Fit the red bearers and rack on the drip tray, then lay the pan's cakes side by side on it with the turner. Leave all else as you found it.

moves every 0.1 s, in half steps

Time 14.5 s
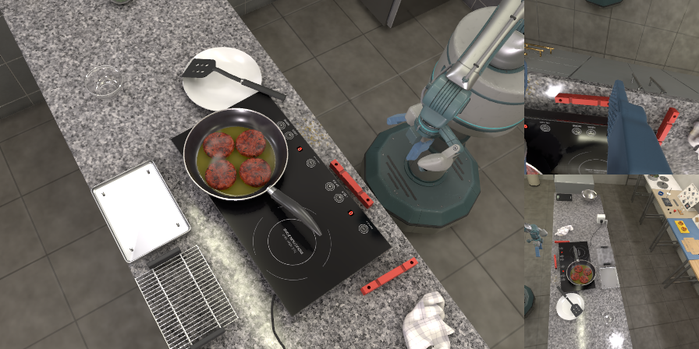C564 R603786406500600500541500409090e657669465

R501498503
E509500
E532502
E564503
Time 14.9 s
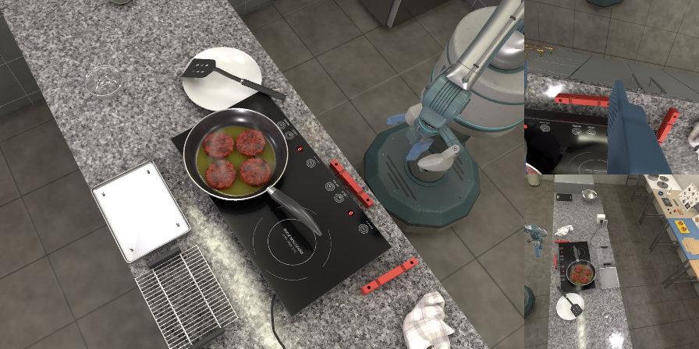C564 R603786406501600500541500409090e656670465

E598505
E625506
E640507
E642507
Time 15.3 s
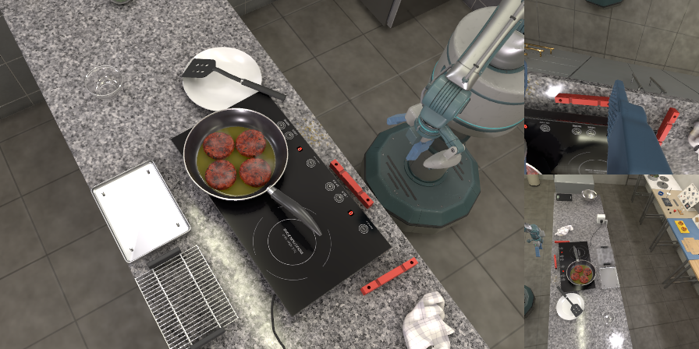C564 R603786406501600500541500409090e656670465

E630506
E605505
E570503
hold
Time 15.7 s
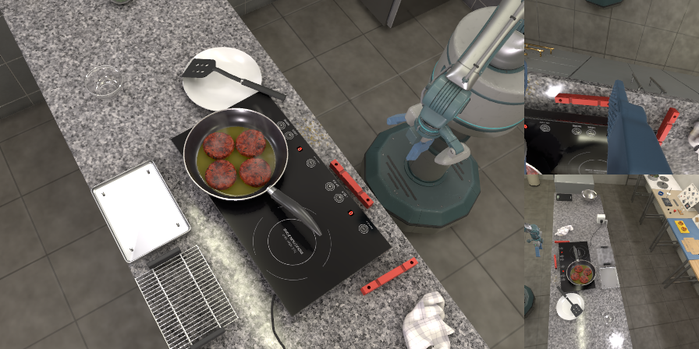C564 R603786406500600500541500409090e656670465

hold
hold
hold
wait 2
R497498503498496499460
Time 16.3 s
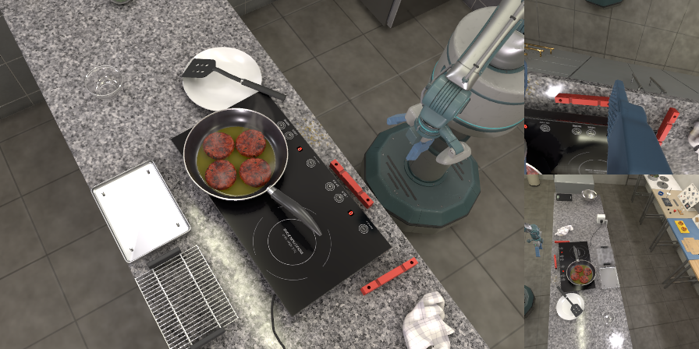C564 R603786406501600500541500409090e656670465

R478502499494478495460
R461506495487458490460
R457510495483450489460
R462512495482448490477
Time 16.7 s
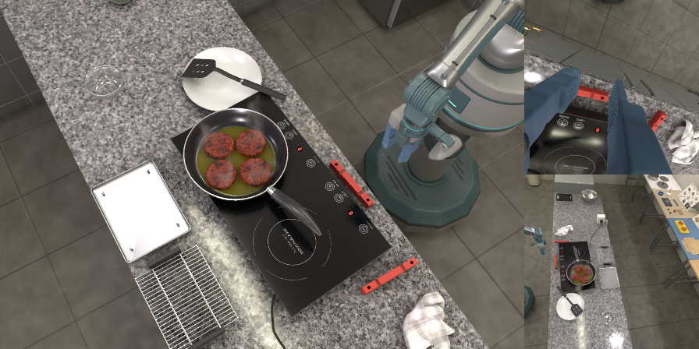C564 R596788404508599493562490422038e650673464

R469512496480448493500
R472512496479448495500
R473514497478448497500
R476516495476448498500
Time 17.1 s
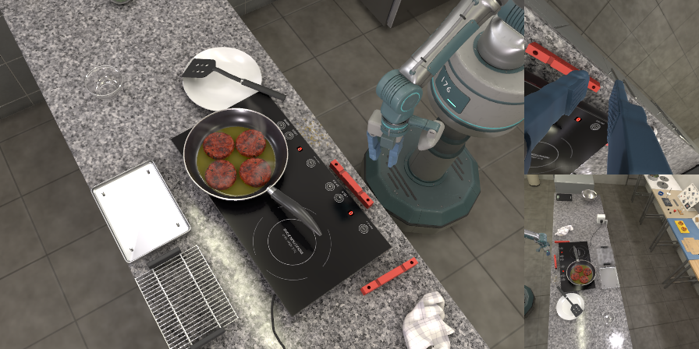C564 R590791403517597483586477455030e642677464

R476516496473450499500
R478516497471450501500
R481518496470452505500
R481520496471452506500
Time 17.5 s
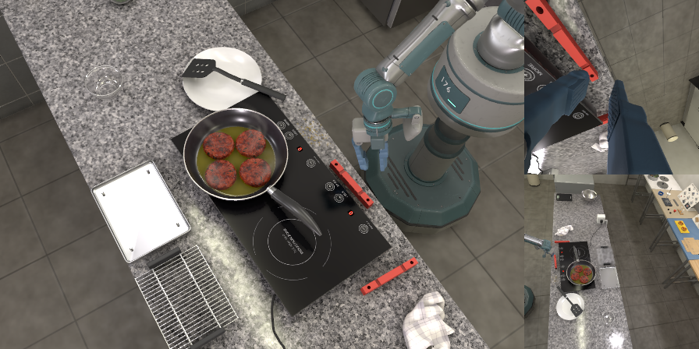C564 R585795402525592471596473494030e634682465

R482522497470454507500
R482526497468454509500
R484528496466456510500
R486532497466456513500
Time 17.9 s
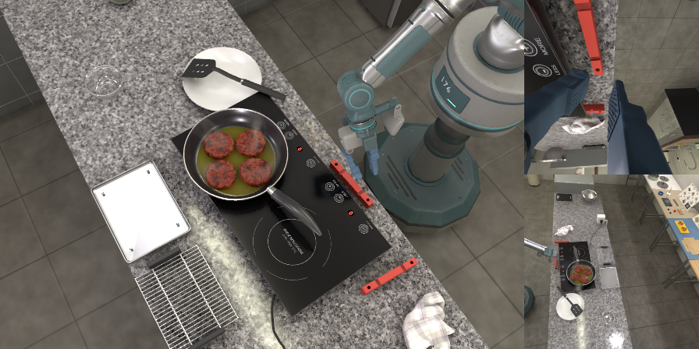C564 R581801400531586460593482533030e626689465

R488536498464458514500
R490538498466462514500
R494526499479476509500
R499508502492492504500
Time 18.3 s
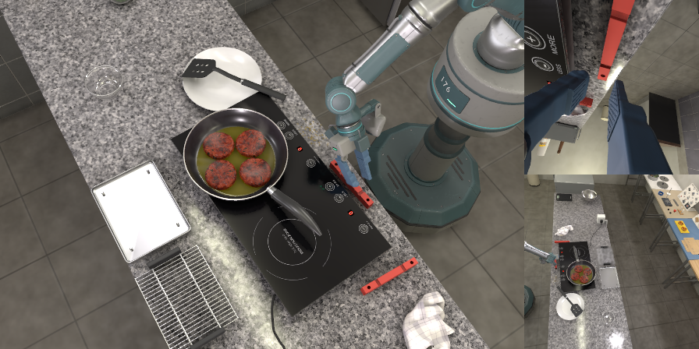C564 R578808400536579451582499557030e619696465

hold
hold
hold
hold
R502496501
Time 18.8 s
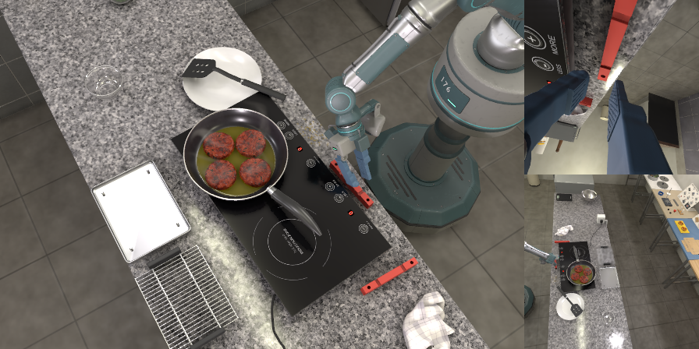C564 R578809400536579450581500558030e619696466

hold
R503496502
hold
hold
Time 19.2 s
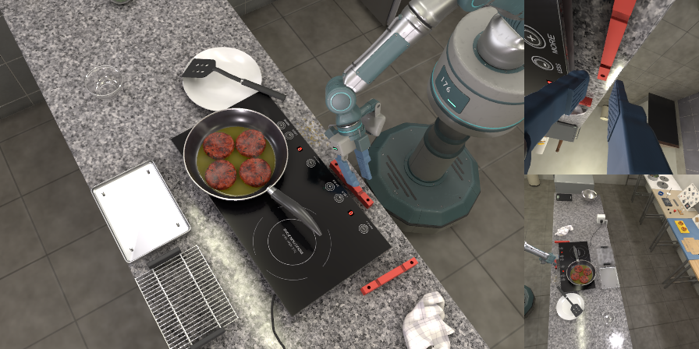C564 R578809400536579450581500558030e619696466

hold
R501512498500500500495
R501528498
R502536501
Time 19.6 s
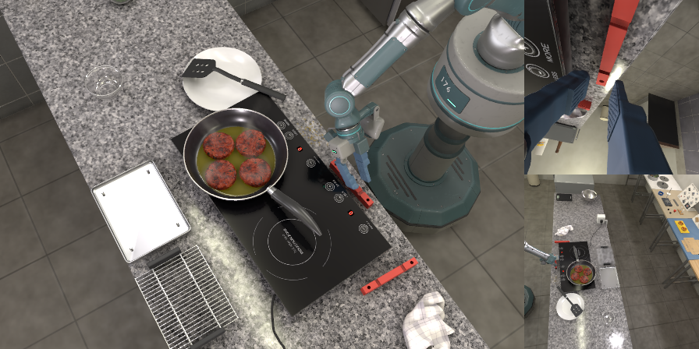C564 R578812399536579450581500558029e618698465

R502534501500500500506
R502534501
R502532501
R500520500
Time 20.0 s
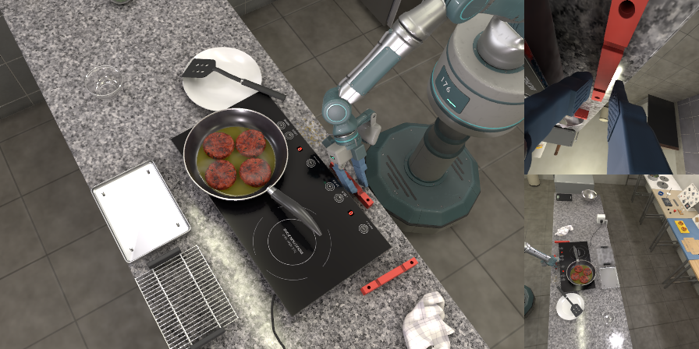C564 R578820399536579450581500558025e615703463

R497504500
hold
hold
R502498501500500500475
R500498500
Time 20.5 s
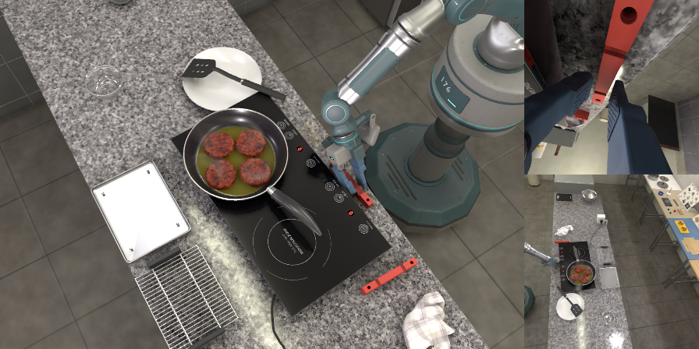C564 R578821399536579450581500558025e615703463

hold
hold
hold
hold
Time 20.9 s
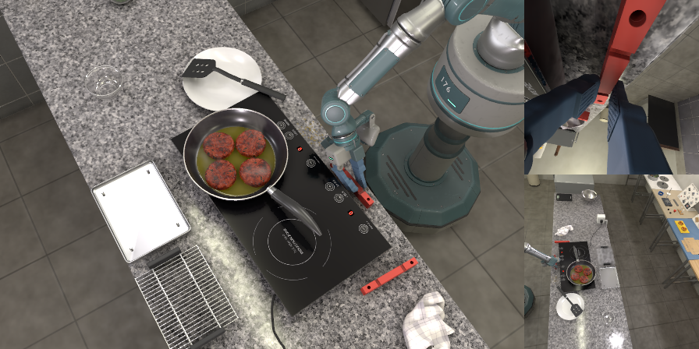C564 R577821399536579450581500558016e615704463

R503468502
R503438502500502500500
R489414505502510504500
R471408509508520506500
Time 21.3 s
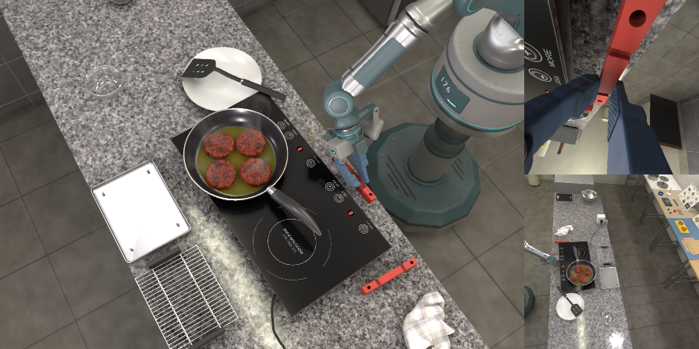C564 R577813399535579450582500557016e619697465

R448408513513534506500
R428416514513546506500
R416430515511550506500
R414442515510552506500
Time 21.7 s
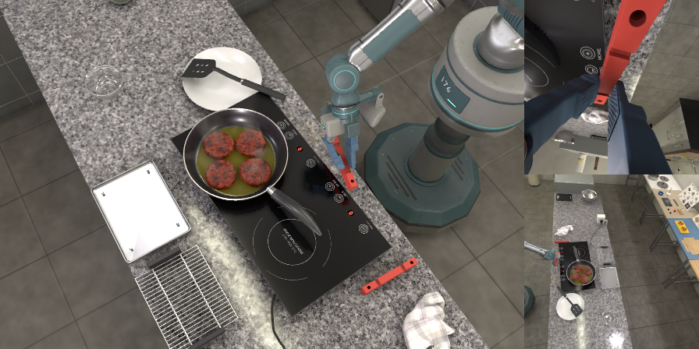C564 R562793402515585450596500528016e625687470

R414452516509554505500
R415458516506554503500
R416466517502554502500
R416472517500554502500
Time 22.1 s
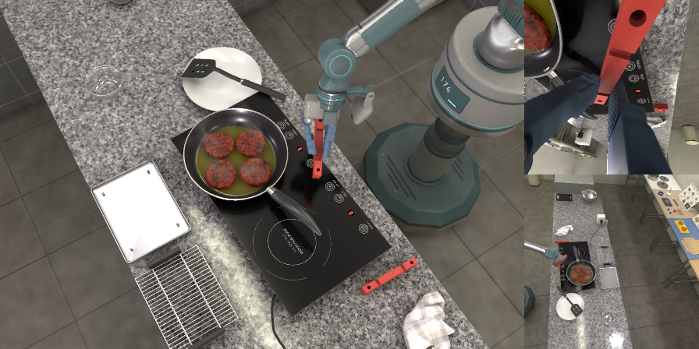C564 R546785405496588452600500493016e625686473

R413476518498556502500
R412480517496556501500
R411482517492554502500
R407486518490554502500
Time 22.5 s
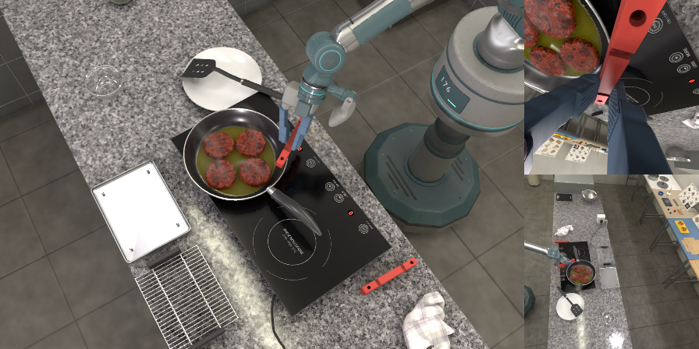C564 R524780409475586456586499450016e622689473

R403490519486552504500
R398496519485552506500
R391508522484550506500
R396516521483544506500
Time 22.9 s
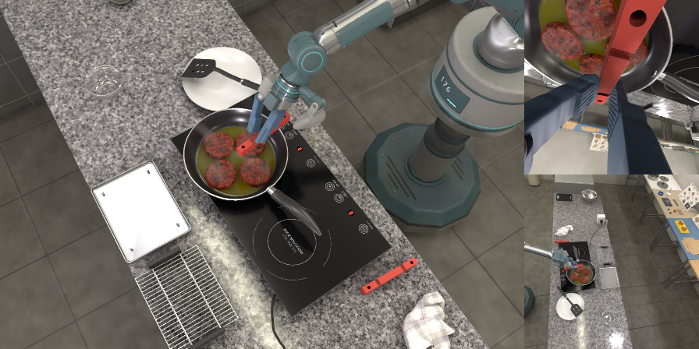C564 R502780413458582461561494421016e614699472

R435514513488528506500
R480504506
hold
hold
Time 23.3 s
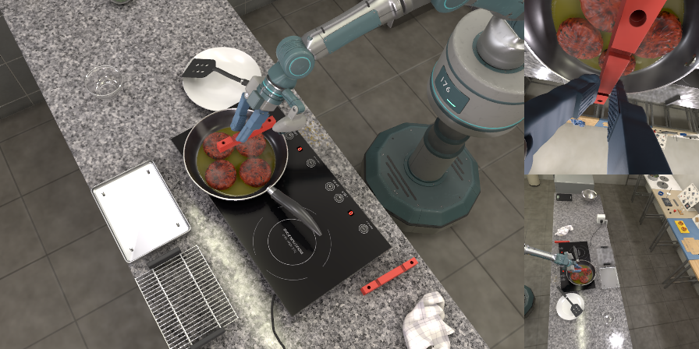C564 R493782415451578462551491415016e611703472

hold
hold
hold
R502498501
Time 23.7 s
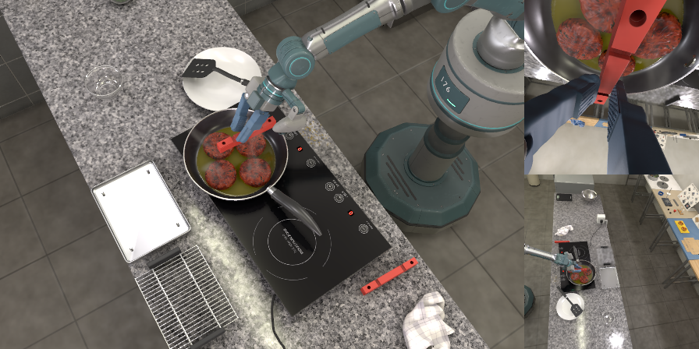C564 R493782415451578462551491415016e610704472

hold
hold
hold
R504496500
B502499500
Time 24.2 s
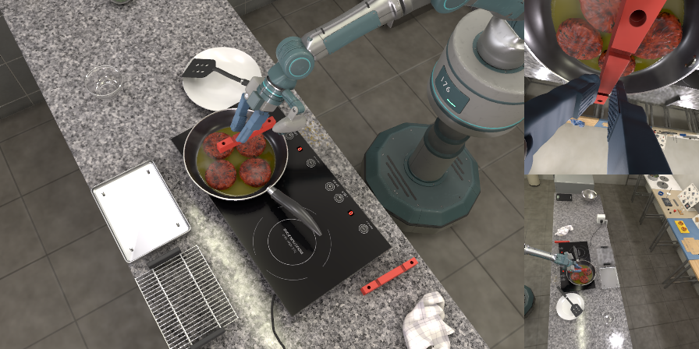C564 R493782415451578462551491415016e610704472

B509497500
B519495500
B528492500
B537489501
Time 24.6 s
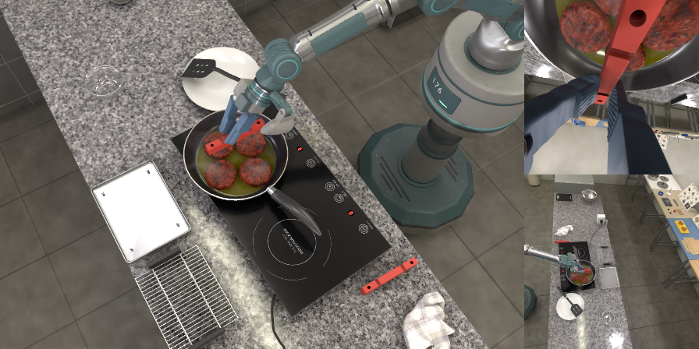C564 R484783413451579462551491415016e603705471

B545487501
B551486501
B556484501
R503496502 B559483501
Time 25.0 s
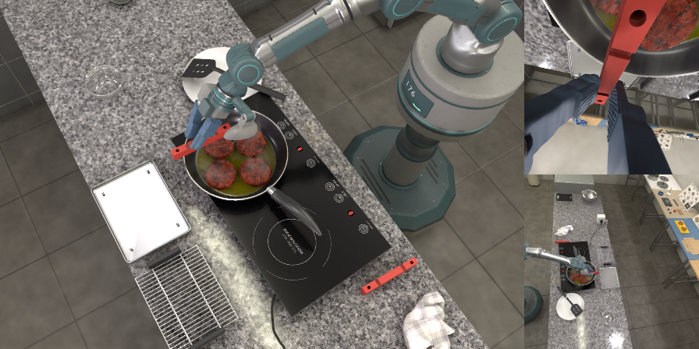C564 R461782409451578462552491415016e581704467

B560483500
B560483500
B558484501
B553485501
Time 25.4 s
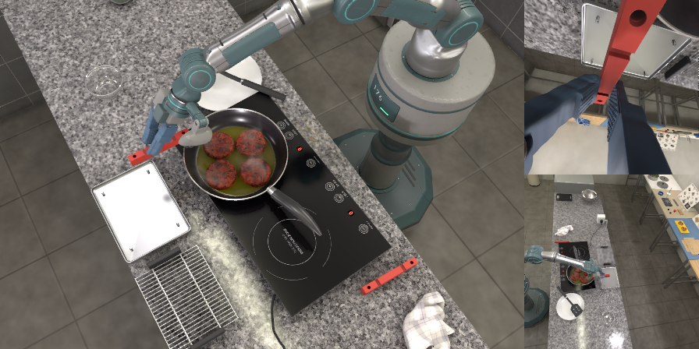C564 R435783404451579462552491415016e555704463

B547486501
B541488501
B533491500
B524493500
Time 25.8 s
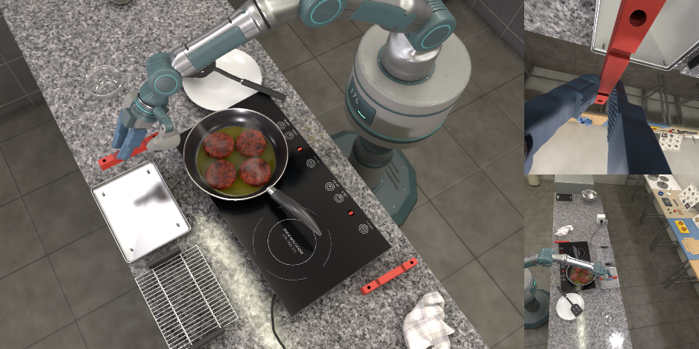C564 R418783402451579462552491415016e537704460

B514496500
hold
hold
hold
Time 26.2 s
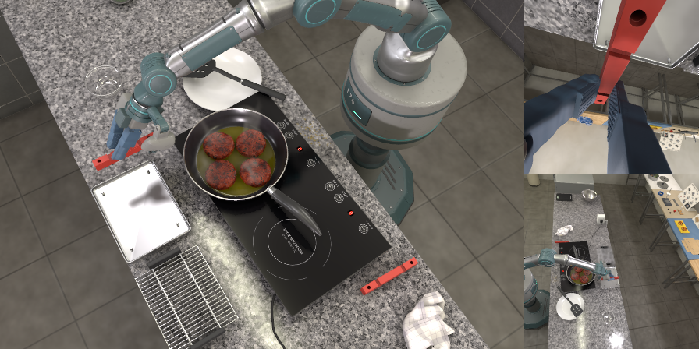C564 R417782401451578462552491415016e533703459

hold
hold
hold
hold
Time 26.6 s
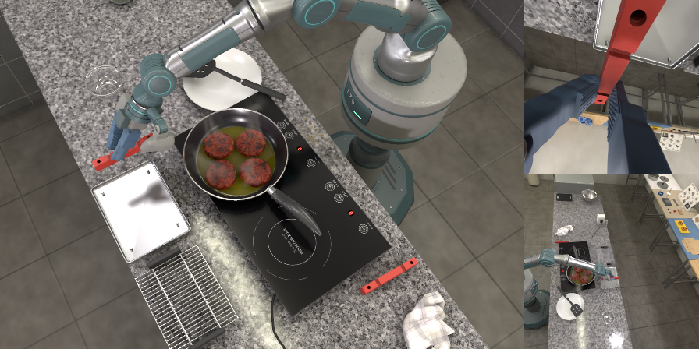C564 R416783401451578462552491415016e533704459

R488528493
R474562485
R472584484
R478580490
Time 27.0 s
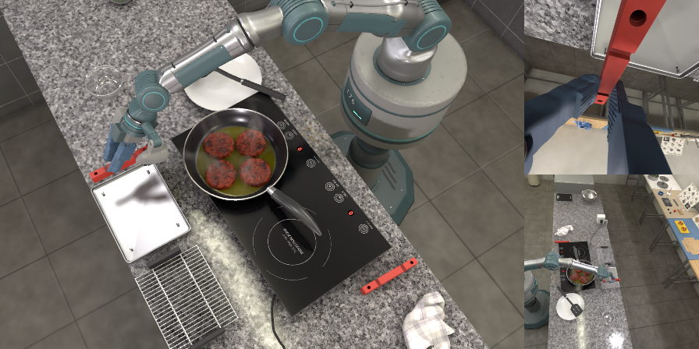C564 R411796398452579462552491415016e528715457

R489578496
R495576497
R498548499
R502514501500500500500
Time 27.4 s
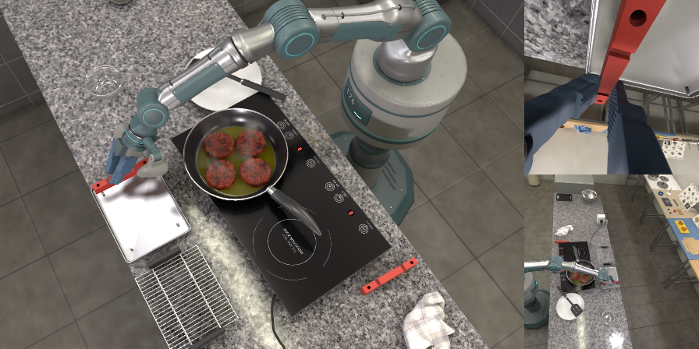C564 R409810398451578462552491415016e524725455

hold
hold
hold
hold
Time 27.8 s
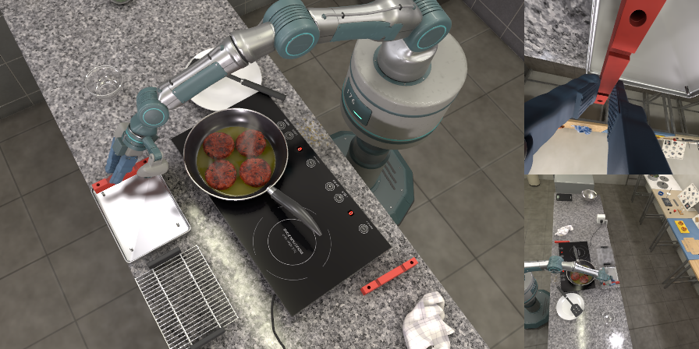C564 R409809398451579462552491415016e524725455

hold
R504494500
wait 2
R503496502
hold
R502504501
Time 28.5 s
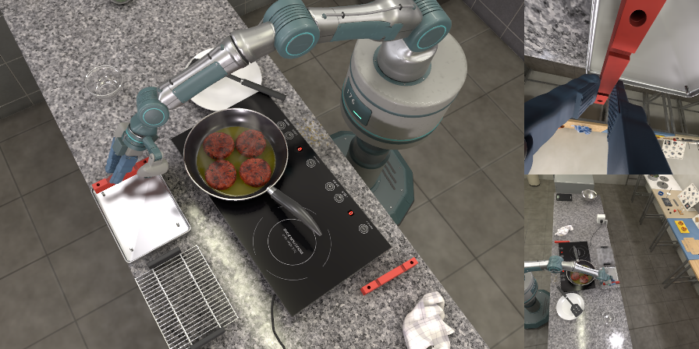C564 R409809398451579462552491415016e524725455

R501516503
R501524503498500499500
R501522503
R503520502
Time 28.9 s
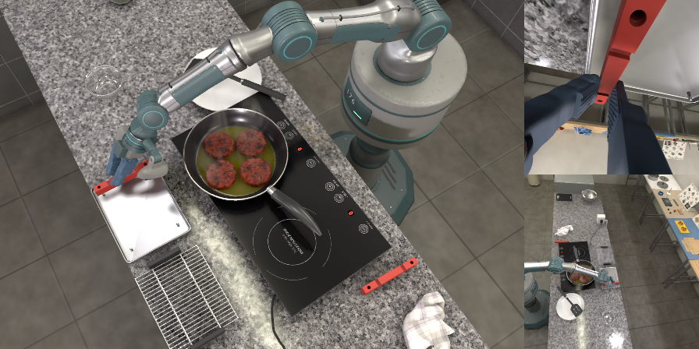C564 R409814398452579461552490415016e523728455

R504520500
R504522500
R503522502
R503516502
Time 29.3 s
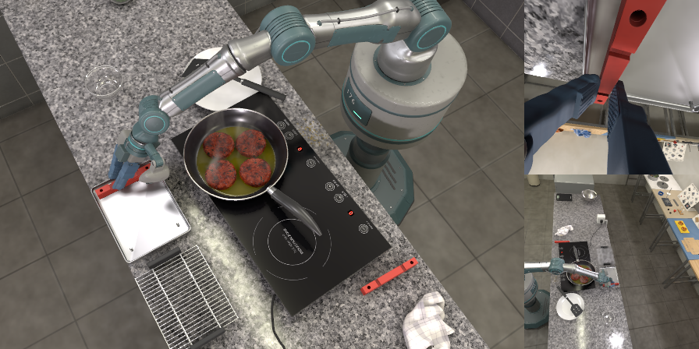C564 R409819398452579461552490415016e522731455

hold
hold
R503500502500500500514
R502500501500500500511
hold
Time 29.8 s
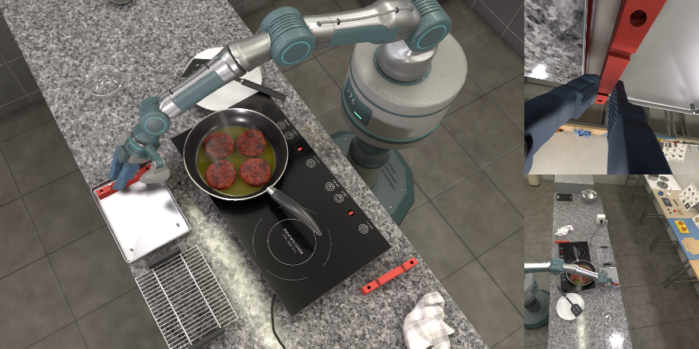C564 R409820398452579462552490415019e522732455

hold
hold
hold
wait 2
R505466499
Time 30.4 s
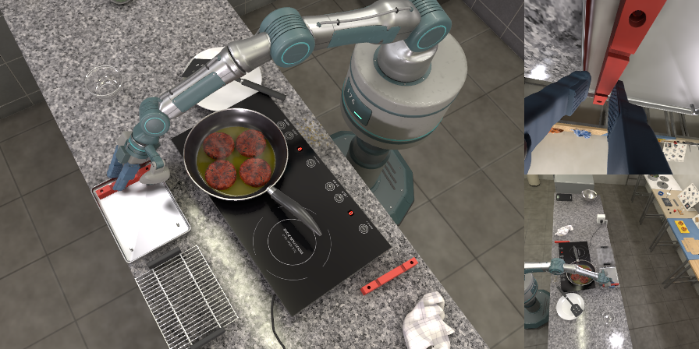C564 R409820398452579462552490415027e522732455

R510436494500500500504
R533414487502502497500
R557416480502504492500
R579414469503506490500
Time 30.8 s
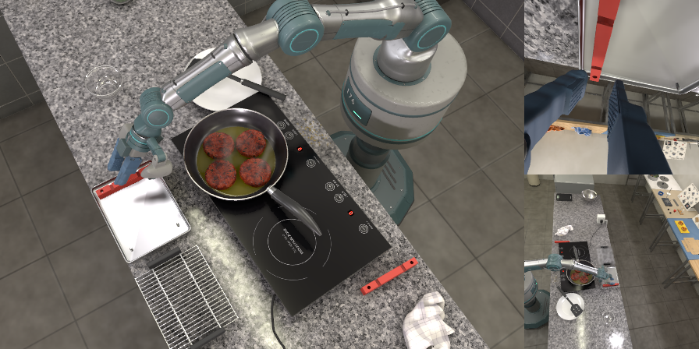C564 R415805395453580463550489414031e527719454

R597422464504508489500
R606430461507508488500
R609436461506510487500
R610442460507510490500
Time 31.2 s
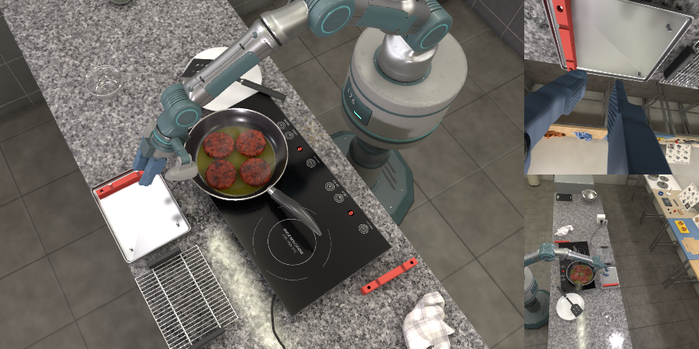C564 R436790387457585468543489411031e541699450

R613446460506512492500
R614450458507512494500
R614454458506512496500
R617458457505512498500
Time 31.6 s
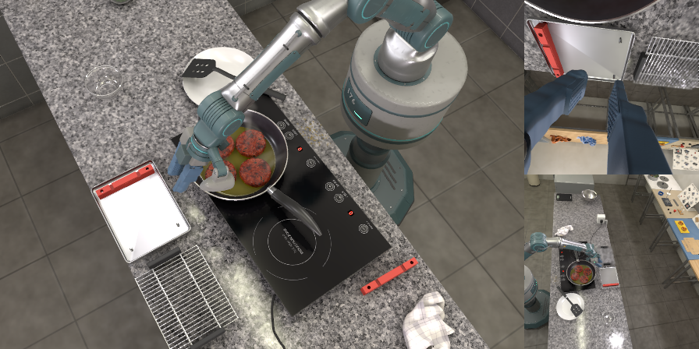C564 R460780378457587476535491407031e557685447

R618460458504512501500
R618464457503510503500
R618468457501510504500
R617470457498510506500
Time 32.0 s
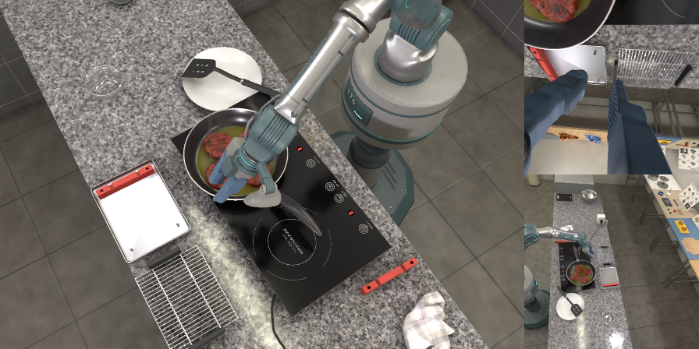C564 R481773370454587481528494404031e573676445

R617474458498508506500
R619480456498504508500
R620484455496502509500
R619488456494502509500
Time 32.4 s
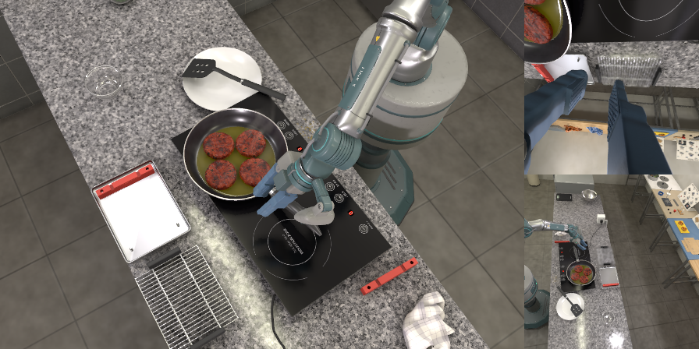C564 R510768359447583482523494403031e587671444

R619492458492500508500
R619498455490498508500
R619506455490496508500
R618516456492492507500
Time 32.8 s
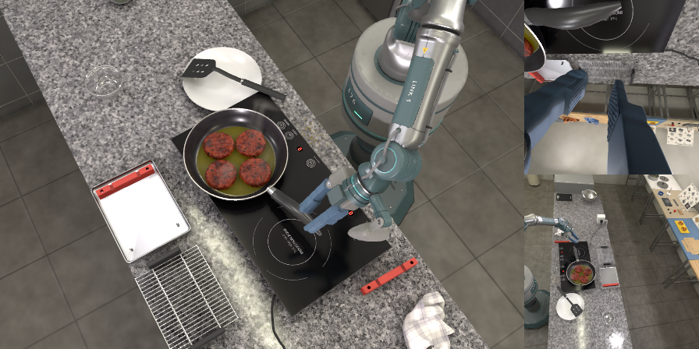C564 R532768350442578477524490404031e598670441

R618524457493490505500
R615534457495490503500
R612544458497488503500
R606556460502484501500
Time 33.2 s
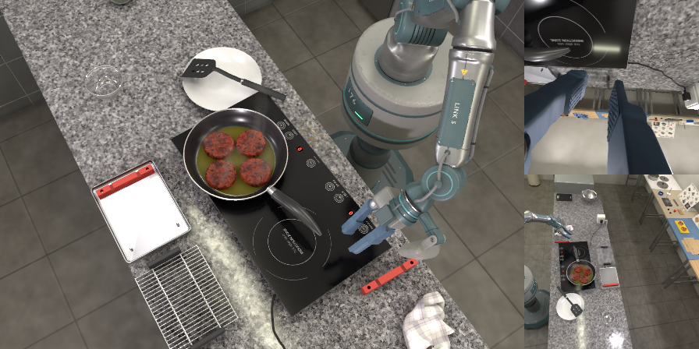C564 R559775338440574469532487406031e608673435

R600568465509482498500
R590582471511484499500
R580594475511486498500
R567604480513488499500
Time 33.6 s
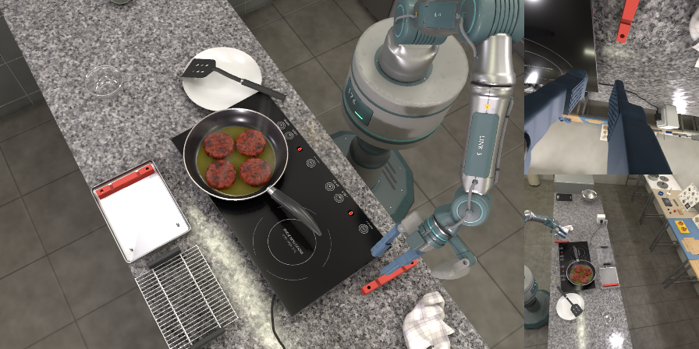C564 R579793331444577469543494410031e615682423

R551602486513490500500
R529566494509492500500
R509520500
hold
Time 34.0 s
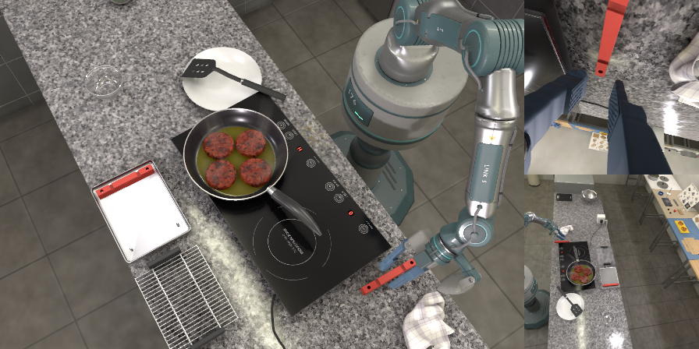C564 R586808328445578471547501412031e618690415

hold
hold
hold
R501514507498500499494
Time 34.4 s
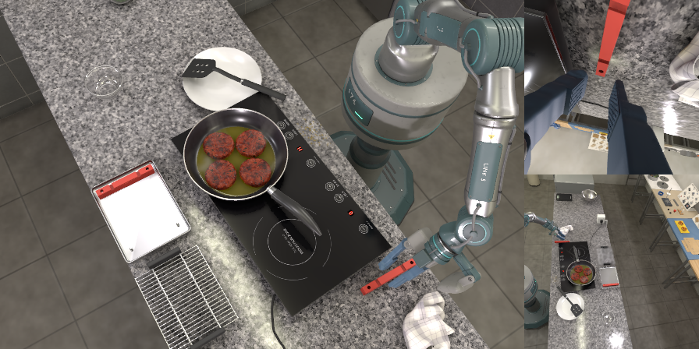C564 R586808328445579471547500412031e618690415

R500530512
R500540512500500500500
R501538507
R502538505
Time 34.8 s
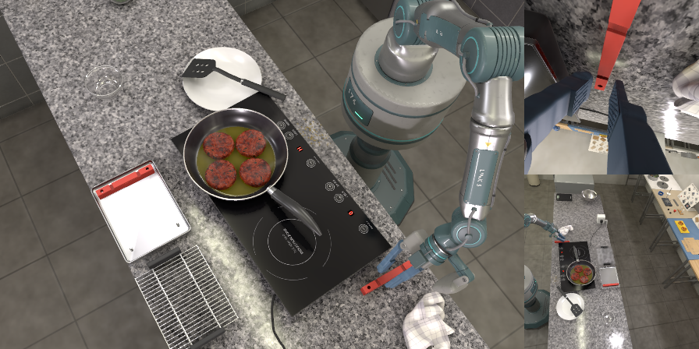C564 R586816330446579471547500412025e618694412

R500536504
R500520504
R499506506
hold
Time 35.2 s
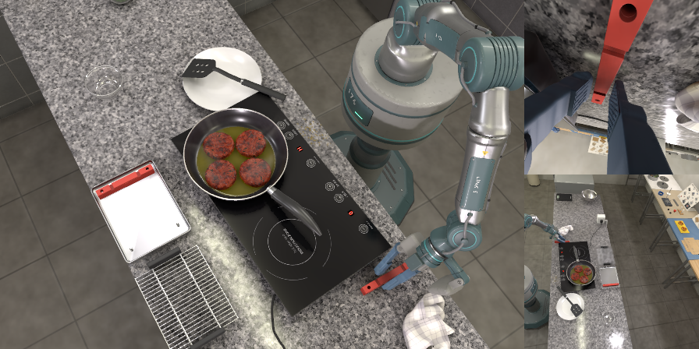C564 R585821330446579471547500412025e618697410

hold
R501496503
R501496503500500500474
R500496504
hold
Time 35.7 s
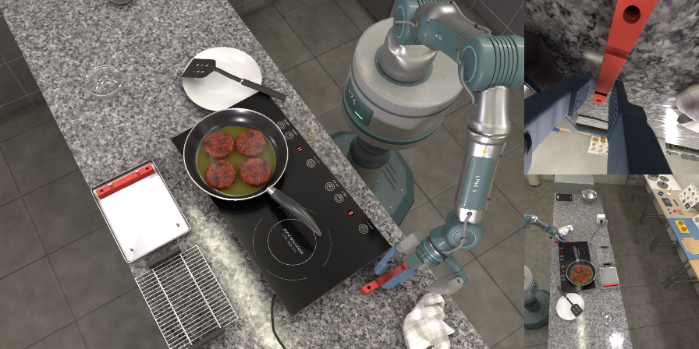C564 R585821331446579471547500412025e618697410

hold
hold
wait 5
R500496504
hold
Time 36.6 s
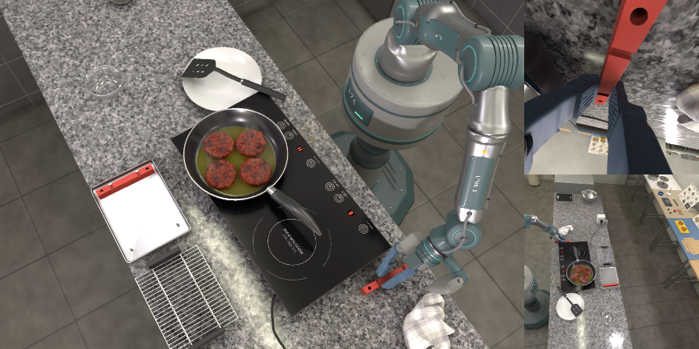C564 R585821331446579471547500412016e618697410

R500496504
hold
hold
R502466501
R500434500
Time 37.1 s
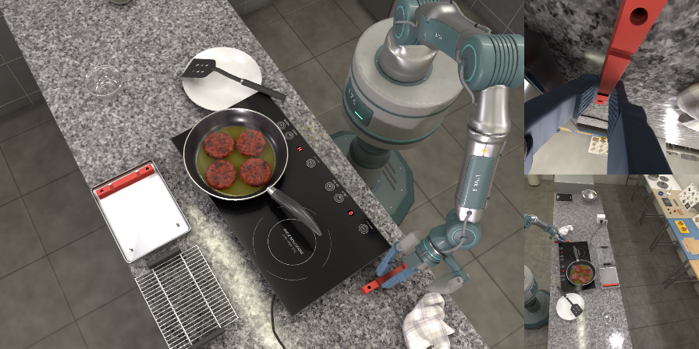C564 R585819331446579471547500412016e618695411

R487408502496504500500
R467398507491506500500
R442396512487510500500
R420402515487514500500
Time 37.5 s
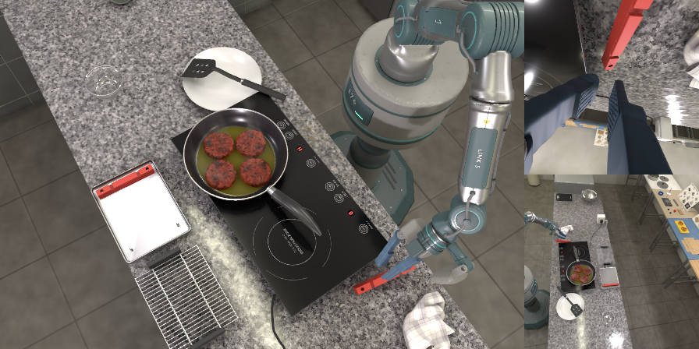C564 R578798332445577468544494410016e614683421

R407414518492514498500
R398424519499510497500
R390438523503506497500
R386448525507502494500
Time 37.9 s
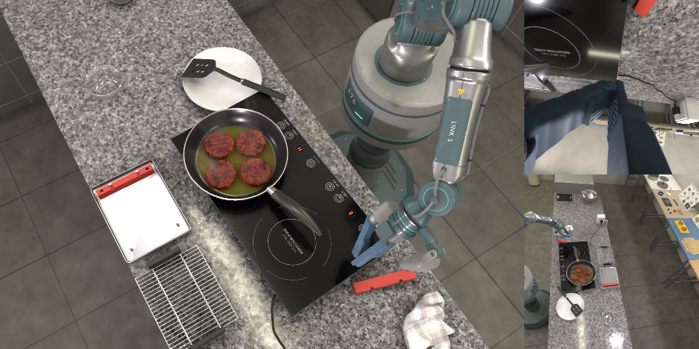C564 R556783336444578470537491407000e605676430

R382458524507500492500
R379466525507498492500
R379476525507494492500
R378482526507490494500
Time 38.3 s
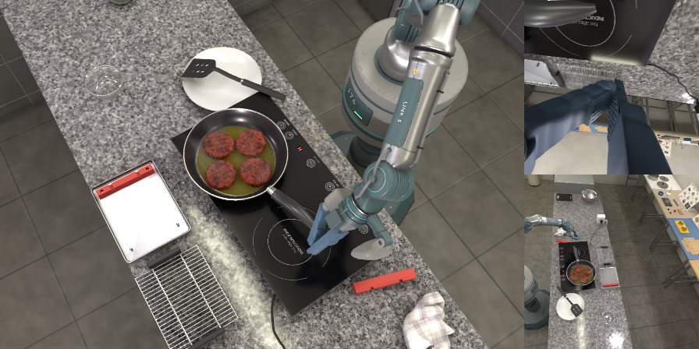C564 R531776340451583474538494408000e592675434

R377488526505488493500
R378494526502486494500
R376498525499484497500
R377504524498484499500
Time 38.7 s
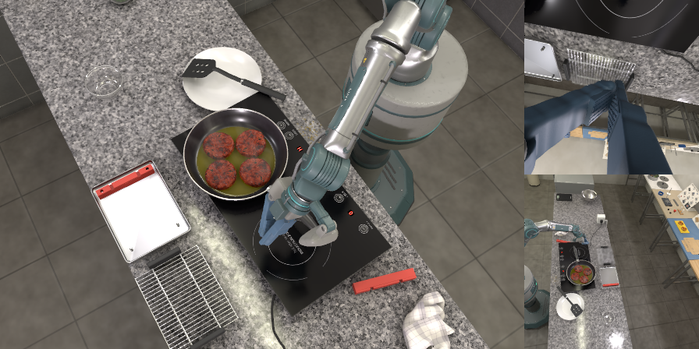C564 R504775345458586471547494412000e579679436

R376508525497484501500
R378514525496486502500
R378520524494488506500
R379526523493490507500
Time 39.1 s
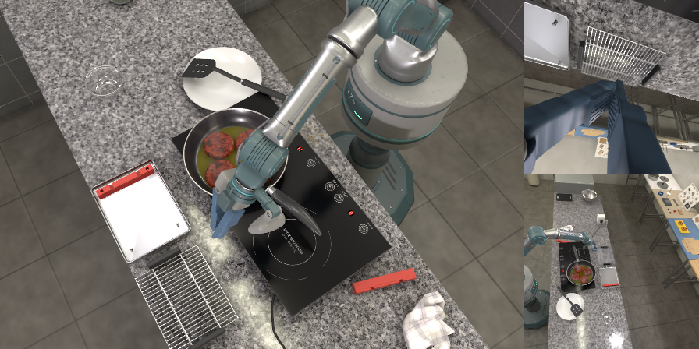C564 R477779350460585464556492418000e563688437

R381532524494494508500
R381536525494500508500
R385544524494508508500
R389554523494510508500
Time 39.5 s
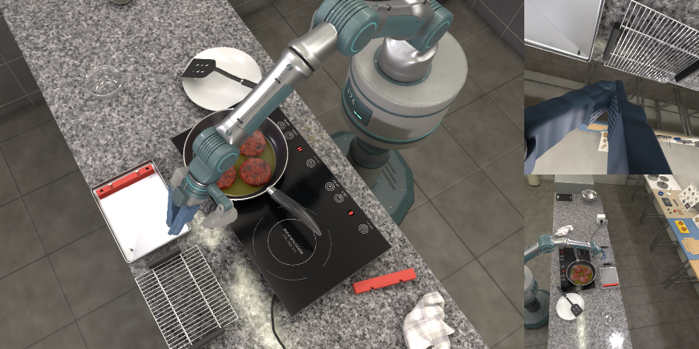C564 R451787354457581461557491418000e548702437

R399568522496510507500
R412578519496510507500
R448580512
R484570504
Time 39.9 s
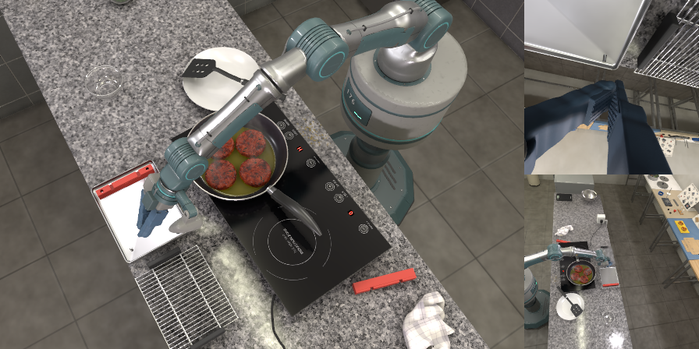C564 R433801358452579462552491415000e537721435

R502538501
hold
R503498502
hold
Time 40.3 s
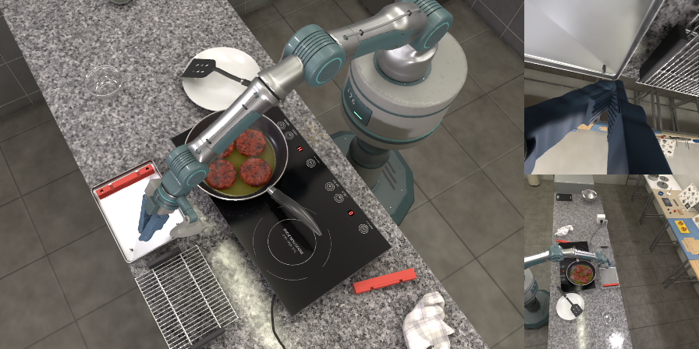C564 R432809358451578462552491415000e536724435

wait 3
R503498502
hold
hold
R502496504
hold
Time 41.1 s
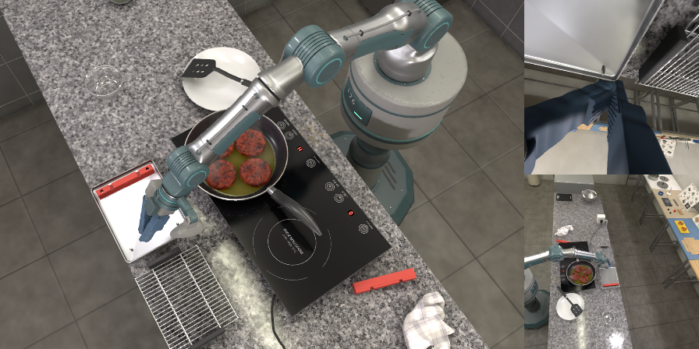C564 R432809358451578462552491415000e536724435

R502478504
R502450504
R522432499501502498536
R557432494503502495500
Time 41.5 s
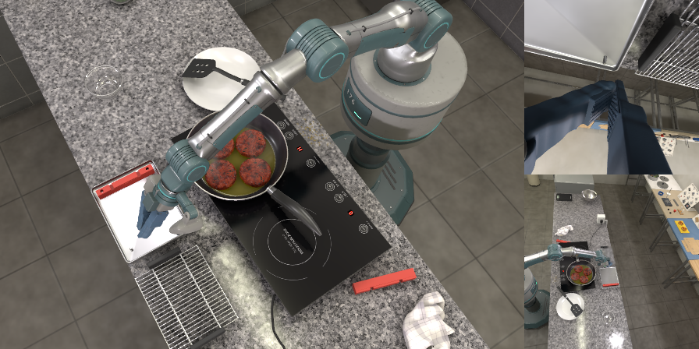C564 R434801358451579462552491415000e538718435

R590444487507500492500
R613454484509500489500
R623466483509504489500
R626470482509504492500
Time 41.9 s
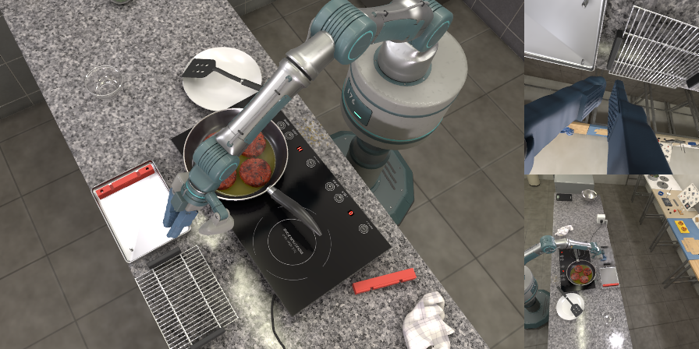C564 R453792354456583466551492414009e551702434

R627474482509504491500
R627474482509504491500
R629476482507504495500
R629478481508504498500
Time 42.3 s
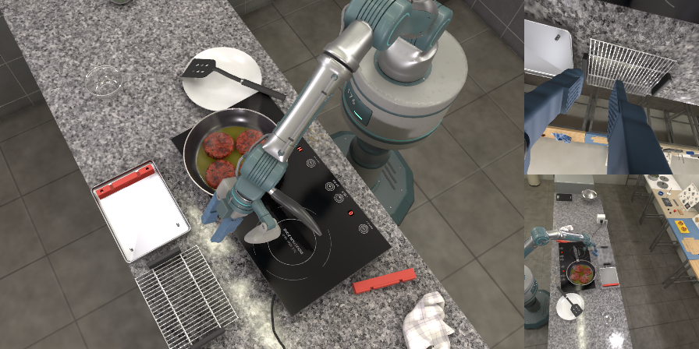C564 R483786349458587473547495412036e565689433

R628478482507504499500
R627480481506504501500
R627480481505504503500
R627480480503502504500
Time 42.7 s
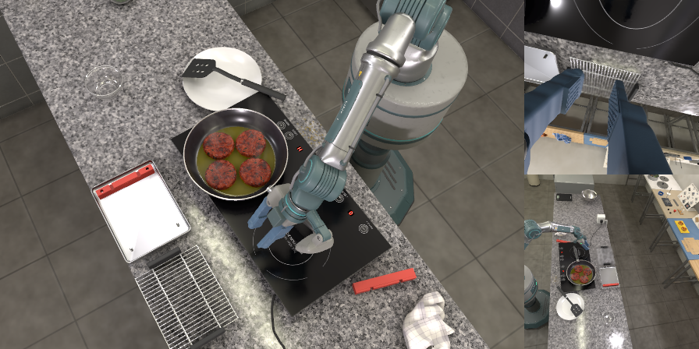C564 R510782345456587478544500410036e580682432

R626482481502500505500
R626482481499498506500
R627482480498496508500
R626482479496496507500
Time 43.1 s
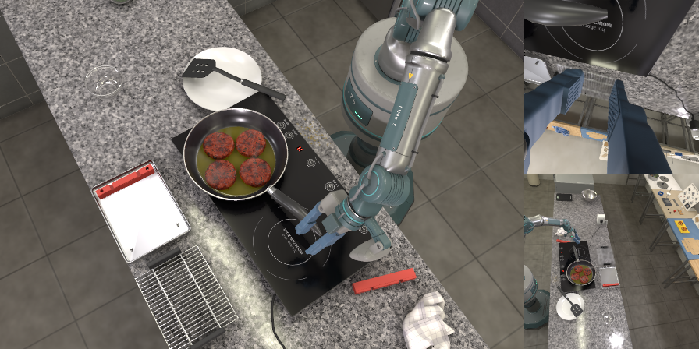C564 R537779340451584478545502411036e595676432

R627484479494494506500
R625484479493492508500
R626486478493490508500
R628488479493488505500
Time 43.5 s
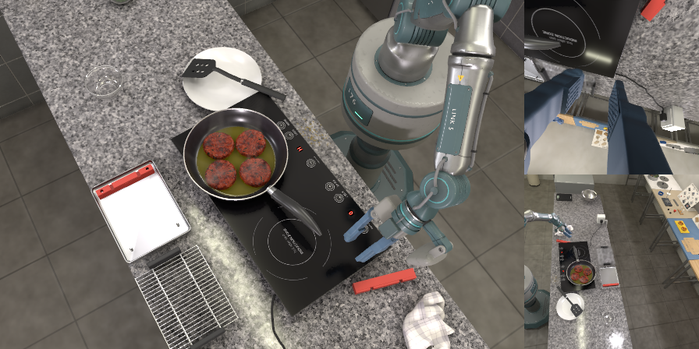C564 R564776335448580471550501413036e608674433

R600492485493488503500
R548494495497494501500
hold
hold
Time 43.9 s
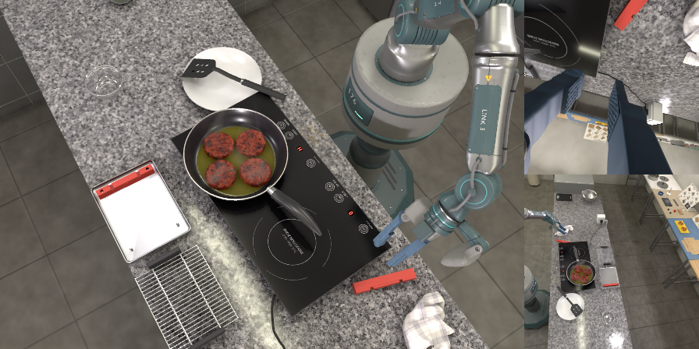C564 R577775332448579467554500416036e613673434

hold
hold
R528520502495508504504
R552546501488516507500
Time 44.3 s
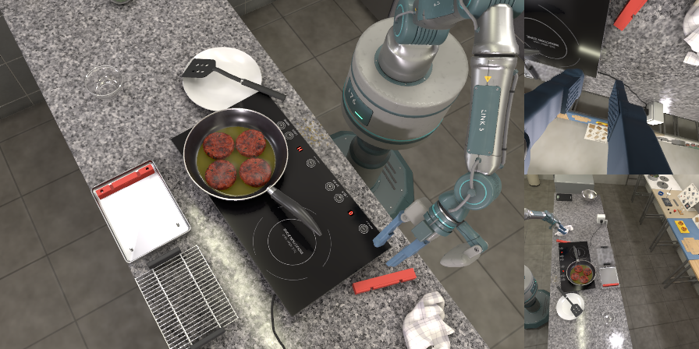C564 R578776332447578467552499415036e614674433

R564562500486520510500
R557562500487518511500
R551564501487516509497
R547568502488516508500
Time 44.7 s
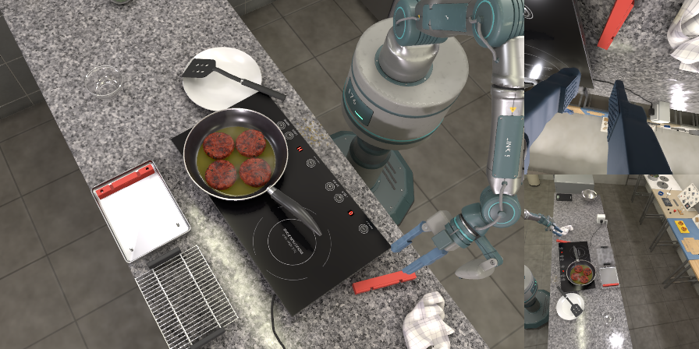C564 R590791332437570468540494409040e623682423

R543570501488518508500
R538574501486518508500
R527578502487520508500
R517574505487518509500
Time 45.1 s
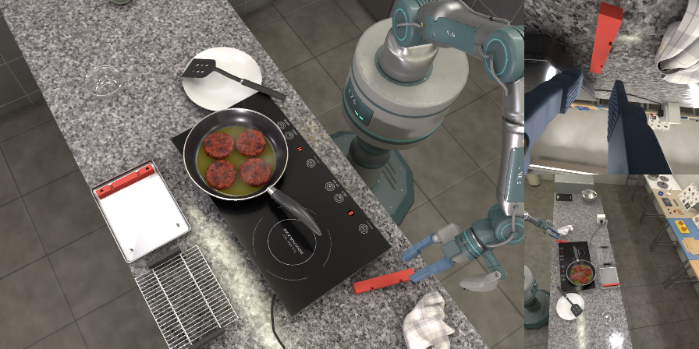C564 R598807331428564471527488405037e632696412

R509546504491510506500
R504512503496504501500
R501496504
hold
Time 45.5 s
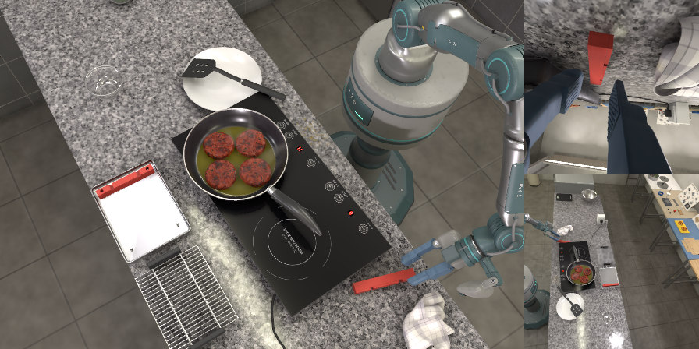C564 R599813331425561473522484404037e634701409

R502500502
R500510502
R499522504
R497526504
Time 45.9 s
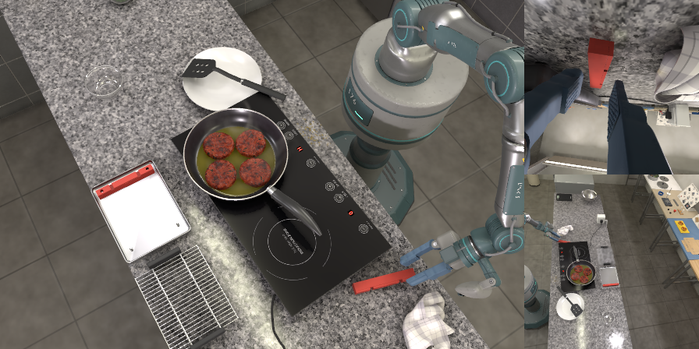C564 R599815331425561473522485404037e634703408

R497526504
R497528504
R499526504
R499514506
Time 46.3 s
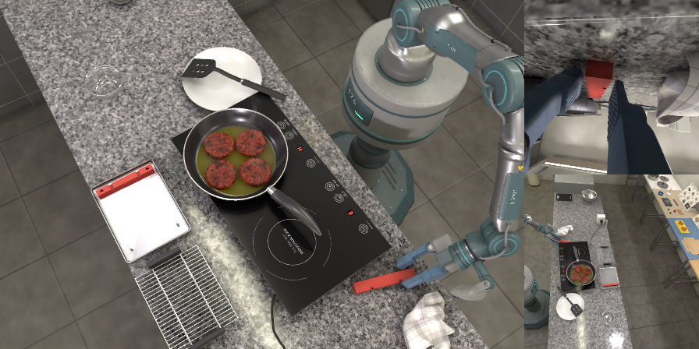C564 R599822332425561473522485404037e635708405

R499502508500498500463
R499500508
R499500508
hold
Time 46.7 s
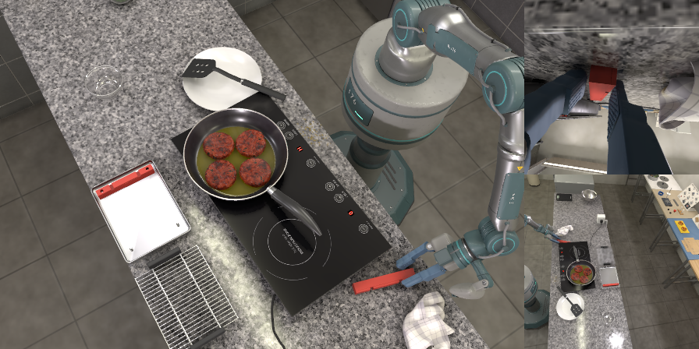C564 R598823333425561472523485404027e635707405

hold
hold
hold
hold
R500480498498496500500
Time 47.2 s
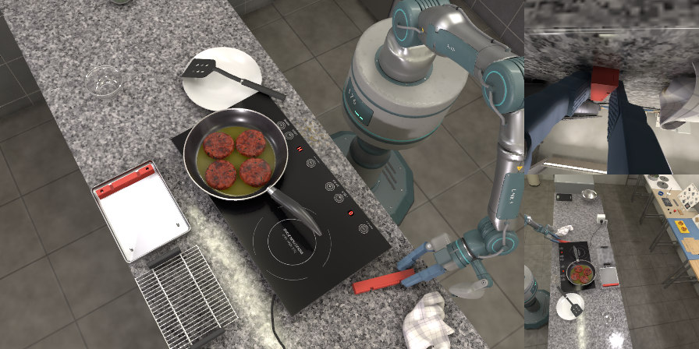C564 R598823333425561472523485404026e635707405

R499464492498492500500
R499454492500488500500
R499456494500488500500
R501472496
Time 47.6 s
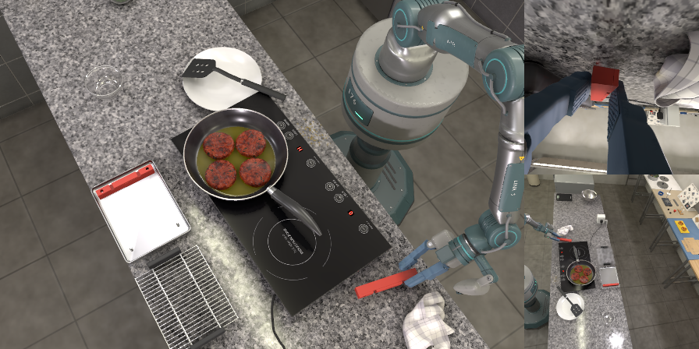C564 R598815330428561466531484406026e633701409

R500488500
R500496502500500502500
hold
R500492502500498500500
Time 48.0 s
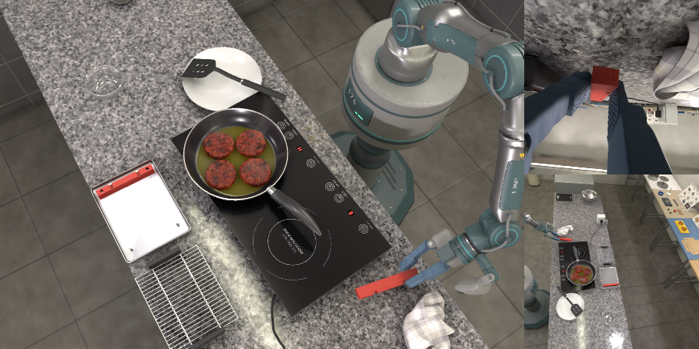C564 R598814330428561466531484406026e633700409

R494468488495494487500
R489440477490488471500
R486424472488484464500
R490424475488484464500
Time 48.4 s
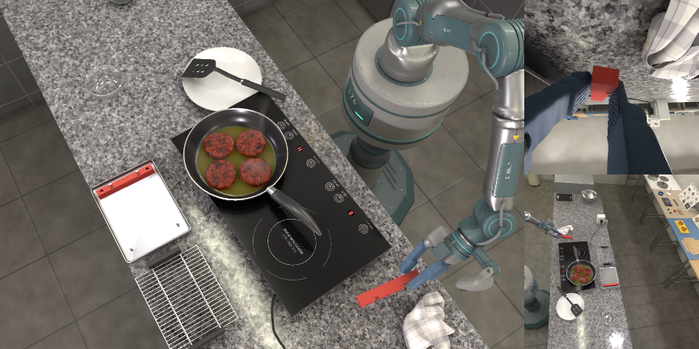C564 R596804326442569457535473410026e625689417

R496426476488484464500
R499426481487482463500
R500432492486482463500
R504442501486482464500
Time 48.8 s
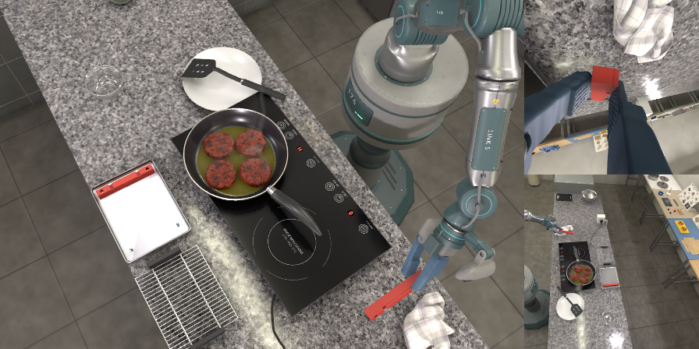C564 R595790321469577444536455418026e615677429

R508456509485486468500
R509470512487490472500
R508476512486492474500
R508476512482494474500
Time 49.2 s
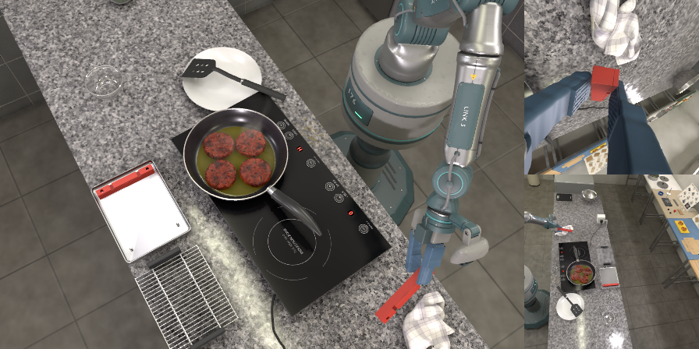C564 R596782323491575434531439427026e609672436

R510476513476496469500
R511478511470502468500
R505484509469510472500
R503494508469516474500
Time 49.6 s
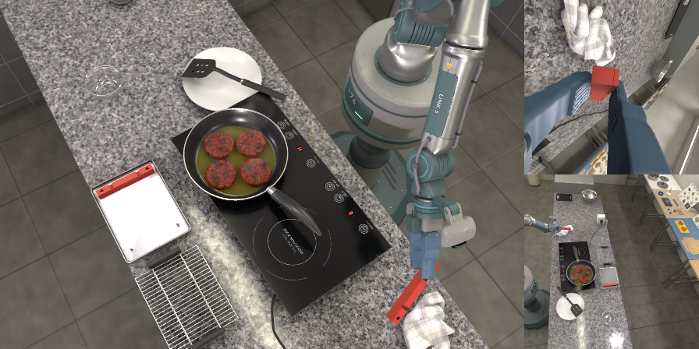C564 R598778324505560420514421441026e606670439

R501504509470520478500
R500514511473524480500
R500526513475528481500
R501542517476532483500
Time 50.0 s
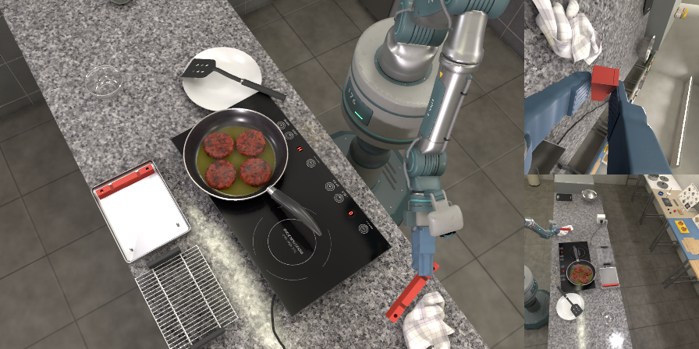C564 R598782326498543410491410458026e606674433

R505552524477536486500
R507560528479536494500
R510564532480536499500
R515566537478534504500
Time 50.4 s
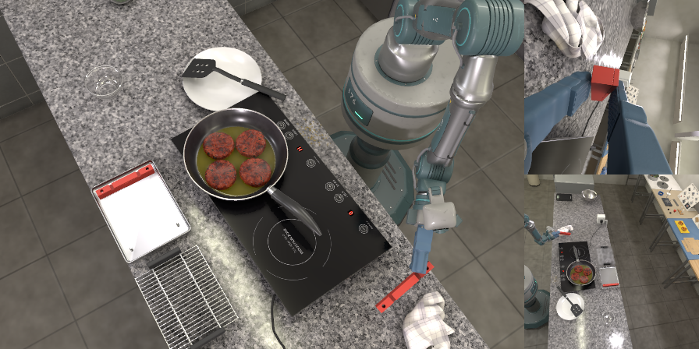C564 R599793330480530407478406474026e615686419

R522560540476534510500
R530550541475530515500
R538536541472526519500
R544524542469522522500
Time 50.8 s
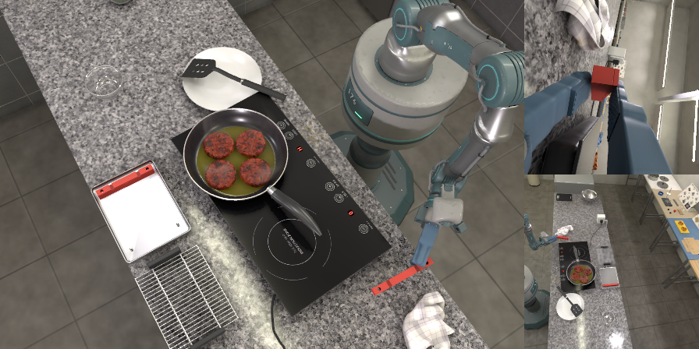C564 R604806339455508411485401499026e633707405

R546514541469520522500
R532506528480512514500
hold
hold
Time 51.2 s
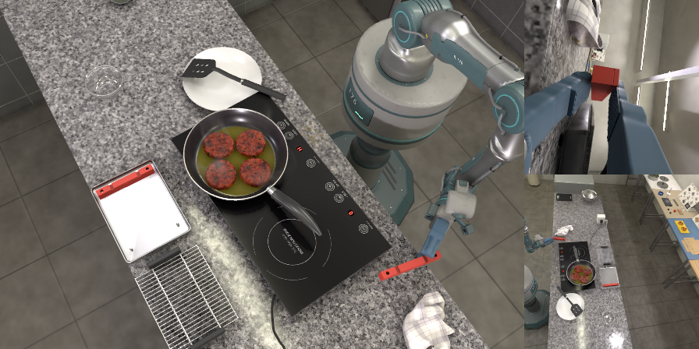C564 R611808345446490416497401514026e645721402

hold
hold
hold
R520502514
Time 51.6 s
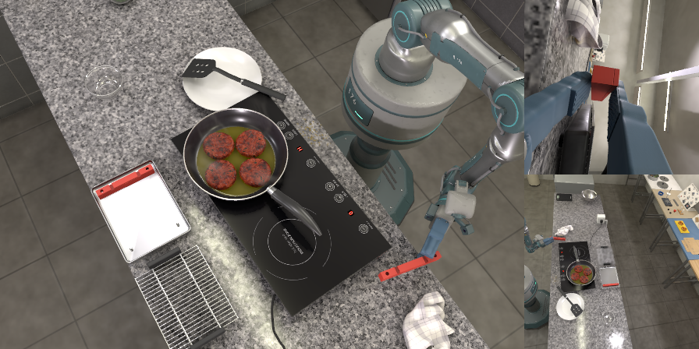C564 R610808345447490416496401514026e645720402

R537508524500500500500
R539522523
R527534516502502500500
R511536510
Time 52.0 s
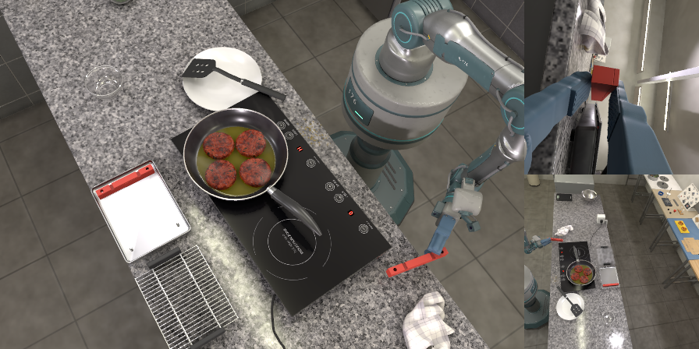C564 R617813348446491416496401513026e653725403

R503530505
R499524502
R499522502
R501512502
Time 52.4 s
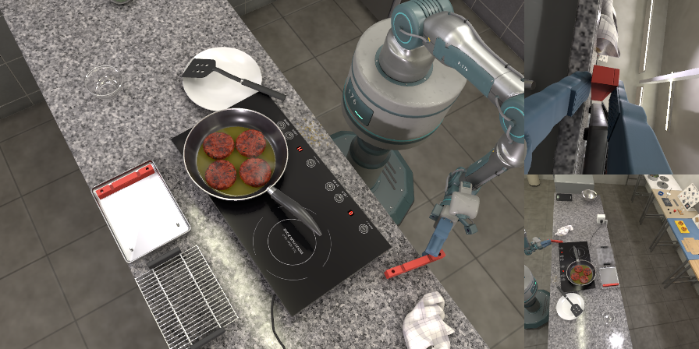C564 R618819349446492416496401513026e654731402

R501502502
R501498502
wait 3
R501498502500500500514
R501498502500500500511
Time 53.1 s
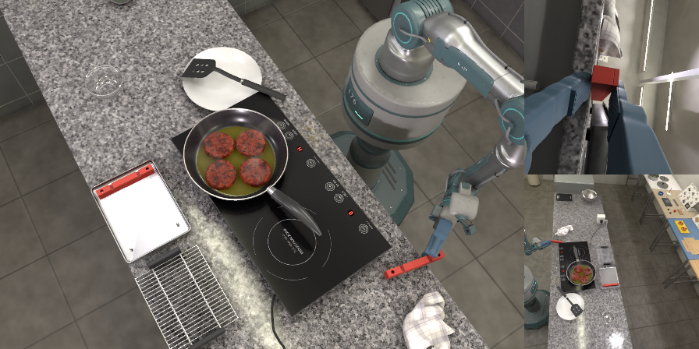C564 R618820349446492416496401513026e654732402

hold
hold
hold
hold
hold
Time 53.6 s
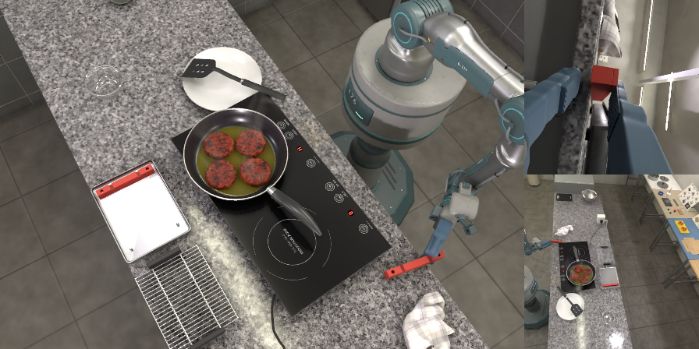C564 R618820349446491416496401513037e654732402

R499498502500500500507
hold
hold
hold
hold
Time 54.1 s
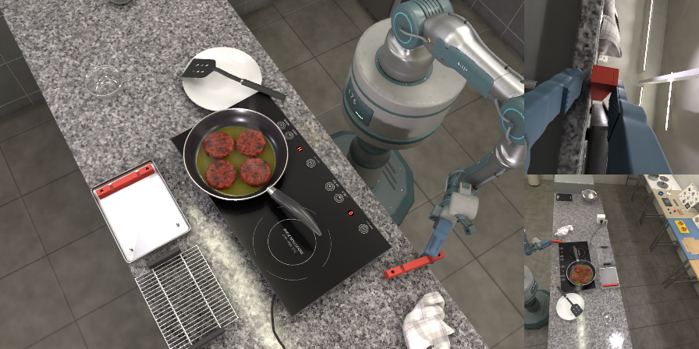C564 R618820349446491416496401513037e654732402

R501494512
R503490526
R507488544
R510488553504498501495
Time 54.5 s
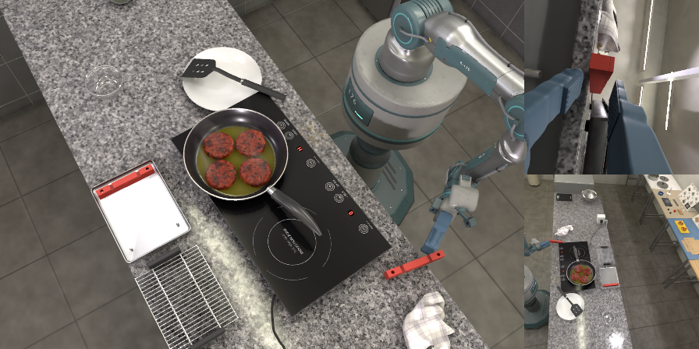C564 R619819355446492416496401512037e656730403

R509482543521494503500
R506474525538488505500
R508468515548482505500
R510468508551478499500
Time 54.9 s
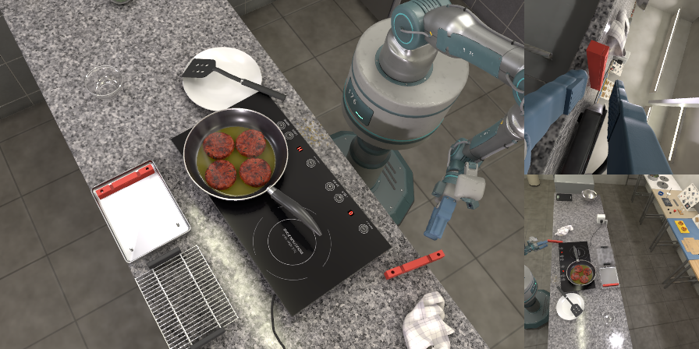C564 R620814360455516412499401483032e655713409

R518466499549474491500
R524464487546470484500
R532460473542468479500
R535460463537468475500
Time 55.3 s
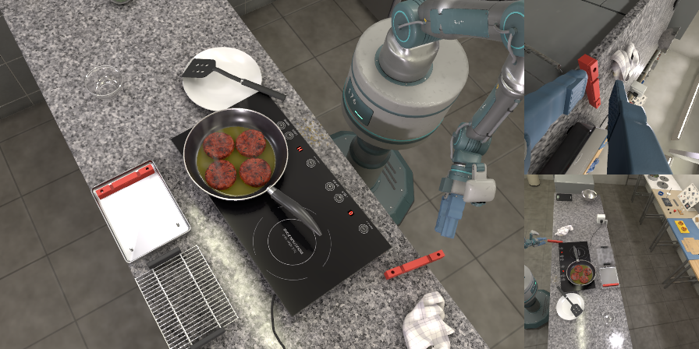C564 R625808358475545414495411455032e638685424

R537462455535470477500
R534464455536470481500
R525470461536468488500
R512478468537470496500
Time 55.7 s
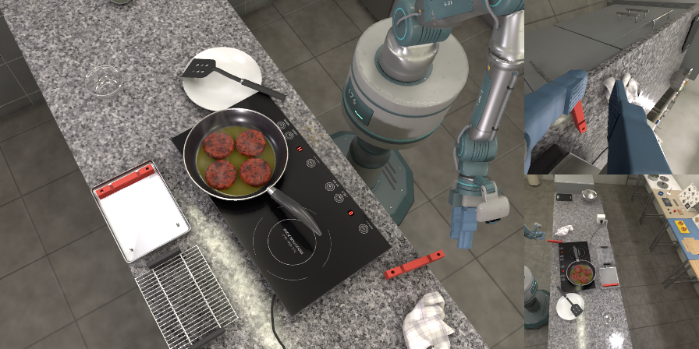C564 R632801349500568426498427432032e625672436

R491488475541474507500
R475496483542478513500
R471500494533484514500
R469504499524492516500
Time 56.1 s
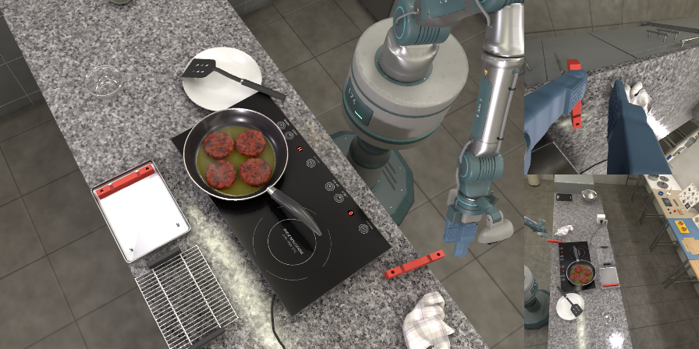C564 R627800344504587451516451414032e620671437

R470504503520496517500
R468504502518496516500
R461508502520496521500
R444516505527496534500
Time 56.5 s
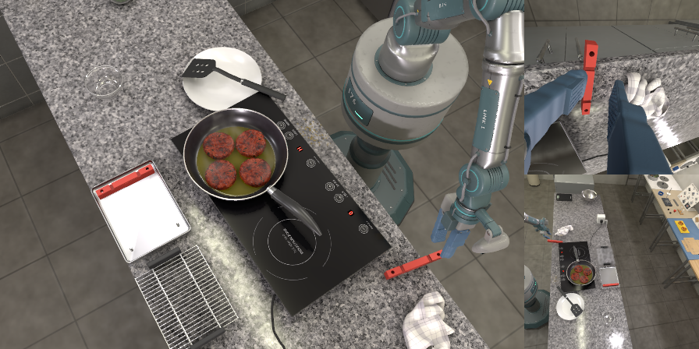C564 R619802345492593465525468408032e619673434

R430522502529498545500
R427526497525500552500
R437526486517500558500
R453526470505498561500
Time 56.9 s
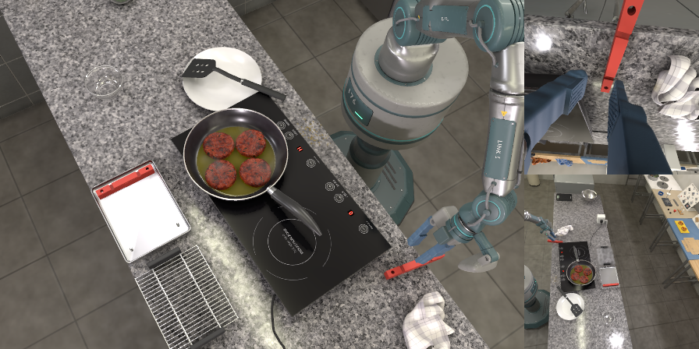C564 R604808342457588481532495405032e623682423

R470522464499496552500
R488510479496498528500
hold
hold
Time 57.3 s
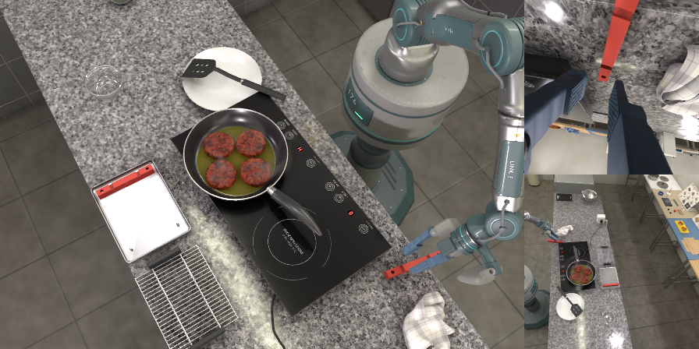C564 R601810338442579480534500406032e628690416

hold
hold
hold
R501500503
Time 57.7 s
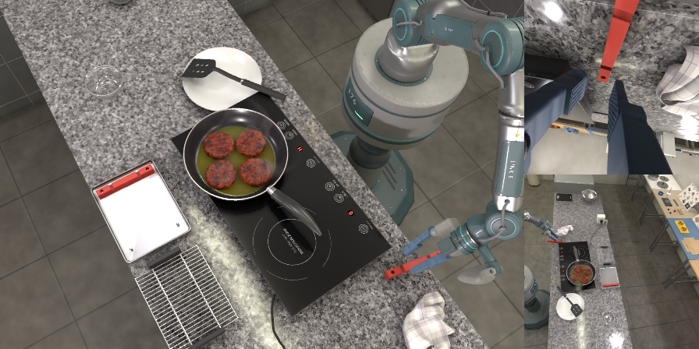C564 R601811338442579479534500406032e628691416

hold
hold
hold
R503514503499500502503
R505530504499500502503
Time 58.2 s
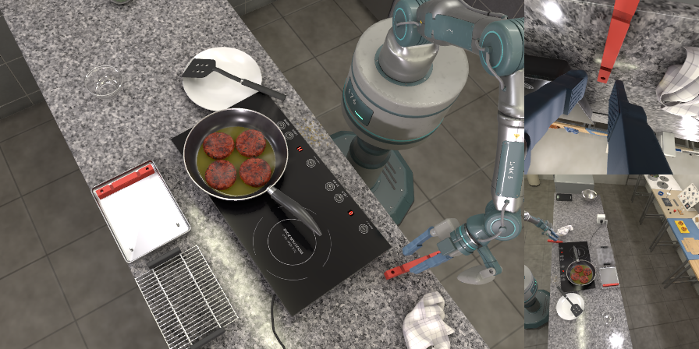C564 R601812338442578479534500406032e629692415

R503538503500500500503
R501534503500500500496
R500534504
R500530504500498500497
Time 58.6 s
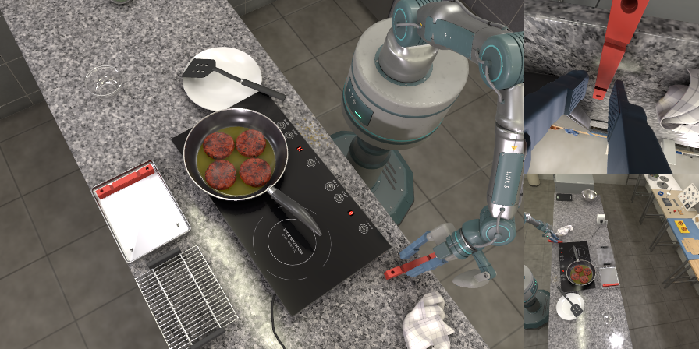C564 R602820338441578480534501406030e630697411

R500518506
R499504508500500500473
hold
R500496504
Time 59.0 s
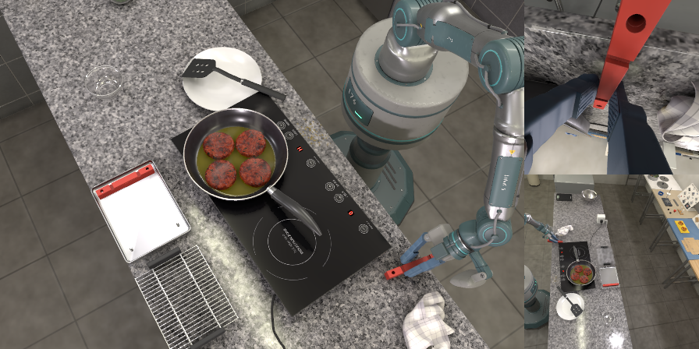C564 R602823339441578479534501406017e630698410

hold
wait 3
R499496504
R499494504
hold
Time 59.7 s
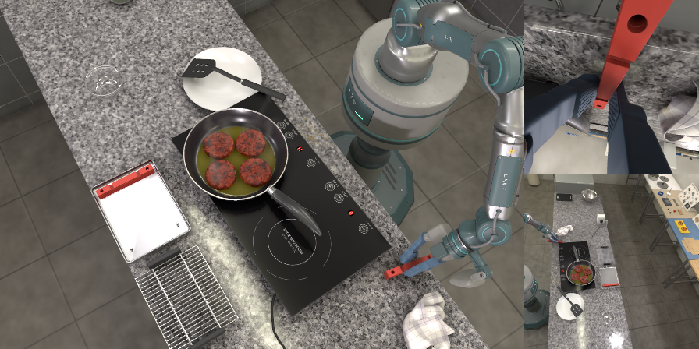C564 R601823339441578479534501406017e629698410

hold
hold
R494470500498496499500
R484442496498494499500
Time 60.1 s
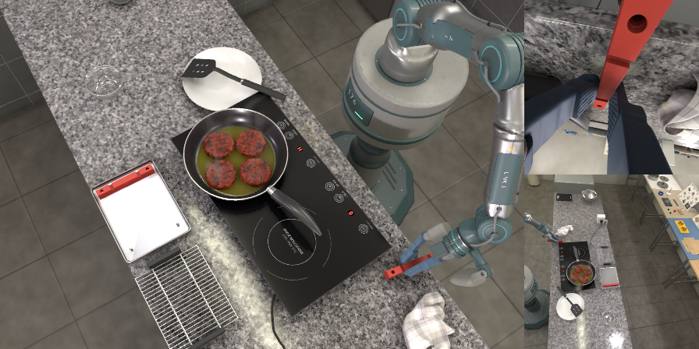C564 R600819339442578478536500407017e629696411

R475432492500492500500
R469438487502492501500
R462442482500494500500
R464446484500494500500
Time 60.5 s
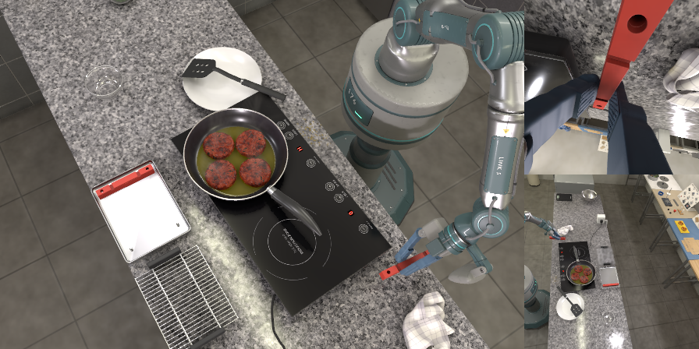C564 R593807335443579475541500409017e624688417

R477466492
R494486499
R502496501
hold
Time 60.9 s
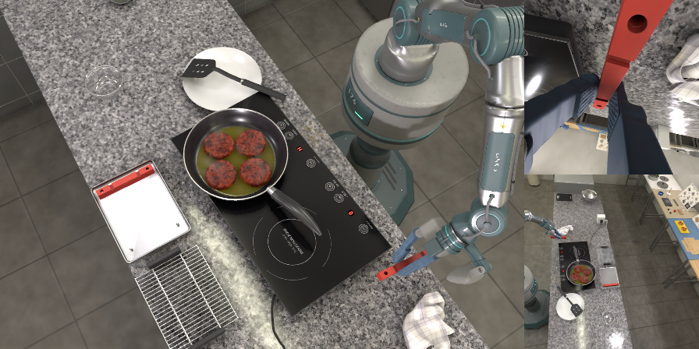C564 R591804334444578474542501409017e622687418

R496488505
R472452507496500498500
R446412510494502495500
R422400516495504493500
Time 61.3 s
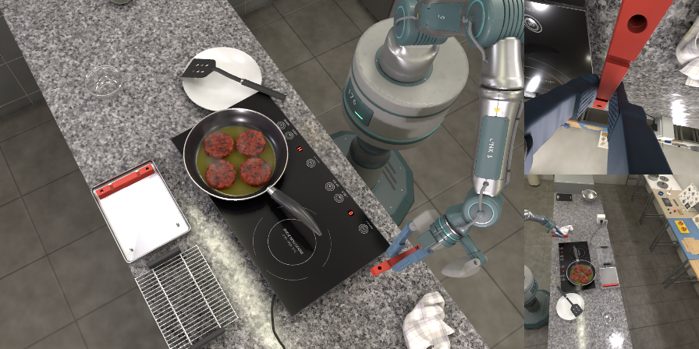C564 R583792336445579472541497409017e618681424

R406414518498506495500
R394432516500506496500
R389442515501506498500
R383454520501506498500
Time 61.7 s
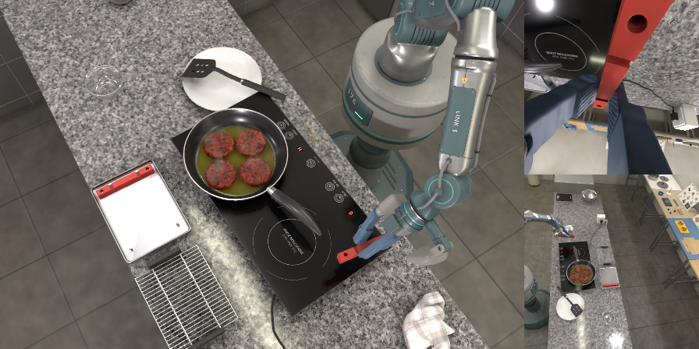C564 R560779339447581475538496407017e607674433

R381462522502504496500
R377472522501502496500
R376478520501502496500
R376486521503502497500
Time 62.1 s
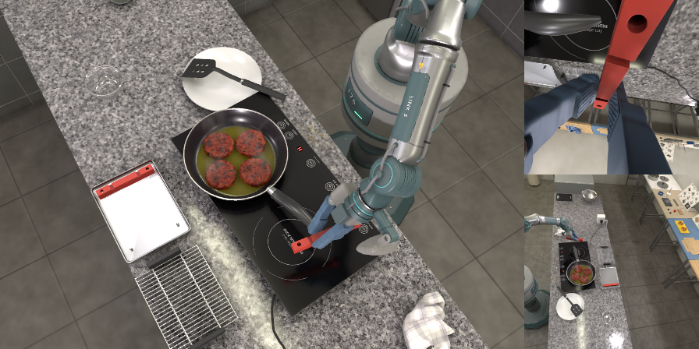C564 R533774343450583477536496407017e596673436

R376492521503500497500
R376498521501498498500
R376500521500496500500
R375506522500494500500
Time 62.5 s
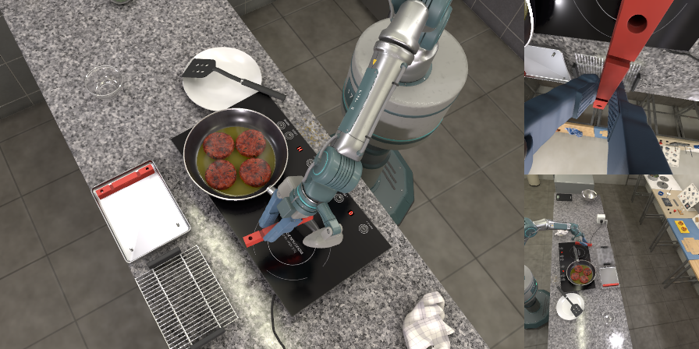C564 R506774347452585477538496408017e583678436

R375510521499494502500
R377516520498494504500
R378520519498494504500
R377524520498494505500
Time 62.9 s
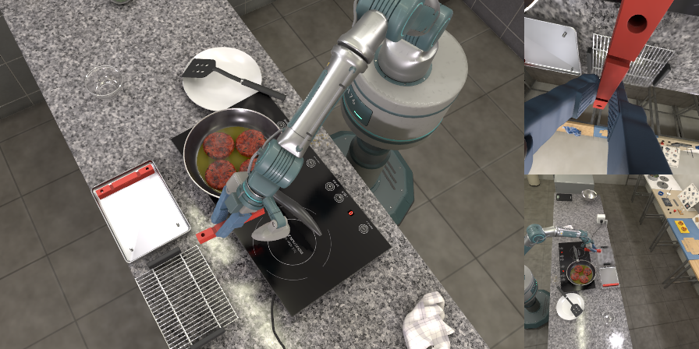C564 R479779351453584474542496409017e568686435

R379528519497492505500
R382534519497492507500
R384540518496494509500
R387546518495494509500
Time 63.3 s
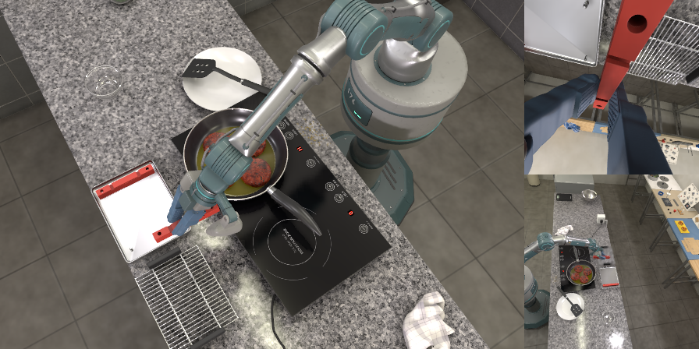C564 R453787354451582470547496412017e553699434

R390554516497494510500
R398566515497494510500
R413578513497496510500
R446578510498498508500
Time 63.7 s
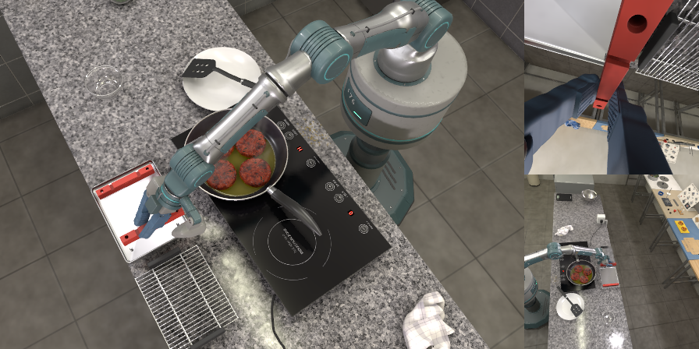C564 R432803357448579467551498414017e540719433

R481568505
R502538501
R507512500
hold
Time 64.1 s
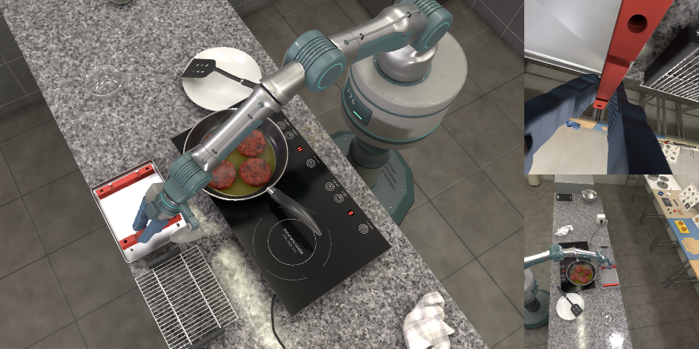C564 R431810357446578467551499414017e537726433

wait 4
R503496502
hold
hold
R502496504
hold
R504504505
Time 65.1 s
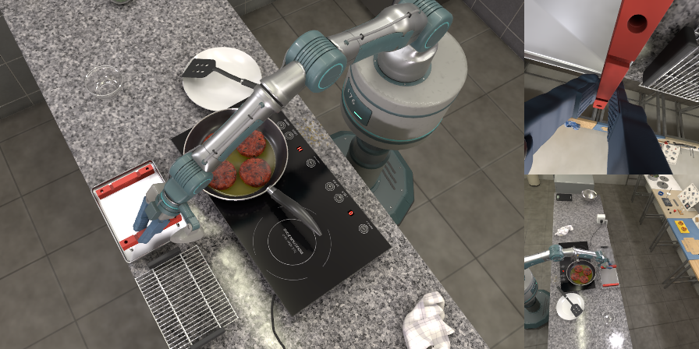C564 R431810357446578467551498414017e537726432

R503520507
R503528507501500498500
R501526505
R502520504
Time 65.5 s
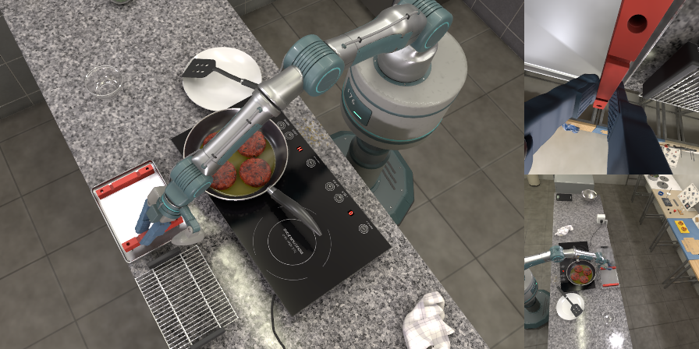C564 R431816358447578468551498414017e536729432

R502514504
R503514502
R503516502
R502516504
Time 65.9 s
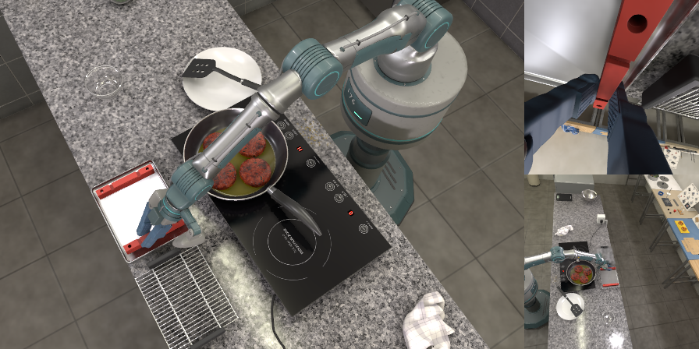C564 R432820358447579468551498414017e536731432

R502514504
R502508504
hold
R502500504
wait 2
R502500504500500500514
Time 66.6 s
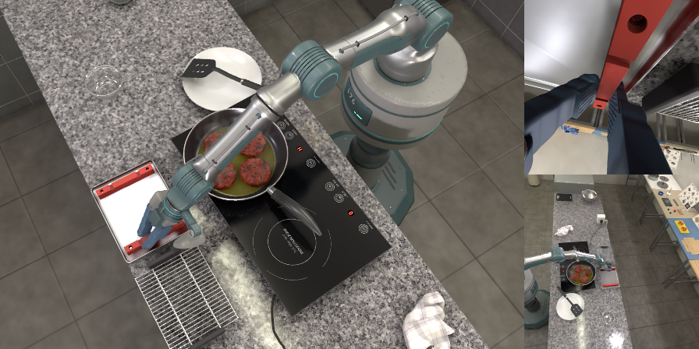C564 R432822358447578467551498414017e536733431

R502500504500500500511
hold
hold
hold
hold
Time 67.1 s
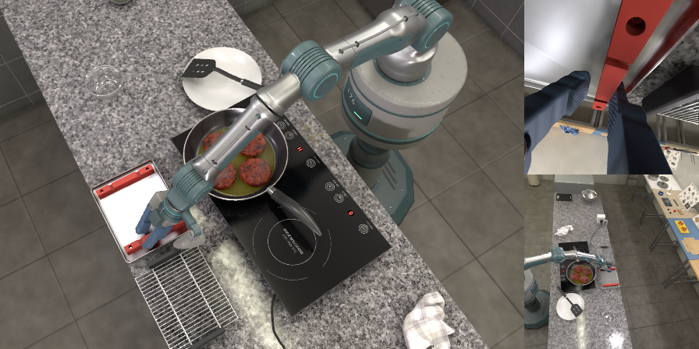C564 R432823358447579468551498414028e536733431

hold
hold
R503472499
R507450497499500502494
R512440491
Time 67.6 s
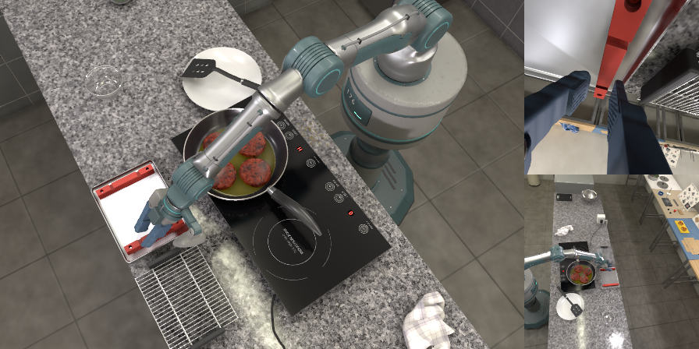C564 R432816357447578467551499414027e537730432

R521448484
R531462472
R540478464502500501500
R543488456
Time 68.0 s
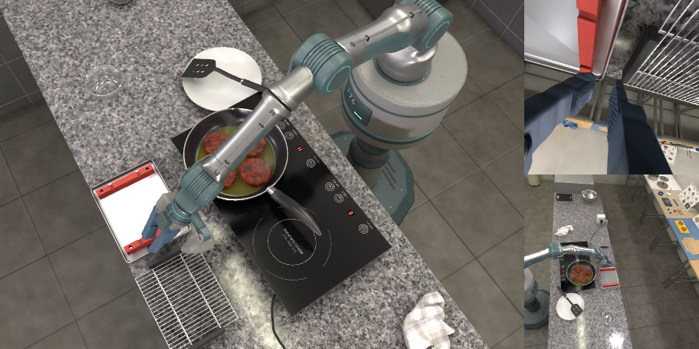C564 R438810351446578468551499414022e541724429

R540494456
R525496473
hold
hold
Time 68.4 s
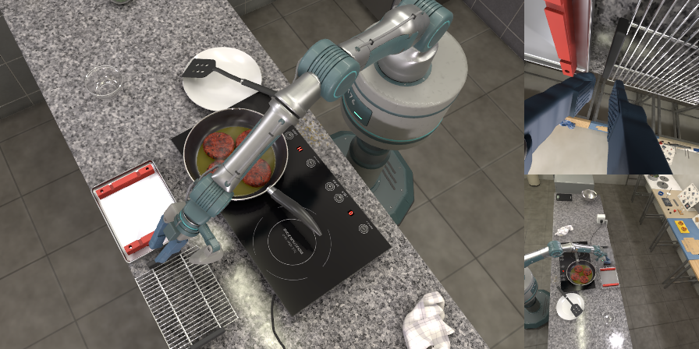C564 R443810345446578468551500414022e544725426

hold
R501522503
R497546501
R497558501
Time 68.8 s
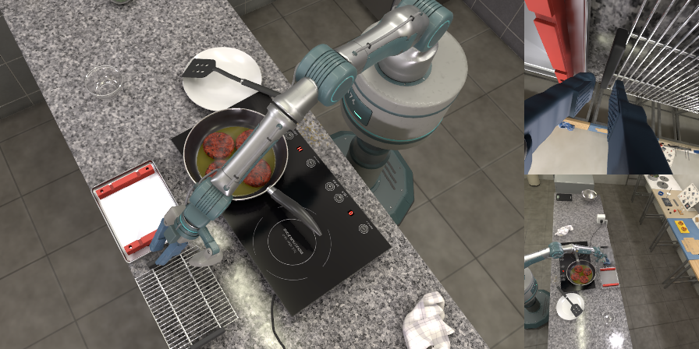C564 R442817344446578468551500414022e543728425

R501548503499500502496
R501528505
R500506507
R500498507500500500506
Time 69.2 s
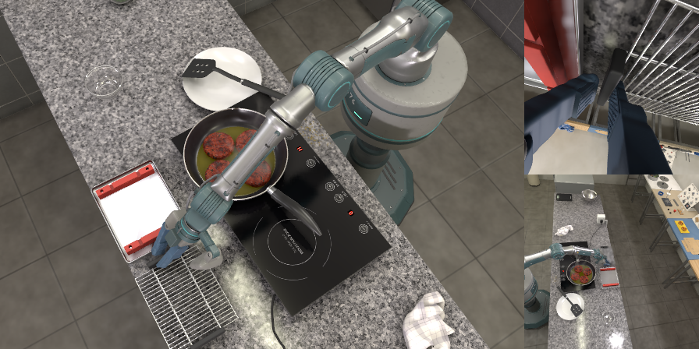C564 R442822345446578468551500414018e542733424

hold
hold
R502498504500500500482
R501498505
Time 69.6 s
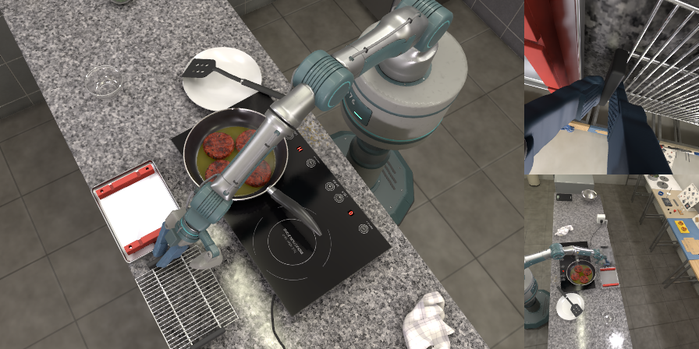C564 R442822345446578468551500414011e542732424

hold
hold
hold
hold
R501470503
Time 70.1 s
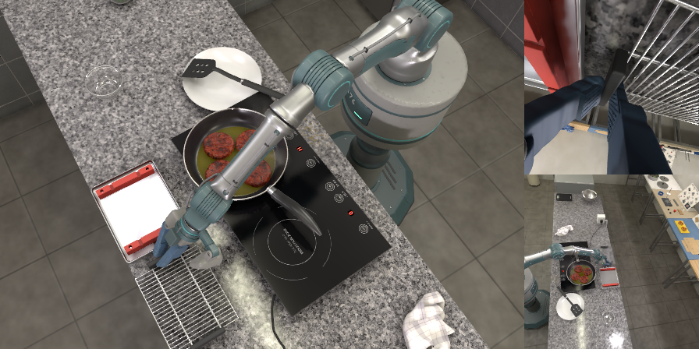C564 R442822345446578468551499414011e541732425

R499440506
R494416517
R486416538
R470430561
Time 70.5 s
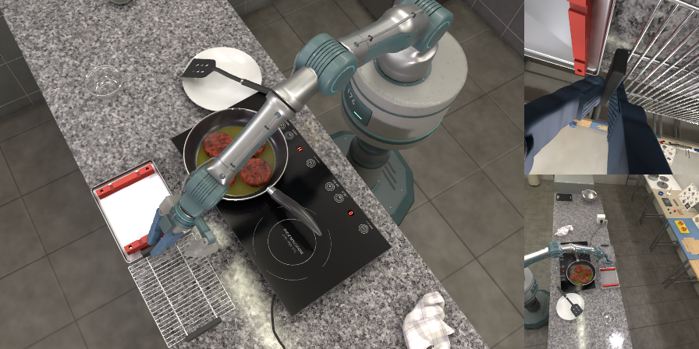C564 R439806350446578468551500414011e542723428

R457448577
R451466587
R451476592
R453484593
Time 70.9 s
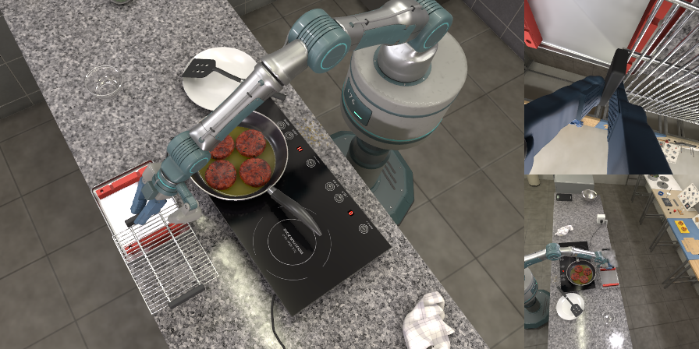C564 R429800369446578468551500414011e538715438

R453490593
R450498594
R450504594
R451508592498500499500
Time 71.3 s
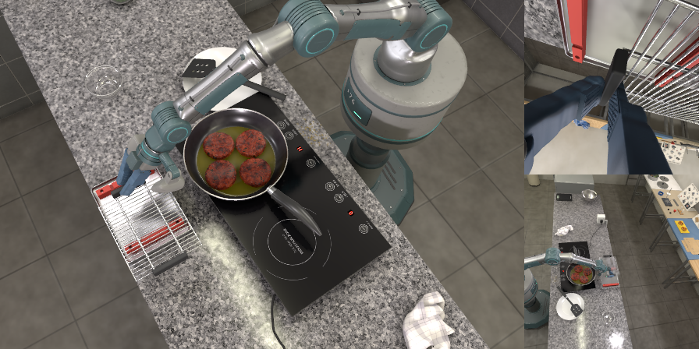C564 R418801388446578468551500414011e533714448

R452512590
R452518590
R456522583
R475512553
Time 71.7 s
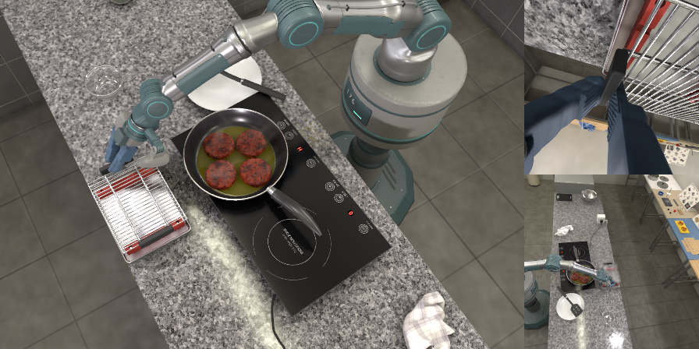C564 R409805404447578467552499414011e526719457

R495502520
hold
hold
hold
R503496499
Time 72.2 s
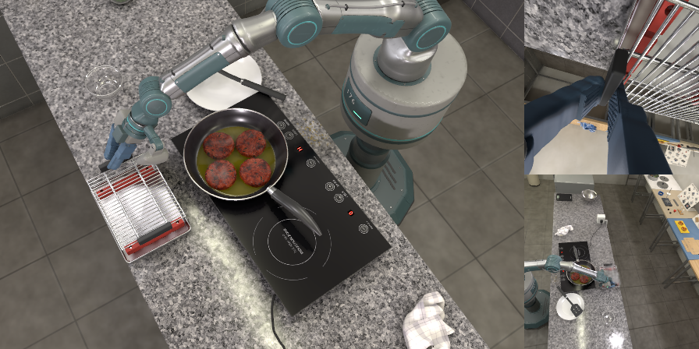C564 R407806407446578468551500414011e525719458

hold
R504496498
hold
hold
hold
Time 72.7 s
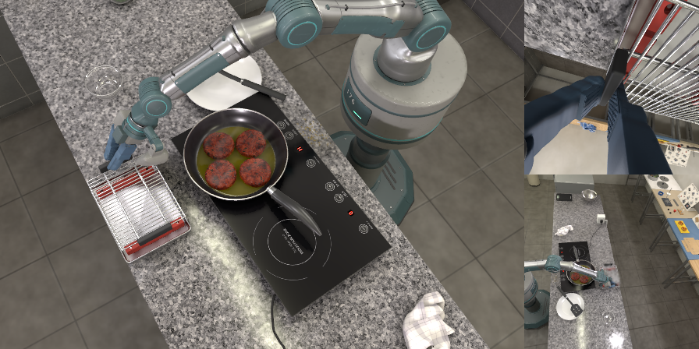C564 R407806407446578468551500414011e525719458

R505508499496500500500
R508522495
R507530497
R505526499
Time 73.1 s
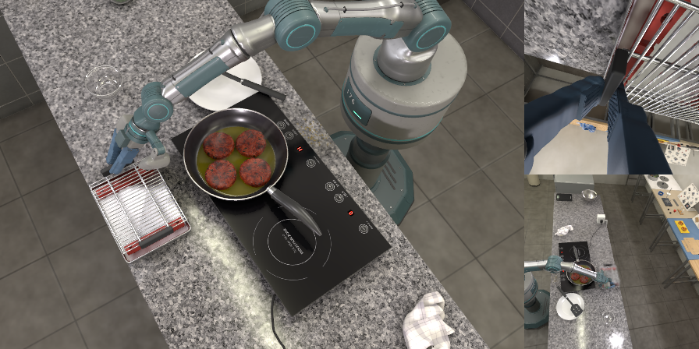C564 R408811406446577467551499414011e525721458

R503522502
R503518502
R503514499
R504512500
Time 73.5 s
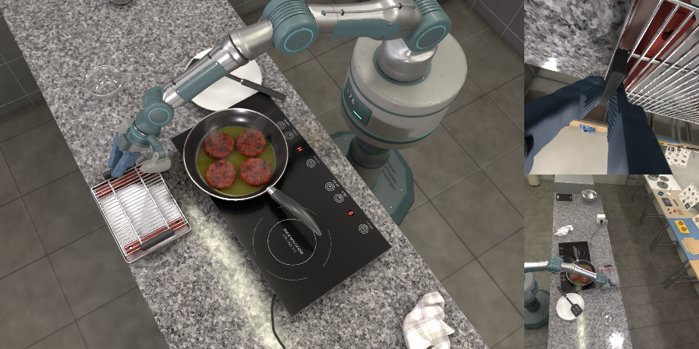C564 R408816406446577467551499414011e524724457

R504506500
hold
hold
R502500501500500500519
R503498499
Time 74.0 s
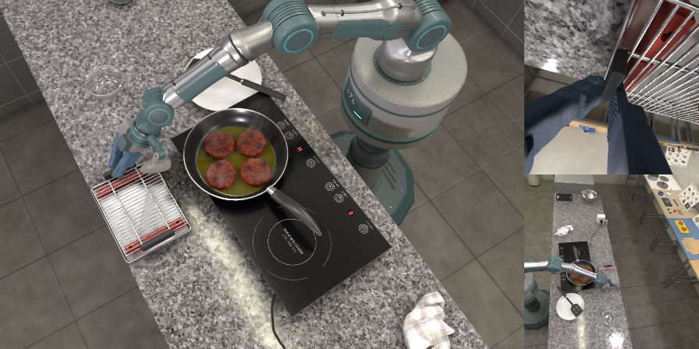C564 R408816406446578467551498414011e524725457

R503494499
R505490499
R505490499
hold
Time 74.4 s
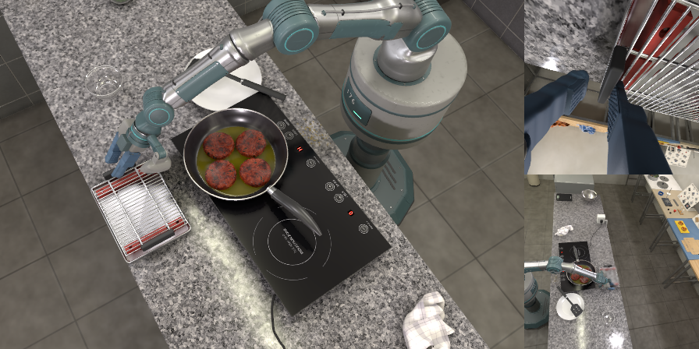C564 R408815405446577467551498414030e524724457

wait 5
R503496502
hold
hold
hold
R503496502
R503488502e497500498
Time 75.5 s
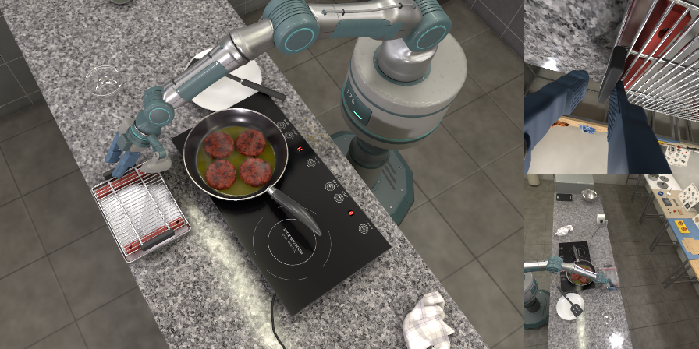C564 R408815406446578467551498414030e524724457

R502476501e497490498
R503466499e497480498
R504460500e497474498
R504450500e498466499
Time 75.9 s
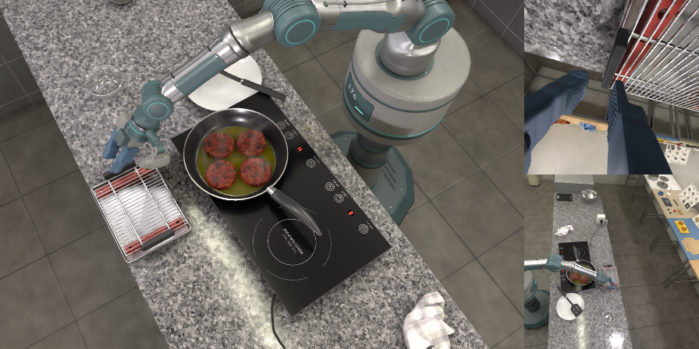C564 R408807406446577467551498414030e524717457

R503440502e500460500
R503444502e498462499
R502450501e497466498
R503452499e497468498
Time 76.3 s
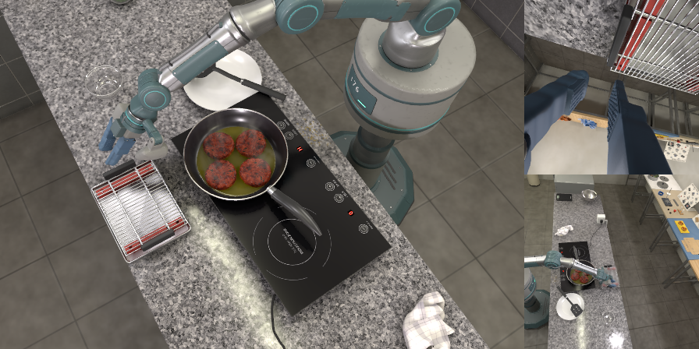C564 R408796406446577467551498414030e524707457

R503454499e497468498
R504452500e497466498
R503452502e497466498
R503450502e497466498
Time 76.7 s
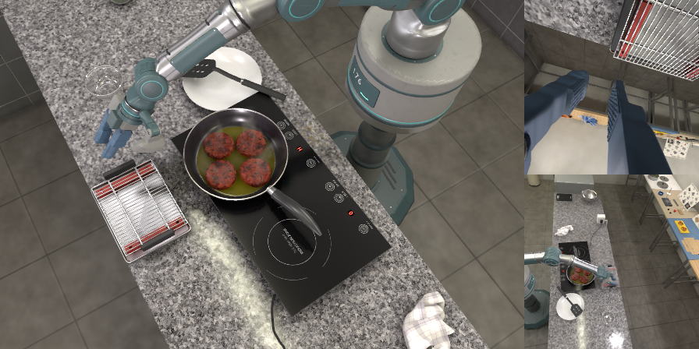C564 R408786406446577467551498414030e524697457

R503452502e497468498
R502456501e497470498
R502454501e497470498
R504454500e497468498
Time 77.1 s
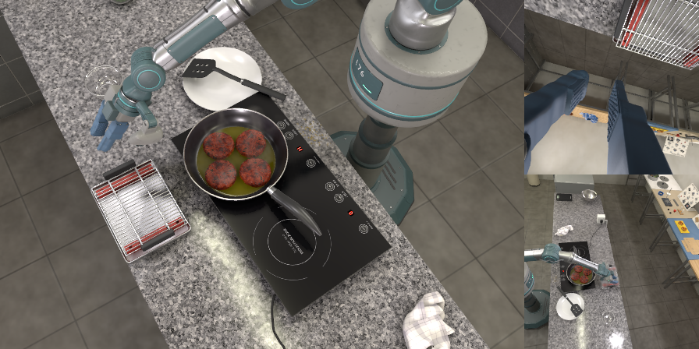C564 R408777406446577467551498414030e524688457

R504452500e497468498
R504454500e497470498
R502456501e497472498
R503456502e497470498
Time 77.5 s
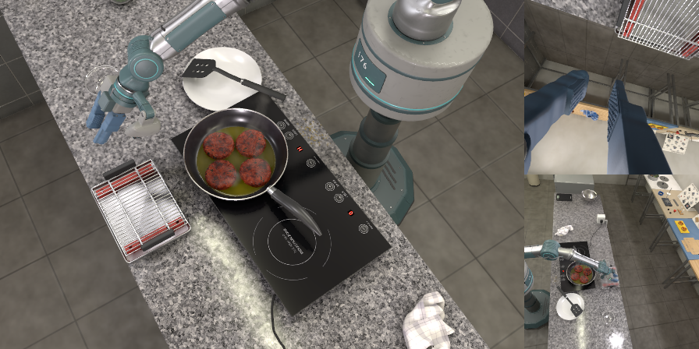C564 R408769406446577467551498414030e524678457

R503454502e497468498
R504458500e495470497
R503468499e495478497
R503480499
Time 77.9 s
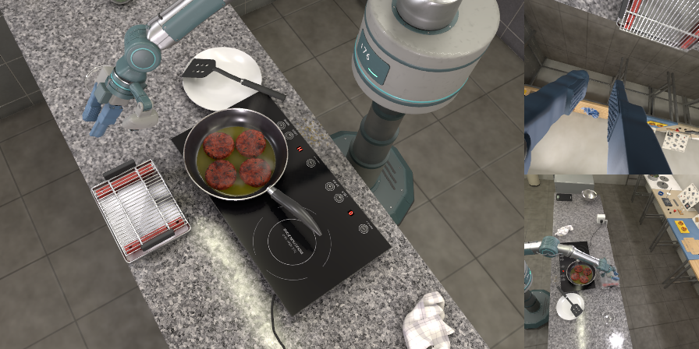C564 R408760405446577467551498414030e524669457

R503490502
hold
hold
hold
hold
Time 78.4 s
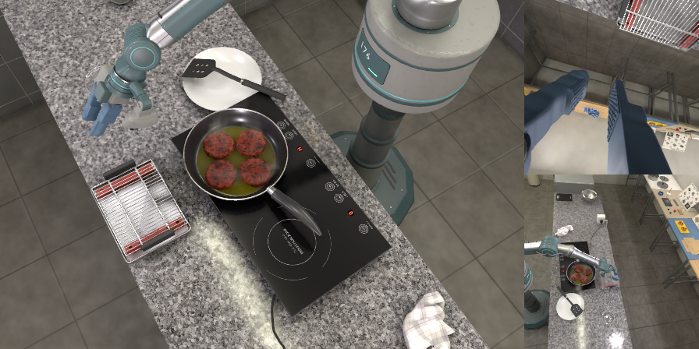C564 R408760406446578467551498414030e524669457

R543504533511490504506
R584512567525480508500
R604512582533474515500
R603518583538470519500
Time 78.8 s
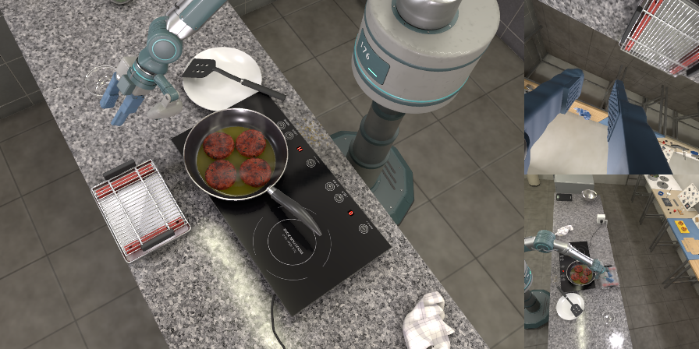C564 R422762416445579472561515422036e530654460

R594526581542470519500
R587528577543468519500
R582528575546468519500
R579528577547470519500
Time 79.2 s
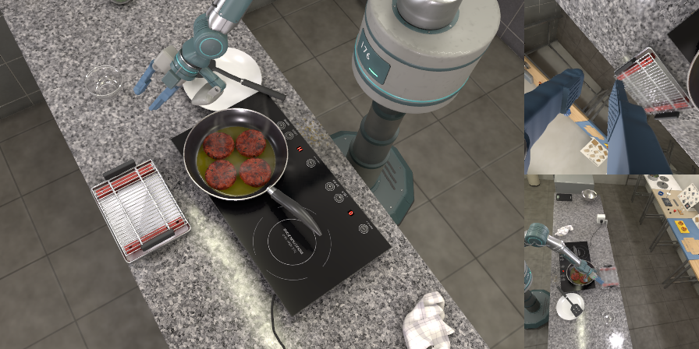C564 R438767429439577481571542443036e536643463

R573526571549470518500
R569524564550470516500
R565524560551472514500
R564524558551474512500
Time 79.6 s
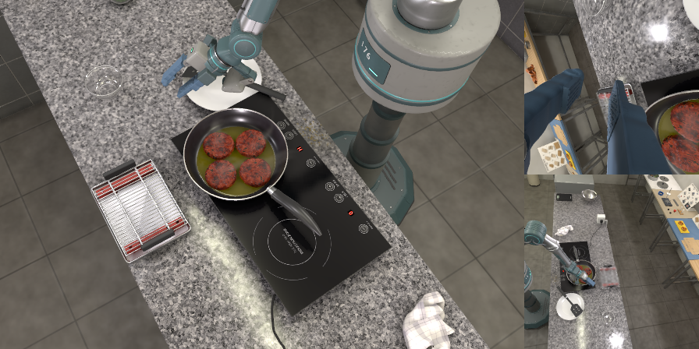C564 R455773445431573495572567484036e538641463

R561524555553474510500
R560524554553474508500
R561524553552474506500
R560524552553474504500
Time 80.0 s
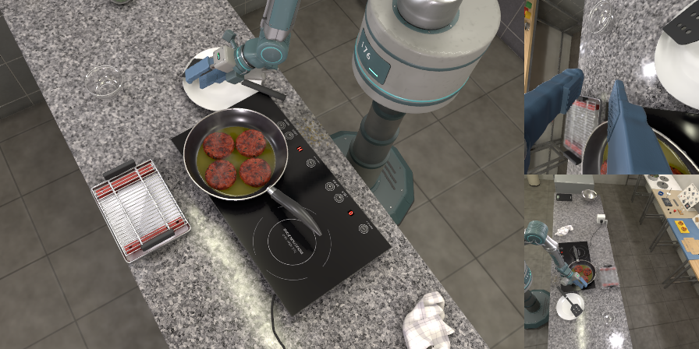C564 R468779457427568507567570525036e537643460

R560526552553474502500
R559530550552476501500
R559530551554476499500
R560532552554476498500
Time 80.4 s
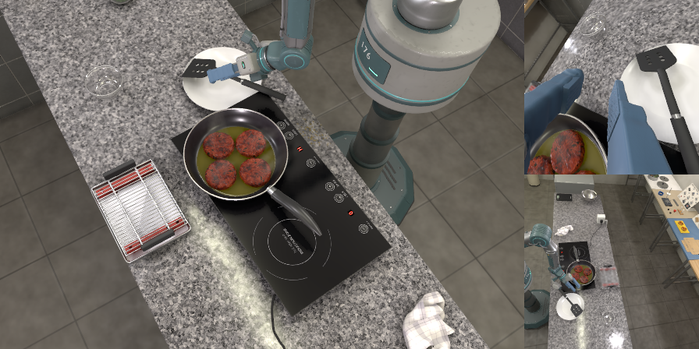C564 R480785468424562518558552562036e534650457

R562538552553476495500
R562544553552478492500
R562554554552478491500
R560558550549480490500
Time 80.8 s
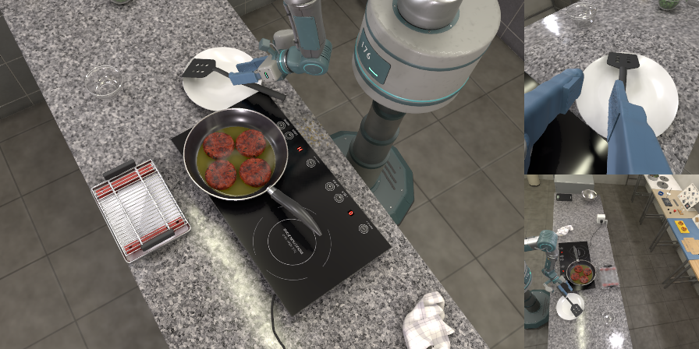C564 R493795479423558528546520586036e527665453

R539540532530488493500
R515512510510496499500
hold
hold
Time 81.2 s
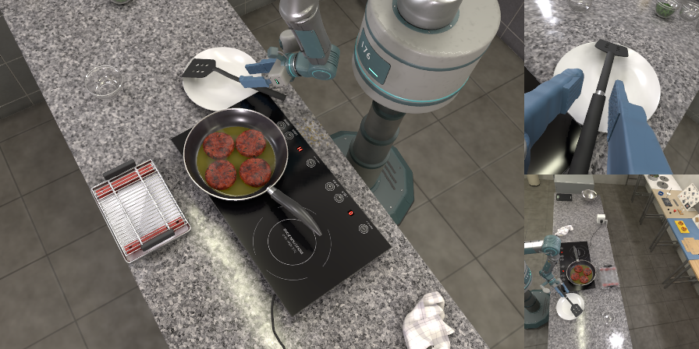C564 R498800483423556531541506591036e525673451

R500498500
hold
R500500500
R500500500
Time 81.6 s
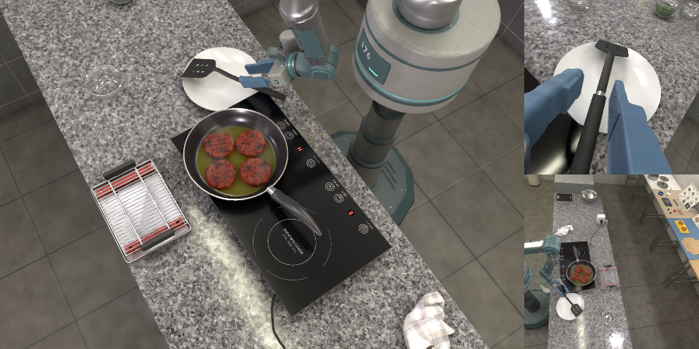C564 R497800482423556531542506591036e525673451

hold
hold
R500522503503502498495
R500546503504502495500
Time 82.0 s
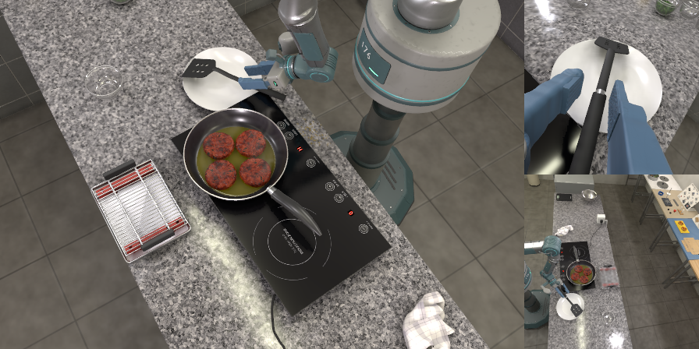C564 R497804483424557533542505590036e525675451

R499556503502502496500
R501546502500502500505
R503526498500500500500
R501506494
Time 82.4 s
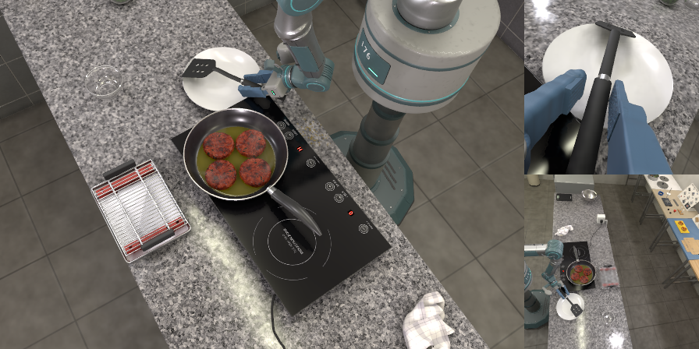C564 R497812482425557534543504590031e523685450

hold
hold
hold
R503498501500500500469
hold
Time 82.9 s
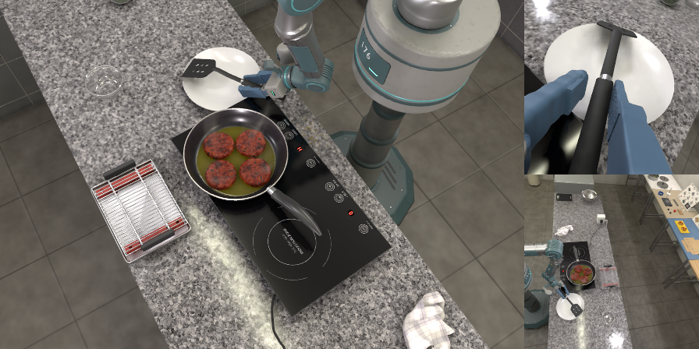C564 R497812482425557533543504590029e523684450

hold
hold
hold
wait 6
R503496501
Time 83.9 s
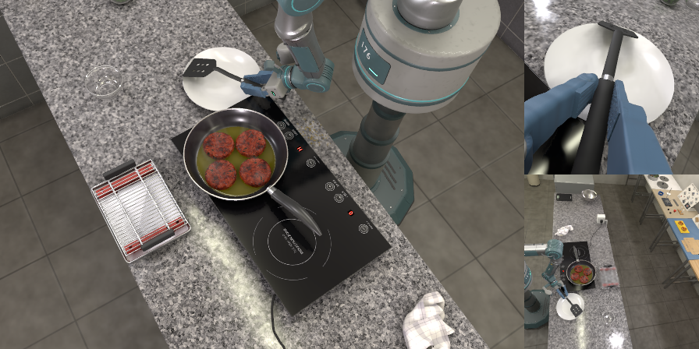C564 R497812482425557533543504590019e523685449

hold
hold
hold
R501468502
R500438500496500500500
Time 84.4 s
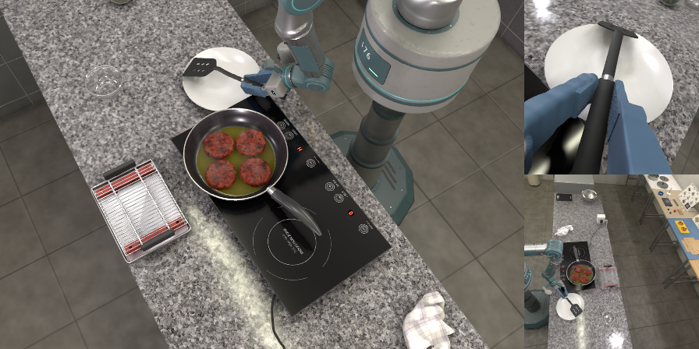C564 R497812482425557533543503590019e523682450

R500426496479504503500
R498428489462508508500
R491434484451508509500
R487440480447508507500
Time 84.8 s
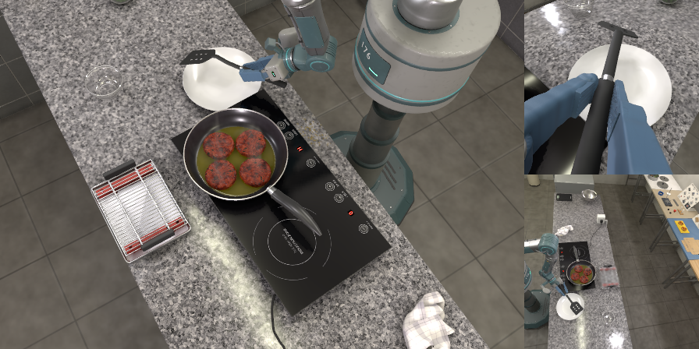C564 R496795480424561522546527585019e526664457

R484444478444510507500
R484448476444510506500
R484452476444510504500
R483452476444508502500
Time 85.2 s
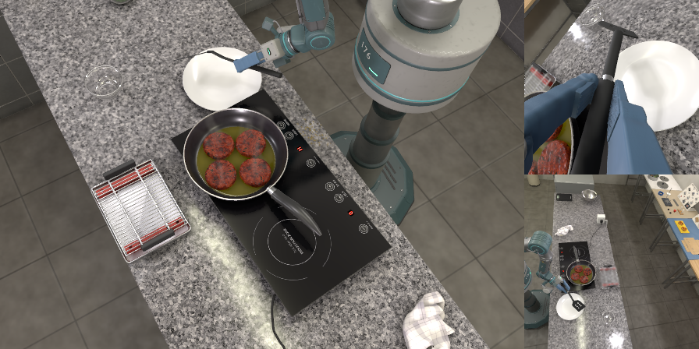C564 R492784475422563503550560563019e529651469

R482454474445508500500
R482454473444508498500
R481456472444506497500
R481456470444504494500
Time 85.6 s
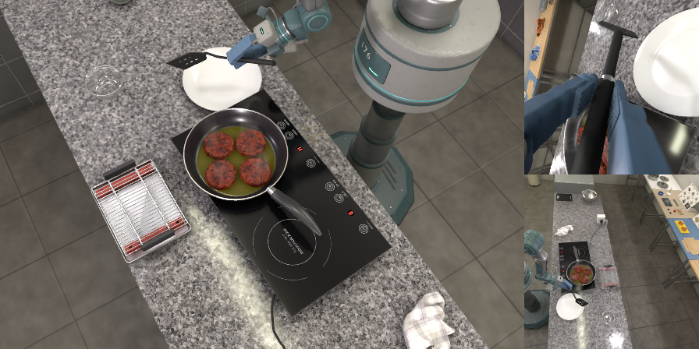C564 R488775469422560483554578530019e533642479

R480456470445502491500
R478454468445500490500
R479452464445498486500
R479450462445496482500
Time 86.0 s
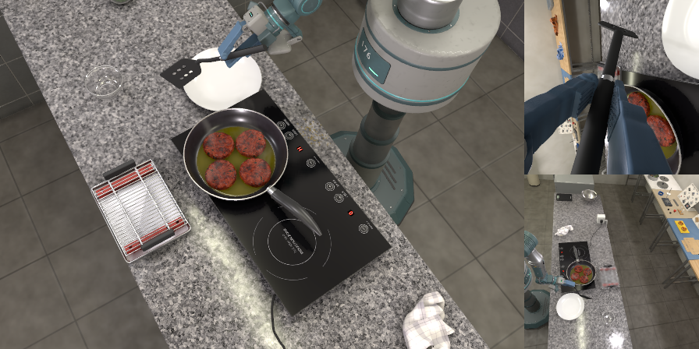C564 R484767463425556463560580501019e537636488

R479450460447492478500
R477448458452490476500
R480448454458486472500
R482446450465482469500
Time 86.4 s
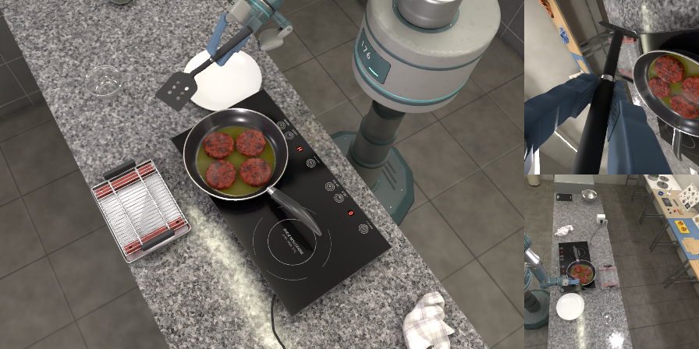C564 R478757455437550440573564476018e540632493

R487446449475478468500
R491448447483478466500
R498448443493478467500
R508452438501478466500
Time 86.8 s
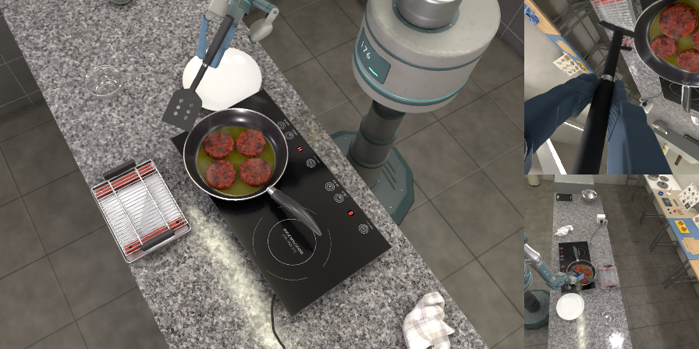C564 R475746444460551424589540479018e545627492

R527464432509478465500
R541488431517480463500
R539530441525486460500
R531566456529490460500
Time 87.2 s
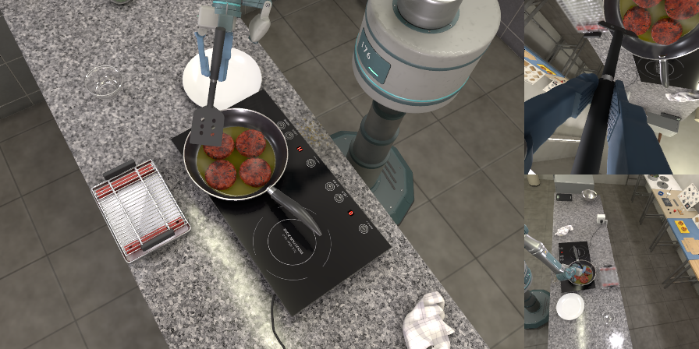C564 R482743428490568427599511497018e547626483

R517554477519496475500
hold
R506496502
R506494502500500500500
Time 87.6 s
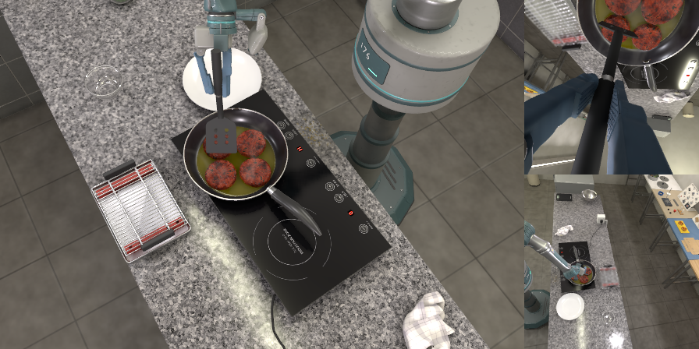C564 R483750426500574433600500500018e544629479

hold
hold
hold
hold
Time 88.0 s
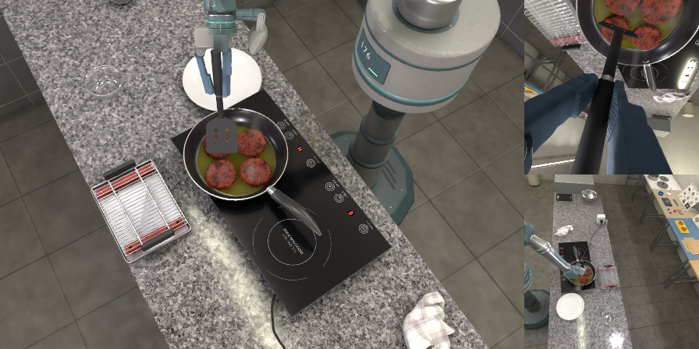C564 R483750425500575433600500500018e544629479

R506496500
R506496498
hold
hold
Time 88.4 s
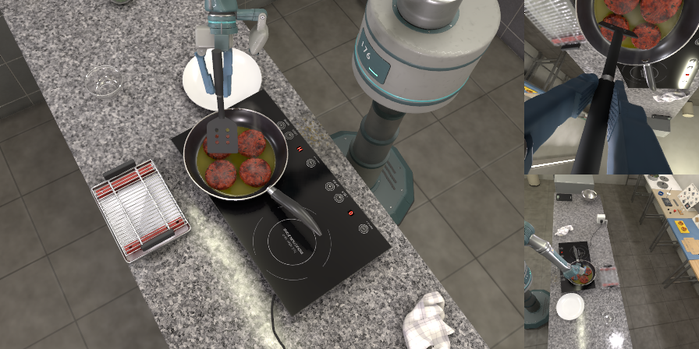C564 R484750425500575433600500500018e544629479

hold
R502520502
R502542502502498502500
R500548500
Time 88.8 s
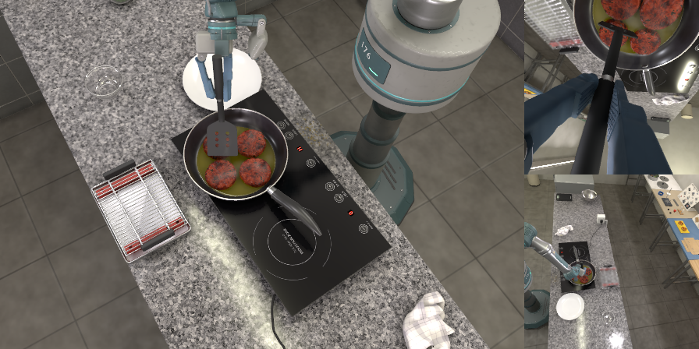C564 R483756425500575434600500501018e541632478

R502538498
R506530492
R510524486498504500500
R520520498486516500500
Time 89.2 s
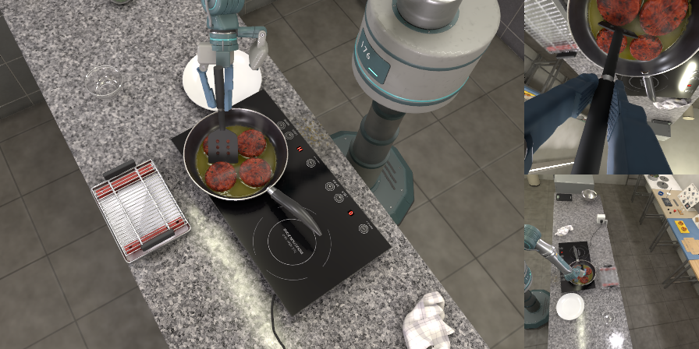C564 R484763423499574433600500498019e538636477

R530516514472528502500
R539516521468536505500
R541520514468538505500
R542528509465530508500
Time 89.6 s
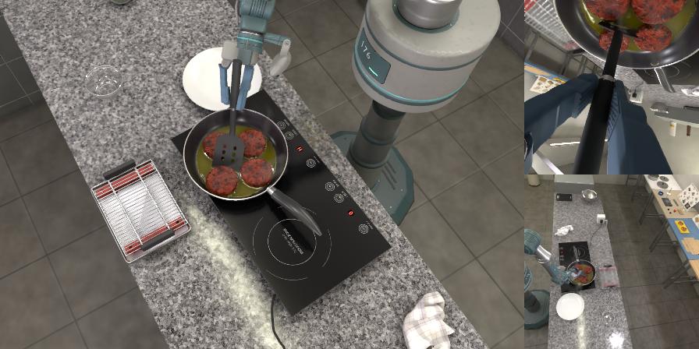C564 R492768427477557421596501473018e535639481

R536536512460520512500
R527546515454510513500
R521552512452504515500
R515554501455500515500
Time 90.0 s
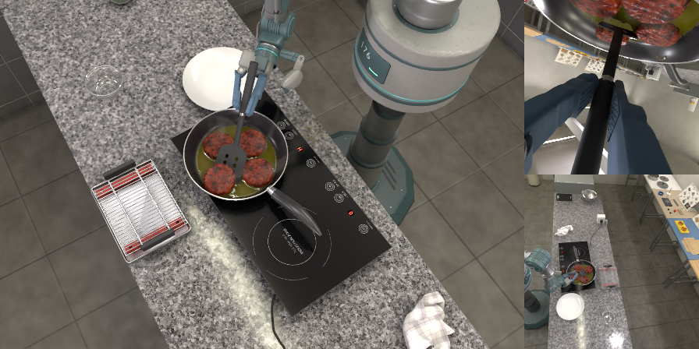C564 R497778430466526409594501465018e520663487

R512550492460498514500
R508530493477500508500
R508508497492500503500
hold
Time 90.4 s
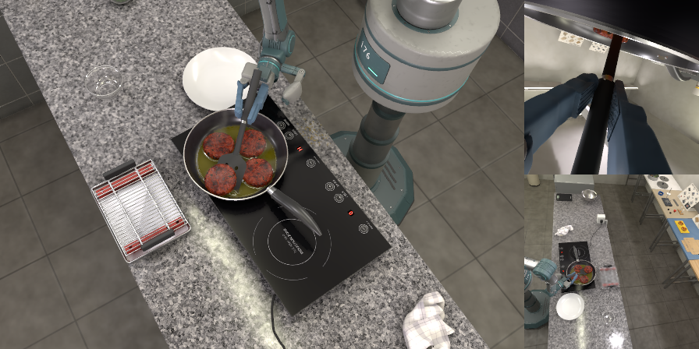C564 R498784429466511407594500466018e514683489

R504498499
hold
hold
R501500497
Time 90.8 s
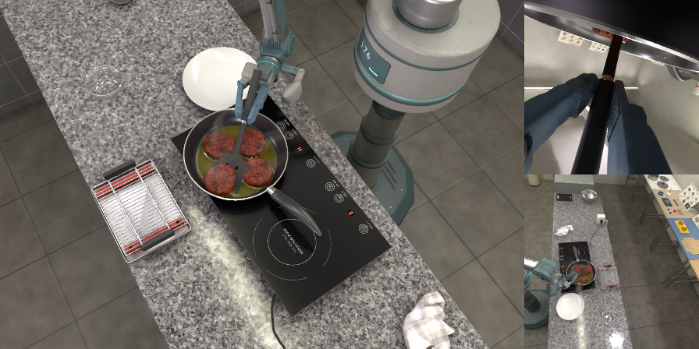C564 R498784429466511407594500466018e514683489

hold
hold
hold
hold
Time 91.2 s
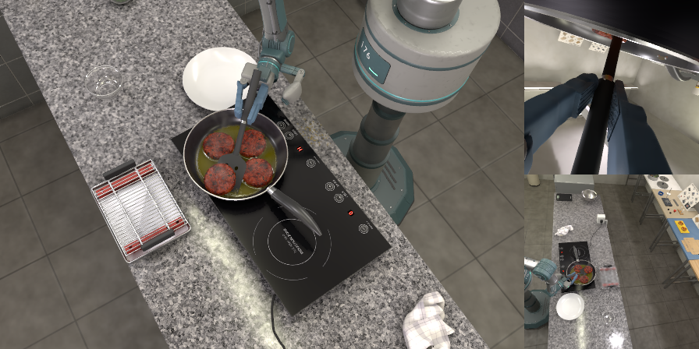C564 R497784429466511407594500466018e514683489

hold
hold
hold
hold
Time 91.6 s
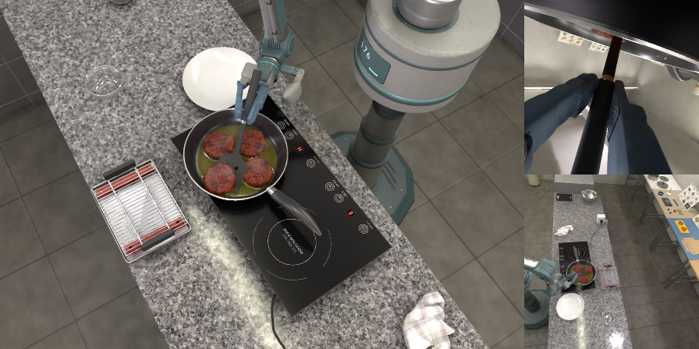C564 R497784429466511407594500466018e514683489

hold
hold
hold
hold
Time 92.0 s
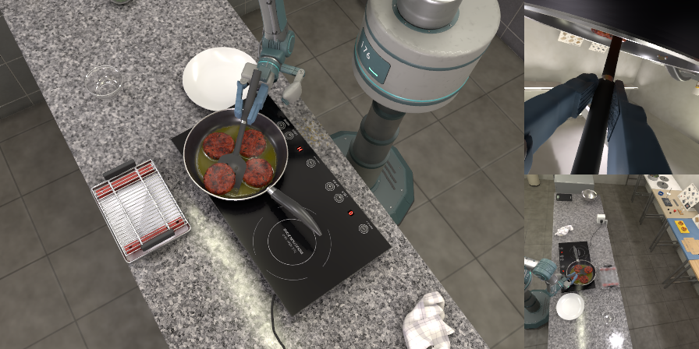C564 R497784429466511407594500466018e514683489

hold
hold
hold
hold
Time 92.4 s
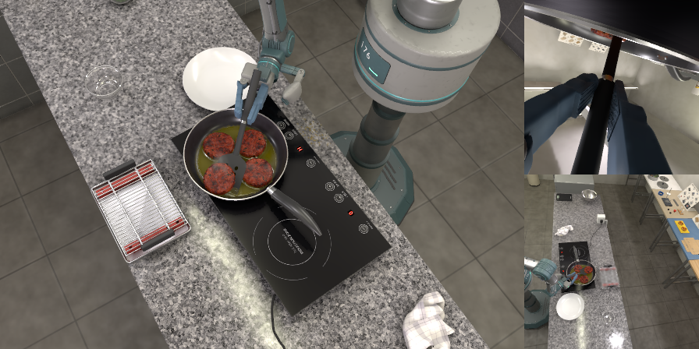C564 R497784429466511407594500466018e514683489

hold
hold
hold
hold
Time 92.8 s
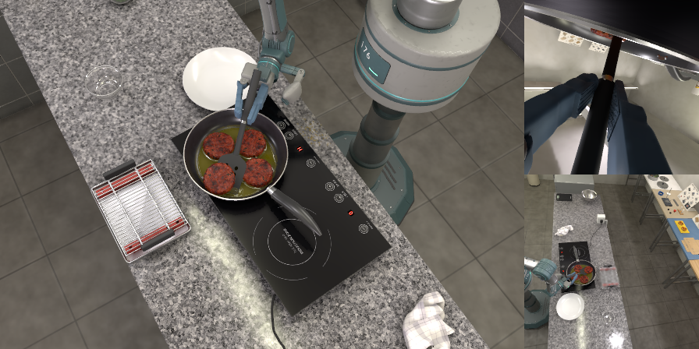C564 R497784429466511407594500466018e514683489

hold
hold
hold
hold
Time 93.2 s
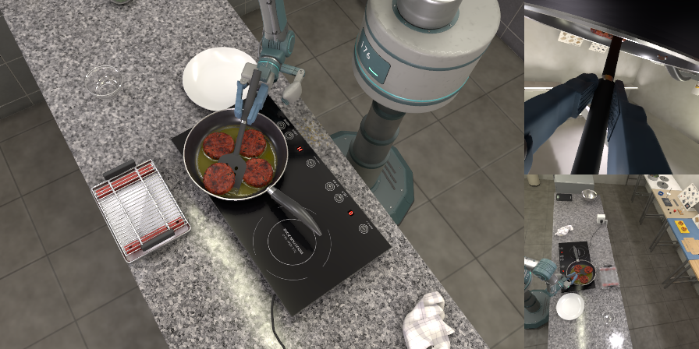C564 R497784429466511407594500466018e514683489

hold
hold
hold
hold
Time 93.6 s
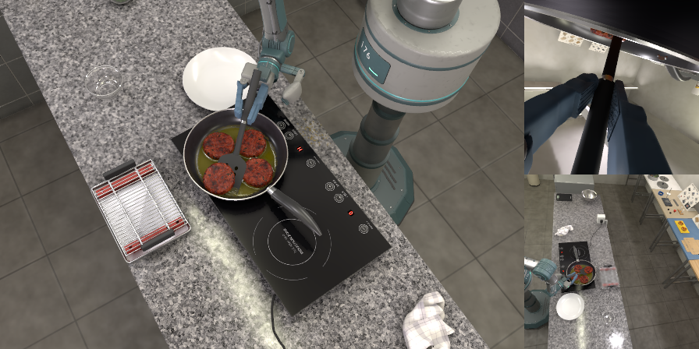C564 R497784429466511407594500466018e514683489

hold
hold
hold
hold
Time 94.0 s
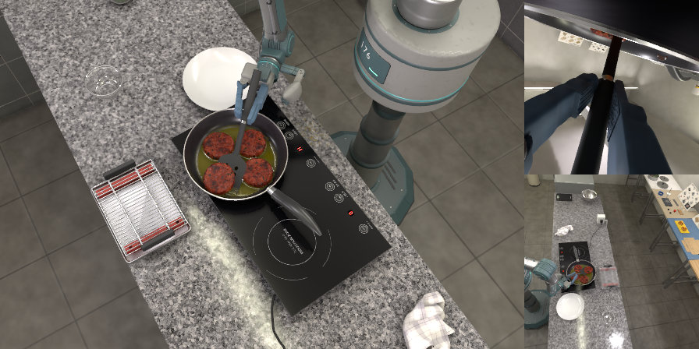C564 R497784429466511407594500466018e514683489

hold
hold
hold
hold
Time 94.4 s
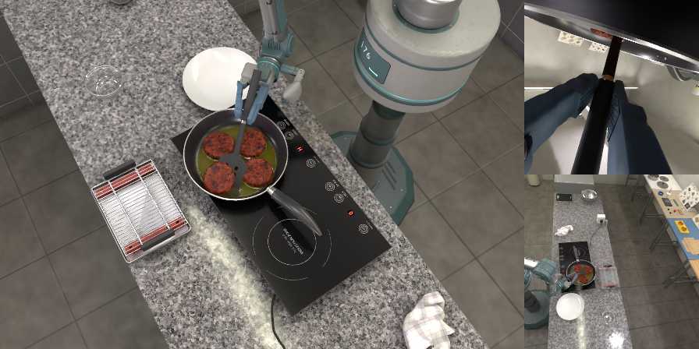C564 R497784429466511407594500466018e514683489

hold
hold
hold
hold
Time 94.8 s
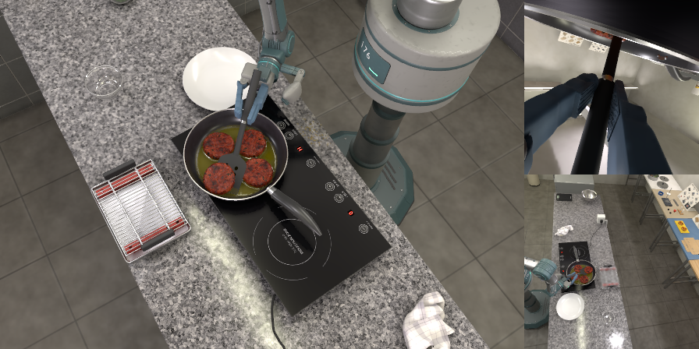C564 R497784429466511407594500466018e514683489

hold
hold
hold
R507480508492500503500
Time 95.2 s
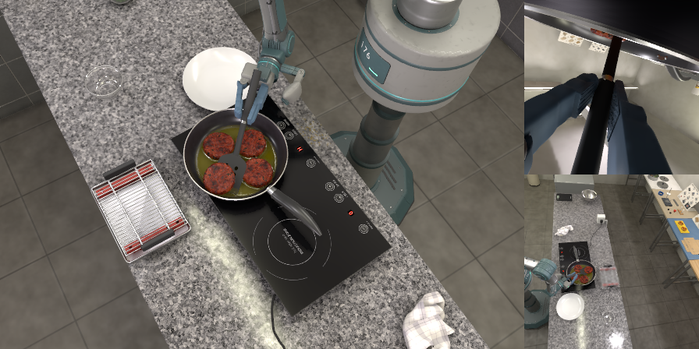C564 R497783429466510407594500466018e514683489

R508460516487498505500
R499440515489498506500
R487428505493496505500
R461430490498492501500
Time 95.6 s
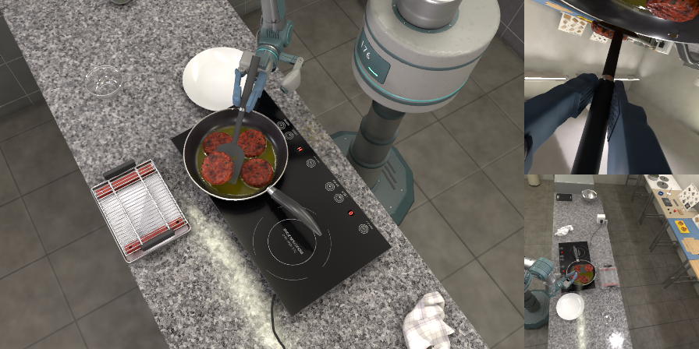C564 R496771431468504405595500468018e515676492

R433442480502490499500
R406462475503490501500
R392480473502490501500
R387488469504490499500
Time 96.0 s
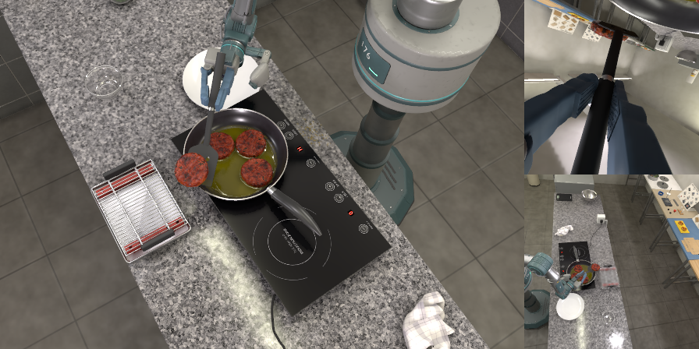C564 R474765426477507403597500477018e517669490

R389490463504492499500
R397492458504496501500
R407496453504498501500
R418506447504500499500
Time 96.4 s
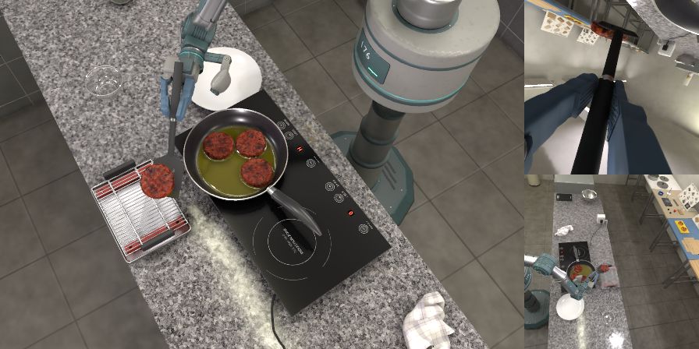C564 R452764417482511402598500482018e516676485

R426520445504500499500
R436532443504500501500
R443540446504502501500
R455544454506502499500
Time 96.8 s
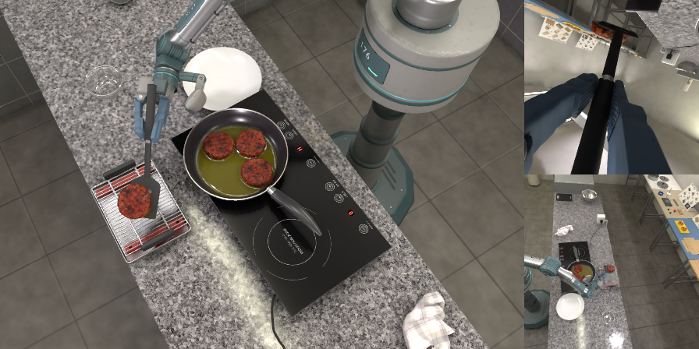C564 R438771405484515402599500484018e514691478

R469546462510502499500
R484542470514502498500
R492536473518502497500
R495520466526502496500
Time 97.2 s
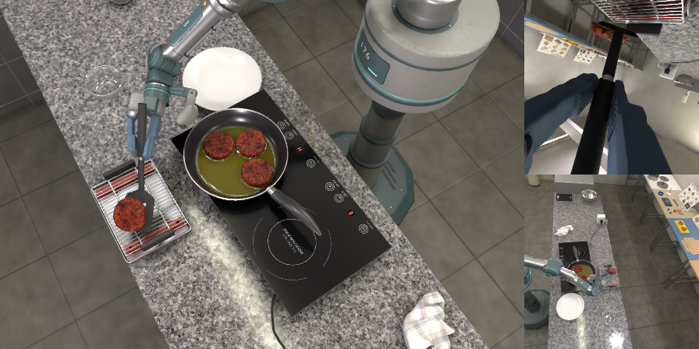C564 R433780399484526405599500483018e514700474

R495502454536502495500
R492476440544500495500
R493462432550500494500
R491458433547500493500
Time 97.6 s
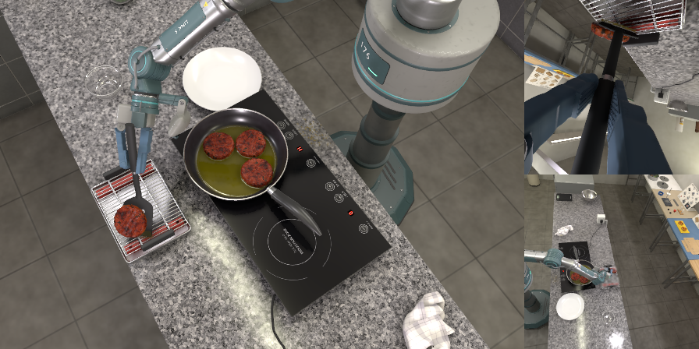C564 R431775385487557419599500484018e517689463

R493466440542502494500
R494480464524502498500
hold
hold
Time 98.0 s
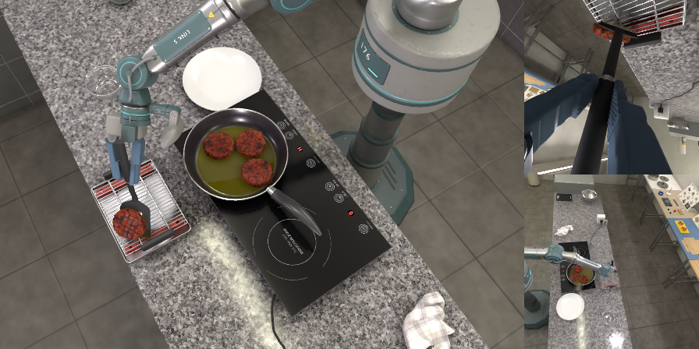C564 R429772379487568428599501483018e520689456

R505494505500500500500
hold
hold
hold
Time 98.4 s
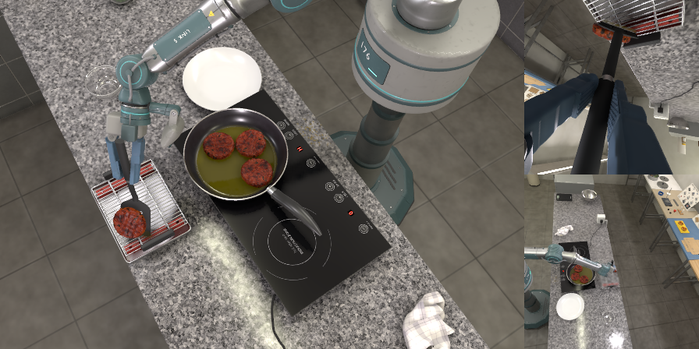C564 R429772379487569429599500483018e520688456

hold
R505496503
R507496505
hold
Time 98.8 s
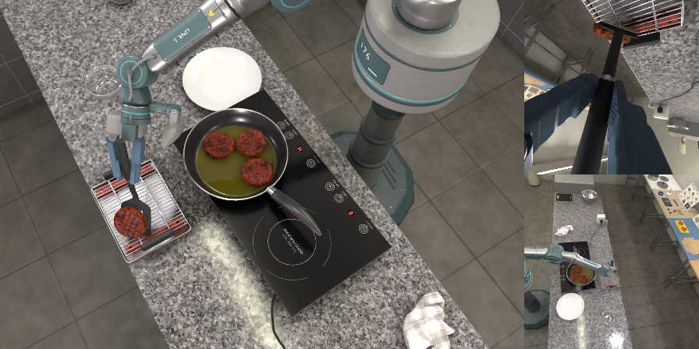C564 R430772379487569429599500483018e520688456

hold
hold
R508498525494500501500
R512502549486500502500
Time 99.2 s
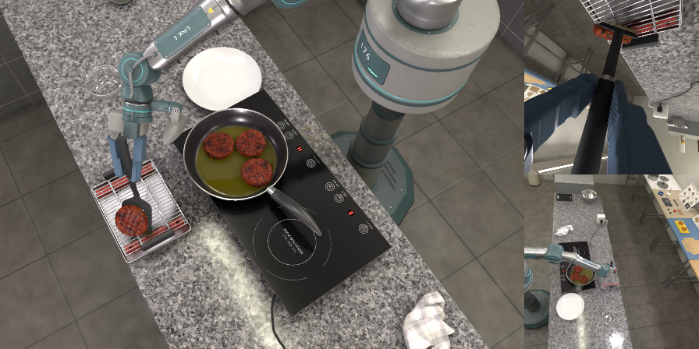C564 R430772382487567427599501483018e520686457

R513504569482500503500
R515506570486500502500
R511496545502500500500
R508482511523498494500
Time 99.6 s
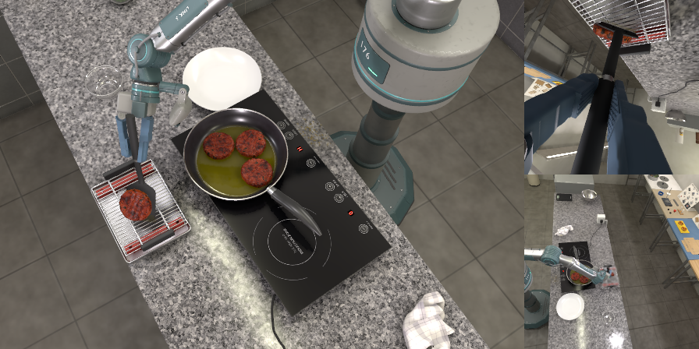C564 R432774394486562423598500482018e518680465

R501474471543498493500
R496470448554500493500
R496462460540502496500
R499450492
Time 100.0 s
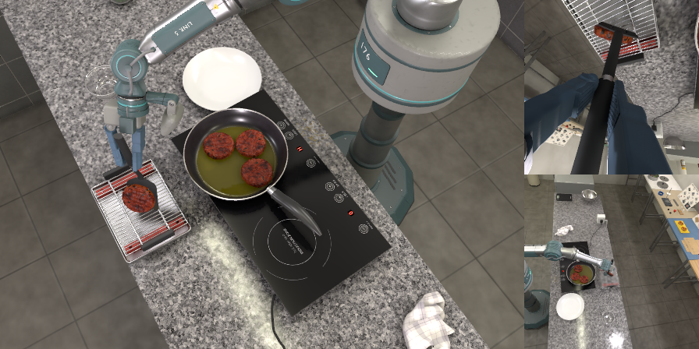C564 R431767386491584447599500483018e521682455

R504442528490500504500
R510442547472500504500
R510460539476500504500
R505482517490500502500
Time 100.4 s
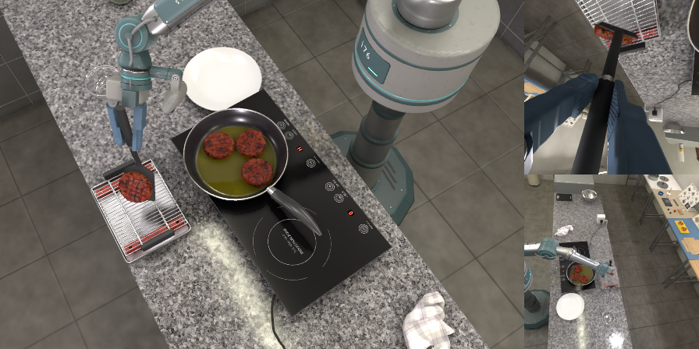C564 R433757394488576436598501483018e523668461

hold
hold
hold
hold
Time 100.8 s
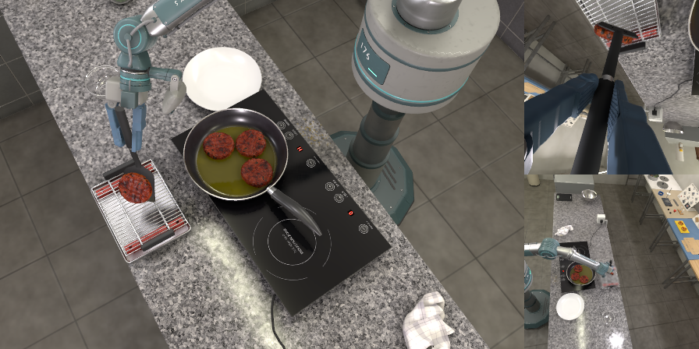C564 R432758393489576436599500483018e523669462

hold
R504494501
hold
hold
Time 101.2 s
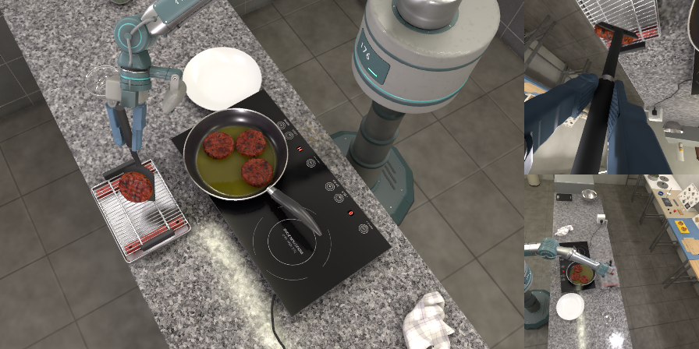C564 R432757394488576436599500483018e523668462

hold
R500508478494512501500
R497518454490524502500
R498526435493530504500
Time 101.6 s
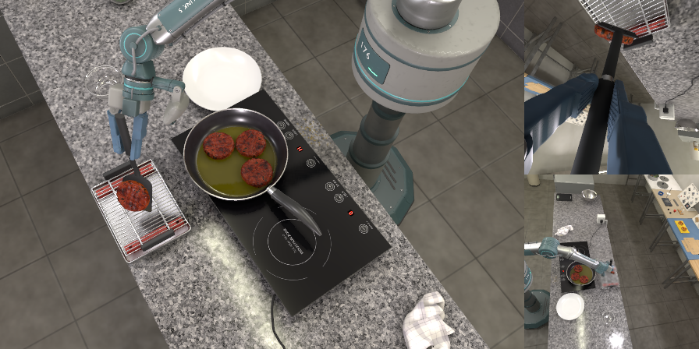C564 R431760387481573434596500472018e523669459

R497524431499530502500
R495522430504528499500
R492518433507524497500
R489518439511518495500
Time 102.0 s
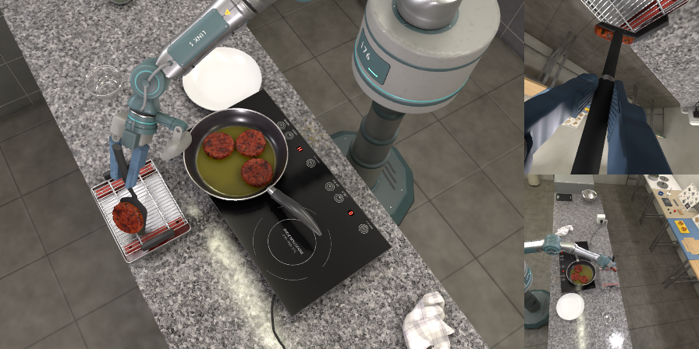C564 R429766372471576442589500454018e526674449

R488518448513512496500
R488514463513506495500
R491510480509504495500
R497504495505502497500
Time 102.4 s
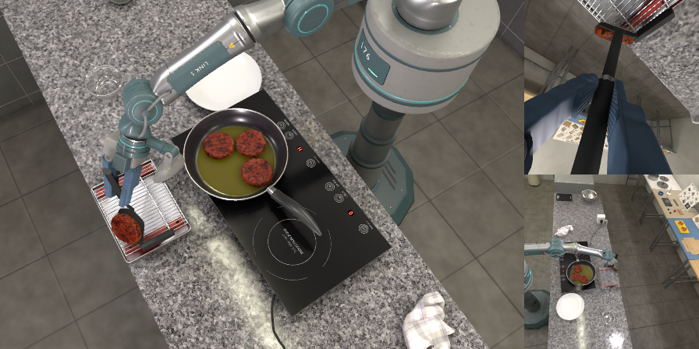C564 R426770365472582451587500450018e526691442

hold
hold
hold
hold
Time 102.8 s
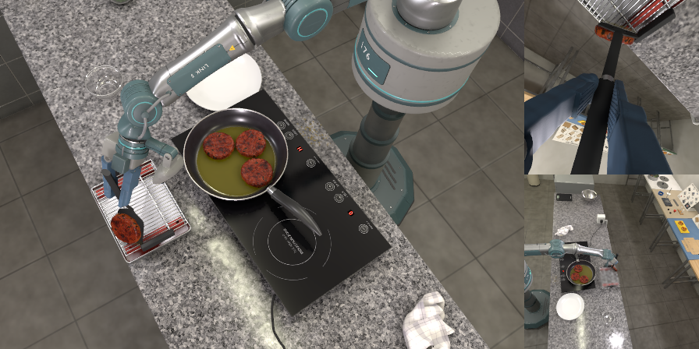C564 R426770365472582451587500451018e526694442

hold
R507496505
hold
R507496505
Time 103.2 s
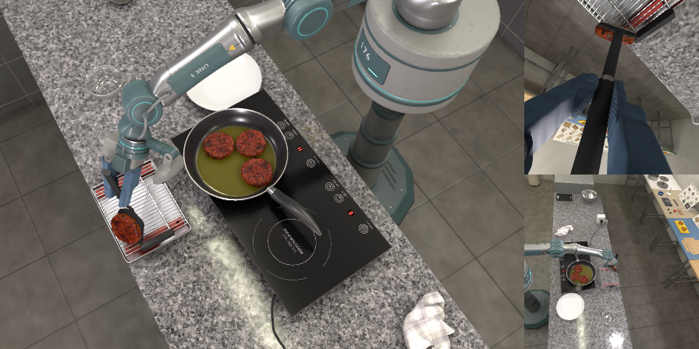C564 R426770365472582451587500451018e526693442

hold
hold
R511496517
R521496530
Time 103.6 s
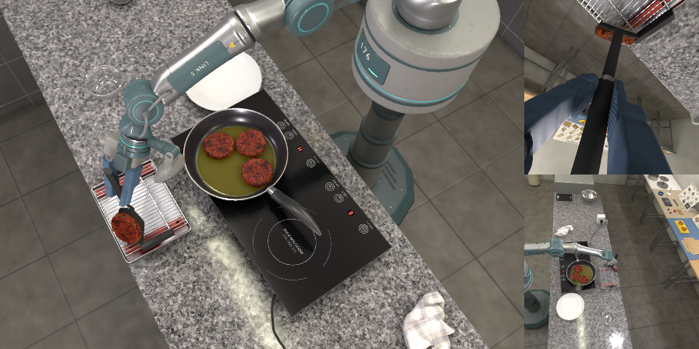C564 R427770366471582450587500451018e526690442

R526496538
R525496537
R515496523
hold
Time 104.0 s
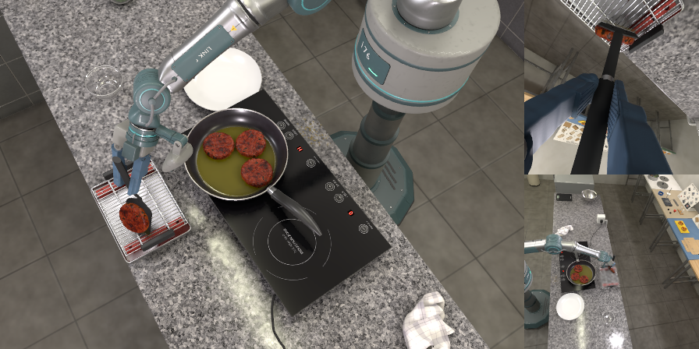C564 R430770372472582451587500450018e527679445

hold
hold
R510494513507492496500
R512494525514484492500
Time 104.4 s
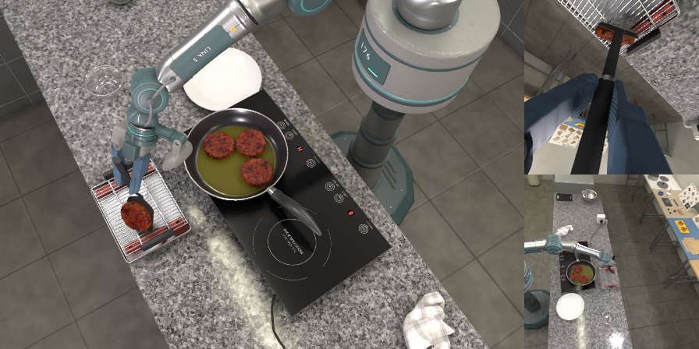C564 R431769373475585453589500454018e527679445

R515494533518482491500
R516494532516484492500
R513496520511490495500
hold
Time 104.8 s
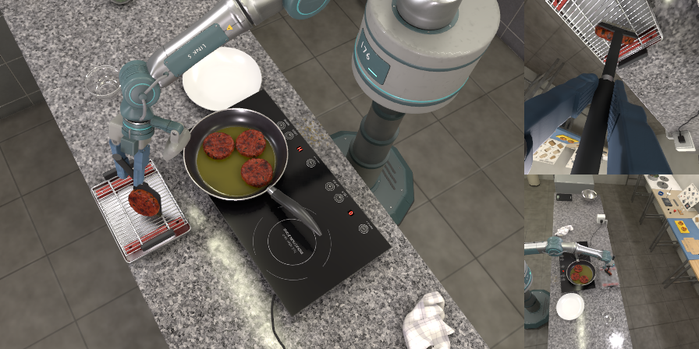C564 R433769378484590459593500463018e525682446

hold
R503496503
hold
hold
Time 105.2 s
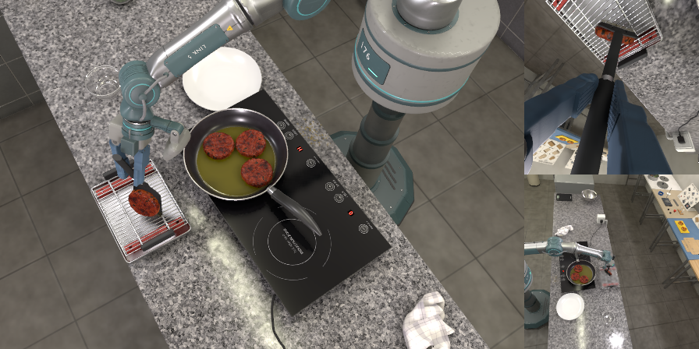C564 R433769378484590459593500463018e525683446

R503496501
hold
hold
hold
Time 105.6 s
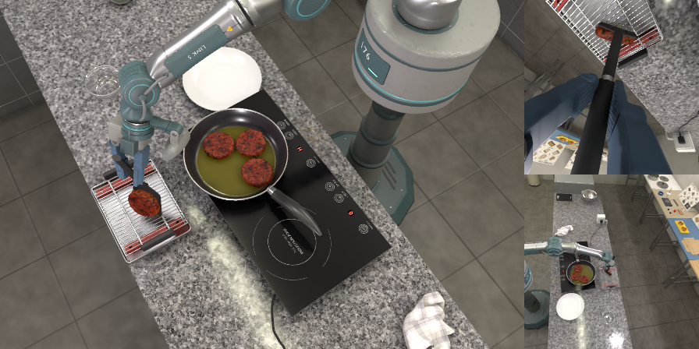C564 R433769378484590460593500463018e525683446

R527496558504488500500
R546494607510478498500
R541494592509484495500
R519498536
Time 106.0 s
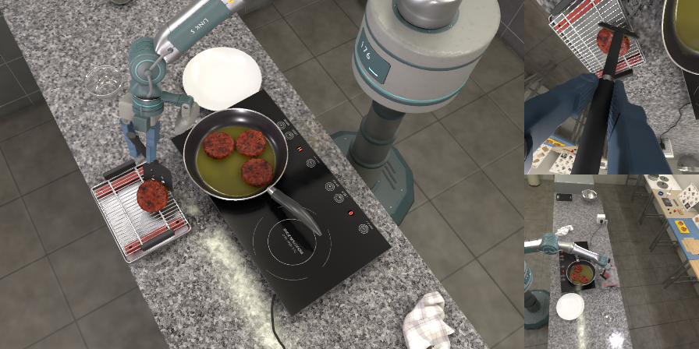C564 R439768393489592462596500472018e526669452

hold
hold
hold
R503494503
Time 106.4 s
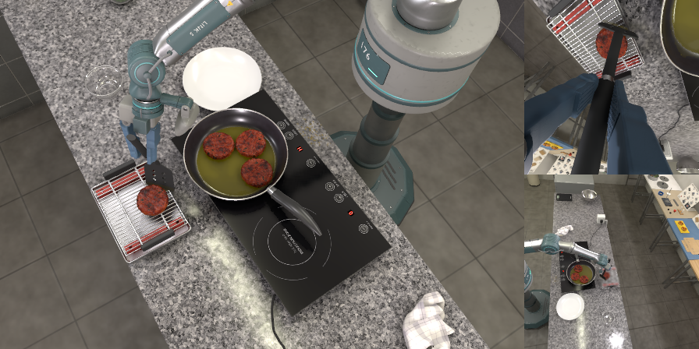C564 R439769393489592463596500473018e526670452

R509492512494508502500
R520488528485524506500
R529486533479532508500
R530488523480532509500
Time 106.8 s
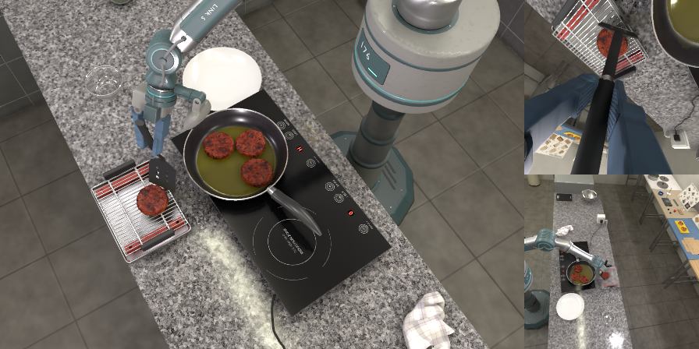C564 R442768397480588457591501459018e529658456

R519498505485522506500
R505502488493510504500
R493500479496502502500
R487498477
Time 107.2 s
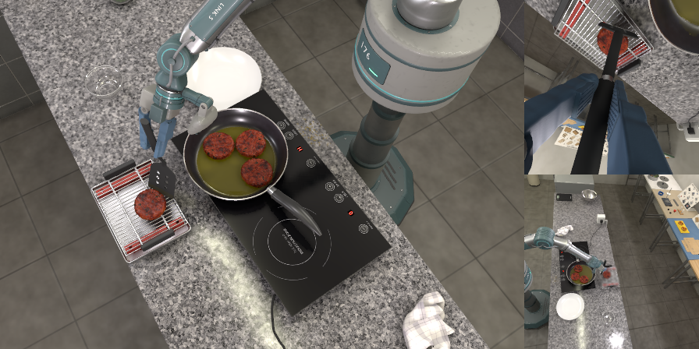C564 R443768395472584453586500450018e531655455

R488496484
hold
hold
R502496503498500501500
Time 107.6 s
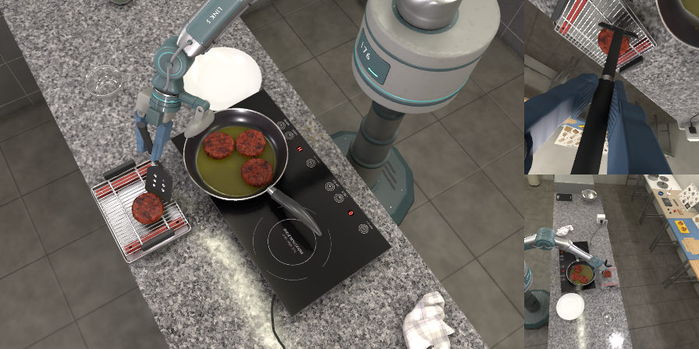C564 R442768393472584453586500450018e531657455

hold
R503498501
hold
hold
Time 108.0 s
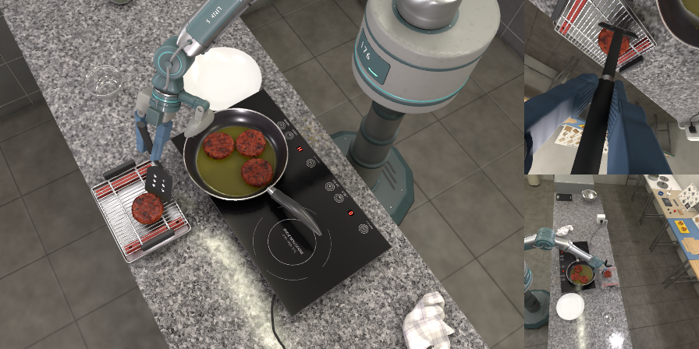C564 R442768393472584453586500450018e530657455

hold
R502496499
hold
hold
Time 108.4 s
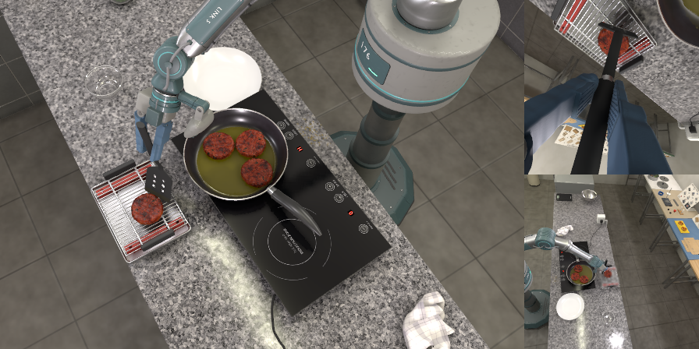C564 R442768393472584453586500450018e530657454

hold
hold
R499498489498506501500
R493498476497512502500
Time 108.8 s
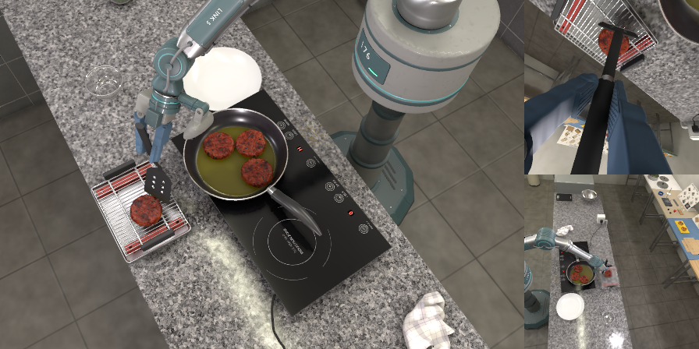C564 R441768392471583453585500447018e530658454

R491498468496512505500
R488498470494508506500
R488498474
R488498479495502503500
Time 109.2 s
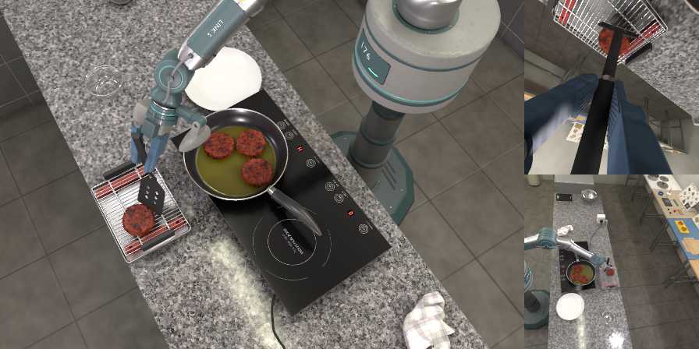C564 R438768386467581453582501443018e531661451

R491498480495500503500
R494496485495500503500
R507488503493500504500
R521480524492500506500
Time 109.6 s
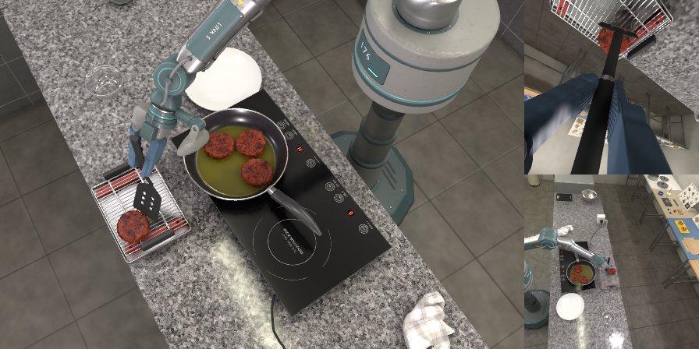C564 R437768383465579450582500443018e530662450

R527458537488500508500
R527444540487500509500
R516458528
R507484510497498502500
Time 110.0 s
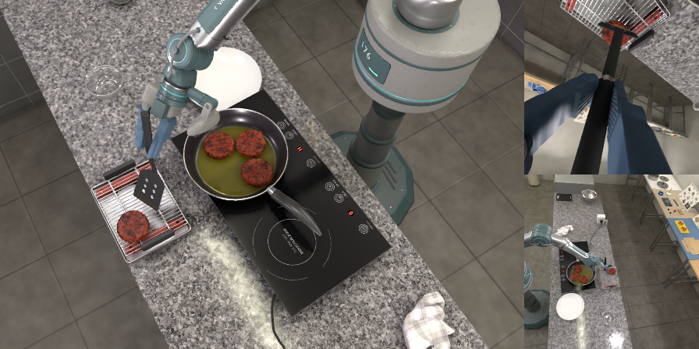C564 R442759390460573444582501443018e534650455

hold
R502500499500500500500
hold
hold
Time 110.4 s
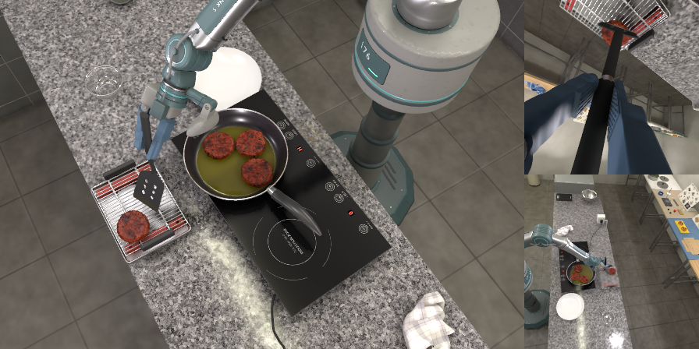C564 R441760390460573444582501443018e534651456

hold
hold
R520484515493500504500
R538472532488500508500
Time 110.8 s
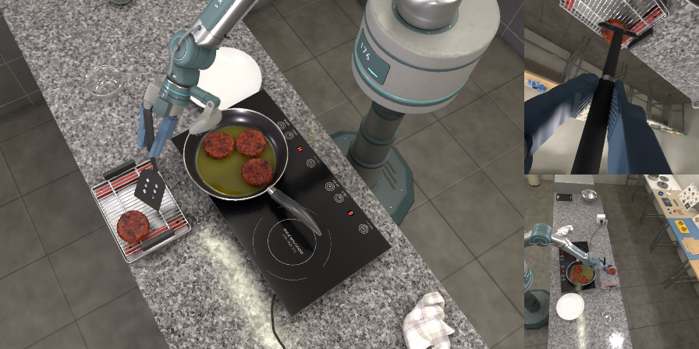C564 R444758392459570442582501443018e535649456

R551462547483502511500
R559462554483504511500
R575466560485508510500
R594470564489514508500
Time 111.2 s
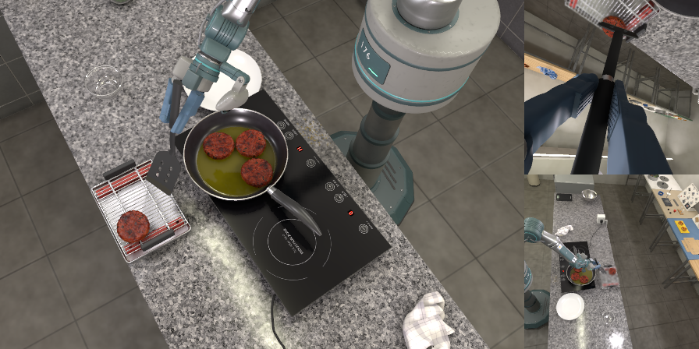C564 R458751404450560437579501438018e541637463

R607478561494522505500
R612488552498528501500
R610494542500534500500
R606496534500538500500
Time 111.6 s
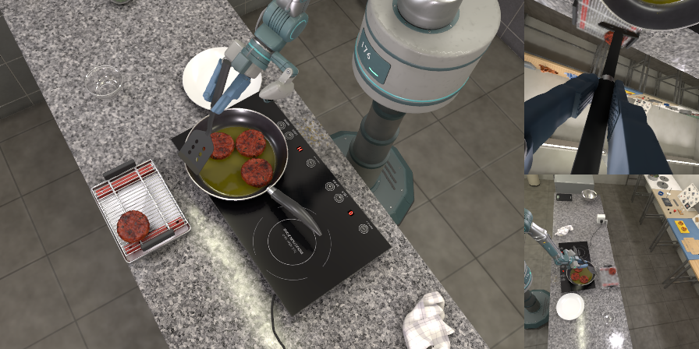C564 R481748415436558449563500422018e554624464

R602498530501542499500
R595498528501544498500
R580498521502544497500
R561500513505544491500
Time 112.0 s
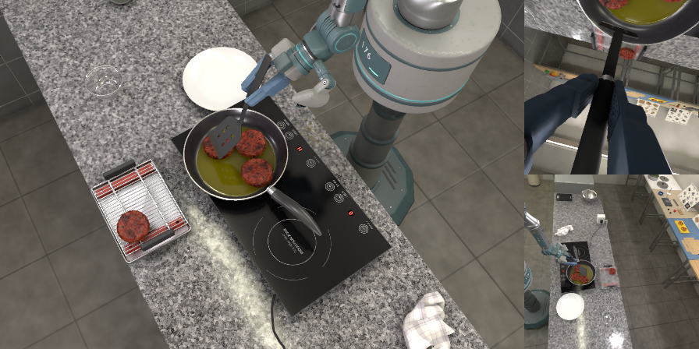C564 R498748420425559469539501408018e567619456

R540504504505542483500
R521506501505540479500
R504508499502538476500
R498508500501534476500
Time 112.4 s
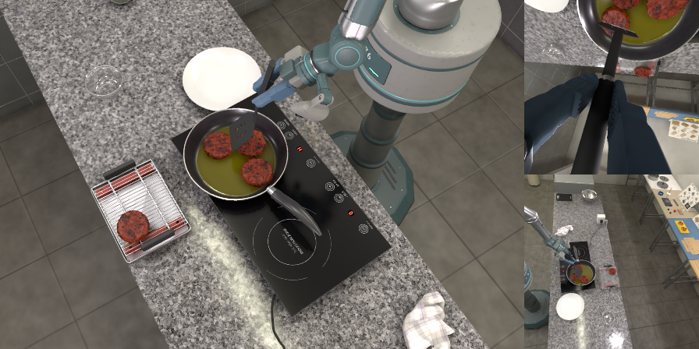C564 R503750421430572496507501400018e575617451

R498504500500522484500
R502500500
hold
hold
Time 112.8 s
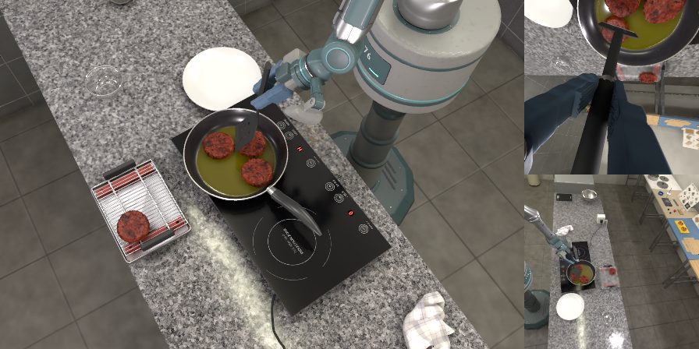C564 R503751420434575500500501400018e575617451

hold
hold
R500498504
R498498504
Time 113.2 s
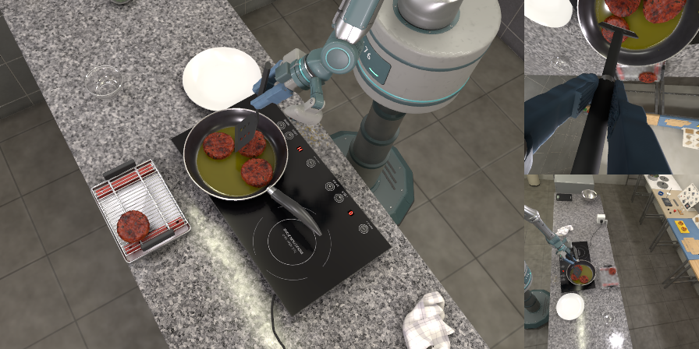C564 R503751421434575500500501400018e575617451

R500498504
hold
hold
hold
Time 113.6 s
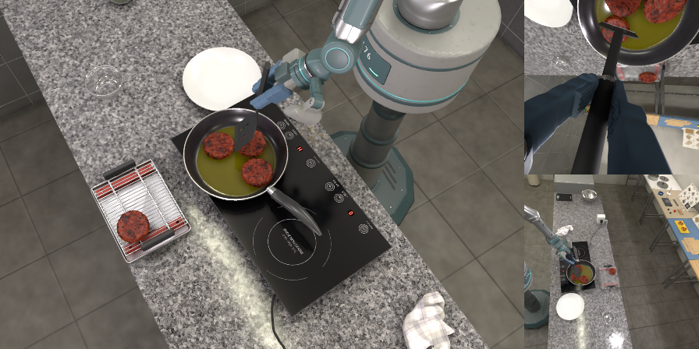C564 R503751421434575500500501400018e575617451

R502518504500500498500
R502538506
R500544506
R500538504
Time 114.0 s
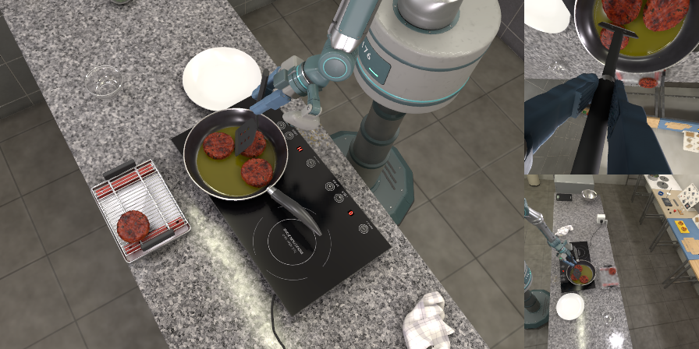C564 R502759421435576501500501400018e571621447

R494530502
R490524502500500502500
R504522502500500516500
R522522502499500532500
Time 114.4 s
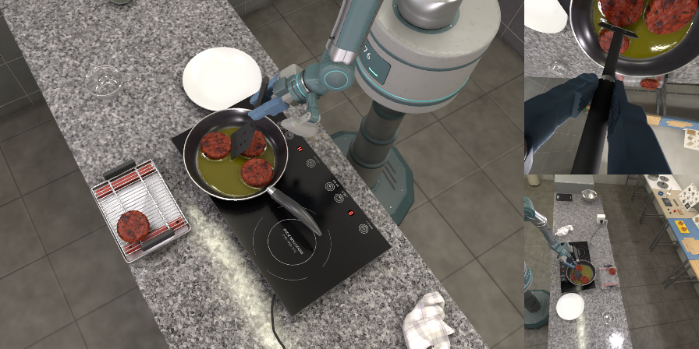C564 R502764421429570501500501400018e567627442

R526522494499500538500
R518526488499500538500
R518534488499500540500
R524540486499500542500
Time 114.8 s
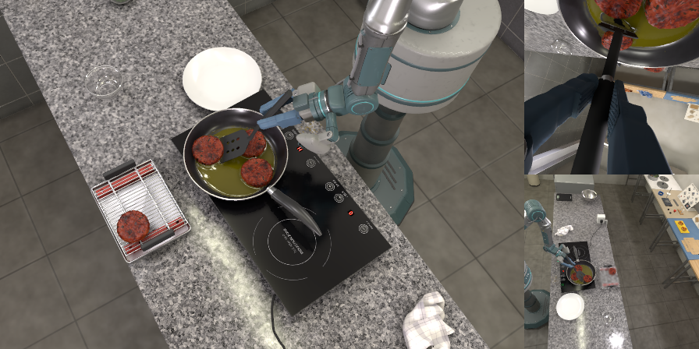C564 R506771419412547501500501400018e566643424

R524546486499500544500
R518550486499500542500
R508550486499500540500
R500546488500498536500
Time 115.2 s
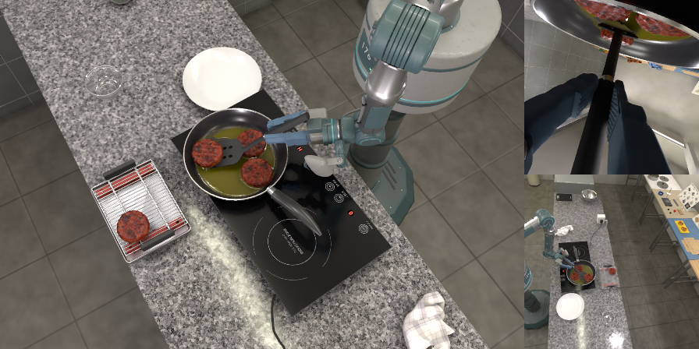C564 R509780415402521501499500400018e569674405

R498528496500498522500
hold
R502496502500500498500
hold
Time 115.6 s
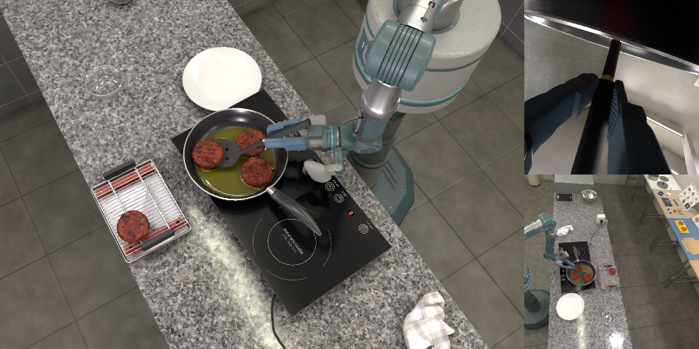C564 R509784414401511500500501400018e568684403

R502498502
hold
hold
hold
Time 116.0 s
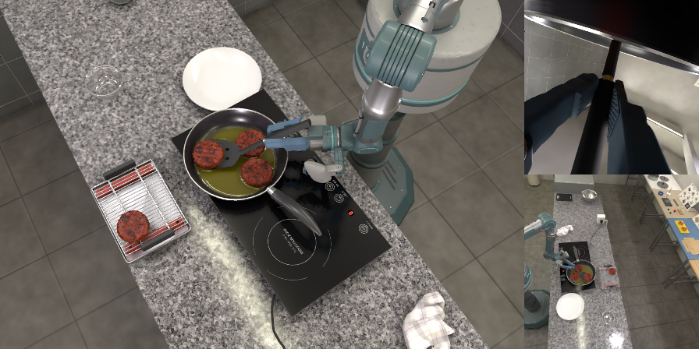C564 R509784414401511501500501400018e569684403

hold
hold
hold
hold
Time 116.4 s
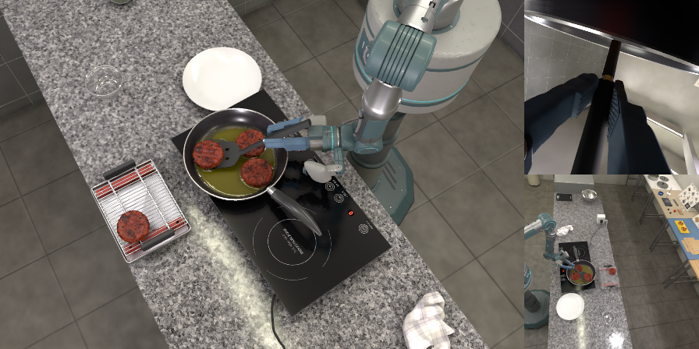C564 R509784414401511501500501400018e569684403

hold
hold
hold
hold
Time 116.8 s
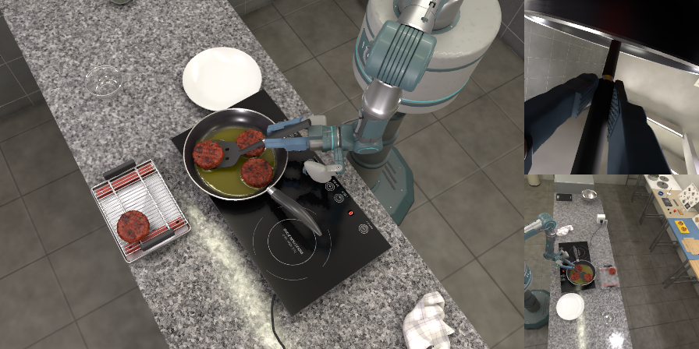C564 R509784414401511501500501400018e569684403

hold
hold
hold
hold
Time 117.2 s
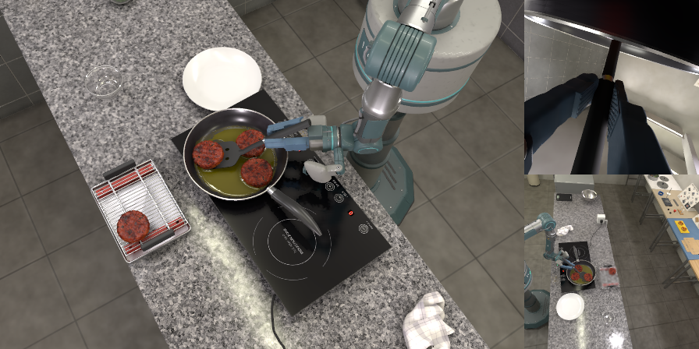C564 R509784414401511500500501400018e569684403

hold
hold
hold
hold
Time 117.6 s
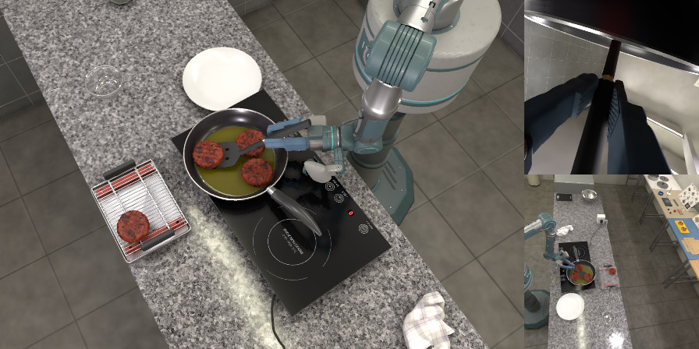C564 R509784414401511500500501400018e569684403

R512480504500500508500
R520460502500498514500
R510442500500498512500
R486434498500498508500
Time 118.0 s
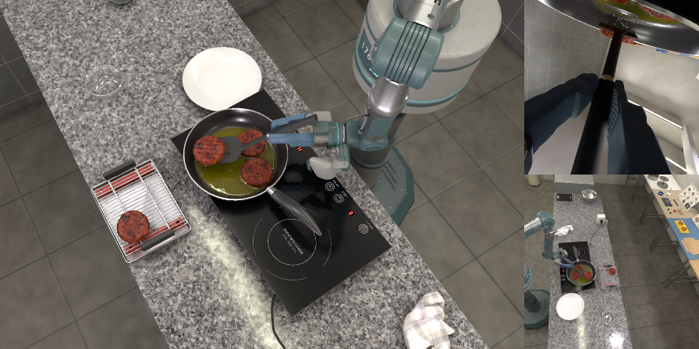C564 R511776414400505499501501400018e571681402

R453444486500496502500
R427462477500494498500
R414476467500494498500
R408484462500494498500
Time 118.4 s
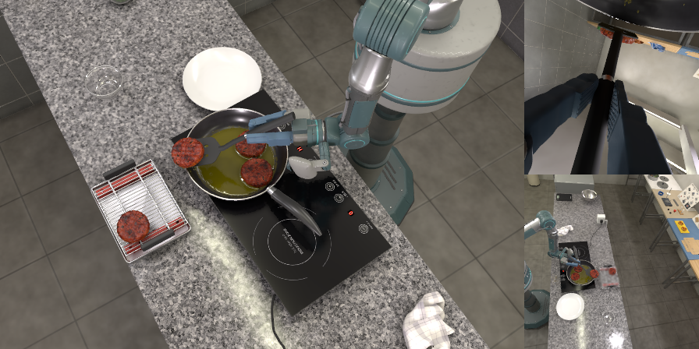C564 R495769408400507496504501400018e562671410

R407488459500492498500
R407490458500492498500
R407492461498494498500
R408494463498496496500
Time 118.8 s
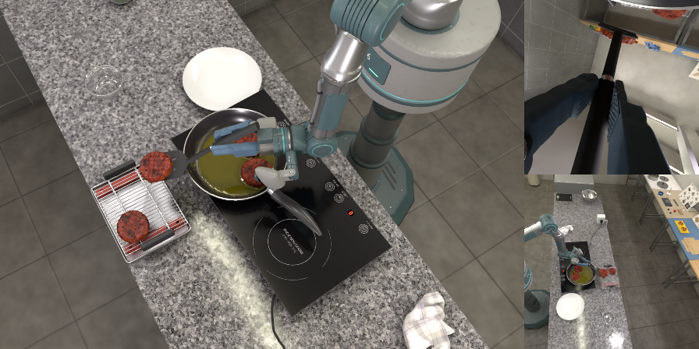C564 R474768399401509492508500400018e553669417

R411504470500496496500
R416516477500496496500
R420528481500496496500
R421532484501498494500
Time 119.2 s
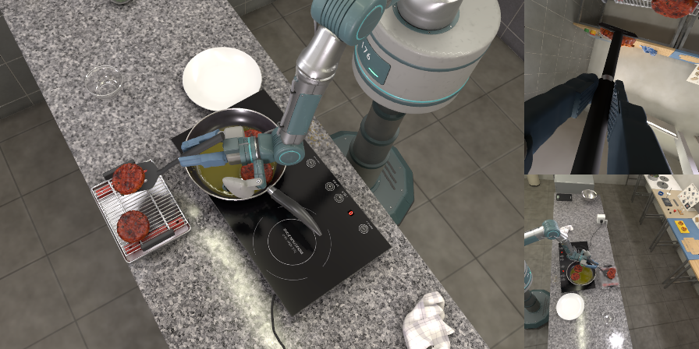C564 R458771394401512491510501400018e545674422

R431536489501498490500
R441536490502498484500
R448524495501500476500
R450510495503500466500
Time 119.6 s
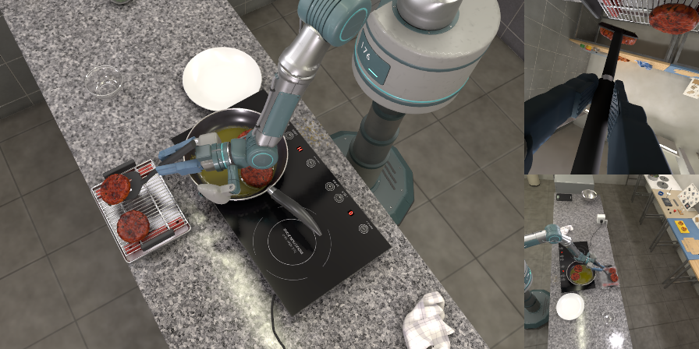C564 R442779391404527491509501400018e540679426

R446488497505500456500
R446474498506500452500
R452468498504500456500
R462472497502498464500
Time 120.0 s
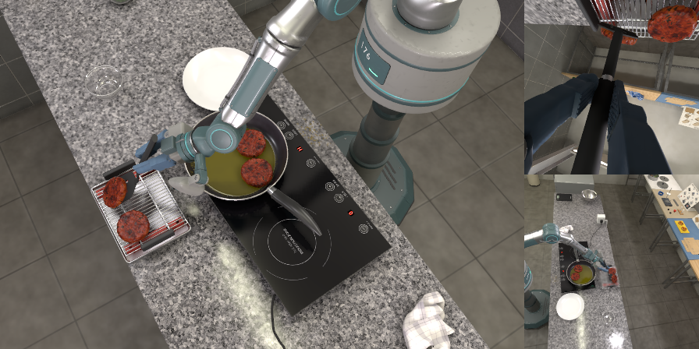C564 R432775390416554493509501400018e537669433

R472478499503498474500
R478484499502500480500
R482488502502500482500
R484488500502500484500
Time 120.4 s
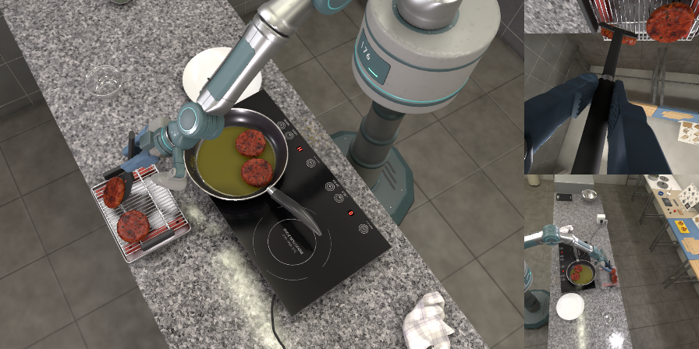C564 R426772389427568493510501401018e535669436

R484490502502500484500
R484490502502500484500
R482490502502500482500
R482490500502500480500
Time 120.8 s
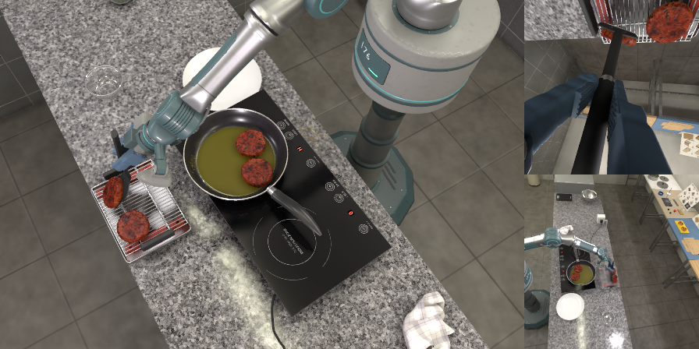C564 R421770389437578495510501400018e533673438

R492494499500498486500
R500496500
hold
hold
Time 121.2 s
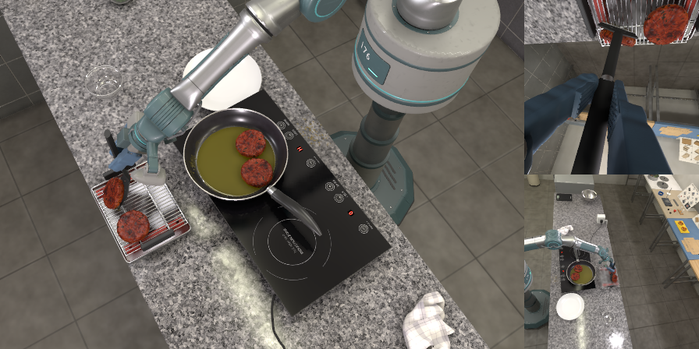C564 R420769388441580494511500401018e531676438

hold
hold
R504498502
hold
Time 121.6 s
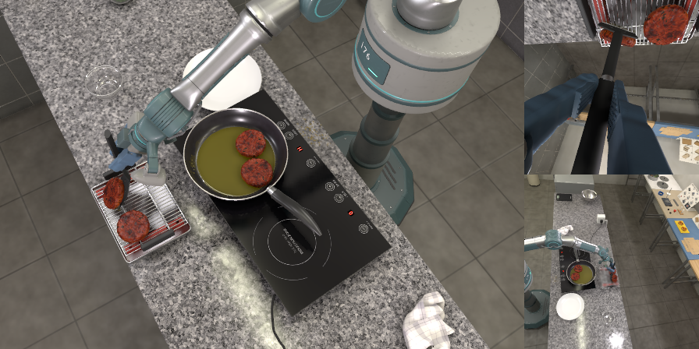C564 R420770388441580494511500401018e531676438

hold
hold
R541492507501500492500
R573490511502500486500
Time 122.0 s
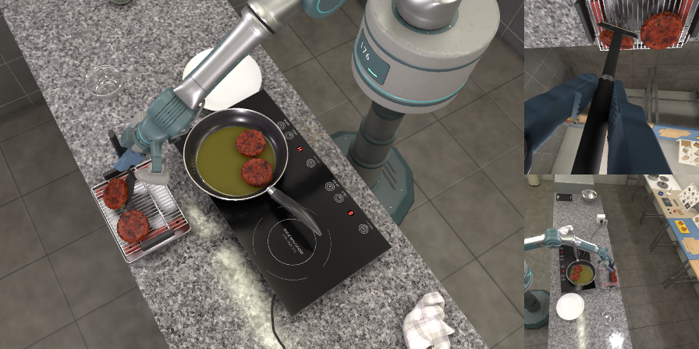C564 R425769389443582494511500401018e532673438

R561488509
hold
hold
hold
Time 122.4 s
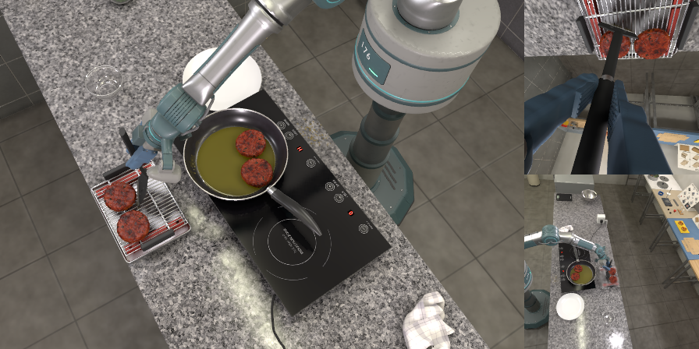C564 R430769389446584495511500401018e534667438

R504496504500500498500
R505494505
R506494503500500502500
R506494503499500506500
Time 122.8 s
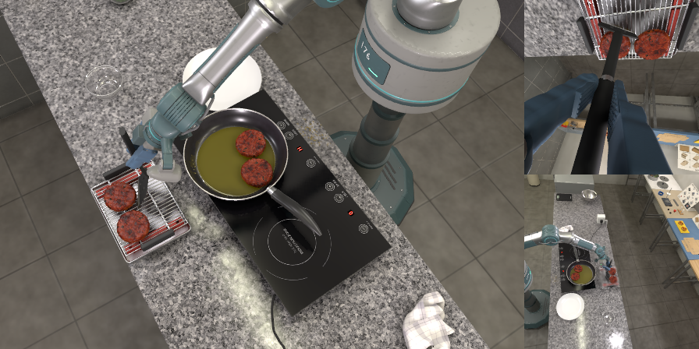C564 R430769390446584495511500401018e535667439

R502492502499500510500
R494496503499500510500
R495498505499500508500
R507494505499500508500
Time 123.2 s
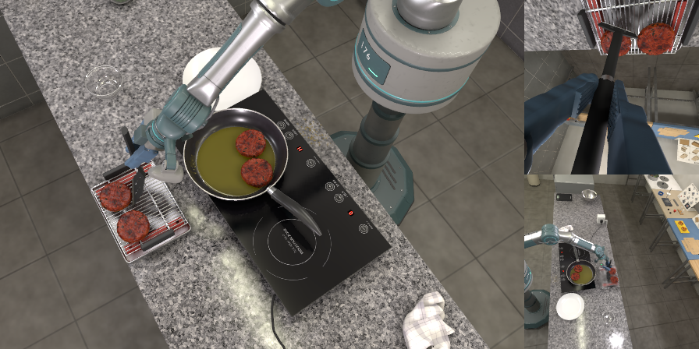C564 R429768390441581494511501401018e535666438

R524480505499500510500
R537462507499500512500
R547452510500502514500
R553450509500502516500
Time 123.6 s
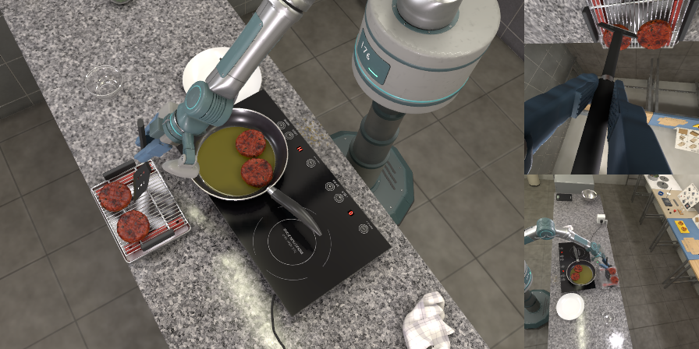C564 R437761391433574494510501401018e541655439

R546460506498500514500
R524480505
hold
hold
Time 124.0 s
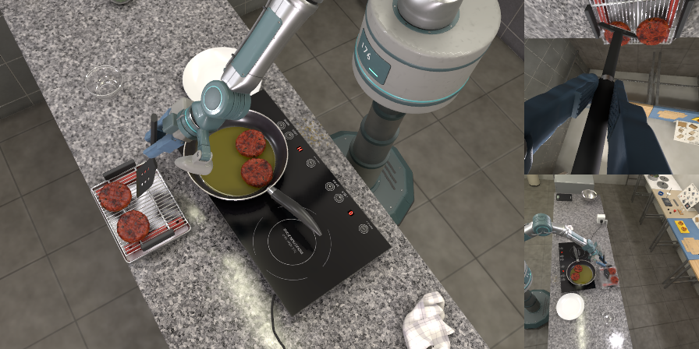C564 R441758391430571493511501401018e545649439

hold
R527486509499500506500
R554476517498498514500
R572468521498496518500
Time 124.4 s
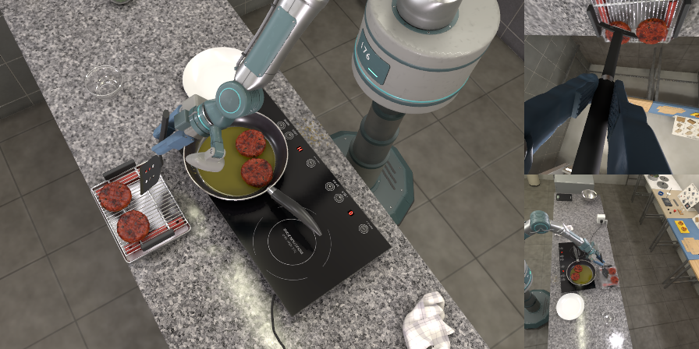C564 R449755393426567492512501401018e548645439

R580470524498494518500
R590474533498488516500
R598478544498482512500
R598482553499474508500
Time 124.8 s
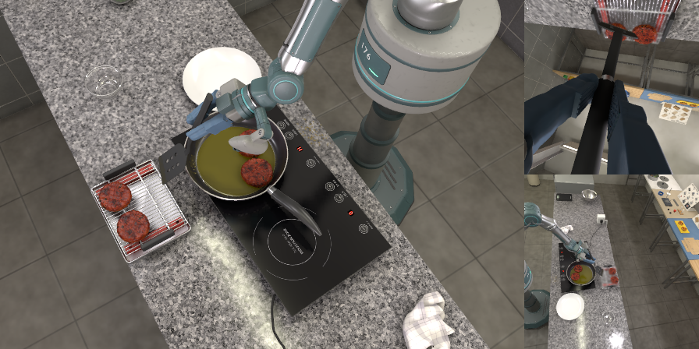C564 R468750400421558482523501403018e557633443

R593490558500468502500
R582496561499464498500
R572496560501462498500
R564496558500460500500
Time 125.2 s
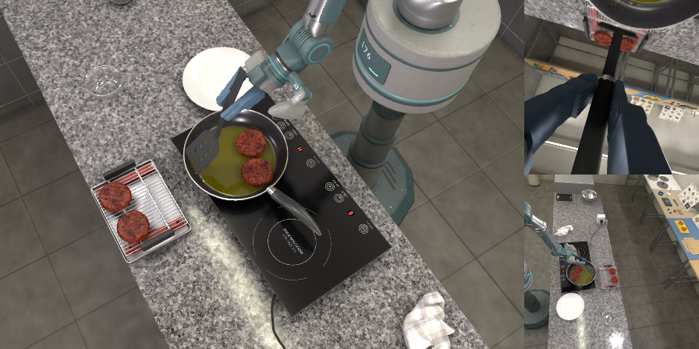C564 R486749412428558462548501412018e561624454

R559496556500458500500
R553496554500456500500
R548496553500454500500
R540498551500454500500
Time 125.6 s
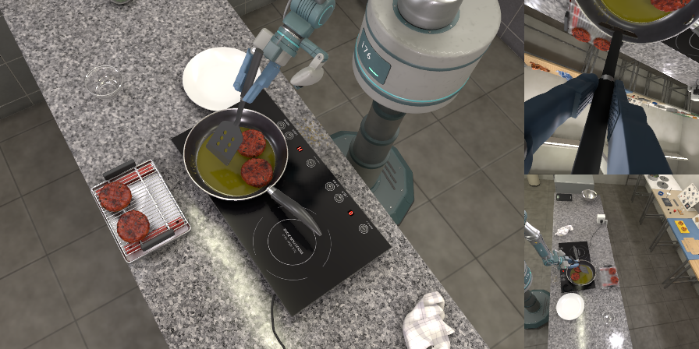C564 R497748423445558440574501432018e558620468

R536498549500454500500
R530498543502454499500
R523498537503452498500
R518500527508450498500
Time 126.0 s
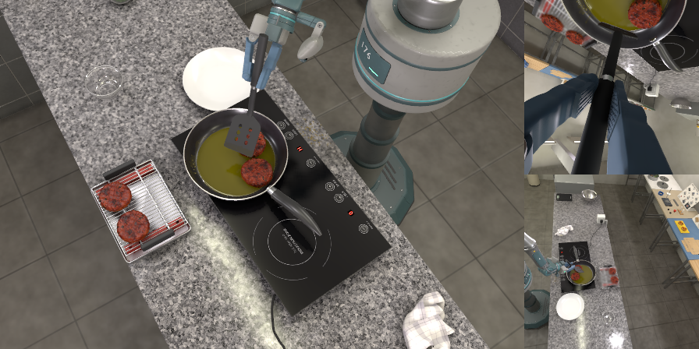C564 R504748431469559426592500462018e554620482

R513502518512450497500
R510502505516450499500
R507504496520448499500
R508508485522448501500
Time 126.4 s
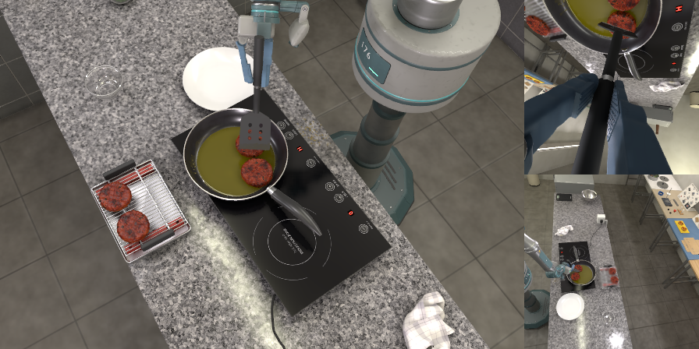C564 R506749431499569428600500499018e552621484

R507508482522452501500
R505504486514470503500
hold
hold
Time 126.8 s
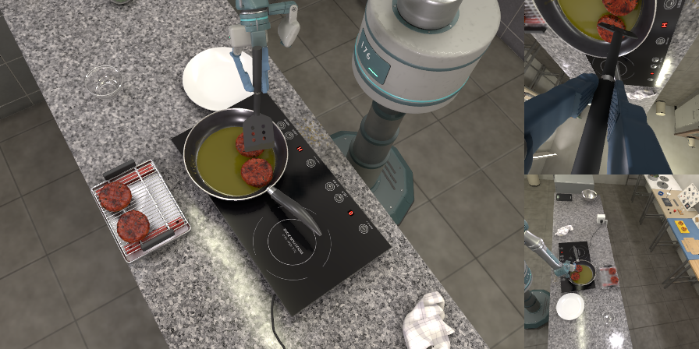C564 R506751429511575434599501517019e551623480

R504496503500500500500
hold
hold
hold
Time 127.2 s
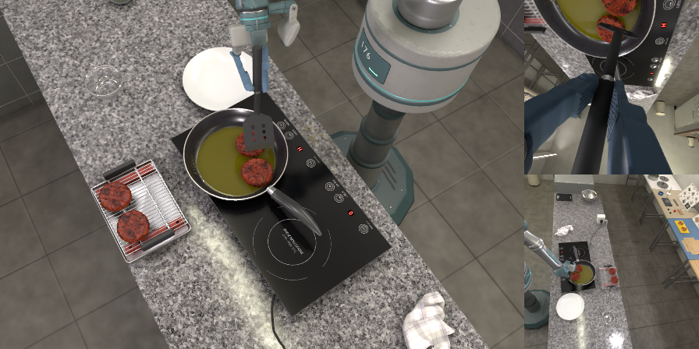C564 R506751429511575435598500517019e551623480

hold
R505496497
hold
hold
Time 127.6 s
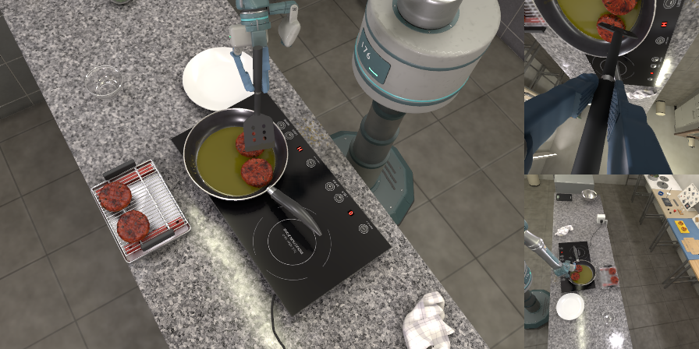C564 R507750429511575435599500517018e551623480

R502498498
hold
hold
R513518507
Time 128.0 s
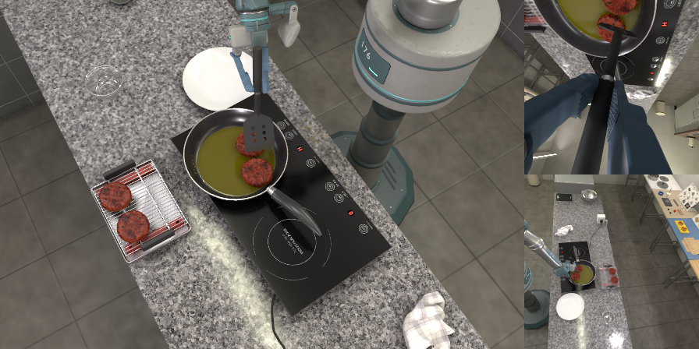C564 R507751428511575435598500517019e551623480

R520540512502500500500
R515544507
R505538495
R499530486
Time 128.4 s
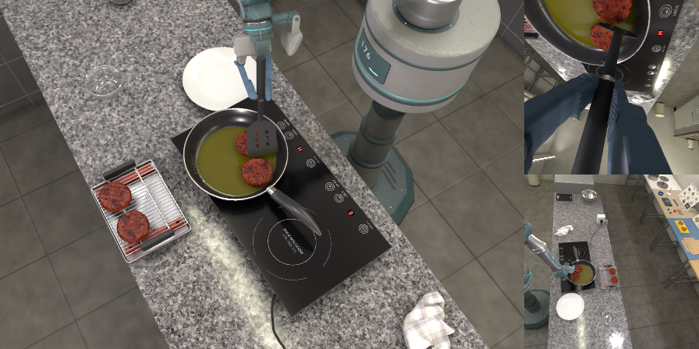C564 R509760429511575435598500517018e546627479

R489524482498498500500
R472520497486486497500
R455518514473472493500
R442520521467466490500
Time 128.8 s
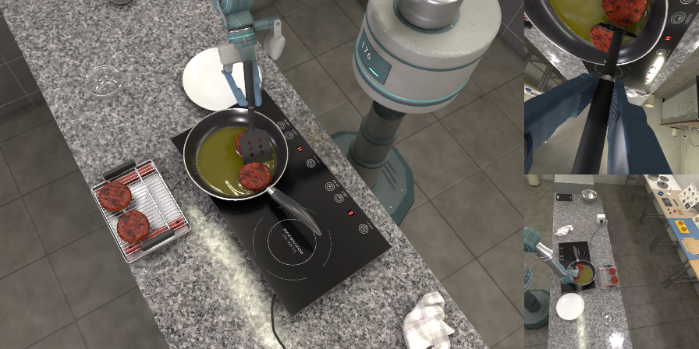C564 R501765429524566429595500531018e536638480

R440522518466466488500
R446530512465470485500
R455536508464478483500
R468546506461490480500
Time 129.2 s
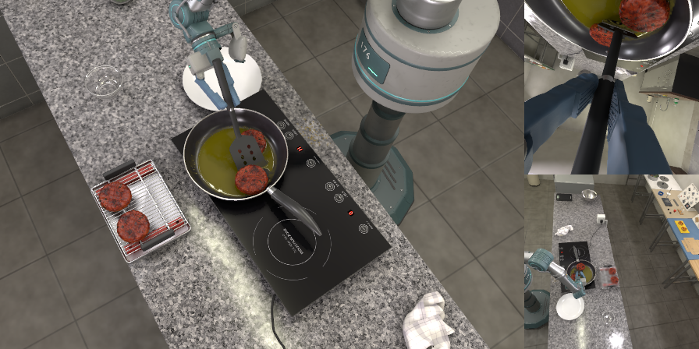C564 R489772432545542422586500550018e519666485

R476552505460498477500
R488554497461502476500
R494550487466504479500
R501530487479504488500
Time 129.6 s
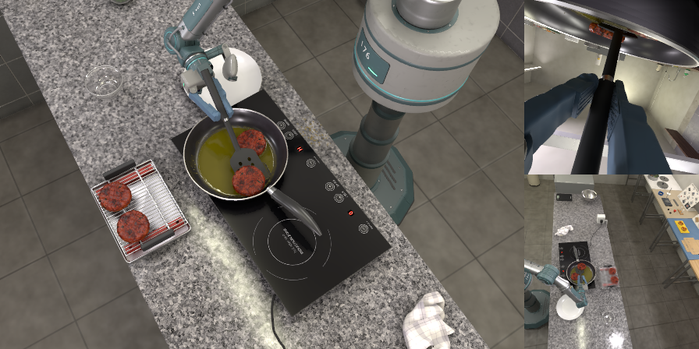C564 R485782432550515415586500551018e512698488

R504508493
hold
hold
hold
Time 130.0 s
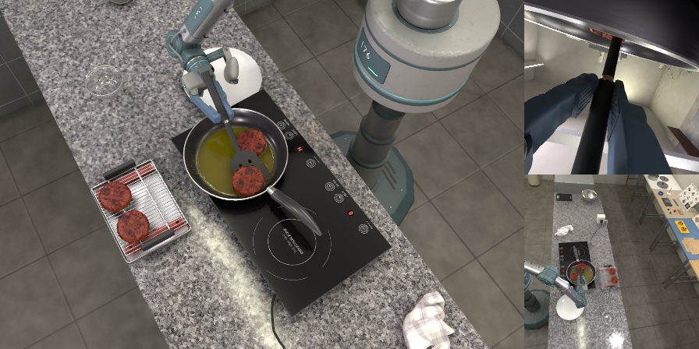C564 R486784431549511414587500550018e512701488

hold
hold
hold
hold
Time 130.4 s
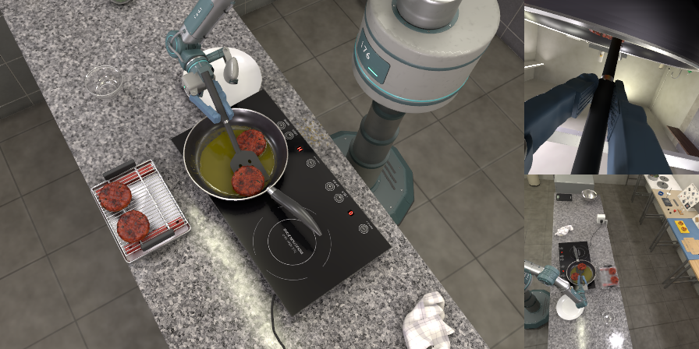C564 R485784431549511414587500550018e512702488

hold
hold
hold
R500480507492500498500
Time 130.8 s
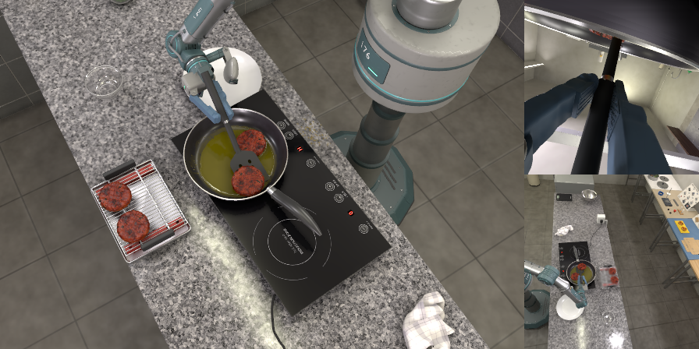C564 R485784431549511414587500550018e512702488

R496460516486502492500
R495442516488504493500
R498430508493504496500
R496422503497506501500
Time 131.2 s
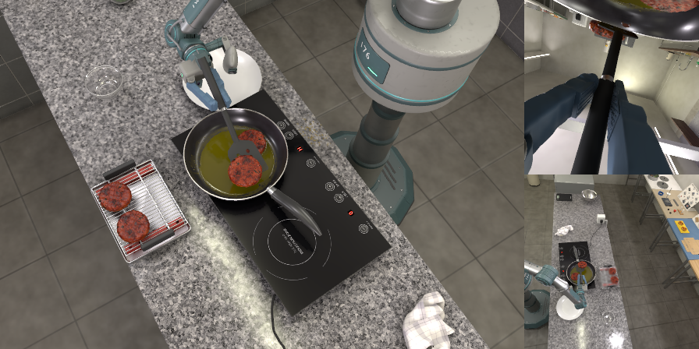C564 R484771434547503412588500547018e512696491

R488422498500508500500
R472438494502512501500
R454460490502516501500
R437478488502518501500
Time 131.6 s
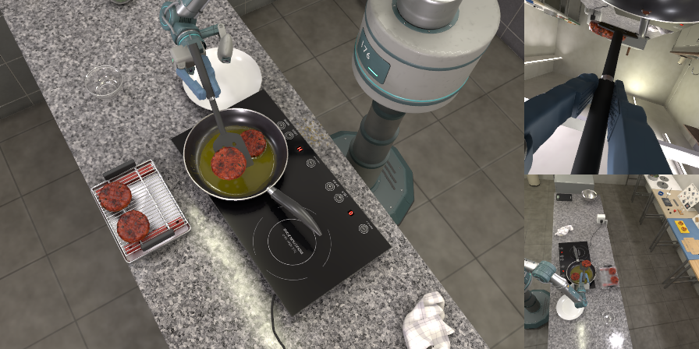C564 R476760433538506408592500538018e514685492

R430486485502518501500
R427490482501518503500
R428492477501518503500
R430492468504516501500
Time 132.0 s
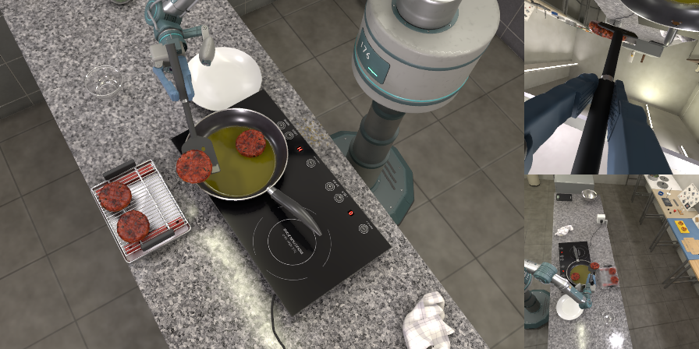C564 R459759429527508404596500527018e513689491

R435496461506516502500
R447512452506514502500
R461532447506512501500
R472544449507508504500
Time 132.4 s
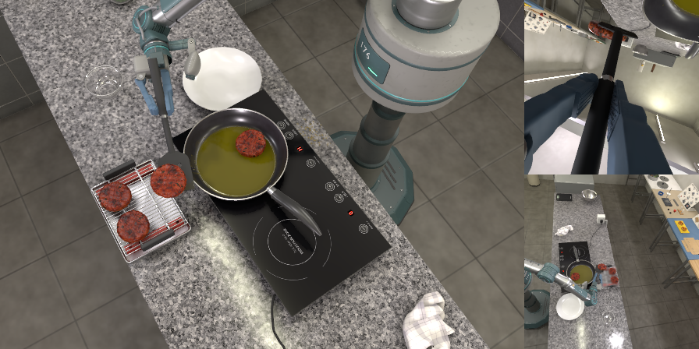C564 R448763419519514403598499519018e512696487

R482550456509506504500
R492550468510504502500
R498544477510502502500
R502538480511502504500
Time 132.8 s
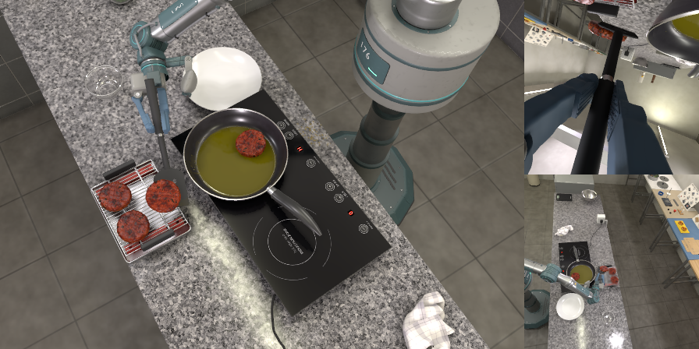C564 R445774413517522404598500518018e513705482

R504534476515502505500
R508518469526500505500
R510502459535500507500
R513482448543500508500
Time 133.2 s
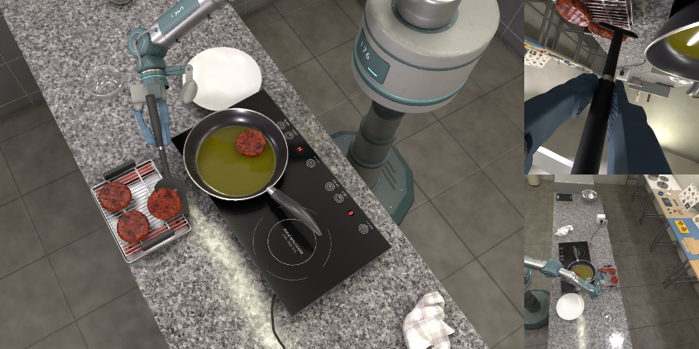C564 R446778405516542411599499517018e513698477

R515468440549498511500
R515462438551498511500
R516466438551500509500
R515472440551500510500
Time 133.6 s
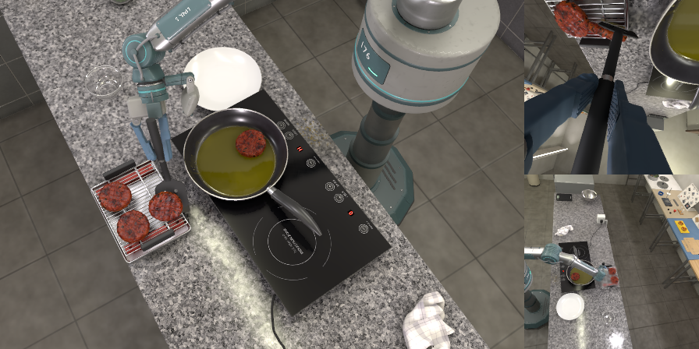C564 R448772394513569429598499517018e519678463

R512478443549500511500
R507486463531500508500
hold
hold
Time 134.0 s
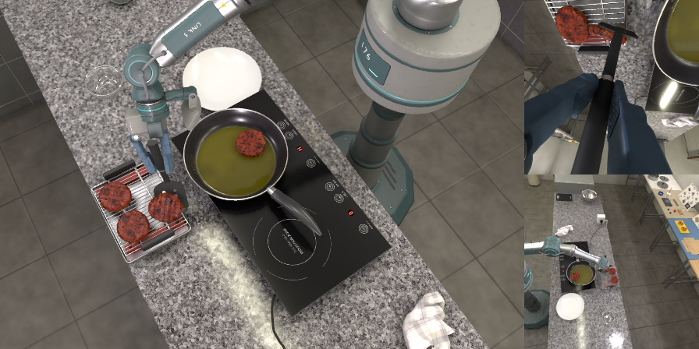C564 R450769385509585448598500517018e524674453

hold
hold
hold
R498494534508500501500
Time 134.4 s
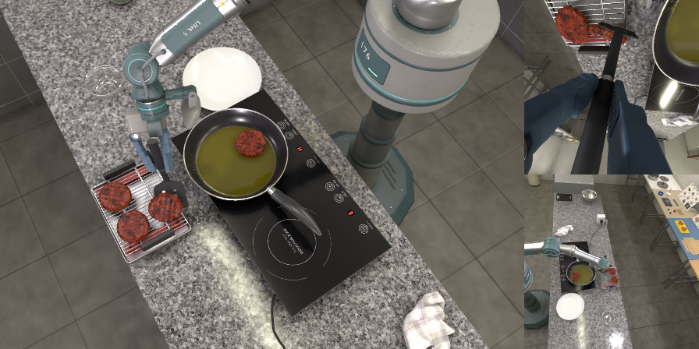C564 R450769386509584447598500517018e524674453

R492492566514500503500
R494492554510500502500
R500496522
hold
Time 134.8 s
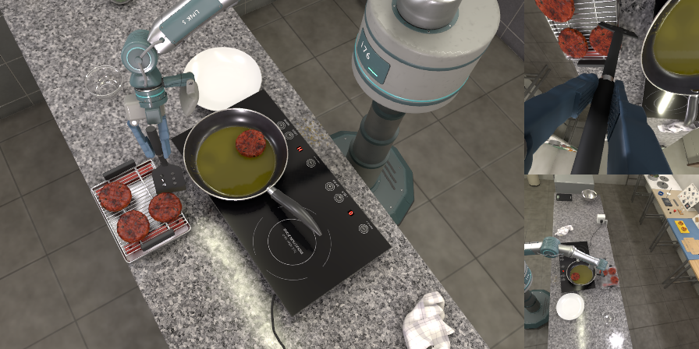C564 R448768395508588453598500517018e524671456

hold
R503494494500504502500
R503490493498508502500
R504490490496510499500
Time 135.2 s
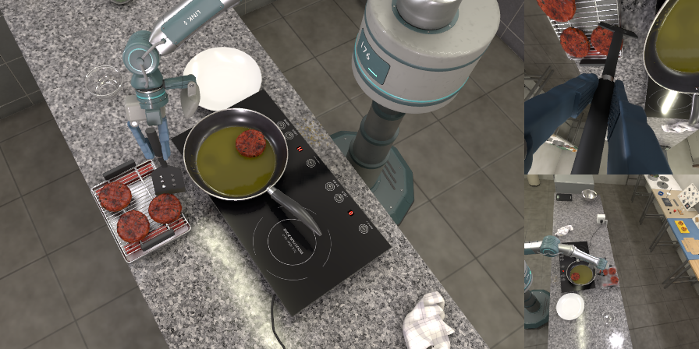C564 R448768393506587452599500514018e524670456

R501494492494508499500
R500496498496504499500
R501492508
R501472512496500500500
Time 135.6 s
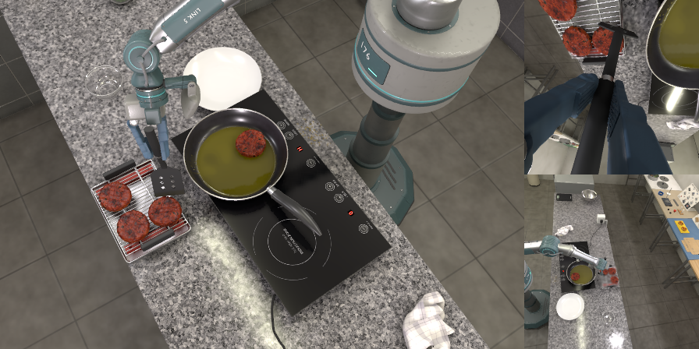C564 R447767393505586450599500511018e524669456

R498450516494500499500
R495430524488500499500
R493426529482500498500
R495450524486500498500
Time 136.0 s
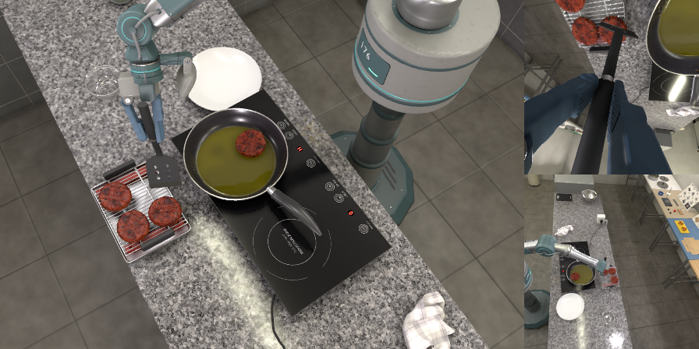C564 R446753398506581442599500510018e525662462

hold
hold
R504498496
R507492507498500500500
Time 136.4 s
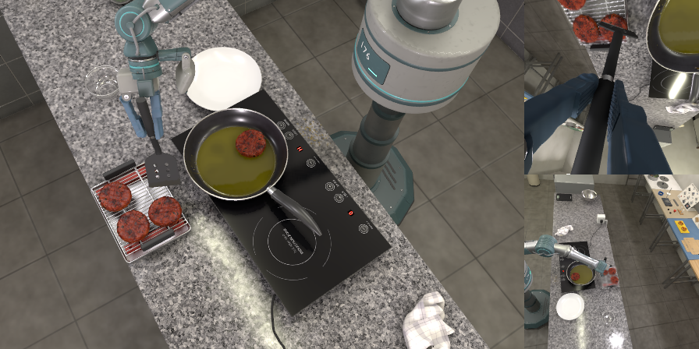C564 R446753399506580441599500511018e525662463

R523478545486498498500
R540468585474496497500
R560466604474496497500
R572474598482494496500
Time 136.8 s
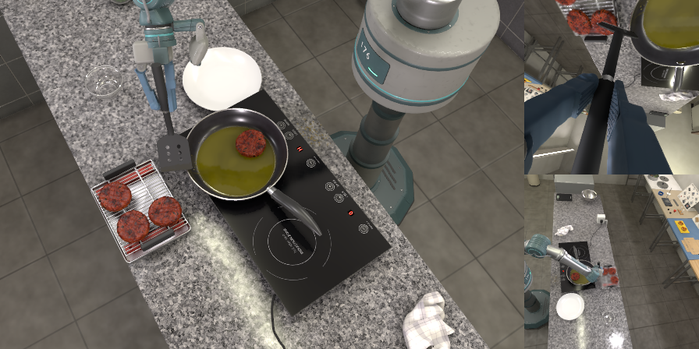C564 R455747416508570429599501512018e528651474

R581482586492494497500
R587490579498494498500
R591492581
R590494581502494498500
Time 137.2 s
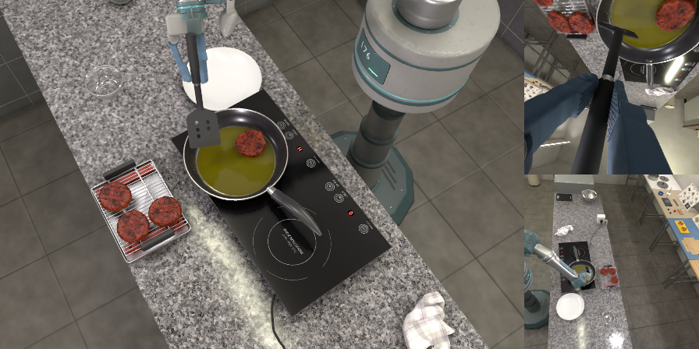C564 R473745433510569428599501515018e535638484

R591496576504494499500
R592502567510496500500
R594514543522498502500
R590524520530498503500
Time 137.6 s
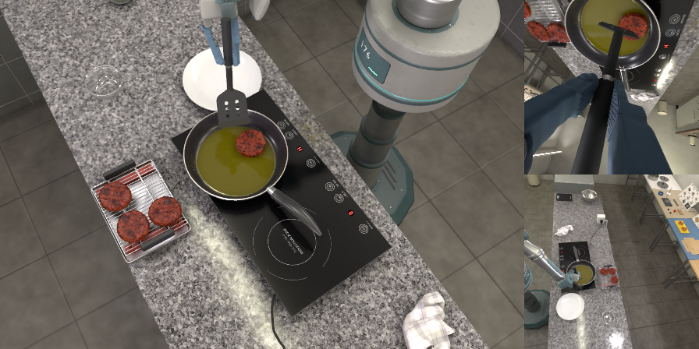C564 R489747445510574433599501516018e545627489

R560516505524498504500
hold
hold
hold
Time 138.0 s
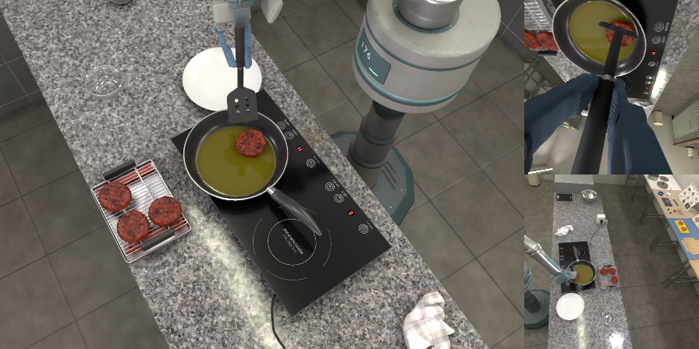C564 R496749446510581442599501517018e549623487

R504498501
R506498499500500500500
R507498497
hold
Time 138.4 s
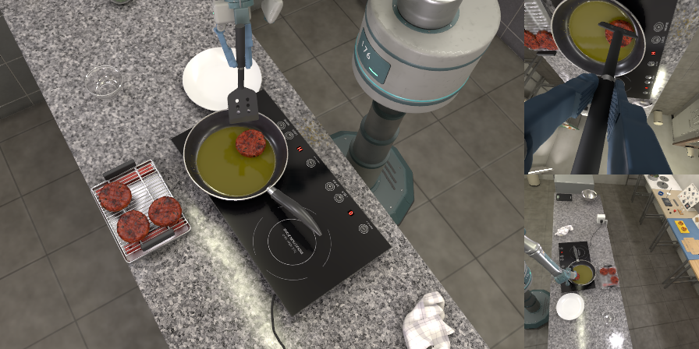C564 R496749446510580442599500517018e549623487

R504498499
hold
hold
hold
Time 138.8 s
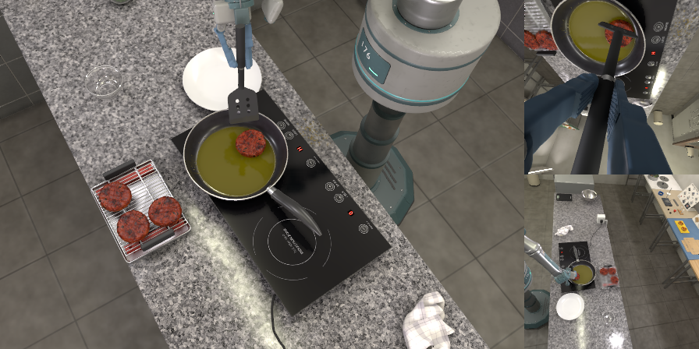C564 R497749446510580441599500517018e549623487

R489520502
R477542506
R481546505
R496538501498502502500
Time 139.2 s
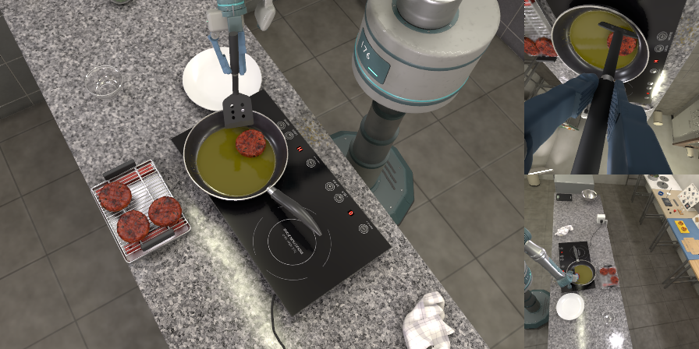C564 R492758446510580441598500517018e543629487

R509530498496502501500
R513524494496504501500
R524512490496520499500
R541502489498538500500
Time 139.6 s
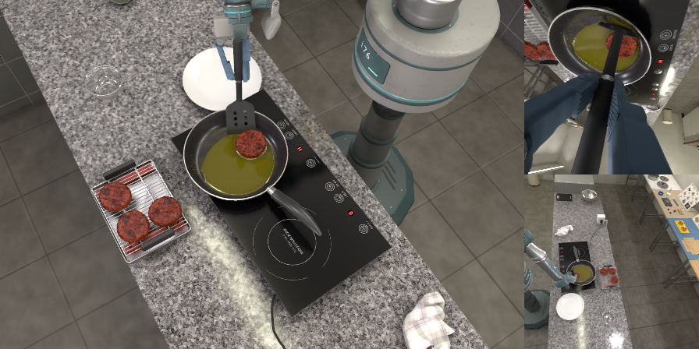C564 R496762445504578438600500507018e541631488

R548496490500546502500
R548496488500546500500
R541498484498544500500
R536498483496544501500
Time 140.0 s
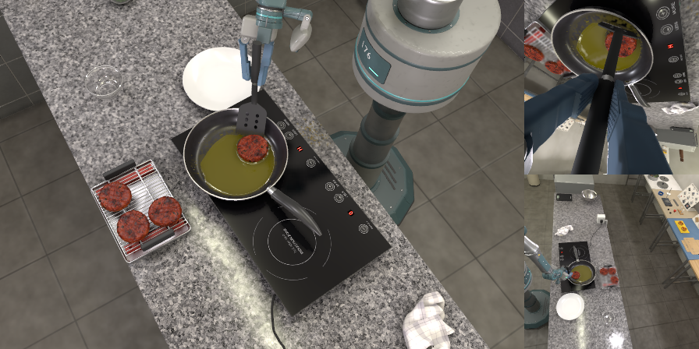C564 R505762442482578440596501473018e549624485

R534498480496540501500
R533498477496536501500
R530500473493526503500
R523502469491516504500
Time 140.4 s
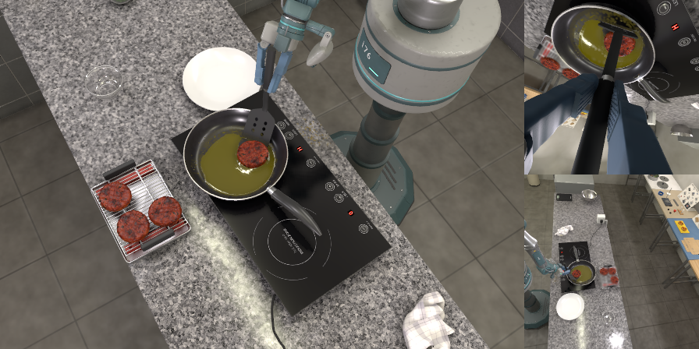C564 R512763437467575443587501451018e553622479

R511502469491506505500
R500502466491502505500
R491502464492500502500
R484500463495500503500
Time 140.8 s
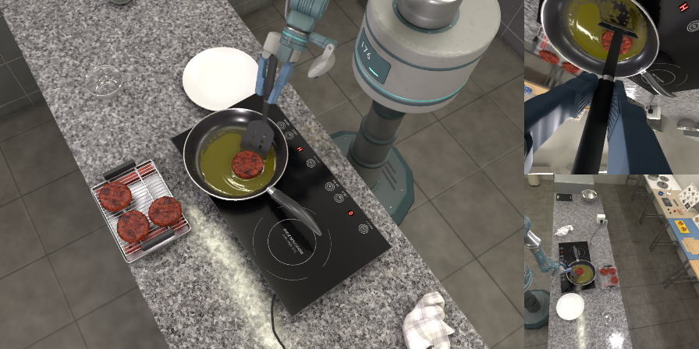C564 R510764430465572440586500450018e550624474

R481498462497500502500
R481498462497500502500
R481498462495500503500
R483502466491500505500
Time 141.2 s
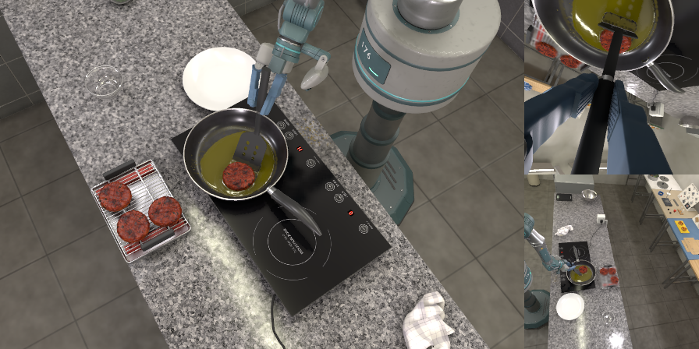C564 R506764422464569438586500450018e549627469

R491510480484500509500
R501518497474500515500
R506530515465500520500
R508540526460500523500
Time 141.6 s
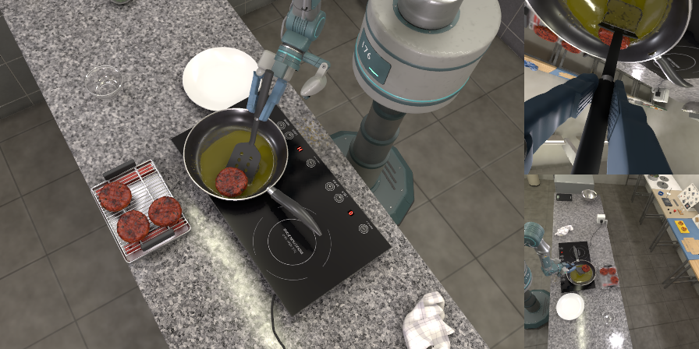C564 R506769421457551426586500450018e537639469

R506546531458500524500
R502550529458500524500
R497554520458500524500
R496552509463500521500
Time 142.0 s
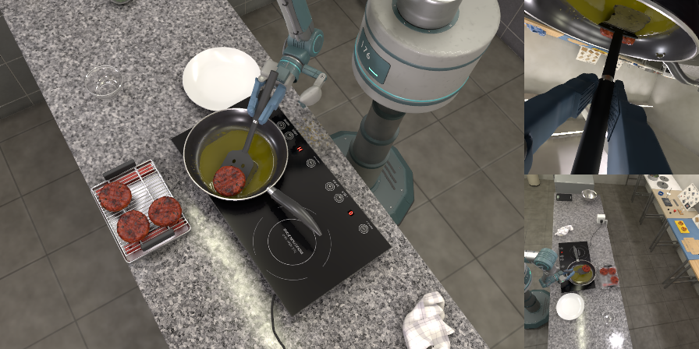C564 R505781426451519415587500450018e517673477

R499532503477500513500
R503510501
hold
hold
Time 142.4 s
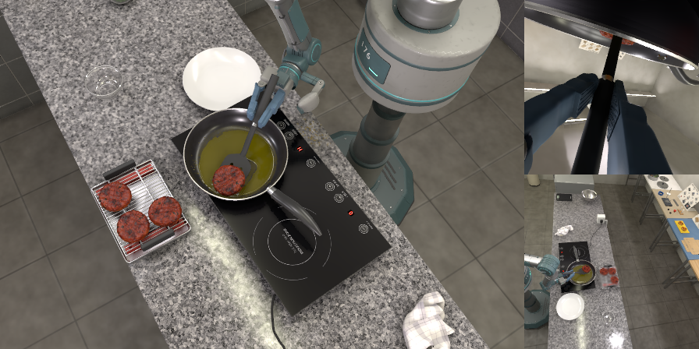C564 R504784427450512414586500450018e514685479

hold
R502498499498500501500
hold
hold
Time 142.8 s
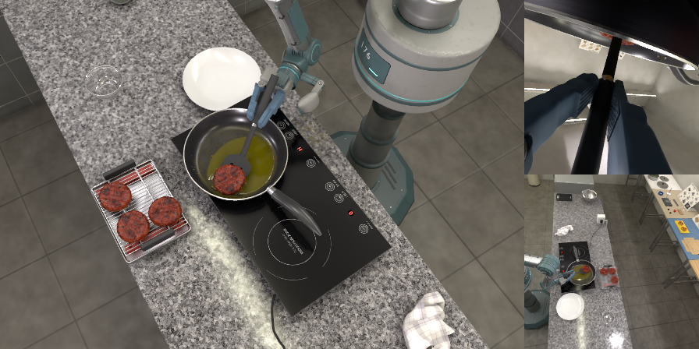C564 R504784426450512414586500450018e514685479

hold
hold
hold
hold
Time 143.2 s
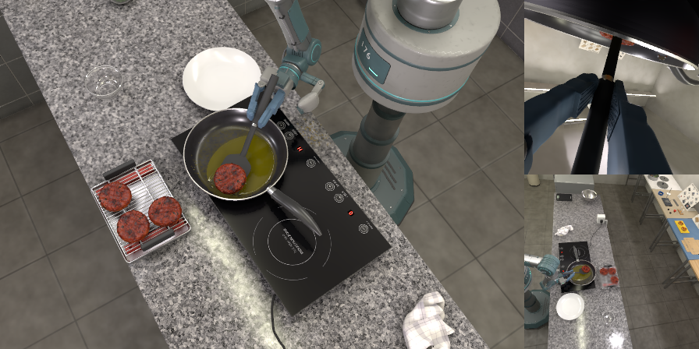C564 R504784426450512414586500450018e514685479

hold
hold
hold
hold
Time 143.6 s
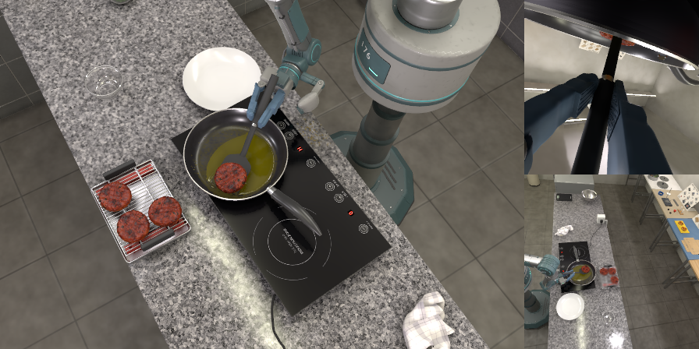C564 R504784427450512414586500450018e514685479

hold
hold
hold
hold
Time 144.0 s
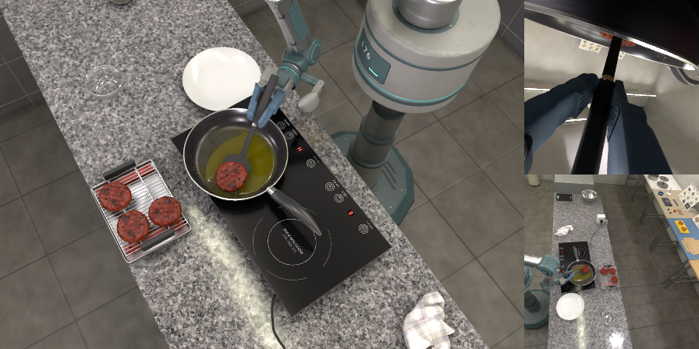C564 R504784426450512414586500450018e514685479

hold
hold
hold
hold
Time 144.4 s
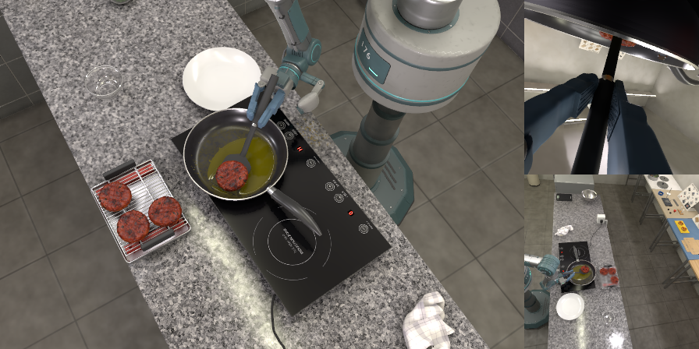C564 R504784426450512414586500450018e514685479

hold
hold
hold
hold
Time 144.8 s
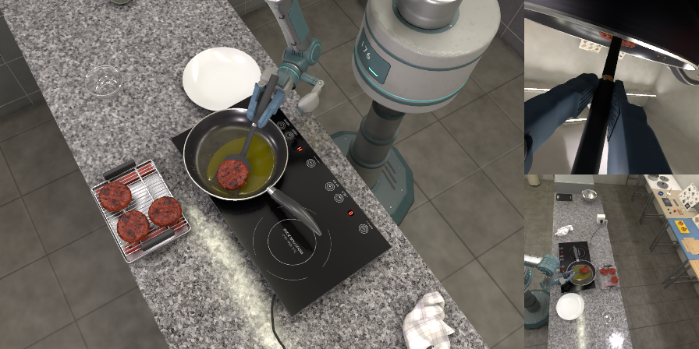C564 R504784426450512414586500450018e514685479

hold
hold
hold
hold
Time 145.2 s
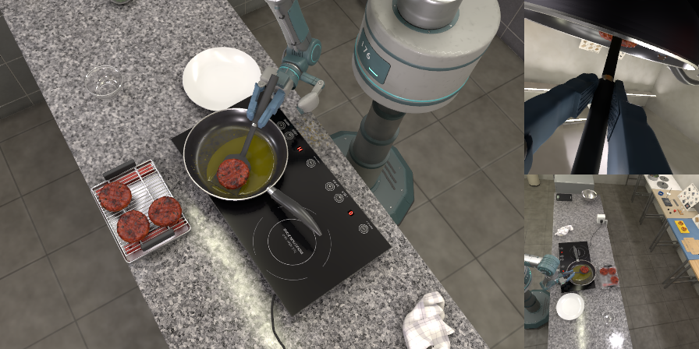C564 R504784426450512414586500450018e514685479

hold
hold
hold
hold
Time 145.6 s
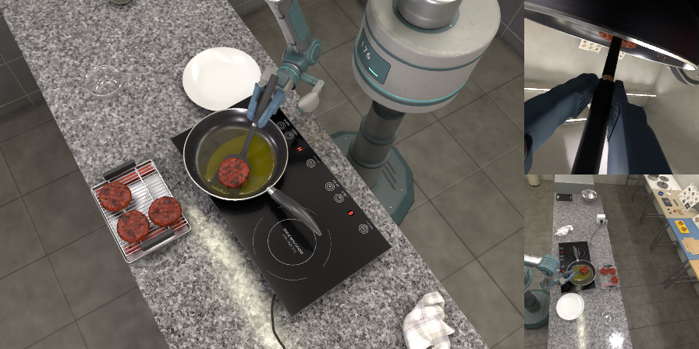C564 R504784426450512414586500450018e514685479

hold
hold
hold
hold
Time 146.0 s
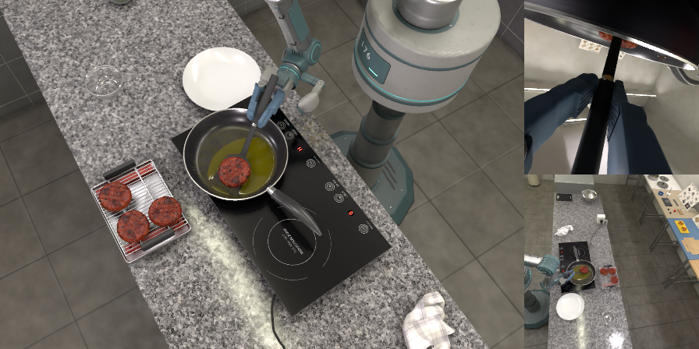C564 R504784426450512414586500450018e514685479

hold
hold
hold
hold
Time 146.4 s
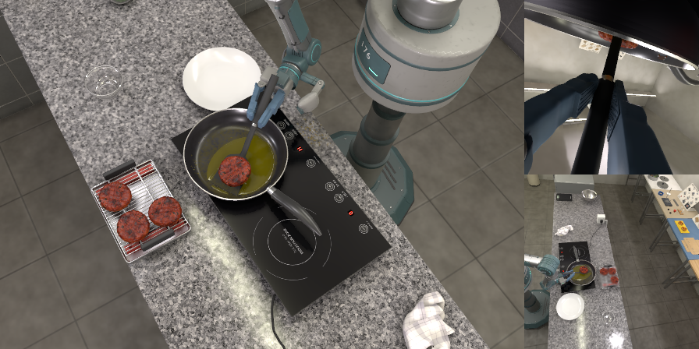C564 R504784426450512414586500450018e514685479

hold
hold
hold
hold
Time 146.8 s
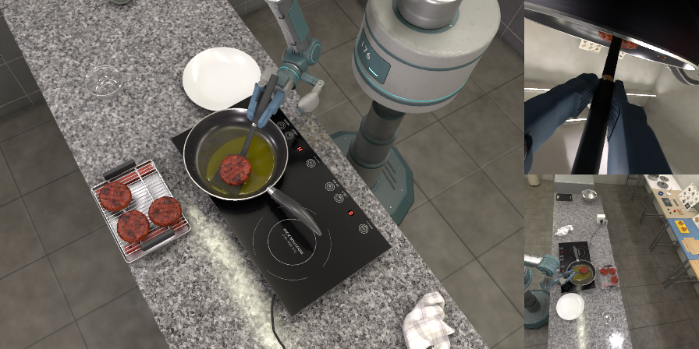C564 R504784426450512414586500450018e514685479

hold
hold
hold
hold
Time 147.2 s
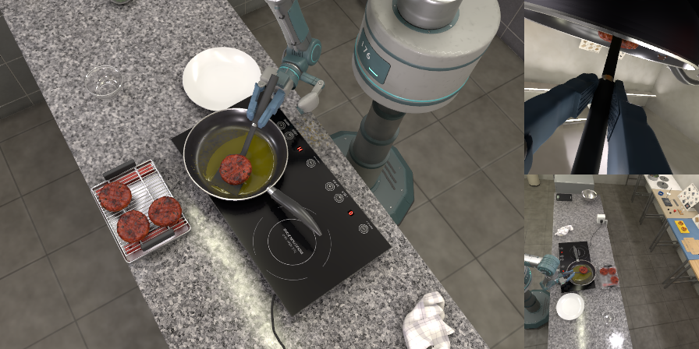C564 R504784426450512414586500450018e514685479

hold
hold
hold
hold
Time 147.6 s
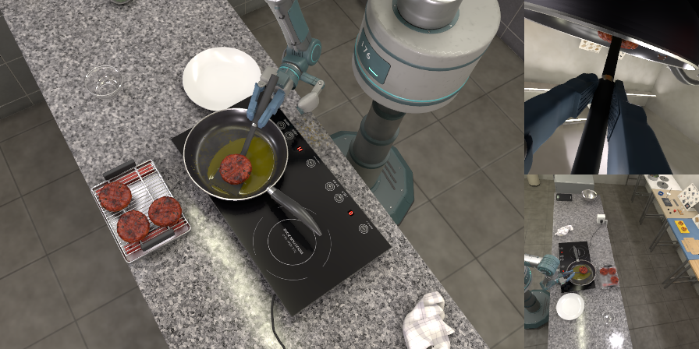C564 R504784427450512414586500450018e514685479

hold
hold
hold
hold
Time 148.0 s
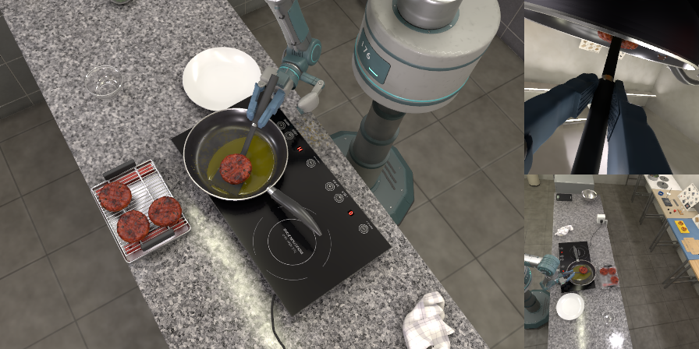C564 R504784426450512414586500450018e514685479

hold
hold
hold
hold
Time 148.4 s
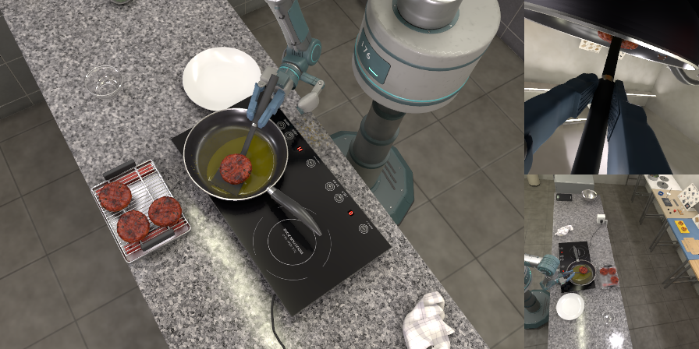C564 R504784426450512414586500450018e514685479

R507474508495500503500
R508448514490500506500
R498430513493500504500
R476426511498498501500
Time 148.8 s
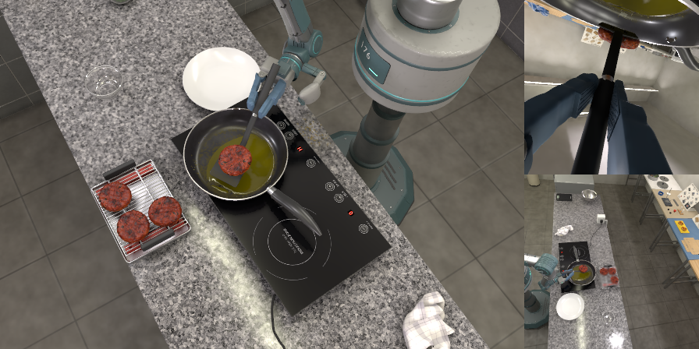C564 R504773429450508414586500450018e515679482

R444438514503496498500
R415458524505496497500
R398476531506496499500
R396486531504498500500
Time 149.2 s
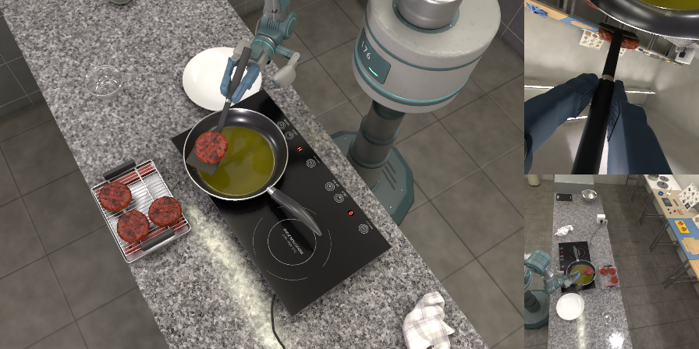C564 R488766433453512413588500452018e519664490

R395490520504498500500
R397494506505500497500
R404502488505500497500
R413514475506500499500
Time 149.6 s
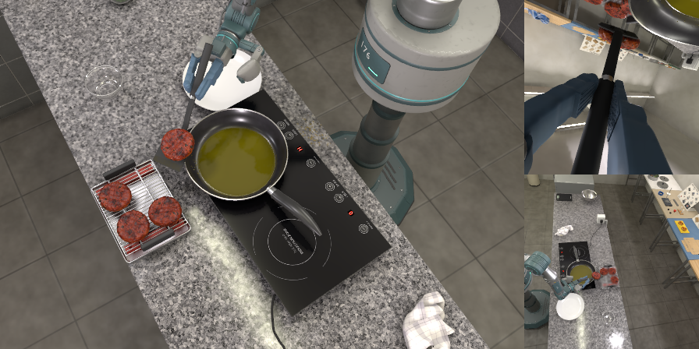C564 R465766435455516412589499454018e519664492

R418526468506502499500
R426534467507502496500
R445538469509502496500
R461540470513502496500
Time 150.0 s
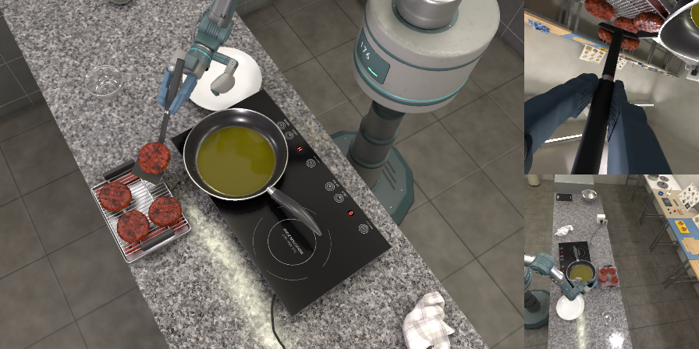C564 R448773429456522413589500455018e517672487

R473534469519502493500
R480524463525502488500
R479498452536500482500
R477476440543500478500
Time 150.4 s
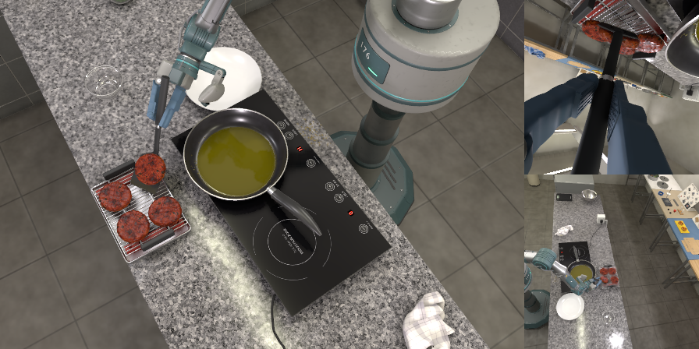C564 R441777420460546421589500455018e518670480

R473464437544500480500
R476468443540500482500
R478472451533500486500
R480478459527502487500
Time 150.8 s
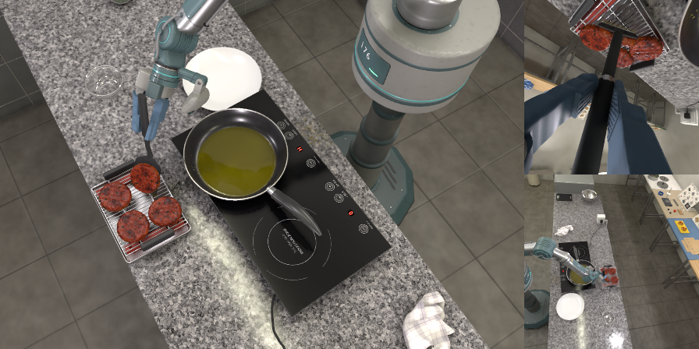C564 R436772408468571437589500455018e524661468

R483482461523502489500
R486486467522502489500
R493490481513502496500
R500496496
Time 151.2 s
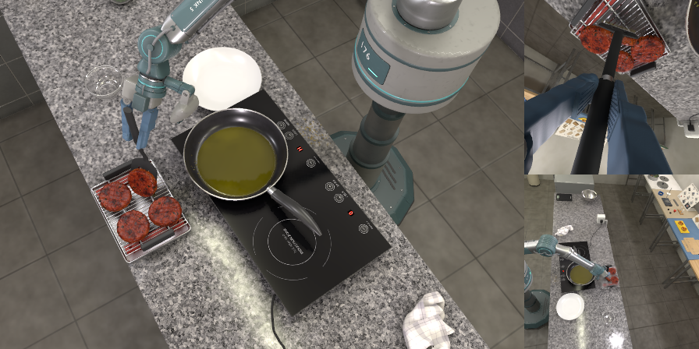C564 R432770402472580447589501454018e525663461

R504498503500500500500
hold
hold
hold
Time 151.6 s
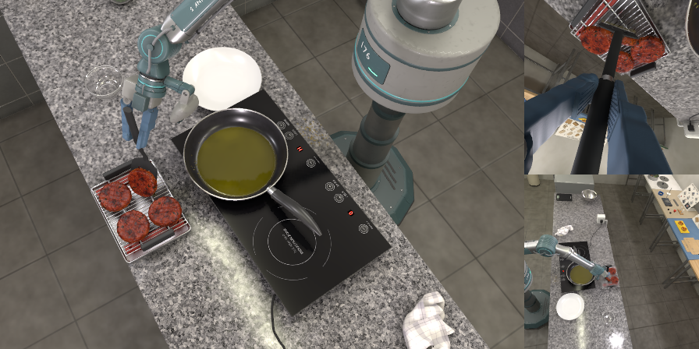C564 R432770402472580447589501454018e525663461

hold
hold
R501496502
hold
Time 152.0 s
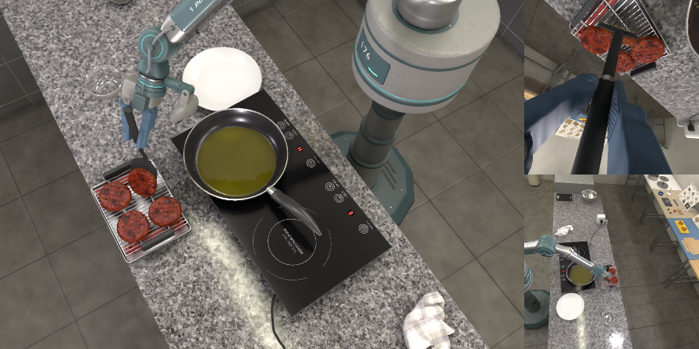C564 R432769402472580447589501454018e525663461

hold
hold
R530494552513496494500
R550490596523492488500
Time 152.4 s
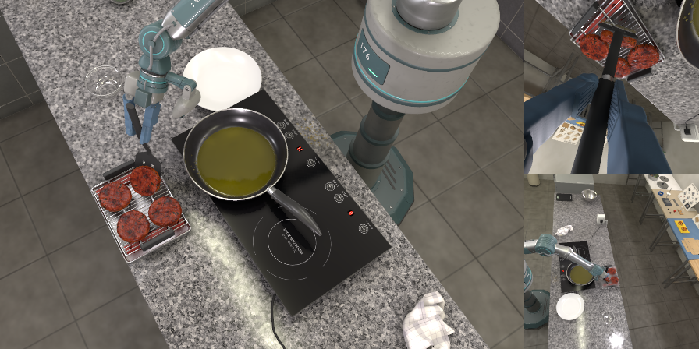C564 R436769409475584451590501456018e525661463

R541488580518494491500
hold
R503500501
hold
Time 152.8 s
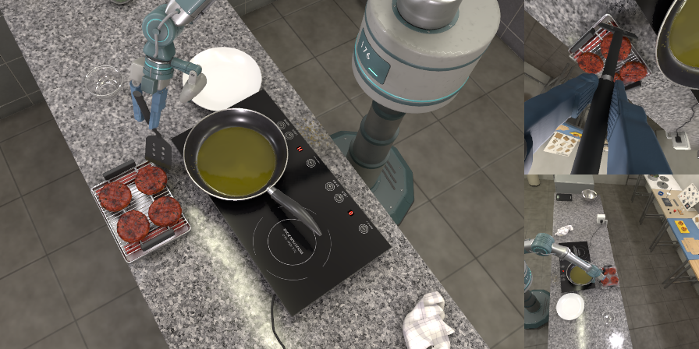C564 R439769416479587456591501457018e527656466

hold
hold
R505494502
R503494503
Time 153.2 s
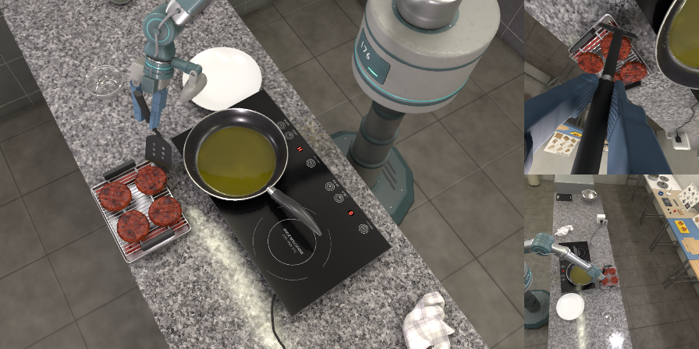C564 R439768416478587455590501457018e527656466

hold
hold
hold
R506494493498506501500
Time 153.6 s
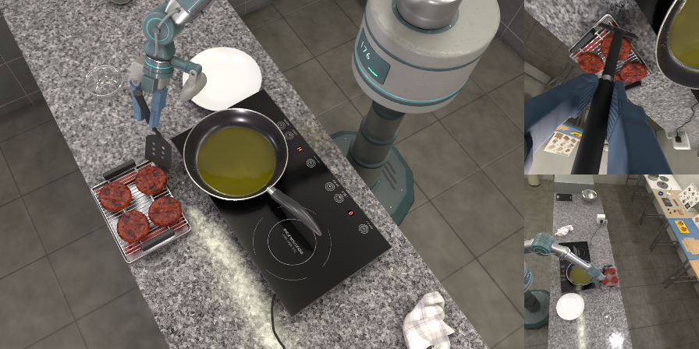C564 R439768416478587455590501457018e527656466

R508492490495512502500
R507492488495512503500
R506494490495510503500
R503496489
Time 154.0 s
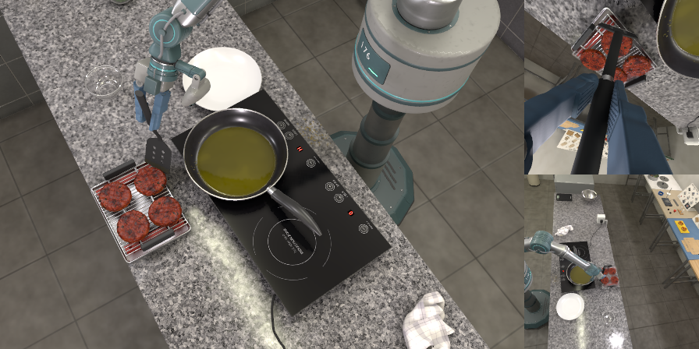C564 R440767414473585454586500450018e529653465

R501496490497502502500
R501496493
R502496499
R508492509
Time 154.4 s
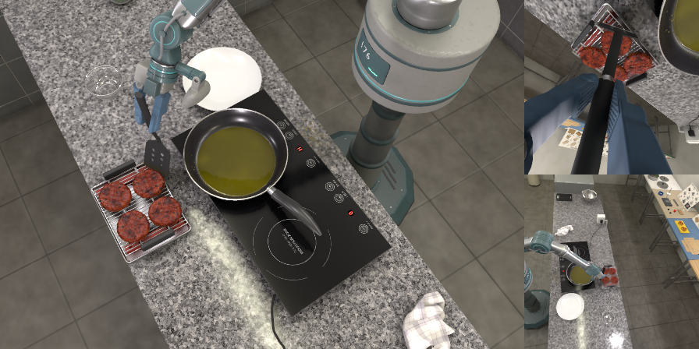C564 R439767413473584454586500449018e529654465

R512484521
R513464532498500501500
R513446539497500502500
R509438543497502502500
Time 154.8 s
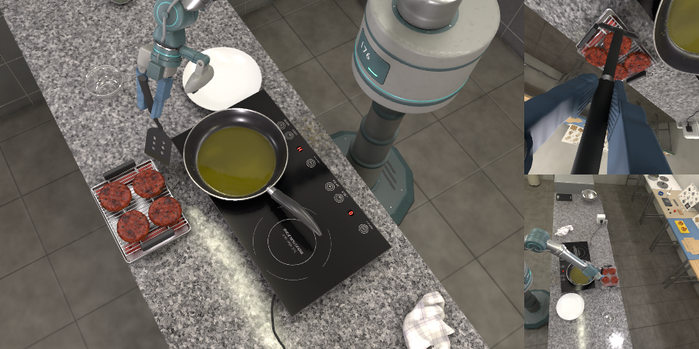C564 R441759420471583452586501449018e532647469

R505444541497504502500
R502464524
hold
hold
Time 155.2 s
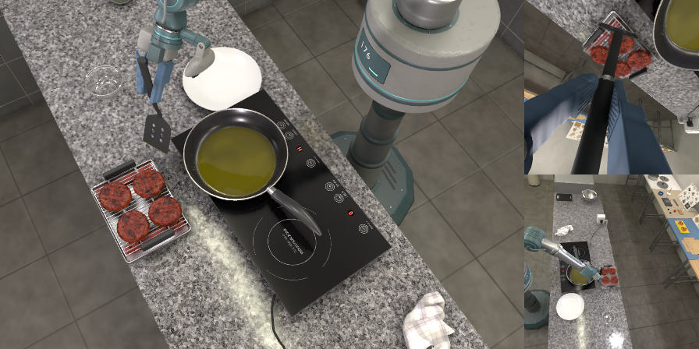C564 R441753424470582452585500448018e534642472

hold
hold
hold
hold
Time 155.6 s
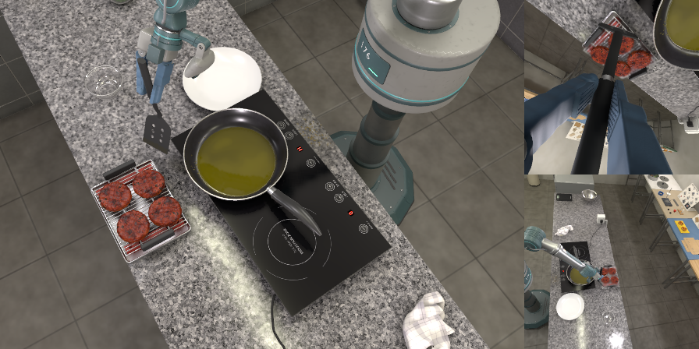C564 R441753424470582452585500448018e534642472

hold
hold
R524458516493490509500
R544424534485482518500
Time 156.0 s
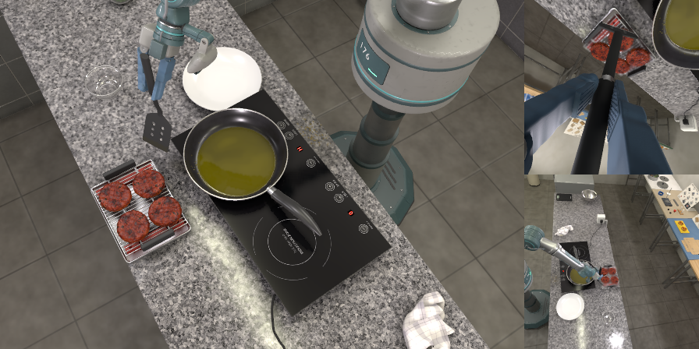C564 R444748426469579448587503451018e536639474

R560424554482482521500
R566456556483484520500
R561484553485488520500
R558500552487492522500
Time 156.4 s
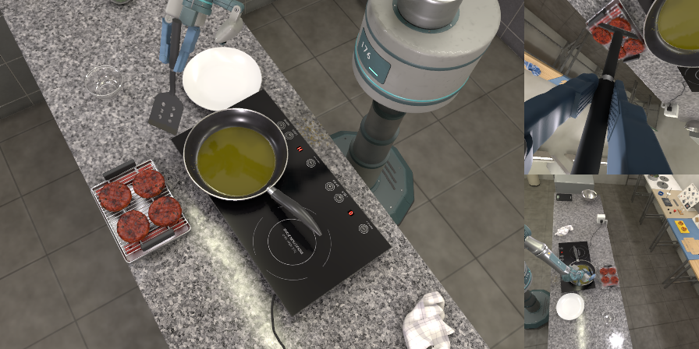C564 R457741438462567436591512459018e545628484

R555510550492494524500
R554516549496498527500
R551524545502500527500
R547528544508502529500
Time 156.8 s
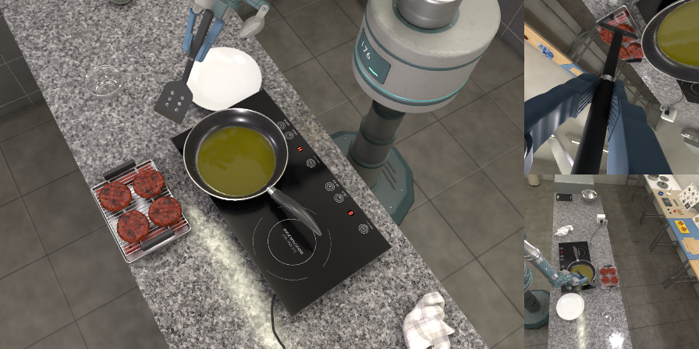C564 R468745448451557435587529460018e547625490

R544532541513504530500
R543536541520506531500
R539538540528506532500
R538542539534504530500
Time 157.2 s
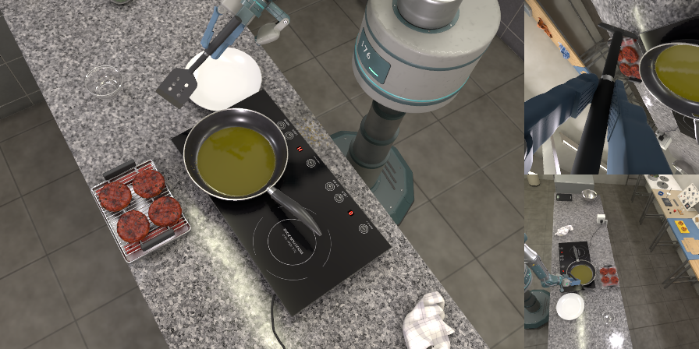C564 R476753458435554446576555464018e545627492

R538546538543502527500
R535548537550502524500
R534548536553500521500
R532548532555496517500
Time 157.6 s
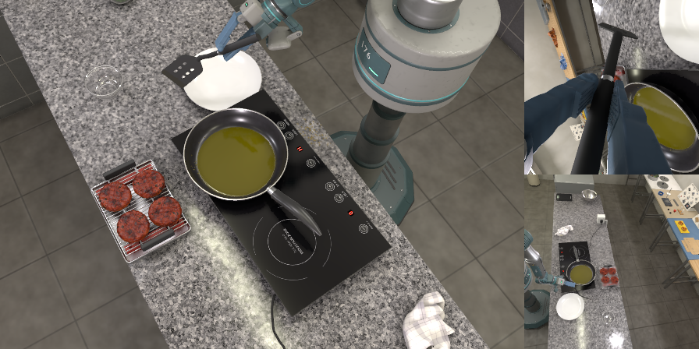C564 R483764466426558467565575488018e541631488

R529548529557494514500
R527546525556492511500
R524546524556490509500
R522546522558488506500
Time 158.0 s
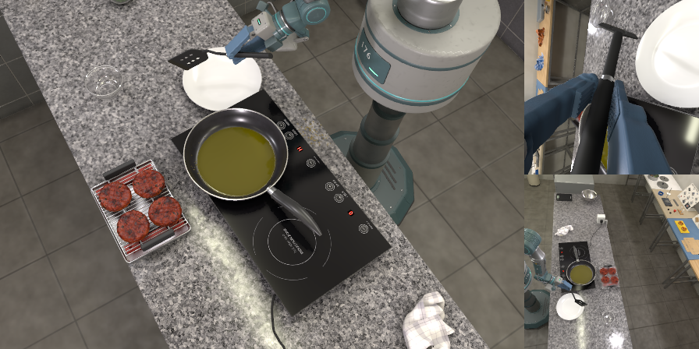C564 R488774472423562487558577525018e535639481

R522546520558488503500
R521544517556488503500
R519546517556486500500
R519548516556486499500
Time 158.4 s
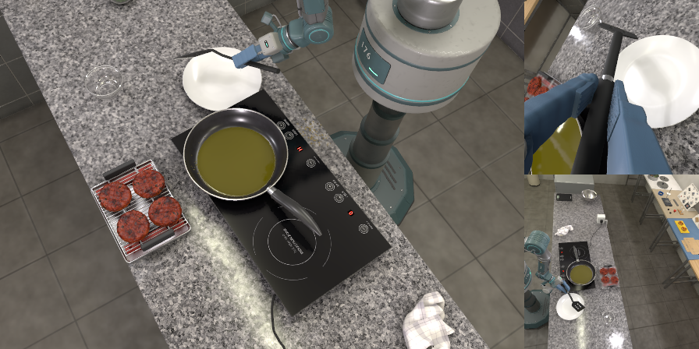C564 R492785477423564505554559560018e530649471

R516550514555486497500
R516552515556486496500
R515554514557486495500
R515558513554486494500
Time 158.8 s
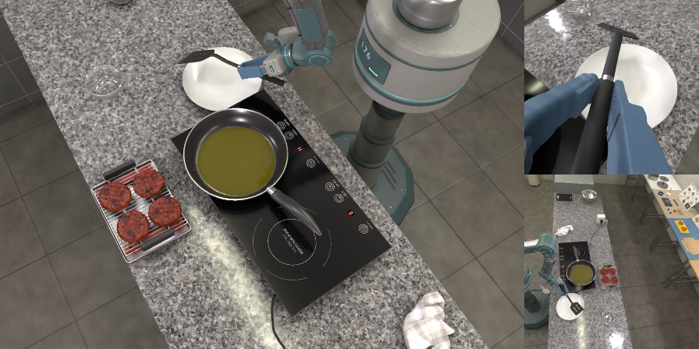C564 R495796481424561523547527584018e526663459

R513560510549488493500
R511560509539490494500
R507550504522494496500
R504538502
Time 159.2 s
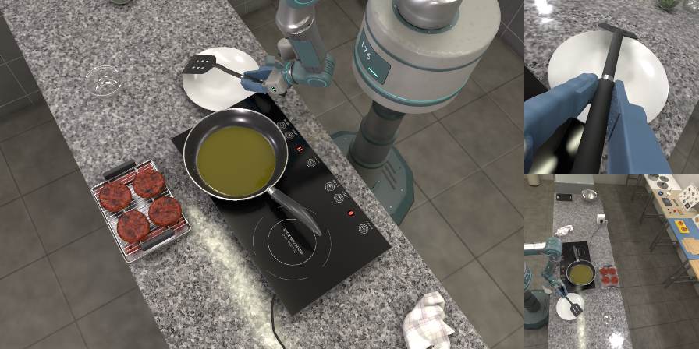C564 R497809482425557533543504590018e524680450

R503522501
R502512499
R502504499
hold
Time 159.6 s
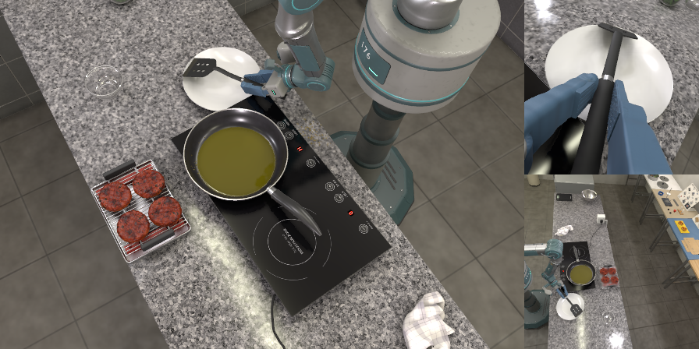C564 R497811482425557533543504590018e523684450

hold
hold
hold
R500498500
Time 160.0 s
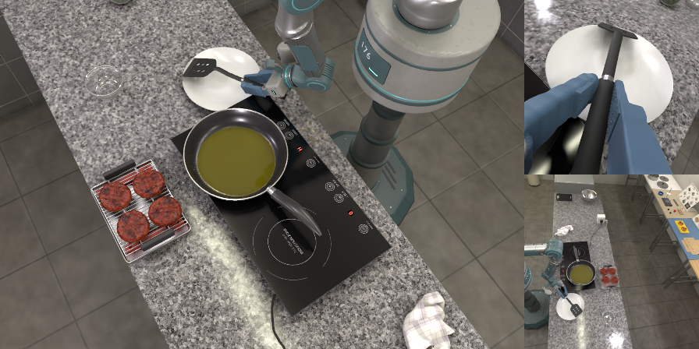C564 R497811482425557533543504590018e523684450

R500500500
hold
hold
hold
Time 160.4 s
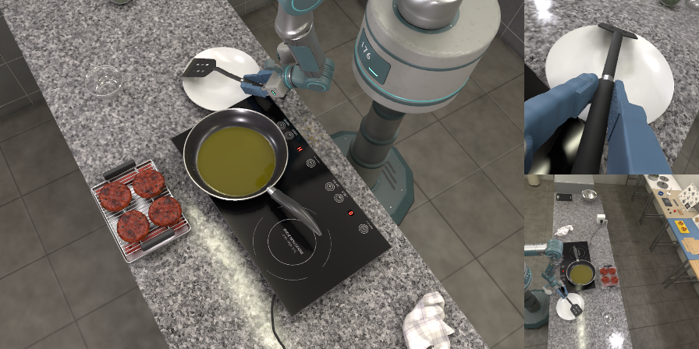C564 R497811482425557533543504590018e523684449

R501498502500500500514
R501498502500500500512
hold
hold
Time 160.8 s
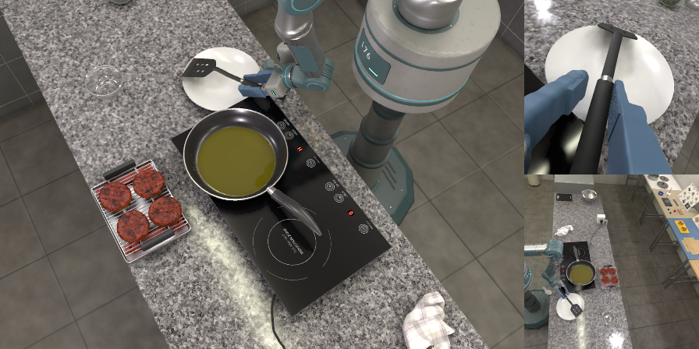C564 R496812482425557533543504590031e523684450

R503498501
hold
hold
hold
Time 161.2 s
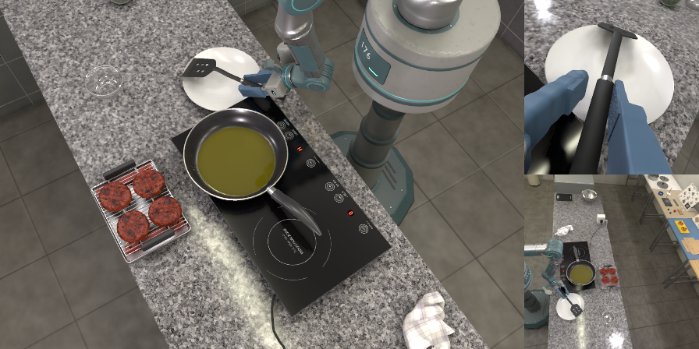C564 R497812482425557533543504590031e523684450

R505480504
R506460506
R509440506
R511426502500500500532
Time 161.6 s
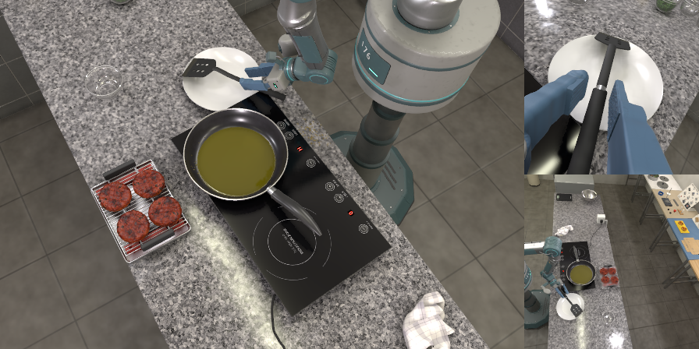C564 R498802483425557533543504590031e524677451

R516416499
R523414495500500500540
R528418492500500500540
R527430490501500502519
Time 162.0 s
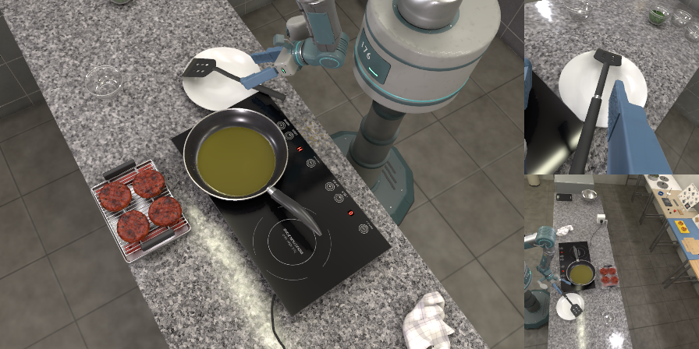C564 R503785481425557532542504591090e532658451

R517458494
R508484497
R501498502
hold
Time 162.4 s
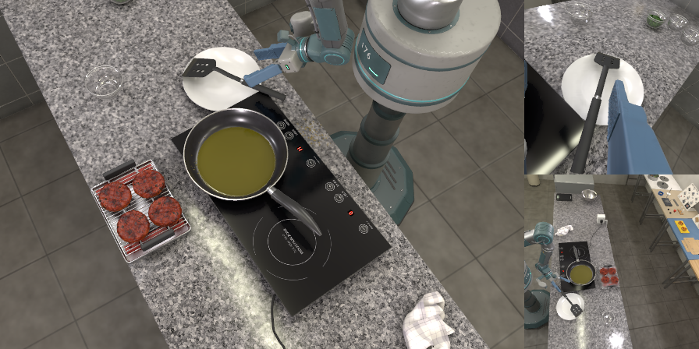C564 R504782481424557533542504591090e535653450

hold
hold
hold
hold
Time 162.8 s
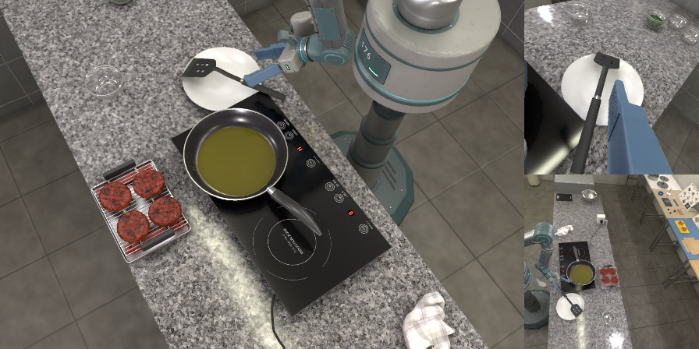C564 R504782481424557533542504591090e535653449

hold
hold
hold
hold
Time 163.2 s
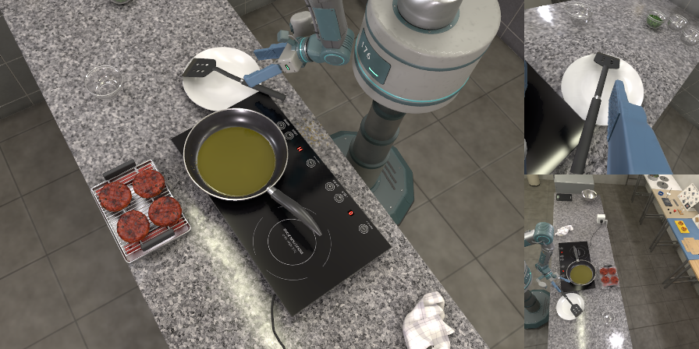C564 R504782481424557533542504591090e535653449

hold
hold
hold
hold
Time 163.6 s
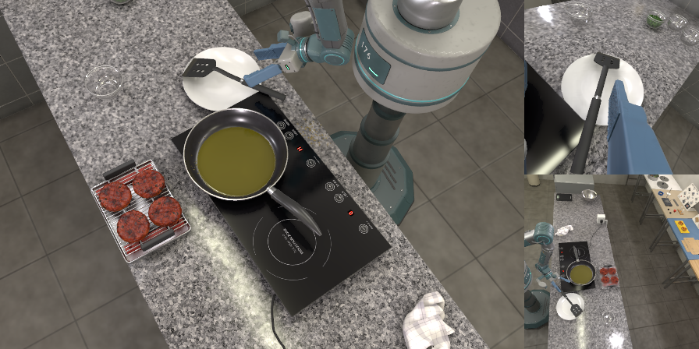C564 R504782481424557533542504591090e535653449

hold
hold
hold
hold
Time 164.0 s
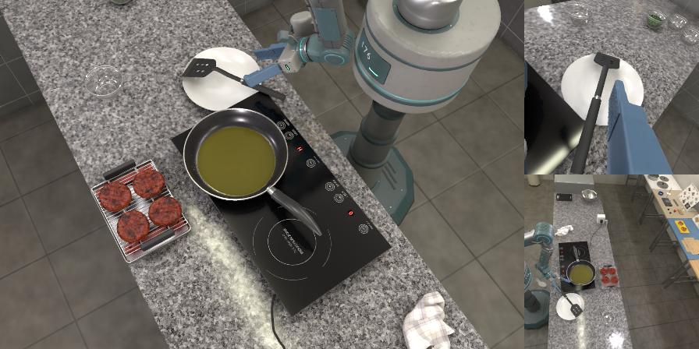C564 R504782481424557533542504591090e535653449

done
